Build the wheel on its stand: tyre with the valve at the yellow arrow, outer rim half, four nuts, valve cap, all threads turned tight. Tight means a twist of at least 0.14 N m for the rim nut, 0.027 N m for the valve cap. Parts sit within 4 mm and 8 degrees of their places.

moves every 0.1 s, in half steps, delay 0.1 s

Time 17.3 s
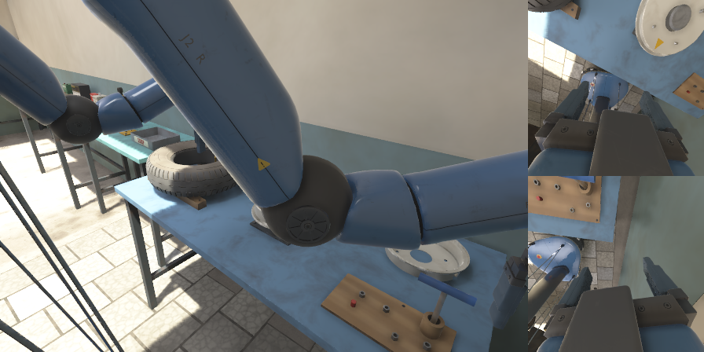C525 R591583314500600500592500461094e513539320 L469572439500600500592500461094e406537395

hold
R485496517504500499500 L486498503504500499500
R465492542510500496500 L464496506510500496500
R445490567516500493500 L443494513517500492500
R430484586521500491500 L427494517521500491500
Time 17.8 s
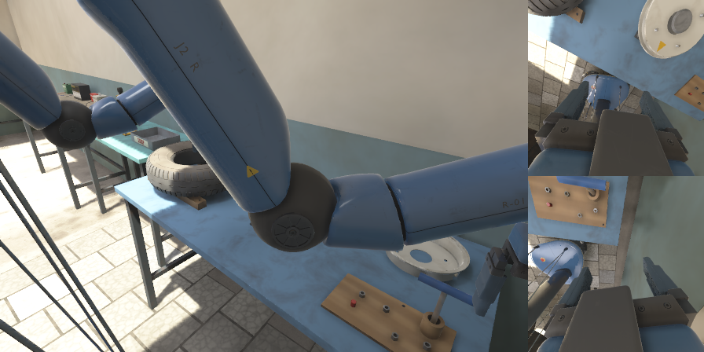C525 R587582320502600505592500461094e509541321 L464571440502600505592500461094e403540394

R421482594524500491500 L420492518524500491500
R420484596524500491500 L420492518524500491500
R421484594523500492500 L422492517524500491500
R422484592523500492500 L423492515524500491500
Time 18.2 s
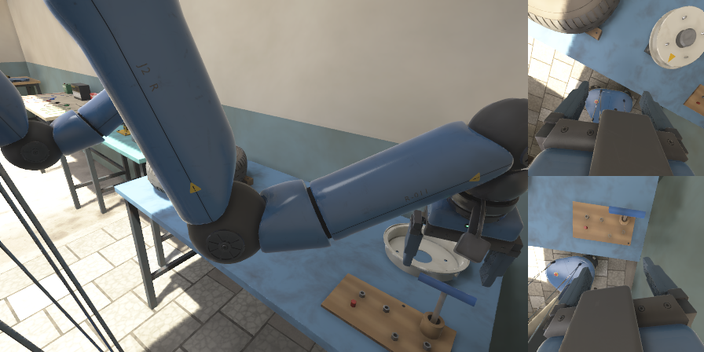C525 R569578341510597522592499461094e491549325 L447570444510597523592500461094e388548386

R419484589524500491500 L423492515523500492500
R415482587524498491500 L422492517520500492500
R410482583519498493500 L420492515514500495500
R405482577511500497500 L421492512509498497500
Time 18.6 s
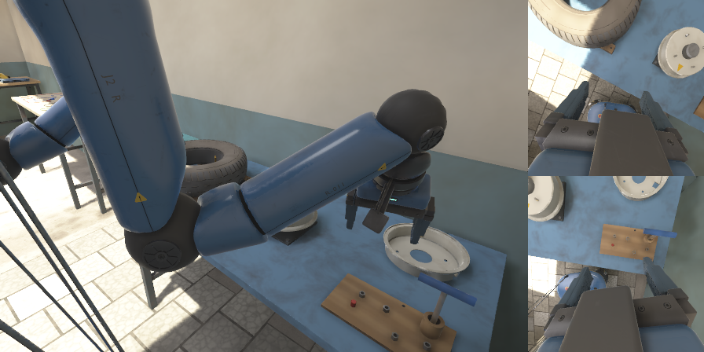C525 R551575360516591537592499461094e472553325 L429568448517591538592500461094e373552375

R404484573 L421494512
R404486570 L421494512500500500500
R402486566 L422494511
R398484561 L422494511
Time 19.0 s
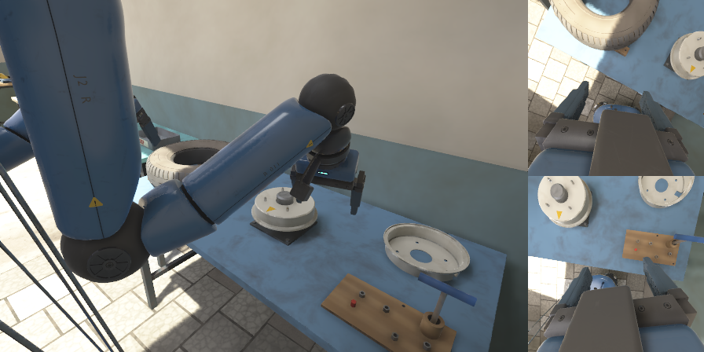C525 R530571376517590540592500461094e457553321 L411566451518590540592499461094e365553368

R397484560 L421492510
R397484560 L419492511
R397484560 L421492512
R397484560 L422494511
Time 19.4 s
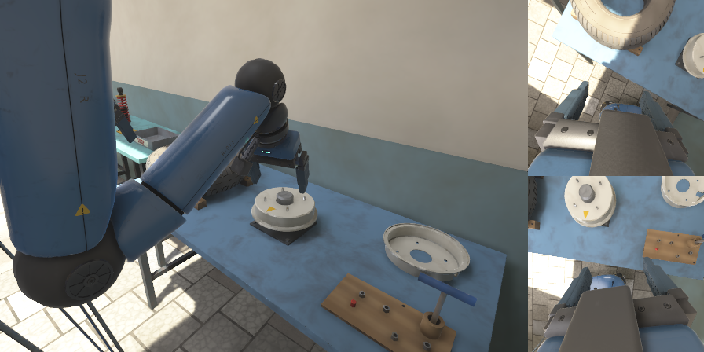C525 R507567389517590540592500461094e452552312 L394565453518590540592499461094e363553364

R395484561 L422494511
R397484563 L421494512
R411488552 L430494511
R434490538 L449496507
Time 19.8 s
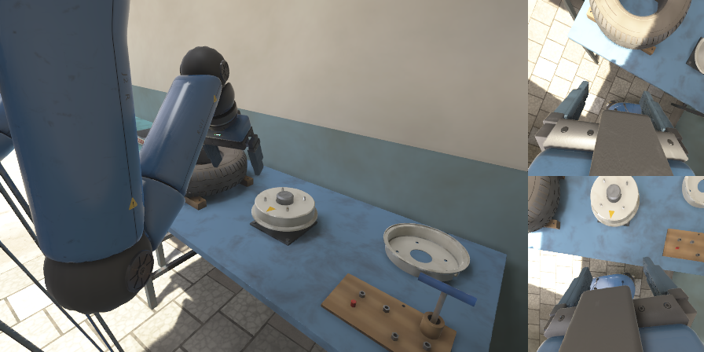C525 R484564402517590540592500461094e460552310 L376563455518590540592499461094e364553364

R460494525 L470498504
hold
hold
hold
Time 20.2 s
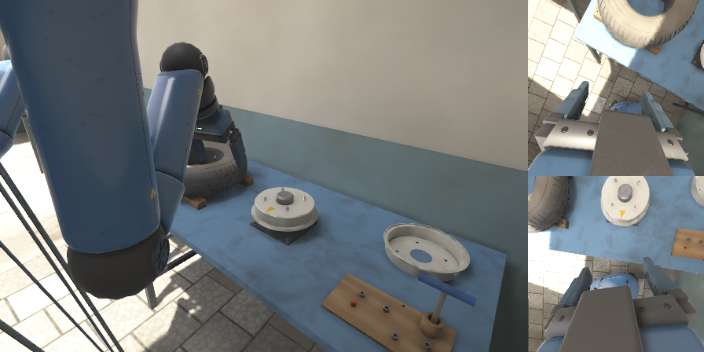C525 R477563406517590540592500461094e462553315 L371563456518590540592500461094e364553365

hold
hold
B503502499
B508505496
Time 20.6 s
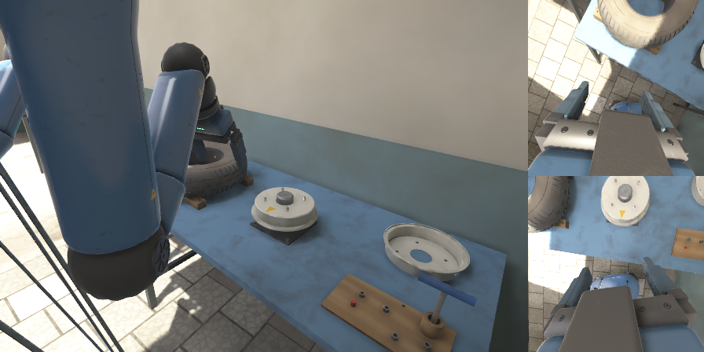C525 R478563406517590540592500461094e462553315 L371563456517590540592500461094e364553365

B513508493
B518510491
B523513489
R500500506 B527515487
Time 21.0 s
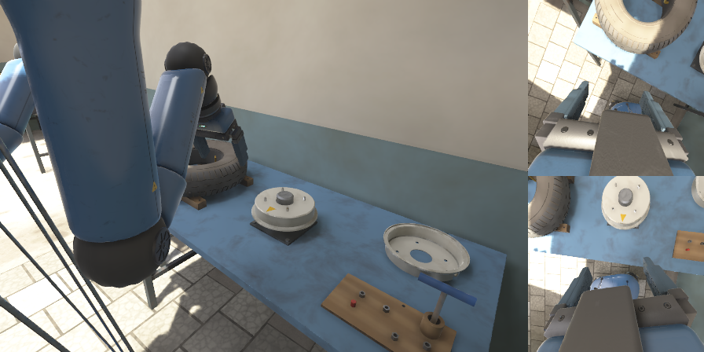C525 R478563411518590540591500459094e461553320 L373563464518590540591500459094e364553372

B530517485
B533519483
B536521481
B538522481
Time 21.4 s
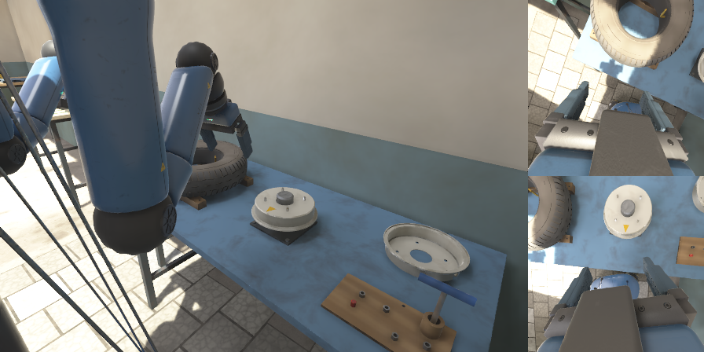C525 R481563424520590539589500455094e459553333 L378563482520590539589500455094e364553389

B540522480
B541522480
B541523479
B540523480
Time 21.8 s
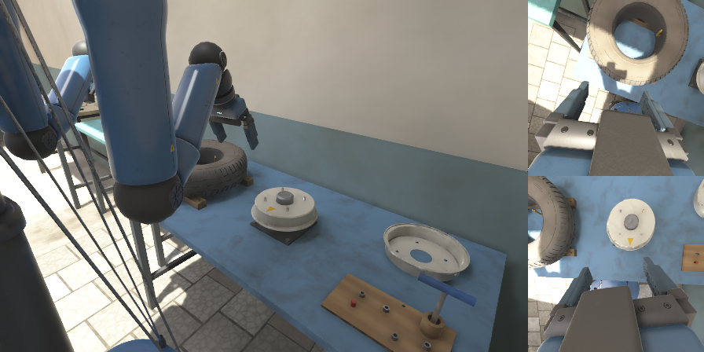C525 R484563440522590538586500449094e458553349 L386563504522590538586500449094e366553412

B538522480
B536520481
B534519483
B532518485
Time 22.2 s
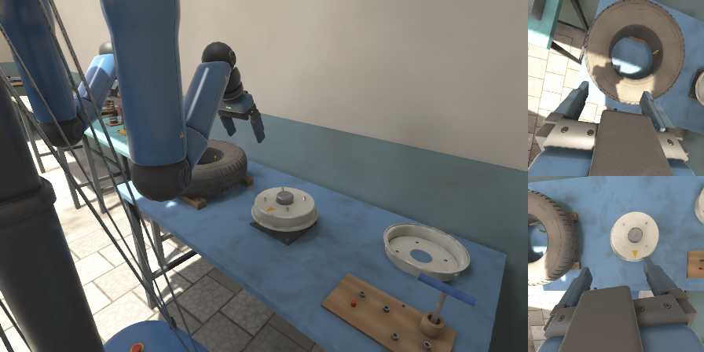C525 R489563454524590536583500444094e457553366 L394563524525590536583500444094e369553434

B528516486
B524514487
B520512490
B515509492
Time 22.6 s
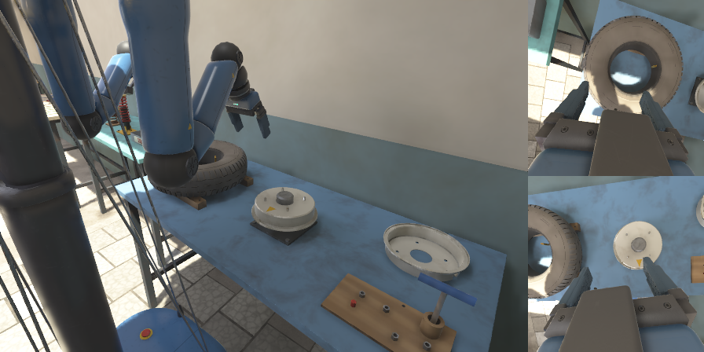C525 R493563465526590535580500441094e457553378 L401563538526590535580500441094e373553450

B510506495
hold
hold
hold
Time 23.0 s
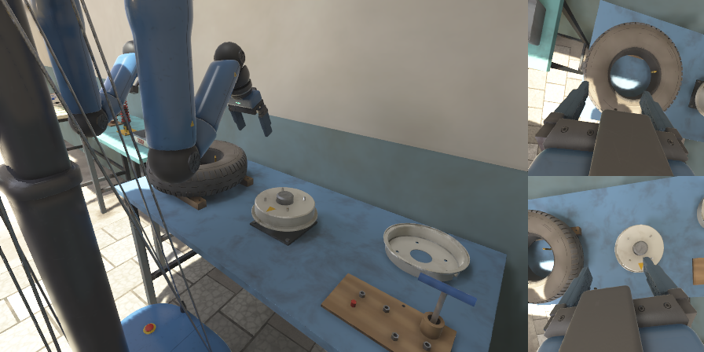C525 R494563468526590535580500440094e457553383 L403563543527590535580500440094e374553456

hold
hold
hold
hold
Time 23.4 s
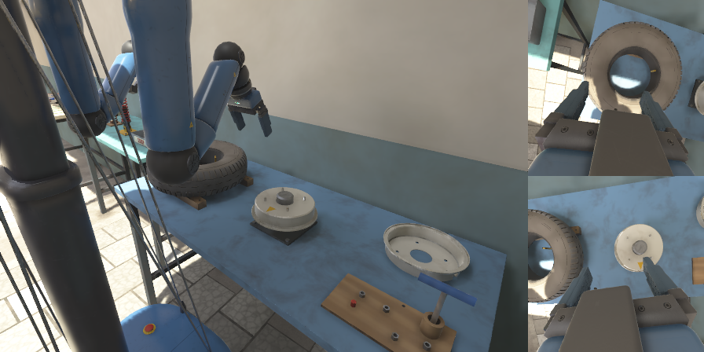C525 R494563467526590535580500440094e457553383 L403563542527590535580500440094e374553456

hold
hold
hold
R501504498 L501504498
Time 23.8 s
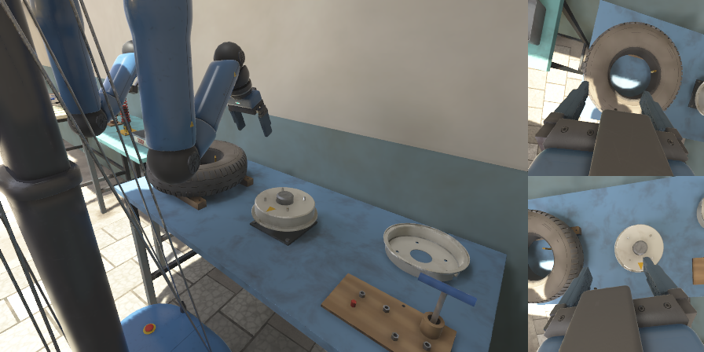C525 R494563467526590535580500440094e457553383 L403563542527590535580500440094e374553456

R500514500e500516500 L500516500e500516500
R499530502e501532503 L499530502e501532503
R499542502e500540500 L499540502e500540500
R500550500e497540493 L500550500e499540494
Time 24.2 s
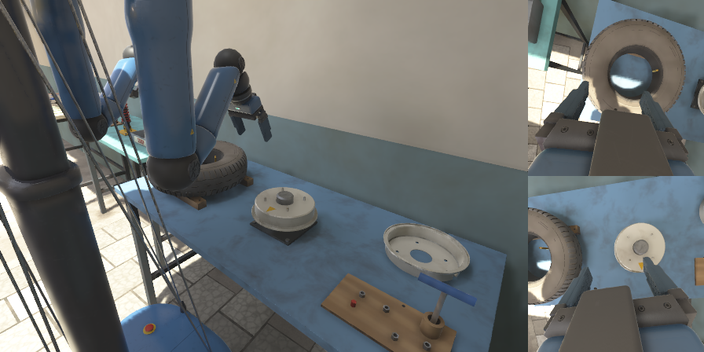C525 R494568467526590535580500440094e457556382 L403568542527590535580500440094e374557455

R501550498e497540493 L501550498e499542494
R501542498e500540500 L501540498e500540500
R500536500e501540503 L500536500e500540500
R500538500e500540500 L500540500e500540500
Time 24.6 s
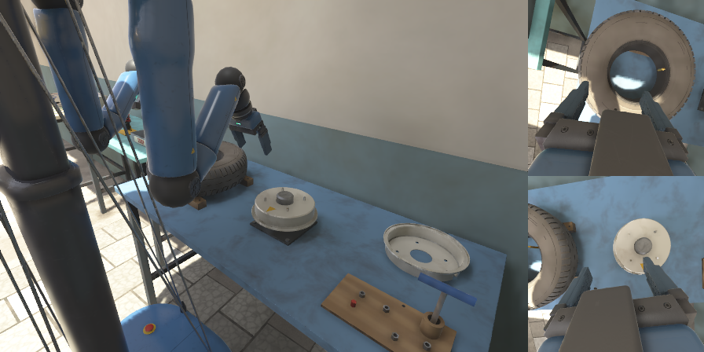C525 R494578467526590535580500440094e457565381 L403578542527590535580500440094e374566455

R500540500e500540500 L500542500e500540500
R500538500e500540500 L500538500e500540500
R500538500e500540500 L498536499e500540500
R500534500e501540503 L498534499e501540503
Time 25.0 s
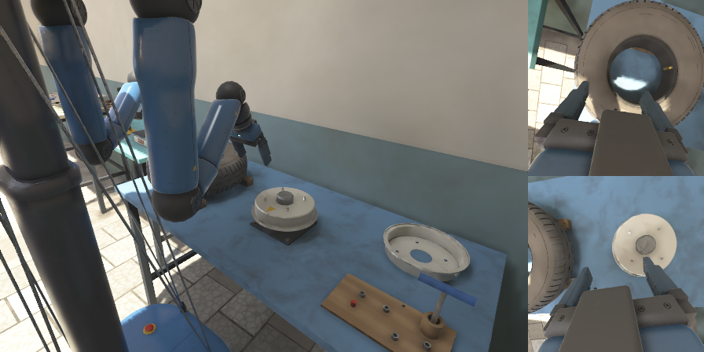C525 R494587467526590535580500440094e457574382 L403587542527590535580500440094e374575455

R498526499e504540509 L500526500e502540508
Re503524507 Le502522508
hold
L500500500
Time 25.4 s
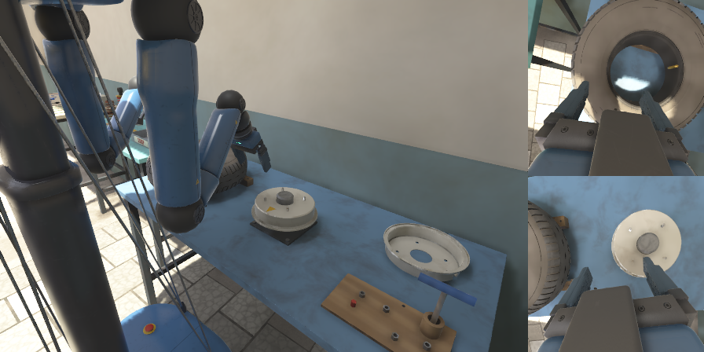C525 R494591467526590535580500440094e457582383 L403591542527590535580500440094e374582456

hold
hold
R500512526499480497500 L482508503502510501500
R502524553500456496500 L462516507502522504500
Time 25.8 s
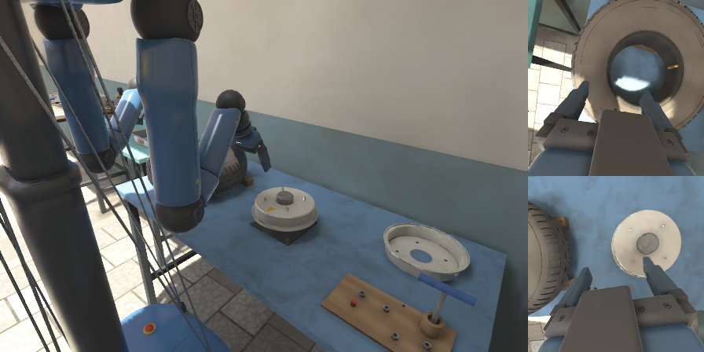C525 R494592468526590536581500441094e457582383 L403592542527590535579500439094e374582456

R503532575500440496500 L448524512504532505500
R502538586500432493500 L439528514504538505500
R500540590501428491500 L435530514506538506500
R499540589501424491500 L435528513506538506500
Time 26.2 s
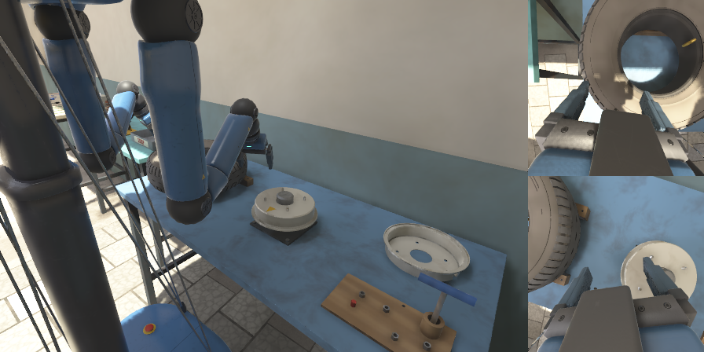C525 R495599485511589544599495484094e460582391 L391597545532590530561504421094e374582456

R500538587500424493500 L434528511506540506500
R501538585501426494500 L434528511506540506500
R501540585501426494500 L435530514505540508500
R501540585501426491500 L436532512505540508500
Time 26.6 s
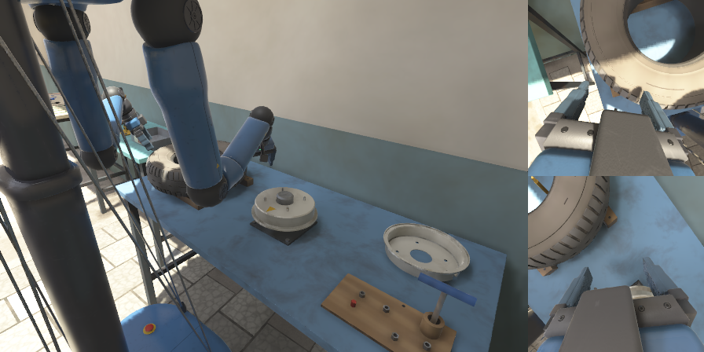C525 R495608504490589544591490541094e467580407 L376604547537590523534510407094e373582461

R502540584501426491500 L441536511506540506500
R501538581500426493500 L450542509506536506500
R503534575500432493500 L466548505504528505500
R502532568501440494500 L483554501502518504500
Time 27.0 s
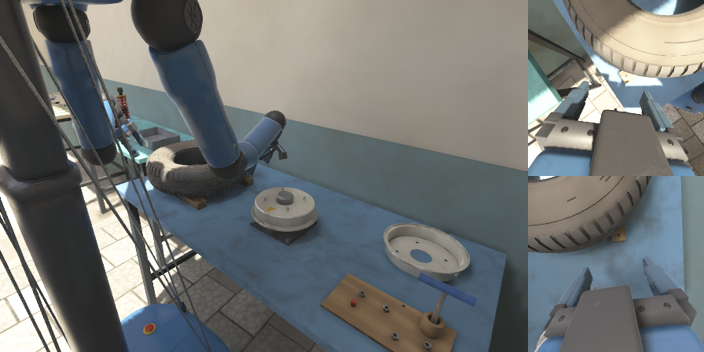C525 R495617522472590534554486583094e477573427 L364612549539591516506515401094e369581468

R503528556501448494500 L493550500502512504500
R502522546501458494500 L497540498502510504500
R501514532500470496500 L498526499502506501500
L500512500
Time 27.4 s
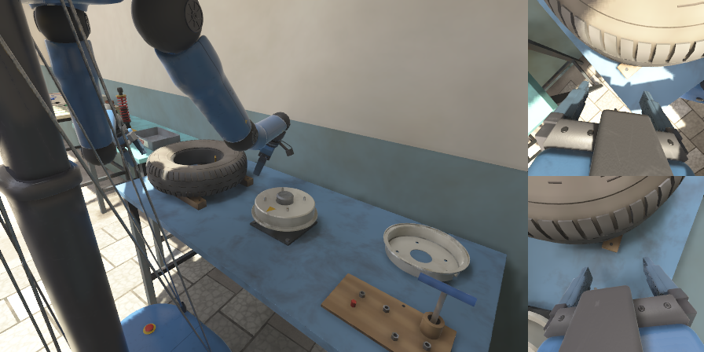C525 R496623534465591523521484597094e484559447 L363623550539591513496516401094e369581468

hold
R499500497
hold
R500500500
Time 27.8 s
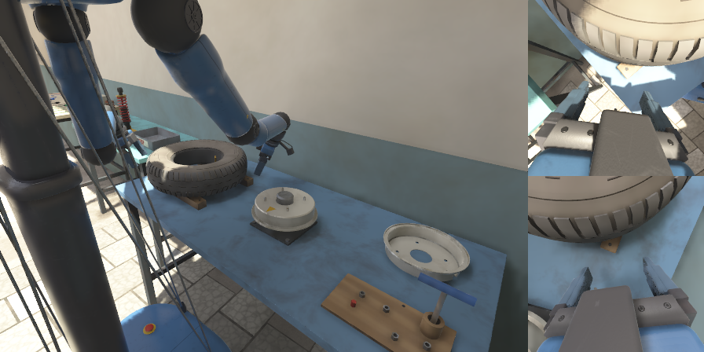C525 R496624535465591522517484597094e485556450 L363623550539591513496516401094e369581468

R499500502 L503502499
R489510503 L510510499
R477520502 L521522497
R467530503 L531532496
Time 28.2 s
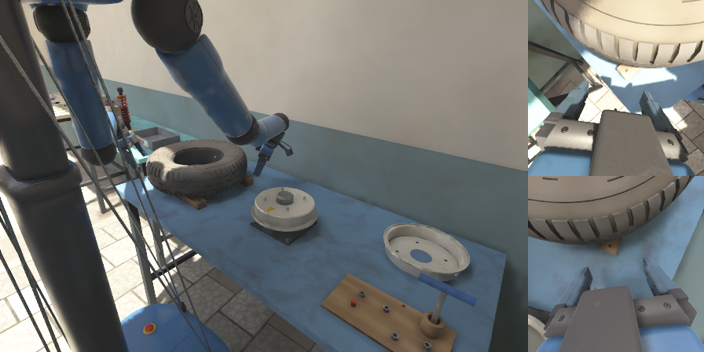C525 R494625535465591522518484597094e485556450 L364625550539591513496516401094e369581468

R462536504 L538536496
R460536503 L541534495
R460530503 L541532495
R465520504 L535520496
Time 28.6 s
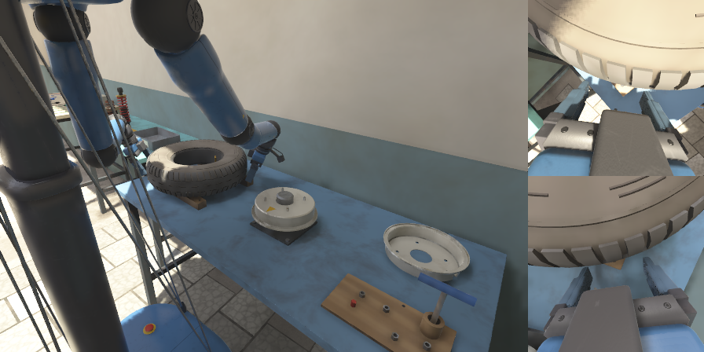C525 R486633536465591521518484597094e481556451 L373633548539591513496516401094e371582464

R472508504 L528508496
R480502502 L518502497
R478502501 L517500496
R477502502 L518500497
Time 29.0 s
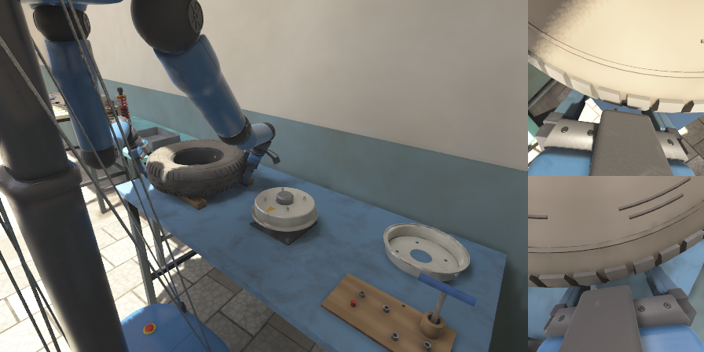C525 R483634536467592521517483597094e479556451 L376635548538592514496516401094e372582462

hold
L518500497499502497500
hold
R477500502 L518498497
R478488501 L519486496
R479470499 L519468496
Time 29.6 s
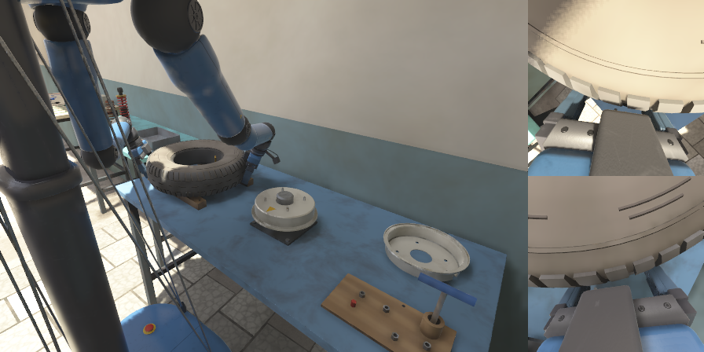C525 R483634536467592521517483597094e479557451 L376635548537592514496516401094e372582462

R487446487500504504500 L530446493499506497500
R497428470502508504500 L542432489500508496500
R510438443502514504500 L560440483501514494500
R522452424504520505500 L575454478501520494500
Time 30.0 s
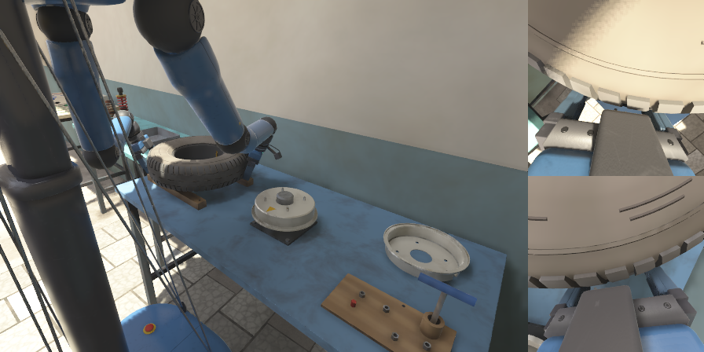C525 R485627533468592521520485597094e478563444 L379627548537592511493515401094e373582463

R527460415503522507500 L585462478501522494500
R529460416503522507500 L589464478500522496500
R526462417503522507500 L589462478500522496500
R524462416502522504500 L591462475500522493500
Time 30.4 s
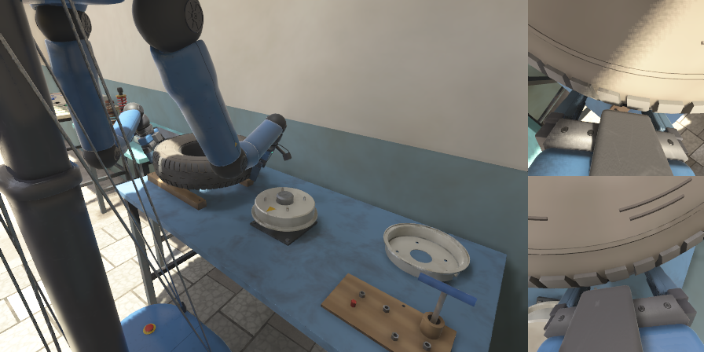C525 R496620514472592526534484593094e477573427 L393620545538592506478516404094e374582463

R524460416502522504500 L592460473500524493500
R524458416504522505500 L596460471499524494500
R524460416504524505500 L600462468499524494500
R524462416504524505500 L601464467499524494500
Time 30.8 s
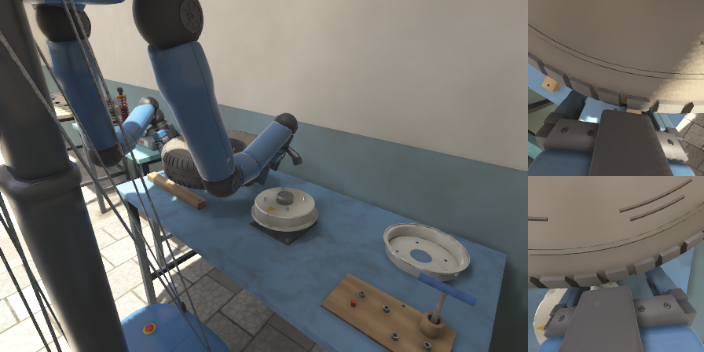C525 R506614494477592530549484586094e474578412 L410614542538592500462515409094e375582466

R523464418505524503500 L605466464500524493500
R524468416505524503500 L609468462500526493500
R524474416505526503500 L613474460497526493500
R524478416503526502500 L615478456497526493500
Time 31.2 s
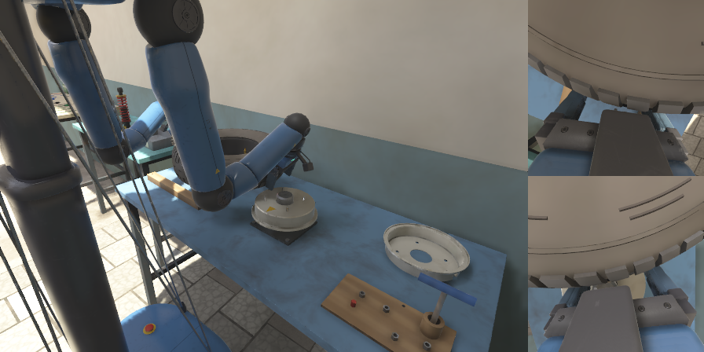C525 R515609473482592535563484576094e470581401 L429609537537592493446516417094e379581470

R523482418503526502500 L616482455497526493500
R521486421505526503500 L617484453499526494500
R520488423505526503500 L616486450499526494500
R518488426505526503500 L615488449497526493500
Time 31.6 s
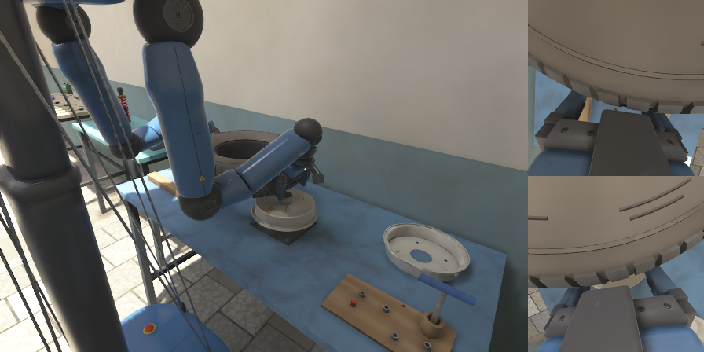C525 R524608453489592537577484562094e465582394 L451608532535593486432515429094e388579476

R516488430504526500500 L613486448497526493500
R516488432504524500500 L612486445496526495500
R516488437506524501500 L612486442496524495500
R517490440506524501500 L610486441496524495500
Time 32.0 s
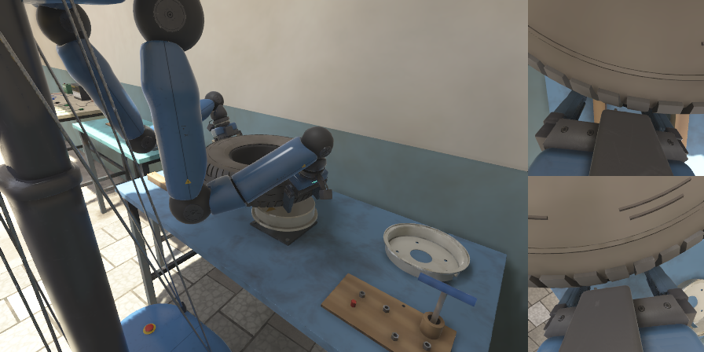C525 R530608434496592538587484547094e460582391 L473608525532592480420515442094e400575482

R514492443504524500500 L608488440496524495500
R514498447506522499500 L604492440496524495500
R508516460506518499500 L586510445496520495500
R503532476506514499500 L563530452496514495500
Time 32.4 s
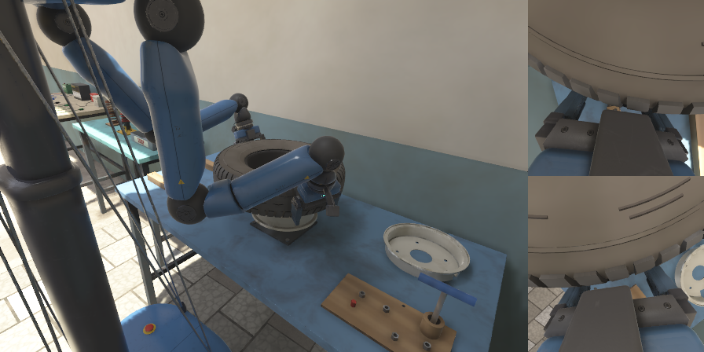C525 R536609418502592539593485532094e459582391 L495609517528593474411515456094e414567485

R496532495 L538530462496508495500
R492522509506504499500 L518518471
R490506515 L509502475
hold
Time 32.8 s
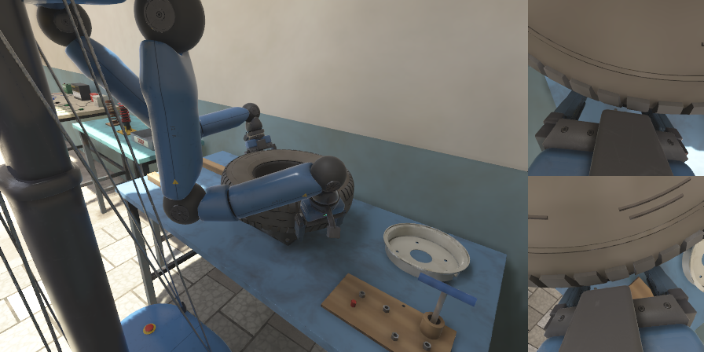C525 R538618412505592538595484527094e457582391 L503618514527593473409515462094e419564486

R490488515
L507484474495502497500
R490490515 L509488475
R492504514 L508502472
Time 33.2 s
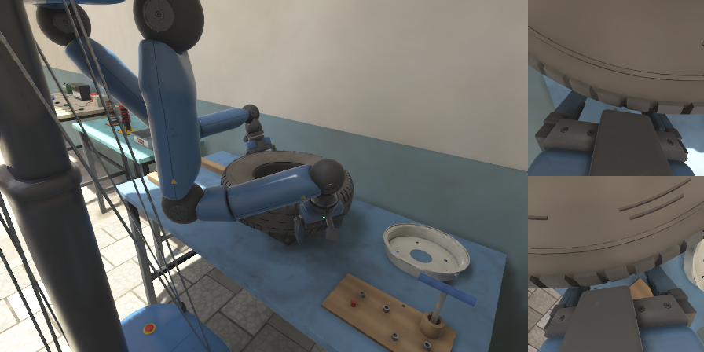C525 R538618412505592538595484527094e456582391 L503619514527593473409515462094e419564486

R490522512 L506520471
R490530512 L506528471
R490530515 L505528473
R490526515 L507524474
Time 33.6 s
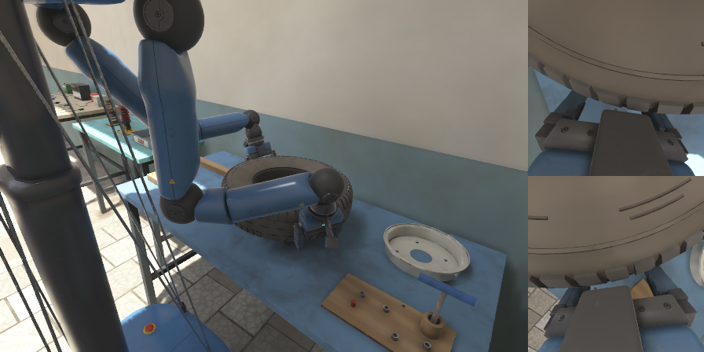C525 R538625412505592538595484527094e455582391 L503625513527592473409516462094e419564485

R490524515 L507520474
R489518517 L508514476
R489512517506502501500 L508510476
L506502475
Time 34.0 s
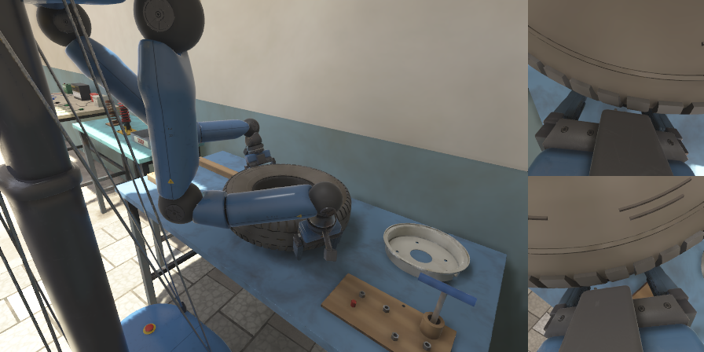C525 R538632412505592538595483527094e454582391 L503632513527592473409516462094e420564486

R489502517
hold
hold
R498502499 L499502497
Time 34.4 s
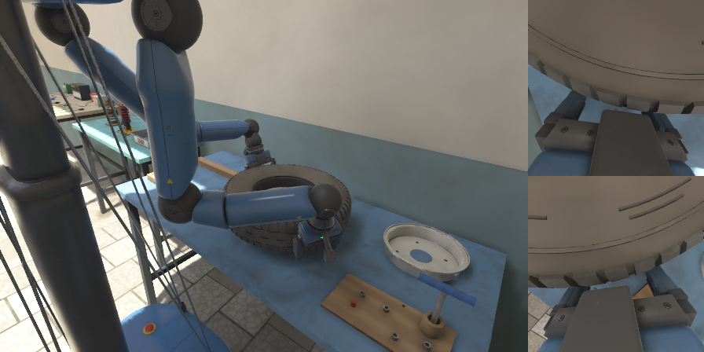C525 R538632412505592539595483527094e455582391 L503632513528592473409516462094e420563486

R511500486503498502500 L490500512496500500500
R540500492502484501500 L462500512498484499500
R567498509500470500500 L435498495500468500500
R580496531500458500500 L418500472500458500500
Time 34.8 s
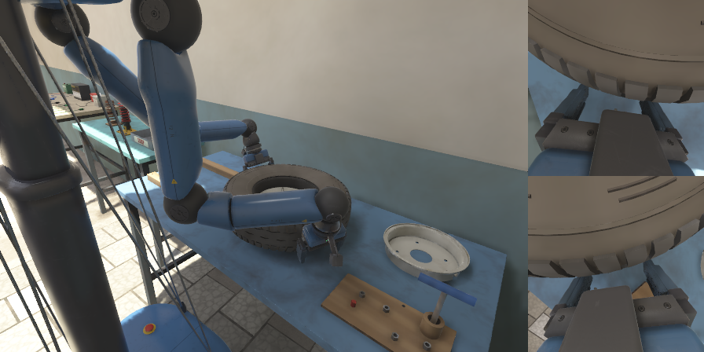C525 R542633410502591541594484531094e461582391 L500633514530591473411516457094e417565486

R582496549500452500500 L414498453500452500500
R579496562500450500500 L414498437500448500500
R574496570500450500500 L421498430500448500500
R566496579501450498500 L430498423498448499500
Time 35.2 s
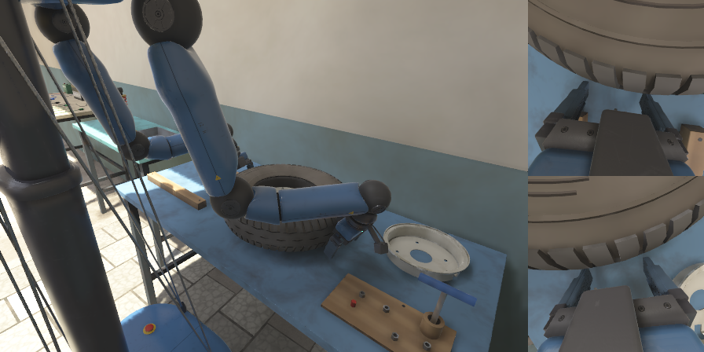C525 R559633420487591539577484562094e487578393 L481633505538591485431517429094e393579469

R558498584499450497500 L439500417498448499500
R540498584498454499500 L455500417500452500500
R522498578500460500500 L472498424500458500500
R500500552500474500500 L495498447498474499500
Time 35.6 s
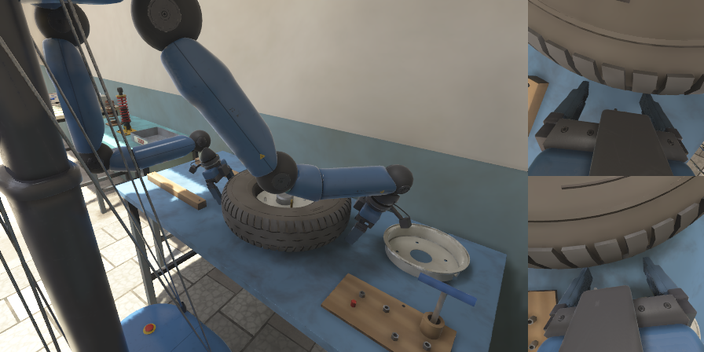C525 R572632438474591531548484586094e510566403 L468633487541591501463517409094e371582455

R482500524 L516500475
R476500508 L524500489
R478500505 L521498492499500502500
R481500504502500501500
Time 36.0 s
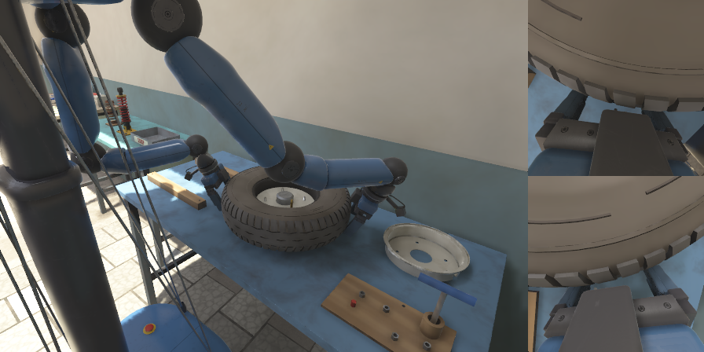C525 R571632446471592528538484591094e512564407 L469633480540592505474517405093e369582455

L519498496
hold
hold
R472488492504506505500 L523486505498506496500
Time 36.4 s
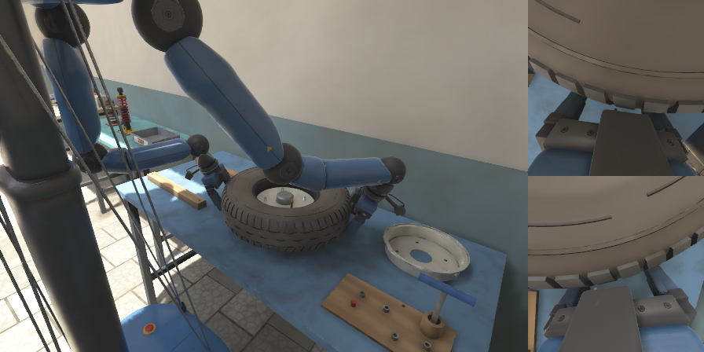C525 R571632446473592527538484591094e511564407 L469633480539592505473516405093e369582455

R465478476504516505500 L526476519498514496500
R460478463502526504500 L537470535499524494500
R453482454505532503500 L547470546500530493500
R445490452505536503500 L552474549500534493500
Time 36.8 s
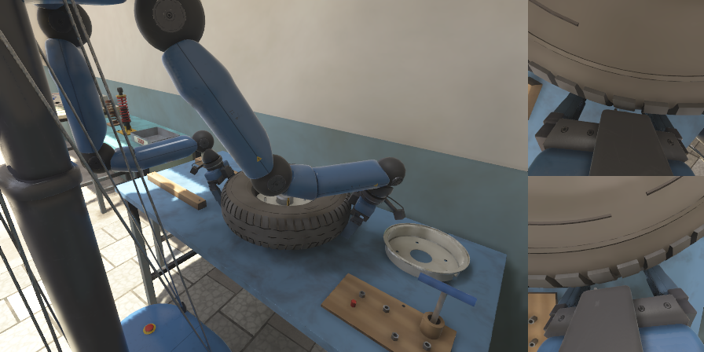C525 R568630438477592530550485585094e505570402 L472632486537593498460515410094e374582456

R443492452504538505500 L557478548498536492500
R440494456504538505500 L563478542498536492500
R437494461505538503500 L565480539500536493500
R434494466505536503500 L567480532500536493500
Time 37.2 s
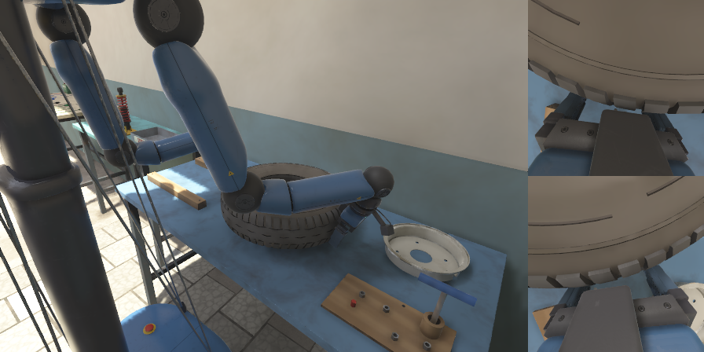C525 R559630426487592536572484567094e489577395 L481631499536592487436514425094e388581464

R429492470505536503500 L567482528499536494500
R426492475507536504500 L569482522497536493500
R427492480507536504500 L570482516497534493500
R433492486505532503500 L566482508499530494500
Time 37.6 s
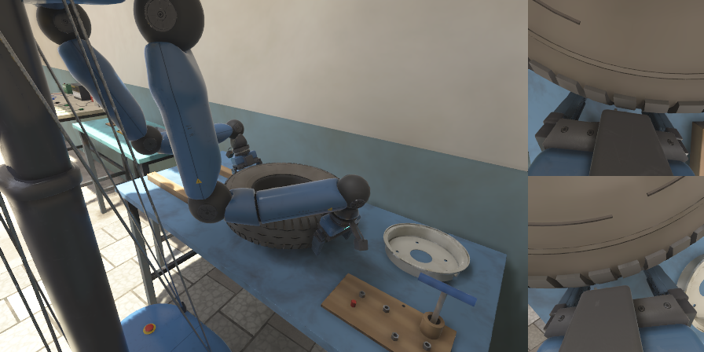C525 R547630416498592539588484544094e471581391 L492631508531592477417515446094e405574476

R442490494505526503500 L557482500498526496500
R461490506505516503500 L537484490496514495500
R480490513506504501500
hold
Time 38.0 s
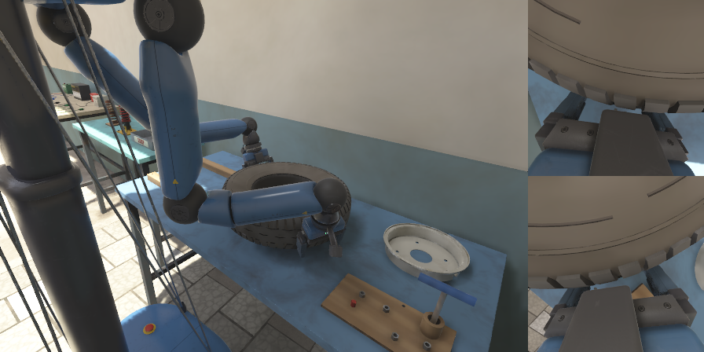C525 R540630413504592538594484529094e457582391 L500631512527592473410515460094e418566485

hold
L510486476
R489492514 L510488476
R489498514 L512494477
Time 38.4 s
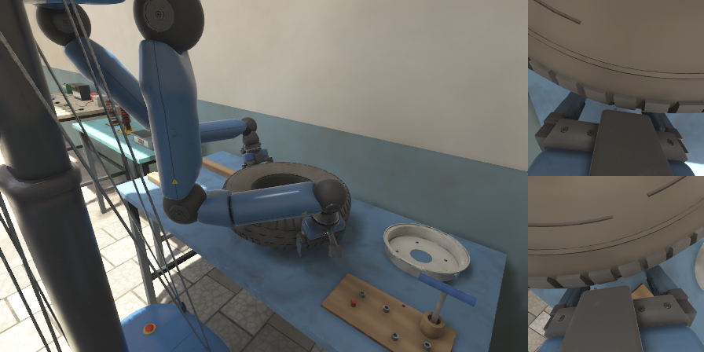C525 R540630412504592538594483530094e457582391 L500631512527592473410515460094e417566484

R488504516 L512500477
R486504515 L509500478
R486502515 L509498478
R488502516 L509498478
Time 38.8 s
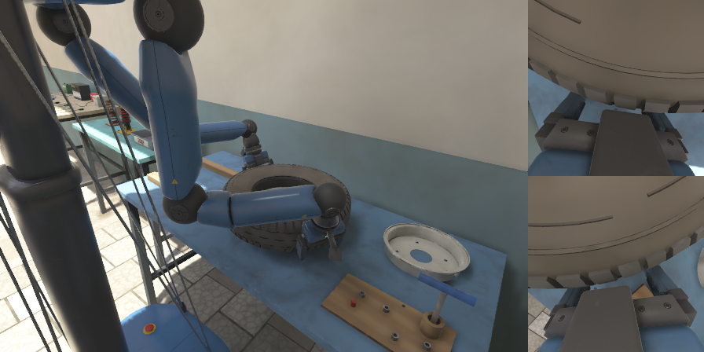C525 R540632412504592539594483529094e457582391 L501633512527592473410515460094e418566485

hold
hold
R497502498 L503498499
R504500479 L496496521
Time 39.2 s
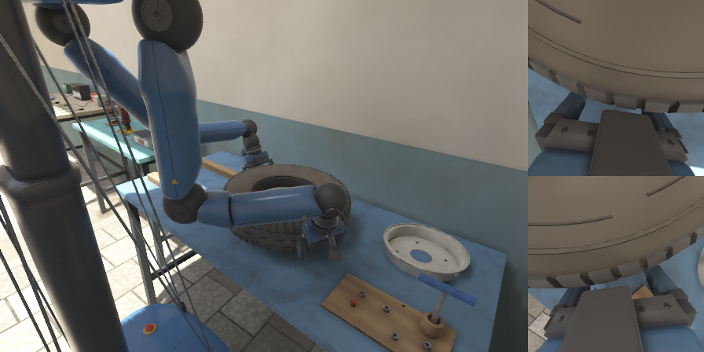C525 R540632412504592540594483529094e457582391 L501633512527592472410515460094e418565485

R513486461 L488484542
R518470457500502500500 L484468544499496497500
R515448469499510502500 L489448533498484499500
R508428484501520503500 L494430520497468501500
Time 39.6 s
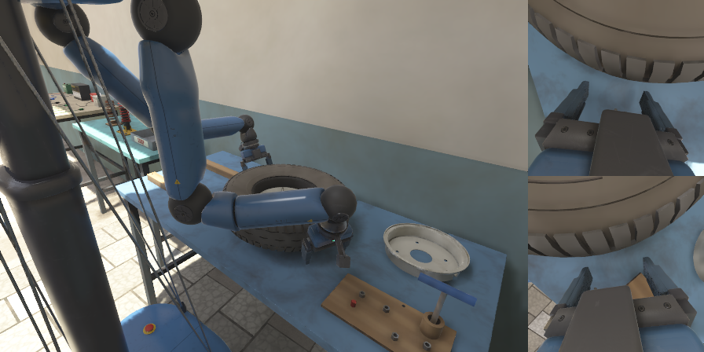C525 R542628405504591541595484528094e461582391 L498628519530591472411516457094e418564488

R505404489502528504500 L495408516496454502500
R499392494501534506460 L493394512494446501460
R482404524500540507460 L485406498493436500460
R465428560502546508460 L476432482492430502460
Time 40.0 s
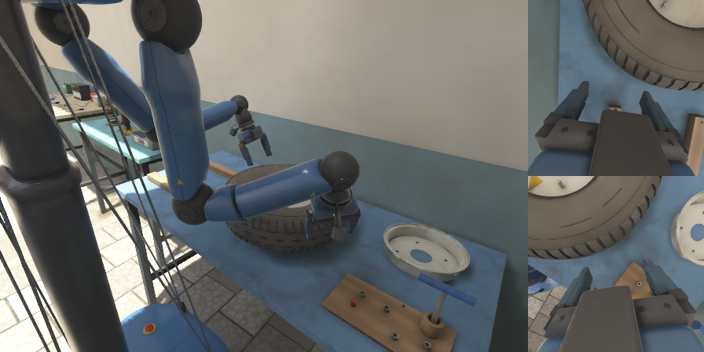C525 R543607403510591539599487505094e463582391 L497607523538591482433514427094e413568486

R449456586502546508500 L470458469492428502500
R441478598503542507460 L465474462492428502500
R437488600504540505460 L461484457492428502460
R438490598503540507460 L459488453493428503460
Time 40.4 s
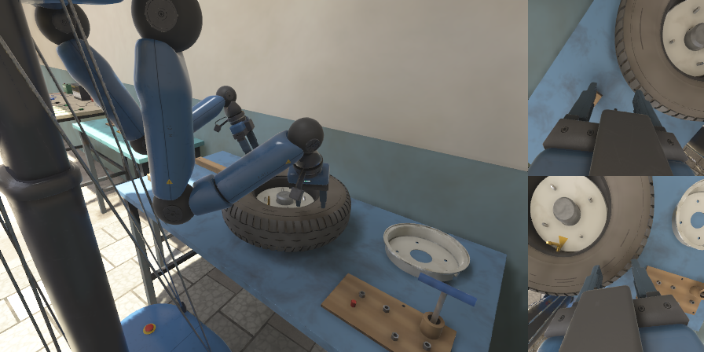C525 R532598422519592535595492471054e453582390 L490599516542591499482508402060e404574476

R440490599503542507460 L458490450493428503460
R440490599503540507460 L457490452492428502462
R439490601503540507467 L457490452492428502500
R441490598503540507500 L458490455492430502500
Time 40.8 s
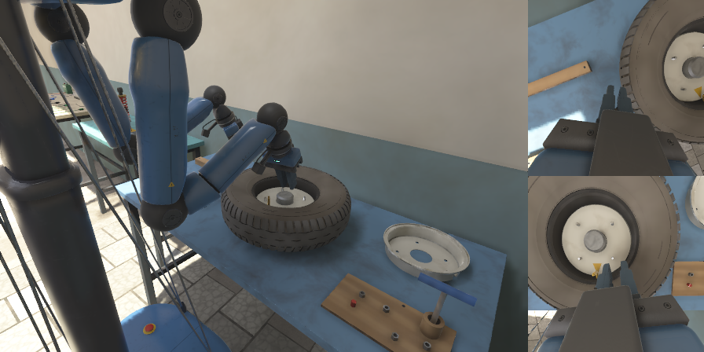C525 R518596444525592529582496443011e449581383 L480596505536592517536503407002e395579466

R453492579504530505500 L466492464494444501500
R466496554502520504500 L477494476497462501500
R483498527501510503500 L490496486497482501500
R495500508 L496500495497494501500
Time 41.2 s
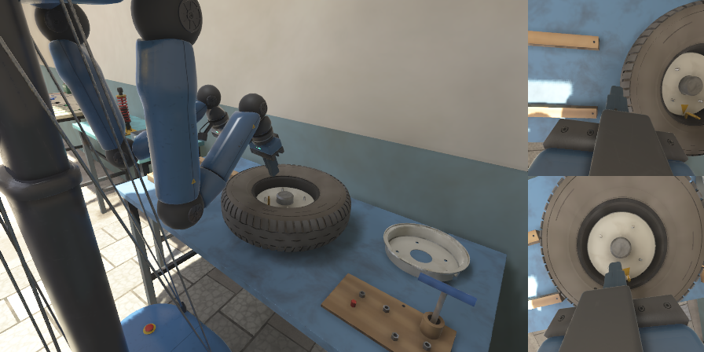C525 R509595459528593525568499427000e456582386 L473595498528592526567500426000e391580462

R499500502502500501500
hold
hold
B500496499
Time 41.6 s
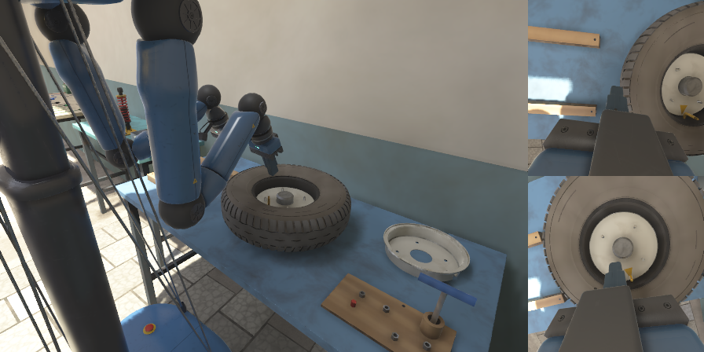C525 R509595459528593526568500427000e457582386 L473595497527593525568500427000e391580462

B500490498
B500482496
B500475494
B500468492
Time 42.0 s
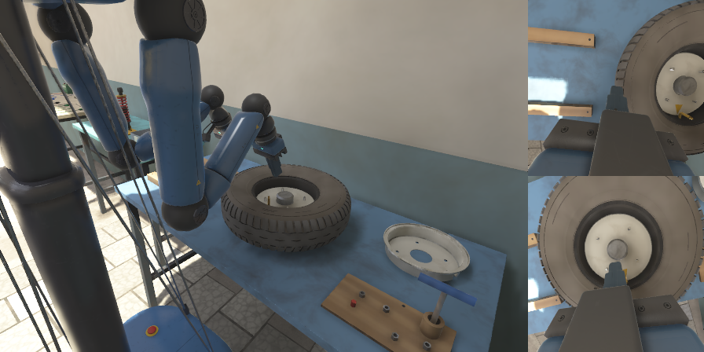C525 R513594456528593525567500426000e460582384 L478595494528593525568500426000e395580459

B500463491
B500458490
B500453489
B500449488
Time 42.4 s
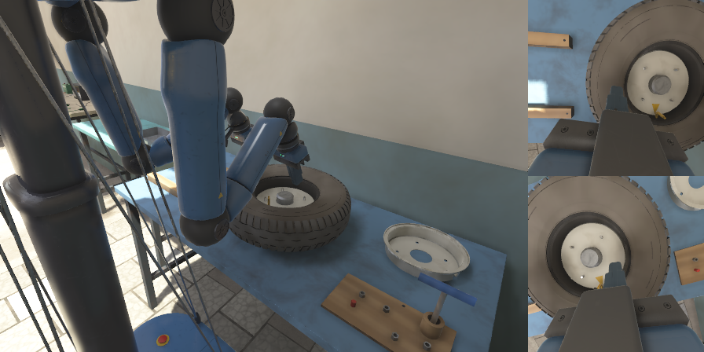C525 R529595441529593525565500424000e472582372 L495595481528593524565500424000e409580450

B500446487
B500444486
B500443486
B500443486
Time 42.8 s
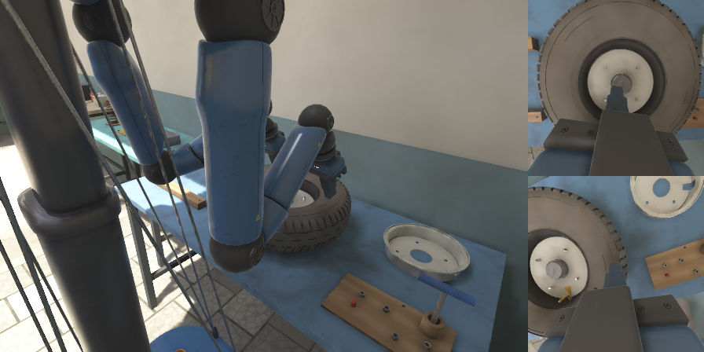C525 R550595421529593523562500422000e490582355 L517595462529593523562500422000e430580435

B500443486
B500444487
B500446488
B500449488
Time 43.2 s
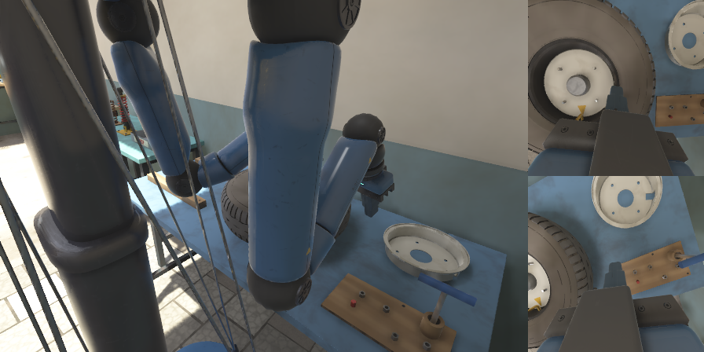C525 R570595400530593522559500419000e508582336 L539595442530593522559500419000e451580418

B500453488
B500458490
B500464491
B500470493
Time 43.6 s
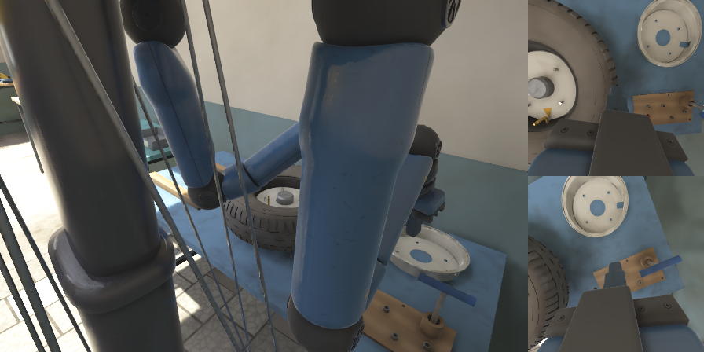C525 R586595382531593521556500417000e522582320 L557595425531593521556500417000e468580404

B500477494
B500483496
B500490497
hold
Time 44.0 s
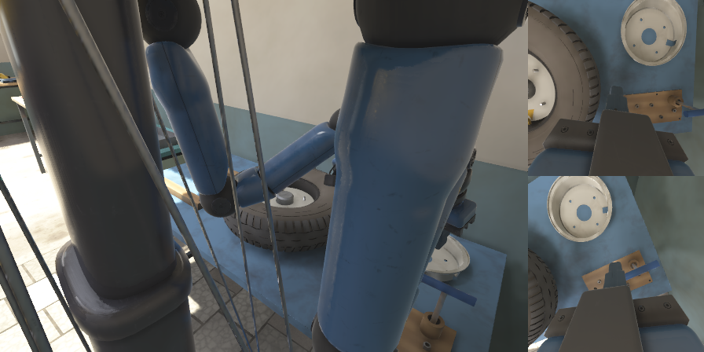C525 R593595373531593521555500416000e529582311 L564595417531593521555500416000e477580396

hold
hold
hold
R501500498
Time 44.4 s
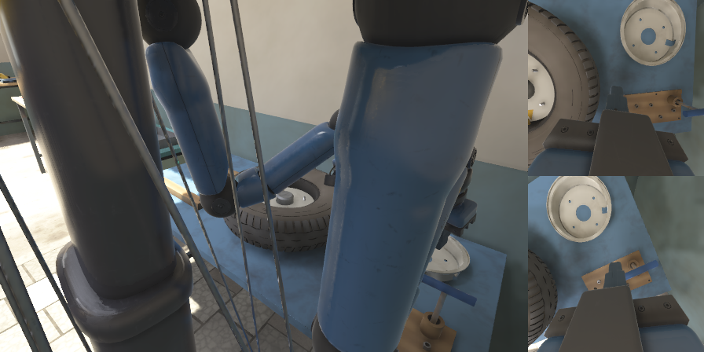C525 R593594373532593521555500416000e529582310 L564595417531593520555500416000e477580395

hold
hold
hold
hold
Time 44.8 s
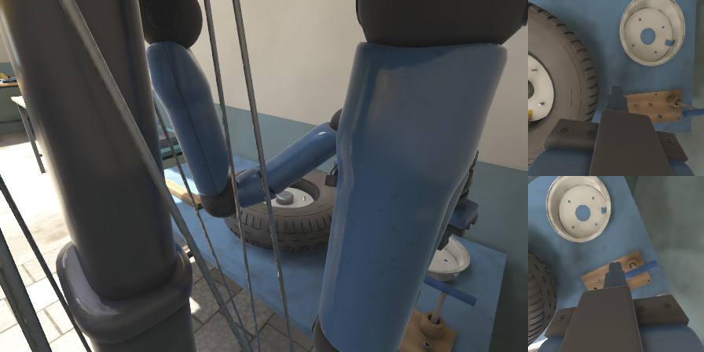C525 R593595373531593521555500416000e529582310 L565595416531593520555500416000e477580395

R516512519500490500500 L512512503500490500500
R534526538500478500500 L528526505501478498500
R548538552503470499500 L540538508503470499500
R557544562503466499500 L547542511502466501500
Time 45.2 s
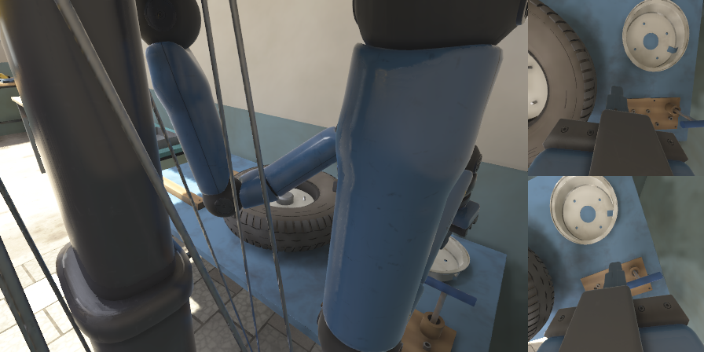C525 R598598378529593524564500423000e532582313 L568599417529592524564500423000e479580395

R557544566503464499500 L548544509501464498500
R557544566503462499500 L546544508501464498500
R557544566503462499500 L545544507503464499500
R557544566503464499500 L546544508503464499500
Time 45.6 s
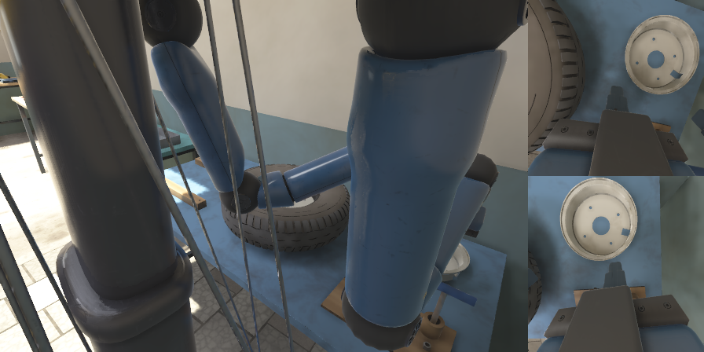C525 R611609393521592533582501443000e541581322 L579609420521592532582501443000e488577395

R558544565503464497500 L546544508501464498500
R558544565502462496500 L546544508501464498500
R556544564501462498500 L545544507503464499500
R556544564503464499500 L545544507503464499500
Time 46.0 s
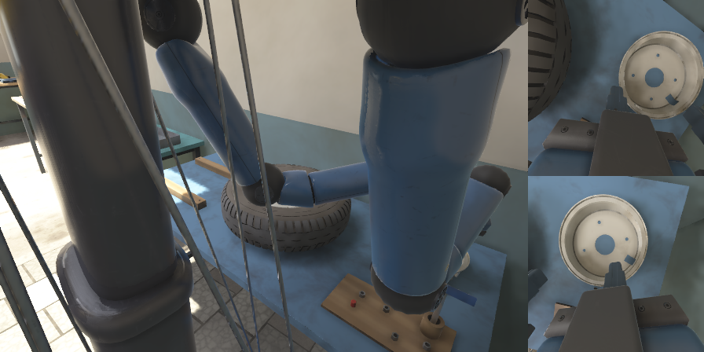C525 R624619407512592538595500469000e554578332 L589619421512591539595501469000e501572395

R555544561503464499500 L545544507501464498500
R552540558503466499500 L543540505501466498500
R543532548503472499500 L533532505501474498500
R531524536501480498500 L523524503501480498500
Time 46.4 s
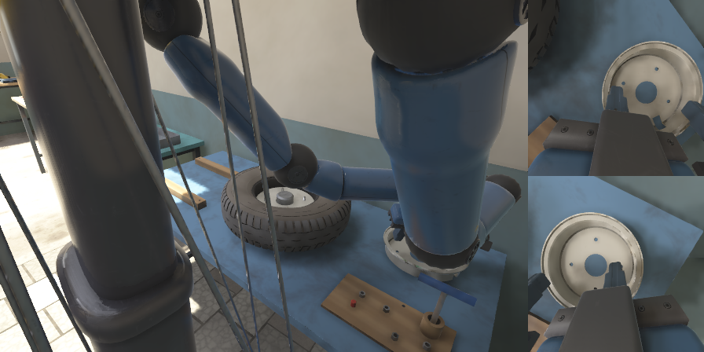C525 R635629420502591542600501494000e570568344 L599628423502591542600500495000e518561395

R516512519501488498500 L511514500
L503504499500498500500
L496500498
hold
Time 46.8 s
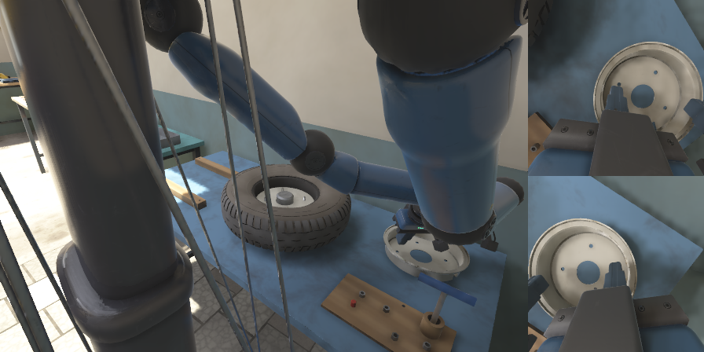C525 R639631424499591542600500502000e578561350 L602631423499591542600500502000e526553395

hold
R500518500 L498518499
R501534498 L496534498
R503536499 L494536498
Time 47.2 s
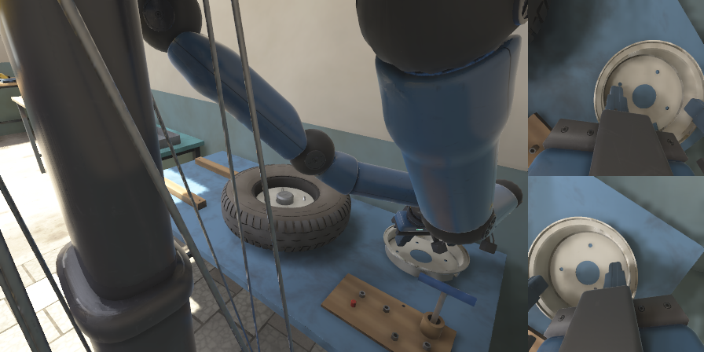C525 R638634424499591542600500502000e578561350 L601634423499591542600500501000e526553395

R507530499 L494530500
R511518500 L489518500
R515506500 L483508500
R517500500499502497500 L479502498499498502500
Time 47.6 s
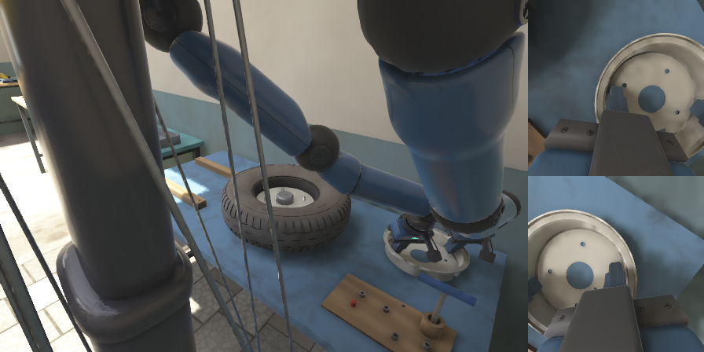C525 R640639424499591542600500502000e582558353 L599639423499591542600500501000e528551395

R518498499500504494500 L480500501500496504500
R523498501501504492500 L477500499499496508500
R530498499499504491500 L471502497500498511500
R530498499 L467506497500498511500
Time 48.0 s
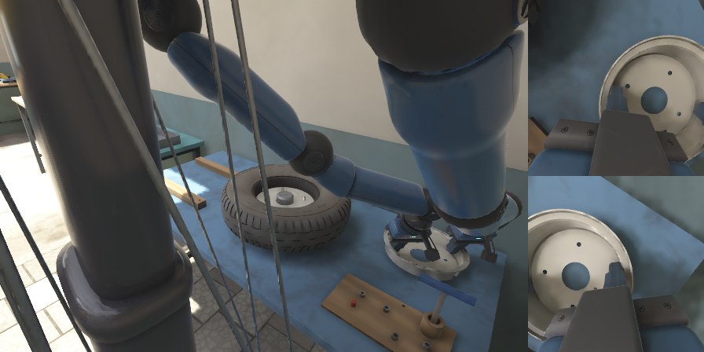C525 R642639424500591542600499502000e583556353 L598638423499591542600500503000e526554395

L467510497
hold
hold
R531498489499524491500 L470510509500514511500
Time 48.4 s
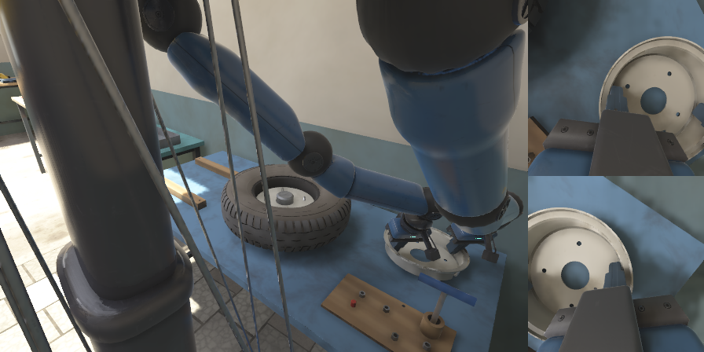C525 R642639424499591542600499504000e584555354 L598638423499591542600500504000e525554395

R530498473499540491500 L470510525500532511500
R527498459499552491500 L475508535500544511500
R523496449497560490500 L481506542500550511500
R518496445497562490500 L486508544503554510500
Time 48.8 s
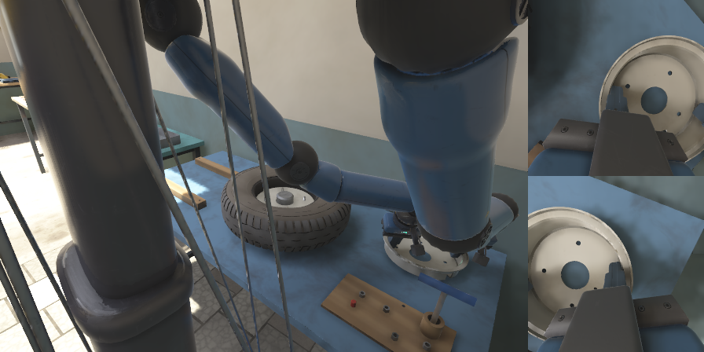C525 R641640419510591541598499478000e576564348 L599638429509590542598500479000e519560397

R513496447497560492500 L490508546503554510500
R512496455497550492500 L488506540503542510500
R514496465499536493500 L486506533503528508500
R519496473499520493500 L479506524503516508500
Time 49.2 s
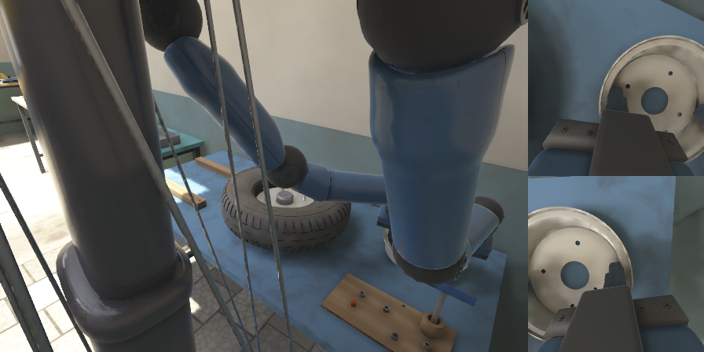C525 R639640411524591534583498445000e564572340 L603639435523590536585500447000e513564401

R521496480496510494500 L476504516
R513496488499504497500 L481504510502502505500
R506496496501502498500 L490504503499502502500
R497496503501502498500 L502502496499502502500
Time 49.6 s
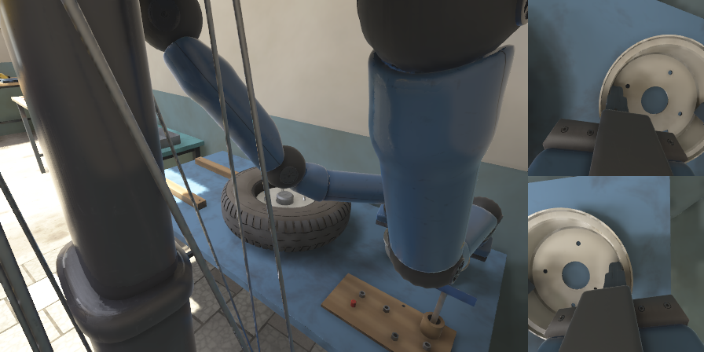C525 R638640410525591534581500442000e563573340 L603639436525590535582500442000e512564402

R489496511501496498500 L509500489499498502500
R493498523500476500500 L505498476500478500500
R504500532500456500500 L493498469500456500500
R509500536500446500500 L488500465500446500500
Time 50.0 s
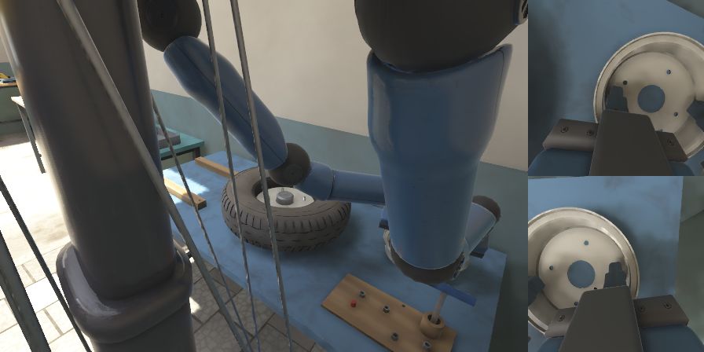C525 R637639414520591537588500452000e564572341 L603639432520591537588500452000e515563401

R509500536500446500500 L486500464500446500500
R514498529500454500500 L483498472500454500500
R515498521500464500500 L480498481499464502500
R517496511501482498500 L479498489499480502500
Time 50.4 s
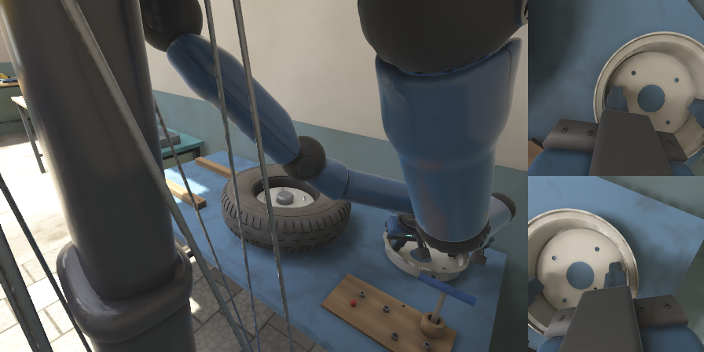C525 R640640421505591542599500488000e575564348 L600639426506591542599500488000e522557397

R519496501500496496500 L477500497500492504500
R520498498499502493500 L476500501500496506500
R529498497499504491500 L470500501501498509500
R529498497 L468506500500498511500
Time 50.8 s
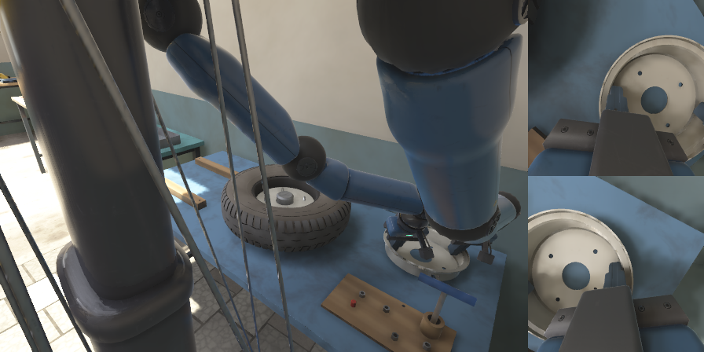C525 R642639422504591542600498494000e580560351 L598638425502591542600500495000e522557396

hold
L467510502500500511500
R531498498499510491500
hold
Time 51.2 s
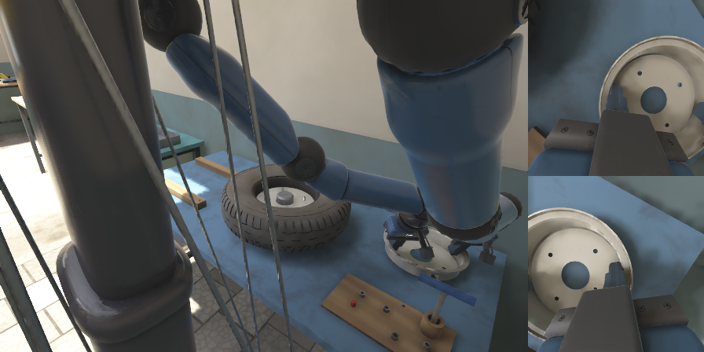C525 R641639422503591542600499495000e580560351 L598638425502591542600500495000e522557396

hold
R531480498 L467492502
R529460499 L467472502
R526430504 L464450505
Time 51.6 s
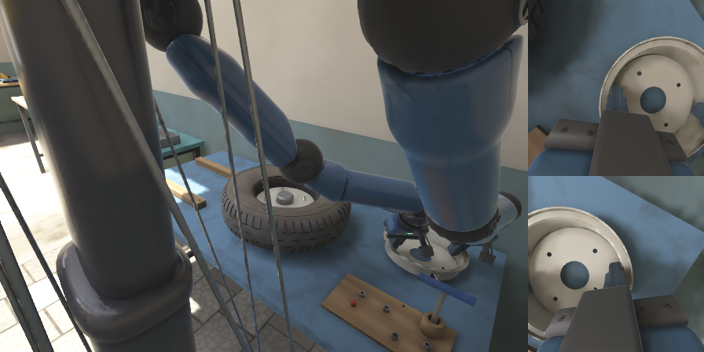C525 R641639421502591541600500495000e579560350 L598636425502591542600500494000e521558396

R517412507 L453434509
R501404509503512488500 L438426514501502509500
R488402513 L424422521
R482402517503512488500 L418422525501502509500
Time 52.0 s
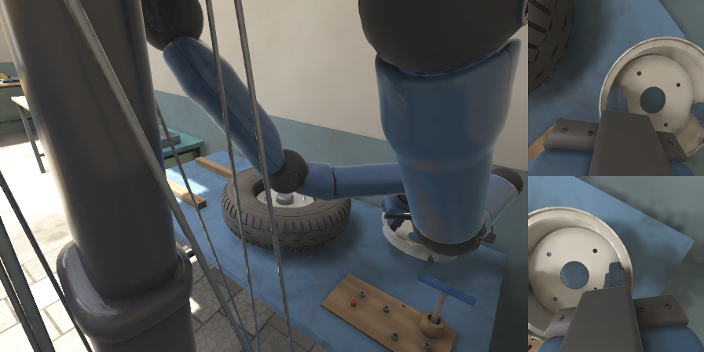C525 R636623423503591541600500493000e574565348 L593621427503591542600500493000e513565396

R480402518503514488500 L418422527500504511500
R474406517503516488500 L412426531500504511500
R469412518503516488500 L407430533500506511500
R460426518502520490500 L401442537500508511500
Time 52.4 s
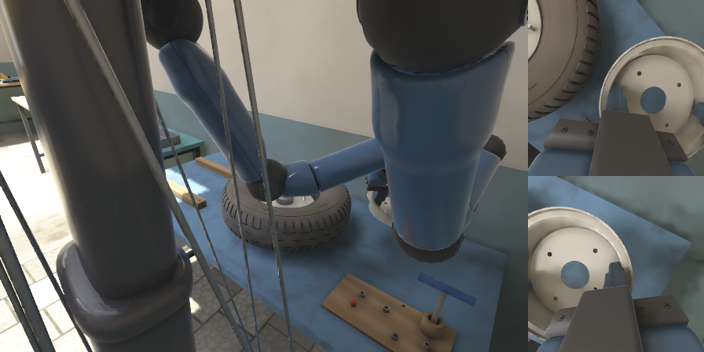C525 R624605427505591540599499490000e567569348 L581603433505591542599500489000e503571398

R452440517502522490500 L394456543502510512500
R444458516502524490500 L387472549503514510500
R440474514502528490500 L385486555501516509500
R436486513502528490500 L384496556501516509500
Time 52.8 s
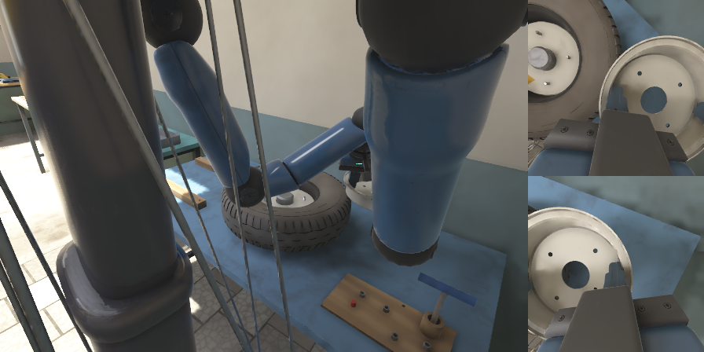C525 R606596432509592539598499479000e559571349 L564595442509591542598500479000e491576400

R435490512502528490500 L384500556503516510500
R433490510502528490500 L384502556503516510500
R433492510502528490500 L386502557503516510500
R432494509501528492500 L385500559503516510500
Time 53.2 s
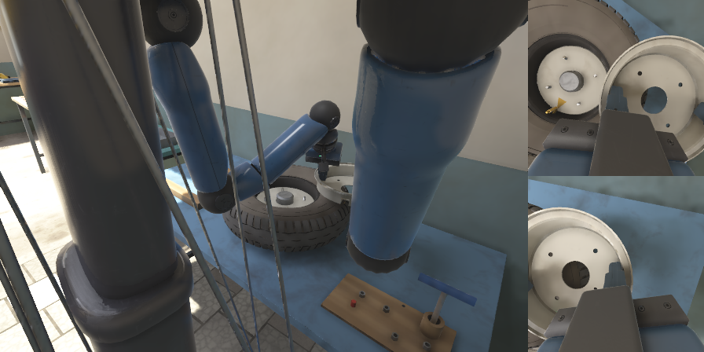C525 R585595437516591538594498465000e548574348 L545595454515591540593500464000e475580400

R432494509499528491500 L387500560503514510500
R432494507499526491500 L389500561504514510500
R431496506499526493500 L391500561505514509500
R431498504499524493500 L392500559505512509500
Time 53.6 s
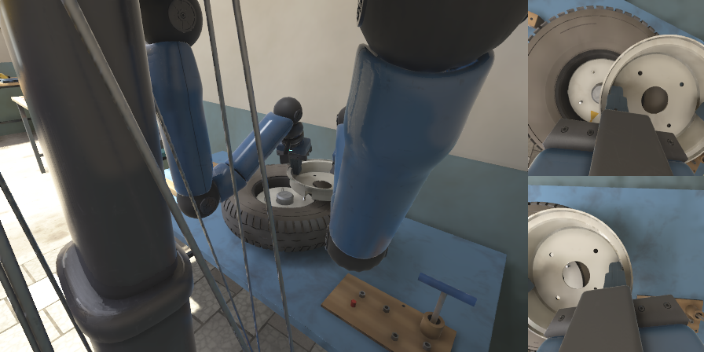C525 R563595442522591535587498451000e540575349 L526595464521591537587500450000e464582396

R435500506499522493500 L395502557505510509500
R442506504497520492500 L400506554508506507500
R451510504497516492500 L409510549508504507500
R470510499496512494500 L423508540
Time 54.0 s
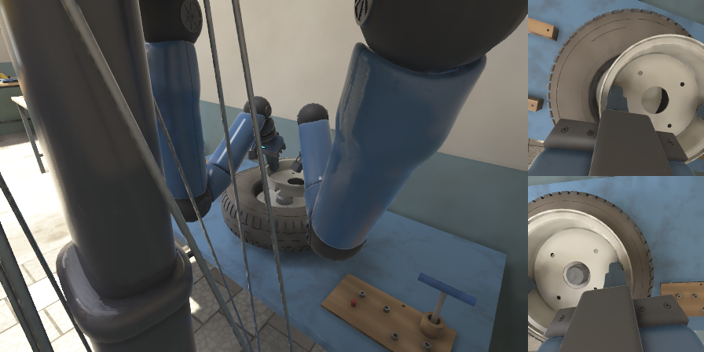C525 R544597448526591533581498442000e532573353 L509597473525591534581500441000e459582393

R490508492496510494500 L441504532507498509500
R510504487 L460498525
R523500481
hold
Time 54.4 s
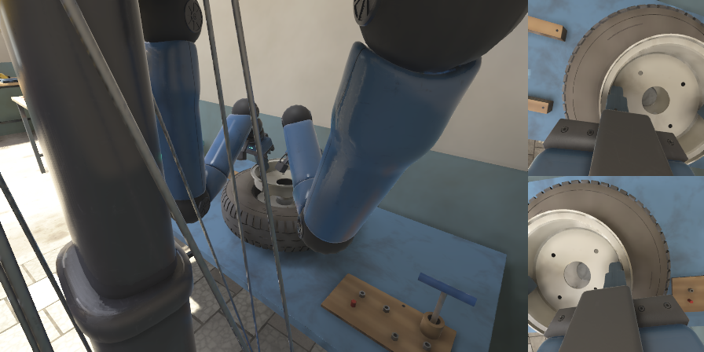C525 R537598450526591532580499440000e529572356 L502599477525591533579500439000e459582391

hold
R528502479 L478494517
R530510480499508493500 L478498517510494508500
R531520478500506494500 L479506515511494509500
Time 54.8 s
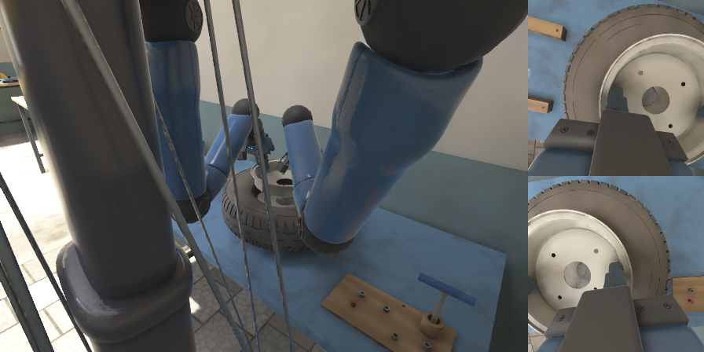C525 R537599450525591533580499440000e529572356 L502599476525591534579501439000e459582391

R531532478500506494500 L479520513
R530540480 L479530515
R528540479 L478530517
R528534479 L478526517
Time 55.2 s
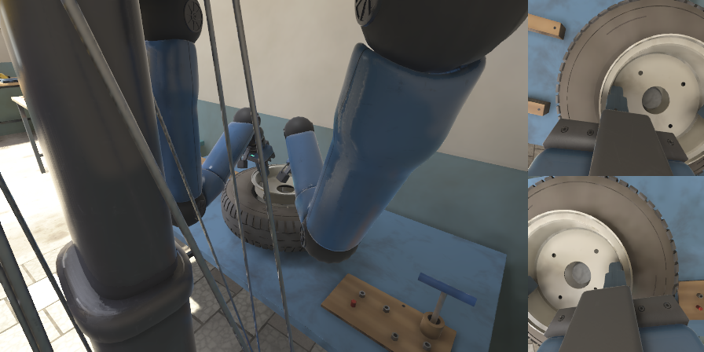C525 R537606450524590535580502440000e530574352 L503606476524590536580503440000e457582388

R528528479 L478520517
R528524479 L478516517
R528522479 L478512517
R528520479 L478510517
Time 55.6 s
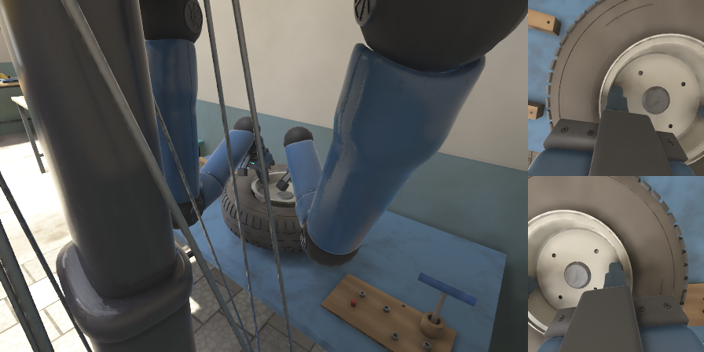C525 R537612450524590535580502440000e530574351 L503612476524590536580503440000e456582386

R528518479 L478510517
R526518478 L478508517
R528516479 L478506517
R528514479 L478504517
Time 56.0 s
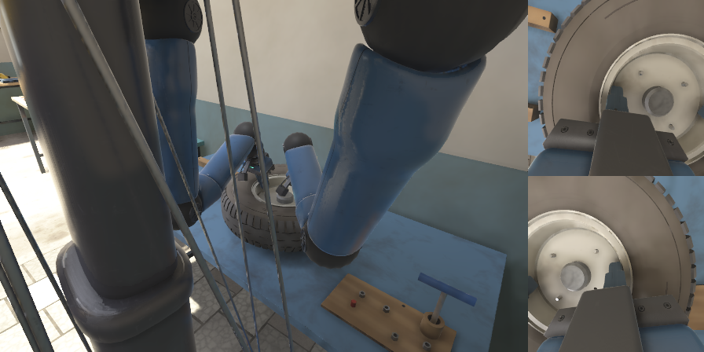C525 R537615450524590535580502440000e530574350 L503615476524590536580503440000e456582385

R528512479495508491500 L478504517
hold
hold
R519508484495506491500 L487504510501498503500
R510504491494504493500 L497506503496498498500
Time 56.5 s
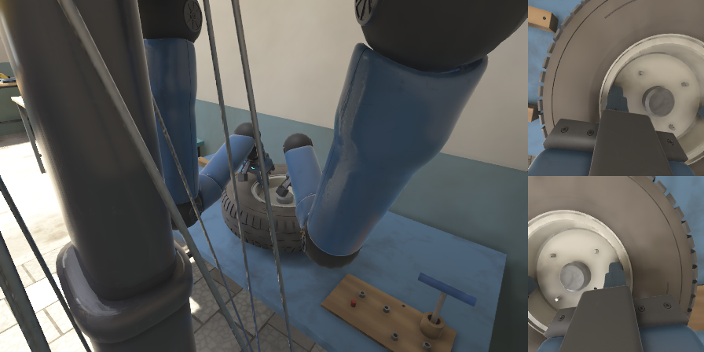C525 R537615450524590535580502440000e530574350 L503615476524590536580503440000e456582385

R501502498495504496500 L504504495496500498500
R494500504498504499500 L511502489498502499500
R487482510 L517482490
R488468508 L515468491500500500500
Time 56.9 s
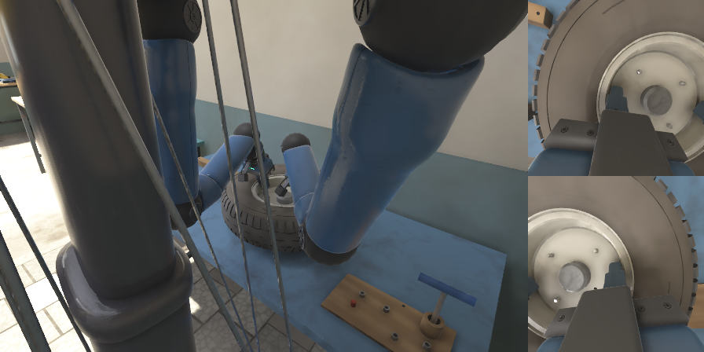C525 R537616450525591533580500440000e529574352 L504616475526591533580500439000e456582385

R492476503 L506476496
R497492501 L501492498
hold
hold
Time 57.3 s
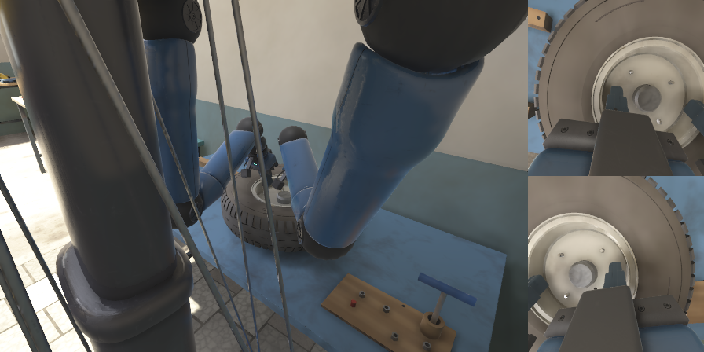C525 R535612451526591533579500439000e528573354 L506612474526591533580500440000e456582386

R500498500
R500490500e501492498 L500490500e500492500
R500476500e501476498 L500476500e500476500
R500460500e501464498 L500460500e500462500
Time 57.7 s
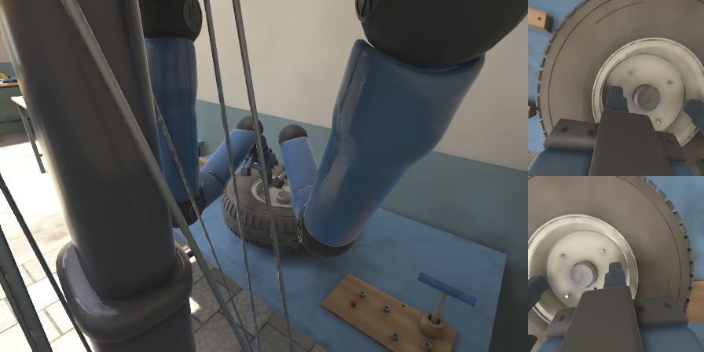C525 R535610452526591533579500439000e528572354 L506610474526591533580500439000e456581386

R501450498e500458500 L500450500e501458503
R501450498e500458500 L500448500e501458503
R500454500e500460500 L500454500e500460500
R500460500e500462500 L500462500e500460500
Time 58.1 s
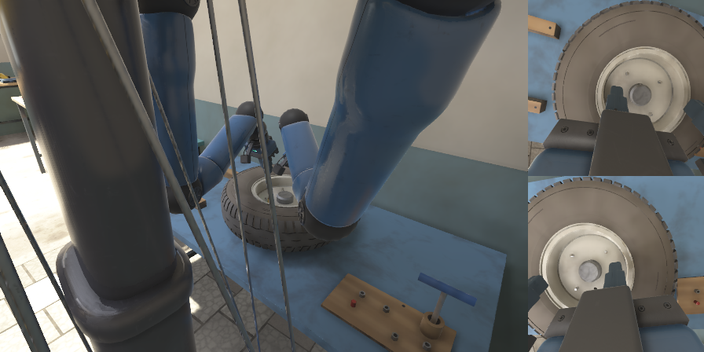C525 R535599451526591533579500439000e528563354 L506599474526591533580500439000e456572387

R500460500e501462498 L500462500e500460500
R498462499e501460498 L500462500e500460500
R498464499e501460498 L500464500e499460497
R500474500e502462496 L501474498e498460495
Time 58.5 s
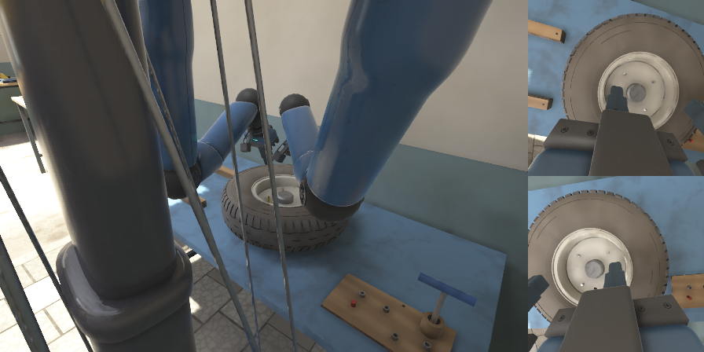C525 R535591451526591533579500439000e528554354 L506591474526591533580500439000e456564387

L501488498
hold
hold
hold
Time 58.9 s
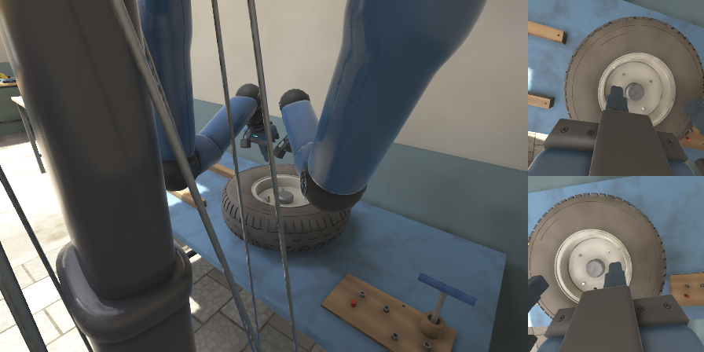C525 R535589451526591533579500439000e528550354 L506589474526591533580500439000e456558386

hold
hold
L498498499 B499504499
B498511498
B496520496
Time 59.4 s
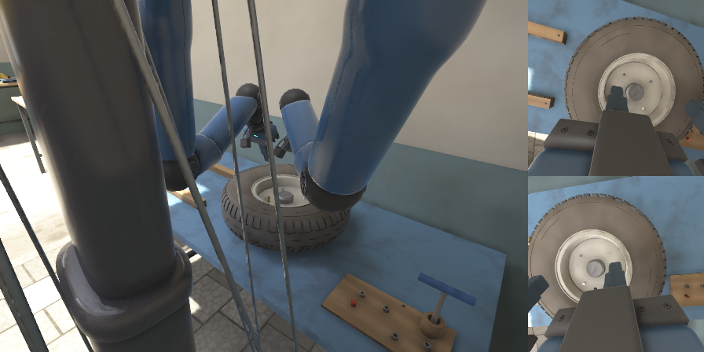C525 R535588452526591533579500439000e528550354 L506588474526591533580500439000e455559386

B495527495
B494534494
B493539493
B492542491
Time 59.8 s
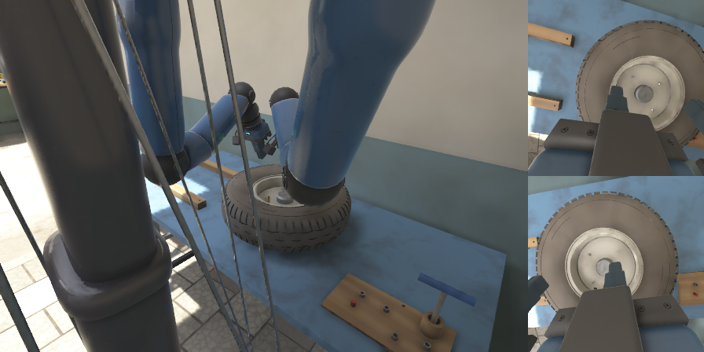C525 R528588458526591533578500438000e519550360 L498588480526591533579500438000e447559393

B491544491
R501498498 B491545491
B492544491
B493542491
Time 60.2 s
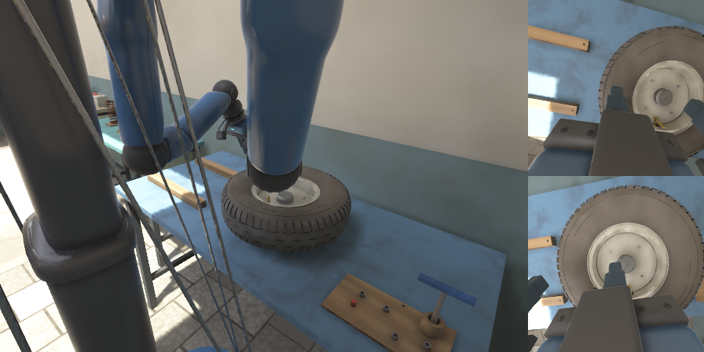C525 R514588468527591532577500436000e504550371 L486588492527591532577500436000e432559406

B493539493
B493535494
B494528494
B496521495
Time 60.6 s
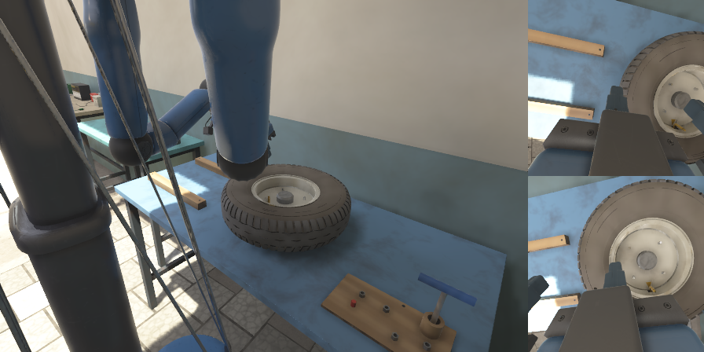C525 R503588479528591531575499434000e490550381 L475589503528591531575500434000e420559418

B497514497
B499506499
hold
hold
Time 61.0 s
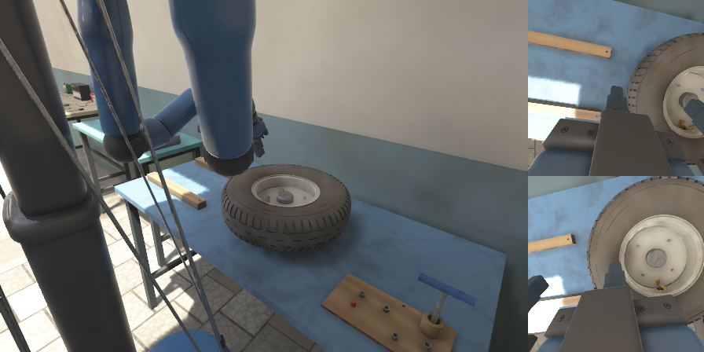C525 R498588482529591531574499433000e485550385 L471589507528591531575499434000e415559423

hold
hold
hold
R510490476497498501500 L503498505501518498540
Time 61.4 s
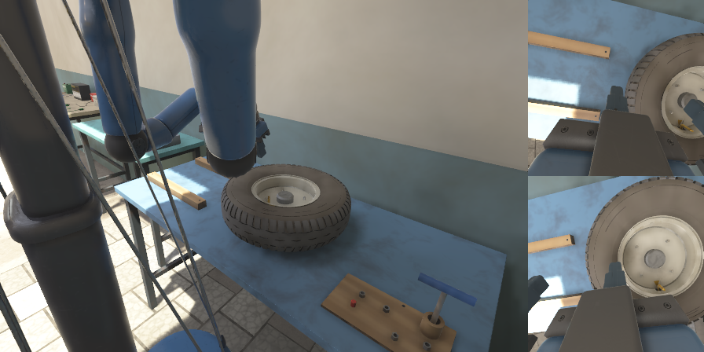C525 R500588482528591531574500433000e485550385 L472588506528591531575500434000e415559423

R526482445494496504526 L508494509501538496540
R546488422494494506500 L511490510501552496540
R560496410494492506500 L515490511502562494540
R564500405492492506500 L515490511502566494540
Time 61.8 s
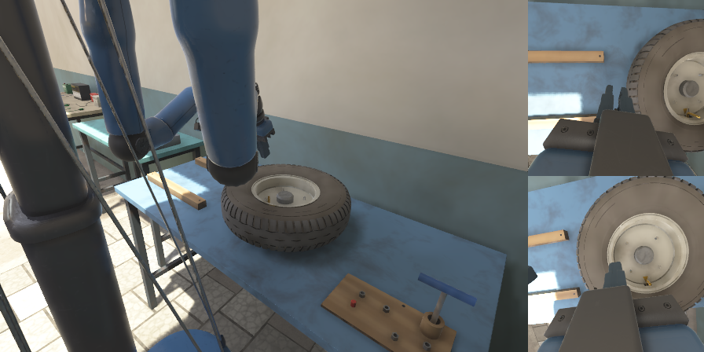C525 R504586472525592529576500435005e487553377 L473588508537590524556499417020e417559426

R564500405492492506500 L511490512502566494535
R562504404490492505500 L509490511502566494500
R562508404490494505500 L509490511502564494500
R563514407490494505500 L508492509503550497500
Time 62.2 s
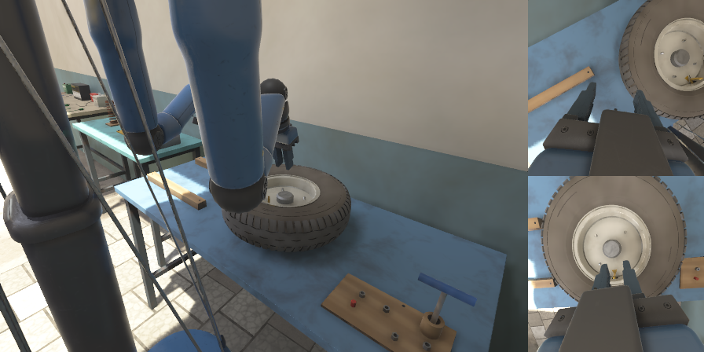C525 R519586450519595525580500441026e490557362 L476585510548588503508498400070e422559437

R563522407490492505500 L504494506503534497500
R563532407492492506500 L502496501501518498500
R560540410492492506500
R557548413490494505500
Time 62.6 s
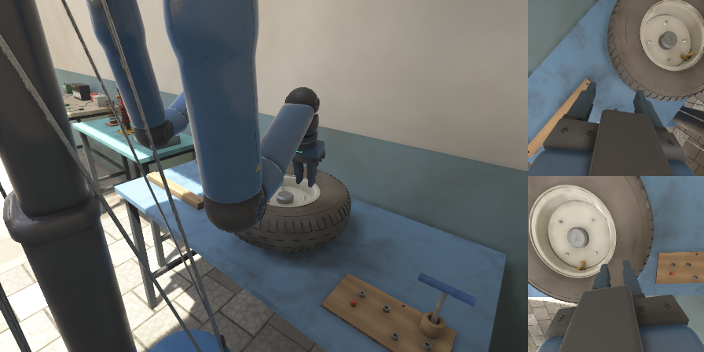C525 R533591430513597520584500445026e489559351 L477584512549586490480500402070e424557445

R556556417490494505500
R553564420491492503500 L499500502
R552570424489492503500
R551572426489492503500
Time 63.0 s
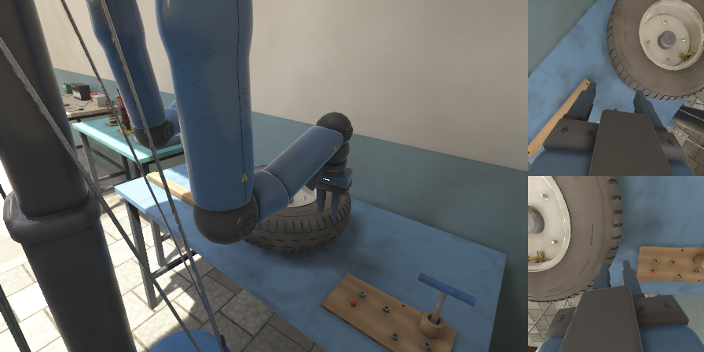C525 R545603411507599514587501450026e487559345 L477584512549586490480500402070e424557445

R550574428491492503500
R549574427491494503500
R548574429489494503500
R543578438489492503500
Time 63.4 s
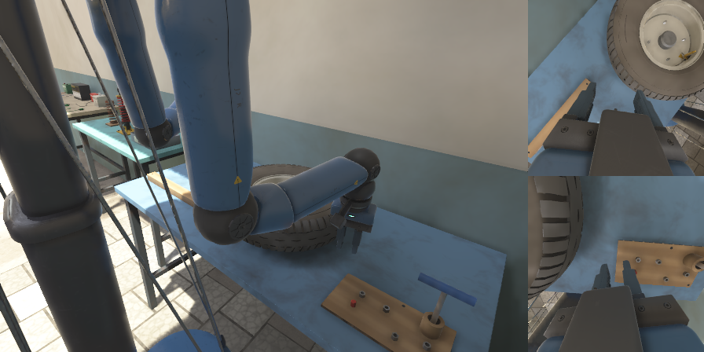C525 R556619395503600507590501455026e487559346 L477584512549586490480500402070e424557445

R535576450491494503500
R522562469493496502500
R510542489496496501500
R501522496
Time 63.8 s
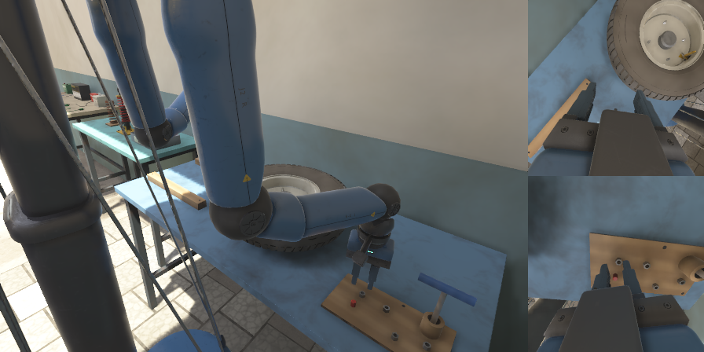C525 R563635384500600501591501460026e493559348 L477584512549586490480500402070e424557445

hold
hold
hold
hold
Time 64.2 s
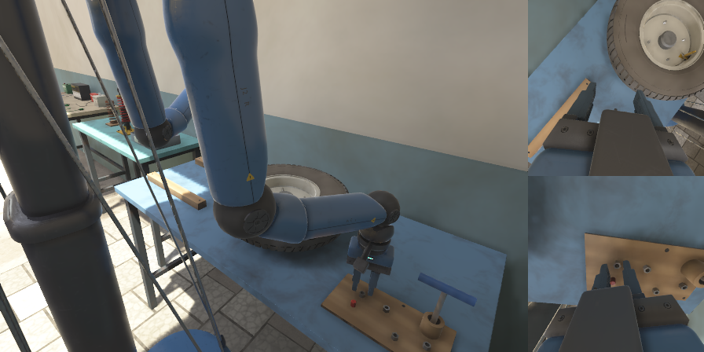C525 R563638383500600500592500461026e494559349 L477584512549586490480500402070e424557445

hold
hold
L503500499
hold
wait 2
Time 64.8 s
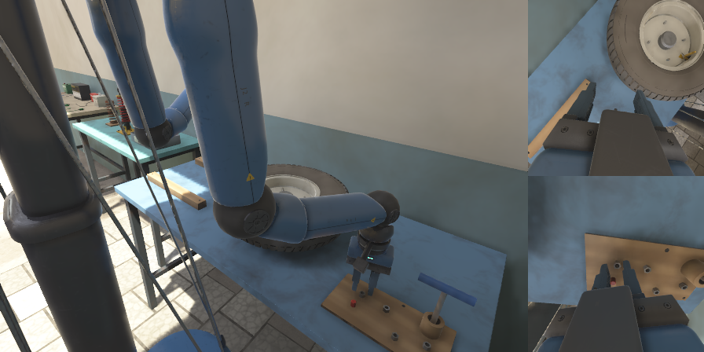C525 R563638383500600500592500461026e494559349 L477584512549586490480500402070e424557445

R503506499500488500500
R503512499500476500500
R501514498500474500500
R501514498500478500500
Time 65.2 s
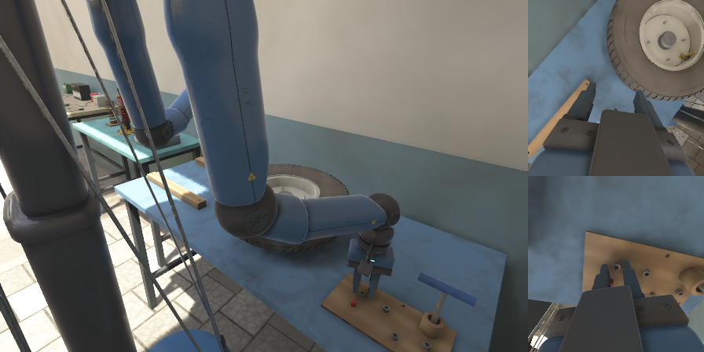C525 R563640383500600500596500471026e495558349 L477584512549586490480500402070e424557445

R500514500500488500500
R500512500501496498500
hold
hold
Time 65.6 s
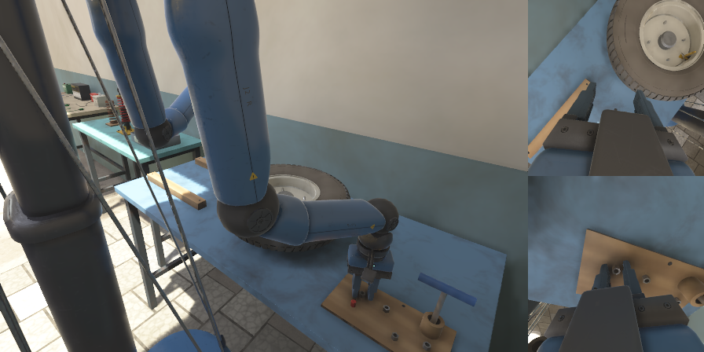C525 R563643383500600500598500479026e495558349 L477584512549586490480500402070e424557445

R500500500500500500474
R500500500
hold
hold
hold
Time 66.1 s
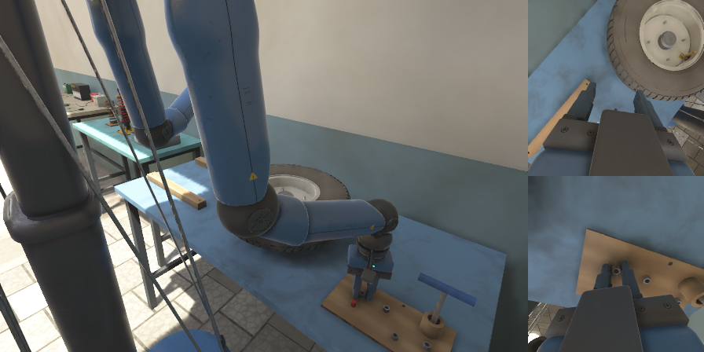C525 R563643383500600500598500479015e495558349 L477584512549586490480500402070e424557445

hold
hold
hold
hold
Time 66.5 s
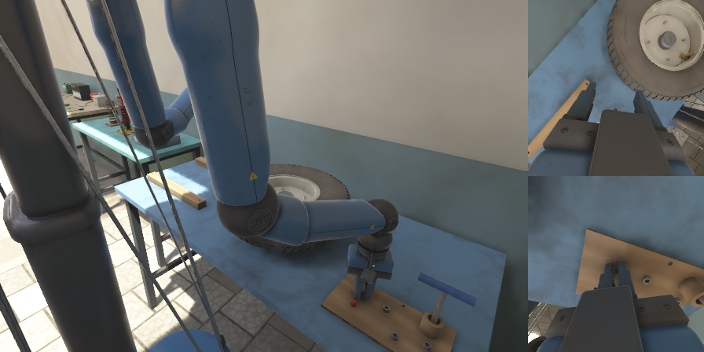C525 R563643383500600500598500479012e495558349 L477584512549586490480500402070e424557445

R496474505500480500500
R491446514500458500500
R481432527500442500500
R471426539500432500500
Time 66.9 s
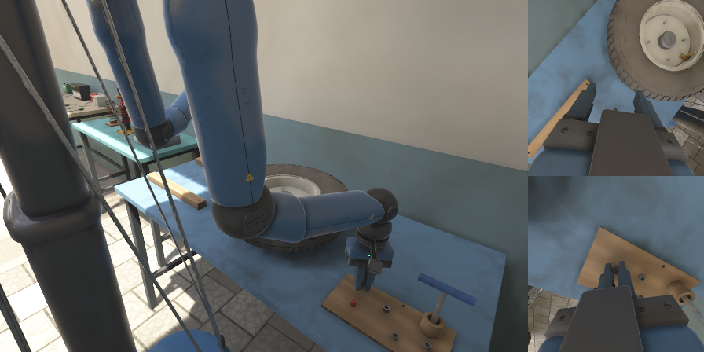C525 R562635385501600500600499500012e493559349 L477584512549586490480500402070e424557445

R464426547499428502500
R462428553499426502500
R461432557499426502500
R460436559499428502500
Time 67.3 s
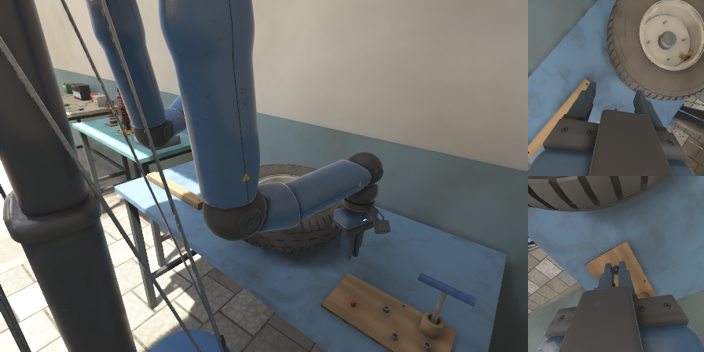C525 R554619396500600500585500553012e490559348 L477584512549586490480500402070e424557445

R459440562500428500500
R456444566500426500500
R451452566499428502500
R450460570501428503500
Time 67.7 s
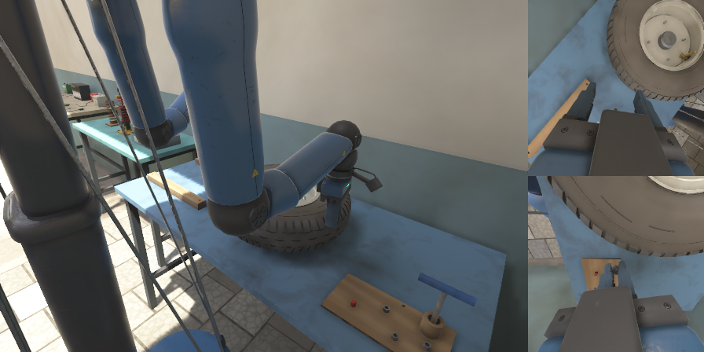C525 R545606410501600499543500590012e491559350 L477584512549586490480500402070e424557445

R449472574501428503500
R448482578500428500500
R445490579500428500500
R445498579501428503500
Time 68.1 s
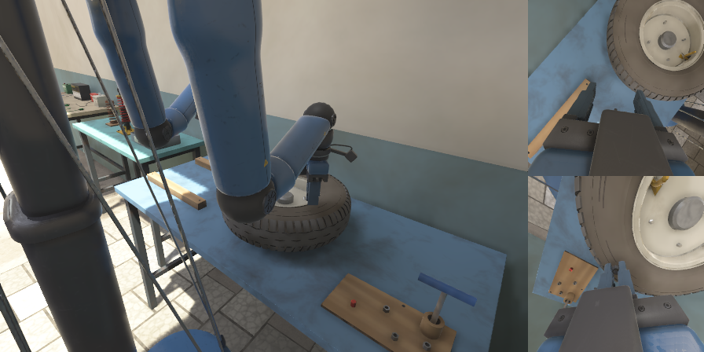C525 R533600427501600499489501599012e494558358 L477584512549586490480500402070e424557445

R448514576501428503500
R453530569502428501500
R463552551502430501500
R477566533502436501500
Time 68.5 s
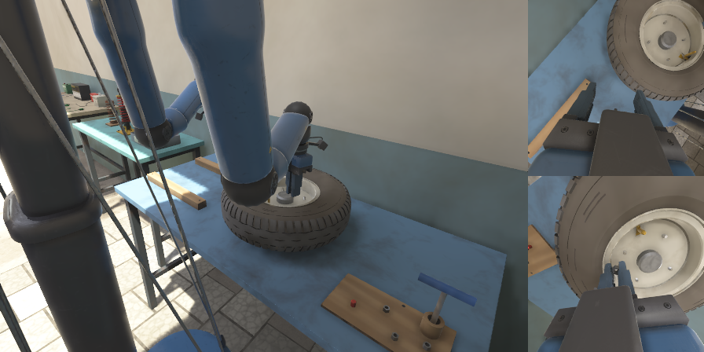C525 R522605443500600499438501578012e495556367 L477584512549586490480500402070e424557445

R491558516502452501500
R497542503500470500500
R501522498500484500500
hold
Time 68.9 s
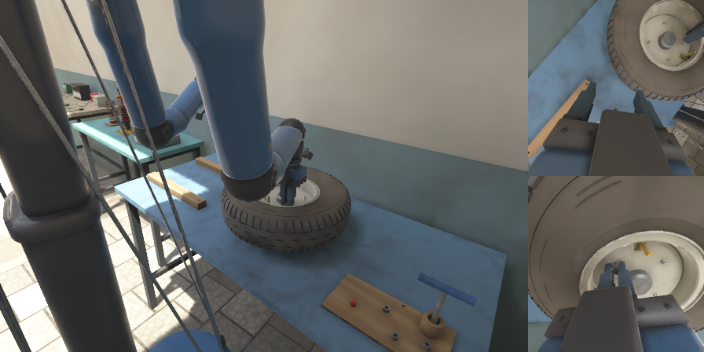C525 R520616446500600499416500554012e495555370 L477584512549586490480500402070e424557445

hold
hold
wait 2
R503500499
hold
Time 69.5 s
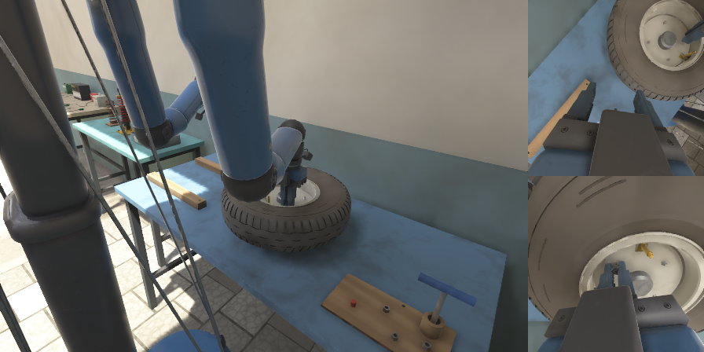C525 R520616446500600499416500554012e495555370 L477584512549586490480500402070e424557445

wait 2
R499502497
R499504497
R498506499
R500508500
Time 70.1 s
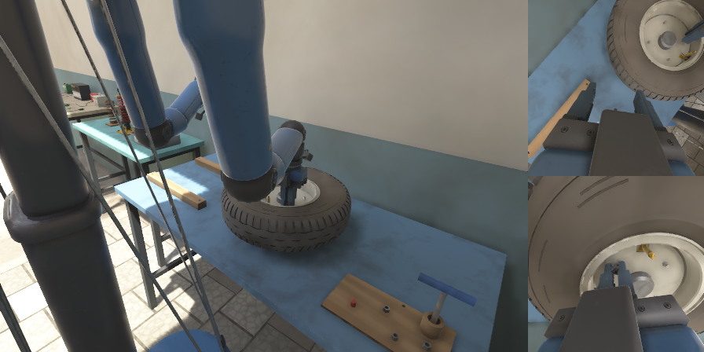C525 R520617445500600499416500554012e495555370 L477584512549586490480500402070e424557445

R500508500
R500508500
hold
R501502498
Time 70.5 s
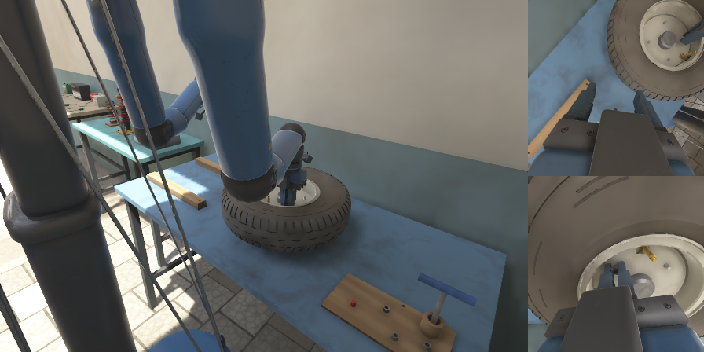C525 R520619445500600500416500554012e495555370 L477584512549586490480500402070e424557445

hold
hold
R501500498500550500500
R501500498500600500500
R501500498500616500500
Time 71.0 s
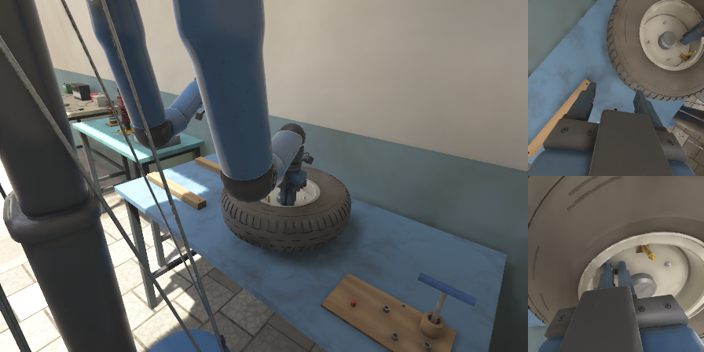C525 R520619445500600500425500566012e495555370 L477584512549586490480500402070e424557445

R501500498501618498500
R501500498500618500500
R501500498500616500500
R501500498500618500500
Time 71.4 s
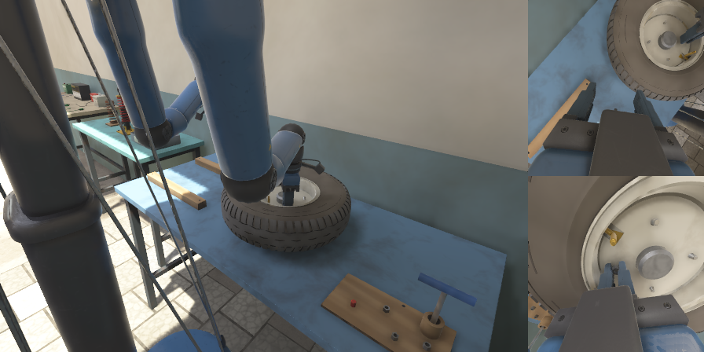C525 R520619445500600500504500600012e495555370 L477584512549586490480500402070e424557445

R501500498500618500500
R501500498498618499500
R501500496500618500500
R501500496500618500500
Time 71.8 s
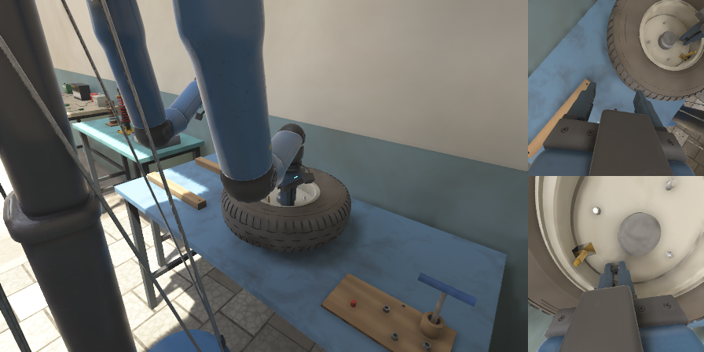C525 R520619446500600500581500559012e495555370 L477584512549586490480500402070e424557445

R501500496500616500500
R501500496500616500500
R501500496499618502500
R501500498499618502500
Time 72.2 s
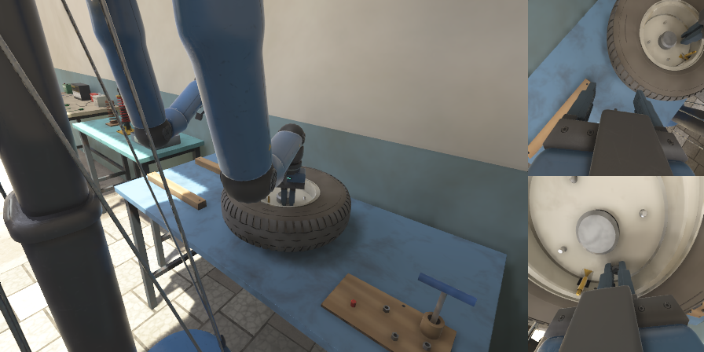C525 R520619446501600501597500474012e495555369 L477584512549586490480500402070e424557445

R501500498500618500500
R501500498500618500500
R499500497499616502500
R499500497500616500500
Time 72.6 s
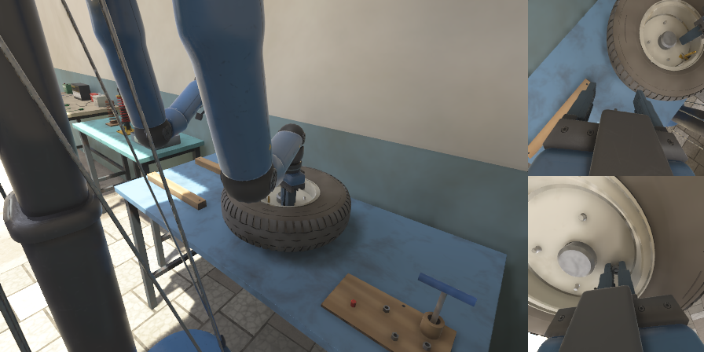C525 R520619445500600500540500408012e495555370 L477584512549586490480500402070e424557445

R501500498500618500500
R501500498499618502500
R501500498500618500500
R501500498500618500500
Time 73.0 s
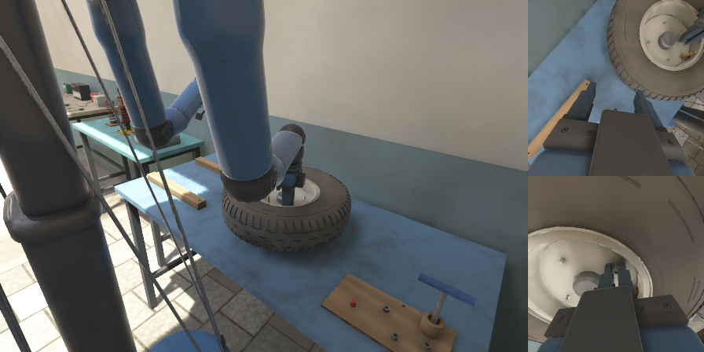C525 R520619445500600500453500412012e495555370 L477584512549586490480500402070e424557445

R501500498500616500500
R501500498500618500500
R501500498500610500510
R501500498500568500507
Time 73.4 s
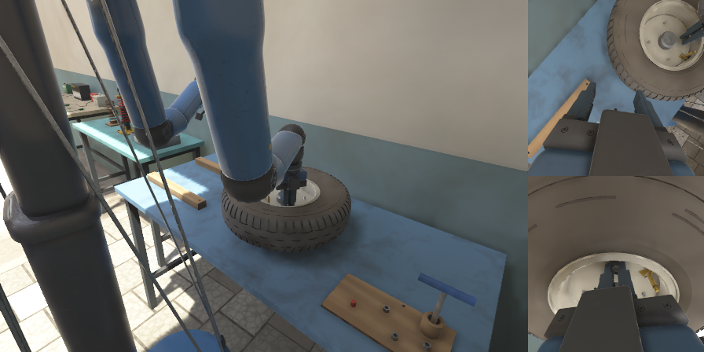C525 R520619445500600500402500482012e495555370 L477584512549586490480500402070e424557445

hold
hold
hold
hold
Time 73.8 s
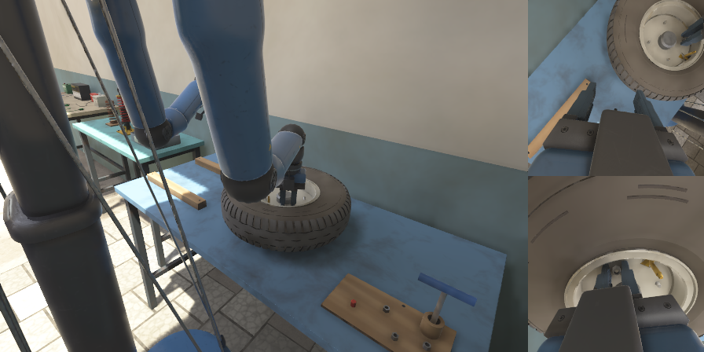C525 R520619445500600500401500512022e495555369 L477584512549586490480500402070e424557445

R499500502500492500500
R499498502500452500500
R500498500500408500500
R500498500500390500500
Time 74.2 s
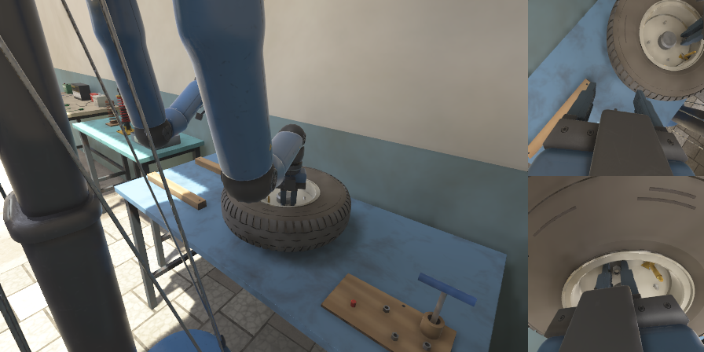C525 R520619445500600500400500496019e495555370 L477584512549586490480500402070e424557445

R500500500500386500500
R500500500500386500500
R500500500500386500500
R500498500500386500500
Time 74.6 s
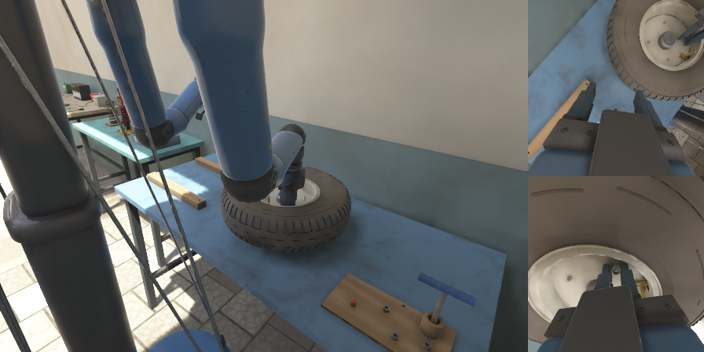C525 R520619445500600500438500422019e495555370 L477584512549586490480500402070e424557445

R500498500500386500500
R498500499500386500500
R499500497500386500500
R501500498500386500500
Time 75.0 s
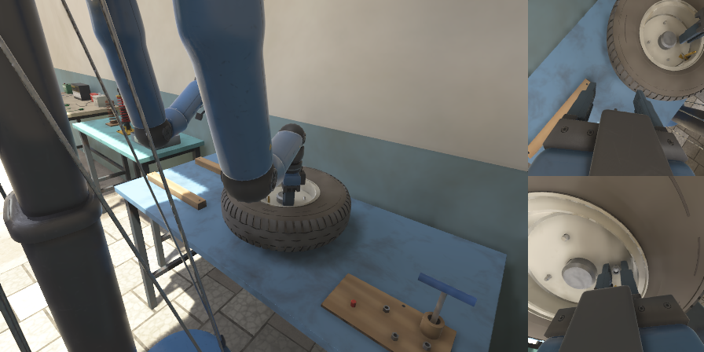C525 R520619445500600500520500402019e495555370 L477584512549586490480500402070e424557445

R500500500500386500500
R500500500500386500500
R500498500500384500500
R500498500500386500500
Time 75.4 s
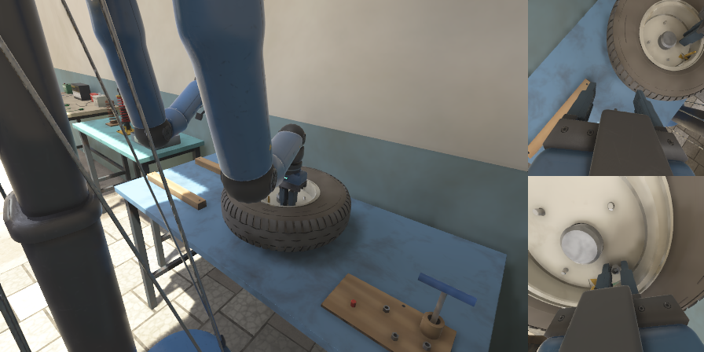C525 R520619445500600500588500452019e495555369 L477584512549586490480500402070e424557445

R500500500500386500500
R500500500500386500500
R500500500500386500500
R500500500501386498500
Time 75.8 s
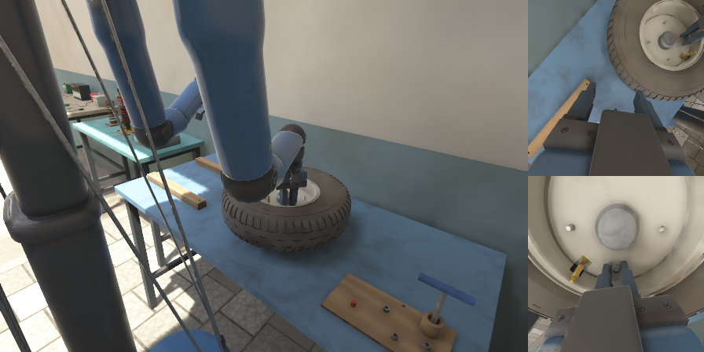C525 R520619445500600500593500537019e495555370 L477584512549586490480500402070e424557445

R500500500501386498500
R500498500500386500500
R500498500500386500500
R500500500500386500500
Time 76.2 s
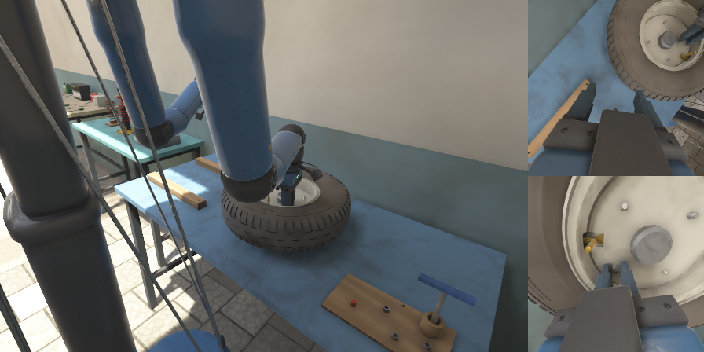C525 R520619445500600500532500595019e495555370 L477584512549586490480500402070e424557445

R498500499500394500481
R500500500500434500500
R501500498
hold
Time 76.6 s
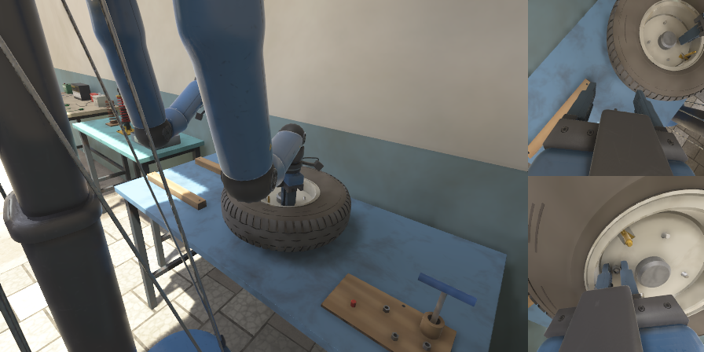C525 R520619445500600500462500592015e495555370 L477584512549586490480500402070e424557445

R501500498500500500500
hold
hold
hold
R501500498500548500500
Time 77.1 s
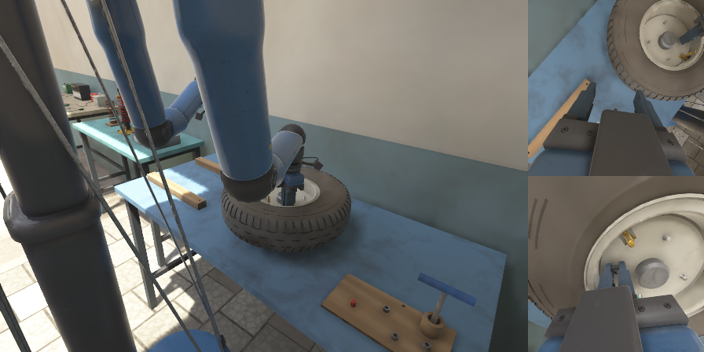C525 R520619445500600500460500592012e495555370 L477584512549586490480500402070e424557445

R501500498500598500500
R501500498500614500500
R501500498500614500500
R501500498500614500500
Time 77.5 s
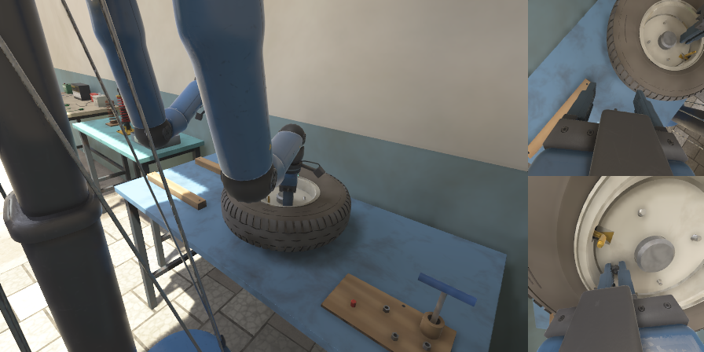C525 R520619445500600500528500596012e495555370 L477584512549586490480500402070e424557445

R501500498500614500500
R501500498500614500500
R501500498500614500500
R501500498500614500500
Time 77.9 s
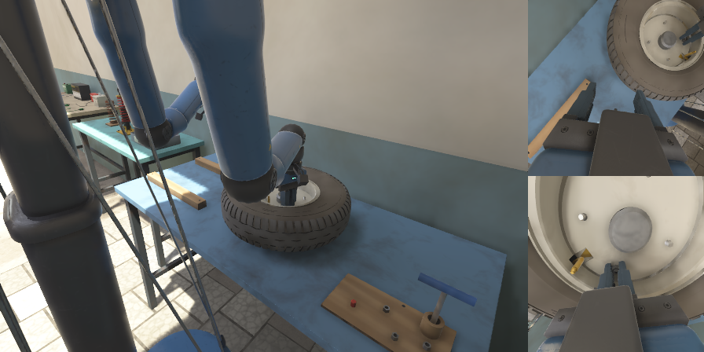C525 R520619445500600500591500541012e495555369 L477584512549586490480500402070e424557445

R501500498500614500500
R501500498500614500500
R501500498500614500500
R501500498500614500500
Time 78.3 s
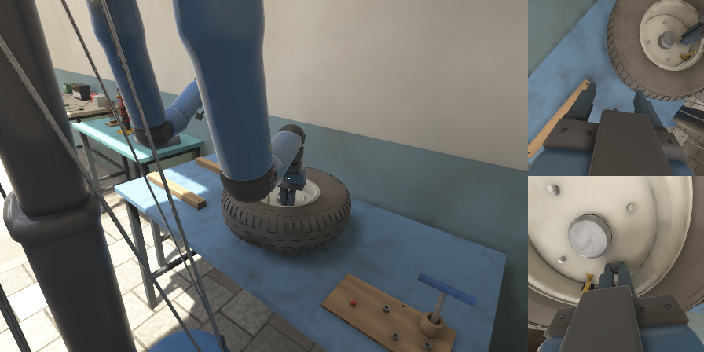C525 R520619445500600500590500456012e495555369 L477584512549586490480500402070e424557445

R501500498500614500500
R501500498500614500500
R501500498500614500500
R501500498500614500500
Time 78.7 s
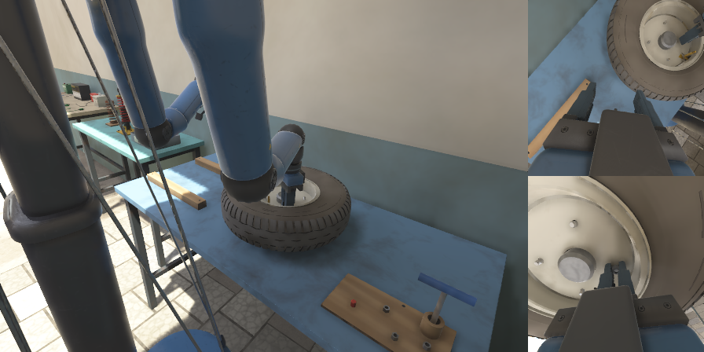C525 R520619445500600500524500403012e495555370 L477584512549586490480500402070e424557445

R501500498500614500500
R501500498500614500500
R501500498500614500500
R501500498500614500500
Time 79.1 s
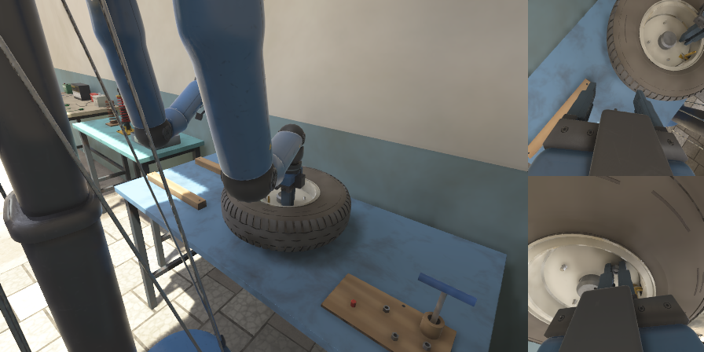C525 R520619445500600500441500419012e495555370 L477584512549586490480500402070e424557445

R501500498500614500500
R501500498500614500500
R501500498500608500510
R501500498500566500507
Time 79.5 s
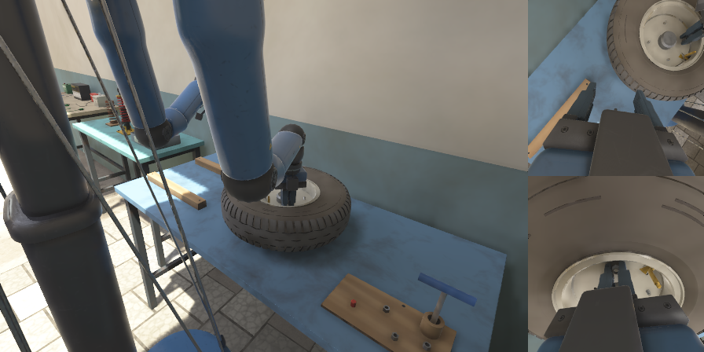C525 R520620446500600500400500492012e495555370 L477584512549586490480500402070e424557445

R501498498500522500500
hold
R500500500501492498500
R500500500500452500500
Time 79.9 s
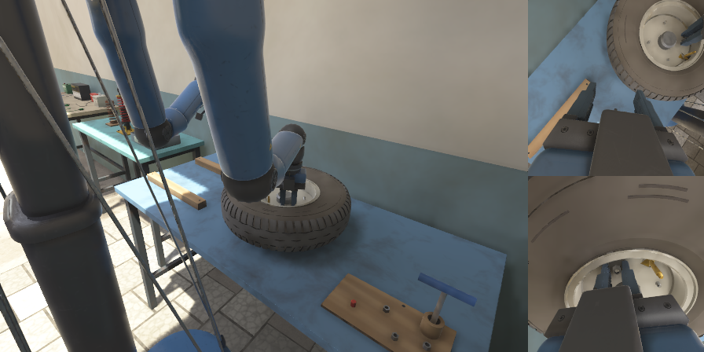C525 R520619445500600500401500511020e495555370 L477584512549586490480500402070e424557445

R500500500500408500500
R500500500500390500500
R500500500500386500500
R500498500500386500500
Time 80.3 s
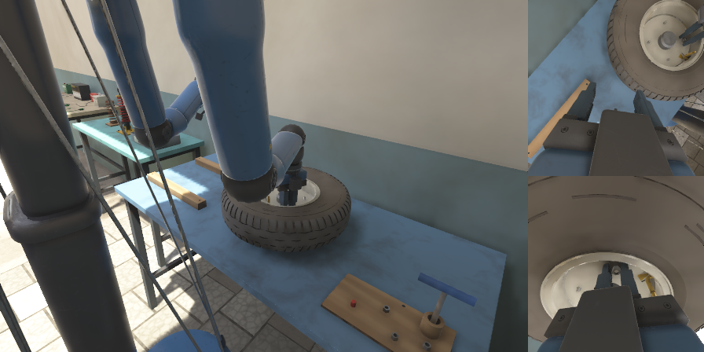C525 R520620445500600500416500446019e495555370 L477584512549586490480500402070e424557445

R500498500500386500500
R500500500500386500500
R500500500500386500500
R498500499500386500500
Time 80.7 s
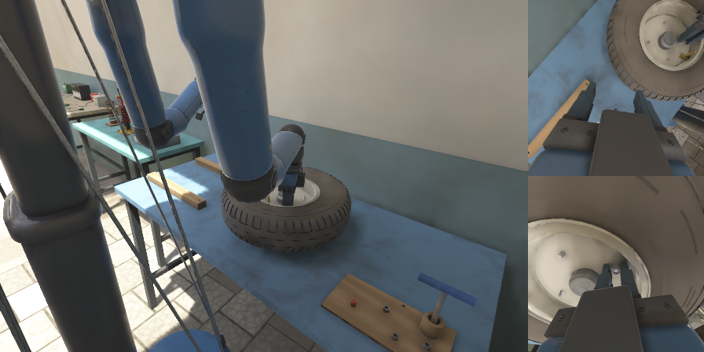C525 R520620445500600500487500401019e495555370 L477584512549586490480500402070e424557445

R498500499500386500500
R500500500500386500500
R500498500500386500500
R500498500500386500500
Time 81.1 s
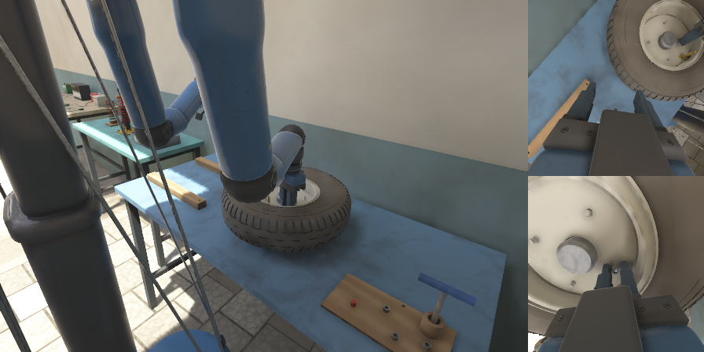C525 R520620445500600500568500426019e495555369 L477584512549586490480500402070e424557445

R501500498498386499500
R501500498498386499500
R500500500500384500500
R500500500500386500500
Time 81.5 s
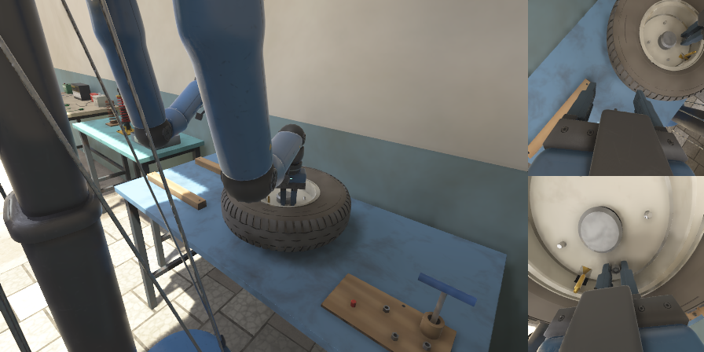C525 R520620445500600500600500505019e495555370 L477584512549586490480500402070e424557445

R500500500500386500500
R500498500500386500500
R500498500500386500500
R500500500500386500500
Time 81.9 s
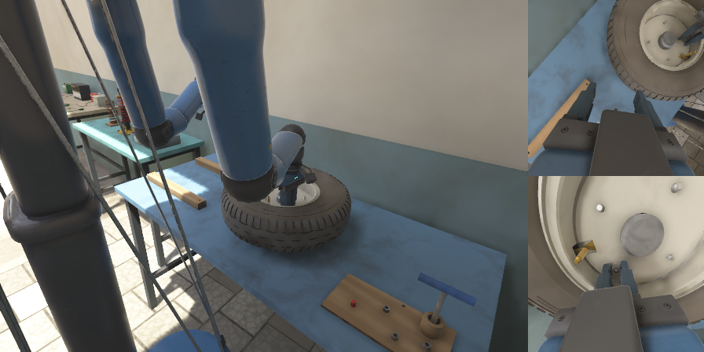C525 R520619445500600500561500579019e495555370 L477584512549586490480500402070e424557445

R500500500500386500500
R500500500500386500500
R500498500500394500481
R500498500500434500500
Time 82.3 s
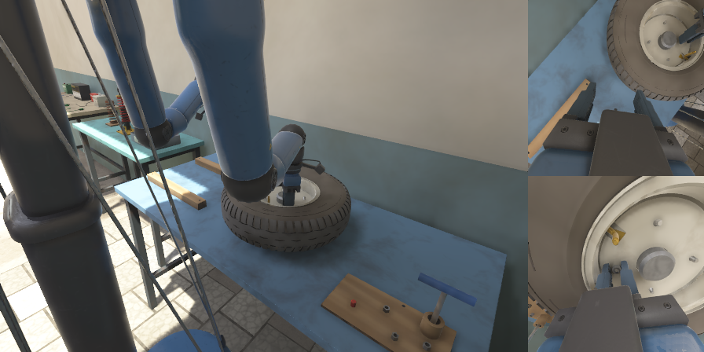C525 R520620445500600500479500598019e495555370 L477584512549586490480500402070e424557445

R500500500500476500500
hold
hold
hold
R499500497500550500500
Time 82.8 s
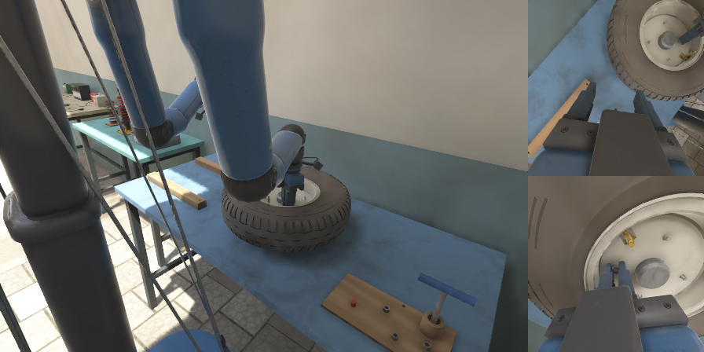C525 R520619446500600500460500592012e495555370 L477584512549586490480500402070e424557445

R499500497500598500500
R499500497500612500500
R499500497500614500500
R501500498500614500500
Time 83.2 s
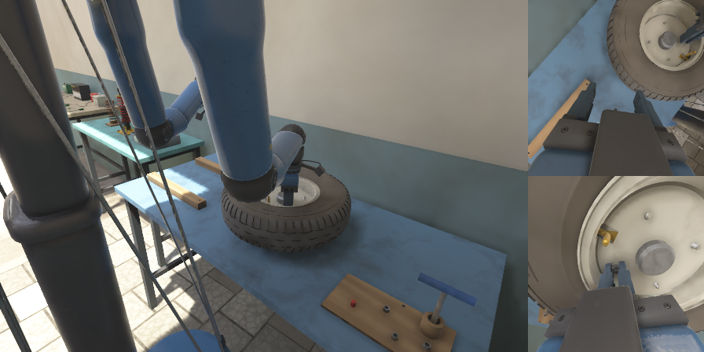C525 R520619445500600500517500599012e495555370 L477584512549586490480500402070e424557445

R501500498500614500500
R500500500500614500500
R500500500500614500500
R500500500500614500500
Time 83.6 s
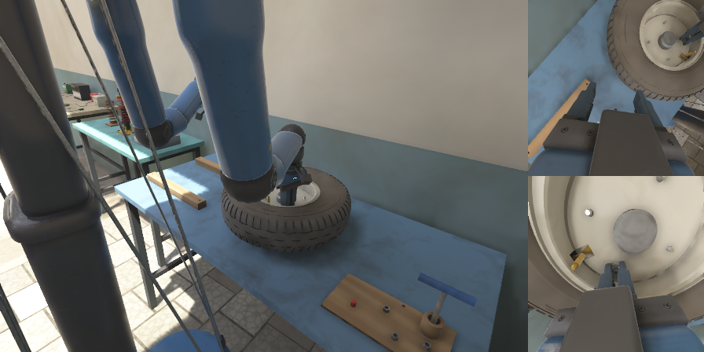C525 R520619445500600500586500550012e495555370 L477584512549586490480500402070e424557445

R500500500500614500500
R500500500500614500500
R500500500500614500500
R501500498500614500500
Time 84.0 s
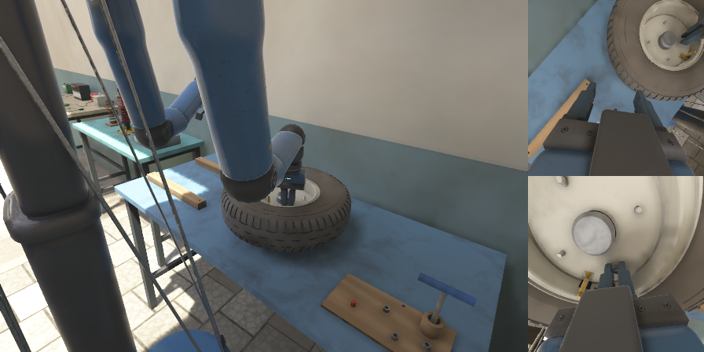C525 R520619445500600500594500466012e495555370 L477584512549586490480500402070e424557445

R503500499500614500500
R503500499500616500500
R503500499500614500500
R503500499500614500500
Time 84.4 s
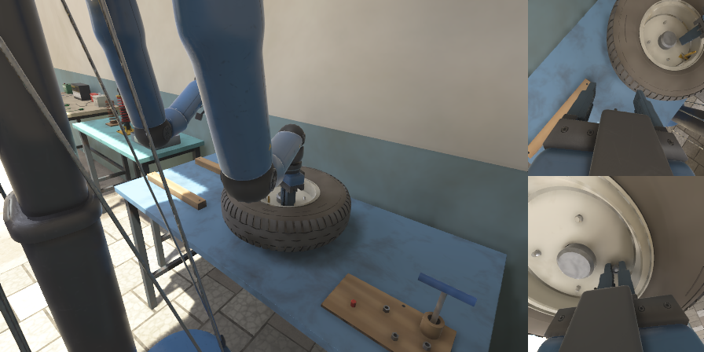C525 R520620445500600500535500406012e495555370 L477584512549586490480500402070e424557445

R503500499500614500500
R503500499500614500500
R503500499500614500500
R503500499500616500500
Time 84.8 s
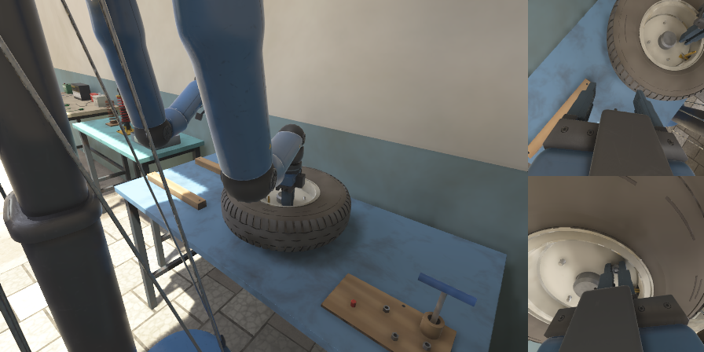C525 R520620446500600500451500413012e495555370 L477584512549586490480500402070e424557445

R501500496500616500500
R501500496500614500500
R501500496498606499510
R501500496498566499507
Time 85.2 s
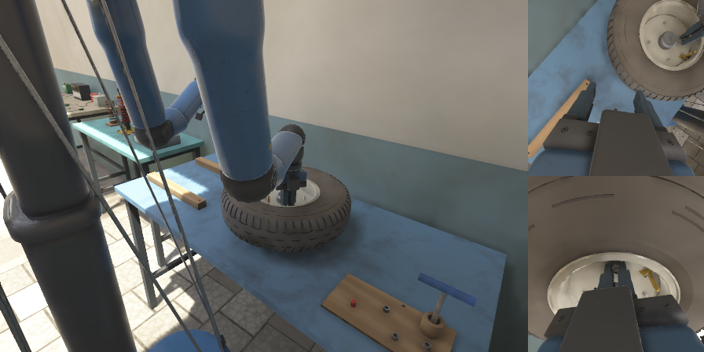C525 R520620446500600501402500482012e495555370 L477584512549586490480500402070e424557445

R501500496500522500500
R501500498
R500500500500492500500
R499500502500452500500
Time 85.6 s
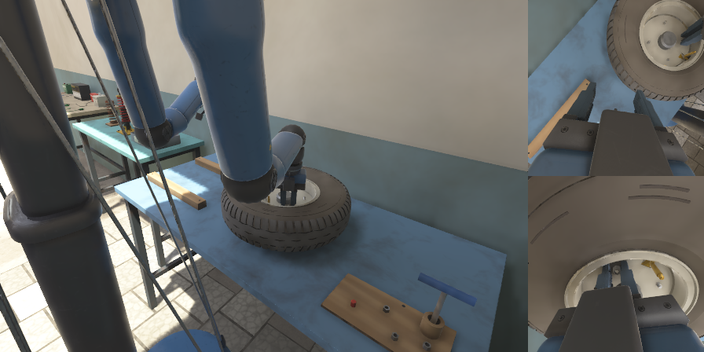C525 R520620445500600500401500512019e495555369 L477584512549586490480500402070e424557445

R499500502500408500500
R500498500500390500500
R501498498500386500500
R501500498500384500500
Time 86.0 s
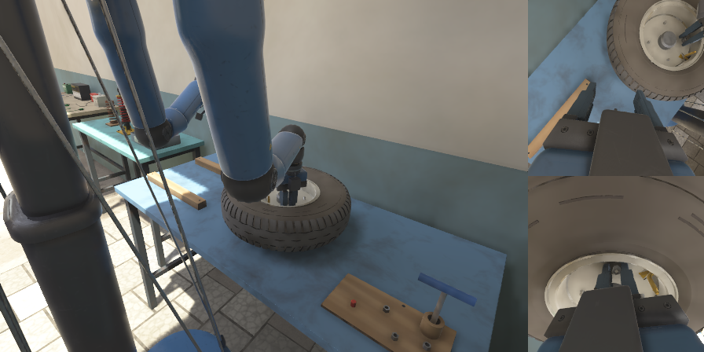C525 R520620445500600500410500456019e495555370 L477584512549586490480500402070e424557445

R500500500500386500500
R500500500500386500500
R498500499500386500500
R498500499500386500500
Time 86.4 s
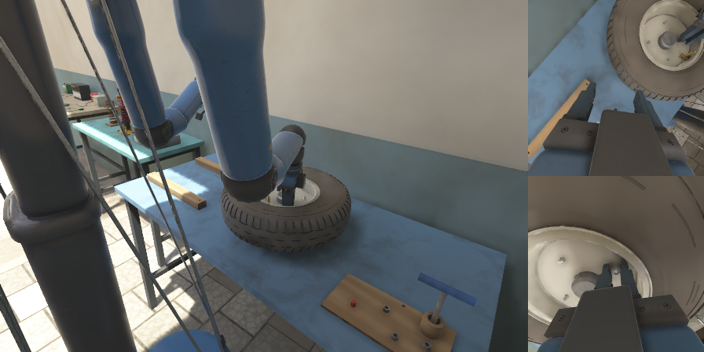C525 R520620445500600500477500403019e495555370 L477584512549586490480500402070e424557445

R500498500500386500500
R500498500500386500500
R500500500500386500500
R500500500500386500500
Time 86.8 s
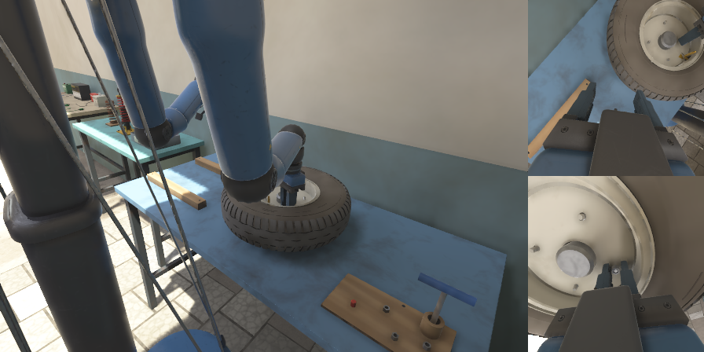C525 R520620445500600500560500420019e495555370 L477584512549586490480500402070e424557445

R500500500500386500500
R500498500500386500500
R500500500500386500500
R500500500500386500500
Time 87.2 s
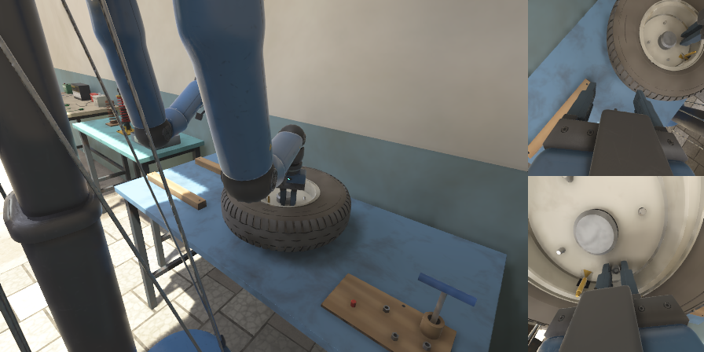C525 R520620445500600500600500494019e495555370 L477584512549586490480500402070e424557445

R500500500500386500500
R500498500500386500500
R500498500500386500500
R500500500500386500500
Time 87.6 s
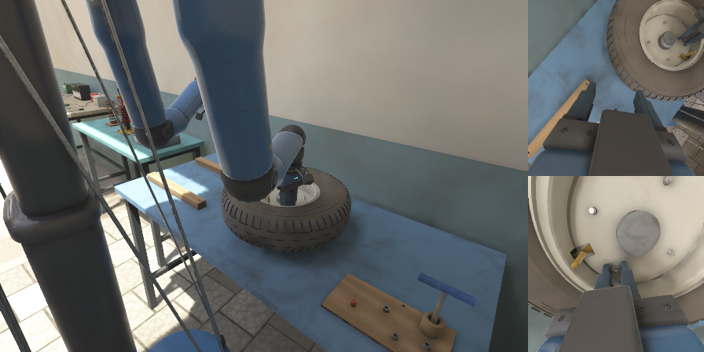C525 R520620445500600500569500573019e495555370 L477584512549586490480500402070e424557445

R500500500500386500500
R500500500500386500500
R500498500500394500481
R501498498500434500500
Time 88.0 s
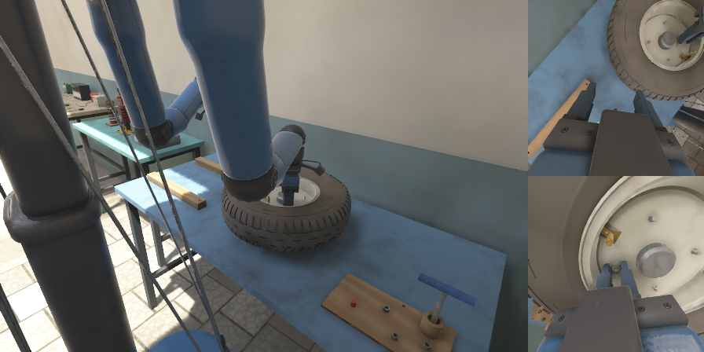C525 R520620445500600500489500599019e495555370 L477584512549586490480500402070e424557445

R501500498502476501500
hold
R499500497
hold
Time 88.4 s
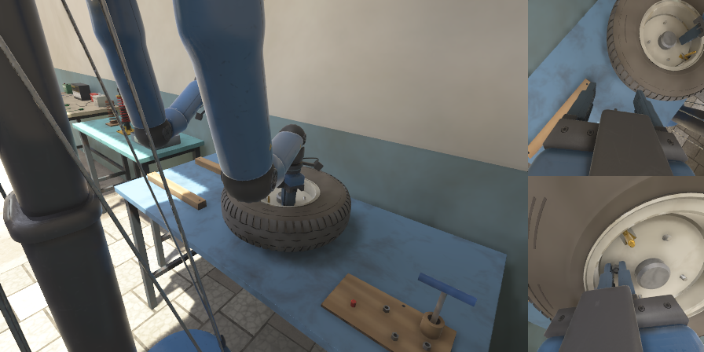C525 R520620446500600501460499591012e495555370 L477584512549586490480500402070e424557445

hold
hold
R499500497498550499500
R499500497498598499500
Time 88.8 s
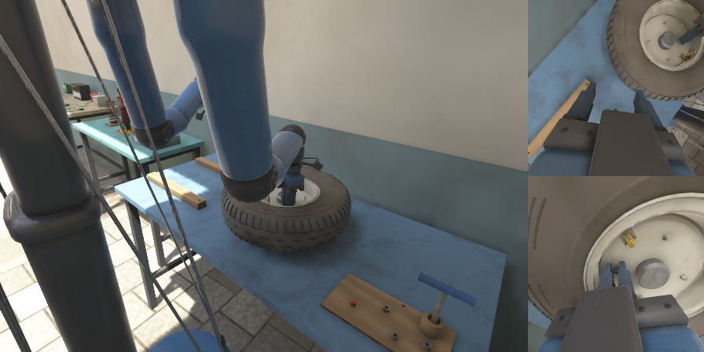C525 R520620446500600500465500594012e495555370 L477584512549586490480500402070e424557445

R499500497500612500500
R501500498500614500500
R501500498500614500500
R501500498500614500500
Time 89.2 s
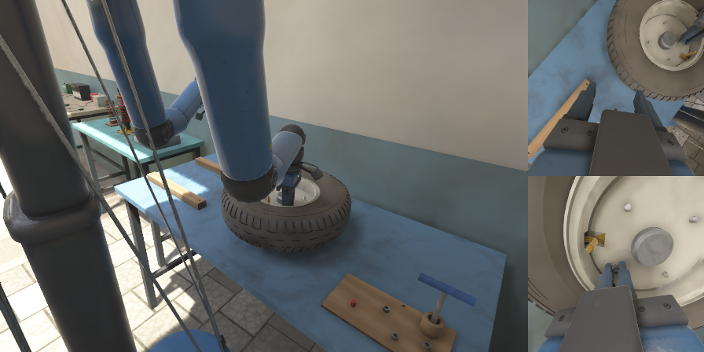C525 R520620445500600500548500588012e495555370 L477584512549586490480500402070e424557445

R501500498500614500500
R500500500500614500500
R500500500500614500500
R500500500500614500500
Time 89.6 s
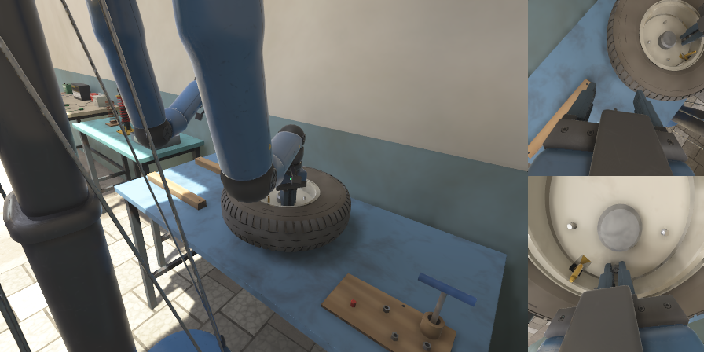C525 R520620445500600500598500520012e495555370 L477584512549586490480500402070e424557445

R500500500500614500500
R500500500500614500500
R501500498500616500500
R503500499500614500500
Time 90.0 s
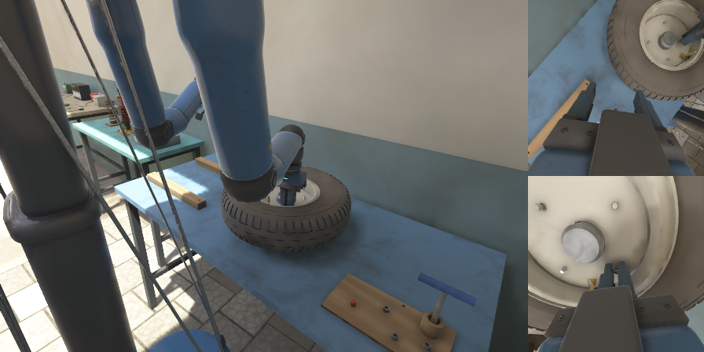C525 R520620445500600500578500438012e495555370 L477584512549586490480500402070e424557445

R503500499500614500500
R503500499500614500500
R503500499500614500500
R503500499500614500500
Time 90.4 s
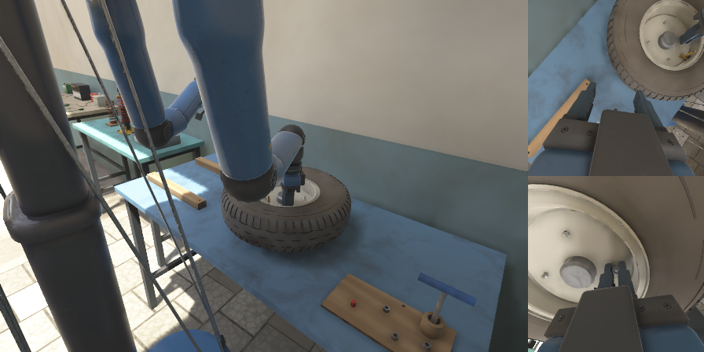C525 R520620445500600500503500400012e495555370 L477584512549586490480500402070e424557445

R503500499500614500500
R503500499500616500500
R503500499500616500500
R501500496500614500500
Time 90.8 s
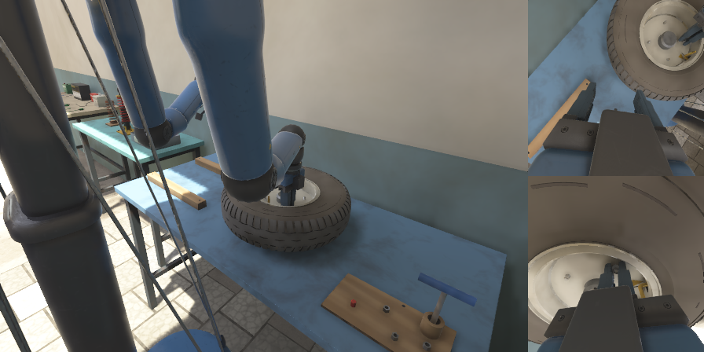C525 R520620446500600500425500434012e495555370 L477584512549586490480500402070e424557445

R501500496500614500500
R501500496498606499510
R501500496498566499507
hold
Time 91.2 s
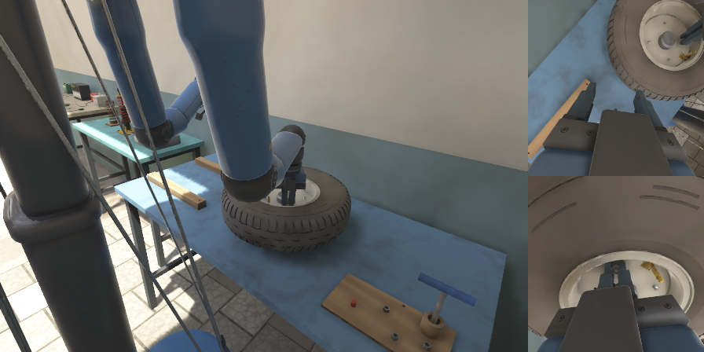C525 R520620446500600500400500507012e495555370 L477584512549586490480500402070e424557445

hold
R500500500500492500500
R499500502500452500500
R499498502500408500500
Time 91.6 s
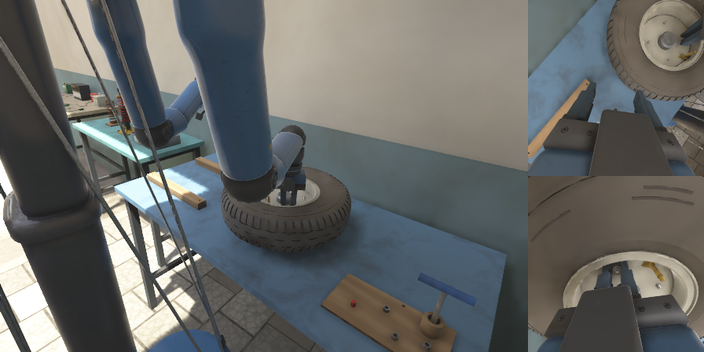C525 R520620445500600500400500504019e495555370 L477584512549586490480500402070e424557445

R500498500500390500500
R500500500500386500500
R500500500500386500500
R500498500500386500500
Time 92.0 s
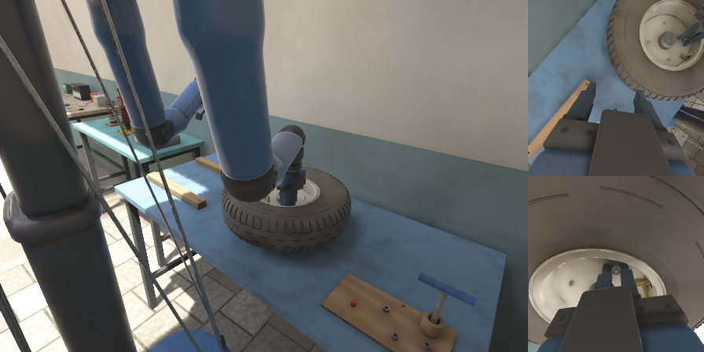C525 R520620445500600500430500429019e495555370 L477584512549586490480500402070e424557445

R500498500500386500500
R499500497500386500500
R500500500500386500500
R500500500500386500500
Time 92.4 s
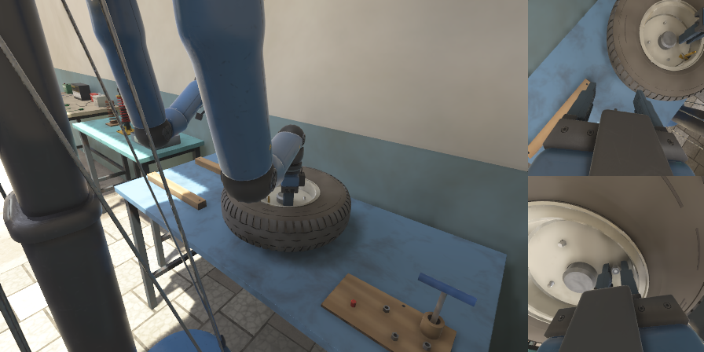C525 R520620445500600500509500400019e495555370 L477584512549586490480500402070e424557445

R500500500500386500500
R500500500500386500500
R500500500500386500500
R500500500500386500500
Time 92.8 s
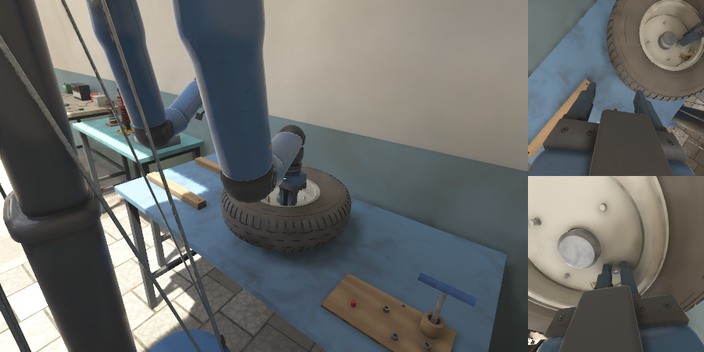C525 R520620445500600500582500443019e495555370 L477584512549586490480500402070e424557445

R501500498498386499500
R501498498498386499500
R500498500500386500500
R500500500500386500500
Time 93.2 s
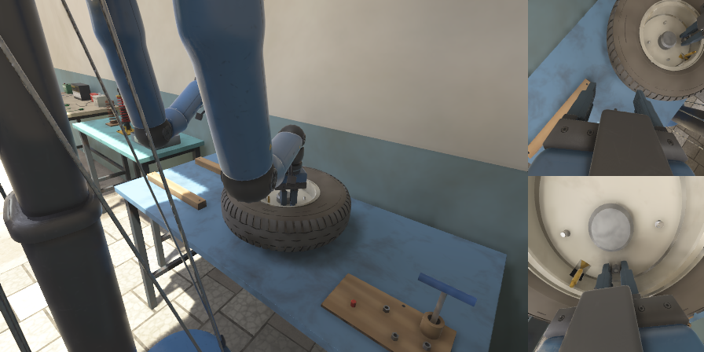C525 R520620445500600500597500526019e495555370 L477584512549586490480500402070e424557445

R498500499500386500500
R498500499500386500500
R500500500500386500500
R500500500500386500500
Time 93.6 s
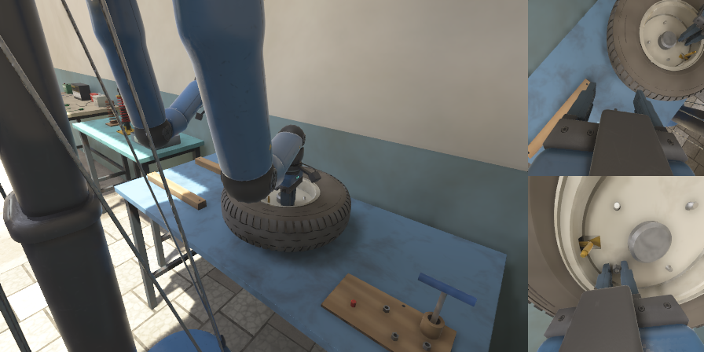C525 R520620445500600500542500591019e495555370 L477584512549586490480500402070e424557445

R500498500500386500500
R500498500500392500481
R500500500500434500500
R500500500500478500500
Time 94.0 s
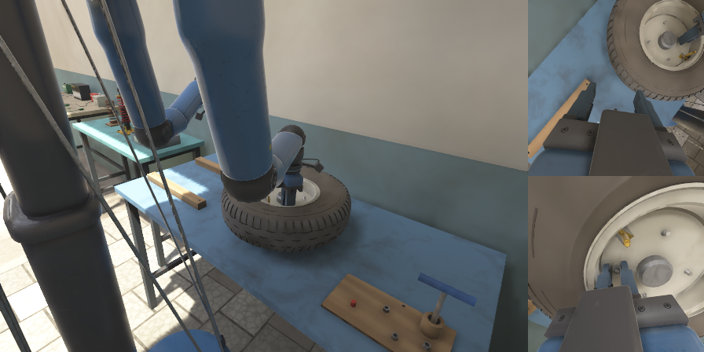C525 R520620445500600500464500593019e495555370 L477584512549586490480500402070e424557445

hold
hold
hold
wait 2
R501500498500548500500
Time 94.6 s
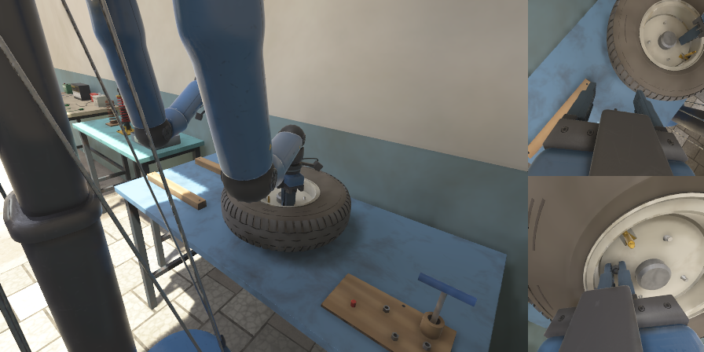C525 R520620445500600500460500592012e495555370 L477584512549586490480500402070e424557445

R501500498500596500500
R501500498500612500500
R501500498500614500500
R501500498500614500500
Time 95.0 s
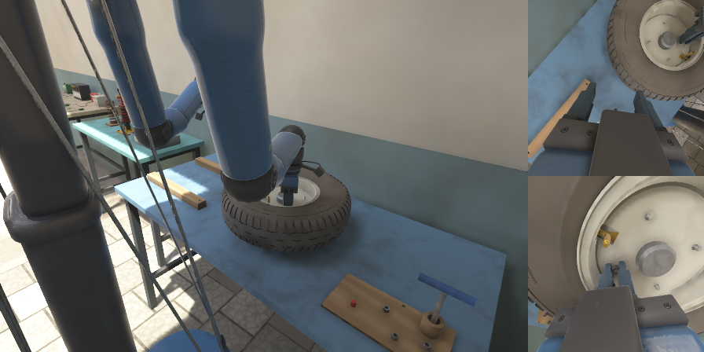C525 R520620445500600500517500599012e495555370 L477584512549586490480500402070e424557445

R501500498500616500500
R501500498500616500500
R501500498500614500500
R501500498500614500500
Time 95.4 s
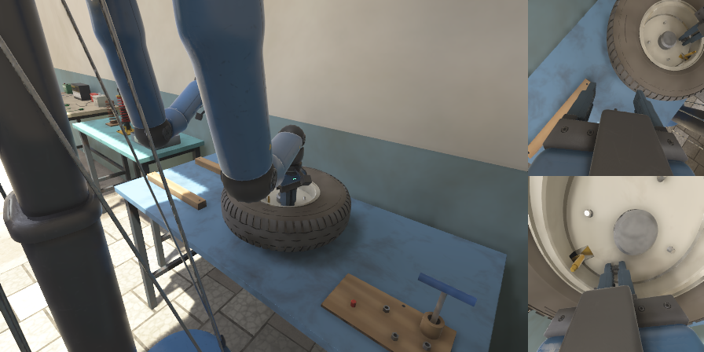C525 R520620445500600500586500550012e495555370 L477584512549586490480500402070e424557445

R501500498500614500500
R501500498500614500500
R501500498500614500500
R501500498500614500500
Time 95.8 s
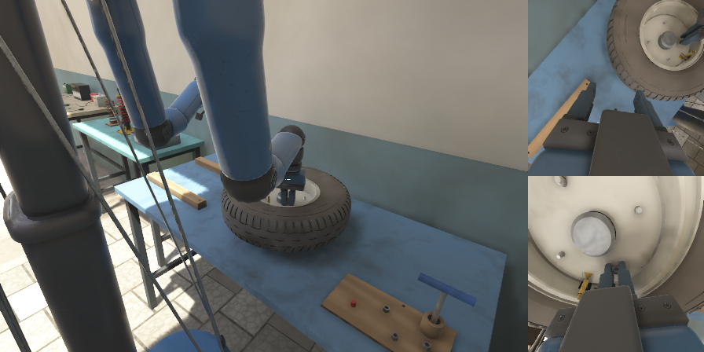C525 R520620445500600500594500466012e495555370 L477584512549586490480500402070e424557445

R501500498500614500500
R501500498500614500500
R501500498500614500500
R501500498500614500500
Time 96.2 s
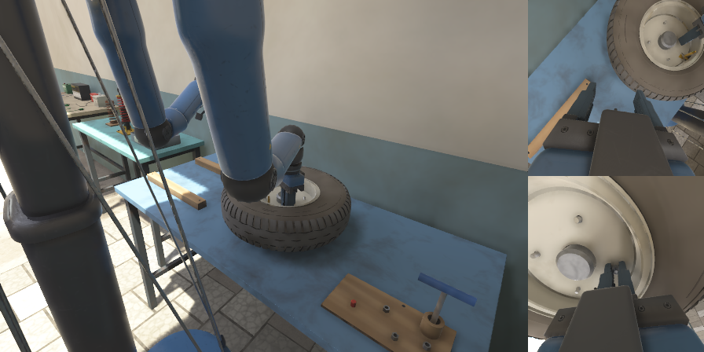C525 R520620445500600500534500406012e495555370 L477584512549586490480500402070e424557445

R501500498500606500500
R501500498500566500500
R501500498500524500500
hold
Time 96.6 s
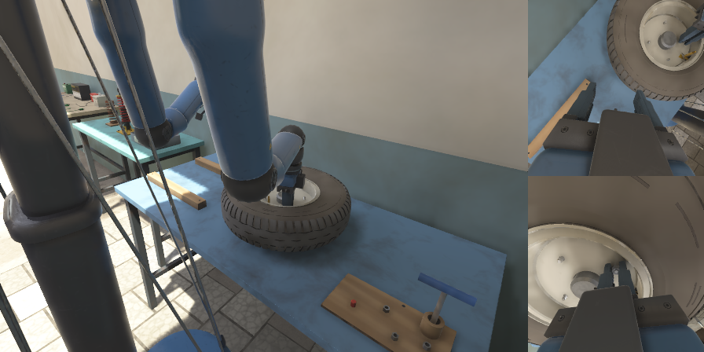C525 R520620445500600500466500406013e495555370 L477584512549586490480500402070e424557445

R501500498500502500500
R501500498500502500510
R501500498500502500507
hold
hold
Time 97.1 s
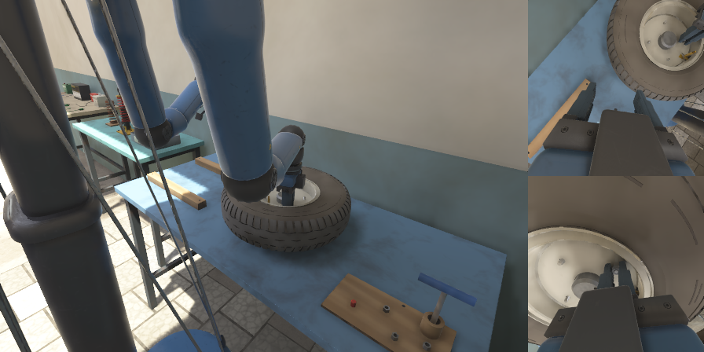C525 R520620445500600500464500407018e495555370 L477584512549586490480500402070e424557445

hold
hold
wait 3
R501466498500490500500
R502432492500480500506
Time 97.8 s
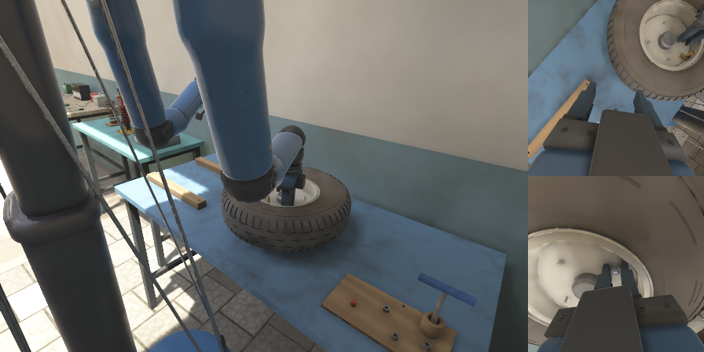C525 R520620445500600500463500407020e495555370 L477584512549586490480500402070e424557445

R516418469500474500500
R532422441500468500500
R544450415500466500500
R553480399497466501500
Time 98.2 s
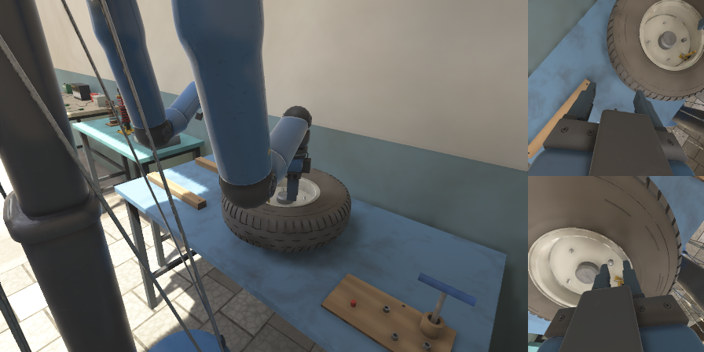C525 R524604439500600501482501402026e494556365 L477584512549586490480500402070e424557445

R557496394497466501500
R557502394498466499500
R558508392498466499500
R555514394498466499500
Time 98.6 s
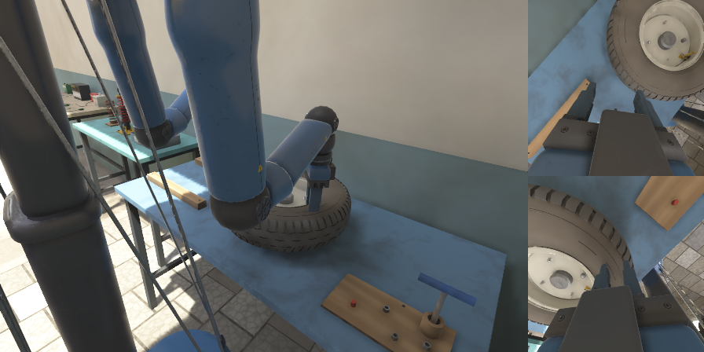C525 R536602416500600500507501400026e491559352 L477584512549586490480500402070e424557445

R555522396499466497500
R555530396499466497500
R556540398498466499500
R555546400498466499500
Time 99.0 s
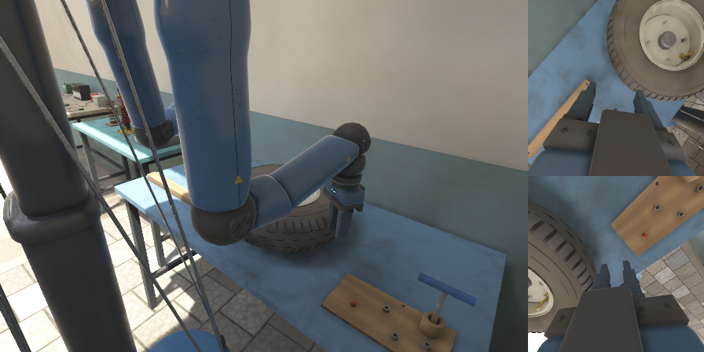C525 R548606394500600501532501405026e486559344 L477584512549586490480500402070e424557445

R552554403498466499500
R549560406498466499500
R548562408498466499500
R549566413499468497500
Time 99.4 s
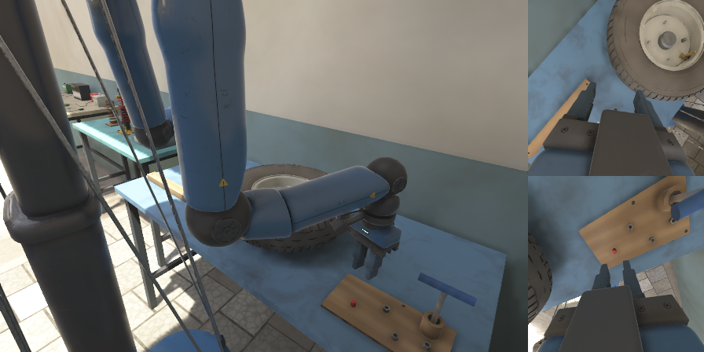C525 R559618373499600500555501417026e485559344 L477584512549586490480500402070e424557445

R547570425499468497500
R544570441498470499500
R534556465498478499500
R521540486500486500500
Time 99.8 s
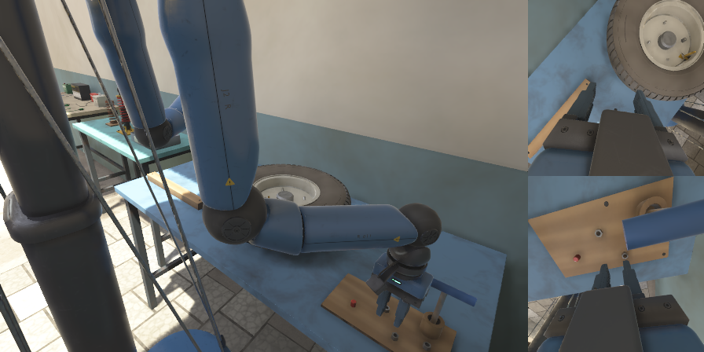C525 R570633356500600500573500432026e492559346 L477584512549586490480500402070e424557445

R509522497
R503506499499498497500
R500500500
hold
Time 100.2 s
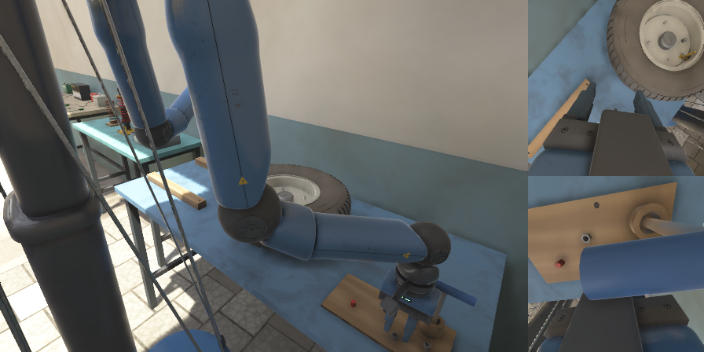C525 R573638355500600500578500437026e496558346 L477584512549586490480500402070e424557445

hold
hold
R500510500500494500500
R498520499500486500500
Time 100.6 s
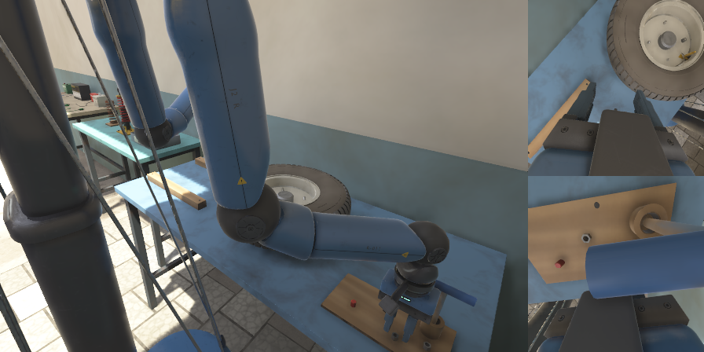C525 R573638355500600500578500438026e496558346 L477584512549586490480500402070e424557445

R498520499
R500516500
R500510500
R500502500500498500500
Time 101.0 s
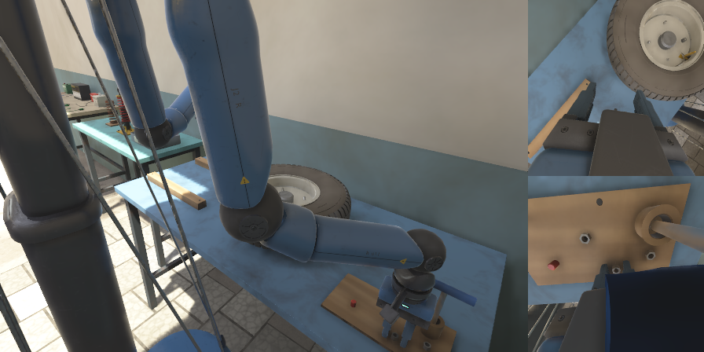C525 R572643355500600500582500442026e497558346 L477584512549586490480500402070e424557445

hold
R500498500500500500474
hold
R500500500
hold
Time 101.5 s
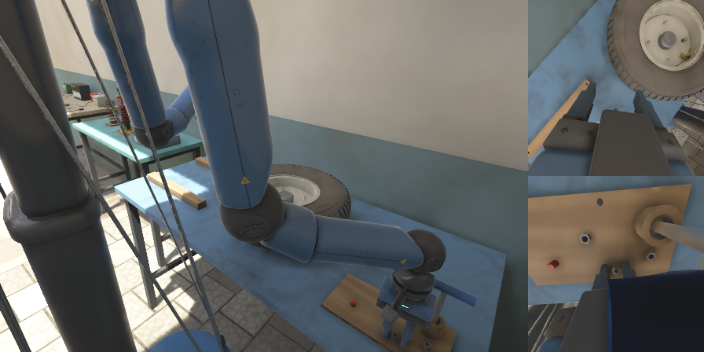C525 R572643355500600500582500443026e497558346 L477584512549586490480500402070e424557445

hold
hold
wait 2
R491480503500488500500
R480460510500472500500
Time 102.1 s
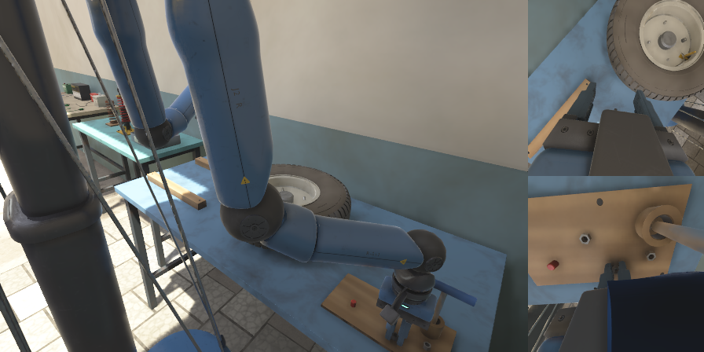C525 R572643355500600500582500443012e497558346 L477584512549586490480500402070e424557445

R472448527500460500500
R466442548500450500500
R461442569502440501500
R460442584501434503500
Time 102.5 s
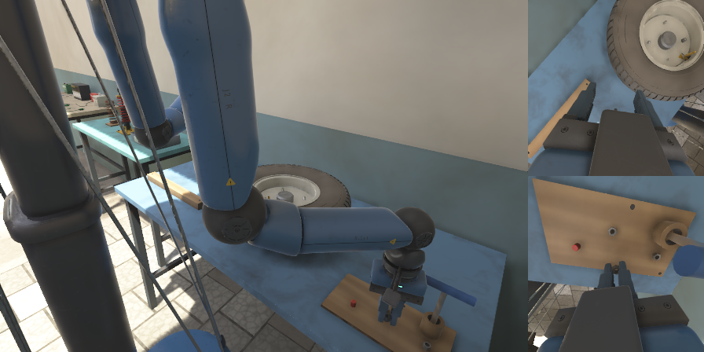C525 R567632361501600500595499468013e489559346 L477584512549586490480500402070e424557445

R462444591499432502500
R461444595500430500500
R461446597502430501500
R459446596501430503500
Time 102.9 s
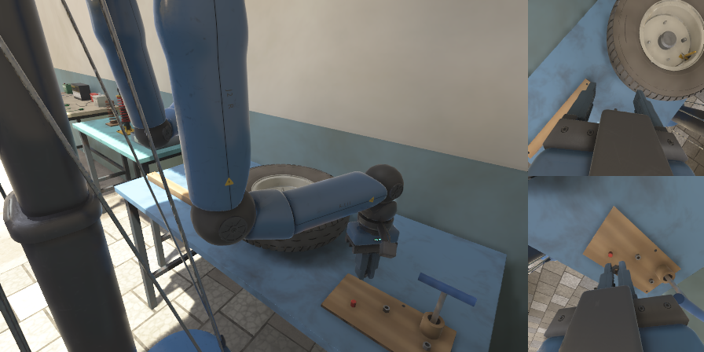C525 R558619380501600499598499519012e486559345 L477584512549586490480500402070e424557445

R458450598501430503500
R459456602502430501500
R458462604500430500500
R458468606499428502500
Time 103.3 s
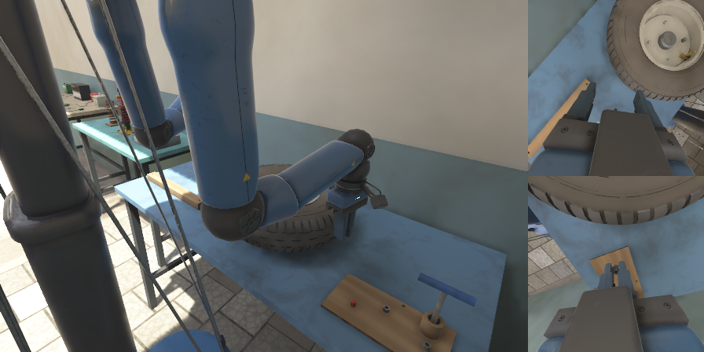C525 R549608402501600500575499567012e490559348 L477584512549586490480500402070e424557445

R458474606501428503500
R457480608502430501500
R454488609500430500500
R454492611500430500500
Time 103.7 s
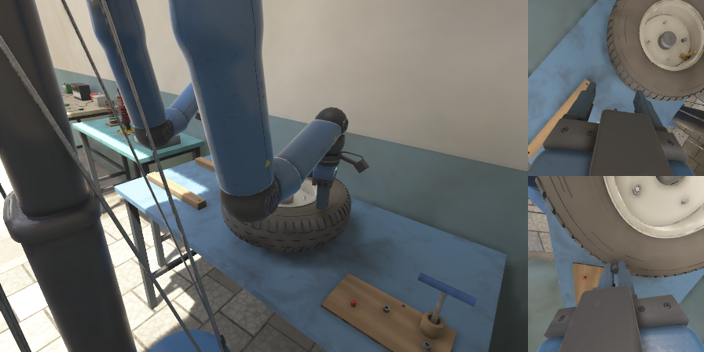C525 R540603425500600500529500596012e496557359 L477584512549586490480500402070e424557445

R454496609502430501500
R454498609501430503500
R456498610502430501500
R457500608502430501500
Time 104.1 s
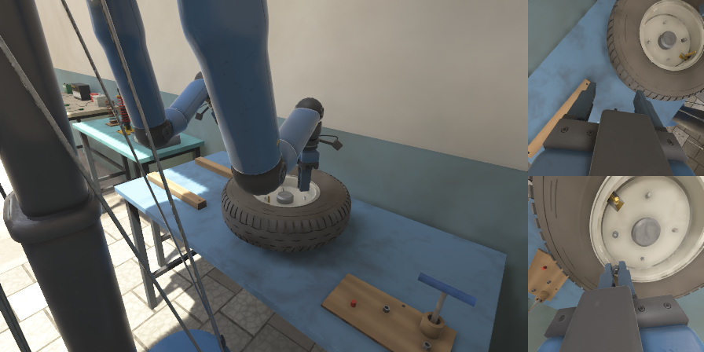C525 R530602449500600499476501597012e499552376 L477584512549586490480500402070e424557445

R456510604502432501500
R461520597502436501500
R470542574502440501500
R480560548502446501500
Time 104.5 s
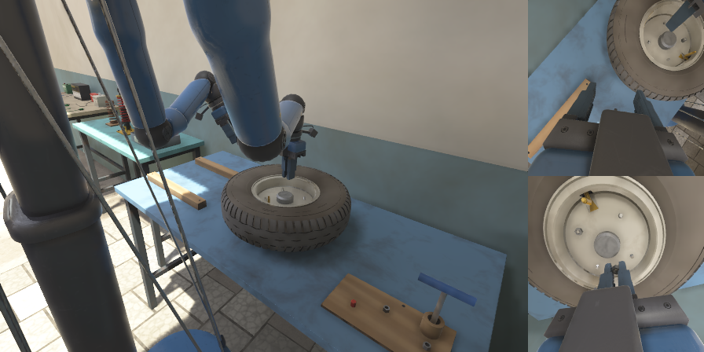C525 R521604472500600500431500572012e500543395 L477584512549586490480500402070e424557445

R491556522502460501500
R498540508503476499500
R500522500501488498500
R501506498500496500500
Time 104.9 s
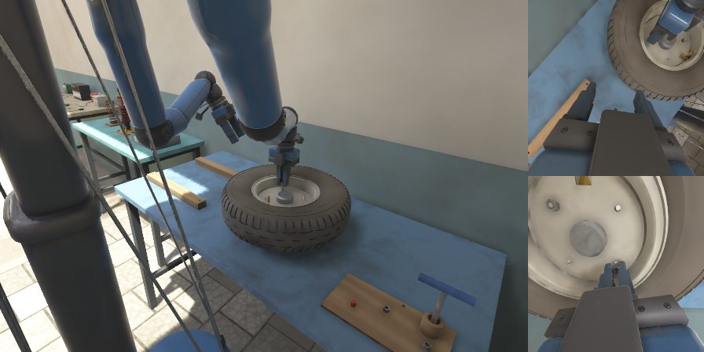C525 R518615478500600500412500547012e500537403 L477584512549586490480500402070e424557445

hold
hold
hold
R502502501
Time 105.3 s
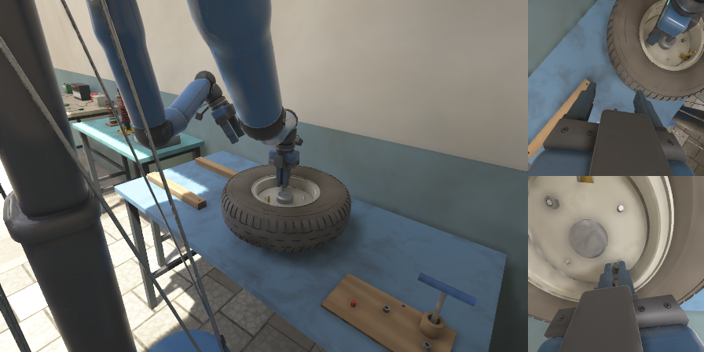C525 R518616478500600500411500546012e500537403 L477584512549586490480500402070e424557445

R502504501
R500508500
R500510500
R498510499
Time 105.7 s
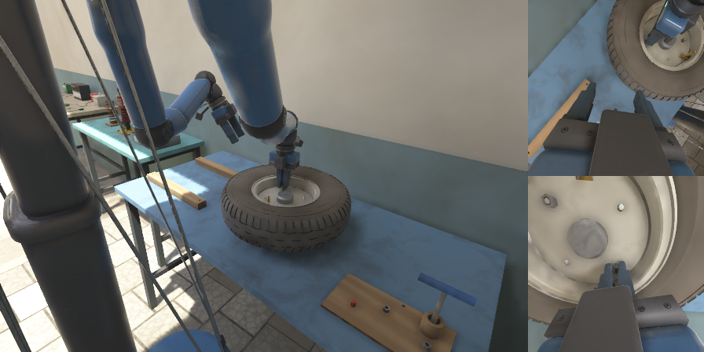C525 R518618478500600500411500546012e500536404 L477584512549586490480500402070e424557445

R500508500
R500504500
hold
hold
R500500500500550500500
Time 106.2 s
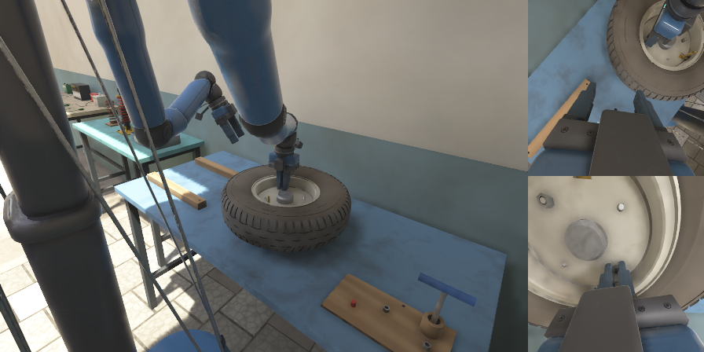C525 R518619478500600500411500546012e501535404 L477584512549586490480500402070e424557445

R500500500500600500500
R500500500500616500500
R500500500500618500500
R500500500500616500500
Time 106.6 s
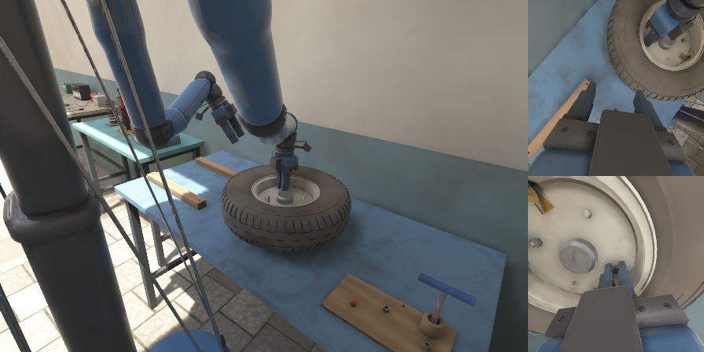C525 R518619478500600500452500588012e501535404 L477584512549586490480500402070e424557445

R500500500500616500500
R500500500500618500500
R500500500500618500500
R500500500500618500500
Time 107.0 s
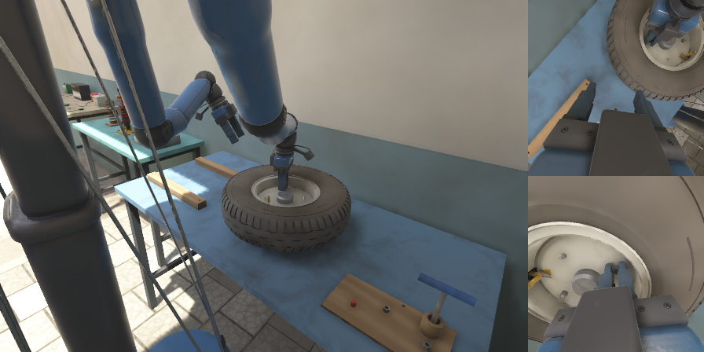C525 R518619478500600500539500592012e501535404 L477584512549586490480500402070e424557445

R500500500500618500500
R500500500500616500500
R500500500500616500500
R500500500500618500500
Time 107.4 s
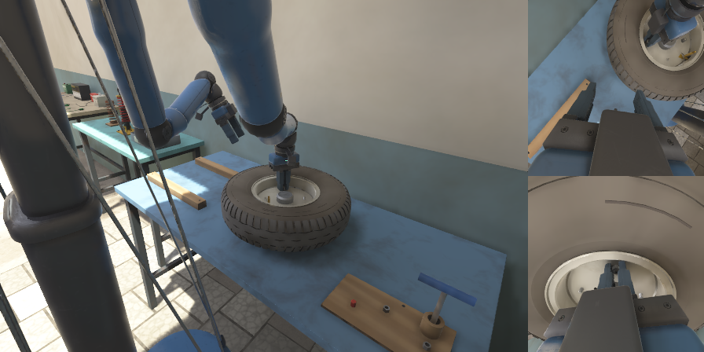C525 R518619478500600500596500527012e501535405 L477584512549586490480500402070e424557445

R500500500500618500500
R500500500500618500500
R500500500500618500500
R500500500500618500500
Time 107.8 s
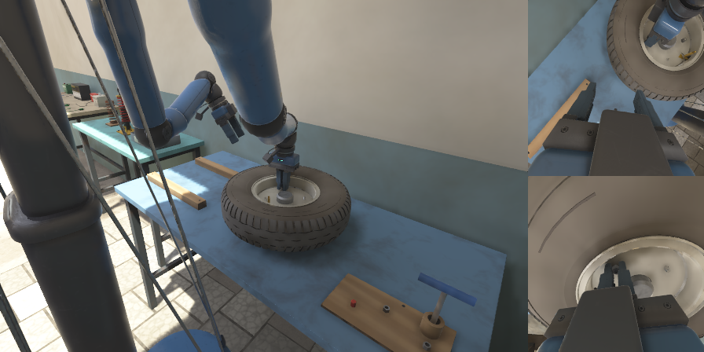C525 R518619478500600500581500442012e501535405 L477584512549586490480500402070e424557445

R500500500500616500500
R500500500500616500500
R500500500500618500500
R500500500500618500500
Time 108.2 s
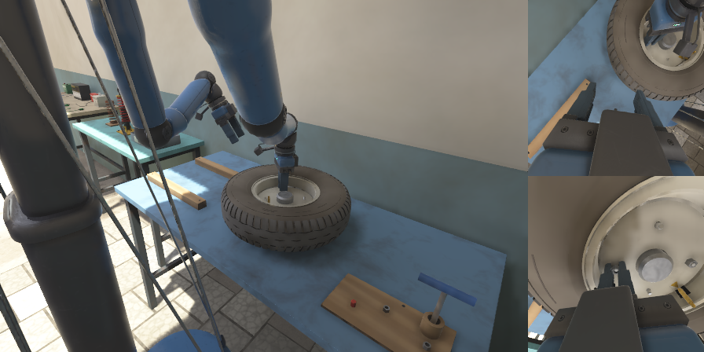C525 R518619478500600500506500400012e501535405 L477584512549586490480500402070e424557445

R500500500500618500500
R500500500500618500500
R500500500500616500500
R500500500500616500500
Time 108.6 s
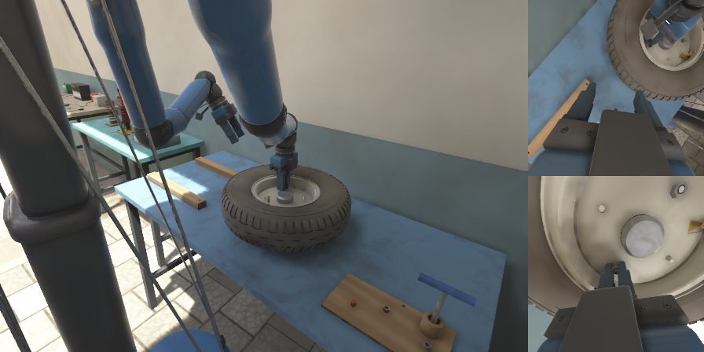C525 R518619478500600500425500434012e501535405 L477584512549586490480500402070e424557445

R500500500500610500510
R500500500500568500507
R500500500500524500500
hold
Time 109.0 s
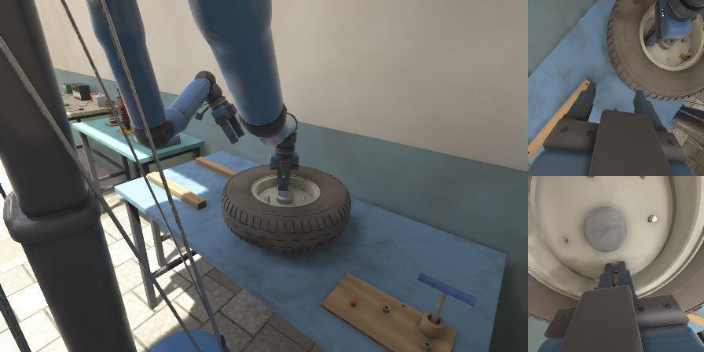C525 R518619478500600500400500501012e501535405 L477584512549586490480500402070e424557445

hold
hold
R500500500500492500500
R500500500500452500500
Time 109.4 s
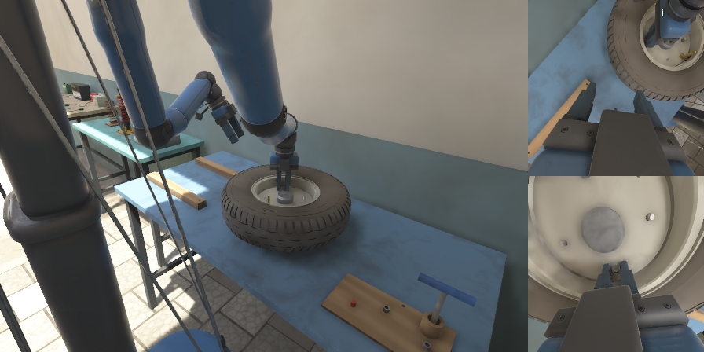C525 R518619478500600500400500503019e501535405 L477584512549586490480500402070e424557445

R500498500500408500500
R500498500500390500500
R501498498500386500500
R501500498500384500500
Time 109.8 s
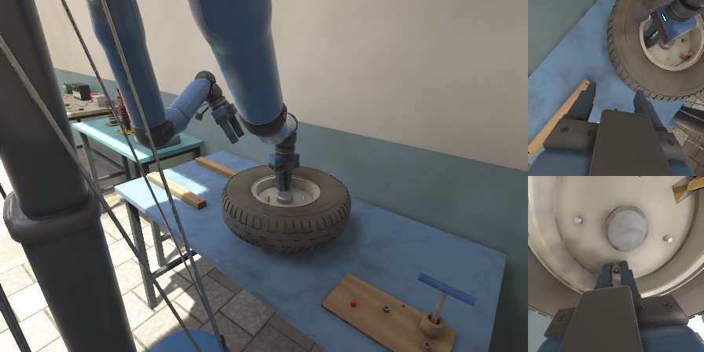C525 R518619479500600500415500448019e501535405 L477584512549586490480500402070e424557445

R500500500500386500500
R500500500500386500500
R500498500500386500500
R498500499500386500500
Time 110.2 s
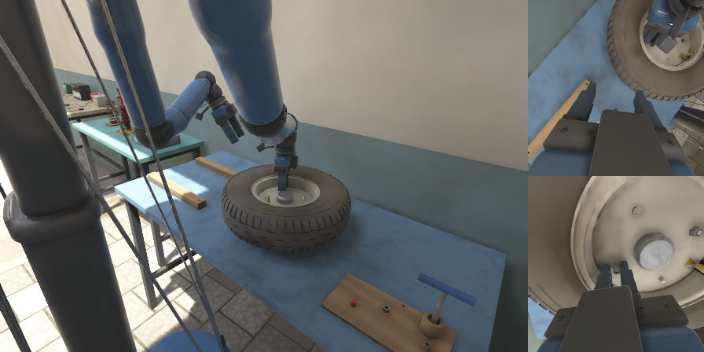C525 R518619478500600500486500401019e501535405 L477584512549586490480500402070e424557445

R498500499500386500500
R501500498500386500500
R501498498500386500500
R500500500500386500500
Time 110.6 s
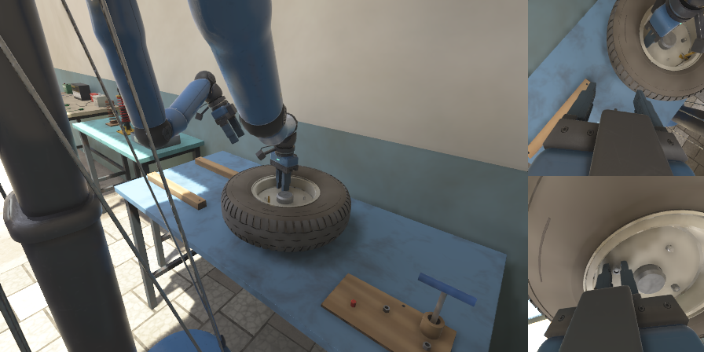C525 R518619478500600500566500425019e501535404 L477584512549586490480500402070e424557445

R500500500500386500500
R500500500500386500500
R500500500500386500500
R500498500500386500500
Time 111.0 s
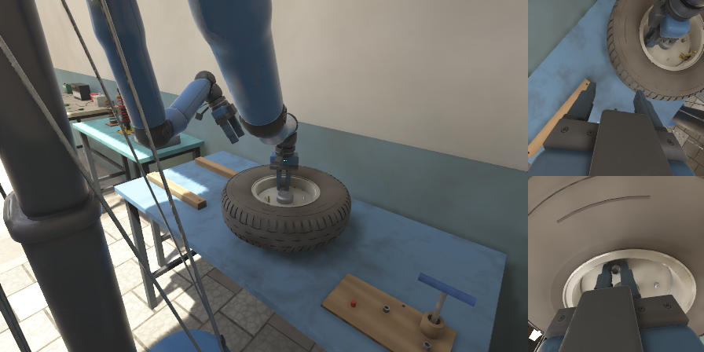C525 R518619478500600500600500503019e501535404 L477584512549586490480500402070e424557445

R500498500500384500500
R500500500501386498500
R500500500501386498500
R498498499500386500500
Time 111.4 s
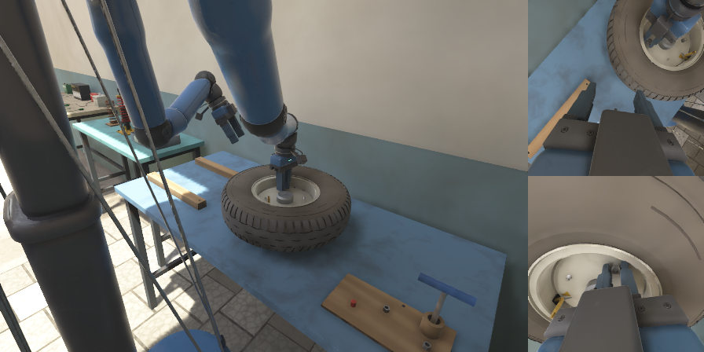C525 R518619478500600500562500578019e501535405 L477584512549586490480500402070e424557445

R498498499500386500500
R500500500500386500500
R501500498500394500481
R500500500500434500500
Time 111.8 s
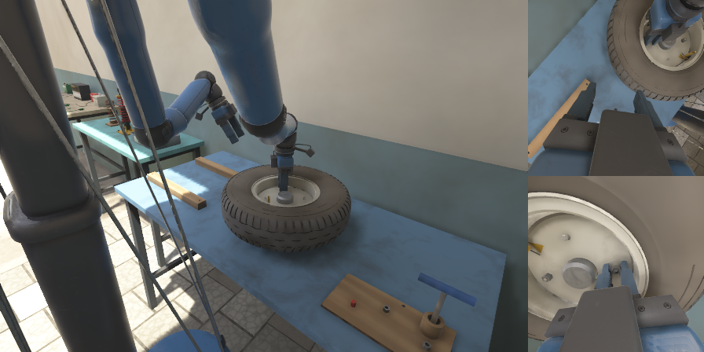C525 R518619478500600500480500598019e501535405 L477584512549586490480500402070e424557445

R500500500
hold
R500498500500500500500
hold
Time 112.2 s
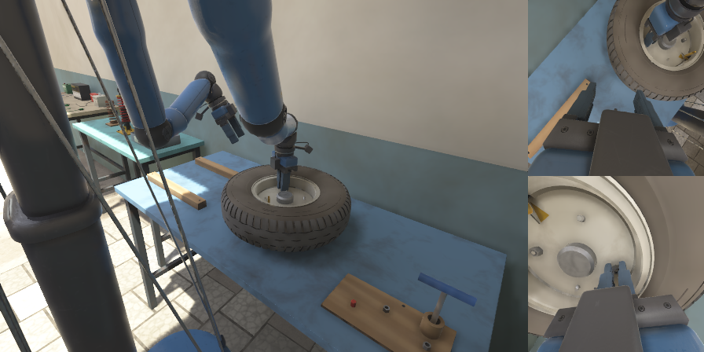C525 R518619478500600500452500588012e501535405 L477584512549586490480500402070e424557445

hold
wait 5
R500498500500548500500
R500498500500598500500
R500498500500612500500
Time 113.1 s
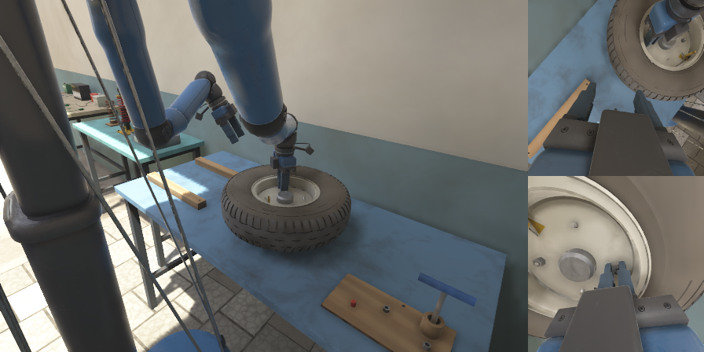C525 R518619478500600500476500597012e501535405 L477584512549586490480500402070e424557445

R500498500500614500500
R500498500500614500500
R500498500500614500500
R500498500500614500500
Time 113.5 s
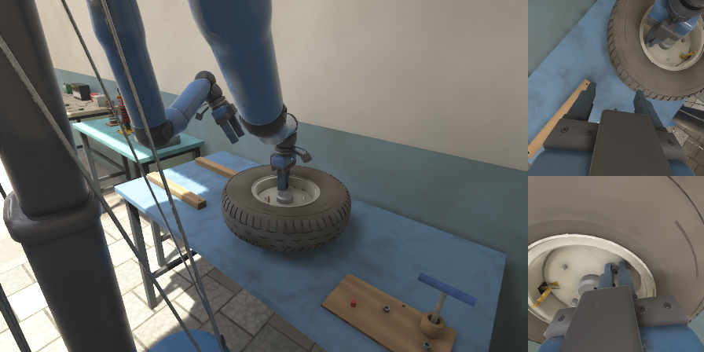C525 R518619478500600500559500581012e501535405 L477584512549586490480500402070e424557445

R500498500500614500500
R499498502500614500500
R499498502500614500500
R500498500500614500500
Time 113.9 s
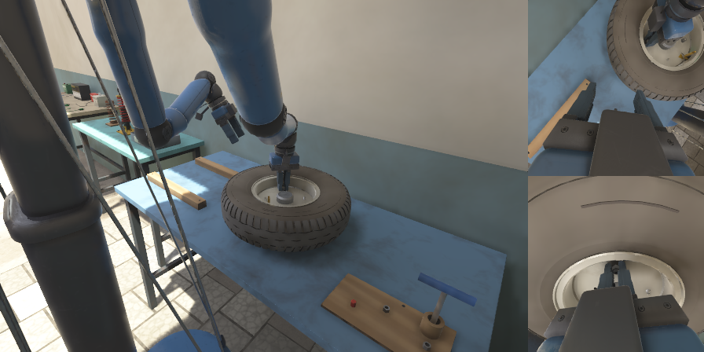C525 R518619478500600500600500507012e501535405 L477584512549586490480500402070e424557445

R500498500500614500500
R500498500500614500500
R500498500500614500500
R500498500500614500500
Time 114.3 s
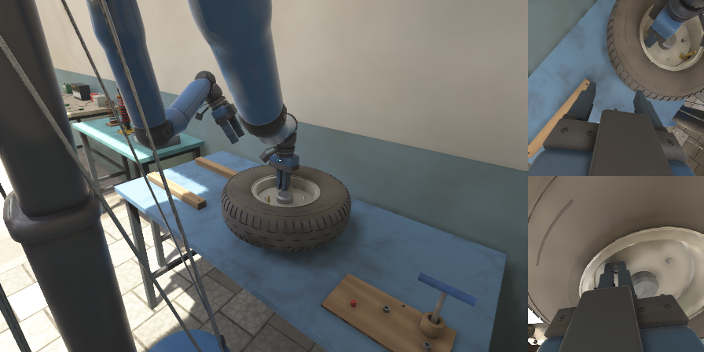C525 R518619478500600500570500428012e501535404 L477584512549586490480500402070e424557445

R500498500500614500500
R500498500500614500500
R500498500500614500500
R500498500500614500500
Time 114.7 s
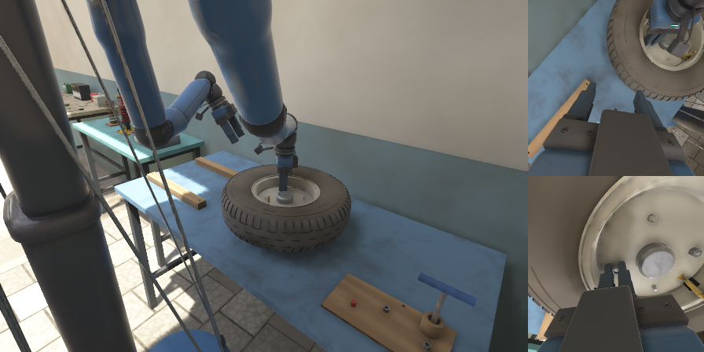C525 R518619478500600500490500401012e501535405 L477584512549586490480500402070e424557445

R500498500500614500500
R500498500500614500500
R500498500500614500500
R500498500500614500500
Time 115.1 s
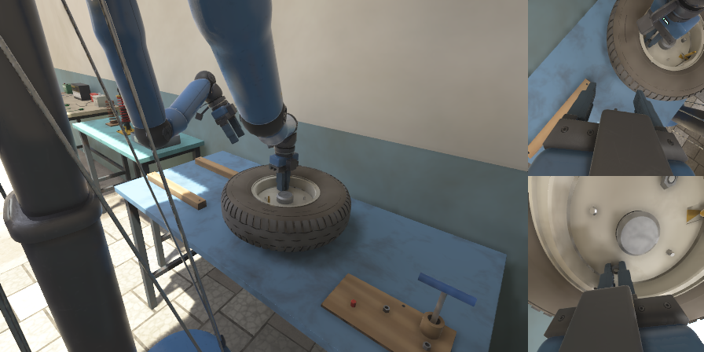C525 R518620478500600500417500444012e501535405 L477584512549586490480500402070e424557445

R500498500500606500510
R500498500500566500507
R500498500500524500500
hold
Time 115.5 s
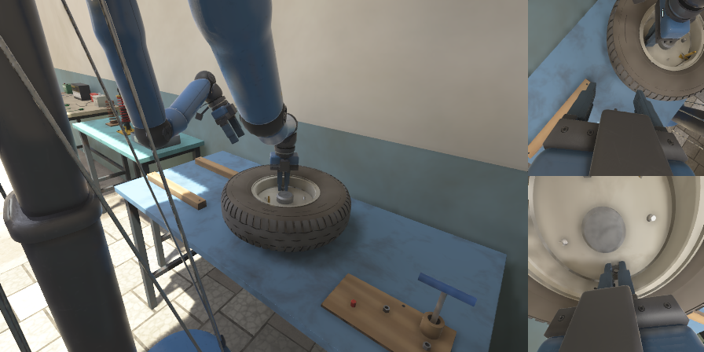C525 R518620478500600500400500502012e501535405 L477584512549586490480500402070e424557445

hold
hold
R500500500500492500500
R500500500500450500500
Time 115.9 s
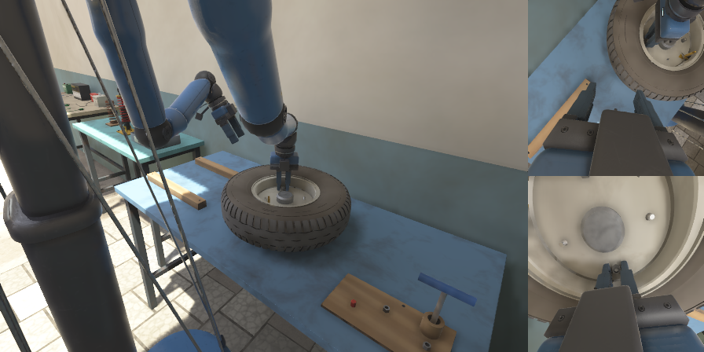C525 R518619479500600500400500502019e501535405 L477584512549586490480500402070e424557445

R500498500500408500500
R499498497500390500500
R499500497500386500500
R500500500500386500500
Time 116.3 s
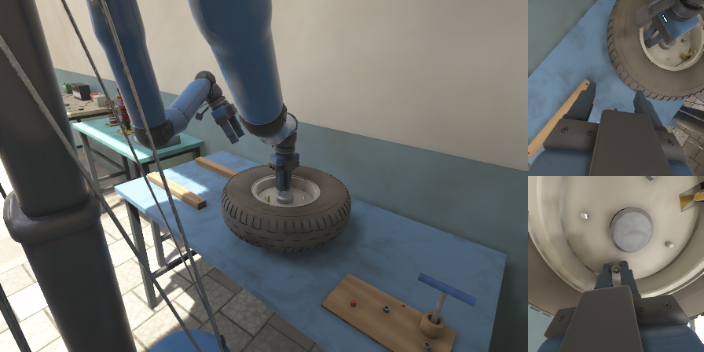C525 R518619478500600500421500439019e501535405 L477584512549586490480500402070e424557445

R500500500500386500500
R500500500500386500500
R500500500500386500500
R500498500500386500500
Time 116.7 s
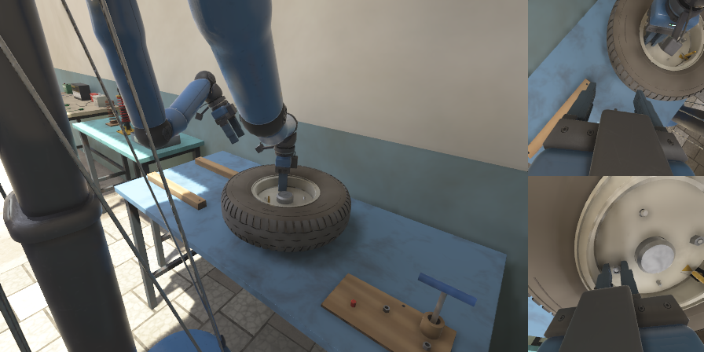C525 R518619479500600500496500400019e501535405 L477584512549586490480500402070e424557445

R500498500500386500500
R500500500500386500500
R500500500500386500500
R500500500500386500500
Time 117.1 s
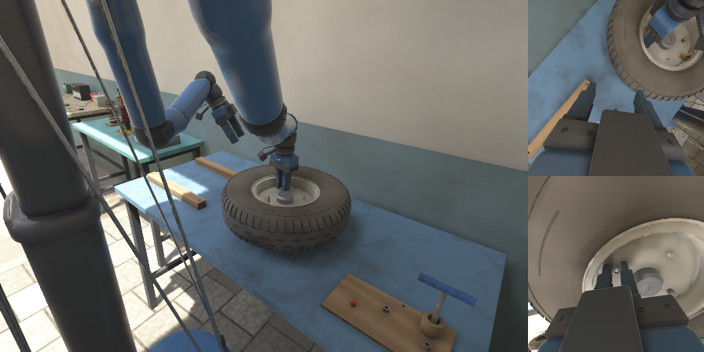C525 R518619479500600500574500433019e501535405 L477584512549586490480500402070e424557445

R501498498500384500500
R501498498500386500500
R498500499500386500500
R498500499500386500500
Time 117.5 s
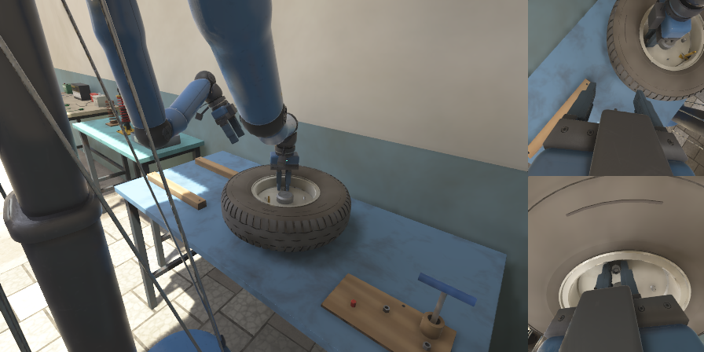C525 R518619478500600500599500514019e501535405 L477584512549586490480500402070e424557445

R500500500500386500500
R500500500500386500500
R500498500500386500500
R500498500500386500500
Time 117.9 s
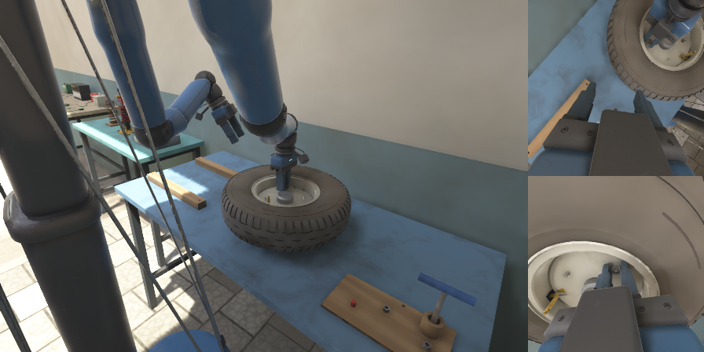C525 R518619478500600500553500585019e501535405 L477584512549586490480500402070e424557445

R500500500500386500500
R500500500500386500500
R500500500500394500481
R500500500502434501500
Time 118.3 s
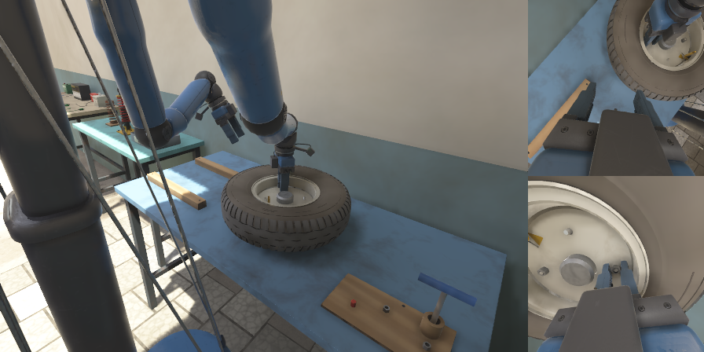C525 R518619479500600500470500596019e501535405 L477584512549586490480500402070e424557445

R500498500502476501500
hold
hold
hold
R500498500501550498500
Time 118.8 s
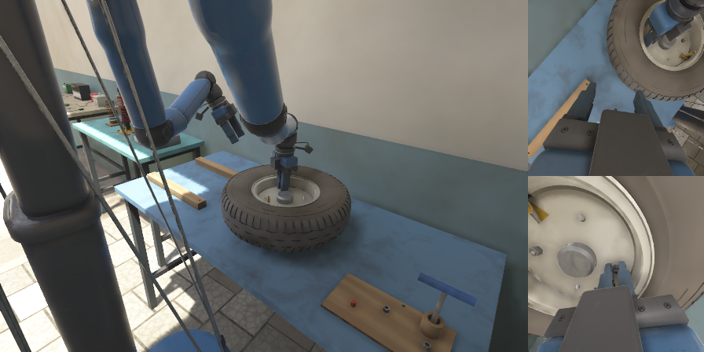C525 R518619478500600500452500588012e501535405 L477584512549586490480500402070e424557445

R500498500500598500500
R500498500500612500500
R500498500500614500500
R500498500500614500500
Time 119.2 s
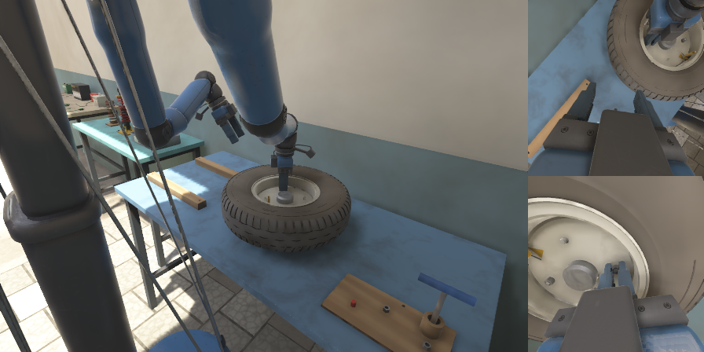C525 R518619478500600500508500600012e501535405 L477584512549586490480500402070e424557445

R500498500500614500500
R499498502500614500500
R499498502500614500500
R499498502500614500500
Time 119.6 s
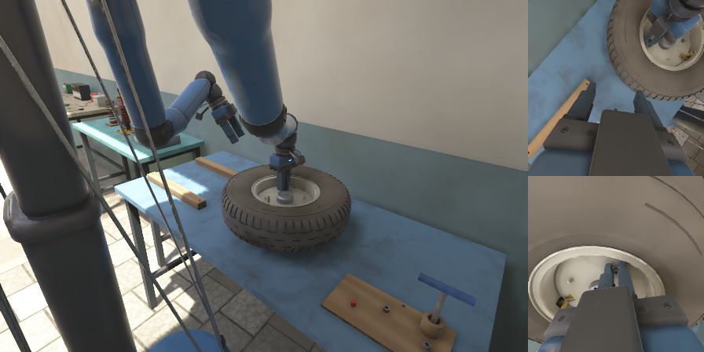C525 R518619478500600500582500558012e501535405 L477584512549586490480500402070e424557445

R499498502500614500500
R499498502500614500500
R499498502500614500500
R499498502500614500500
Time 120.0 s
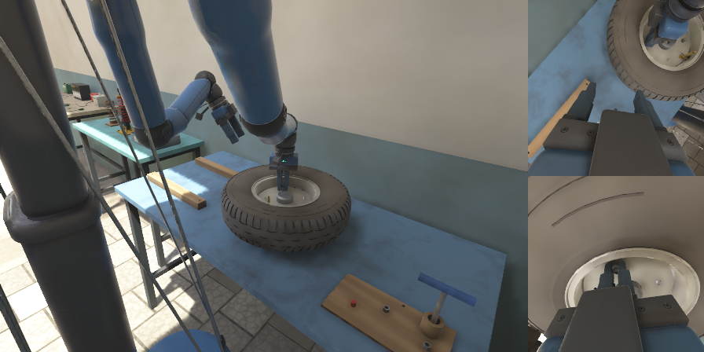C525 R518620478500600500597500475012e501535405 L477584512549586490480500402070e424557445

R500498500500614500500
R500498500500614500500
R500498500500614500500
R500498500500614500500
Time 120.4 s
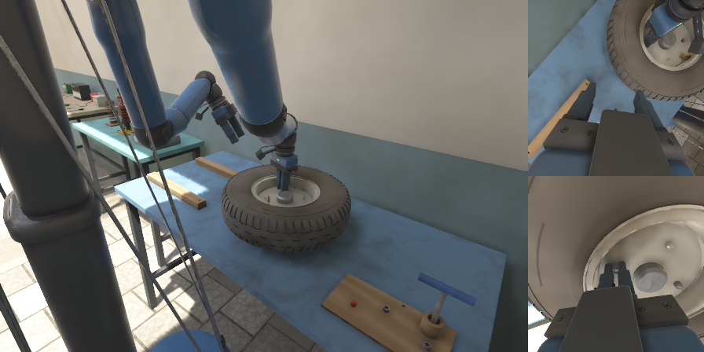C525 R518620478500600500543500410012e501535405 L477584512549586490480500402070e424557445

R500498500500614500500
R500498500500614500500
R500498500500614500500
R500498500500614500500
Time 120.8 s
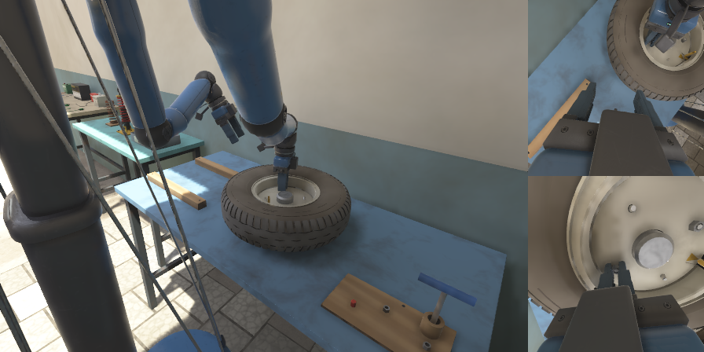C525 R518620478500600500459500409012e501535405 L477584512549586490480500402070e424557445

R500498500500616500500
R500498500500616500500
R500498500500606500510
R500498500500564500507
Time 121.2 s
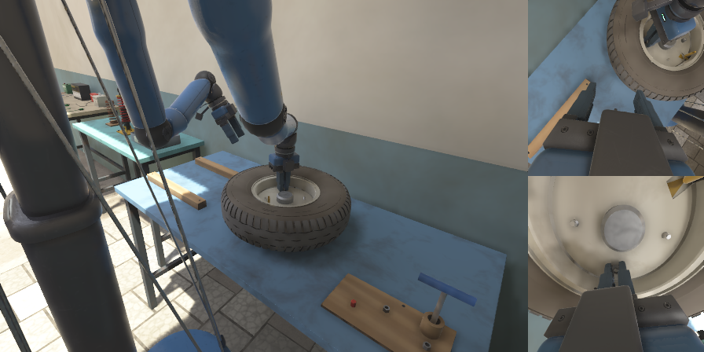C525 R518620478500600500403500474012e501535405 L477584512549586490480500402070e424557445

R500498500500522500500
hold
hold
hold
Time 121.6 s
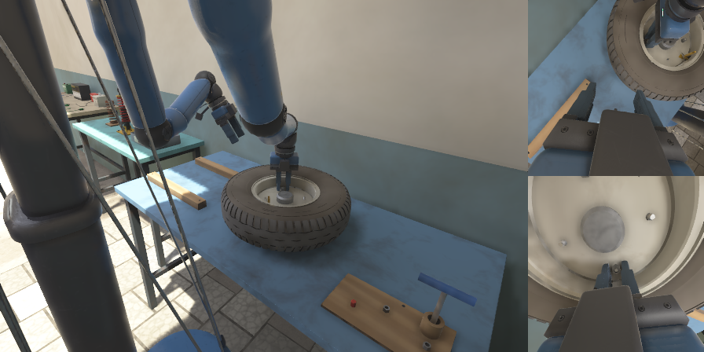C525 R518619479500600500400500503019e501535405 L477584512549586490480500402070e424557445

R501500498500492500500
R501500498500452500500
R500500500500408500500
R498500499500390500500
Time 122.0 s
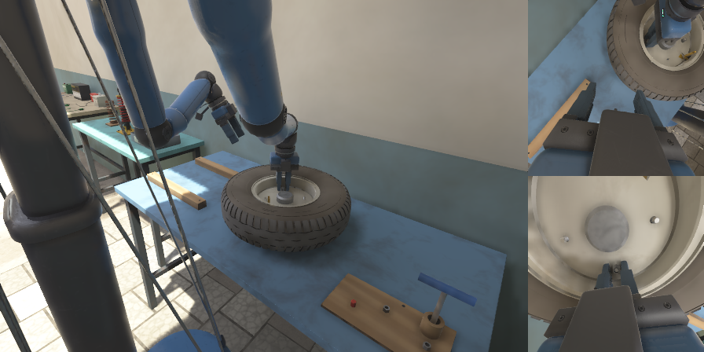C525 R518619478500600500401500487019e501535405 L477584512549586490480500402070e424557445

R498500499500386500500
R500500500500386500500
R500498500500386500500
R500500500500386500500
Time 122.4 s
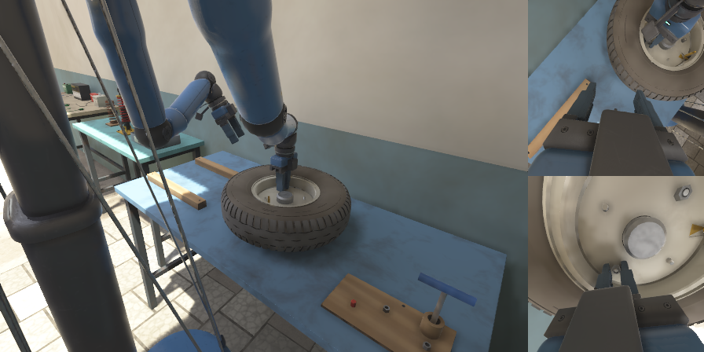C525 R518620479500600500445500416019e501535405 L477584512549586490480500402070e424557445

R500500500500386500500
R500498500500386500500
R500498500500386500500
R501500498500386500500
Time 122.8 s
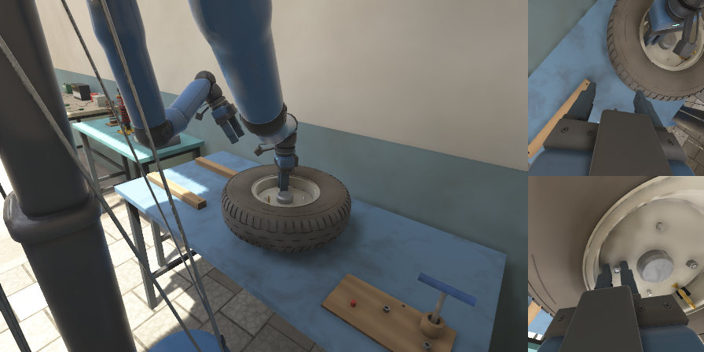C525 R518619479500600500529500404019e501535405 L477584512549586490480500402070e424557445

R501500498500384500500
R500500500500386500500
R500500500500386500500
R498498499500386500500
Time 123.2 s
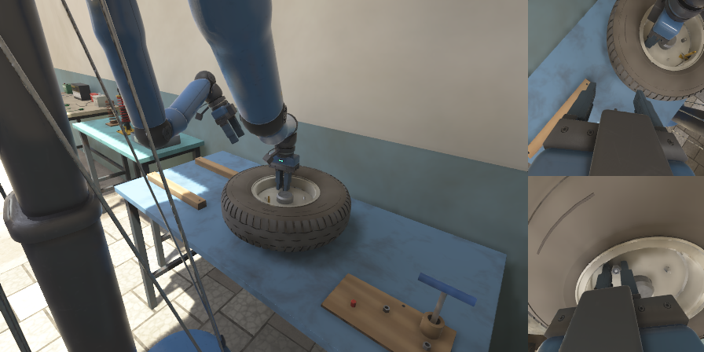C525 R518620478500600500592500460019e501535405 L477584512549586490480500402070e424557445

R498500499500386500500
R500500500500386500500
R500498500500386500500
R500498500500386500500
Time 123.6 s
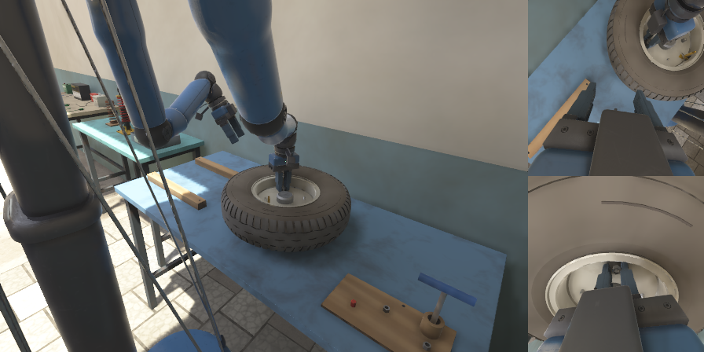C525 R518620479500600500589500545019e501535405 L477584512549586490480500402070e424557445

R500500500500386500500
R500500500500386500500
R500500500500386500500
R500500500500386500500
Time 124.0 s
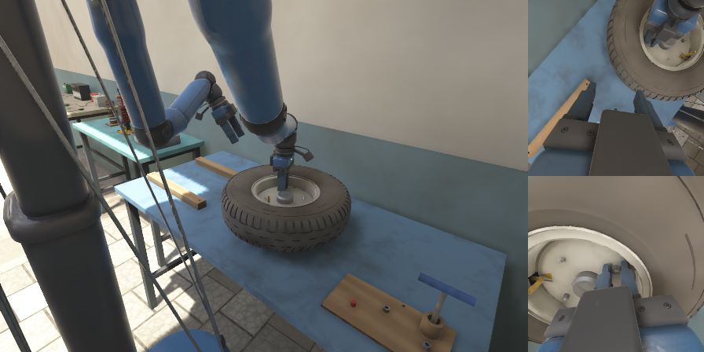C525 R518620479500600500523500597019e501535405 L477584512549586490480500402070e424557445

R500498500500394500481
R501498498500434500500
R501500498502476501500
hold
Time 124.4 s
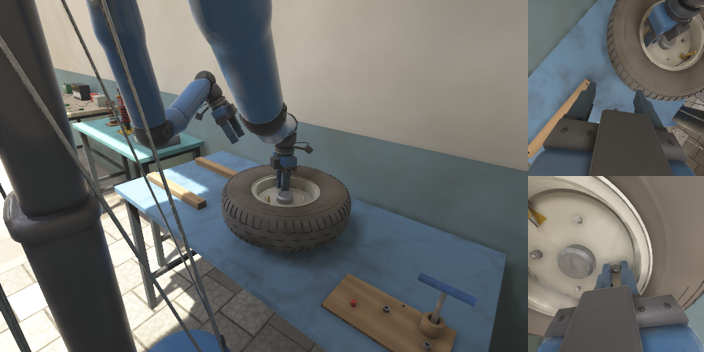C525 R518619479500600500454500589019e501535405 L477584512549586490480500402070e424557445

hold
hold
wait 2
R500500500500550500500
R500500500500598500500
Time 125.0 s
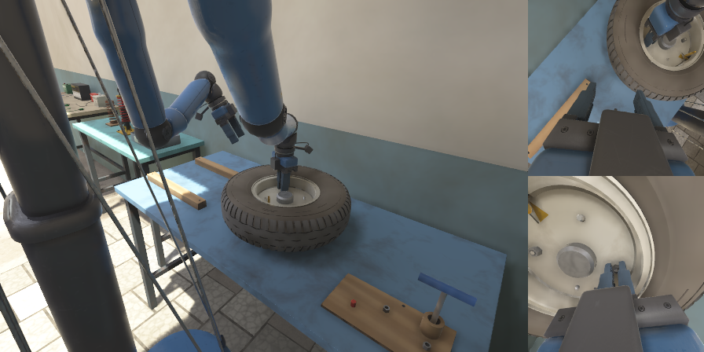C525 R518620478500600500457500590012e501535404 L477584512549586490480500402070e424557445

R500500500500612500500
R500500500500614500500
R500500500500614500500
R500500500500614500500
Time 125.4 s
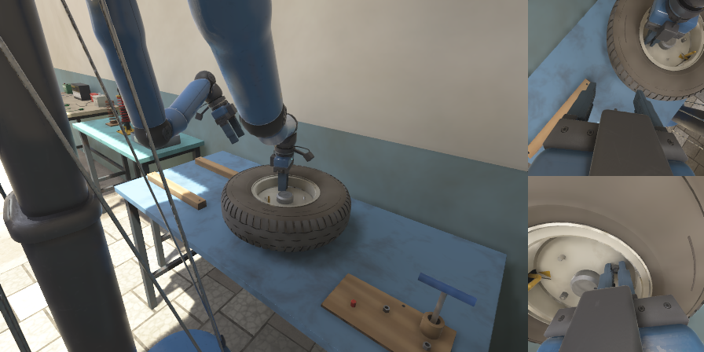C525 R518620478500600500540500592012e501535404 L477584512549586490480500402070e424557445

R500500500500614500500
R499500502500614500500
R499500502500614500500
R499500502500614500500
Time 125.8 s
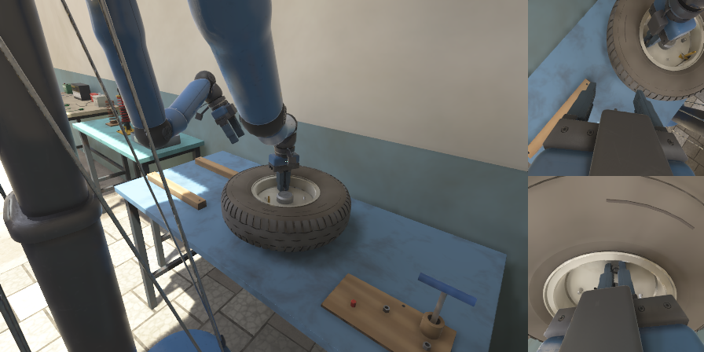C525 R518620478500600500596500528012e501535405 L477584512549586490480500402070e424557445

R499500502500614500500
R499500502502614501500
R500500500502614501500
R500500500500614500500
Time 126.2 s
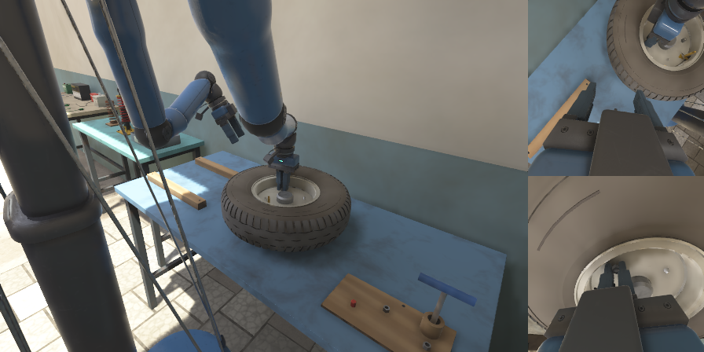C525 R518620478500600500584500445012e500535405 L477584512549586490480500402070e424557445

R500500500500614500500
R500500500502614501500
R500500500502614501500
R500500500500614500500
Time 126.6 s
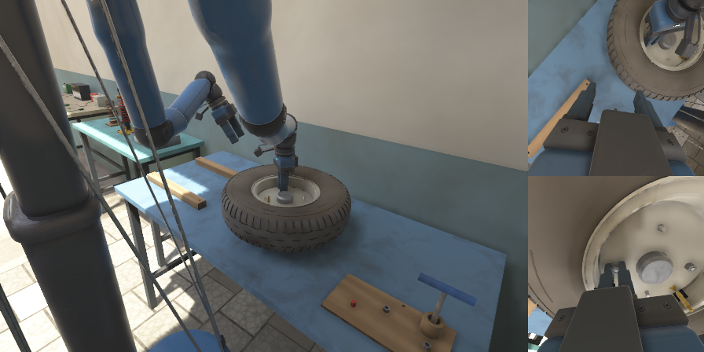C525 R518620478500600500511500401012e501535405 L477584512549586490480500402070e424557445

R500500500500614500500
R500500500500614500500
R500500500500614500500
R500500500500614500500
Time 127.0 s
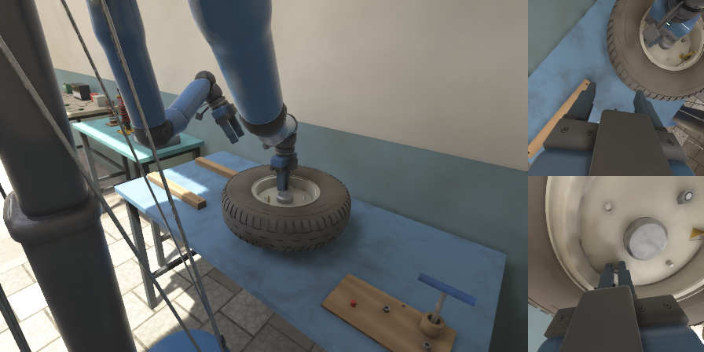C525 R518620478500600500431500427012e501535405 L477584512549586490480500402070e424557445

R500500500500614500500
R500500500500606500510
R500500500500566500507
R500500500500522500500
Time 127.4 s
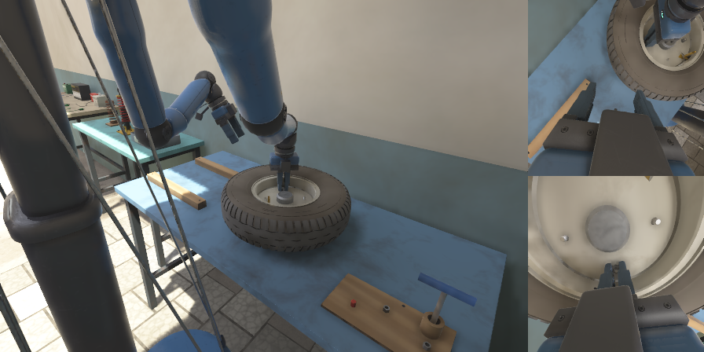C525 R518620478500600500400500498012e501535405 L477584512549586490480500402070e424557445

R500500500500504500500
hold
hold
hold
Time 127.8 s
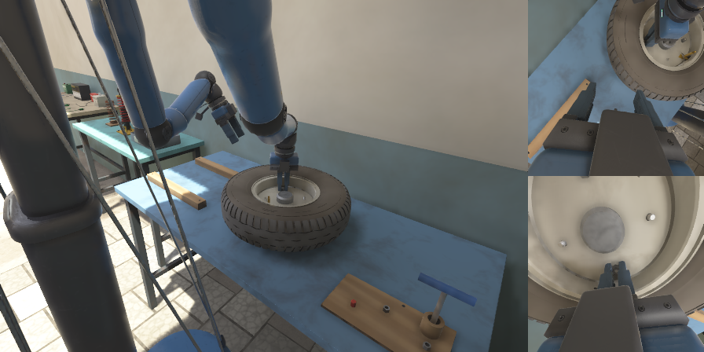C525 R518620478500600500400500503012e501535405 L477584512549586490480500402070e424557445

hold
R500500500500492500500
R500498500500452500500
R500498500500408500500
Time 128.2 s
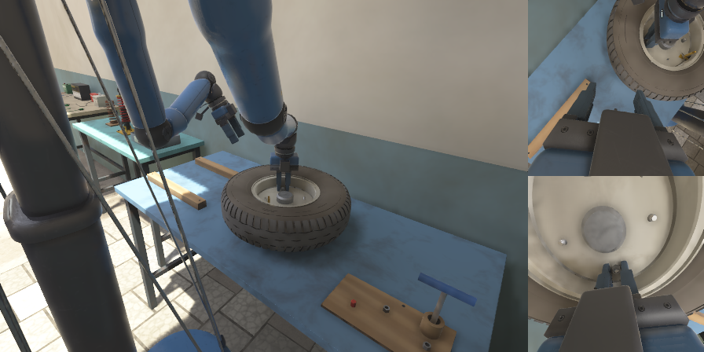C525 R518620479500600500400500495019e501535405 L477584512549586490480500402070e424557445

R500500500500388500500
R500500500500386500500
R500498500500386500500
R499498497500386500500
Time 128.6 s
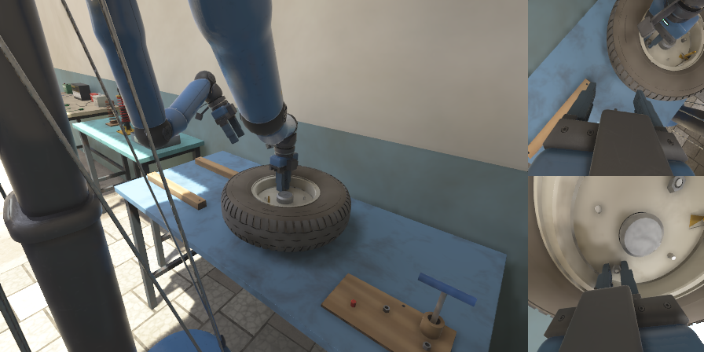C525 R518620479500600500436500423019e501535405 L477584512549586490480500402070e424557445

R499500497500386500500
R500500500500386500500
R500500500500386500500
R500500500500386500500
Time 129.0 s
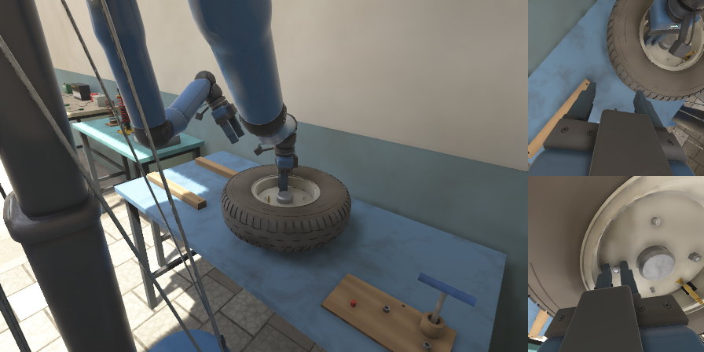C525 R518620479500600500518500402019e501535405 L477584512549586490480500402070e424557445

R500500500500386500500
R500498500500386500500
R500498500500386500500
R501500498500386500500
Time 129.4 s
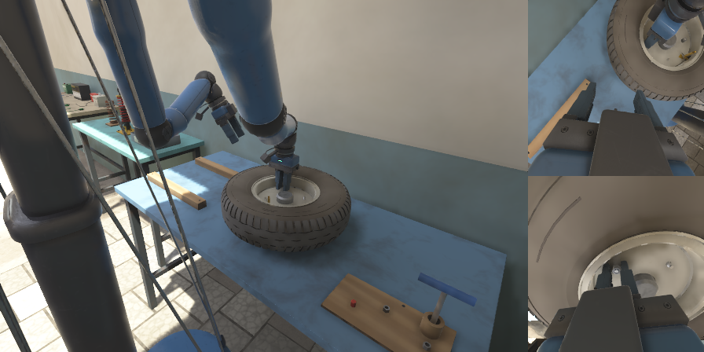C525 R518620479500600500587500451019e501535405 L477584512549586490480500402070e424557445

R500500500500386500500
R500500500500386500500
R500498500500386500500
R500500500500386500500
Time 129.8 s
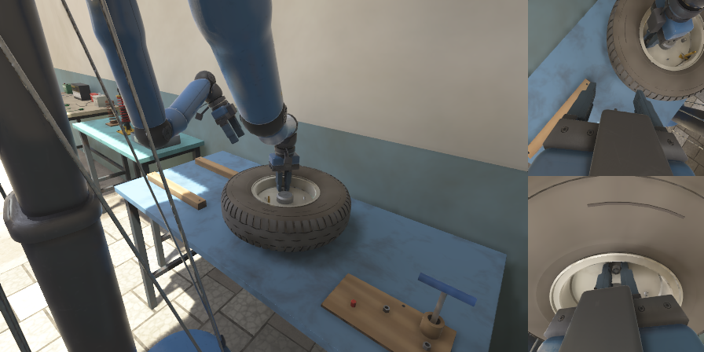C525 R518620479500600500594500535019e501535405 L477584512549586490480500402070e424557445

R500500500500386500500
R500498500501386498500
R500498500501386498500
R499500497500386500500
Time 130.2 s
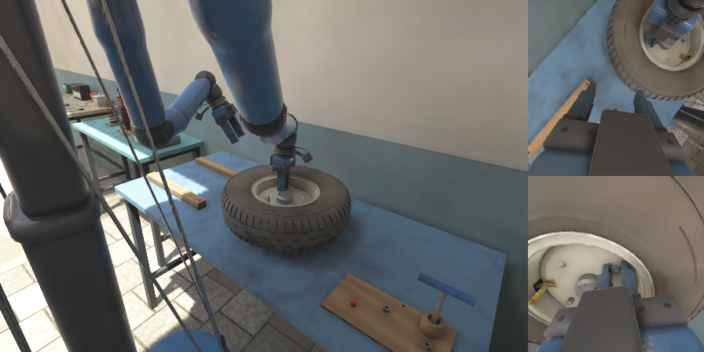C525 R518620479500600500534500594019e501535405 L477584512549586490480500402070e424557445

R498500499500386500500
R500500500500394500481
R500500500500434500500
R500500500500476500500
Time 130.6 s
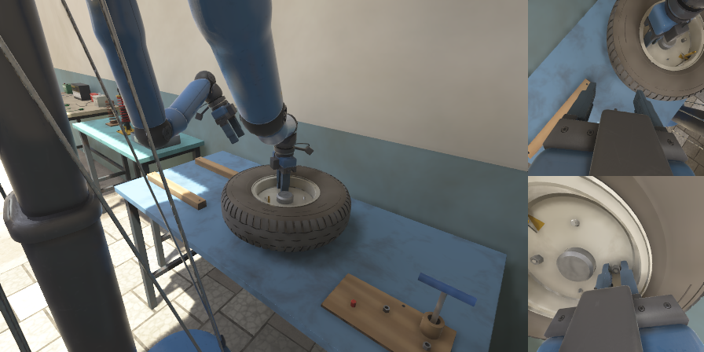C525 R518620479500600500456500590018e501535405 L477584512549586490480500402070e424557445

hold
hold
hold
R500500500500550500500
R500500500500598500500
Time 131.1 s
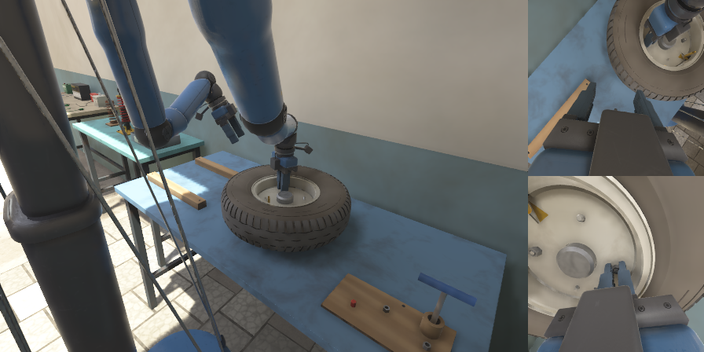C525 R518620478500600500452500588012e501535405 L477584512549586490480500402070e424557445

R500500500500612500500
R500500500500614500500
R500500500500614500500
R500500500500614500500
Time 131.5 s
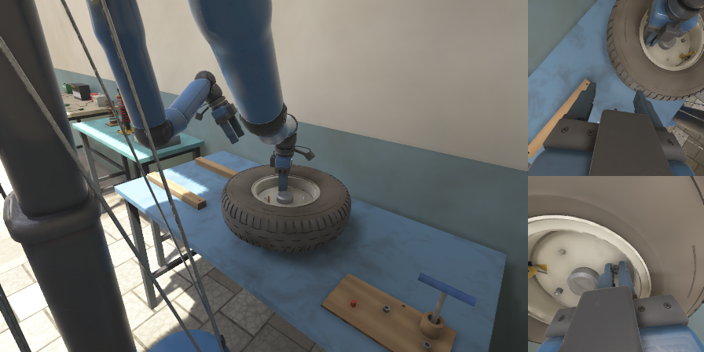C525 R518620478500600500529500596012e501535405 L477584512549586490480500402070e424557445

R500500500500614500500
R500500500500614500500
R500500500500614500500
R499500502500614500500
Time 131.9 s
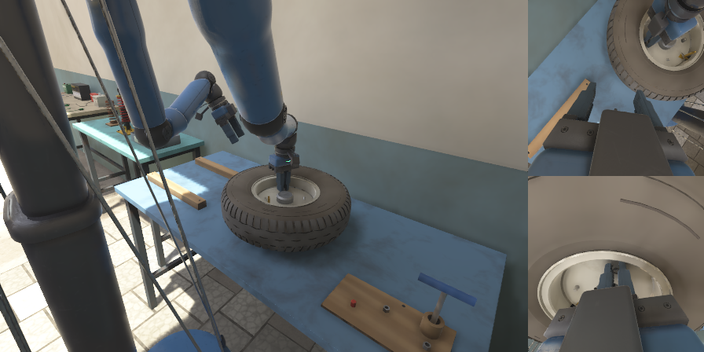C525 R518620478500600500592500539012e501535405 L477584512549586490480500402070e424557445

R499500502500614500500
R500500500500614500500
R500500500500614500500
R500500500500614500500
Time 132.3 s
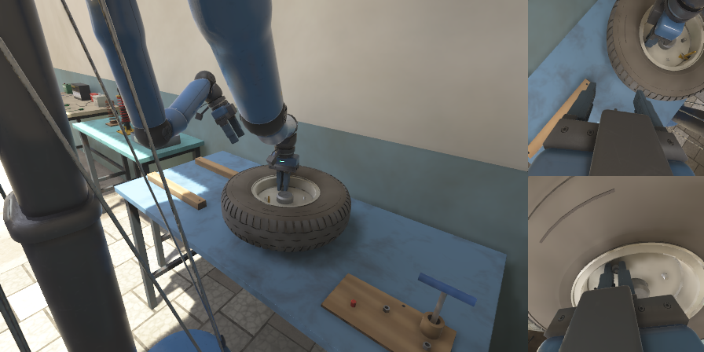C525 R518620478500600500589500455012e501535405 L477584512549586490480500402070e424557445

R500500500500614500500
R500500500500614500500
R500500500500616500500
R500500500500608500500
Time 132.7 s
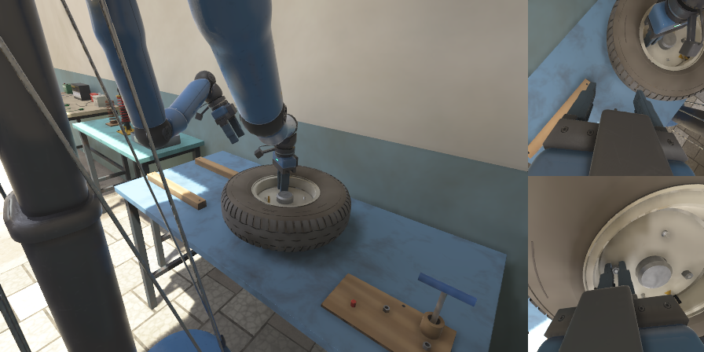C525 R518620478500600500523500403012e501535405 L477584512549586490480500402070e424557445

R500500500500566500500
R500500500500524500500
hold
hold
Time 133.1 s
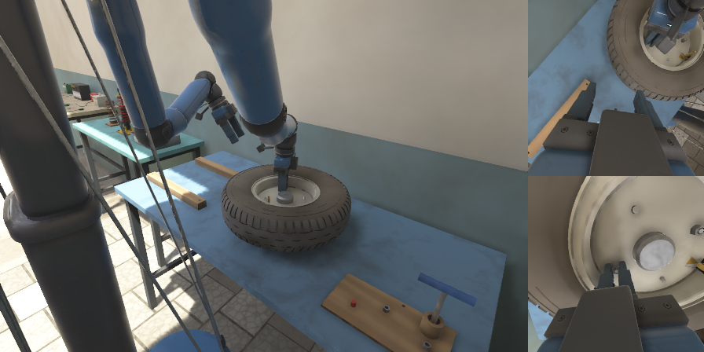C525 R518620478500600500473500404013e501535405 L477584512549586490480500402070e424557445

hold
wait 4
R500502500500540500500
R500502500500572500500
R500500500500554500500
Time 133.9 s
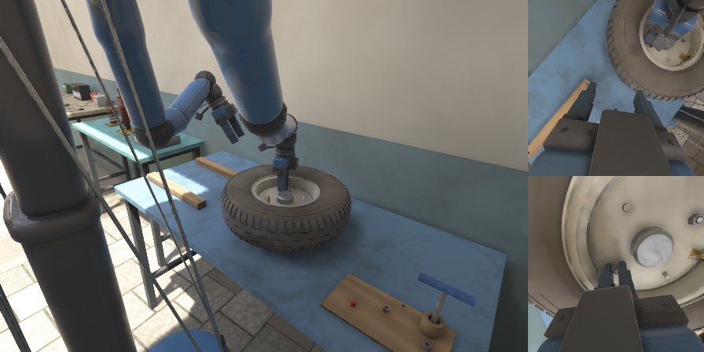C525 R518620478500600500454500411014e501535405 L477584512549586490480500402070e424557445

hold
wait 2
R500500500500500500510
R500500500500500500506
hold
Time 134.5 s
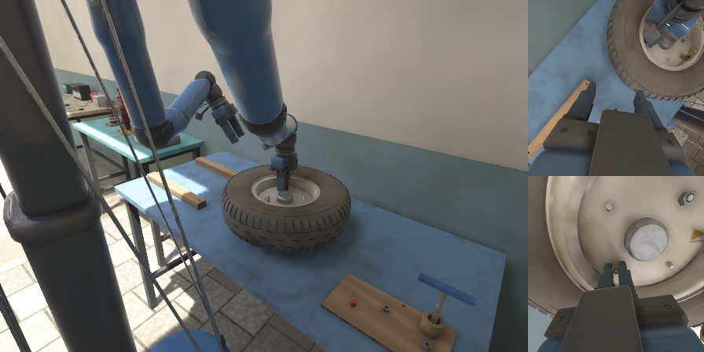C525 R518620478500600500441500419014e501535405 L477584512549586490480500402070e424557445

hold
hold
hold
hold
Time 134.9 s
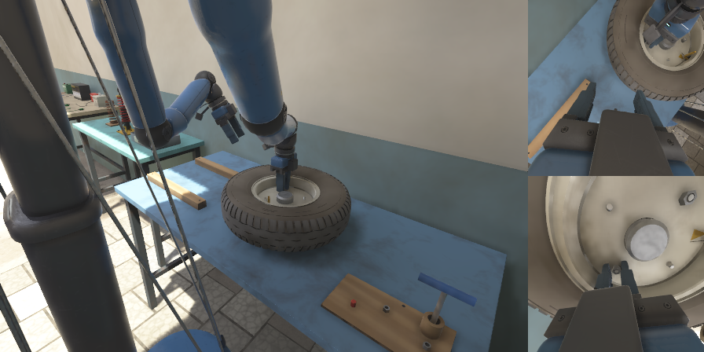C525 R518620478500600500441500419020e501535405 L477584512549586490480500402070e424557445

hold
hold
R500500500500472500500
R500500500500442500500
R500500500500432500500
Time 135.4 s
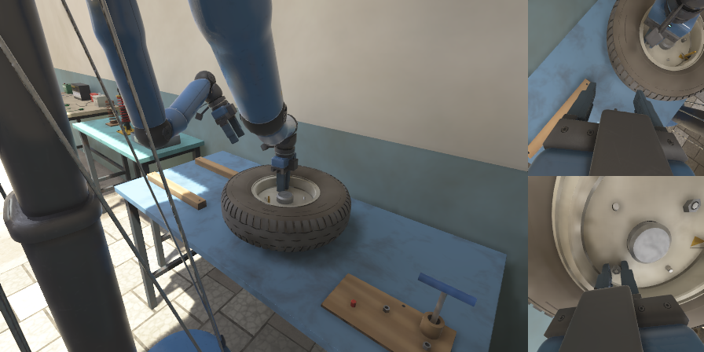C525 R518620478500600500454500411020e501535405 L477584512549586490480500402070e424557445

R500500500500436500480
R500498500500462500500
R500498500500488500500
hold
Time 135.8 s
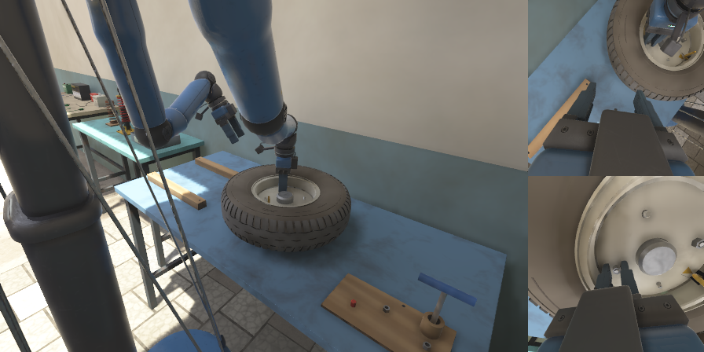C525 R518620479500600500489500401020e501535405 L477584512549586490480500402070e424557445

hold
hold
hold
R500500500500512500500
R500500500500522500500
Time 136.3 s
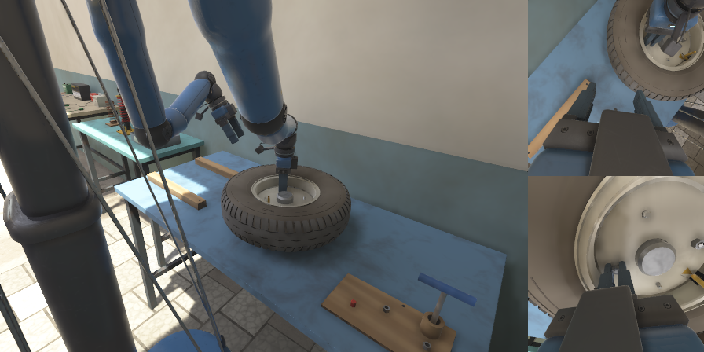C525 R518620478500600500489500401012e501534405 L477584512549586490480500402070e424557445

R500500500500518500500
hold
hold
R500500500500502500510
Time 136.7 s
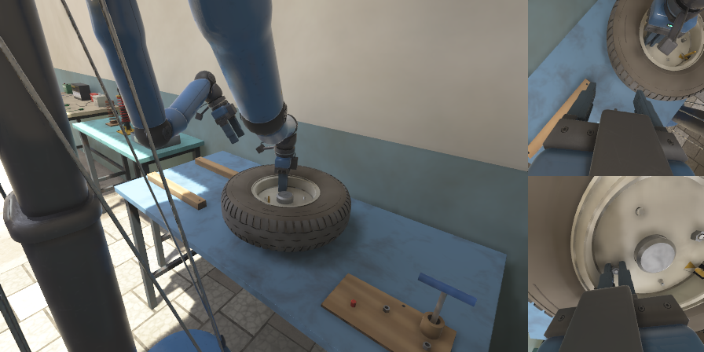C525 R518620478500600500479500402013e501534405 L477584512549586490480500402070e424557445

R500500500500502500507
hold
hold
hold
hold
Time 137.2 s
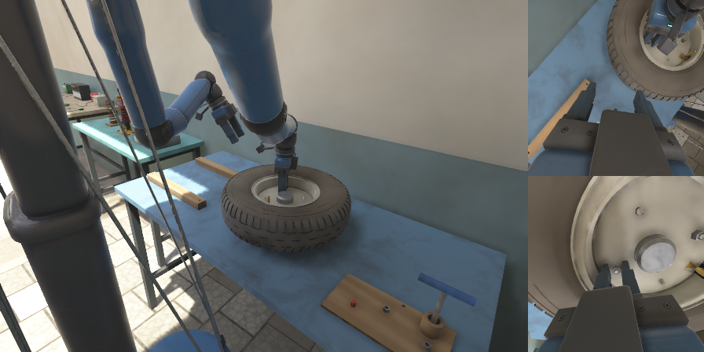C525 R518620478500600500479500402020e501534405 L477584512549586490480500402070e424557445

hold
hold
R501466498501492498500
R504432493501484498506
R514424469499480496500
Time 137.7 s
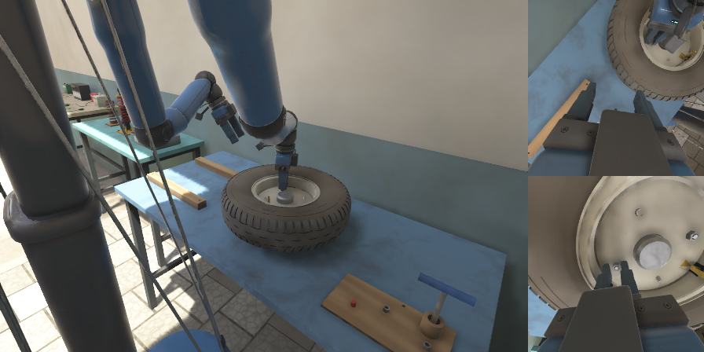C525 R519615478501600500482500402020e500536404 L477584512549586490480500402070e424557445

R524428445499478496500
R534448421499476496500
R546476401499474496500
R551494388497472495500
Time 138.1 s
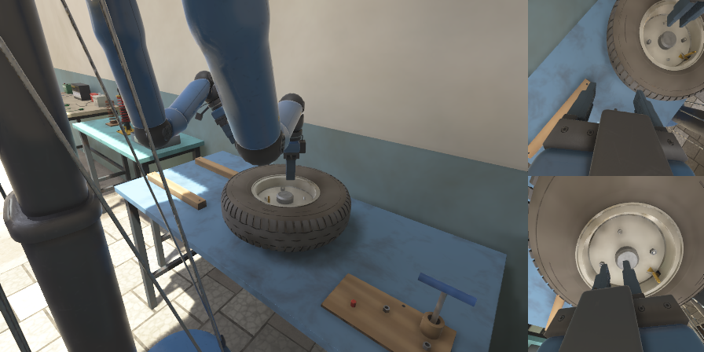C525 R524602465504600501500501400026e499546390 L477584512549586490480500402070e424557445

R551500386497472495500
R551500386499472496500
R551500386500472494500
R551502388500474494500
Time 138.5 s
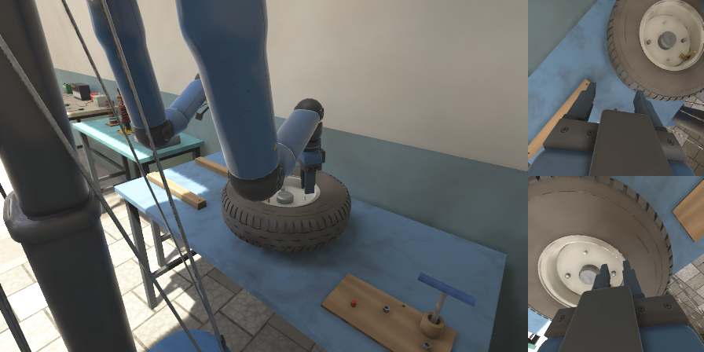C525 R536601440507600502521501402026e498555370 L477584512549586490480500402070e424557445

R551504388500474494500
R553504389500472494500
R553506389499472496500
R550512390501474496500
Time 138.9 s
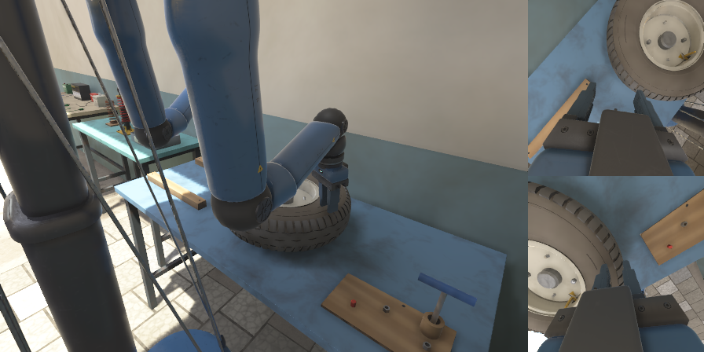C525 R547602416511599505541501409026e493558353 L477584512549586490480500402070e424557445

R550516390502474494500
R550518390502472494500
R550522390502472494500
R549526392502474494500
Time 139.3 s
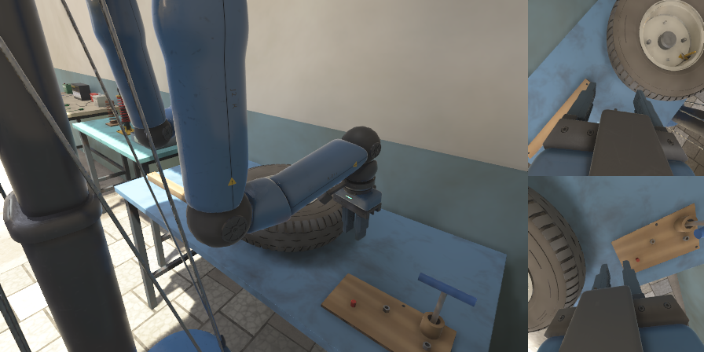C525 R558605392512599510559501419026e485559344 L477584512549586490480500402070e424557445

R549530392502474494500
R549532394502472494500
R547534393501472496500
R549534392501474496500
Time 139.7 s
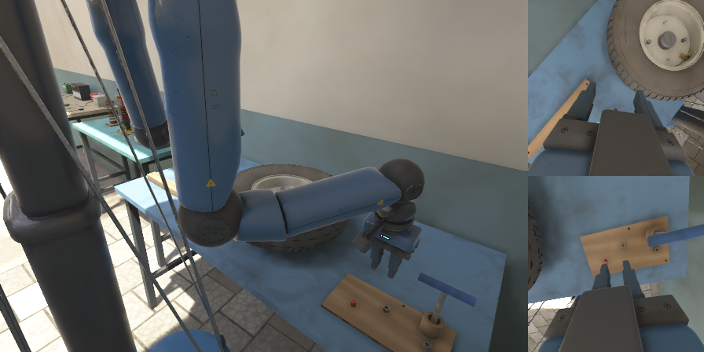C525 R568612369513598515574501433026e482559344 L477584512549586490480500402070e424557445

R549534394503474497500
R549546406503474497500
R551560426501474496500
R548570463501476496500
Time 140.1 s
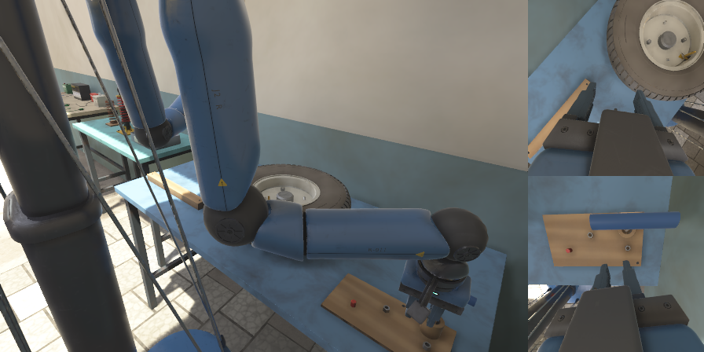C525 R579621347511597520586501449026e491559345 L477584512549586490480500402070e424557445

R539576504503478497500
R526564523503482499500
R515544526501488498500
R507524517
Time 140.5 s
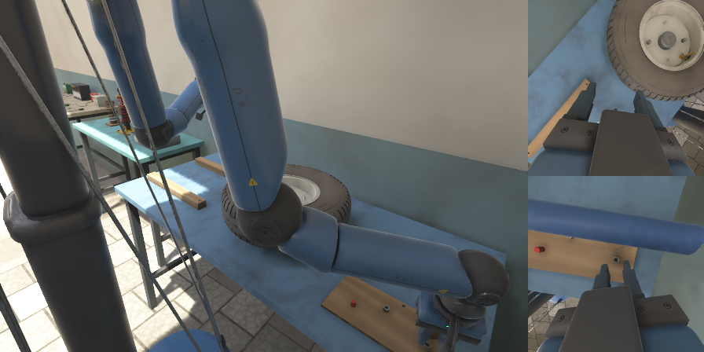C525 R586635348509597524593501463026e504557343 L477584512549586490480500402070e424557445

hold
R500500500500500500500
hold
hold
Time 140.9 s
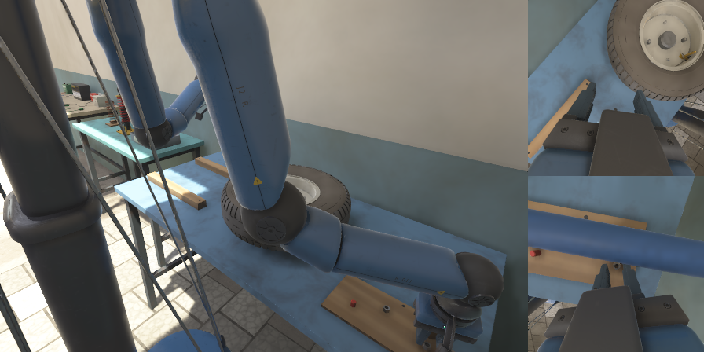C525 R587638349509597524593500464026e505557343 L477584512549586490480500402070e424557445

R502510501500502500500
R503518503500504500500
R503518505
R501514504
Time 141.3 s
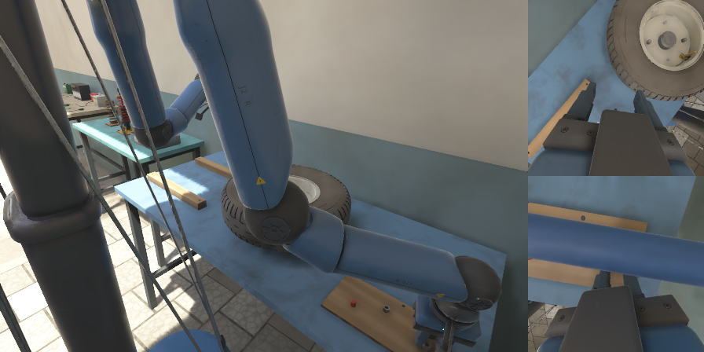C525 R587640350509597524593500462026e506557343 L477584512549586490480500402070e424557445

R499508502
hold
R500500500
R500500500500500500474
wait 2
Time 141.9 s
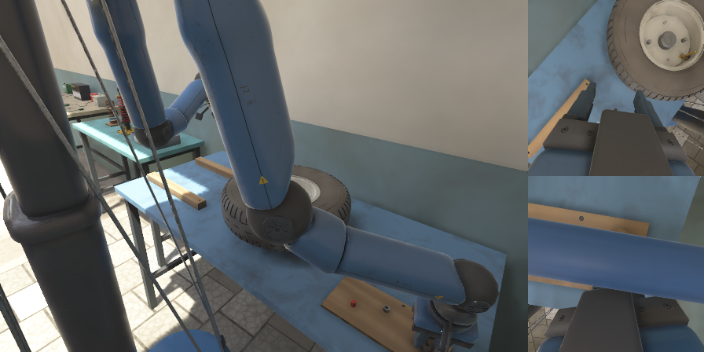C525 R587642350510597524593500462026e507556343 L477584512549586490480500402070e424557445

hold
hold
hold
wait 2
R486470491500498500500
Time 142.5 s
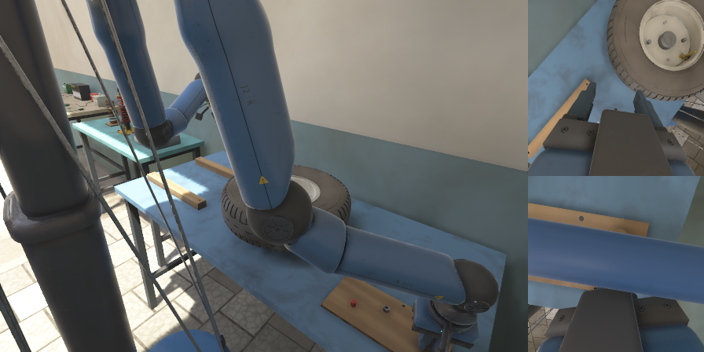C525 R587642350509597524593500462012e507556343 L477584512549586490480500402070e424557445

R470442488500490500500
R453434523500468500500
R440436563500444500500
R435440586500432500500
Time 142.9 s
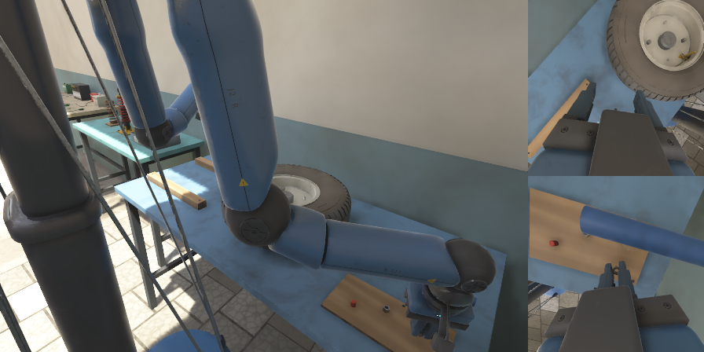C525 R580630353506597525598500479012e499558344 L477584512549586490480500402070e424557445

R435444592502430501500
R435446592501430503500
R435446592501432503500
R435446592502432501500
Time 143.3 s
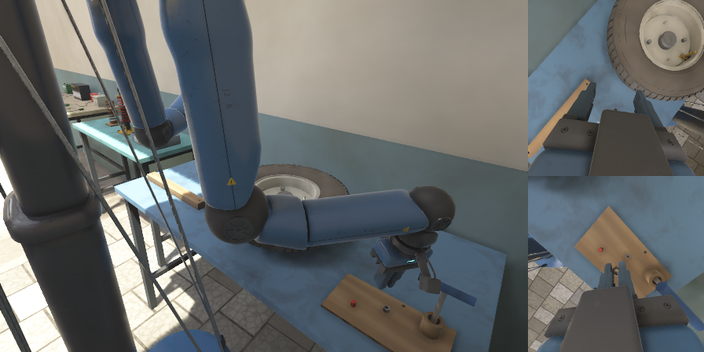C525 R566618373493597524595500530012e491559346 L477584512549586490480500402070e424557445

R433448592502430501500
R430454593501430503500
R431460596501430503500
R433466596501430503500
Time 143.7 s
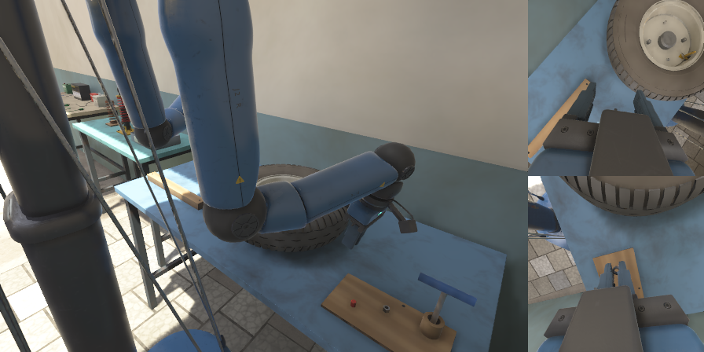C525 R551607393482597517568500574012e491559347 L477584512549586490480500402070e424557445

R433474598501432503500
R431480598502432501500
R431486598502432501500
R430492599501432503500
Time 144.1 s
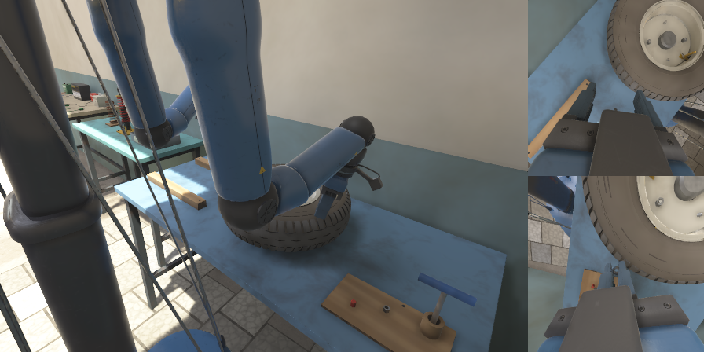C525 R537602414476597506522500598012e495558353 L477584512549586490480500402070e424557445

R430496599499430502500
R432498600500430500500
R434498601502432501500
R434498601502432501500
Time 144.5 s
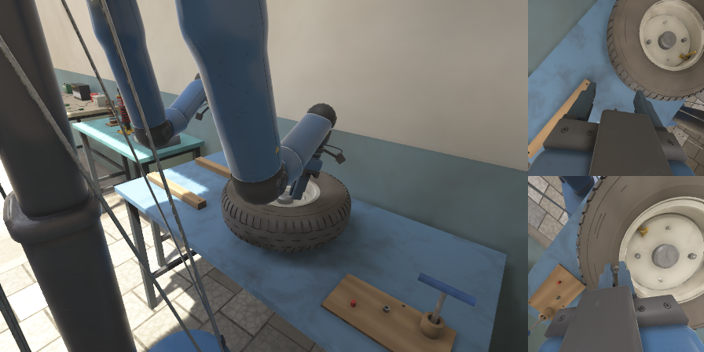C525 R522602436476597491470501595012e499555368 L477584512549586490480500402070e424557445

R433498598502432501500
R433504596502434501500
R438514587502436501500
R456538551500442500500
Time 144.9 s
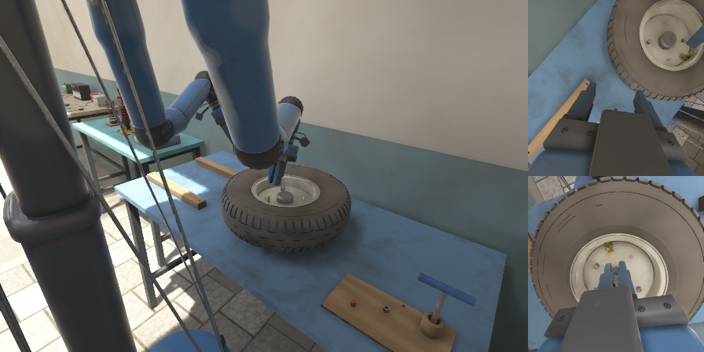C525 R508603457483597481427500568012e498547388 L477584512549586490480500402070e424557445

R474562515502450501500
R489558494502464501500
R497540491502476501500
R500520494502488501500
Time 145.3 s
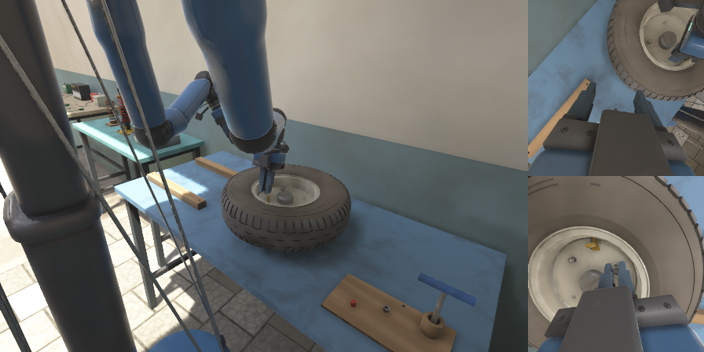C525 R502614461490597476409500541012e495542397 L477584512549586490480500402070e424557445

hold
hold
hold
R500502500
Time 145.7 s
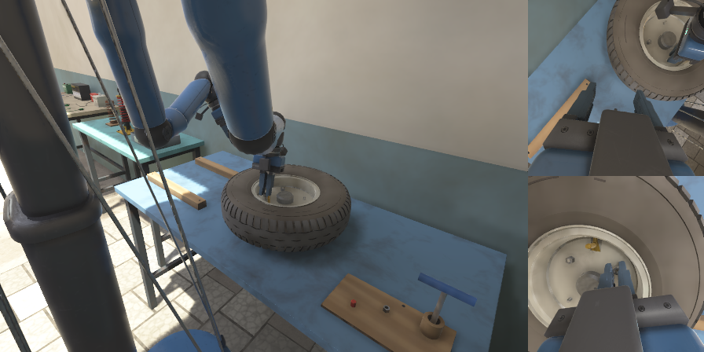C525 R502615460490597476407500537012e495542397 L477584512549586490480500402070e424557445

R500506500
R501508498
R501508498
R500508500
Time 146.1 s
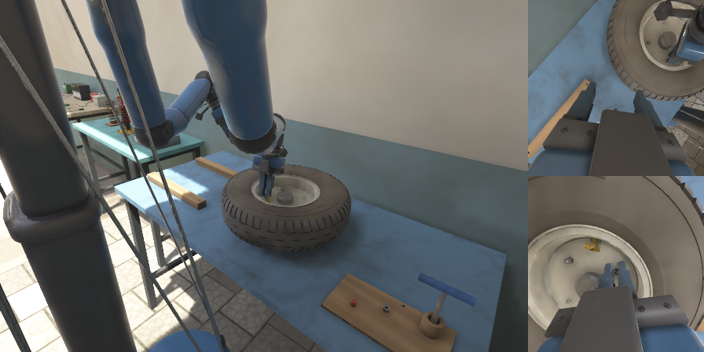C525 R503617460490597476407500538012e495542397 L477584512549586490480500402070e424557445

R500508500
hold
hold
R500500500500500500510
R500500500500500500507
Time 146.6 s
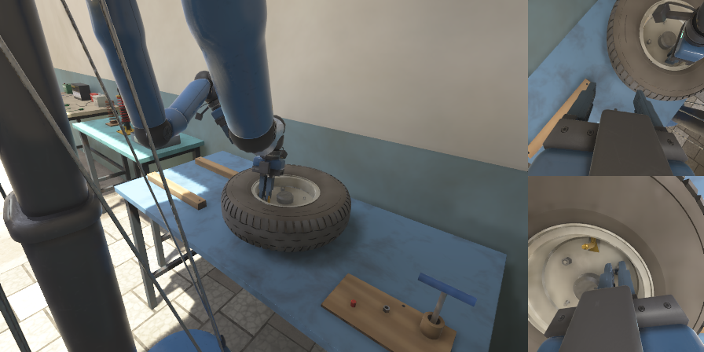C525 R502618460490597476407500538012e495542398 L477584512549586490480500402070e424557445

hold
hold
hold
hold
R500500500503500499500
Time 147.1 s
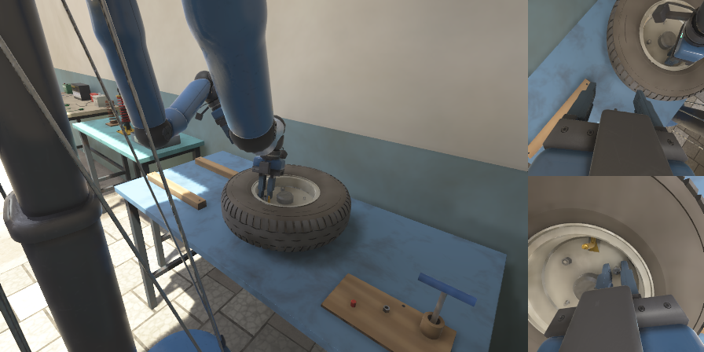C525 R502618460490597476407500538019e495542398 L477584512549586490480500402070e424557445

R500502500513500494500
R501504503525500489500
R501504503531500487500
R501502503531500489481
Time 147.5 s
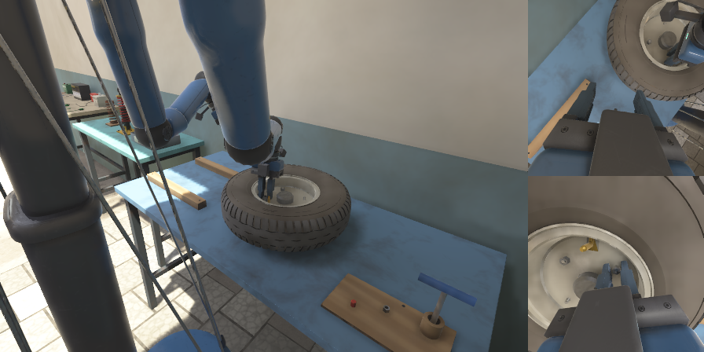C525 R503619461496599489407500538019e494546391 L477584512549586490480500402070e424557445

R500500500517500493500
R500500500505500497500
L499500502
hold
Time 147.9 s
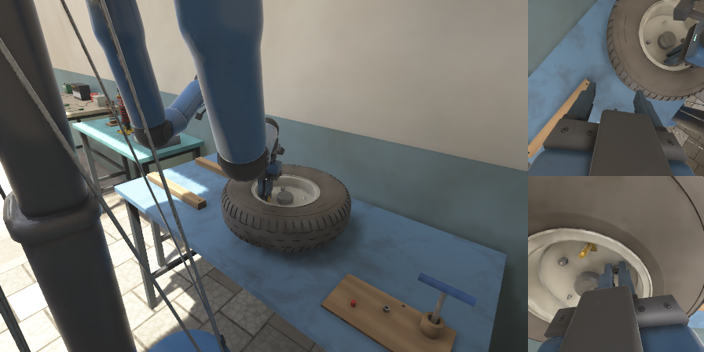C525 R503619461500600500407500538012e492551382 L477584512549586490480500402070e424557445

hold
R502502501500508500500
R502502501500550500500
R501502503500594500500
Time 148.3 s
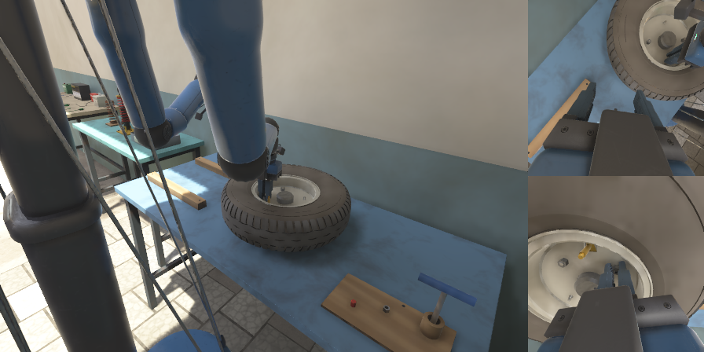C525 R503619461500600500410500545012e492551382 L477584512549586490480500402070e424557445

R502502501500614500500
R502502501500618500500
R502502501500618500500
R502502501500618500500
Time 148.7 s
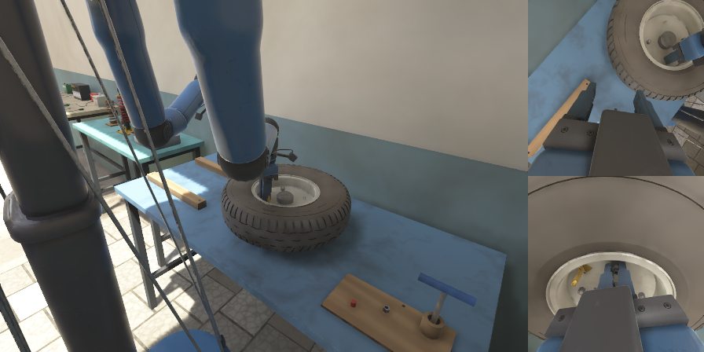C525 R503619461500600500474500597012e492551382 L477584512549586490480500402070e424557445

R502502501500618500500
R502502501500620500500
R502502501500618500500
R503502499500618500500
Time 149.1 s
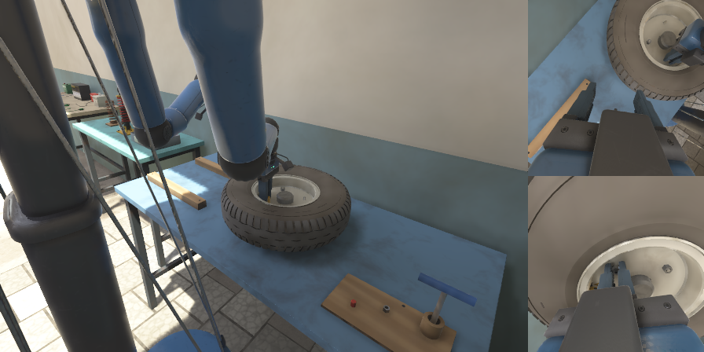C525 R503619461500600500560500580012e492551382 L477584512549586490480500402070e424557445

R503502499500618500500
R503502499500618500500
R501502498500618500500
R501502498500618500500
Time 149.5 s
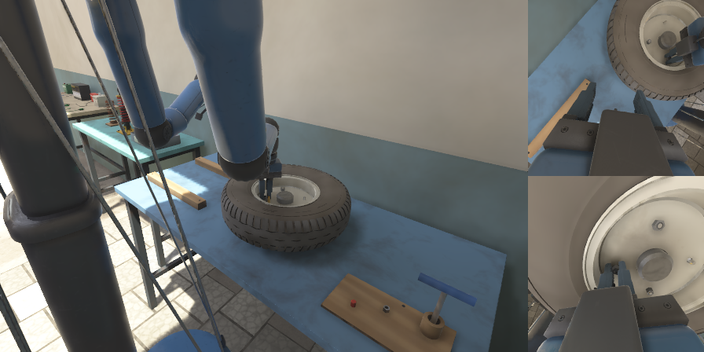C525 R503619461500600500600500503012e492551382 L477584512549586490480500402070e424557445

R501502498500618500500
R501502498500616500500
R501502498500616500500
R501502498500618500500
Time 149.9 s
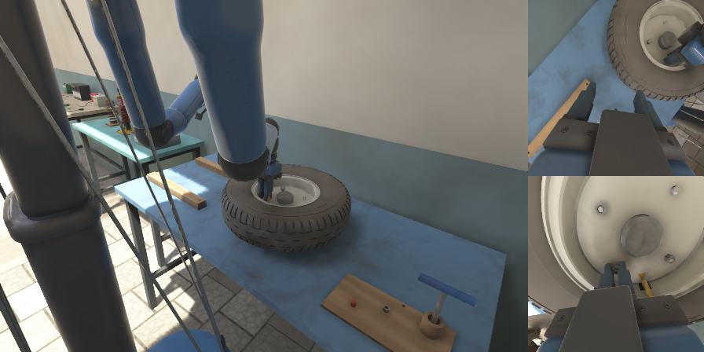C525 R503619461500600500565500424012e492551382 L477584512549586490480500402070e424557445

R500502500500618500500
R500502500500618500500
R500502500500616500500
R500502500500618500500
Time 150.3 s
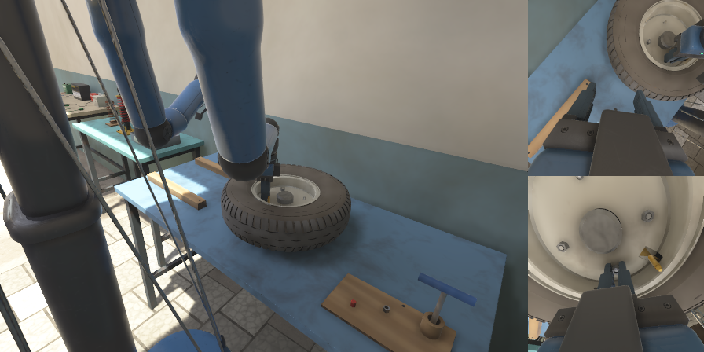C525 R503619461500600500481500402012e492551382 L477584512549586490480500402070e424557445

R500502500500618500500
R500502500500618500500
R499502502500616500500
R499502502500608500510
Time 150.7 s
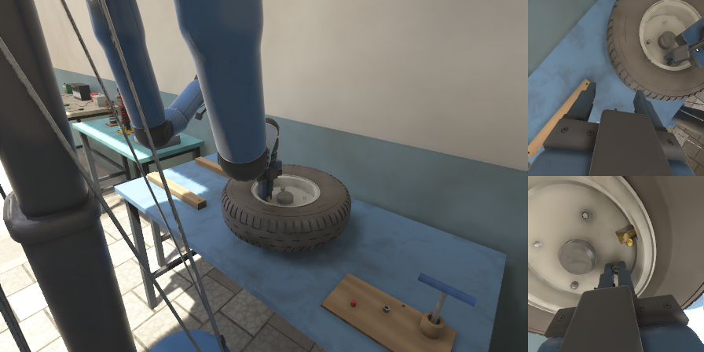C525 R503619461500600500411500454012e492551382 L477584512549586490480500402070e424557445

R499502502500568500507
R499502502500524500500
hold
R500500500500492500500
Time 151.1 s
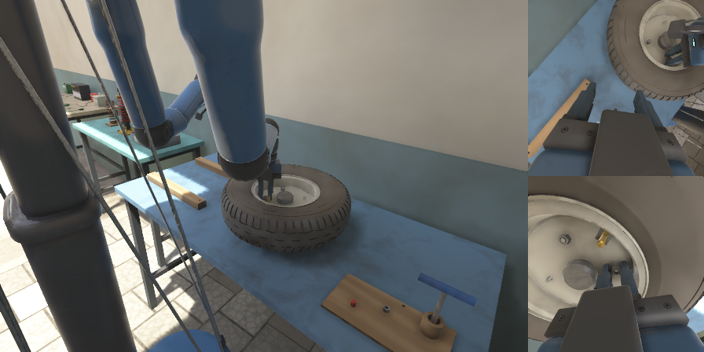C525 R503619461500600500400500494019e492551383 L477584512549586490480500402070e424557445

R500498500500450500500
R500498500500408500500
R500498500502390501500
R500498500500386500500
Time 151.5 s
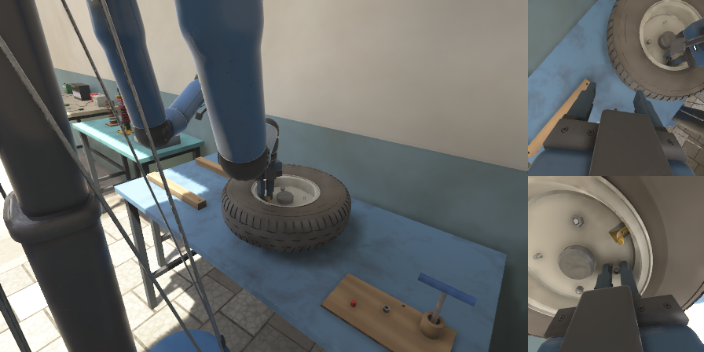C525 R503619461500600500414500449019e492551383 L477584512549586490480500402070e424557445

R500500500500386500500
R500500500500386500500
R501500498500386500500
R500500500500386500500
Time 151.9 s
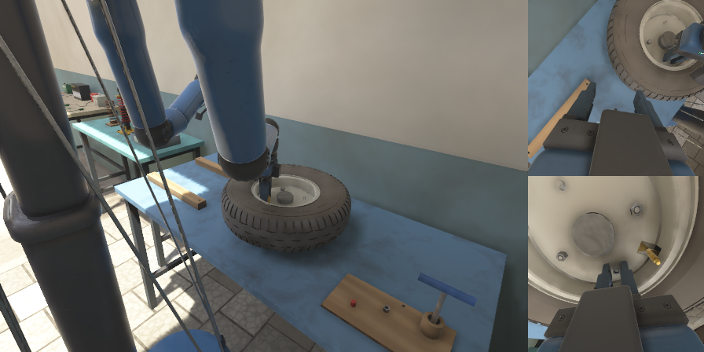C525 R503619461500600500484500401019e492551382 L477584512549586490480500402070e424557445

R500500500500386500500
R500500500500386500500
R500500500500386500500
R500500500500386500500
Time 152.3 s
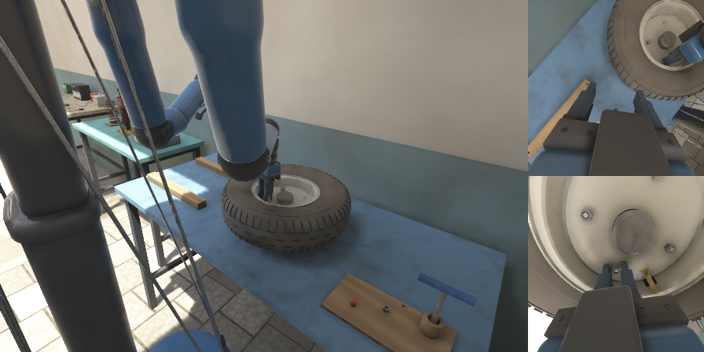C525 R503619461500600500565500424019e492551382 L477584512549586490480500402070e424557445

R500498500500386500500
R498498499500386500500
R498500499500384500500
R501500498500384500500
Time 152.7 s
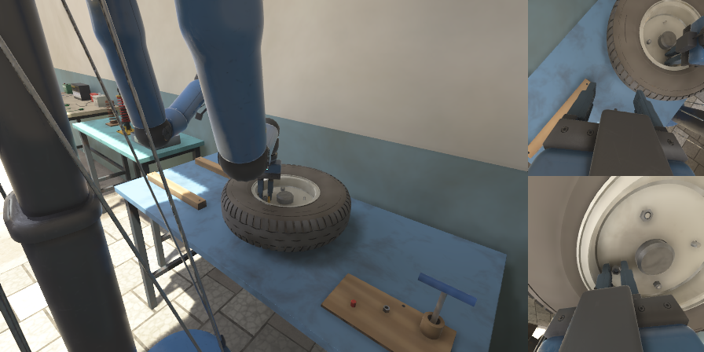C525 R503619461500600500600500501019e492551382 L477584512549586490480500402070e424557445

R500498500501386498500
R500500500501386498500
R500500500500386500500
R501500498500386500500
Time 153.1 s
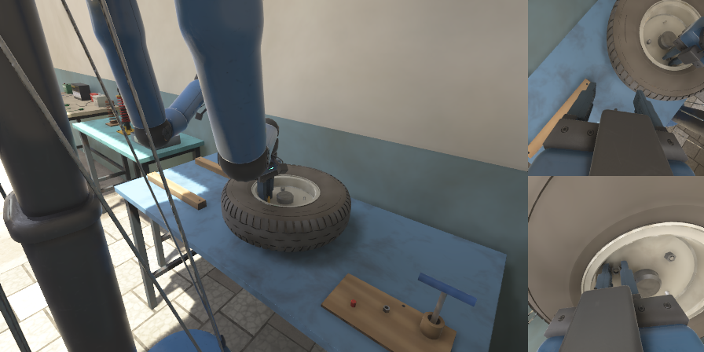C525 R503619461500600500563500578019e492551382 L477584512549586490480500402070e424557445

R500500500500386500500
R500500500500386500500
R500498500500386500500
R500498500500394500481
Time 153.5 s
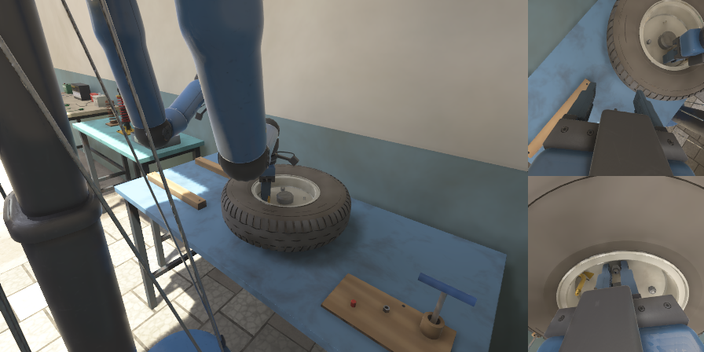C525 R503619461500600500481500598019e492551382 L477584512549586490480500402070e424557445

R500500500501434498500
hold
hold
hold
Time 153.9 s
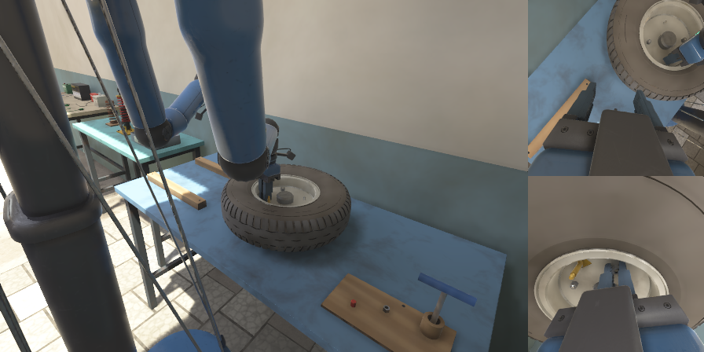C525 R503619461501600500444500583012e492551382 L477584512549586490480500402070e424557445

hold
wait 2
R500498500500548500500
R500498500500596500500
R500498500500612500500
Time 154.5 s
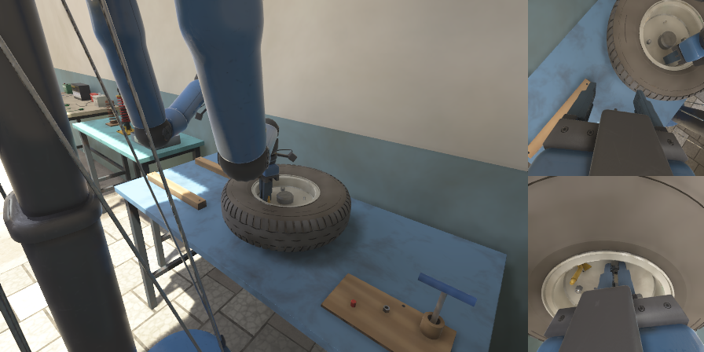C525 R503619461501600500467500594012e492551382 L477584512549586490480500402070e424557445

R500498500500614500500
R500498500500614500500
R500498500502614501500
R500498500502614501500
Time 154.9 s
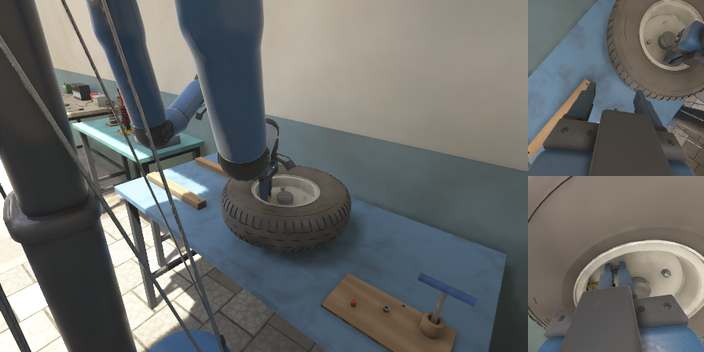C525 R503619461500600500551500586012e492551383 L477584512549586490480500402070e424557445

R500498500500614500500
R500498500500614500500
R500498500500614500500
R500498500500614500500
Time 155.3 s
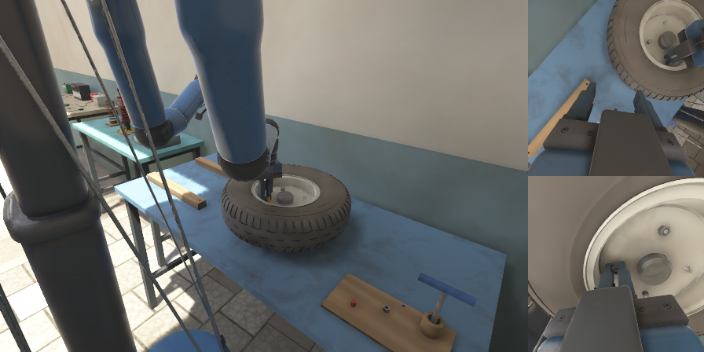C525 R503620461500600500599500517012e492551382 L477584512549586490480500402070e424557445

R500498500500614500500
R502498501500614500500
R502498501500614500500
R502498501500616500500
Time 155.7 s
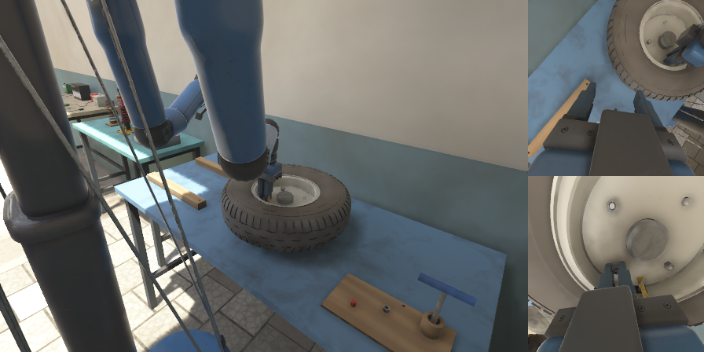C525 R503620461500600500576500435012e492551382 L477584512549586490480500402070e424557445

R502498501500616500500
R502498501500614500500
R502498501501614498500
R502498501501614498500
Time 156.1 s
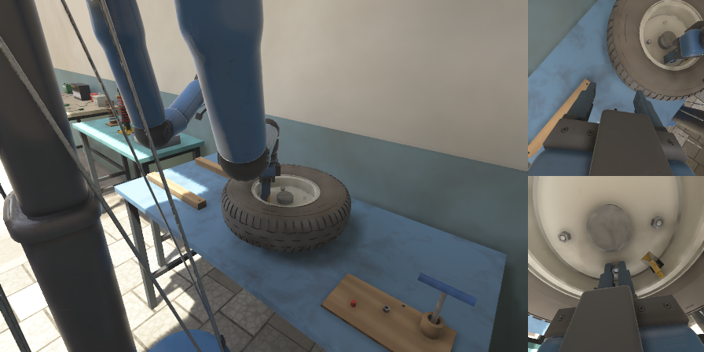C525 R503620461500600500499500400012e492551382 L477584512549586490480500402070e424557445

R502498501500614500500
R502498501500614500500
R502498501500614500500
R503498499500614500500
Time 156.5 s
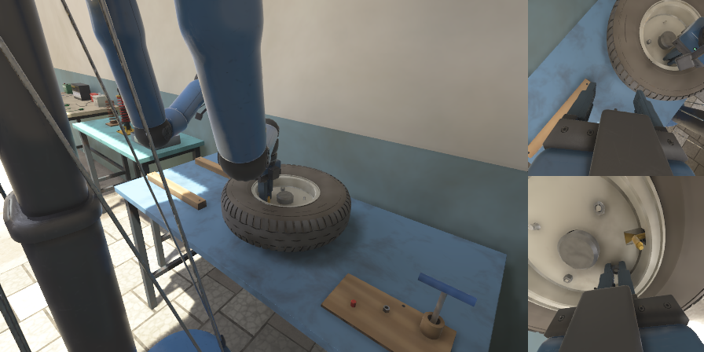C525 R503620461500600500423500436012e492551382 L477584512549586490480500402070e424557445

R501498498500606500510
R501498498500566500507
R501498498500524500500
hold
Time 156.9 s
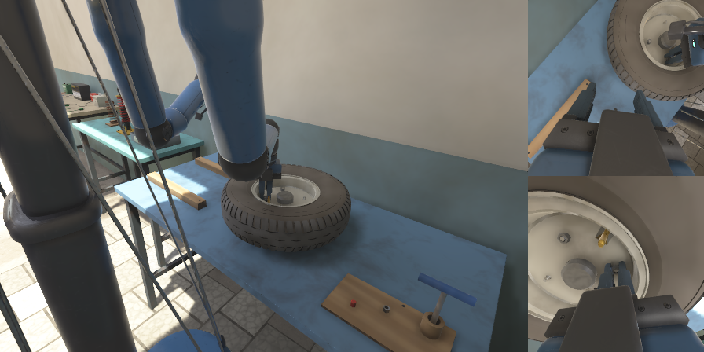C525 R503620461500600500400500493012e492551382 L477584512549586490480500402070e424557445

hold
hold
R500500500498490499500
R500500500498450499500
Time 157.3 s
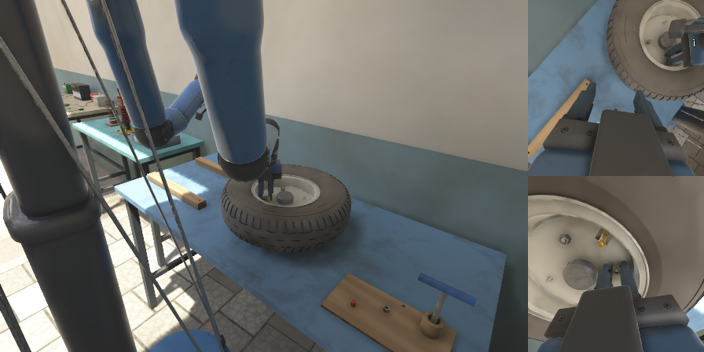C525 R503619461500600500400500493019e492551382 L477584512549586490480500402070e424557445

R499500502500408500500
R500500500502390501500
R500500500500386500500
R499500497500386500500
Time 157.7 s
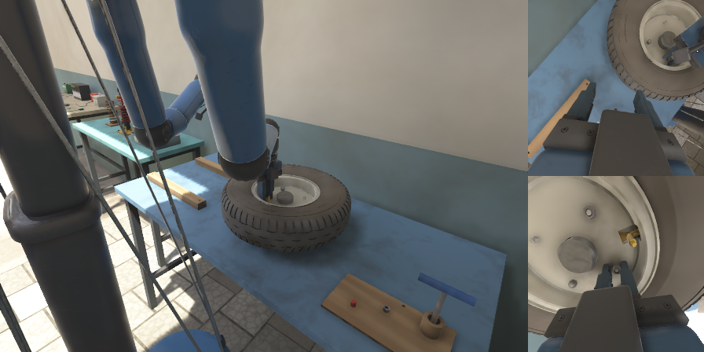C525 R503620461500600500427500431019e492551382 L477584512549586490480500402070e424557445

R498498499500386500500
R500498500500386500500
R500500500500386500500
R500500500500386500500
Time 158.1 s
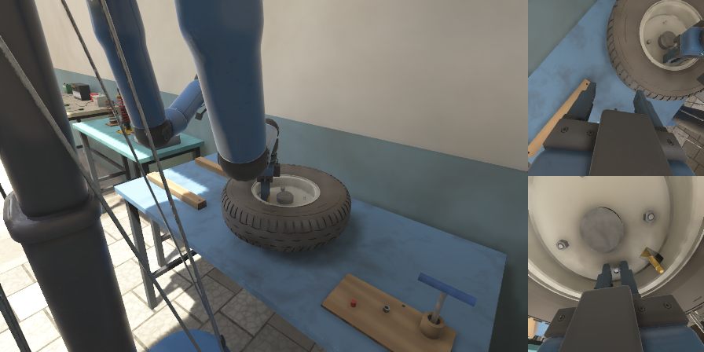C525 R503619461500600500506500400019e492551382 L477584512549586490480500402070e424557445

R500500500500386500500
R500500500500386500500
R500500500500386500500
R500498500500386500500
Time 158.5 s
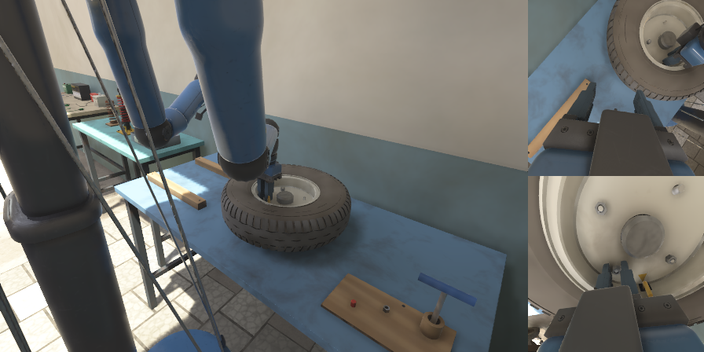C525 R503620461500600500580500440019e492551382 L477584512549586490480500402070e424557445

R500498500500386500500
R500500500500386500500
R501500498500386500500
R501498498500386500500
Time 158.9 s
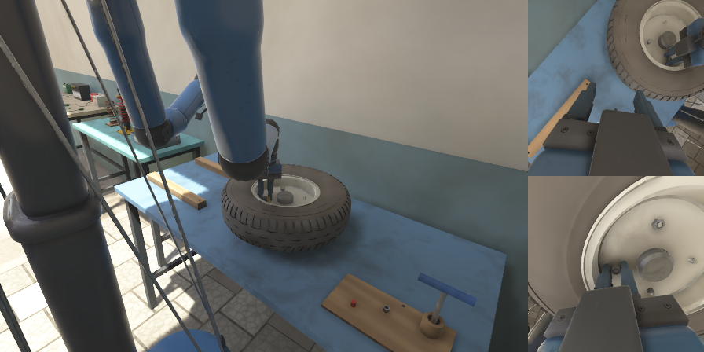C525 R503620461500600500597500523019e492551382 L477584512549586490480500402070e424557445

R500500500500386500500
R500500500501386498500
R500500500501386498500
R498500499500386500500
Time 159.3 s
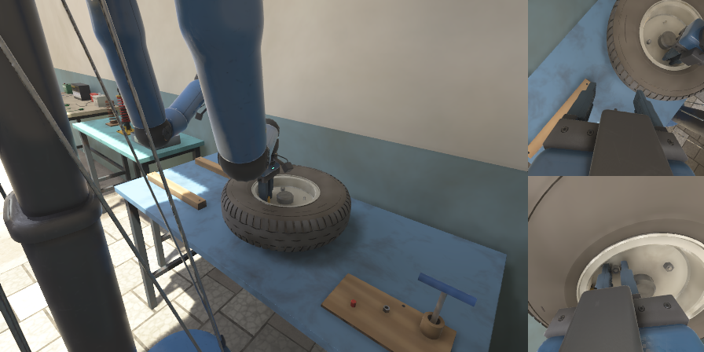C525 R503620461500600500545500589019e492551382 L477584512549586490480500402070e424557445

R500498500500386500500
R500498500500386500500
R500500500500394500481
R500500500500434500500
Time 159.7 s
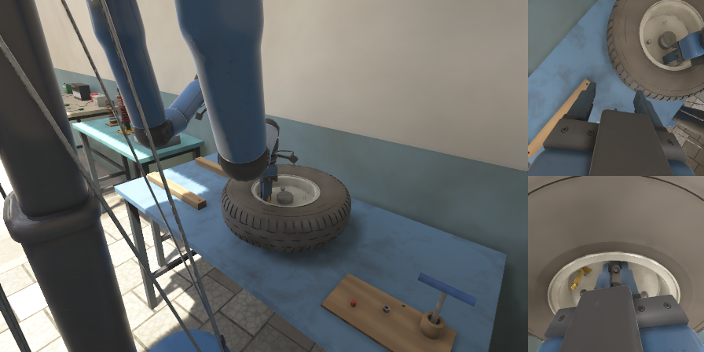C525 R503620461500600500461500592019e492551382 L477584512549586490480500402070e424557445

hold
R500498500500496500500
hold
hold
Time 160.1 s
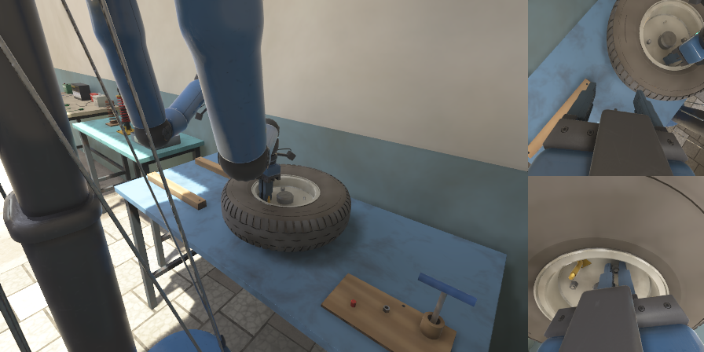C525 R503620461500600500444500583012e492551382 L477584512549586490480500402070e424557445

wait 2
R500500500500550500500
R500500500500598500500
R500500500500612500500
R500500500500614500500
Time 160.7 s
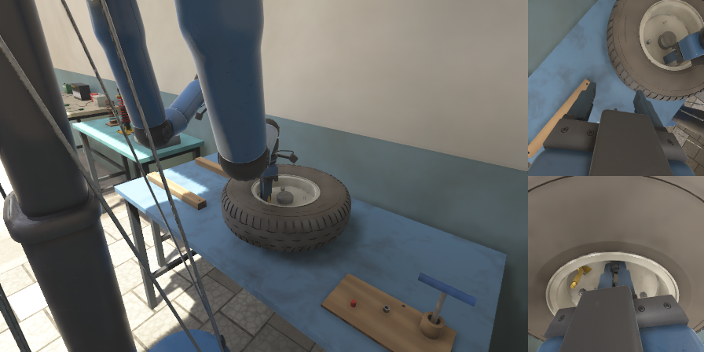C525 R503620461500600500478500597012e492551382 L477584512549586490480500402070e424557445

R500500500500614500500
R500500500500614500500
R500500500500614500500
R500500500500614500500
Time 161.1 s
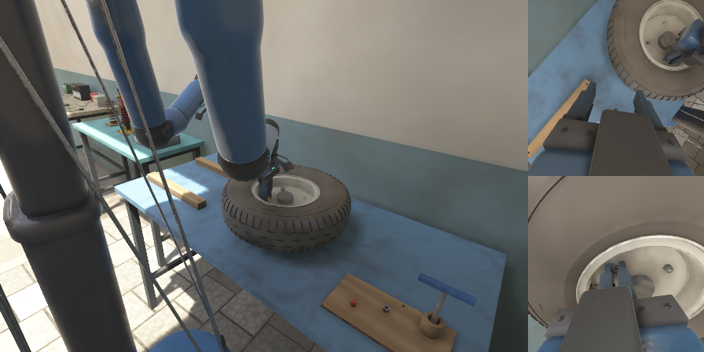C525 R503620461500600500560500580012e492551382 L477584512549586490480500402070e424557445

R499500502500614500500
R499500502500614500500
R499500502500614500500
R499500502500614500500
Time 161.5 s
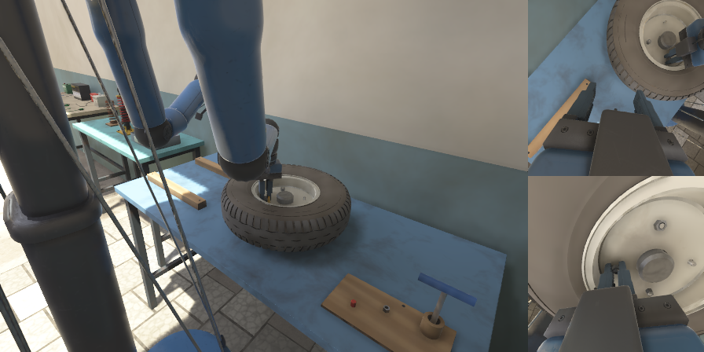C525 R503620461500600500600500506012e492551382 L477584512549586490480500402070e424557445

R501500503500614500500
R502500501500614500500
R502500501500614500500
R502500501500614500500
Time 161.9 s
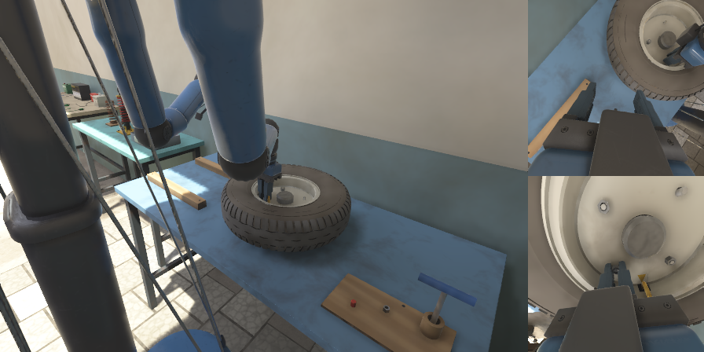C525 R503620461500600500569500427012e492551382 L477584512549586490480500402070e424557445

R502500501500614500500
R502500501500614500500
R502500501501616498500
R502500501501614498500
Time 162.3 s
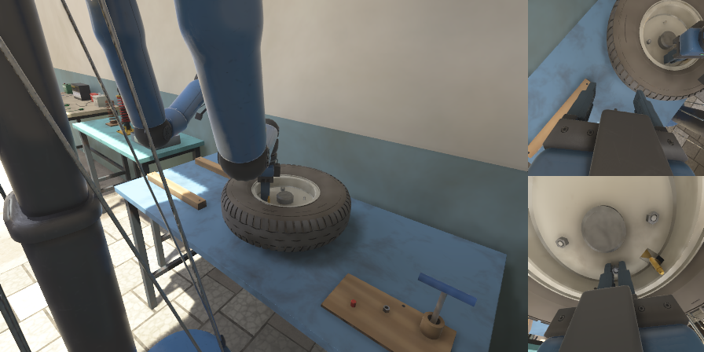C525 R503620461500600500489500401012e492551383 L477584512549586490480500402070e424557445

R502500501500614500500
R503500499500614500500
R503500499500614500500
R503500499501606498510
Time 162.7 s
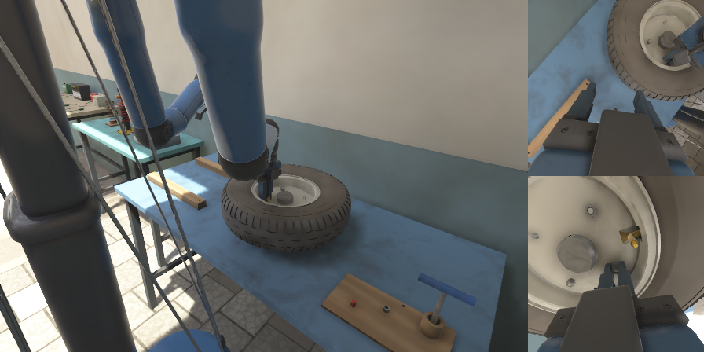C525 R503620461500600500416500445012e492551383 L477584512549586490480500402070e424557445

R501500498501566498507
R501500498500524500500
hold
R500498500500492500500
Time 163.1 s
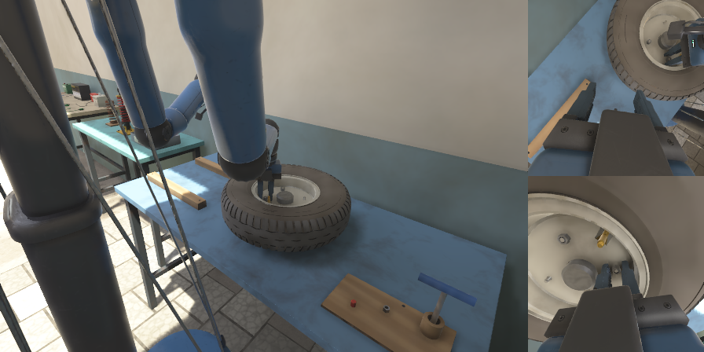C525 R503620461500600500400500494022e492551382 L477584512549586490480500402070e424557445

R500498500500450500500
R500500500500408500500
R500500500500390500500
R500500500500386500500
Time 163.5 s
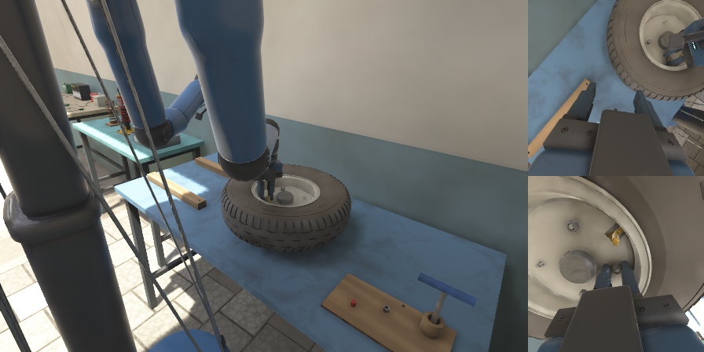C525 R503620461500600500409500459019e492551382 L477584512549586490480500402070e424557445

R498500499500386500500
R498500499500386500500
R500498500500386500500
R500498500500386500500
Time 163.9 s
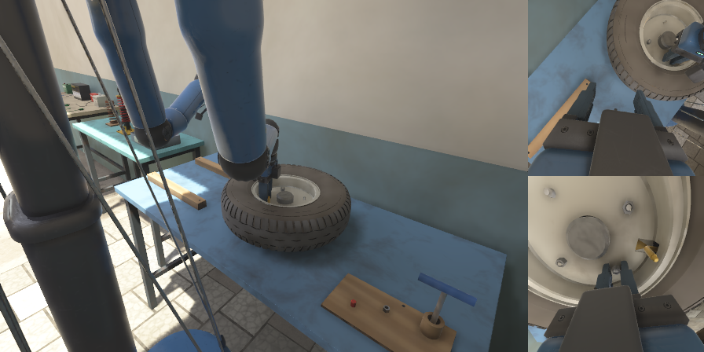C525 R503620461500600500473500404019e492551382 L477584512549586490480500402070e424557445

R500500500500386500500
R500500500500386500500
R500500500500386500500
R500500500500386500500
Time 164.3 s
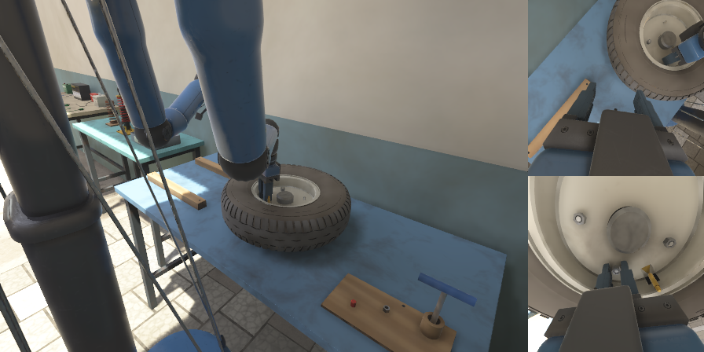C525 R503620461500600500556500417019e492551382 L477584512549586490480500402070e424557445

R500500500500386500500
R500498500500386500500
R500498500500386500500
R501500498500386500500
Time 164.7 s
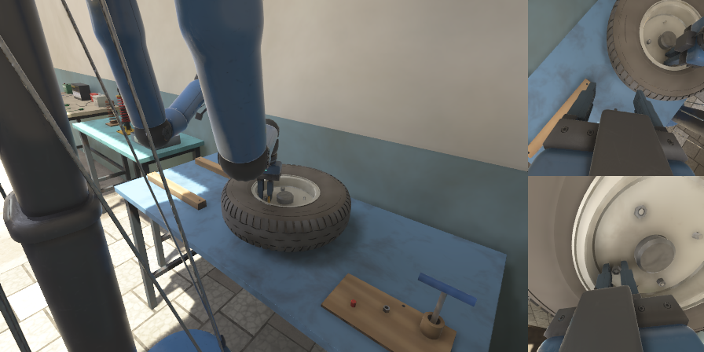C525 R503620461500600500600500490019e492551382 L477584512549586490480500402070e424557445

R501500498500384500500
R500500500500384500500
R500500500500386500500
R500498500500386500500
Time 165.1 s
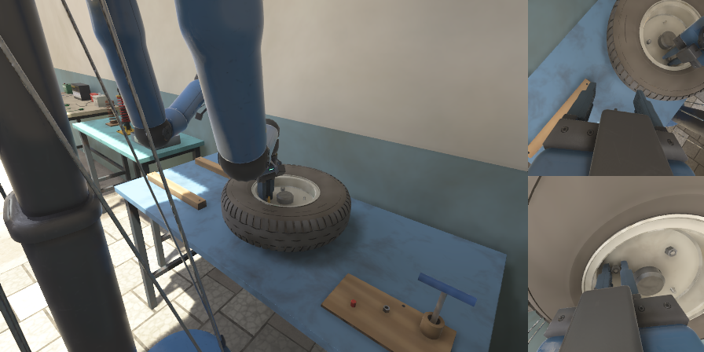C525 R503620461500600500571500570019e492551382 L477584512549586490480500402070e424557445

R500498500500386500500
R500500500501386498500
R498500499500386500500
R498500499500394500481
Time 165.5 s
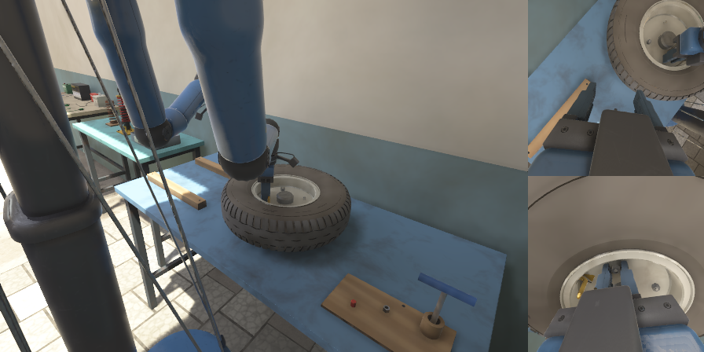C525 R503620461500600500492500600019e492551383 L477584512549586490480500402070e424557445

R500500500500434500500
R500500500500478500500
hold
R500498500
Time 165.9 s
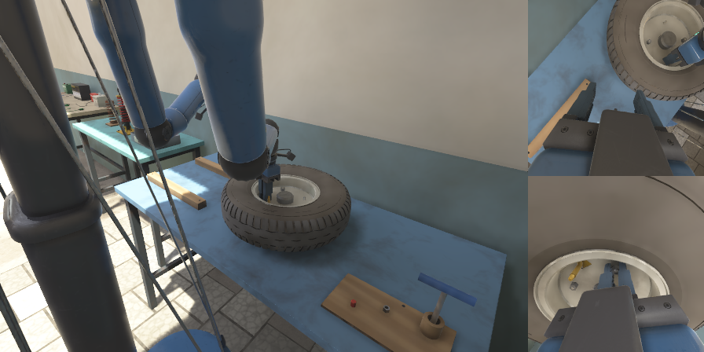C525 R503620461500600500444500583012e492551383 L477584512549586490480500402070e424557445

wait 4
R500496500
hold
hold
R500496500500548500500
R500496500500596500500
R500496500500612500500
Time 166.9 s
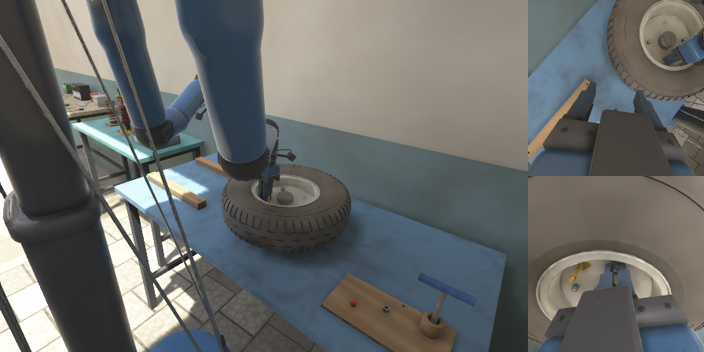C525 R503620461500600500458500591012e492551382 L477584512549586490480500402070e424557445

R500496500500614500500
R500496500500614500500
R500496500500614500500
R500496500500614500500
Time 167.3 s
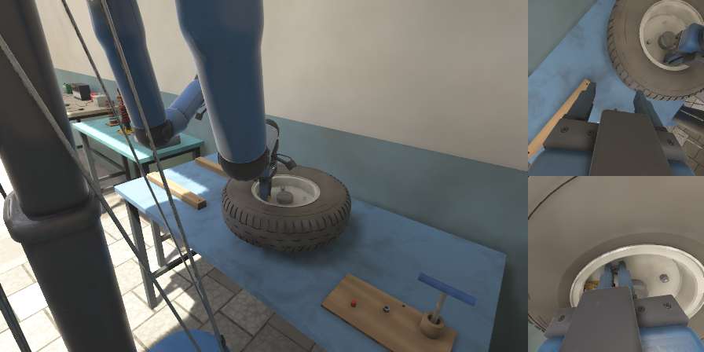C525 R503620461500600500541500591012e492551382 L477584512549586490480500402070e424557445

R500496500500614500500
R500496500500614500500
R500496500500614500500
R500496500500614500500
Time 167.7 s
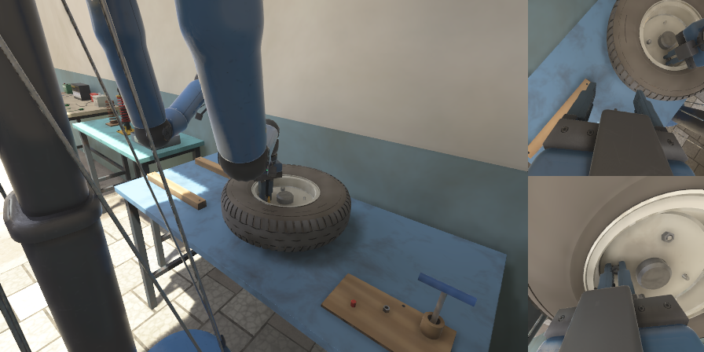C525 R503620461500600500596500527012e492551382 L477584512549586490480500402070e424557445

R500496500500614500500
R500496500500614500500
R500496500500614500500
R500496500500614500500
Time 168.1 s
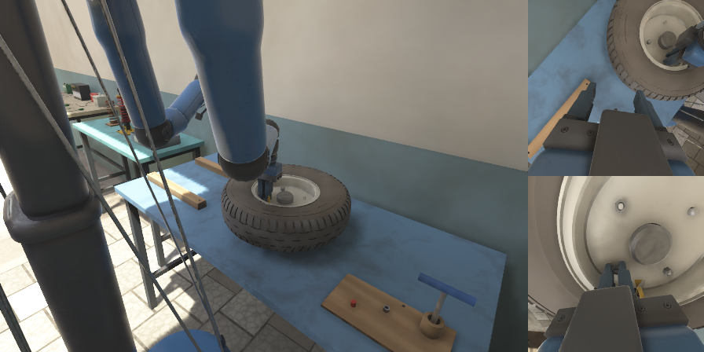C525 R503620461500600500583500444012e492551382 L477584512549586490480500402070e424557445

R500496500500614500500
R500496500500616500500
R500496500500616500500
R500496500500614500500
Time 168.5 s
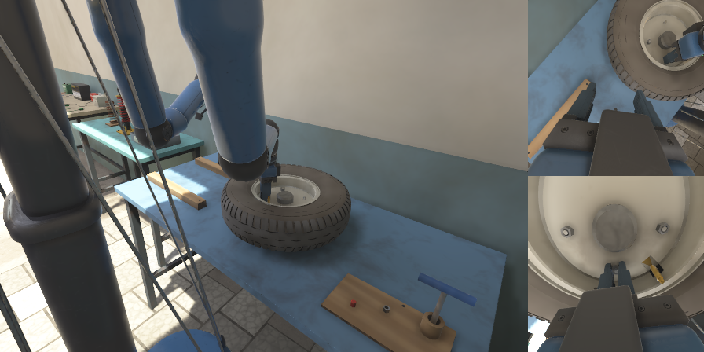C525 R503620461500600500510500400012e492551382 L477584512549586490480500402070e424557445

R500496500500614500500
R500496500500614500500
R500496500500614500500
R500496500500614500500
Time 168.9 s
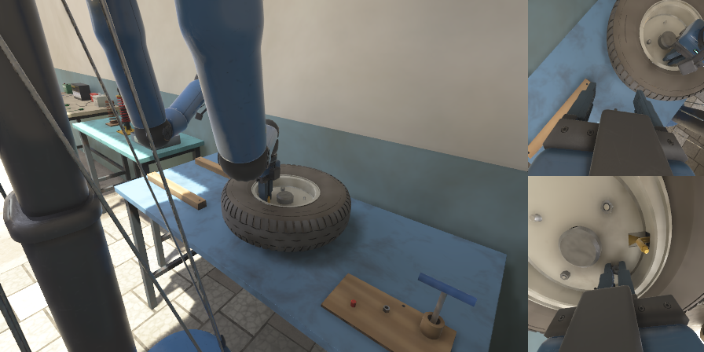C525 R503620461500600500430500429012e492551382 L477584512549586490480500402070e424557445

R500496500500606500510
R500496500500566500507
hold
hold
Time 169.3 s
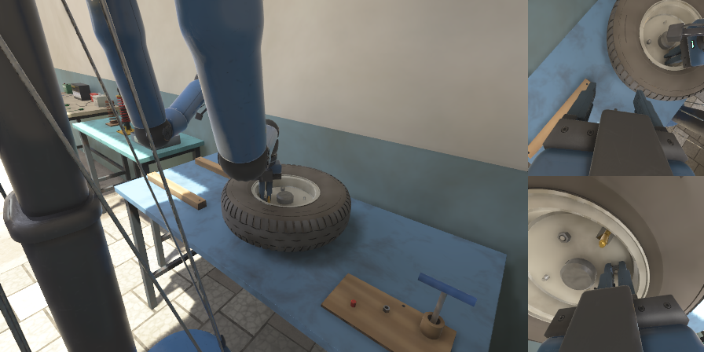C525 R503620461500600500400500492012e492551382 L477584512549586490480500402070e424557445

R501498498500500500500
hold
R501502498500492500500
R500500500500454500500
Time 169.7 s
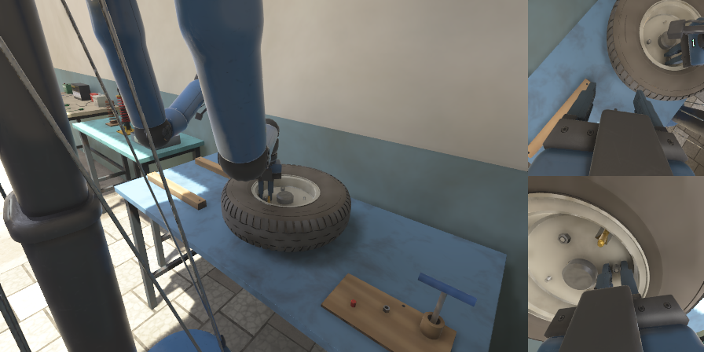C525 R503620461500600500400500493019e492551382 L477584512549586490480500402070e424557445

R498500499500412500500
R498500499500394500500
R501500498500390500500
R501500498500390500500
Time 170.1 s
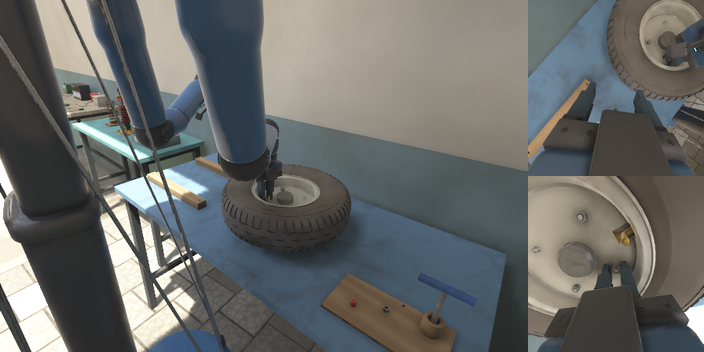C525 R503620461500600500419500442019e492551382 L477584512549586490480500402070e424557445

R500500500500390500500
R500498500500390500500
R500498500500390500500
R500500500500392500500
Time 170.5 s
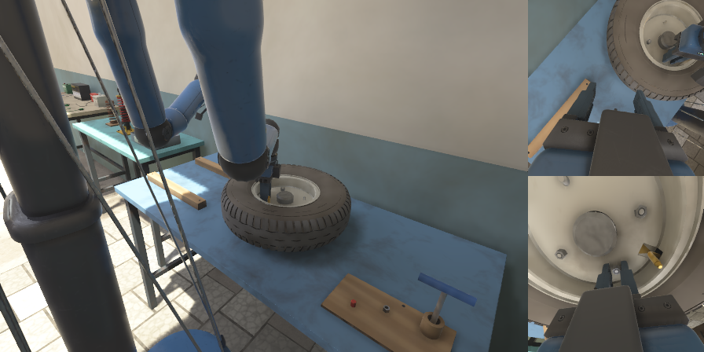C525 R503620461500600500489500401019e492551382 L477584512549586490480500402070e424557445

R500500500500392500500
R500498500500390500500
R500498500500390500500
R500500500500390500500
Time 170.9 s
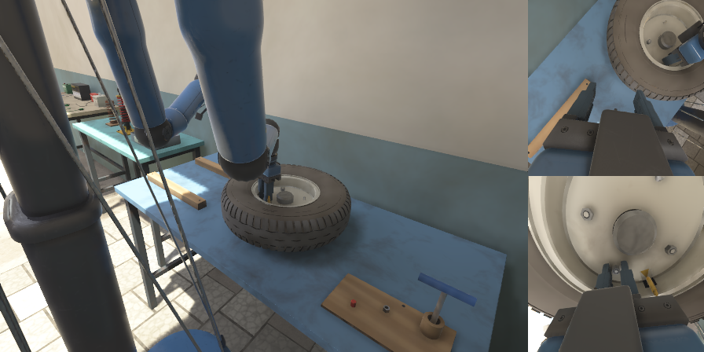C525 R503620461500600500567500425019e492551382 L477584512549586490480500402070e424557445

R498500499500390500500
R498500499501390498500
R500500500501392498500
R501500498500390500500
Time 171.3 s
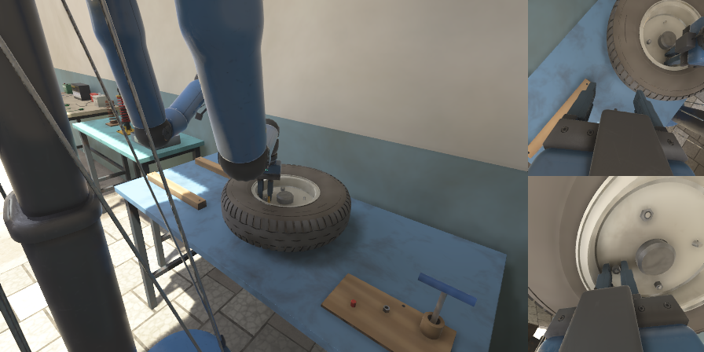C525 R503620461500600500600500500019e492551382 L477584512549586490480500402070e424557445

R501498498500390500500
R500498500500392500500
R500500500500398500481
R500500500500436500500
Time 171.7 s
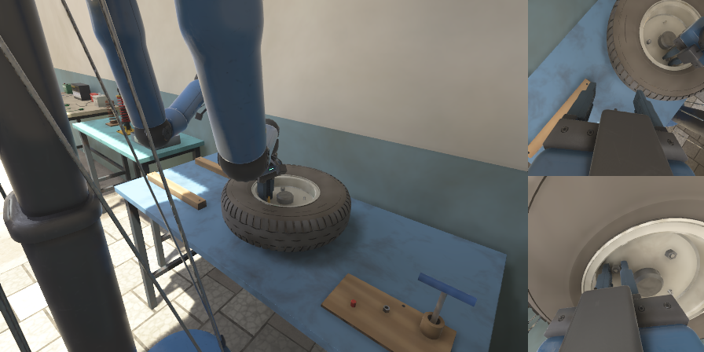C525 R503620461500600500567500574019e492551382 L477584512549586490480500402070e424557445

hold
hold
hold
hold
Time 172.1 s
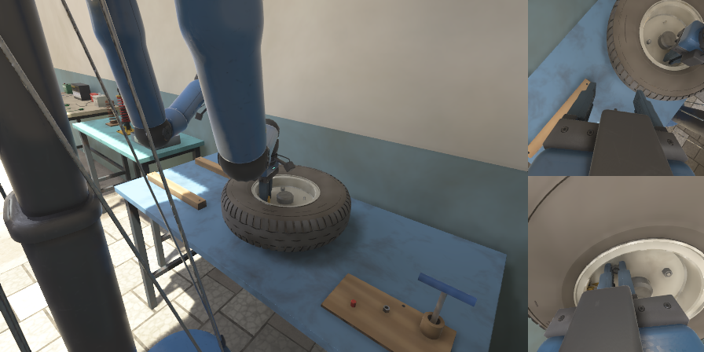C525 R503620461500600500544500590012e492551382 L477584512549586490480500402070e424557445

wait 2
R500500500500548500500
R500500500500594500500
R500500500500610500500
R500500500500612500500
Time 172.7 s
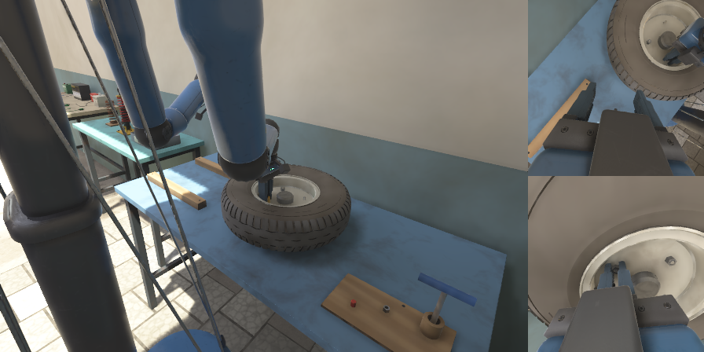C525 R503620461500600500573500569012e492551382 L477584512549586490480500402070e424557445

R500500500500612500500
R500500500500612500500
R500500500500614500500
R500500500500614500500
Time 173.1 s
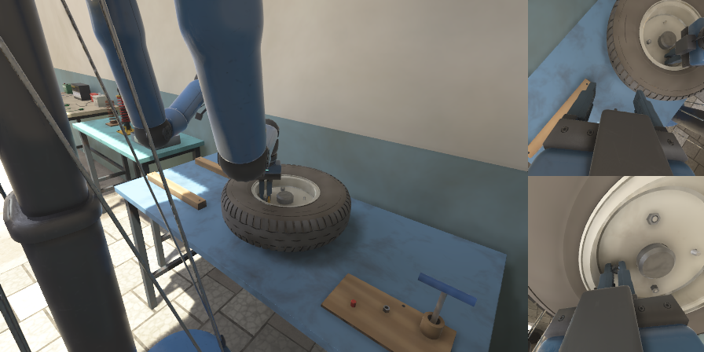C525 R503620461500600500600500490012e492551382 L477584512549586490480500402070e424557445

R502500501500612500500
R502500501500612500500
R502500501500612500500
R502500501500612500500
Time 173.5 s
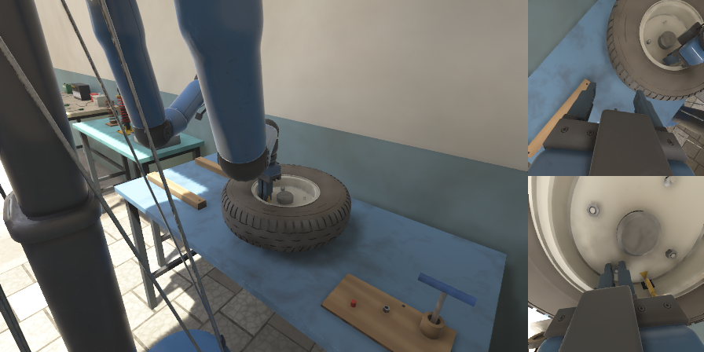C525 R503620461500600500557500418012e492551382 L477584512549586490480500402070e424557445

R502500501500614500500
R502500501500614500500
R502500501500612500500
R502500501500612500500
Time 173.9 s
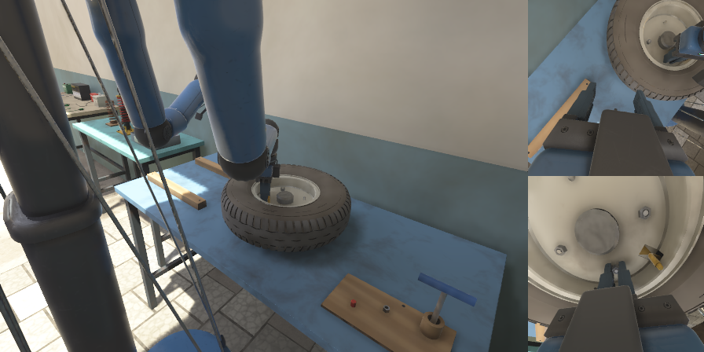C525 R503620461500600500475500403012e492551383 L477584512549586490480500402070e424557445

R502500501500612500500
R502500501500606500500
R500500500500566500500
hold
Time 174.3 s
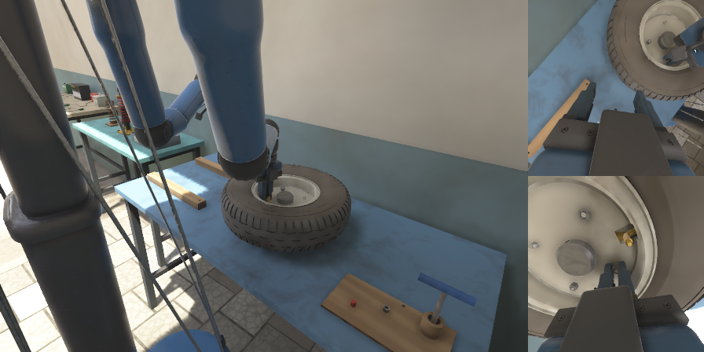C525 R503620461500600500412500453012e492551383 L477584512549586490480500402070e424557445

hold
hold
R500500500500502500510
R500500500500502500507
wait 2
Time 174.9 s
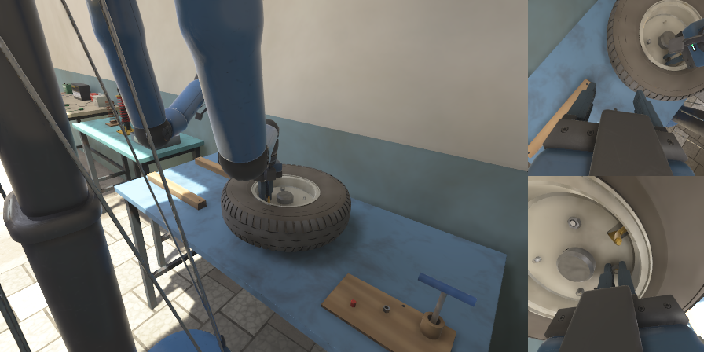C525 R503620461500600500408500462013e492551383 L477584512549586490480500402070e424557445

hold
hold
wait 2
R501466498502484501500
R503432497506468502506
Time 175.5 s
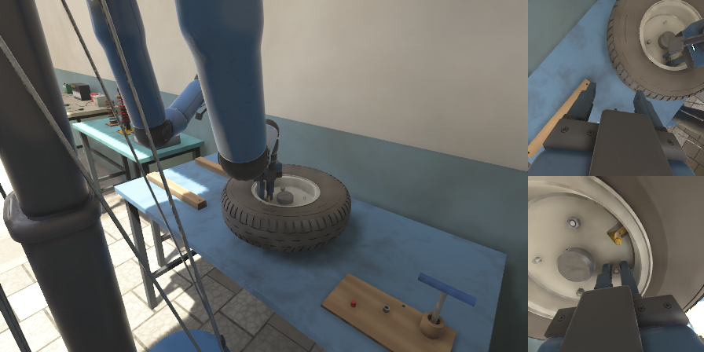C525 R503620461500600500407500462020e492551383 L477584512549586490480500402070e424557445

R518416483507456504500
R535416463505446504500
R558440443504442506500
R574470427504442506500
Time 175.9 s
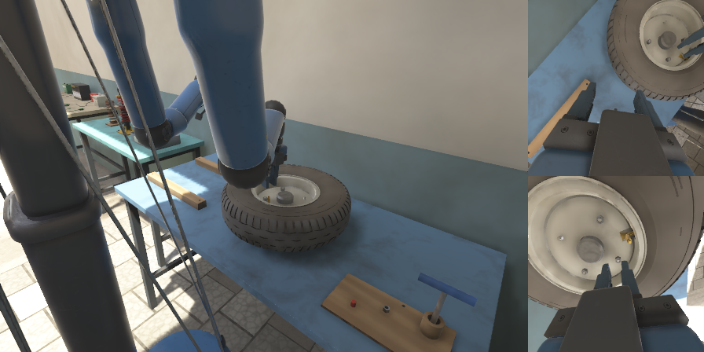C525 R507603457497600504424501435026e493553377 L477584512549586490480500402070e424557445

R581492419504442506500
R581500417502442507500
R582504415501442509500
R581506417502442507500
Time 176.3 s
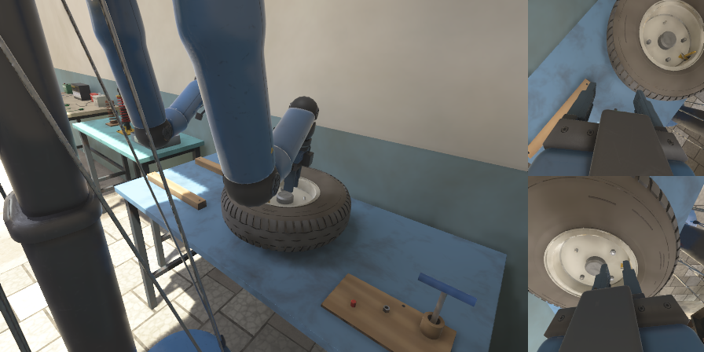C525 R524599440490599505459500409026e496556366 L477584512549586490480500402070e424557445

R581510417500442506500
R581514417498444506500
R581520417498444508500
R581524417498442508500
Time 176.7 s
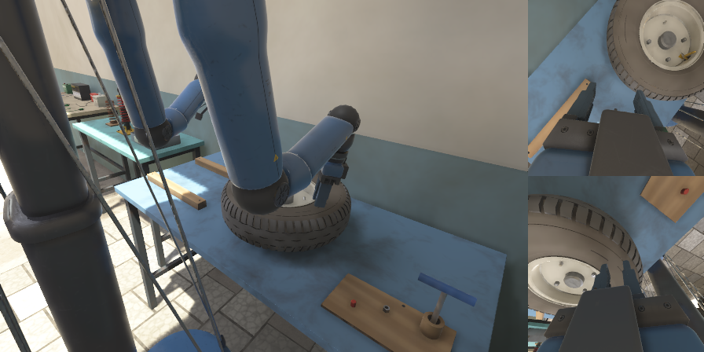C525 R541601422483599500502500400026e500556362 L477584512549586490480500402070e424557445

R581528417498442508500
R579532416496442507500
R572538418494444504500
R565546422494446504500
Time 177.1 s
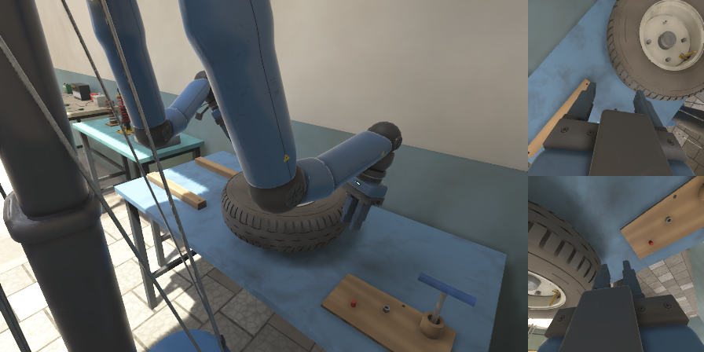C525 R559608404478597490544501410026e508555361 L477584512549586490480500402070e424557445

R553554427494448504500
R539560431495452503500
R527564437493456502500
R516566442493458502500
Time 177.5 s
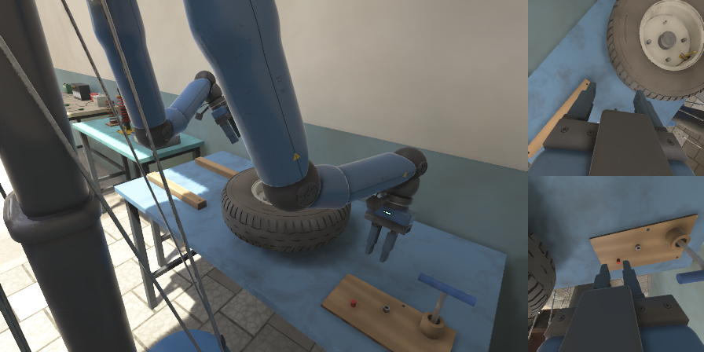C525 R570619387480596479575501434026e513554360 L477584512549586490480500402070e424557445

R513564447494458500500
R511558451496462501500
R509544465496472501500
R505528477496482499500
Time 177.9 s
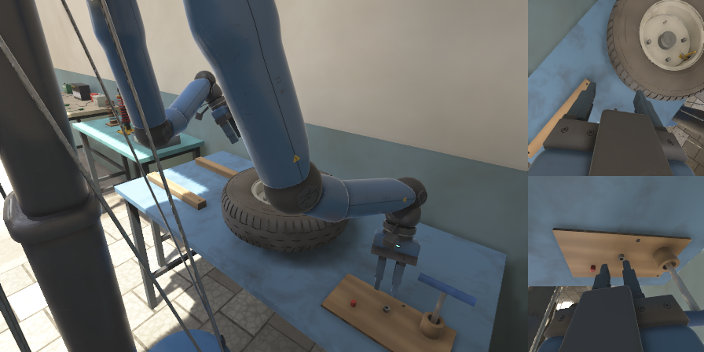C525 R574633376486594470592501460026e513554359 L477584512549586490480500402070e424557445

R504512489
R501502498500498500500
hold
hold
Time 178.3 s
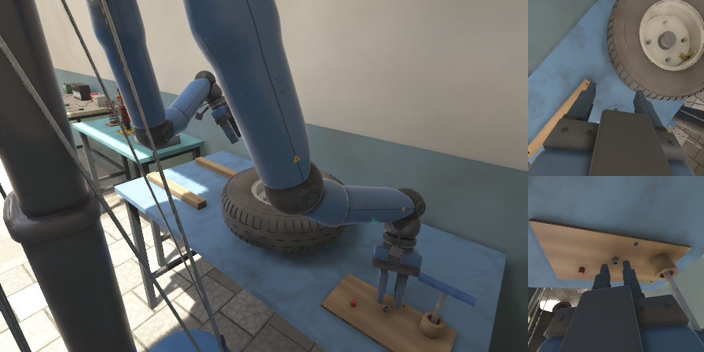C525 R575637372489594468595500468026e514554358 L477584512549586490480500402070e424557445

hold
R499502497500486500500
R499506496500472500500
R501506498500468500500
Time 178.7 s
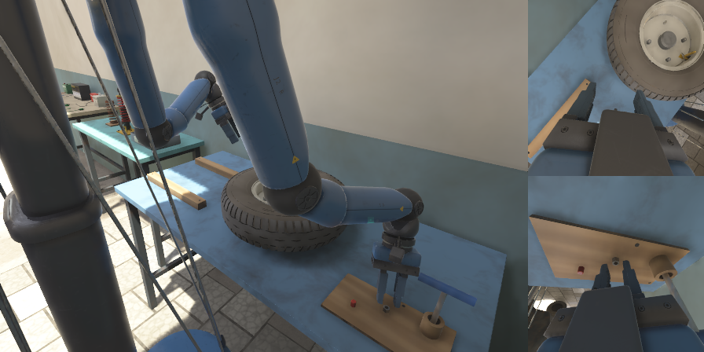C525 R574637372491594467597500475026e513554358 L477584512549586490480500402070e424557445

R501506498500468500500
R499506497500466500500
R499506497500466500500
R501506498500468500500
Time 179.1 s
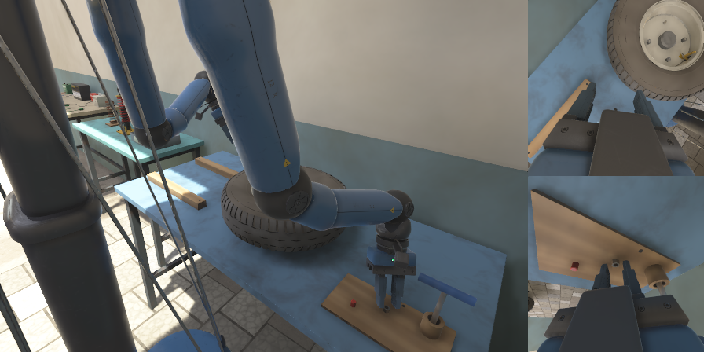C525 R574639372500594466600500501026e509555357 L477584512549586490480500402070e424557445

R500506500500470500500
R501508498501482498500
R500512494
R501508496500500500500
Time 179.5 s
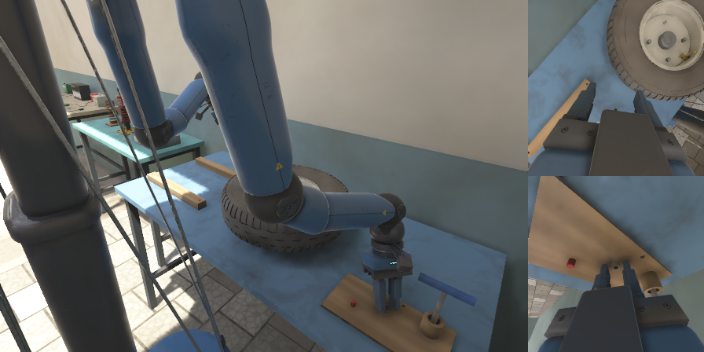C525 R575641371506594467598500518026e505556355 L477584512549586490480500402070e424557445

hold
hold
R498500499500500500474
hold
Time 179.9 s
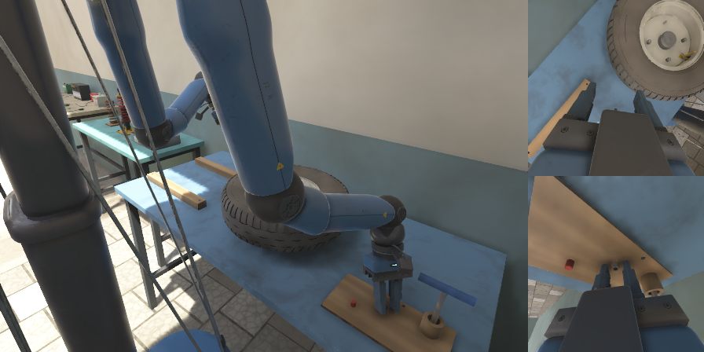C525 R575641371506594466598500518026e506556356 L477584512549586490480500402070e424557445

hold
hold
hold
hold
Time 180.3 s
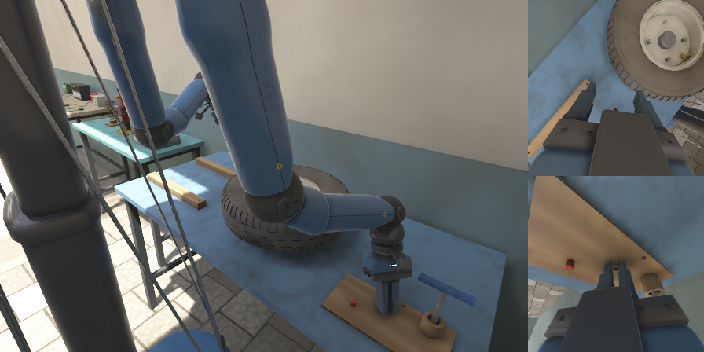C525 R574641371506594466598500518014e506556355 L477584512549586490480500402070e424557445

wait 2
R493474517500482500500
R484448537500464500500
R474426555500448500500
R468410565500436500500
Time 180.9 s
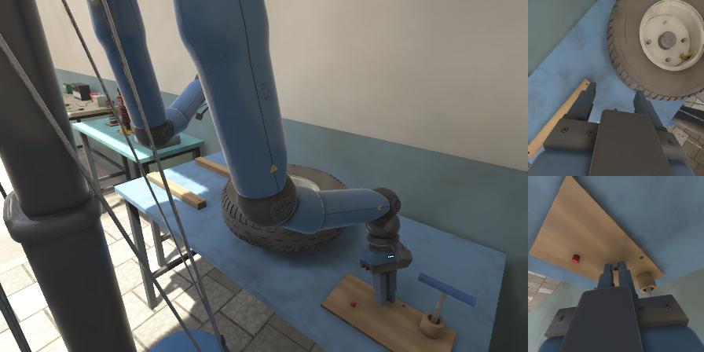C525 R573636375511594468595500531014e501557354 L477584512549586490480500402070e424557445

R467404571500432500500
R466406573499430502500
R465408575499430502500
R464412579500432500500
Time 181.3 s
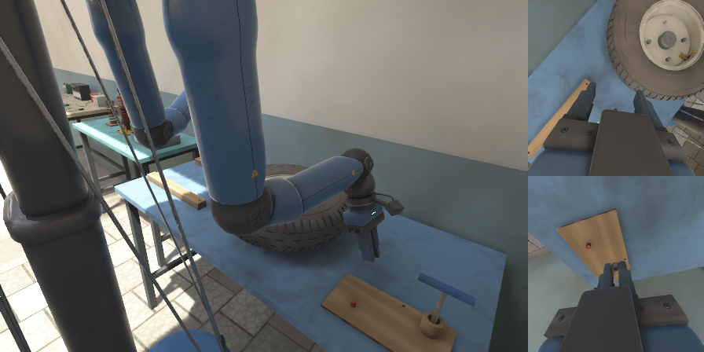C525 R566615390525594477568500573014e492559350 L477584512549586490480500402070e424557445

R459436594500432500500
R453466607499430502500
R450486616499430502500
R451498621502430501500
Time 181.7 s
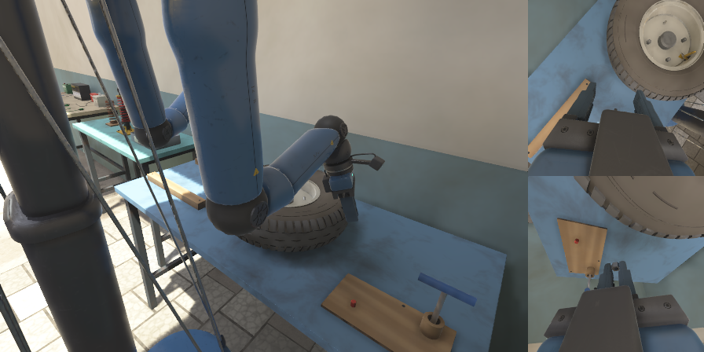C525 R557602410534594492523500597014e491559351 L477584512549586490480500402070e424557445

R449506620502430501500
R447510619502430501500
R447516619502430501500
R448524616502432501500
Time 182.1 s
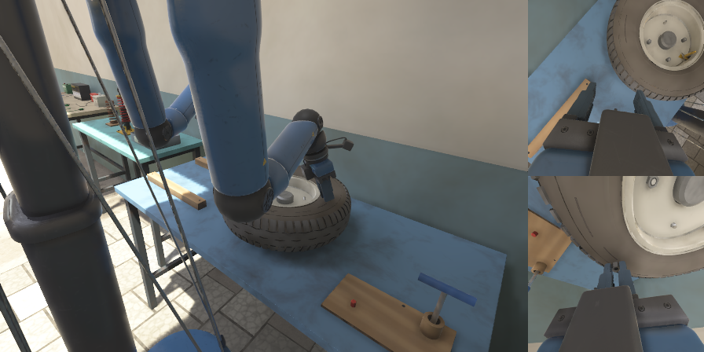C525 R546602437533594510470500595014e493558359 L477584512549586490480500402070e424557445

R455536607500434500500
R466546594499438502500
R482544562501454503500
R497536528502472501500
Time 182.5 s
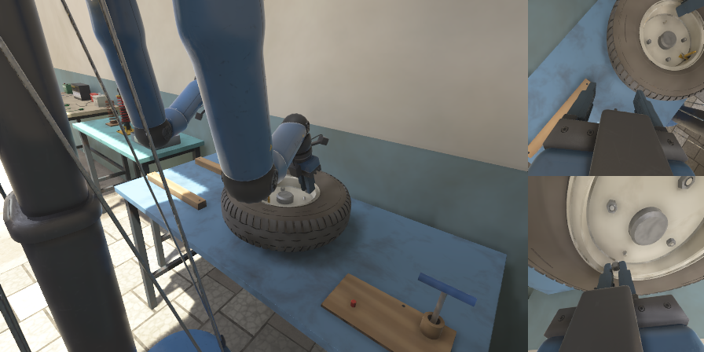C525 R537610460524594524429501570014e496555371 L477584512549586490480500402070e424557445

R501520509502486501500
hold
hold
R500500500
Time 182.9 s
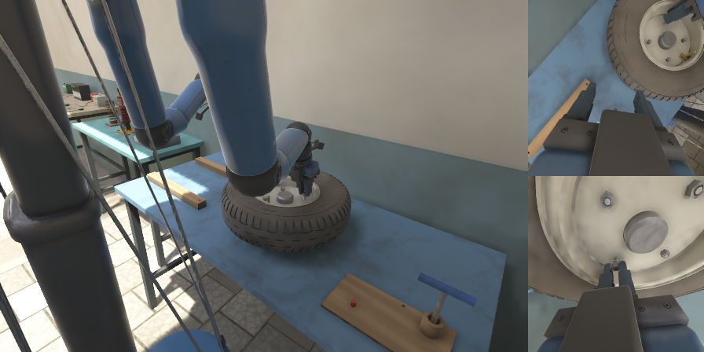C525 R537615464520594528420500560014e497554373 L477584512549586490480500402070e424557445

hold
hold
hold
hold
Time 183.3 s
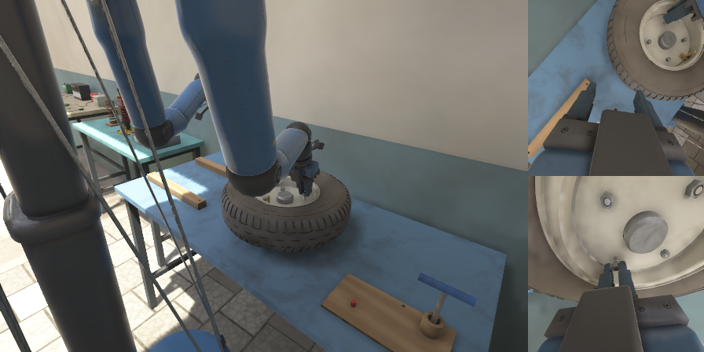C525 R537615464520594527420500560014e497554373 L477584512549586490480500402070e424557445

R499502497
R498506499
R500508500
R500508500
R500510500
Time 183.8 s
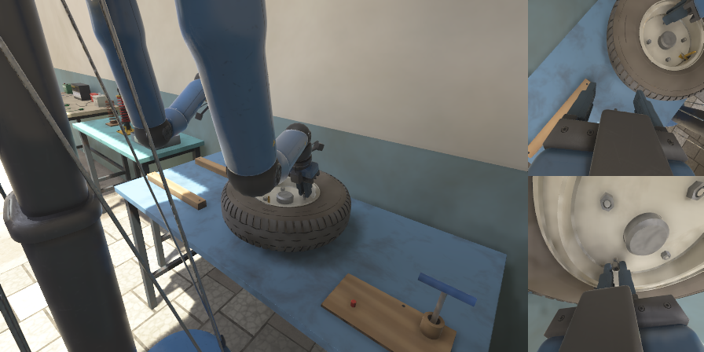C525 R536616464520594527420500560014e497554373 L477584512549586490480500402070e424557445

R500510500
hold
hold
hold
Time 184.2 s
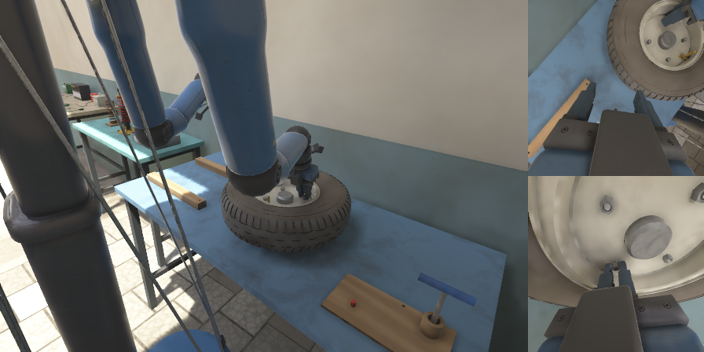C525 R536618464520594527420500560014e497554373 L477584512549586490480500402070e424557445

hold
hold
R500500500500500500510
R500500500500500500505
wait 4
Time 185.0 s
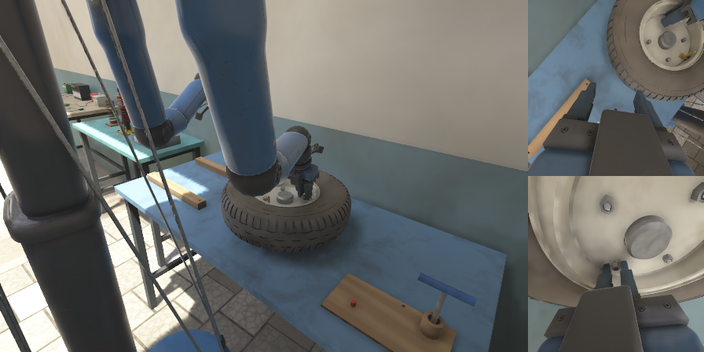C525 R536618464520594527420500560019e497554373 L477584512549586490480500402070e424557445

R501500498494500504500
R499502497484500512500
R498504499478500516500
R498504499476500517500
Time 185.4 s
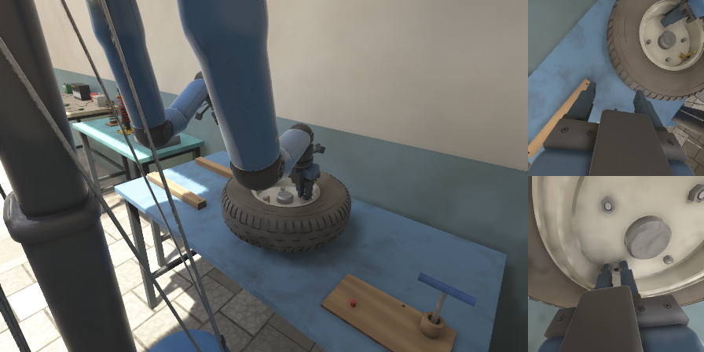C525 R536618463515597520420500560019e498552376 L477584512549586490480500402070e424557445

R499502497476500517500
R499500496476500517500
R497500497482500515481
R499498497491500508500
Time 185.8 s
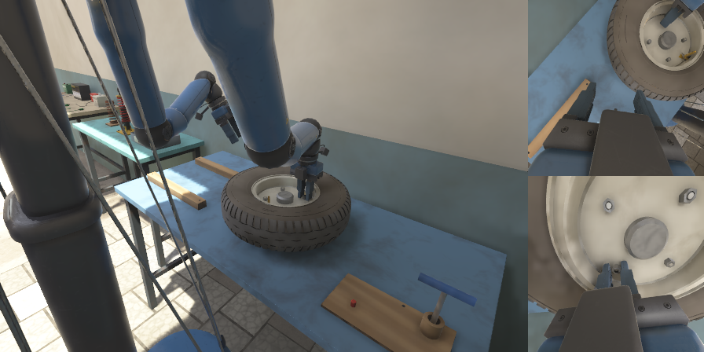C525 R536619463502600502420500560019e504546388 L477584512549586490480500402070e424557445

hold
hold
hold
hold
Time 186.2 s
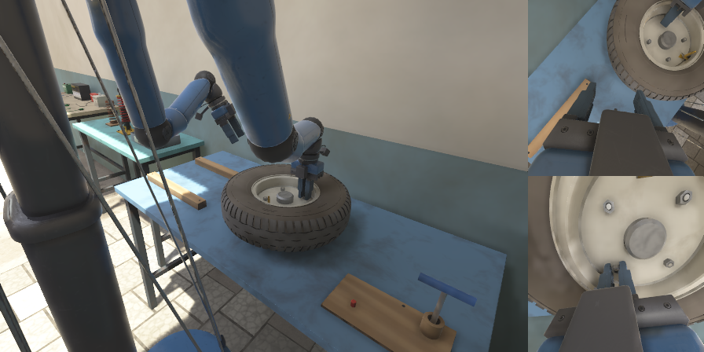C525 R536619463500600500420500560014e506544391 L477584512549586490480500402070e424557445

R501500498501526498500
R501500498501574498500
R501500498500606500500
R500500500500616500500
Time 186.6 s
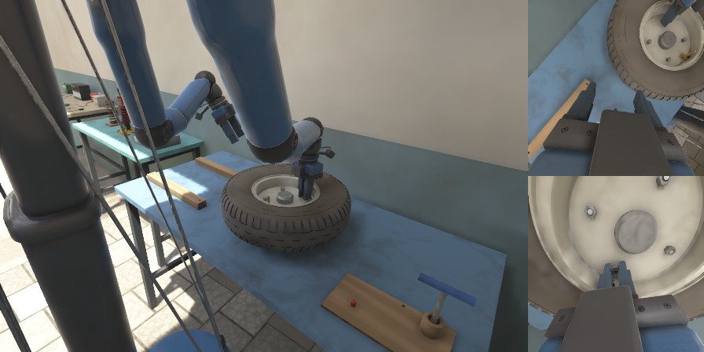C525 R536619463500600500447500585014e505545390 L477584512549586490480500402070e424557445

R500500500500618500500
R500500500500618500500
R500500500500616500500
R500500500500616500500
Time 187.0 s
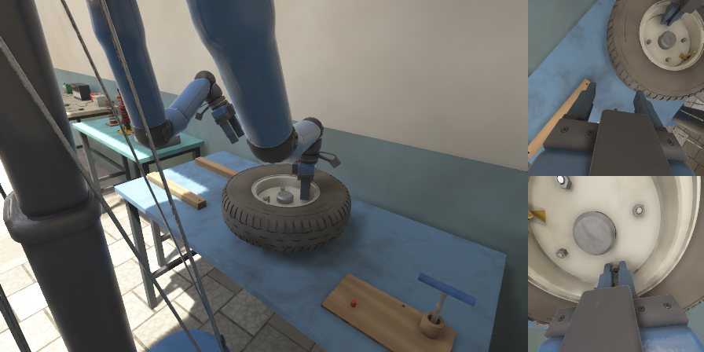C525 R536619463500600500533500594014e505544391 L477584512549586490480500402070e424557445

R500500500500618500500
R500500500500618500500
R500500500500618500500
R500500500500618500500
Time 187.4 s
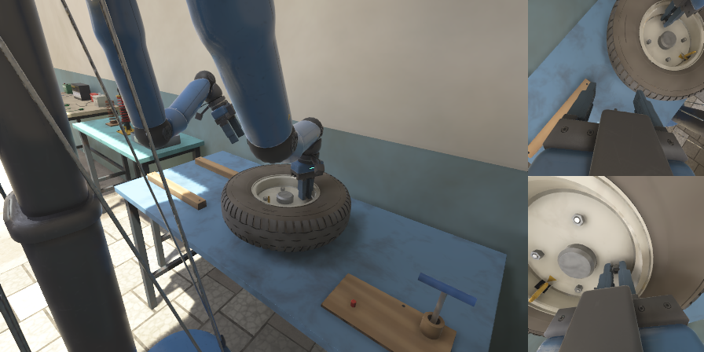C525 R536619463500600500594500533014e505544391 L477584512549586490480500402070e424557445

R500500500500616500500
R500500500500616500500
R500500500500618500500
R502500501500618500500
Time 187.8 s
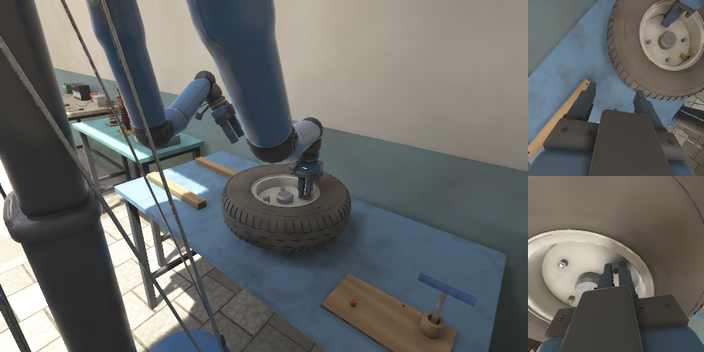C525 R536619463500600500585500447014e505544391 L477584512549586490480500402070e424557445

R502500501500618500500
R502500501500618500500
R502500501500618500500
R502500501500616500500
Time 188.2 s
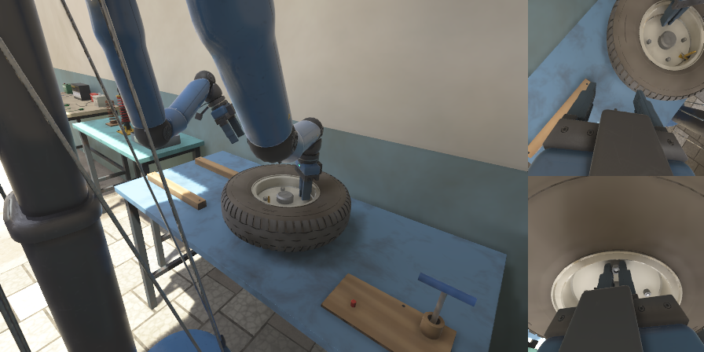C525 R536619463500600500511500401014e506544391 L477584512549586490480500402070e424557445

R502500501500618500500
R503500499500618500500
R501500498500618500500
R501500498500618500500
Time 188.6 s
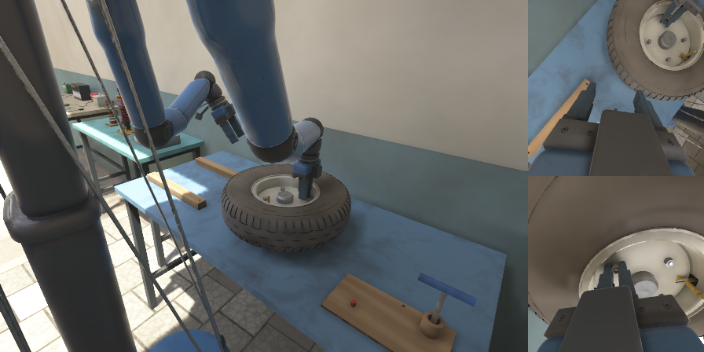C525 R536619463500600500429500429014e506544391 L477584512549586490480500402070e424557445

R501500498500616500500
R501500498498616499500
R501500498498592499510
R501500498500544500505
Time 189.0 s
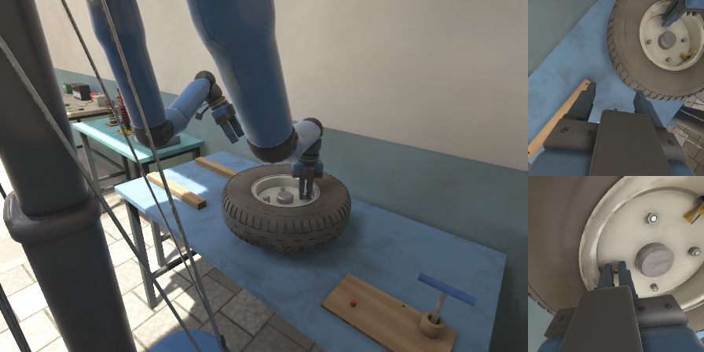C525 R536619463500600500400500508014e505544391 L477584512549586490480500402070e424557445

hold
hold
hold
hold
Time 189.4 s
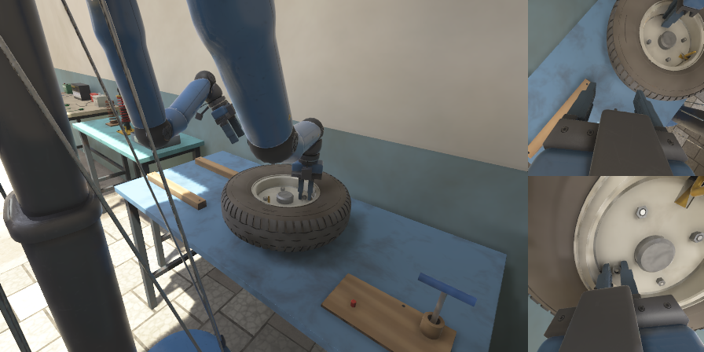C525 R536619463500600500402500519019e505544390 L477584512549586490480500402070e424557445

R499498502500474500500
R499500502500428500500
R500500500500396500500
R500500500500386500500
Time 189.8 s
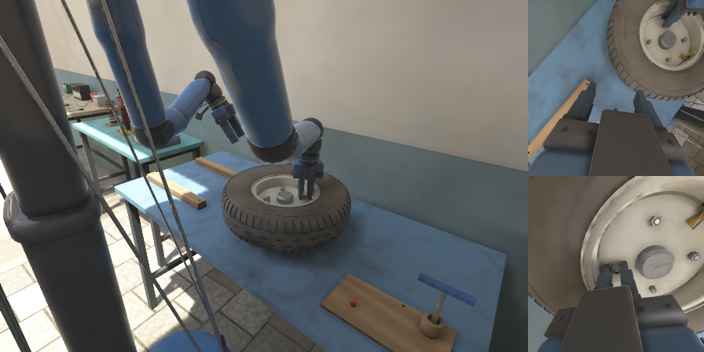C525 R536619463500600500401500483019e506544391 L477584512549586490480500402070e424557445

R500498500500386500500
R500498500500386500500
R500500500500386500500
R500500500500386500500
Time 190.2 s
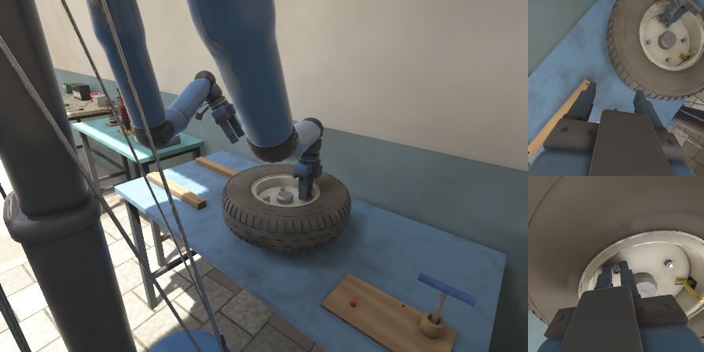C525 R536619463500600500450500413019e506544391 L477584512549586490480500402070e424557445

R500498500500386500500
R499498497500386500500
R499500497500386500500
R500500500500386500500
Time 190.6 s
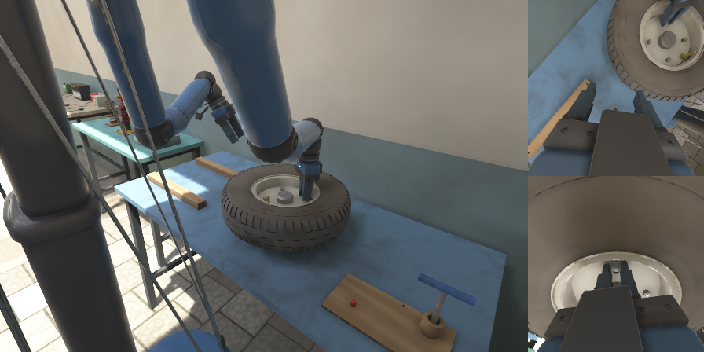C525 R536619463500600500534500406019e505544391 L477584512549586490480500402070e424557445

R500500500500386500500
R500500500500386500500
R500500500500386500500
R500500500500386500500
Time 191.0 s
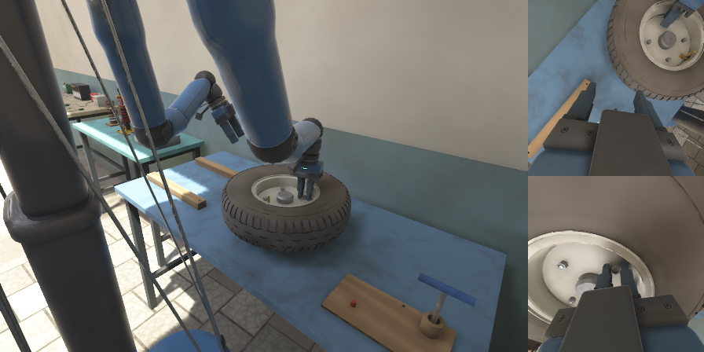C525 R536619463500600500594500465019e505544390 L477584512549586490480500402070e424557445

R500498500500386500500
R500498500500386500500
R500500500500386500500
R500500500500384500500
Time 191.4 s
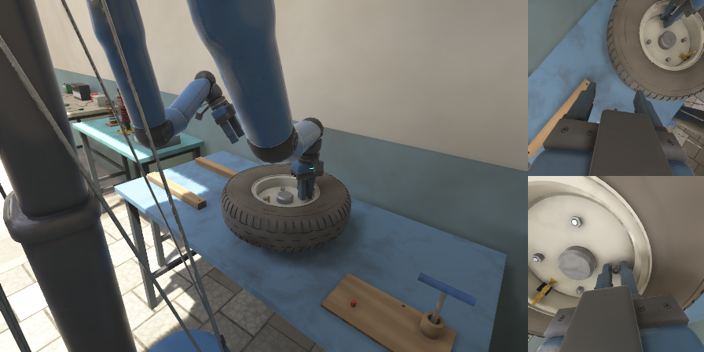C525 R536619463500600500587500549019e506544391 L477584512549586490480500402070e424557445

R500500500500384500500
R500500500500386500500
R500498500500386500500
R500498500500386500500
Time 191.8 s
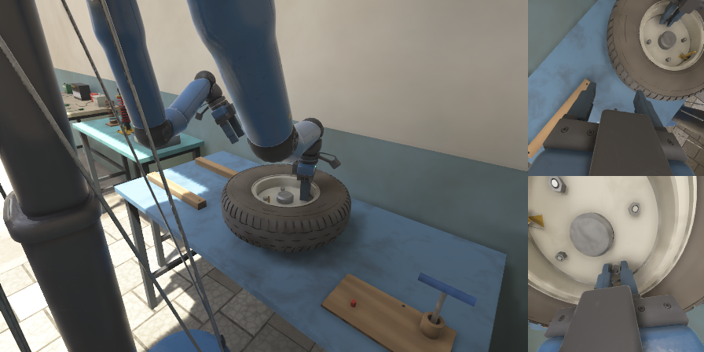C525 R536619463500600500517500598019e506544391 L477584512549586490480500402070e424557445

R498500499501412498481
R499500497500458500500
R501500498500490500500
hold
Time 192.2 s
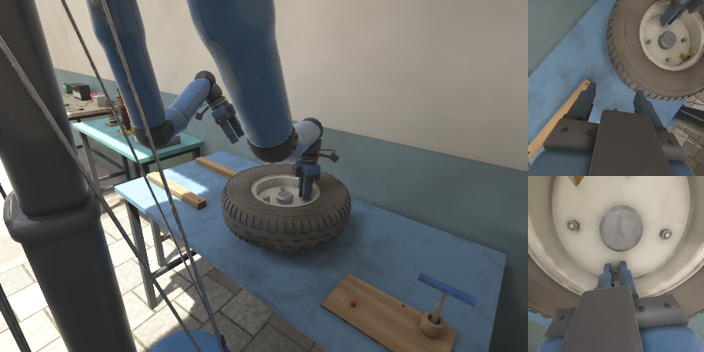C525 R536619463500600500467500594014e505544391 L477584512549586490480500402070e424557445

hold
hold
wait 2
R500500500500548500500
R500500500500598500500
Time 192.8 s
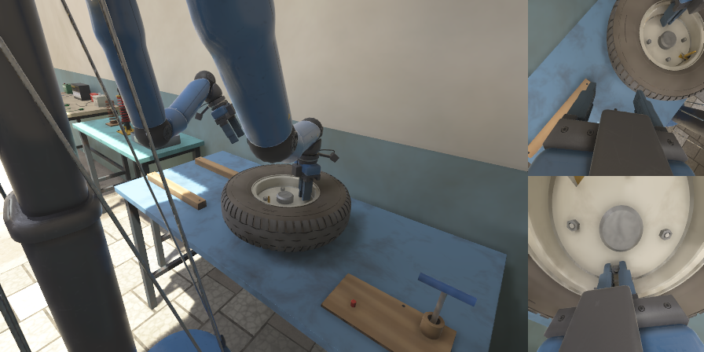C525 R536619463500600500472500596014e505544391 L477584512549586490480500402070e424557445

R500500500500614500500
R501500498500614500500
R501500498500614500500
R501500498500614500500
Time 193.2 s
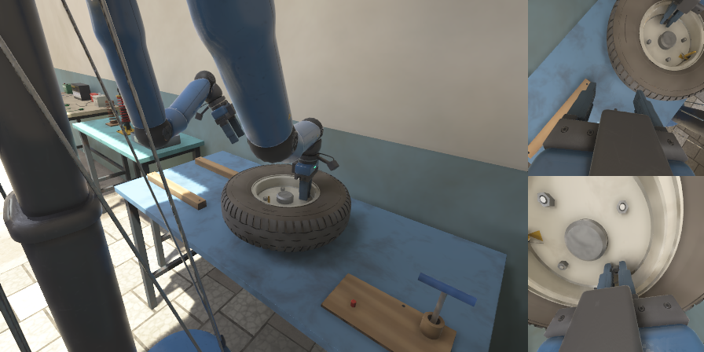C525 R536619463500600500554500584014e506544391 L477584512549586490480500402070e424557445

R501500498500614500500
R501500498500614500500
R501500498500614500500
R501500498500614500500
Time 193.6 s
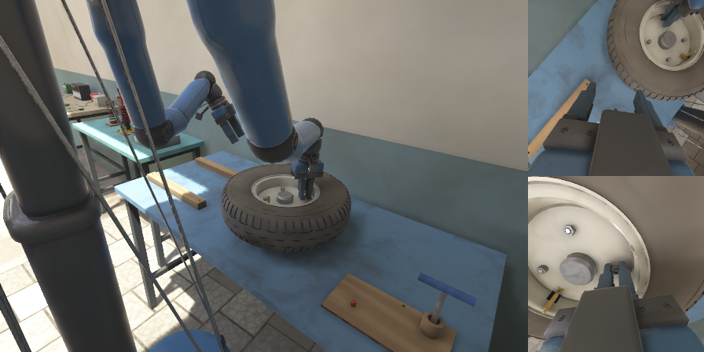C525 R536619463500600500599500513014e506544391 L477584512549586490480500402070e424557445

R501500498500614500500
R501500498500614500500
R501500498500614500500
R501500498500614500500
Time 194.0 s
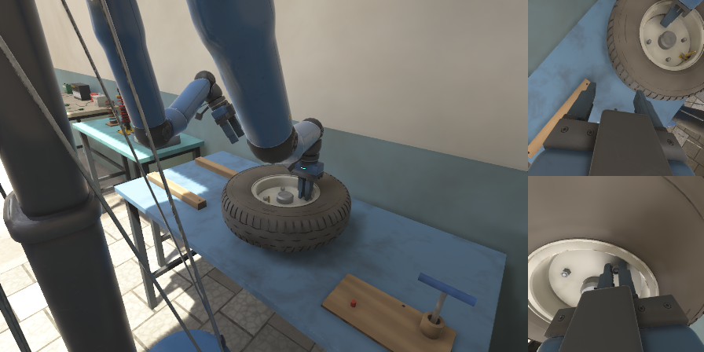C525 R536619463500600500574500432014e505544390 L477584512549586490480500402070e424557445

R501500498500614500500
R500500500500614500500
R500500500500614500500
R500500500500614500500
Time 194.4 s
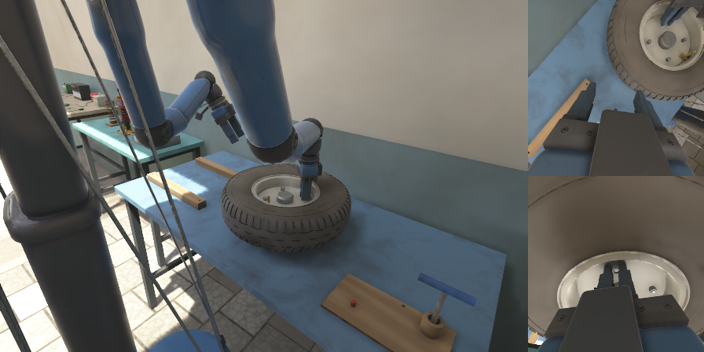C525 R536619463500600500495500400014e505544390 L477584512549586490480500402070e424557445

R500500500500614500500
R500500500500614500500
R500500500500614500500
R500500500500614500500
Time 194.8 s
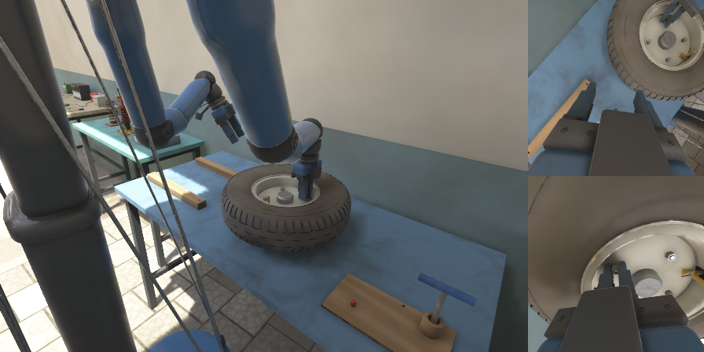C525 R536619463500600500421500439014e505544391 L477584512549586490480500402070e424557445

R500500500500614500500
R500500500500606500510
R500498500500566500505
R500498500500524500500
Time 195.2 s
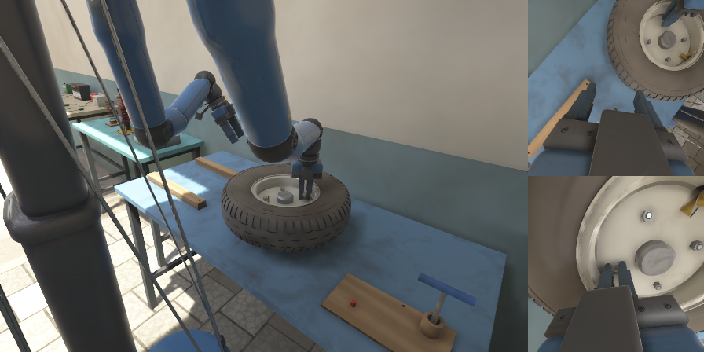C525 R536619463500600500401500514014e505544391 L477584512549586490480500402070e424557445

hold
hold
hold
R500500500500492500500
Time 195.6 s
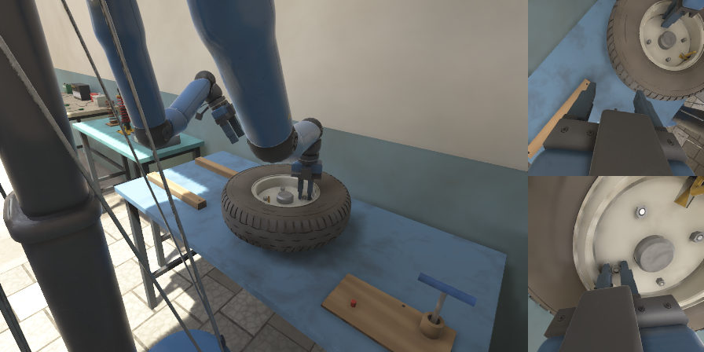C525 R536619463500600500402500519019e505544391 L477584512549586490480500402070e424557445

R500500500500450500500
R500500500500408500500
R500500500500390500500
R501500498500386500500
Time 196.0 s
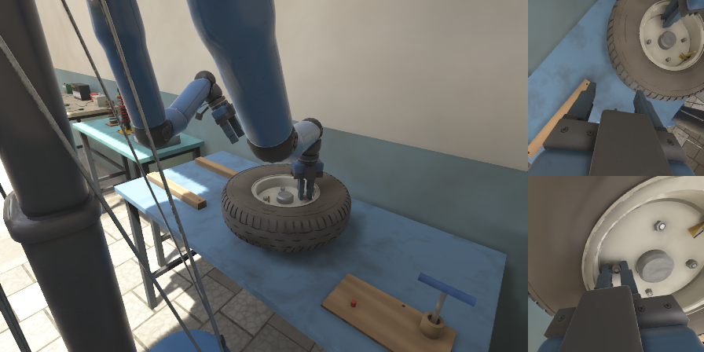C525 R536619463500600500404500472019e505544391 L477584512549586490480500402070e424557445

R501500498500386500500
R500498500500386500500
R500498500500386500500
R500500500499386502500
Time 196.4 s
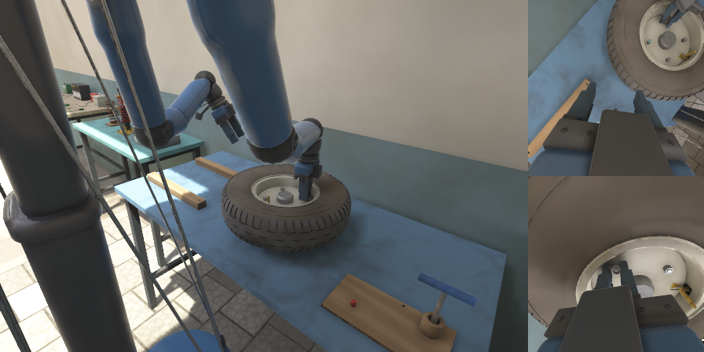C525 R536619463501600500460500409019e505544390 L477584512549586490480500402070e424557445

R500500500499386502500
R500500500500386500500
R498500499501386498500
R498498499500386500500
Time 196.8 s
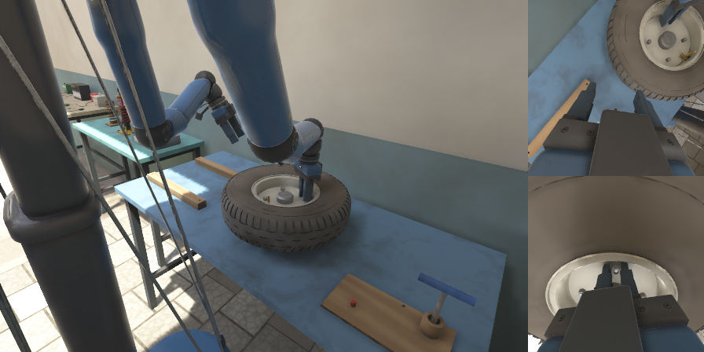C525 R536620463500600500544500410019e506544391 L477584512549586490480500402070e424557445

R500498500500386500500
R500500500500386500500
R500500500500386500500
R500500500500386500500
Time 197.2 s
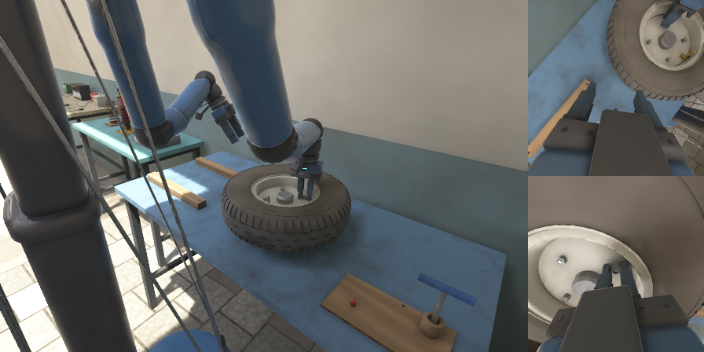C525 R536619463500600500597500476019e505544391 L477584512549586490480500402070e424557445

R500500500500386500500
R500500500500386500500
R500498500500386500500
R501498498500386500500
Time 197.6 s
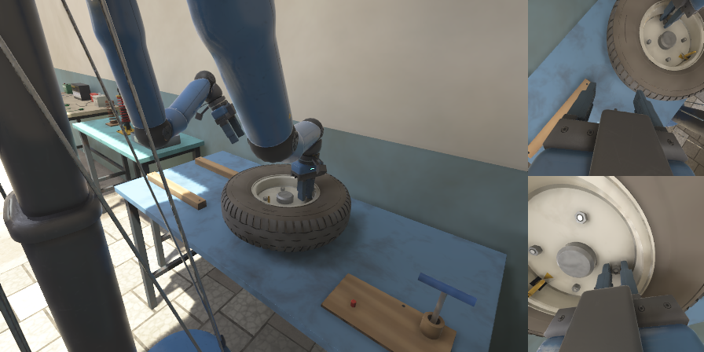C525 R536620463500600500581500559019e506544391 L477584512549586490480500402070e424557445

R500500500501386498500
R500500500501386498500
R498498499500386500500
R501500498500394500481
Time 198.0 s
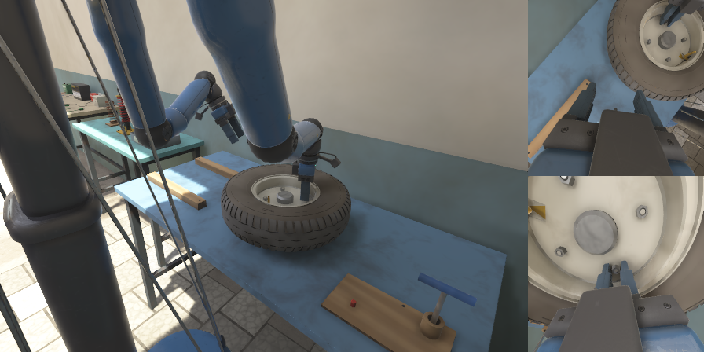C525 R536619463500600500507500600019e505544391 L477584512549586490480500402070e424557445

R500500500500434500500
R500500500500476500500
hold
hold
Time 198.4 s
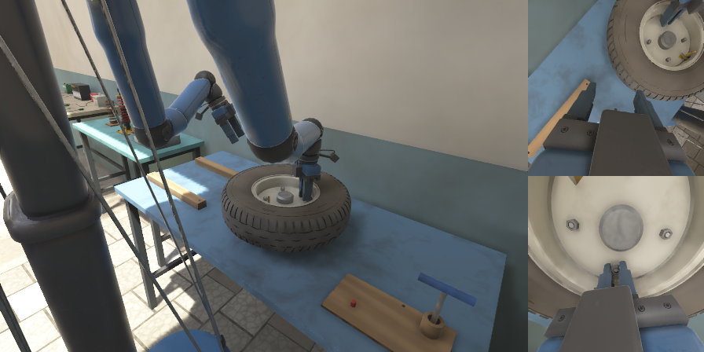C525 R536619463500600500467500594014e505544391 L477584512549586490480500402070e424557445

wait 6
R501502498
hold
hold
R501502498500548500500
R501502498500598500500
R501502498500614500500
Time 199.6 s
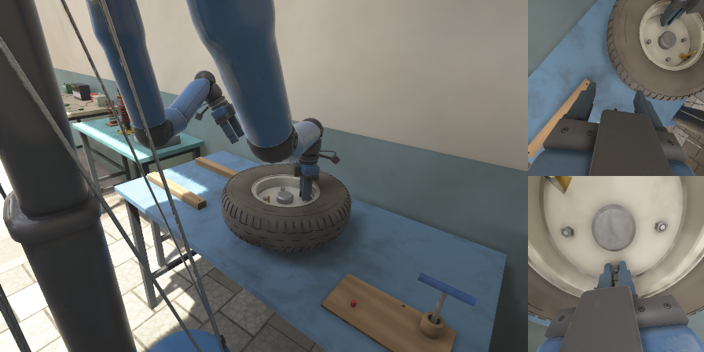C525 R536619463500600500491500600014e505544391 L477584512549586490480500402070e424557445

R501502498500614500500
R500502500500616500500
R500502500500616500500
R500502500500614500500
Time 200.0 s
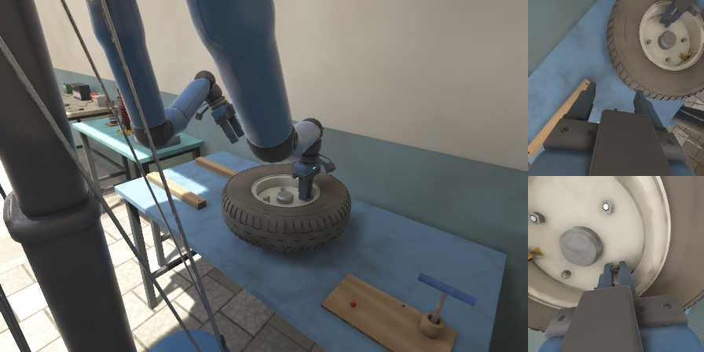C525 R536619463500600500571500571014e506544391 L477584512549586490480500402070e424557445

R500502500500614500500
R500502500500616500500
R500502500500616500500
R500502500500616500500
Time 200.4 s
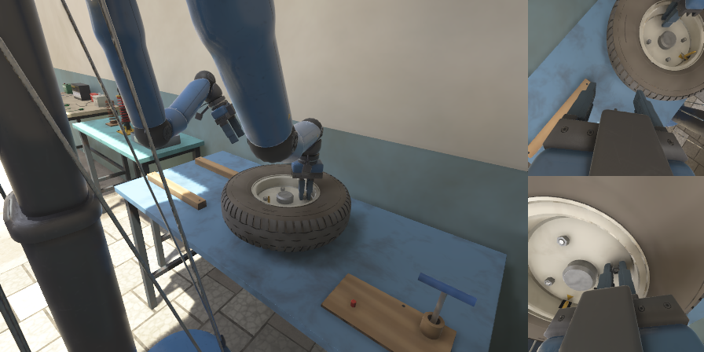C525 R536620463500600500600500492014e505544391 L477584512549586490480500402070e424557445

R500502500500616500500
R502502501500616500500
R503502499500616500500
R503502499500614500500
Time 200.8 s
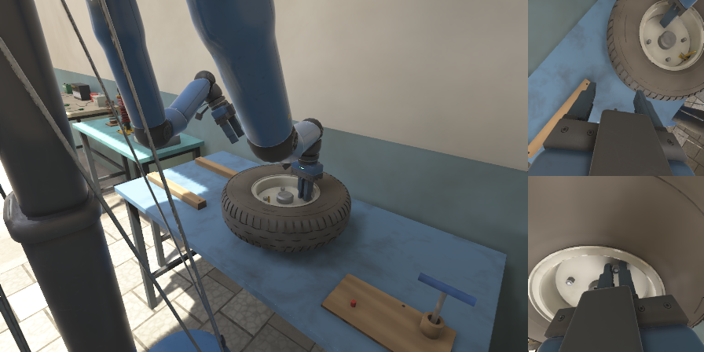C525 R536620463500600500557500418014e506544391 L477584512549586490480500402070e424557445

R503502499500616500500
R503502499500616500500
R503502499500614500500
R503502499500614500500
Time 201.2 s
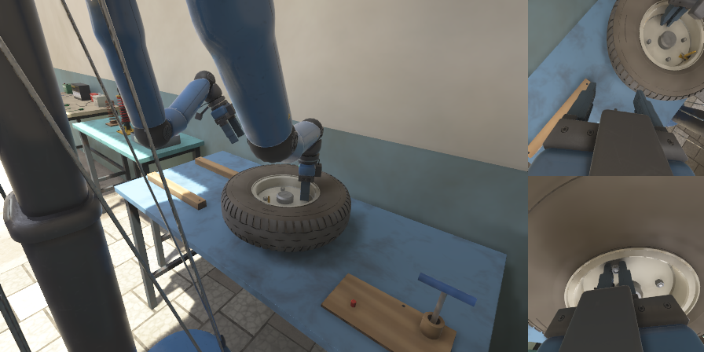C525 R536620463500600500474500403014e506544391 L477584512549586490480500402070e424557445

R503502499500616500500
R501502498500616500500
R501502498498616499500
R501502498498616499500
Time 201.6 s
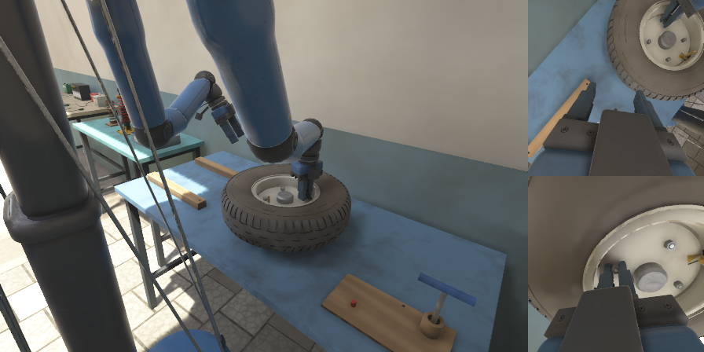C525 R536620463500600500409500458014e506544391 L477584512549586490480500402070e424557445

R501502498500606500510
R501502498500566500505
hold
R501502498500504500500
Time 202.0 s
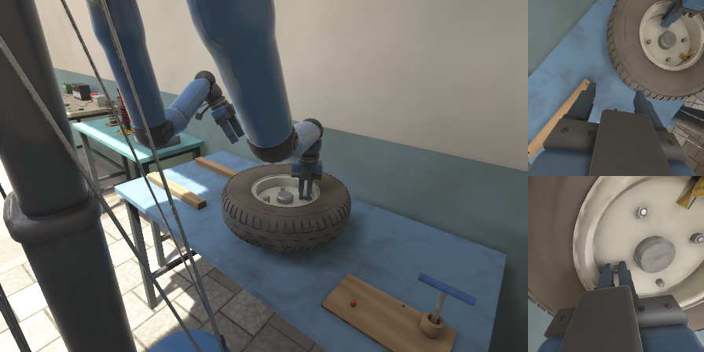C525 R536620463500600500402500518014e506544391 L477584512549586490480500402070e424557445

hold
hold
R500498500500492500500
R500498500500450500500
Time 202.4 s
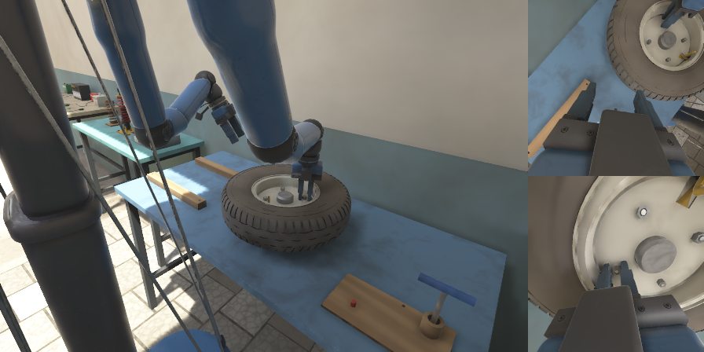C525 R536620463500600500402500518019e506544390 L477584512549586490480500402070e424557445

R500498500500408500500
R500500500500390500500
R500500500500386500500
R500500500500386500500
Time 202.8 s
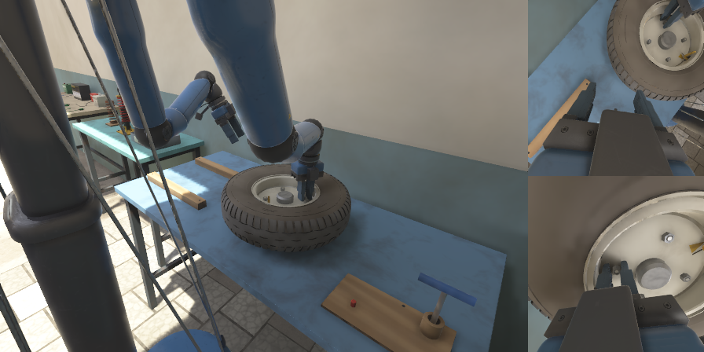C525 R536620463500600500412500452019e506544391 L477584512549586490480500402070e424557445

R500500500500386500500
R498498499500386500500
R498498499500386500500
R500500500500386500500
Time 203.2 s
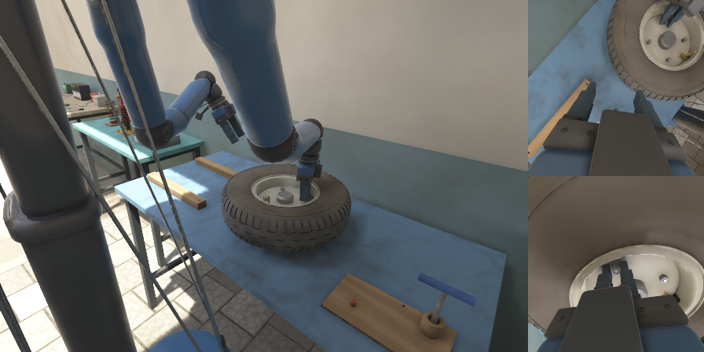C525 R536620463500600500480500402019e506544391 L477584512549586490480500402070e424557445

R500500500500386500500
R501500498500386500500
R501500498500386500500
R500500500500386500500
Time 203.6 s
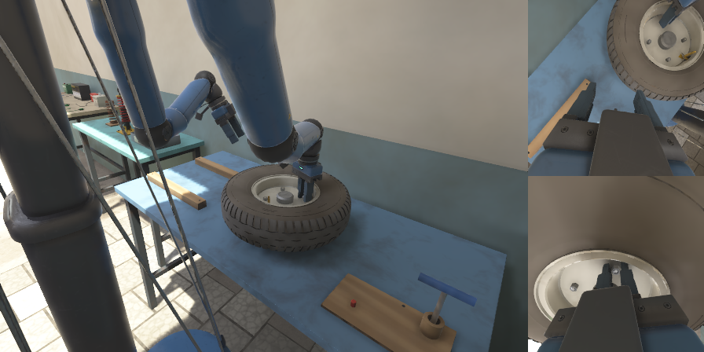C525 R536620463500600500562500422019e506544391 L477584512549586490480500402070e424557445

R500498500500386500500
R500498500500386500500
R500500500500386500500
R500500500500386500500
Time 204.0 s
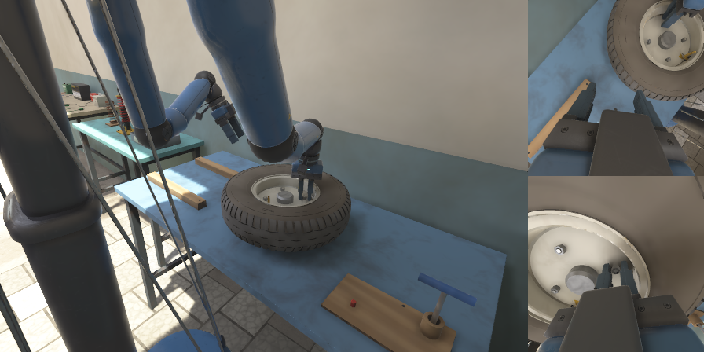C525 R536620463500600500600500497019e506544391 L477584512549586490480500402070e424557445

R500500500500386500500
R500500500500386500500
R500500500500386500500
R498498499500386500500
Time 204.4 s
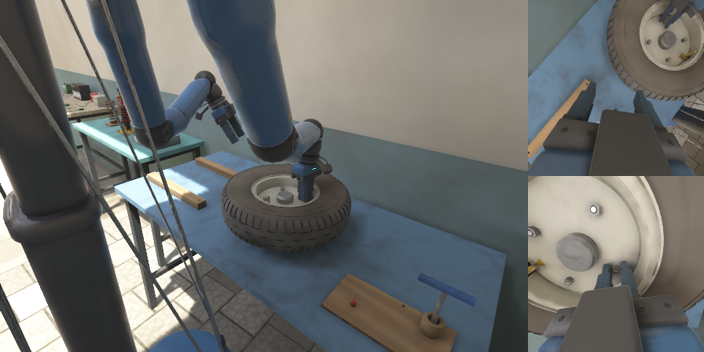C525 R536620463500600500566500575019e506544391 L477584512549586490480500402070e424557445

R498498499500386500500
R500500500500386500500
R500500500500394500481
R501500498500434500500
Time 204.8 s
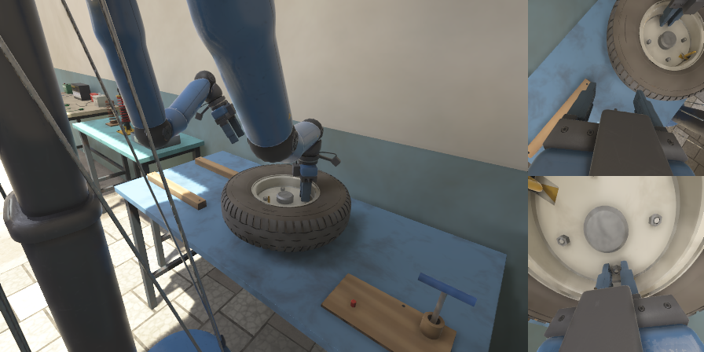C525 R536620463500600500486500599019e506544391 L477584512549586490480500402070e424557445

R501500498500476500500
hold
hold
hold
hold
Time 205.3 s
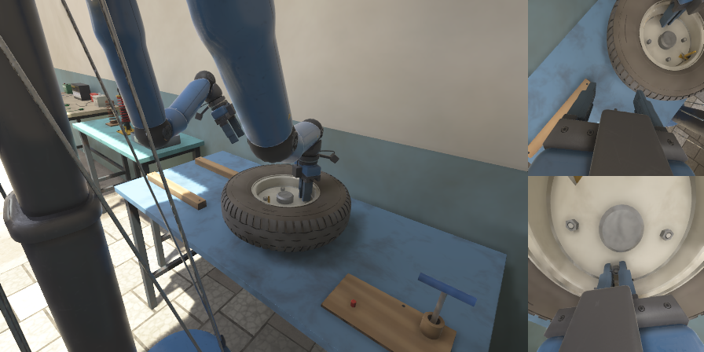C525 R536620463500600500467500594014e506544391 L477584512549586490480500402070e424557445

hold
R501498498500550500500
R501500498500598500500
R501500498500614500500
R501500498500614500500
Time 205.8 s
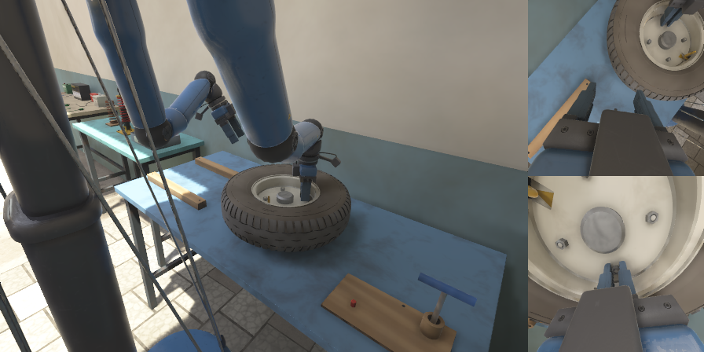C525 R536620463500600500513500599014e506544391 L477584512549586490480500402070e424557445

R501500498500614500500
R501500498500614500500
R501500498500614500500
R501498498500616500500
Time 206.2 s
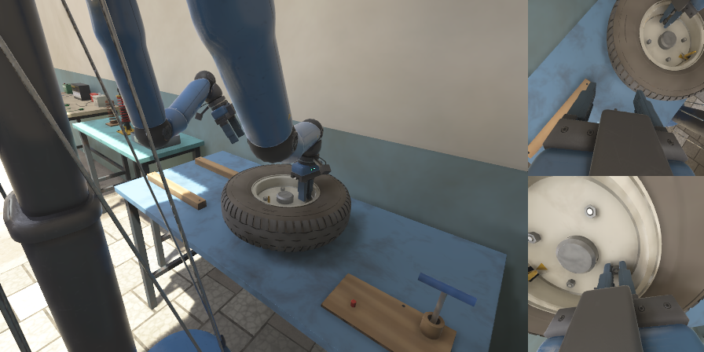C525 R536620463500600500584500554014e506544391 L477584512549586490480500402070e424557445

R501498498500616500500
R501498498500614500500
R501498498500614500500
R501500498500614500500
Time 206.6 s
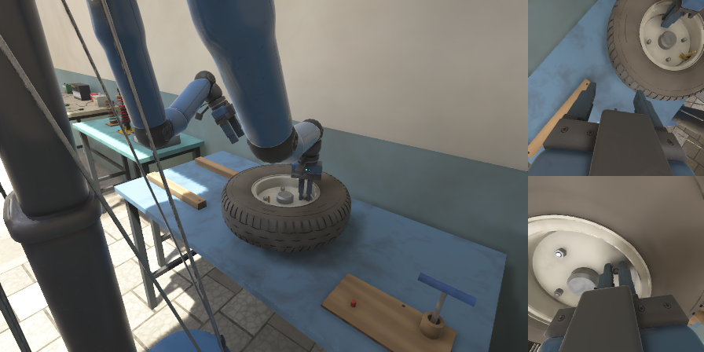C525 R536620463500600500595500470014e505544391 L477584512549586490480500402070e424557445

R501500498500614500500
R501500498500614500500
R501500498500614500500
R501500498500614500500
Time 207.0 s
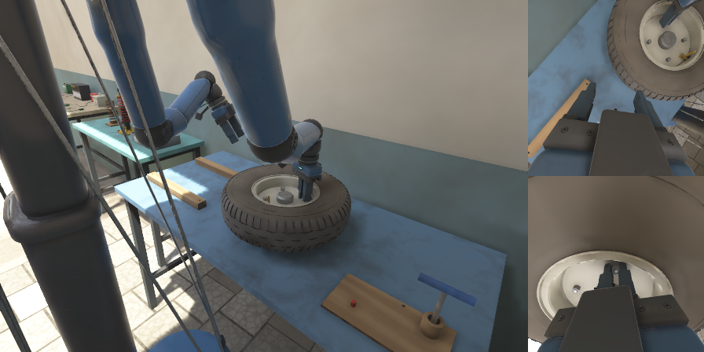C525 R536620463500600500538500408014e505544391 L477584512549586490480500402070e424557445

R501500498500614500500
R501500498500616500500
R501500498500616500500
R501500498500614500500
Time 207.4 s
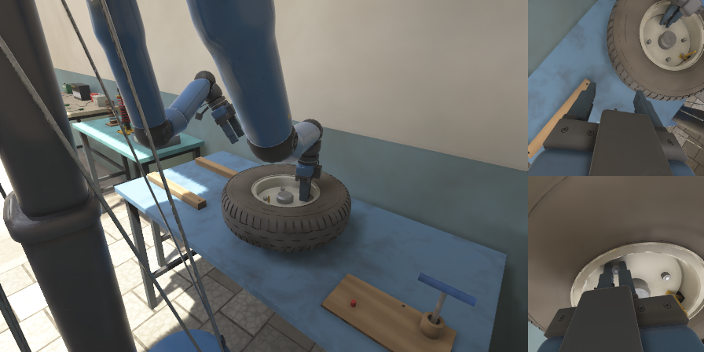C525 R536620463500600500453500412014e505544391 L477584512549586490480500402070e424557445

R501500498500614500500
R501500498500614500500
R501500498500614500500
R501498498500606500510
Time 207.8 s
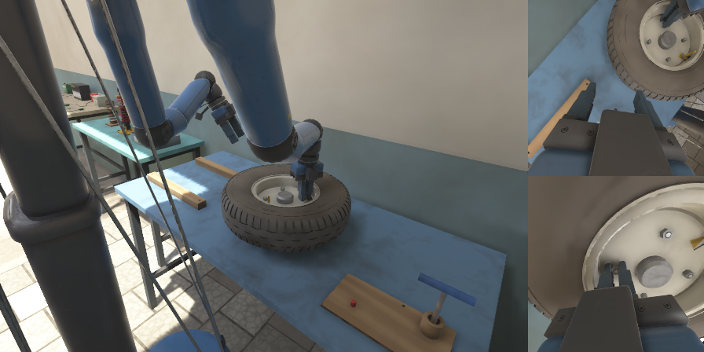C525 R536620463500600500402500479014e505544391 L477584512549586490480500402070e424557445

R501498498500566500505
hold
R501498498500504500500
R500500500500492500500
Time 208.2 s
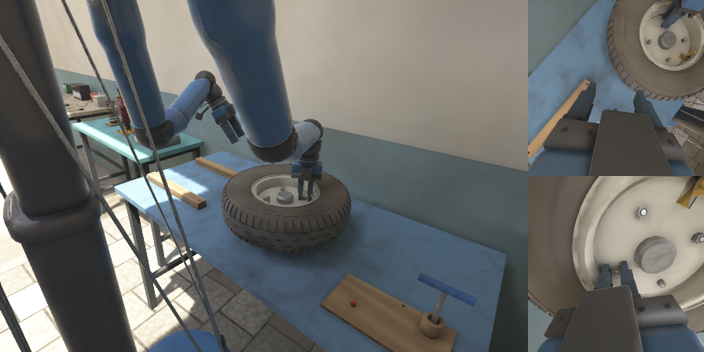C525 R536620463500600500402500519019e506544391 L477584512549586490480500402070e424557445

R500500500500452500500
R499500502500412500500
R500500500500394500500
R500498500500390500500
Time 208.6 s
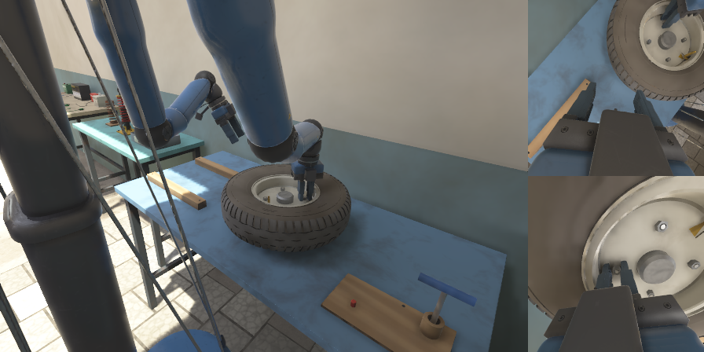C525 R536620463500600500403500474019e506544391 L477584512549586490480500402070e424557445

R498498499500390500500
R498500499500392500500
R501500498500392500500
R500500500500390500500
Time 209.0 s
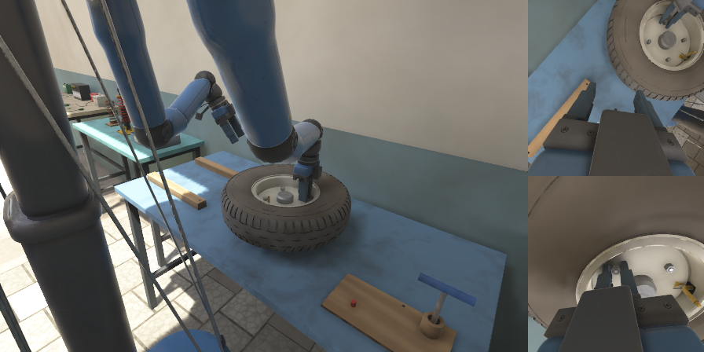C525 R536620463500600500454500411019e505544391 L477584512549586490480500402070e424557445

R500500500500390500500
R500500500500390500500
R500498500500390500500
R500498500500390500500
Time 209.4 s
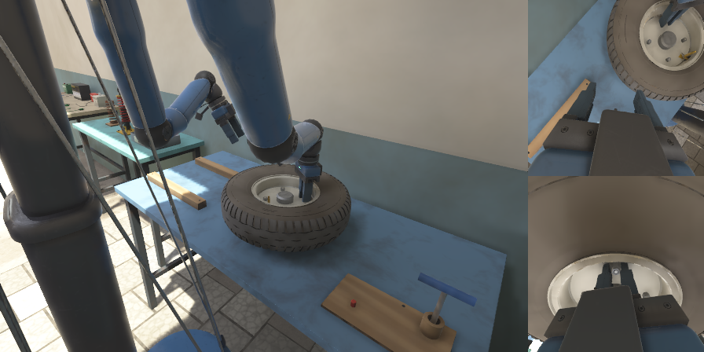C525 R536620463500600500536500407019e505544390 L477584512549586490480500402070e424557445

R500500500500390500500
R500500500498390499500
R500500500498392499500
R498500499500392500500
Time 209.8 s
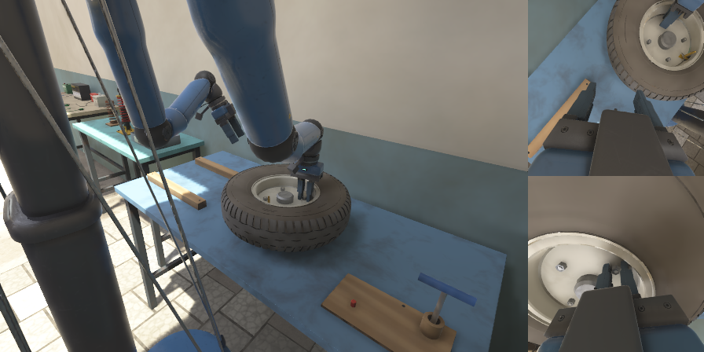C525 R536620463500600500593500464019e506544391 L477584512549586490480500402070e424557445

R500498500500390500500
R501498498500390500500
R501500498500390500500
R500500500500398500481
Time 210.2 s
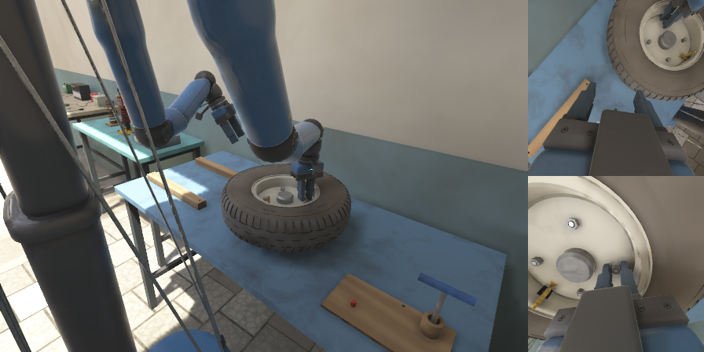C525 R536620463500600500589500545019e506544391 L477584512549586490480500402070e424557445

R500500500500438500500
R498500499500478500500
hold
hold
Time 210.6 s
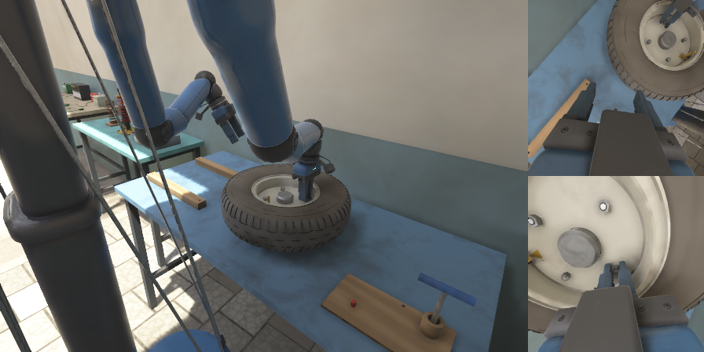C525 R536620463500600500565500576014e506544391 L477584512549586490480500402070e424557445

hold
R500500500
R500500500500508500500
R500500500500548500500
R500500500500592500500
R500500500500610500500
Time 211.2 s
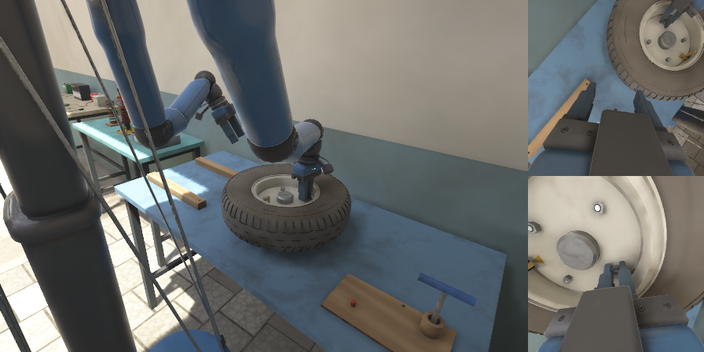C525 R536620463500600500576500565014e506544391 L477584512549586490480500402070e424557445

R500500500500612500500
R500500500500612500500
R500500500500612500500
R502500501500612500500
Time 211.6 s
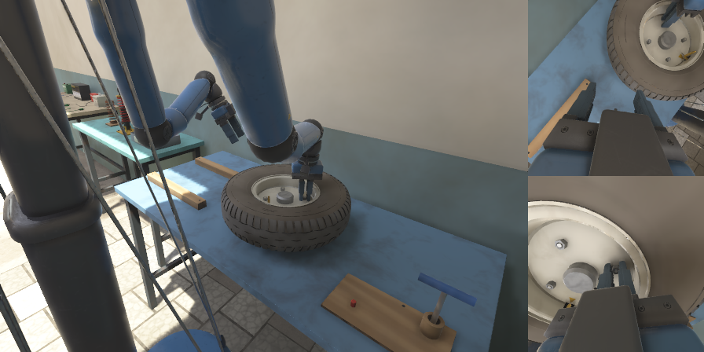C525 R536620463500600500599500486014e506544391 L477584512549586490480500402070e424557445

R502500501500612500500
R502500501500612500500
R502500501500612500500
R502500501500614500500
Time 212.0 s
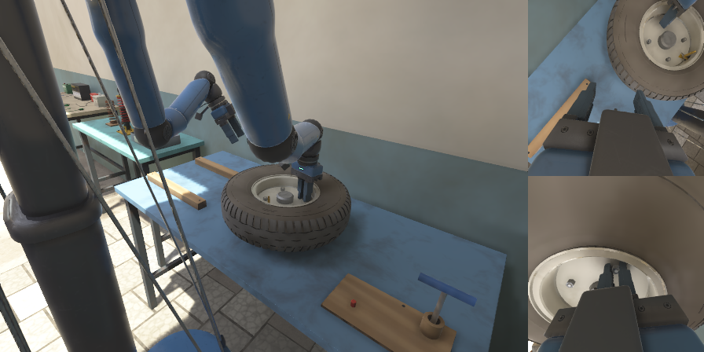C525 R535620463500600500554500416014e506544391 L477584512549586490480500402070e424557445

R503500499500614500500
R503500499500612500500
R503500499500612500500
R503500499500612500500
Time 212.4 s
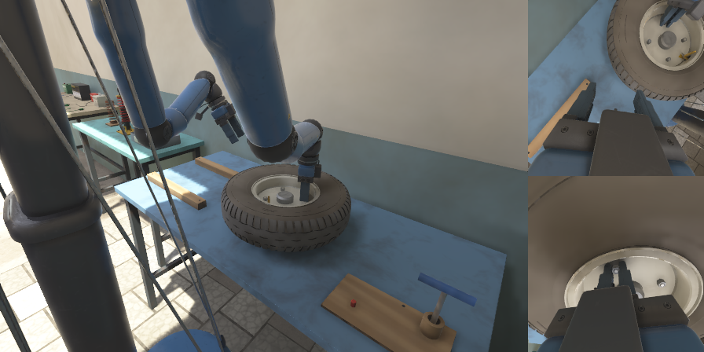C525 R535620463500600500471500404014e505544391 L477584512549586490480500402070e424557445

R503500499500614500500
R503500499500614500500
R503500497500604500500
R501500496500564500500
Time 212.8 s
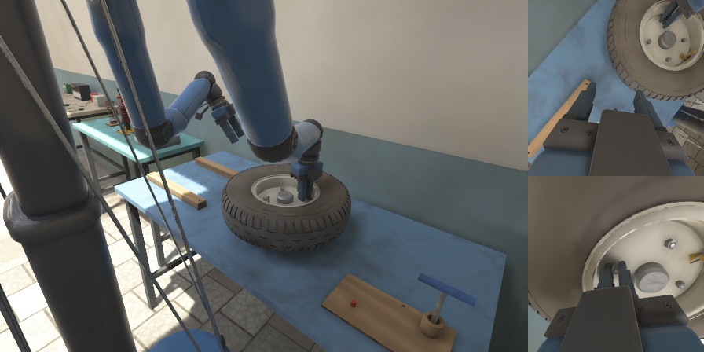C525 R536620463500600500409500459014e506544391 L477584512549586490480500402070e424557445

R501500498500524500500
hold
hold
R500500500498498499510
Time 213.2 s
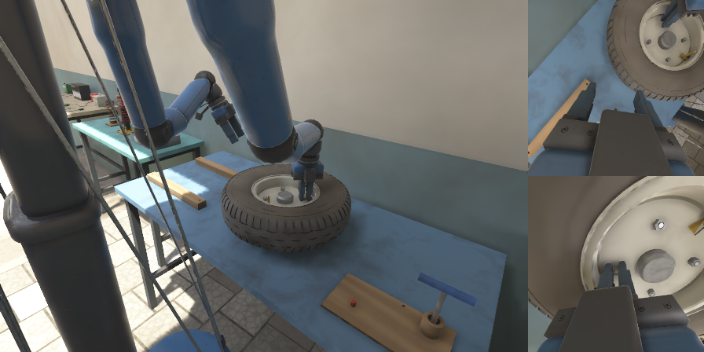C525 R536620463500600501401500488013e506544390 L477584512549586490480500402070e424557445

R500500500498498499506
hold
hold
R500498500500494500500
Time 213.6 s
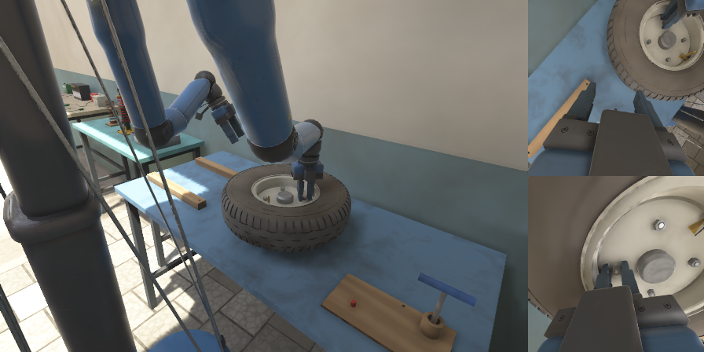C525 R536620463500600500401500487023e506544391 L477584512549586490480500402070e424557445

R500498500500462500500
R500500500500426500500
R500500500500412500500
R500500500500410500500
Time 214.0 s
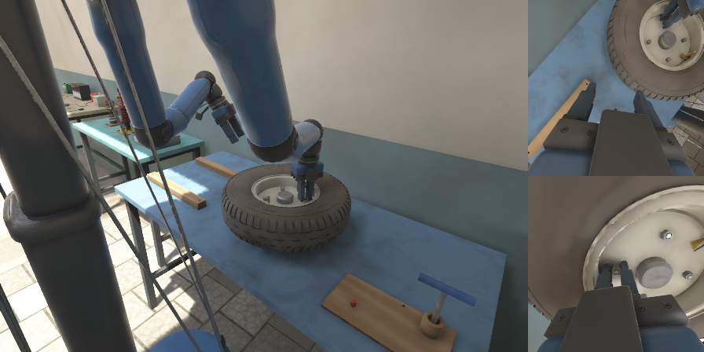C525 R536620463500600500409500459019e506544391 L477584512549586490480500402070e424557445

R500500500500408500500
R500500500500414500481
R500498500500448500500
R500498500500482500500
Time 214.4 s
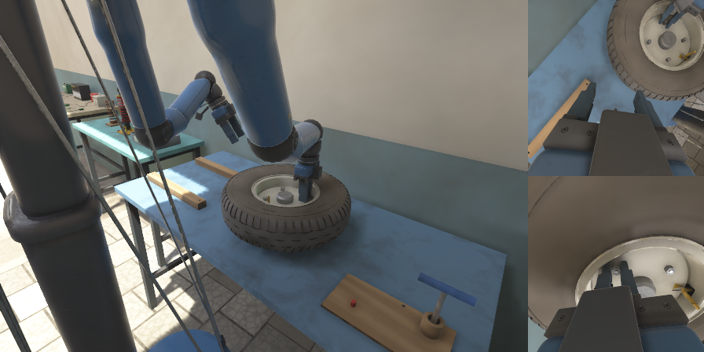C525 R536620463500600500455500411019e506544391 L477584512549586490480500402070e424557445

hold
hold
hold
R500500500500508500500
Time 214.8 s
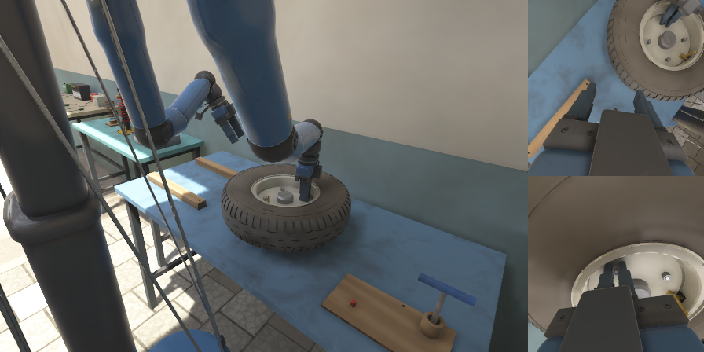C525 R536620463500600500462500408013e506544391 L477584512549586490480500402070e424557445

R500500500500540500500
R500500500502566501500
R500500500502548501500
R500500500500518500500
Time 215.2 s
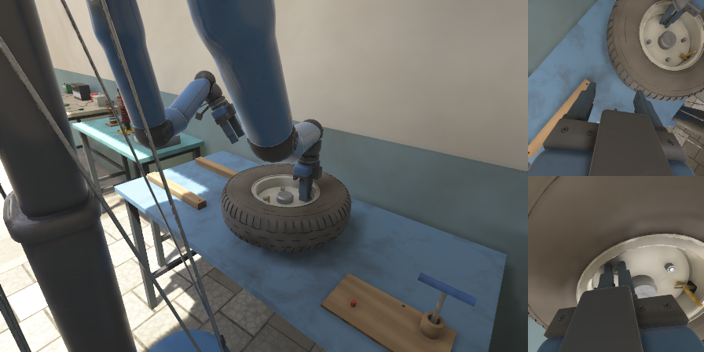C525 R536620463500600500438500421012e506544391 L477584512549586490480500402070e424557445

hold
hold
R500500500500524500500
R500500500500544500500
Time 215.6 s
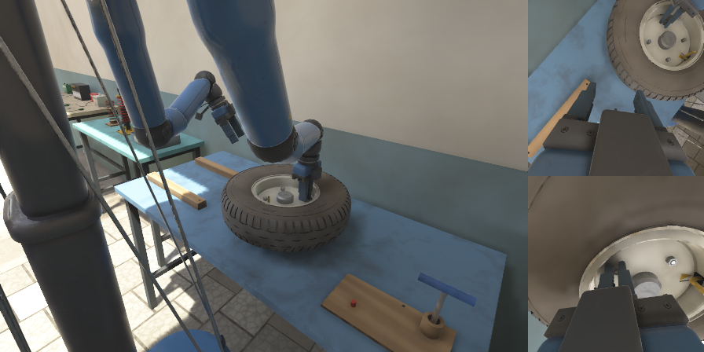C525 R536620463500600500433500426012e506544391 L477584512549586490480500402070e424557445

R500500500500532500500
R500500500500512500500
R500500500500504500500
hold
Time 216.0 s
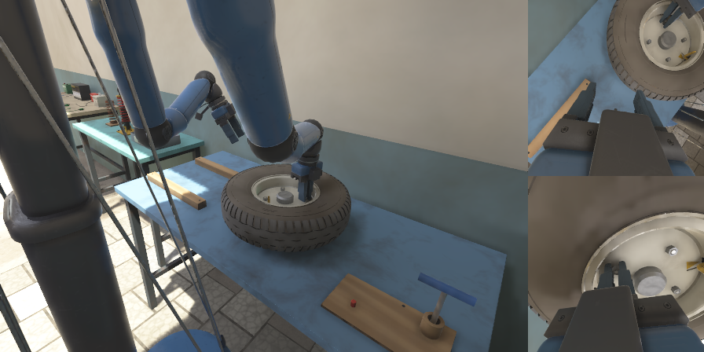C525 R536620463500600500419500441013e506544391 L477584512549586490480500402070e424557445

R500500500500502500510
R500500500500502500507
hold
hold
hold
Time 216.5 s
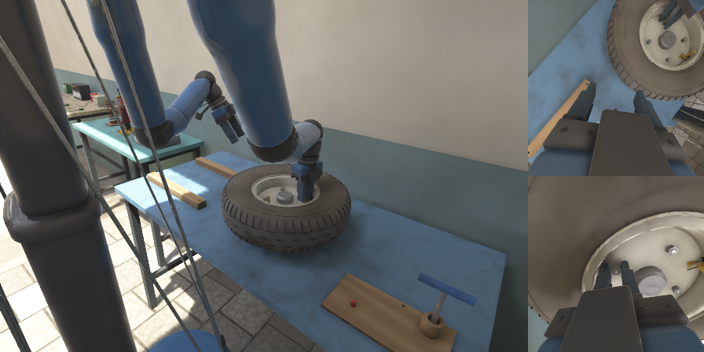C525 R536620463500600500419500442020e506544391 L477584512549586490480500402070e424557445

hold
R501464498500480500500
R500430494500458500506
R505414472500442500500
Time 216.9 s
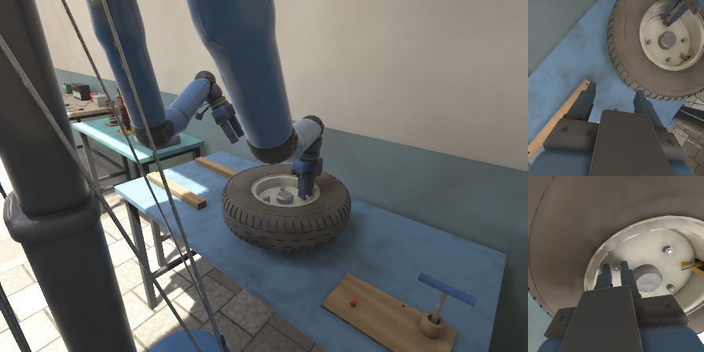C525 R536615463500600500425500434020e505545390 L477584512549586490480500402070e424557445

R514414444500432500500
R522440412500428500500
R525472390500426500500
R528494381498426499500
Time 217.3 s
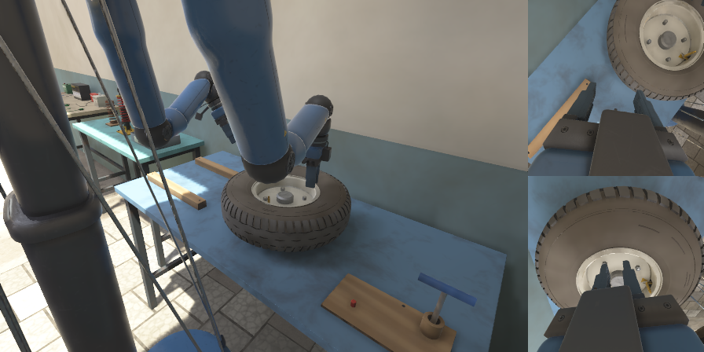C525 R539600448500600501467501406026e503550380 L477584512549586490480500402070e424557445

R528504379498426499500
R528516381498426499500
R527526383498426499500
R527536385498426499500
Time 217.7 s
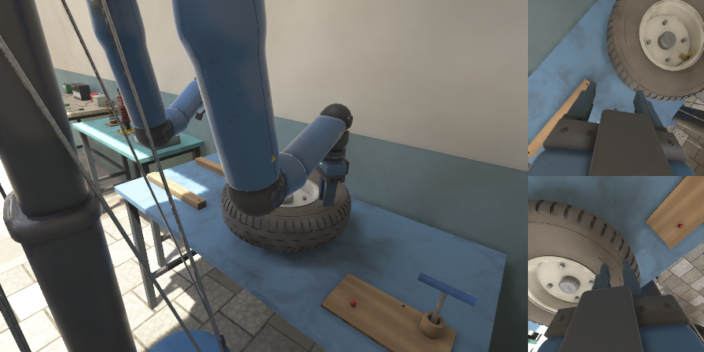C525 R545602422500600501522501403026e498557361 L477584512549586490480500402070e424557445

R525546388498428499500
R526556393498428499500
R524566399498426499500
R523572402498426499500
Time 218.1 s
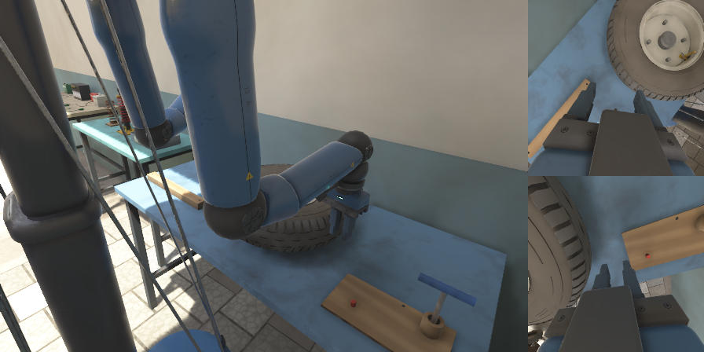C525 R551613398500600501570501429026e490559348 L477584512549586490480500402070e424557445

R522574406499428497500
R518578418501430498500
R516580432500436500500
R510566457498452499500
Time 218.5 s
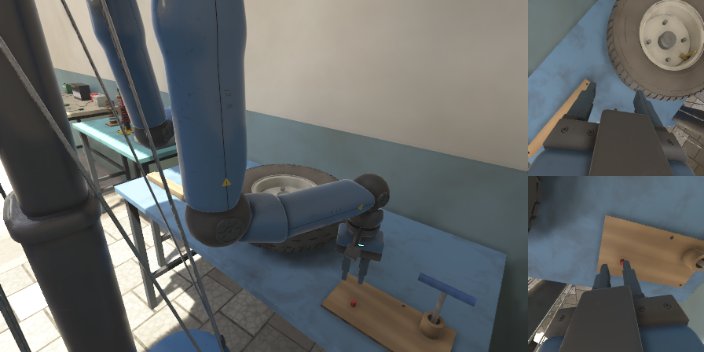C525 R555629380499600501597501475026e485559344 L477584512549586490480500402070e424557445

R504546480499470497500
R502522494499484497500
R501506498
hold
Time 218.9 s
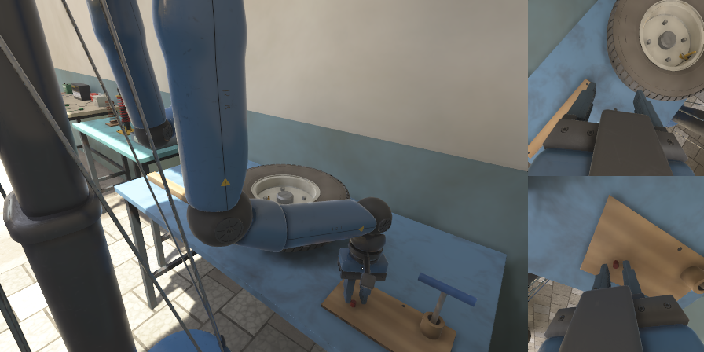C525 R556638375500600500600500495026e485559344 L477584512549586490480500402070e424557445

hold
hold
R499510502
R499520502
R501520503
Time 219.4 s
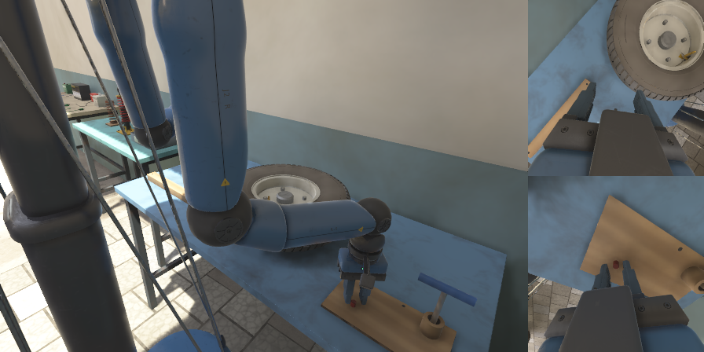C525 R556639375500600500600500495026e485559344 L477584512549586490480500402070e424557445

R499514502
R500508500
hold
hold
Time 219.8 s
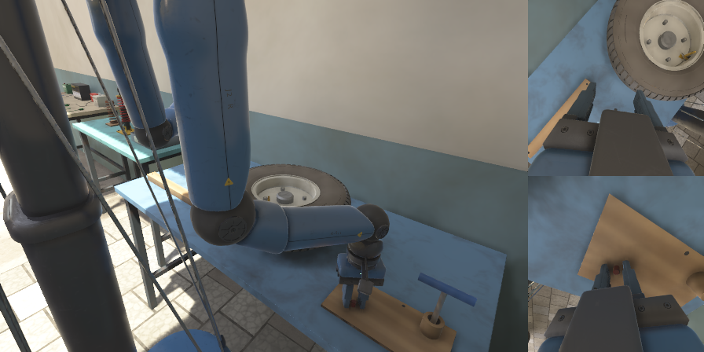C525 R556642376500600500600500495026e486559345 L477584512549586490480500402070e424557445

R500500500500500500494
hold
hold
R498498499500500500494
hold
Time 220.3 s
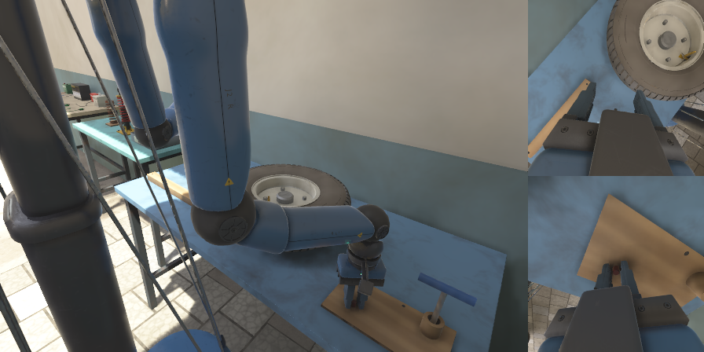C525 R556642376500600500600500495020e486559345 L477584512549586490480500402070e424557445

R500500500500500500494
hold
R500500500500500500496
hold
hold
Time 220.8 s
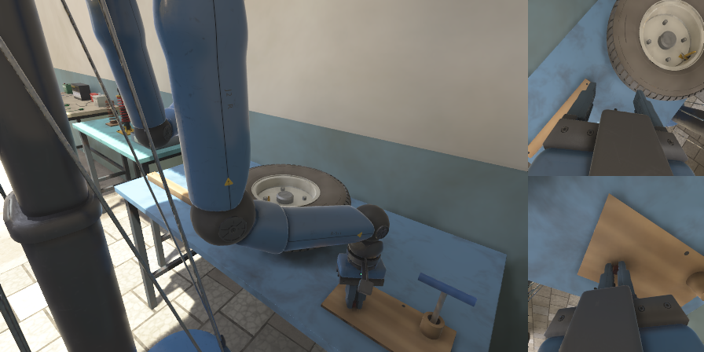C525 R556642376500600500600500495011e486559345 L477584512549586490480500402070e424557445

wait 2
R496474505500480500500
R489448513500458500500
R478432529500444500500
R468428542500434500500
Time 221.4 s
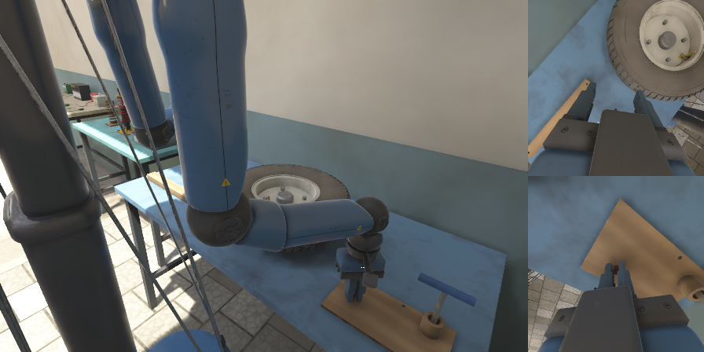C525 R555637377500600500599500511011e484559344 L477584512549586490480500402070e424557445

R462430553500428500500
R459434556499428502500
R458436558499428502500
R458438560501428503500
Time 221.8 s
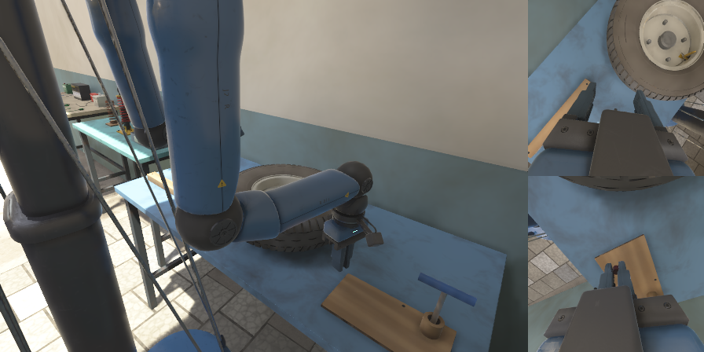C525 R547621388501600500581500559011e482559342 L477584512549586490480500402070e424557445

R455442563501428503500
R452446564500428500500
R451452568500428500500
R449460574501428503500
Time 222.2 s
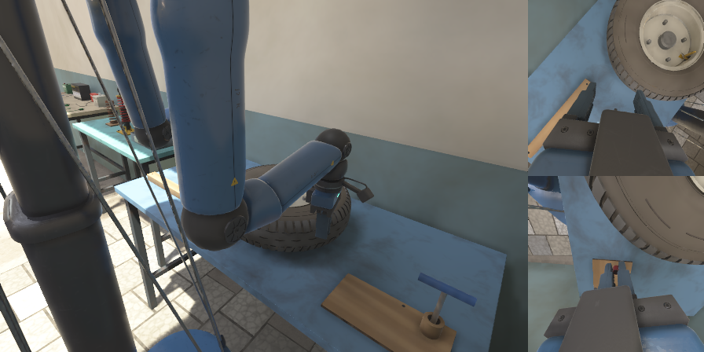C525 R537608401501600500537500593011e484559342 L477584512549586490480500402070e424557445

R446468575501428503500
R446476577500428500500
R445484579500428500500
R443492578499428502500
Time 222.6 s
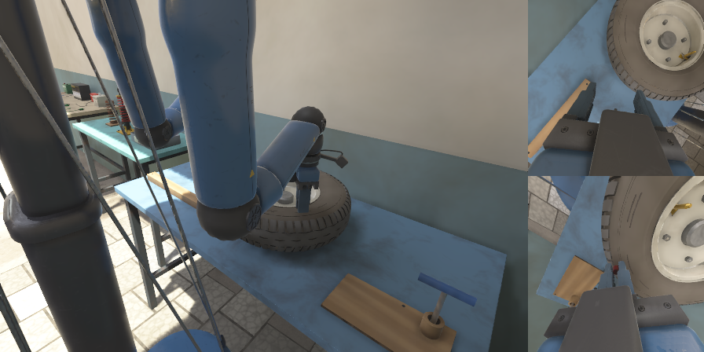C525 R526601418501600500483500599011e489559349 L477584512549586490480500402070e424557445

R443498578499430502500
R443502578502430501500
R444510577502430501500
R450520570501432503500
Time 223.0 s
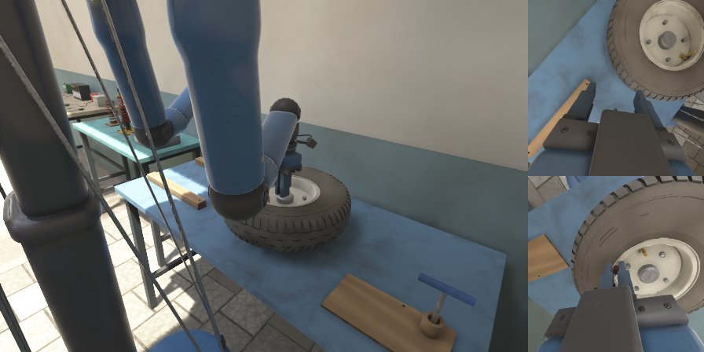C525 R513600435501600500434501575011e491557360 L477584512549586490480500402070e424557445

R468526547501448503500
R485528520502468501500
R496518505502484501500
R501506498500496500500
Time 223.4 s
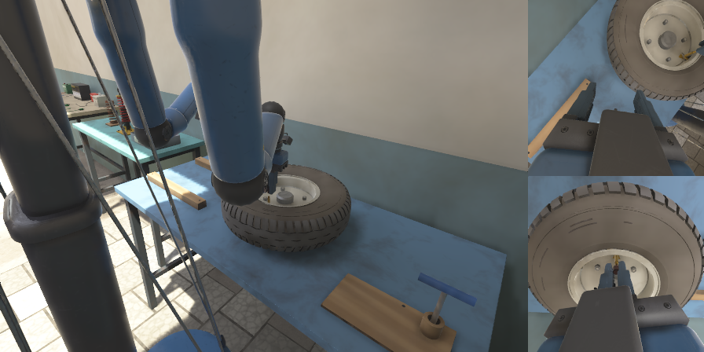C525 R505605446500600500410500543011e491556368 L477584512549586490480500402070e424557445

hold
hold
hold
R500502500
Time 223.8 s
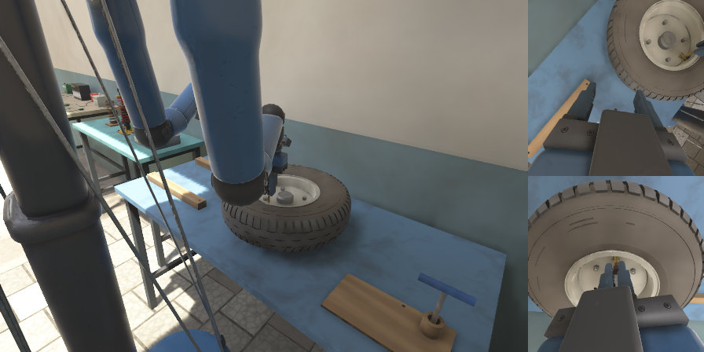C525 R505606446500600500409500542011e491556368 L477584512549586490480500402070e424557445

R500506500
R498508499
R498508499
R501510498
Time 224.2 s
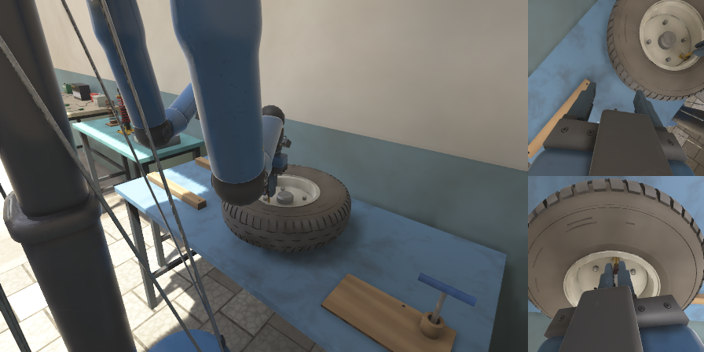C525 R505607446500600500409500542011e491556368 L477584512549586490480500402070e424557445

R501510498
hold
hold
R500502500500550500500
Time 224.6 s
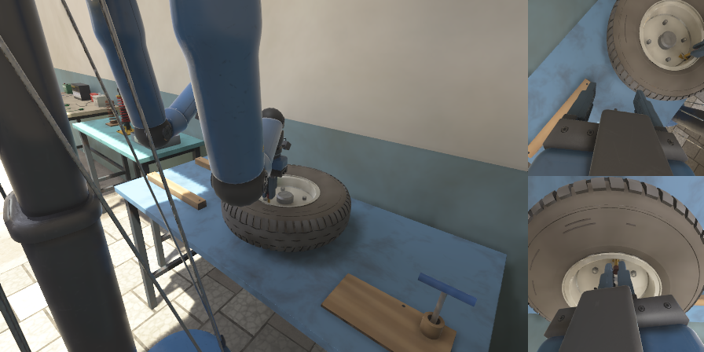C525 R505609446500600500409500542011e491556368 L477584512549586490480500402070e424557445

R500502500500600500500
R500502500500616500500
R500502500500618500500
R501502498500618500500
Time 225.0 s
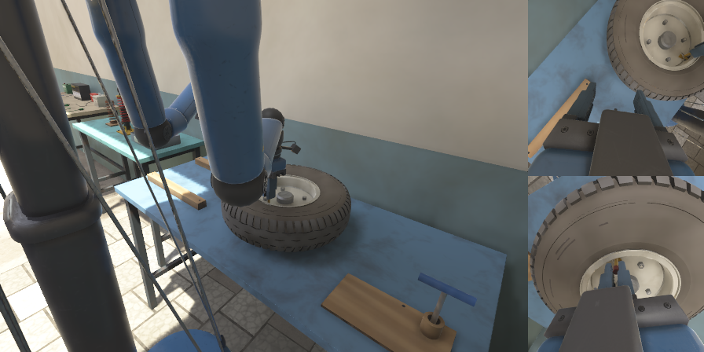C525 R505609446500600500448500585011e491556368 L477584512549586490480500402070e424557445

R501502498500618500500
R501502498500620500500
R501502498500618500500
R501502498500618500500
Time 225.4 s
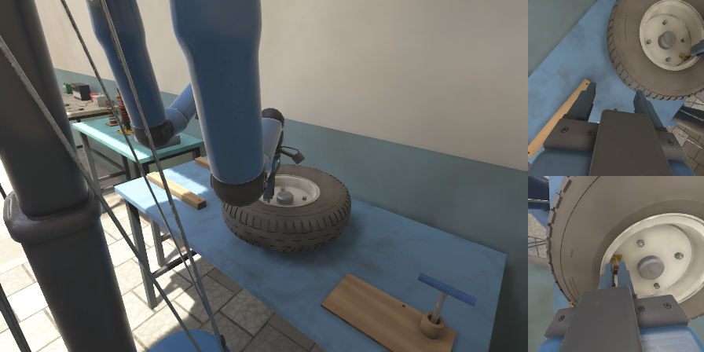C525 R505609446500600501534499594011e491556367 L477584512549586490480500402070e424557445

R501502498499620502500
R501502498499618502500
R501502498498618499500
R499502497498618499500
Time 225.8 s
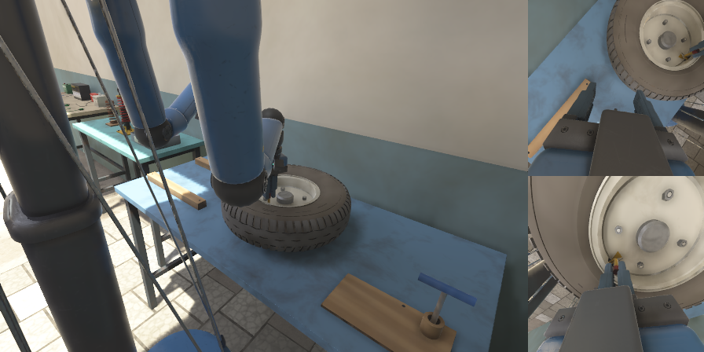C525 R505609446500600501595500532011e491556368 L477584512549586490480500402070e424557445

R499502497500620500500
R499502497500620500500
R499502497500618500500
R499502497499618502500
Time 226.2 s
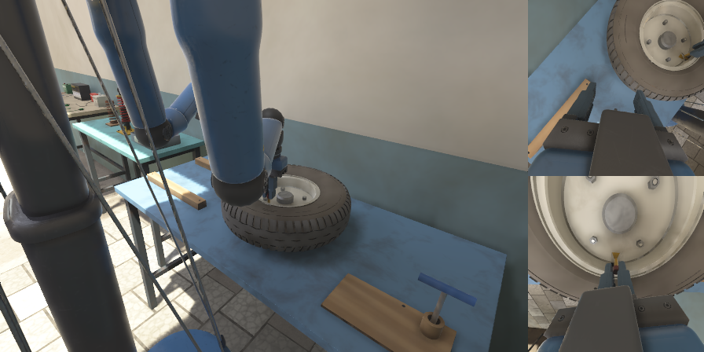C525 R506609446501600500584500446011e491556368 L477584512549586490480500402070e424557445

R499502497499618502500
R499502497500618500500
R499502497500618500500
R499502497500618500500
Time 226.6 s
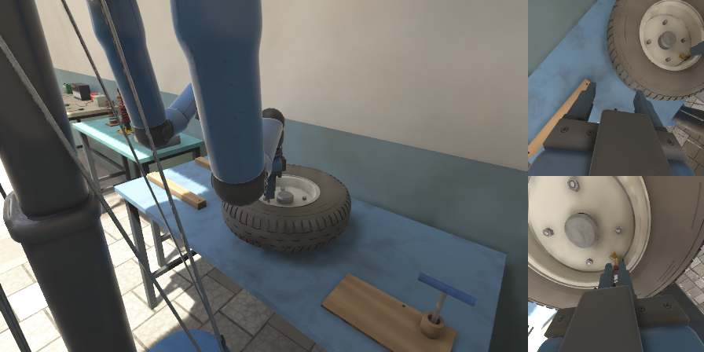C525 R506609446500600500510500401011e491556368 L477584512549586490480500402070e424557445

R498502499500618500500
R498500499500618500500
R498498499500618500500
R498498499500618500500
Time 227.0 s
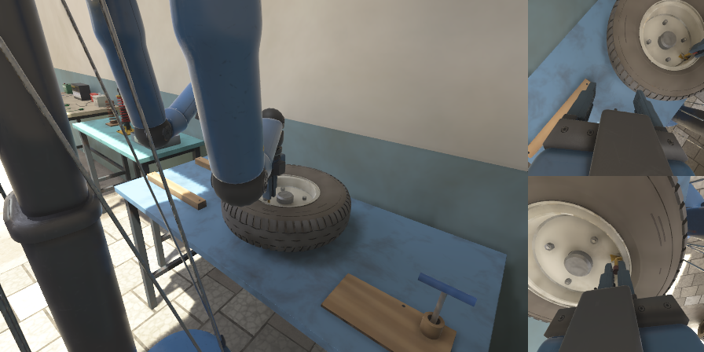C525 R506609446500600500429500430011e491556368 L477584512549586490480500402070e424557445

R498496499500610500500
R498496499500568500500
R500496500500524500500
hold
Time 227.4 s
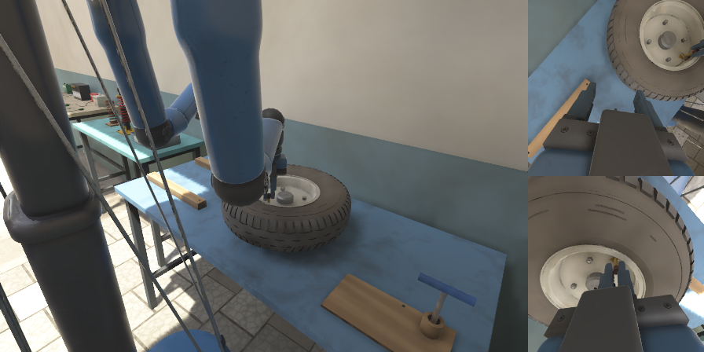C525 R505609446500600500400500496011e491556368 L477584512549586490480500402070e424557445

hold
R500496500500498500510
R500496500500498500507
hold
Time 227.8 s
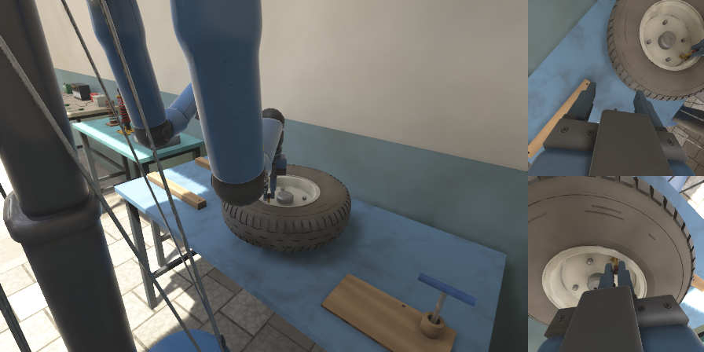C525 R505609446500600500400500498011e491556368 L477584512549586490480500402070e424557445

hold
hold
hold
R499500497500492500500
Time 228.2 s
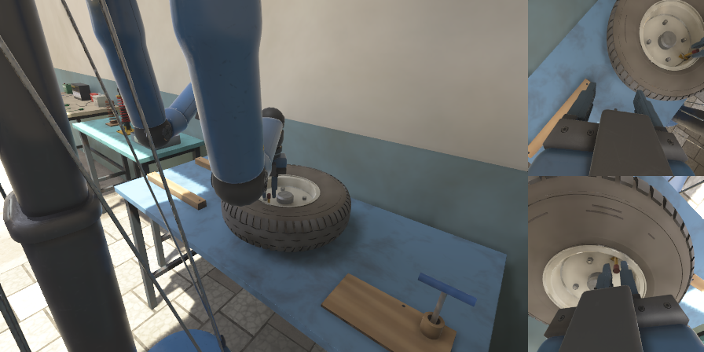C525 R505608446500600500400500497018e491556368 L477584512549586490480500402070e424557445

R500502500500452500500
R500504500500406500500
R500502500500386500500
R500500500500384500500
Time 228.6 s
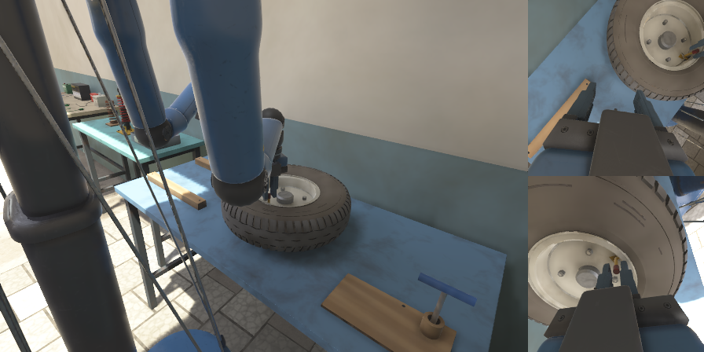C525 R505609446500600500413500451018e491556368 L477584512549586490480500402070e424557445

R500500500500382500500
R500500500500382500500
R500500500500384500500
R500500500500384500500
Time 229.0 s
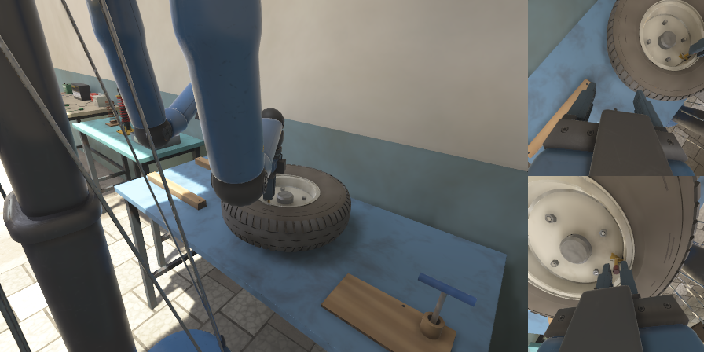C525 R505609446500600500483500401018e491556368 L477584512549586490480500402070e424557445

R499500497500382500500
R499500497500382500500
R500498500500382500500
R500498500500382500500
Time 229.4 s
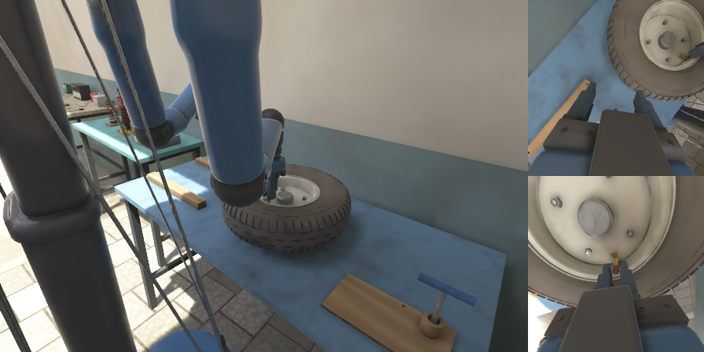C525 R505609446500600500567500425018e491556367 L477584512549586490480500402070e424557445

R500500500500384500500
R500500500498384499500
R500500500500382500500
R500500500500382500500
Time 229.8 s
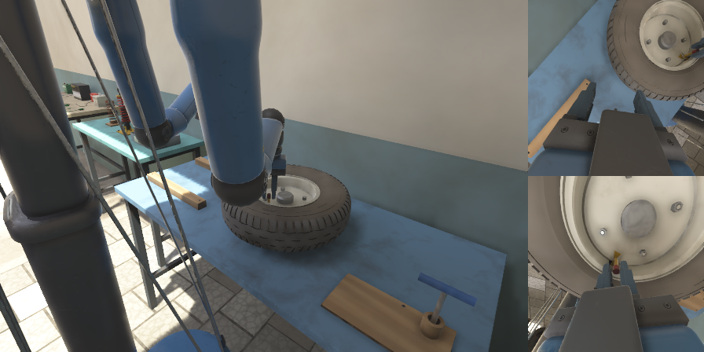C525 R505609446500600500600500505018e491556368 L477584512549586490480500402070e424557445

R500500500500384500500
R500498500500384500500
R500498500500382500500
R500500500500382500500
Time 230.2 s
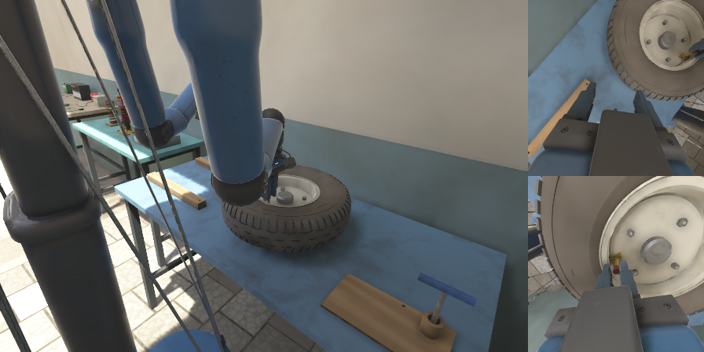C525 R505609446500600500558500581018e491556368 L477584512549586490480500402070e424557445

R500500500500382500500
R500500500500382500500
R500500500500382500500
R500500500502384501500
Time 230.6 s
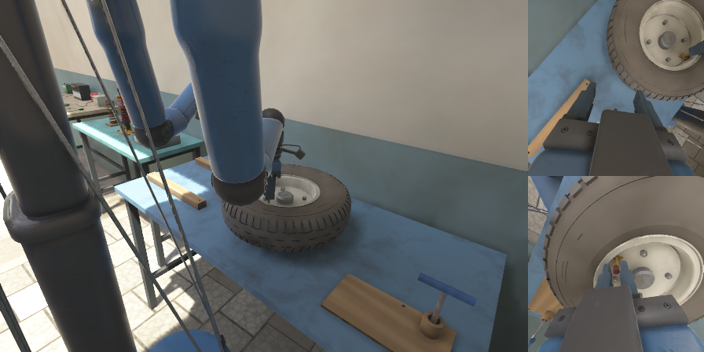C525 R505609446500600499472500596018e491556368 L477584512549586490480500402070e424557445

R500498500502384501500
R499498497500390500494
R499500497500432500500
R500500500500478500500
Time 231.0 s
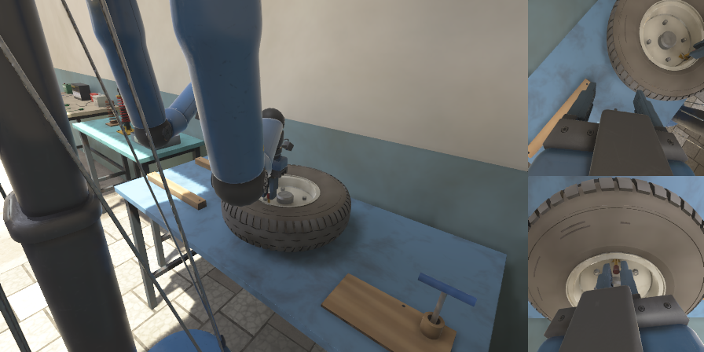C525 R505609446500600500411500546016e491556368 L477584512549586490480500402070e424557445

R500500500500496500496
hold
R500500500500500500496
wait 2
R500500500500550500500
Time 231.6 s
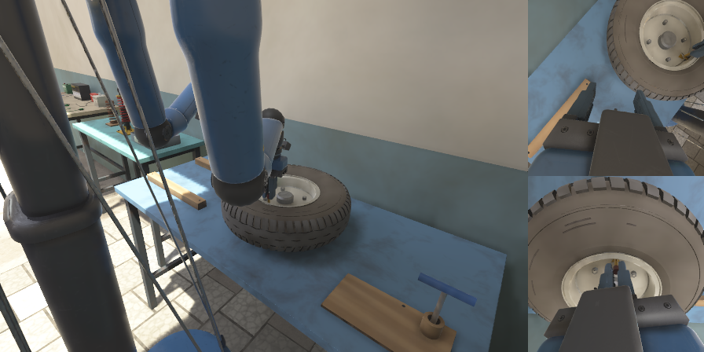C525 R505609446500600500409500541011e491556368 L477584512549586490480500402070e424557445

R500500500500600500500
R500500500500616500500
R500500500500618500500
R500500500500618500500
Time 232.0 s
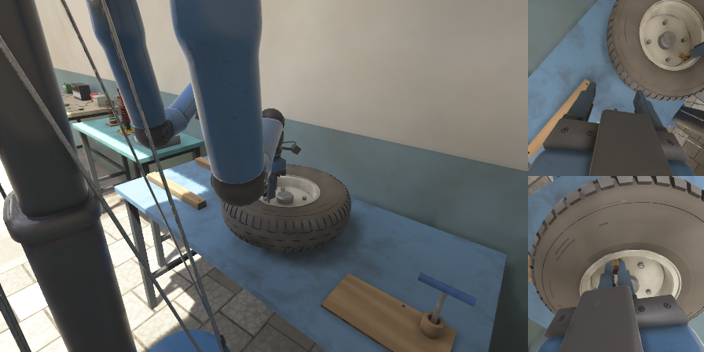C525 R505609446500600500448500585011e491556368 L477584512549586490480500402070e424557445

R500500500500618500500
R500500500498616499500
R500500500498616499500
R501500498500618500500
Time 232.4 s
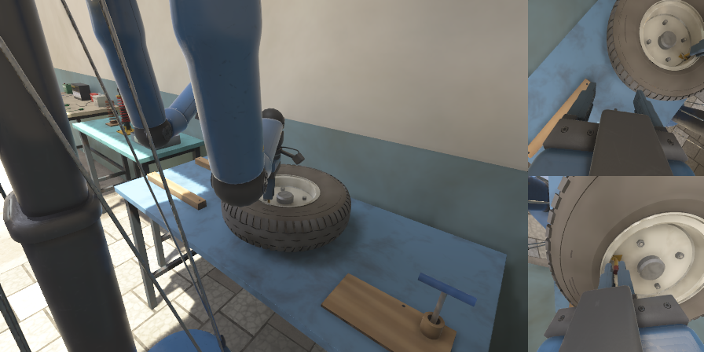C525 R505609446500600500534500594011e491556368 L477584512549586490480500402070e424557445

R501500498500618500500
R501500498500618500500
R501500498500616500500
R501500498500616500500
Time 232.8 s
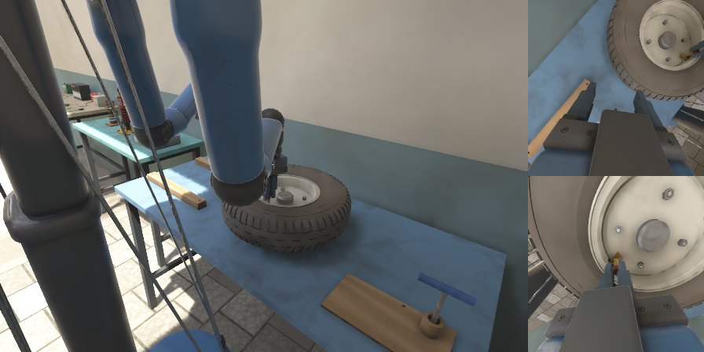C525 R505609446500600500595500532011e491556367 L477584512549586490480500402070e424557445

R501500498500618500500
R501500498500618500500
R501500498500618500500
R498500499499618502500
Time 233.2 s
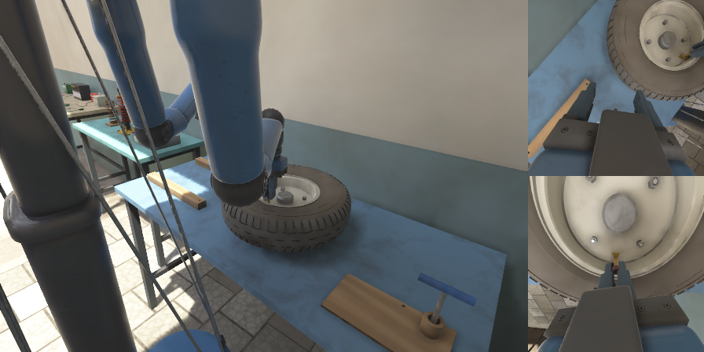C525 R505609446500600501584500446011e491556367 L477584512549586490480500402070e424557445

R498500499499618502500
R498500499500616500500
R498500499500616500500
R498500499500618500500
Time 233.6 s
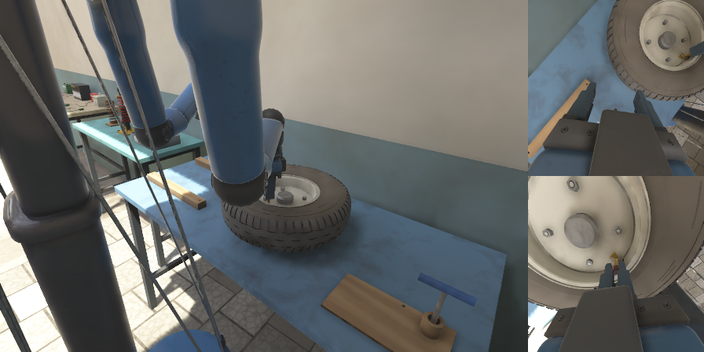C525 R506609446500600500510500400011e491556368 L477584512549586490480500402070e424557445

R500500500500618500500
R500500500500616500500
R500500500500616500500
R500500500500618500500
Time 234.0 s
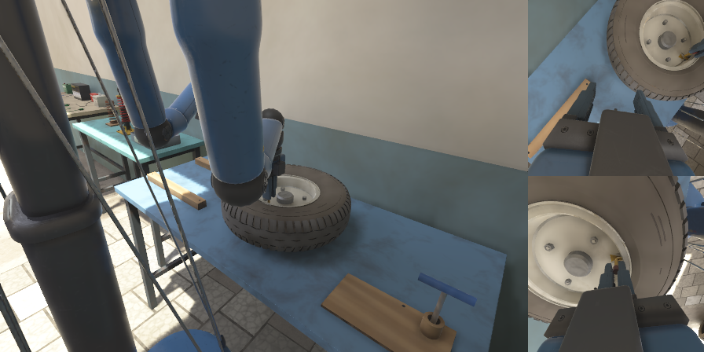C525 R506609446500600500429500430011e491556368 L477584512549586490480500402070e424557445

R500500500502610501510
R500500500502568501507
R500500500500524500500
hold
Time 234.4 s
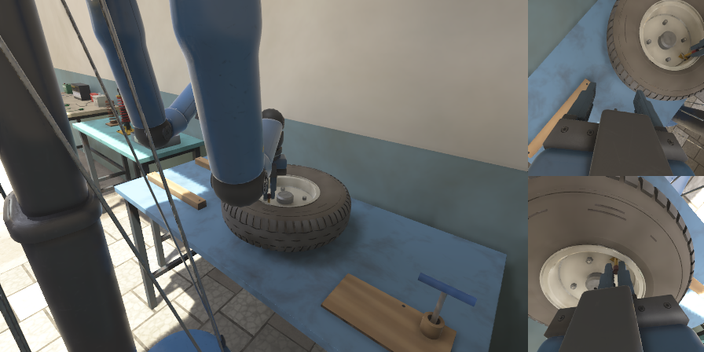C525 R505609446500600500400500496012e491556367 L477584512549586490480500402070e424557445

R500498500500490500500
R500498500500450500500
R500500500500406500500
R500500500500386500500
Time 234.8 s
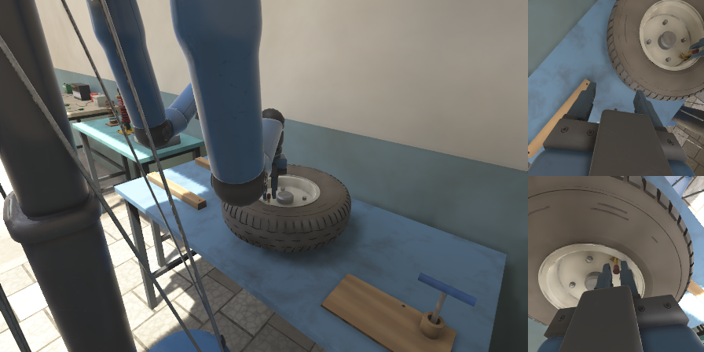C525 R505609446500600500402500482018e491556368 L477584512549586490480500402070e424557445

R500500500500382500500
R498500499500382500500
R498500499500384500500
R500498500500384500500
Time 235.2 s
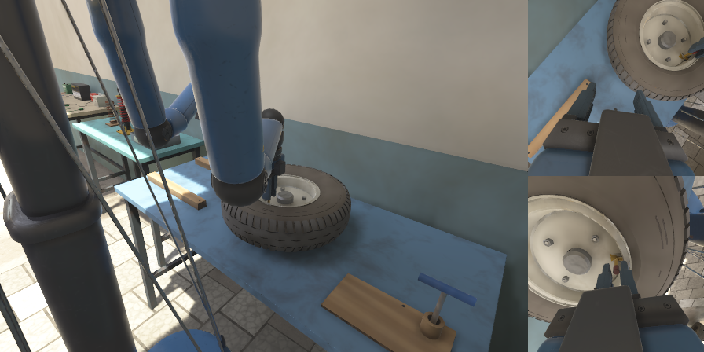C525 R505609446500600500452500412018e491556368 L477584512549586490480500402070e424557445

R500498500500382500500
R500500500500382500500
R500500500500382500500
R501500498500384500500
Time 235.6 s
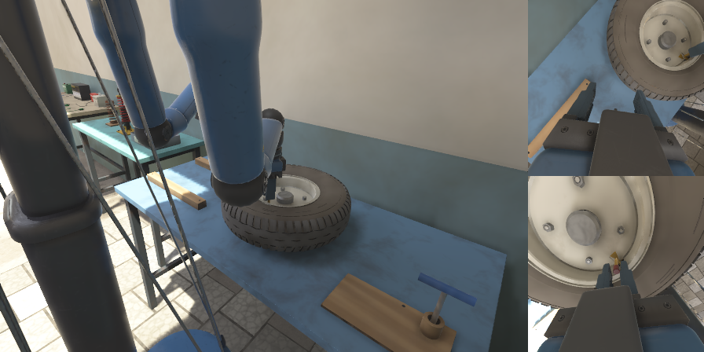C525 R505609446500600500538500408018e491556368 L477584512549586490480500402070e424557445

R501500498500384500500
R500500500500382500500
R500498500500382500500
R500498500500384500500
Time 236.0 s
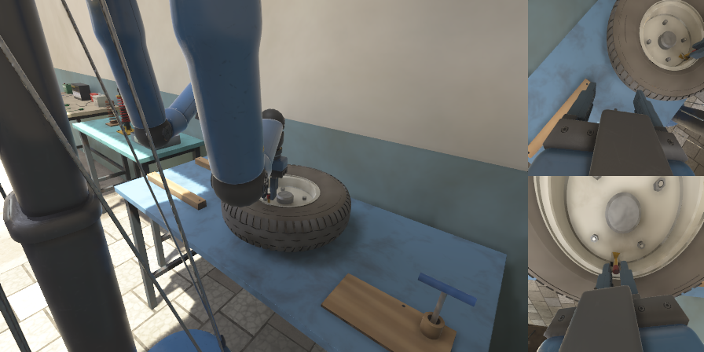C525 R505609446500600500596500472018e491556367 L477584512549586490480500402070e424557445

R500500500501384498500
R500500500501382498500
R500500500500382500500
R500500500500382500500
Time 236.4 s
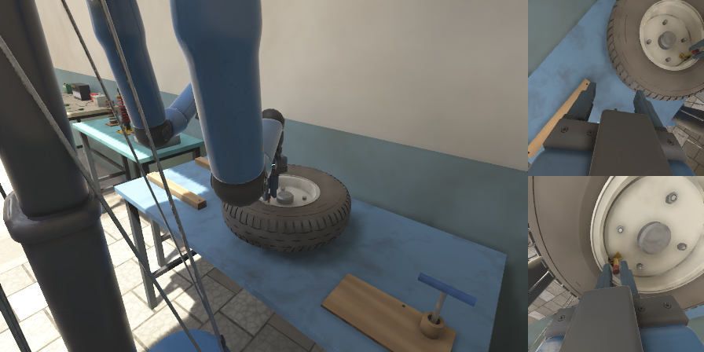C525 R505609446500600500582500558018e491556367 L477584512549586490480500402070e424557445

R500500500500382500500
R498500499500382500500
R500498500500384500500
R501498498501384498500
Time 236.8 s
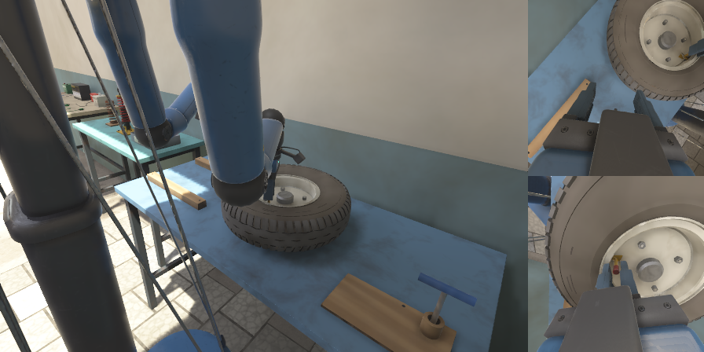C525 R505609446500600500506500600018e491556368 L477584512549586490480500402070e424557445

R500500500501382498500
R498500499500382500500
R500500500500390500494
R500500500500432500500
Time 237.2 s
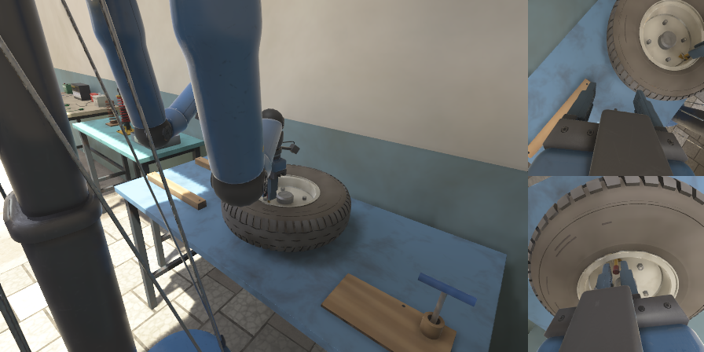C525 R505609446500600500426500567018e491556368 L477584512549586490480500402070e424557445

hold
hold
R500498500500500500496
hold
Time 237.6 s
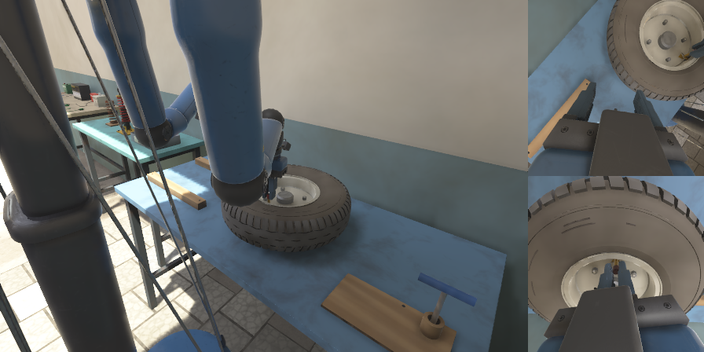C525 R505609446500600500409500542012e491556368 L477584512549586490480500402070e424557445

R500498500500500500497
R500498500500500500497
R500498500500500500497
R500498500500500500497
R500498500500500500497
R500498500500500500497
R500498500500500500497
R500498500500500500497
R500498500500500500497
R500496500500500500497
R500496500500500500497
R500496500500500500497
R500496500500500500497
R500496500500528500494
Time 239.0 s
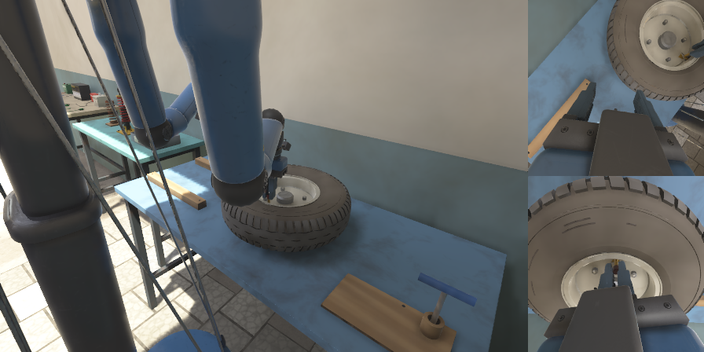C525 R505609446500600500409500542011e491556368 L477584512549586490480500402070e424557445

R500498500500574500494
R500498500500606500495
R500496500500616500500
R500496500500618500500
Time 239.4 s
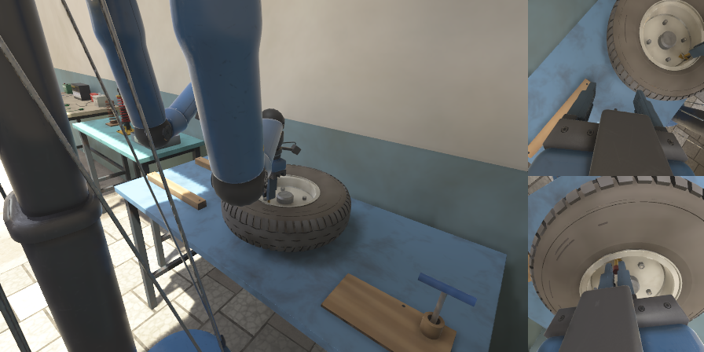C525 R505609446500600500448500585011e491556368 L477584512549586490480500402070e424557445

R500496500500618500500
R500496500501616498500
R500496500501618498500
R500498500500618500500
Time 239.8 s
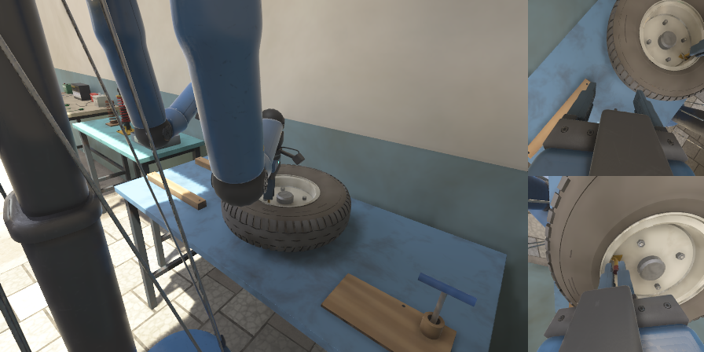C525 R505609446500600500534500594011e491556368 L477584512549586490480500402070e424557445

R500498500500618500500
R500498500500616500500
R500496500500616500500
R500496500500618500500
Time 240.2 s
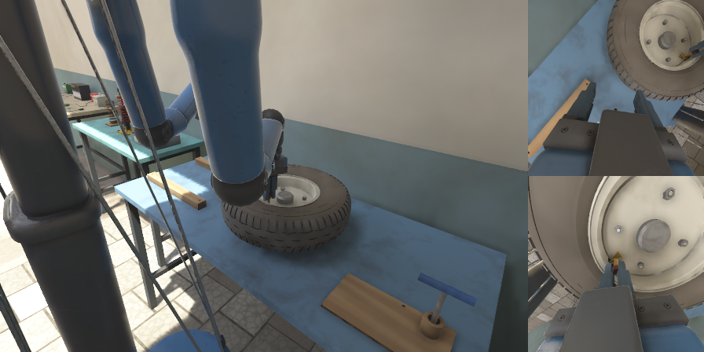C525 R505609446500600500595500532011e491556368 L477584512549586490480500402070e424557445

R500496500500618500500
R500496500500618500500
R500498500500618500500
R500498500500616500500
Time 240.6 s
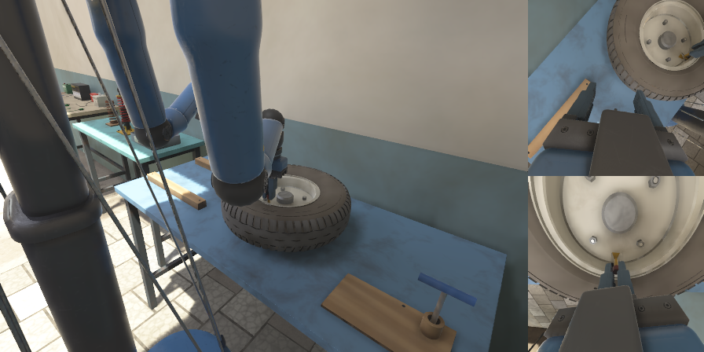C525 R505609446500600500584500445011e491556368 L477584512549586490480500402070e424557445

R500496500500616500500
R500496500500618500500
R500496500500618500500
R500498500501618498500
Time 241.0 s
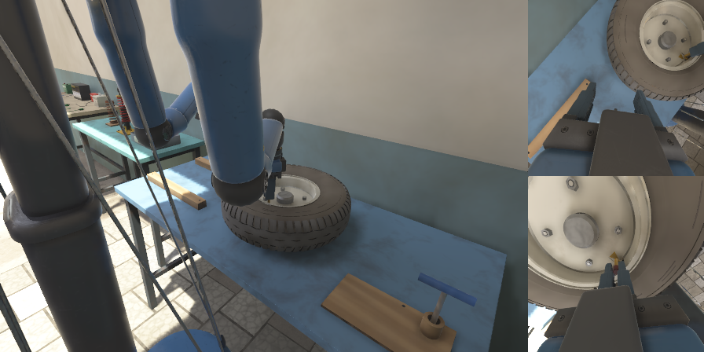C525 R505609446500600500510500400011e491556368 L477584512549586490480500402070e424557445

R500498500501618498500
R500498500500618500500
R500498500500616500500
R500498500500616500500
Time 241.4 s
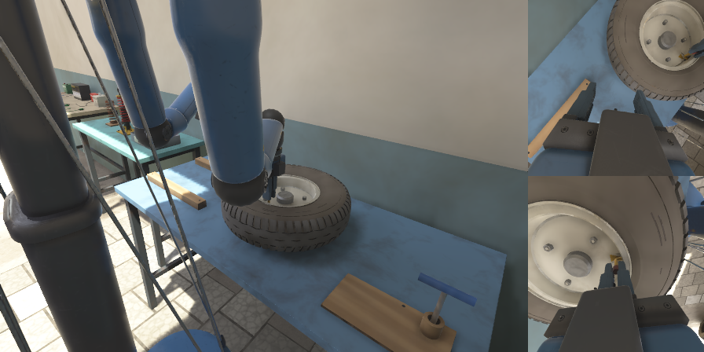C525 R505610446500600500428500430011e491556368 L477584512549586490480500402070e424557445

R500496500500618500500
R500496500501592498510
R500496500501542498507
R500496500500510500500
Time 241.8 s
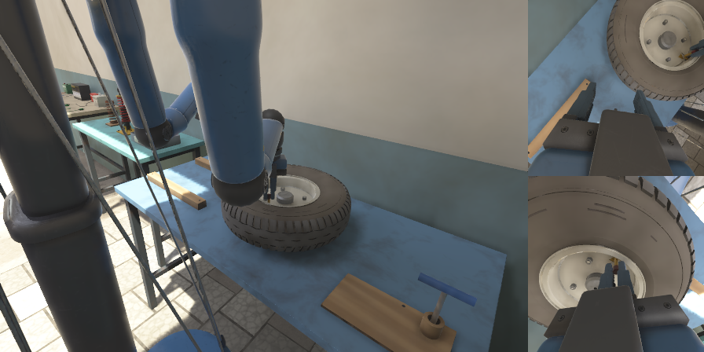C525 R505610446500600500400500497011e491556368 L477584512549586490480500402070e424557445

hold
hold
hold
R498502499500472500500
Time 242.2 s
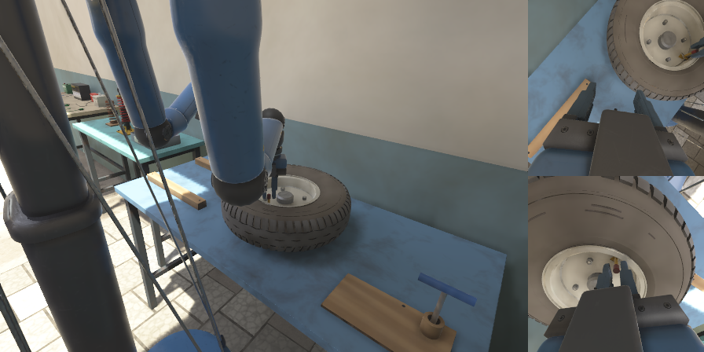C525 R505609446500600500400500498018e491556368 L477584512549586490480500402070e424557445

R500502500500426500500
R501500498500396500500
R500498500500386500500
R500500500500384500500
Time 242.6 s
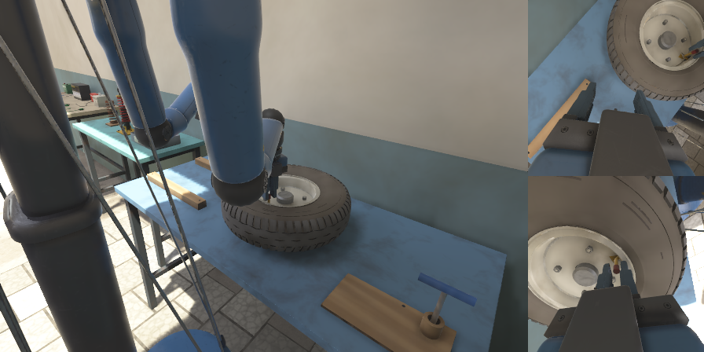C525 R505609446500600500418500443018e491556368 L477584512549586490480500402070e424557445

R500500500500382500500
R499500497500382500500
R498498499500384500500
R500498500500384500500
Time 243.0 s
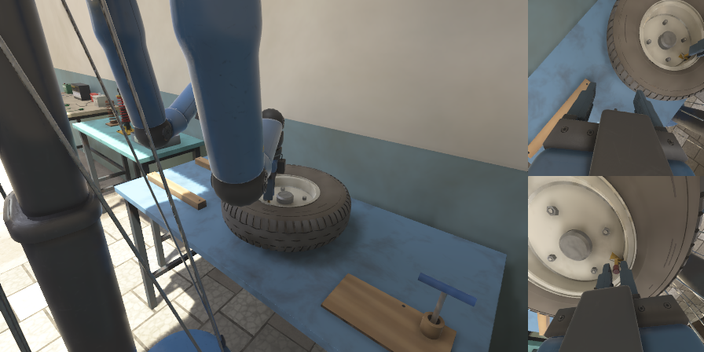C525 R505609446500600500493500400018e491556368 L477584512549586490480500402070e424557445

R500500500500384500500
R500500500500384500500
R500500500500384500500
R500500500500410500482
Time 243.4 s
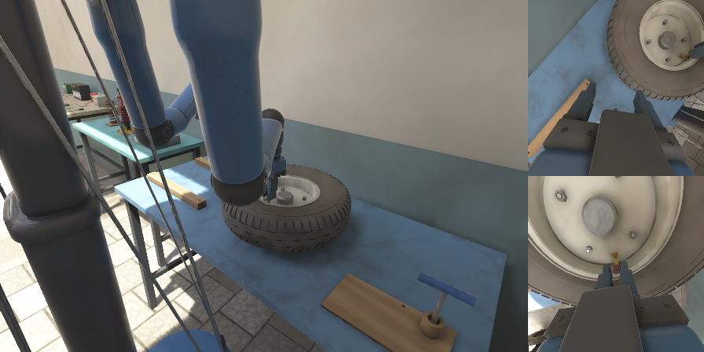C525 R505609446500600500573500432018e491556368 L477584512549586490480500402070e424557445

R500500500500456500500
hold
hold
hold
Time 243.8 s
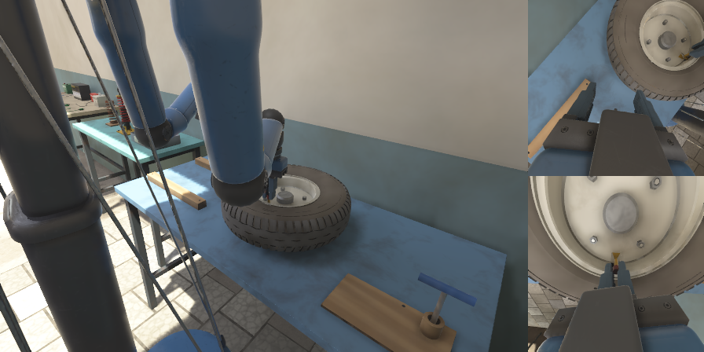C525 R505609446500600500590500457011e491556368 L477584512549586490480500402070e424557445

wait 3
R500498500500550500500
R500498500500600500500
R500498500500614500500
R500498500500616500500
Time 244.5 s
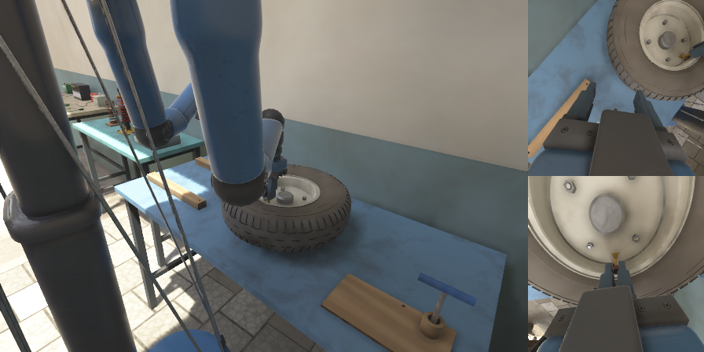C525 R505609446500600500568500427011e491556368 L477584512549586490480500402070e424557445

R500498500500616500500
R498498499500616500500
R498498499500616500500
R500498500500616500500
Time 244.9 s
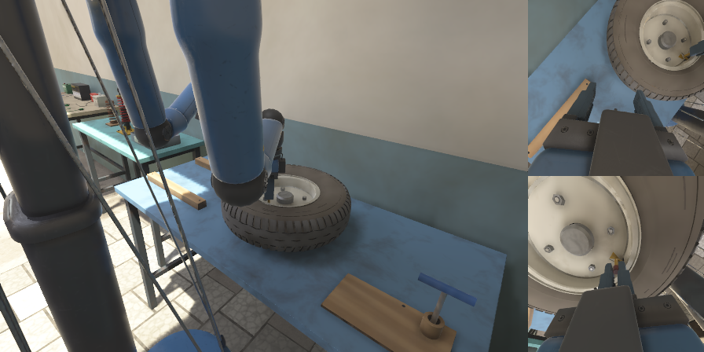C525 R506609446500600500487500401011e491556368 L477584512549586490480500402070e424557445

R500498500500618500500
R500498500500618500500
R500498500500618500500
R500498500500610500500
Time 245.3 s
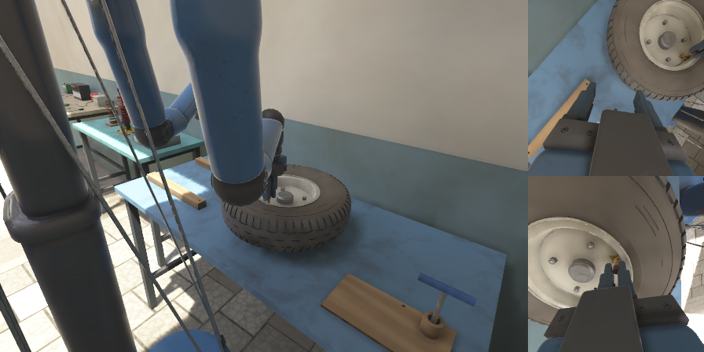C525 R505609446500600500415500448012e491556368 L477584512549586490480500402070e424557445

R500500500500568500500
hold
hold
R500500500500502500500
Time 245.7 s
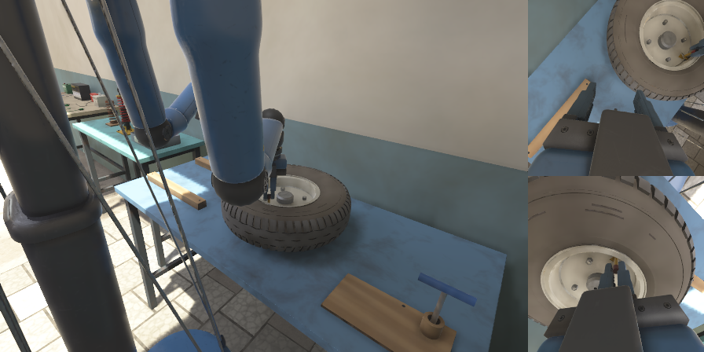C525 R505609446500600500400500497011e491556368 L477584512549586490480500402070e424557445

hold
hold
hold
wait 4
R500502500501506498500
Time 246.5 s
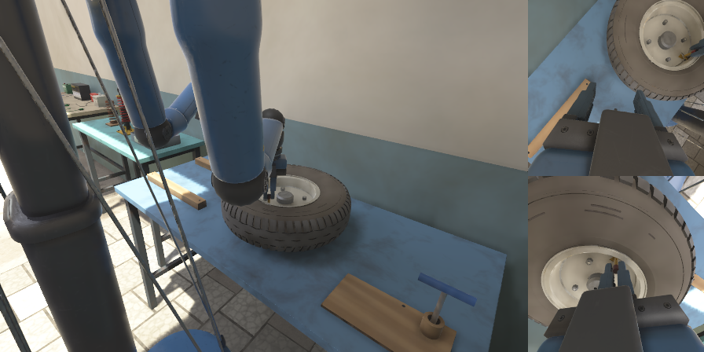C525 R505609446500600500400500498011e491556368 L477584512549586490480500402070e424557445

R500502500501510498500
R500502500500508500500
hold
hold
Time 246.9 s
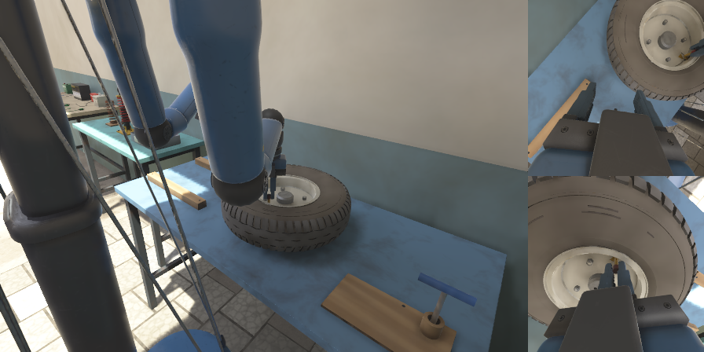C525 R505609446500600500400500502011e491556368 L477584512549586490480500402070e424557445

R499502497500502500519
hold
hold
hold
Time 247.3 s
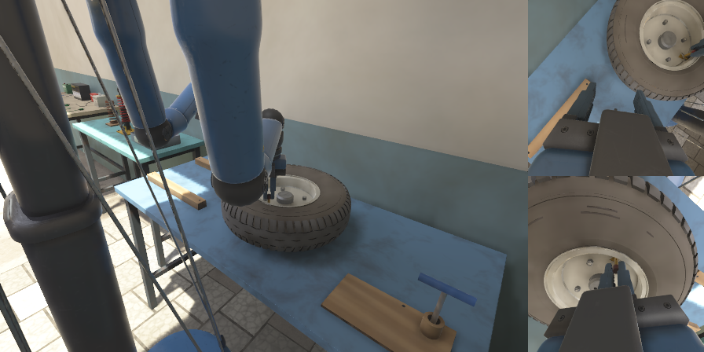C525 R505609446500600500400500503011e491556368 L477584512549586490480500402070e424557445

hold
R500500500
hold
hold
R500490500
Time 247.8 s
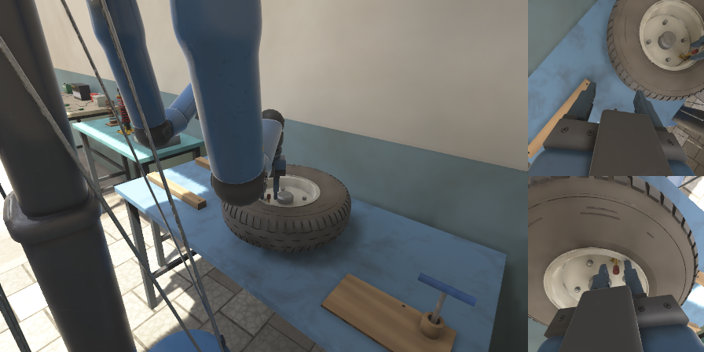C525 R505610446500600500400500503030e491556368 L477584512549586490480500402070e424557445

R500474500
R503458499
R505448497
R523454488
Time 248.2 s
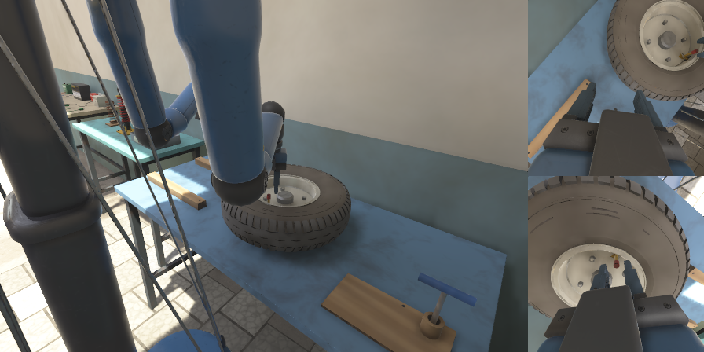C525 R506603446500600500400500503030e491556368 L477584512549586490480500402070e424557445

R551472472
R571492462
R581508459
R573512463
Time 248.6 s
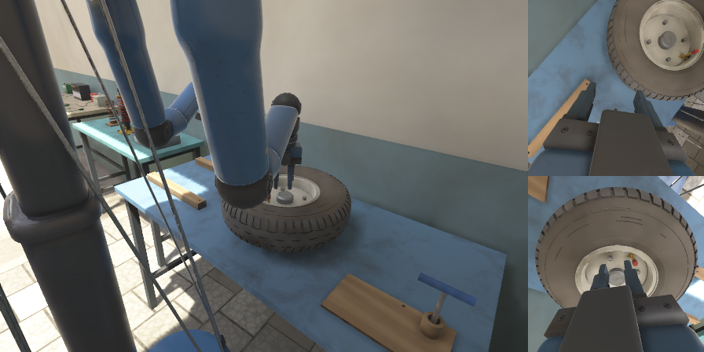C525 R518598440500600500400500503030e493556366 L477584512549586490480500402070e424557445

R553510471
R531506483
R513502494
hold
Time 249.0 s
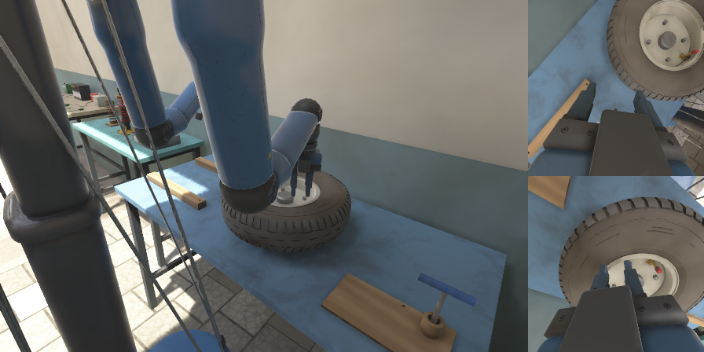C525 R528600434500600500400500504030e495557363 L477584512549586490480500402070e424557445

hold
hold
hold
hold
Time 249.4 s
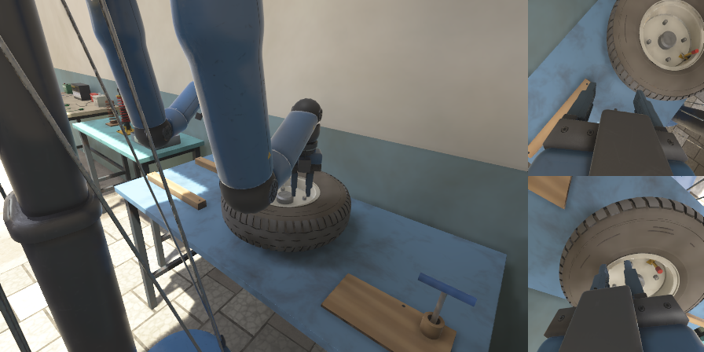C525 R528600434500600500400500503030e495557363 L477584512549586490480500402070e424557445

hold
hold
hold
hold
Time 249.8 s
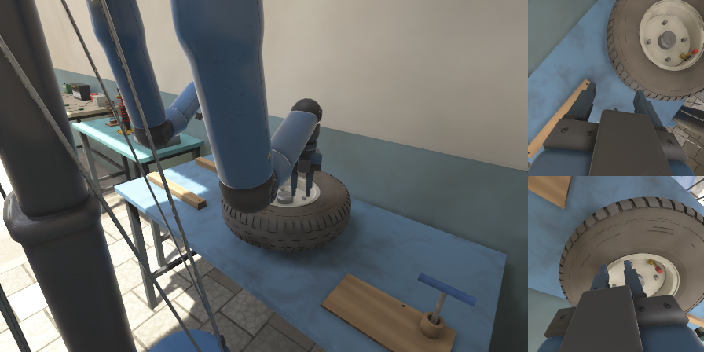C525 R528600434500600500400500503030e495557363 L477584512549586490480500402070e424557445

hold
hold
hold
hold
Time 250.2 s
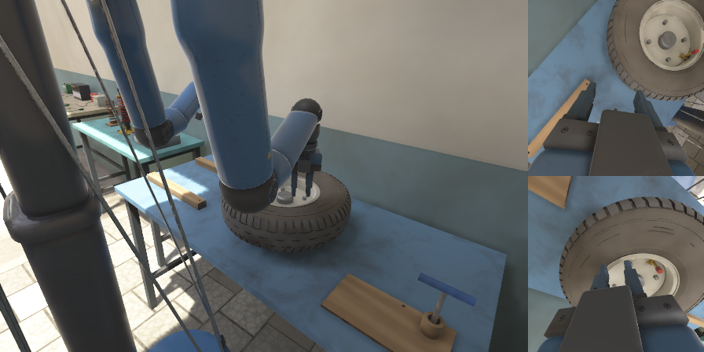C525 R528600434500600500400500503030e495557363 L477584512549586490480500402070e424557445

done
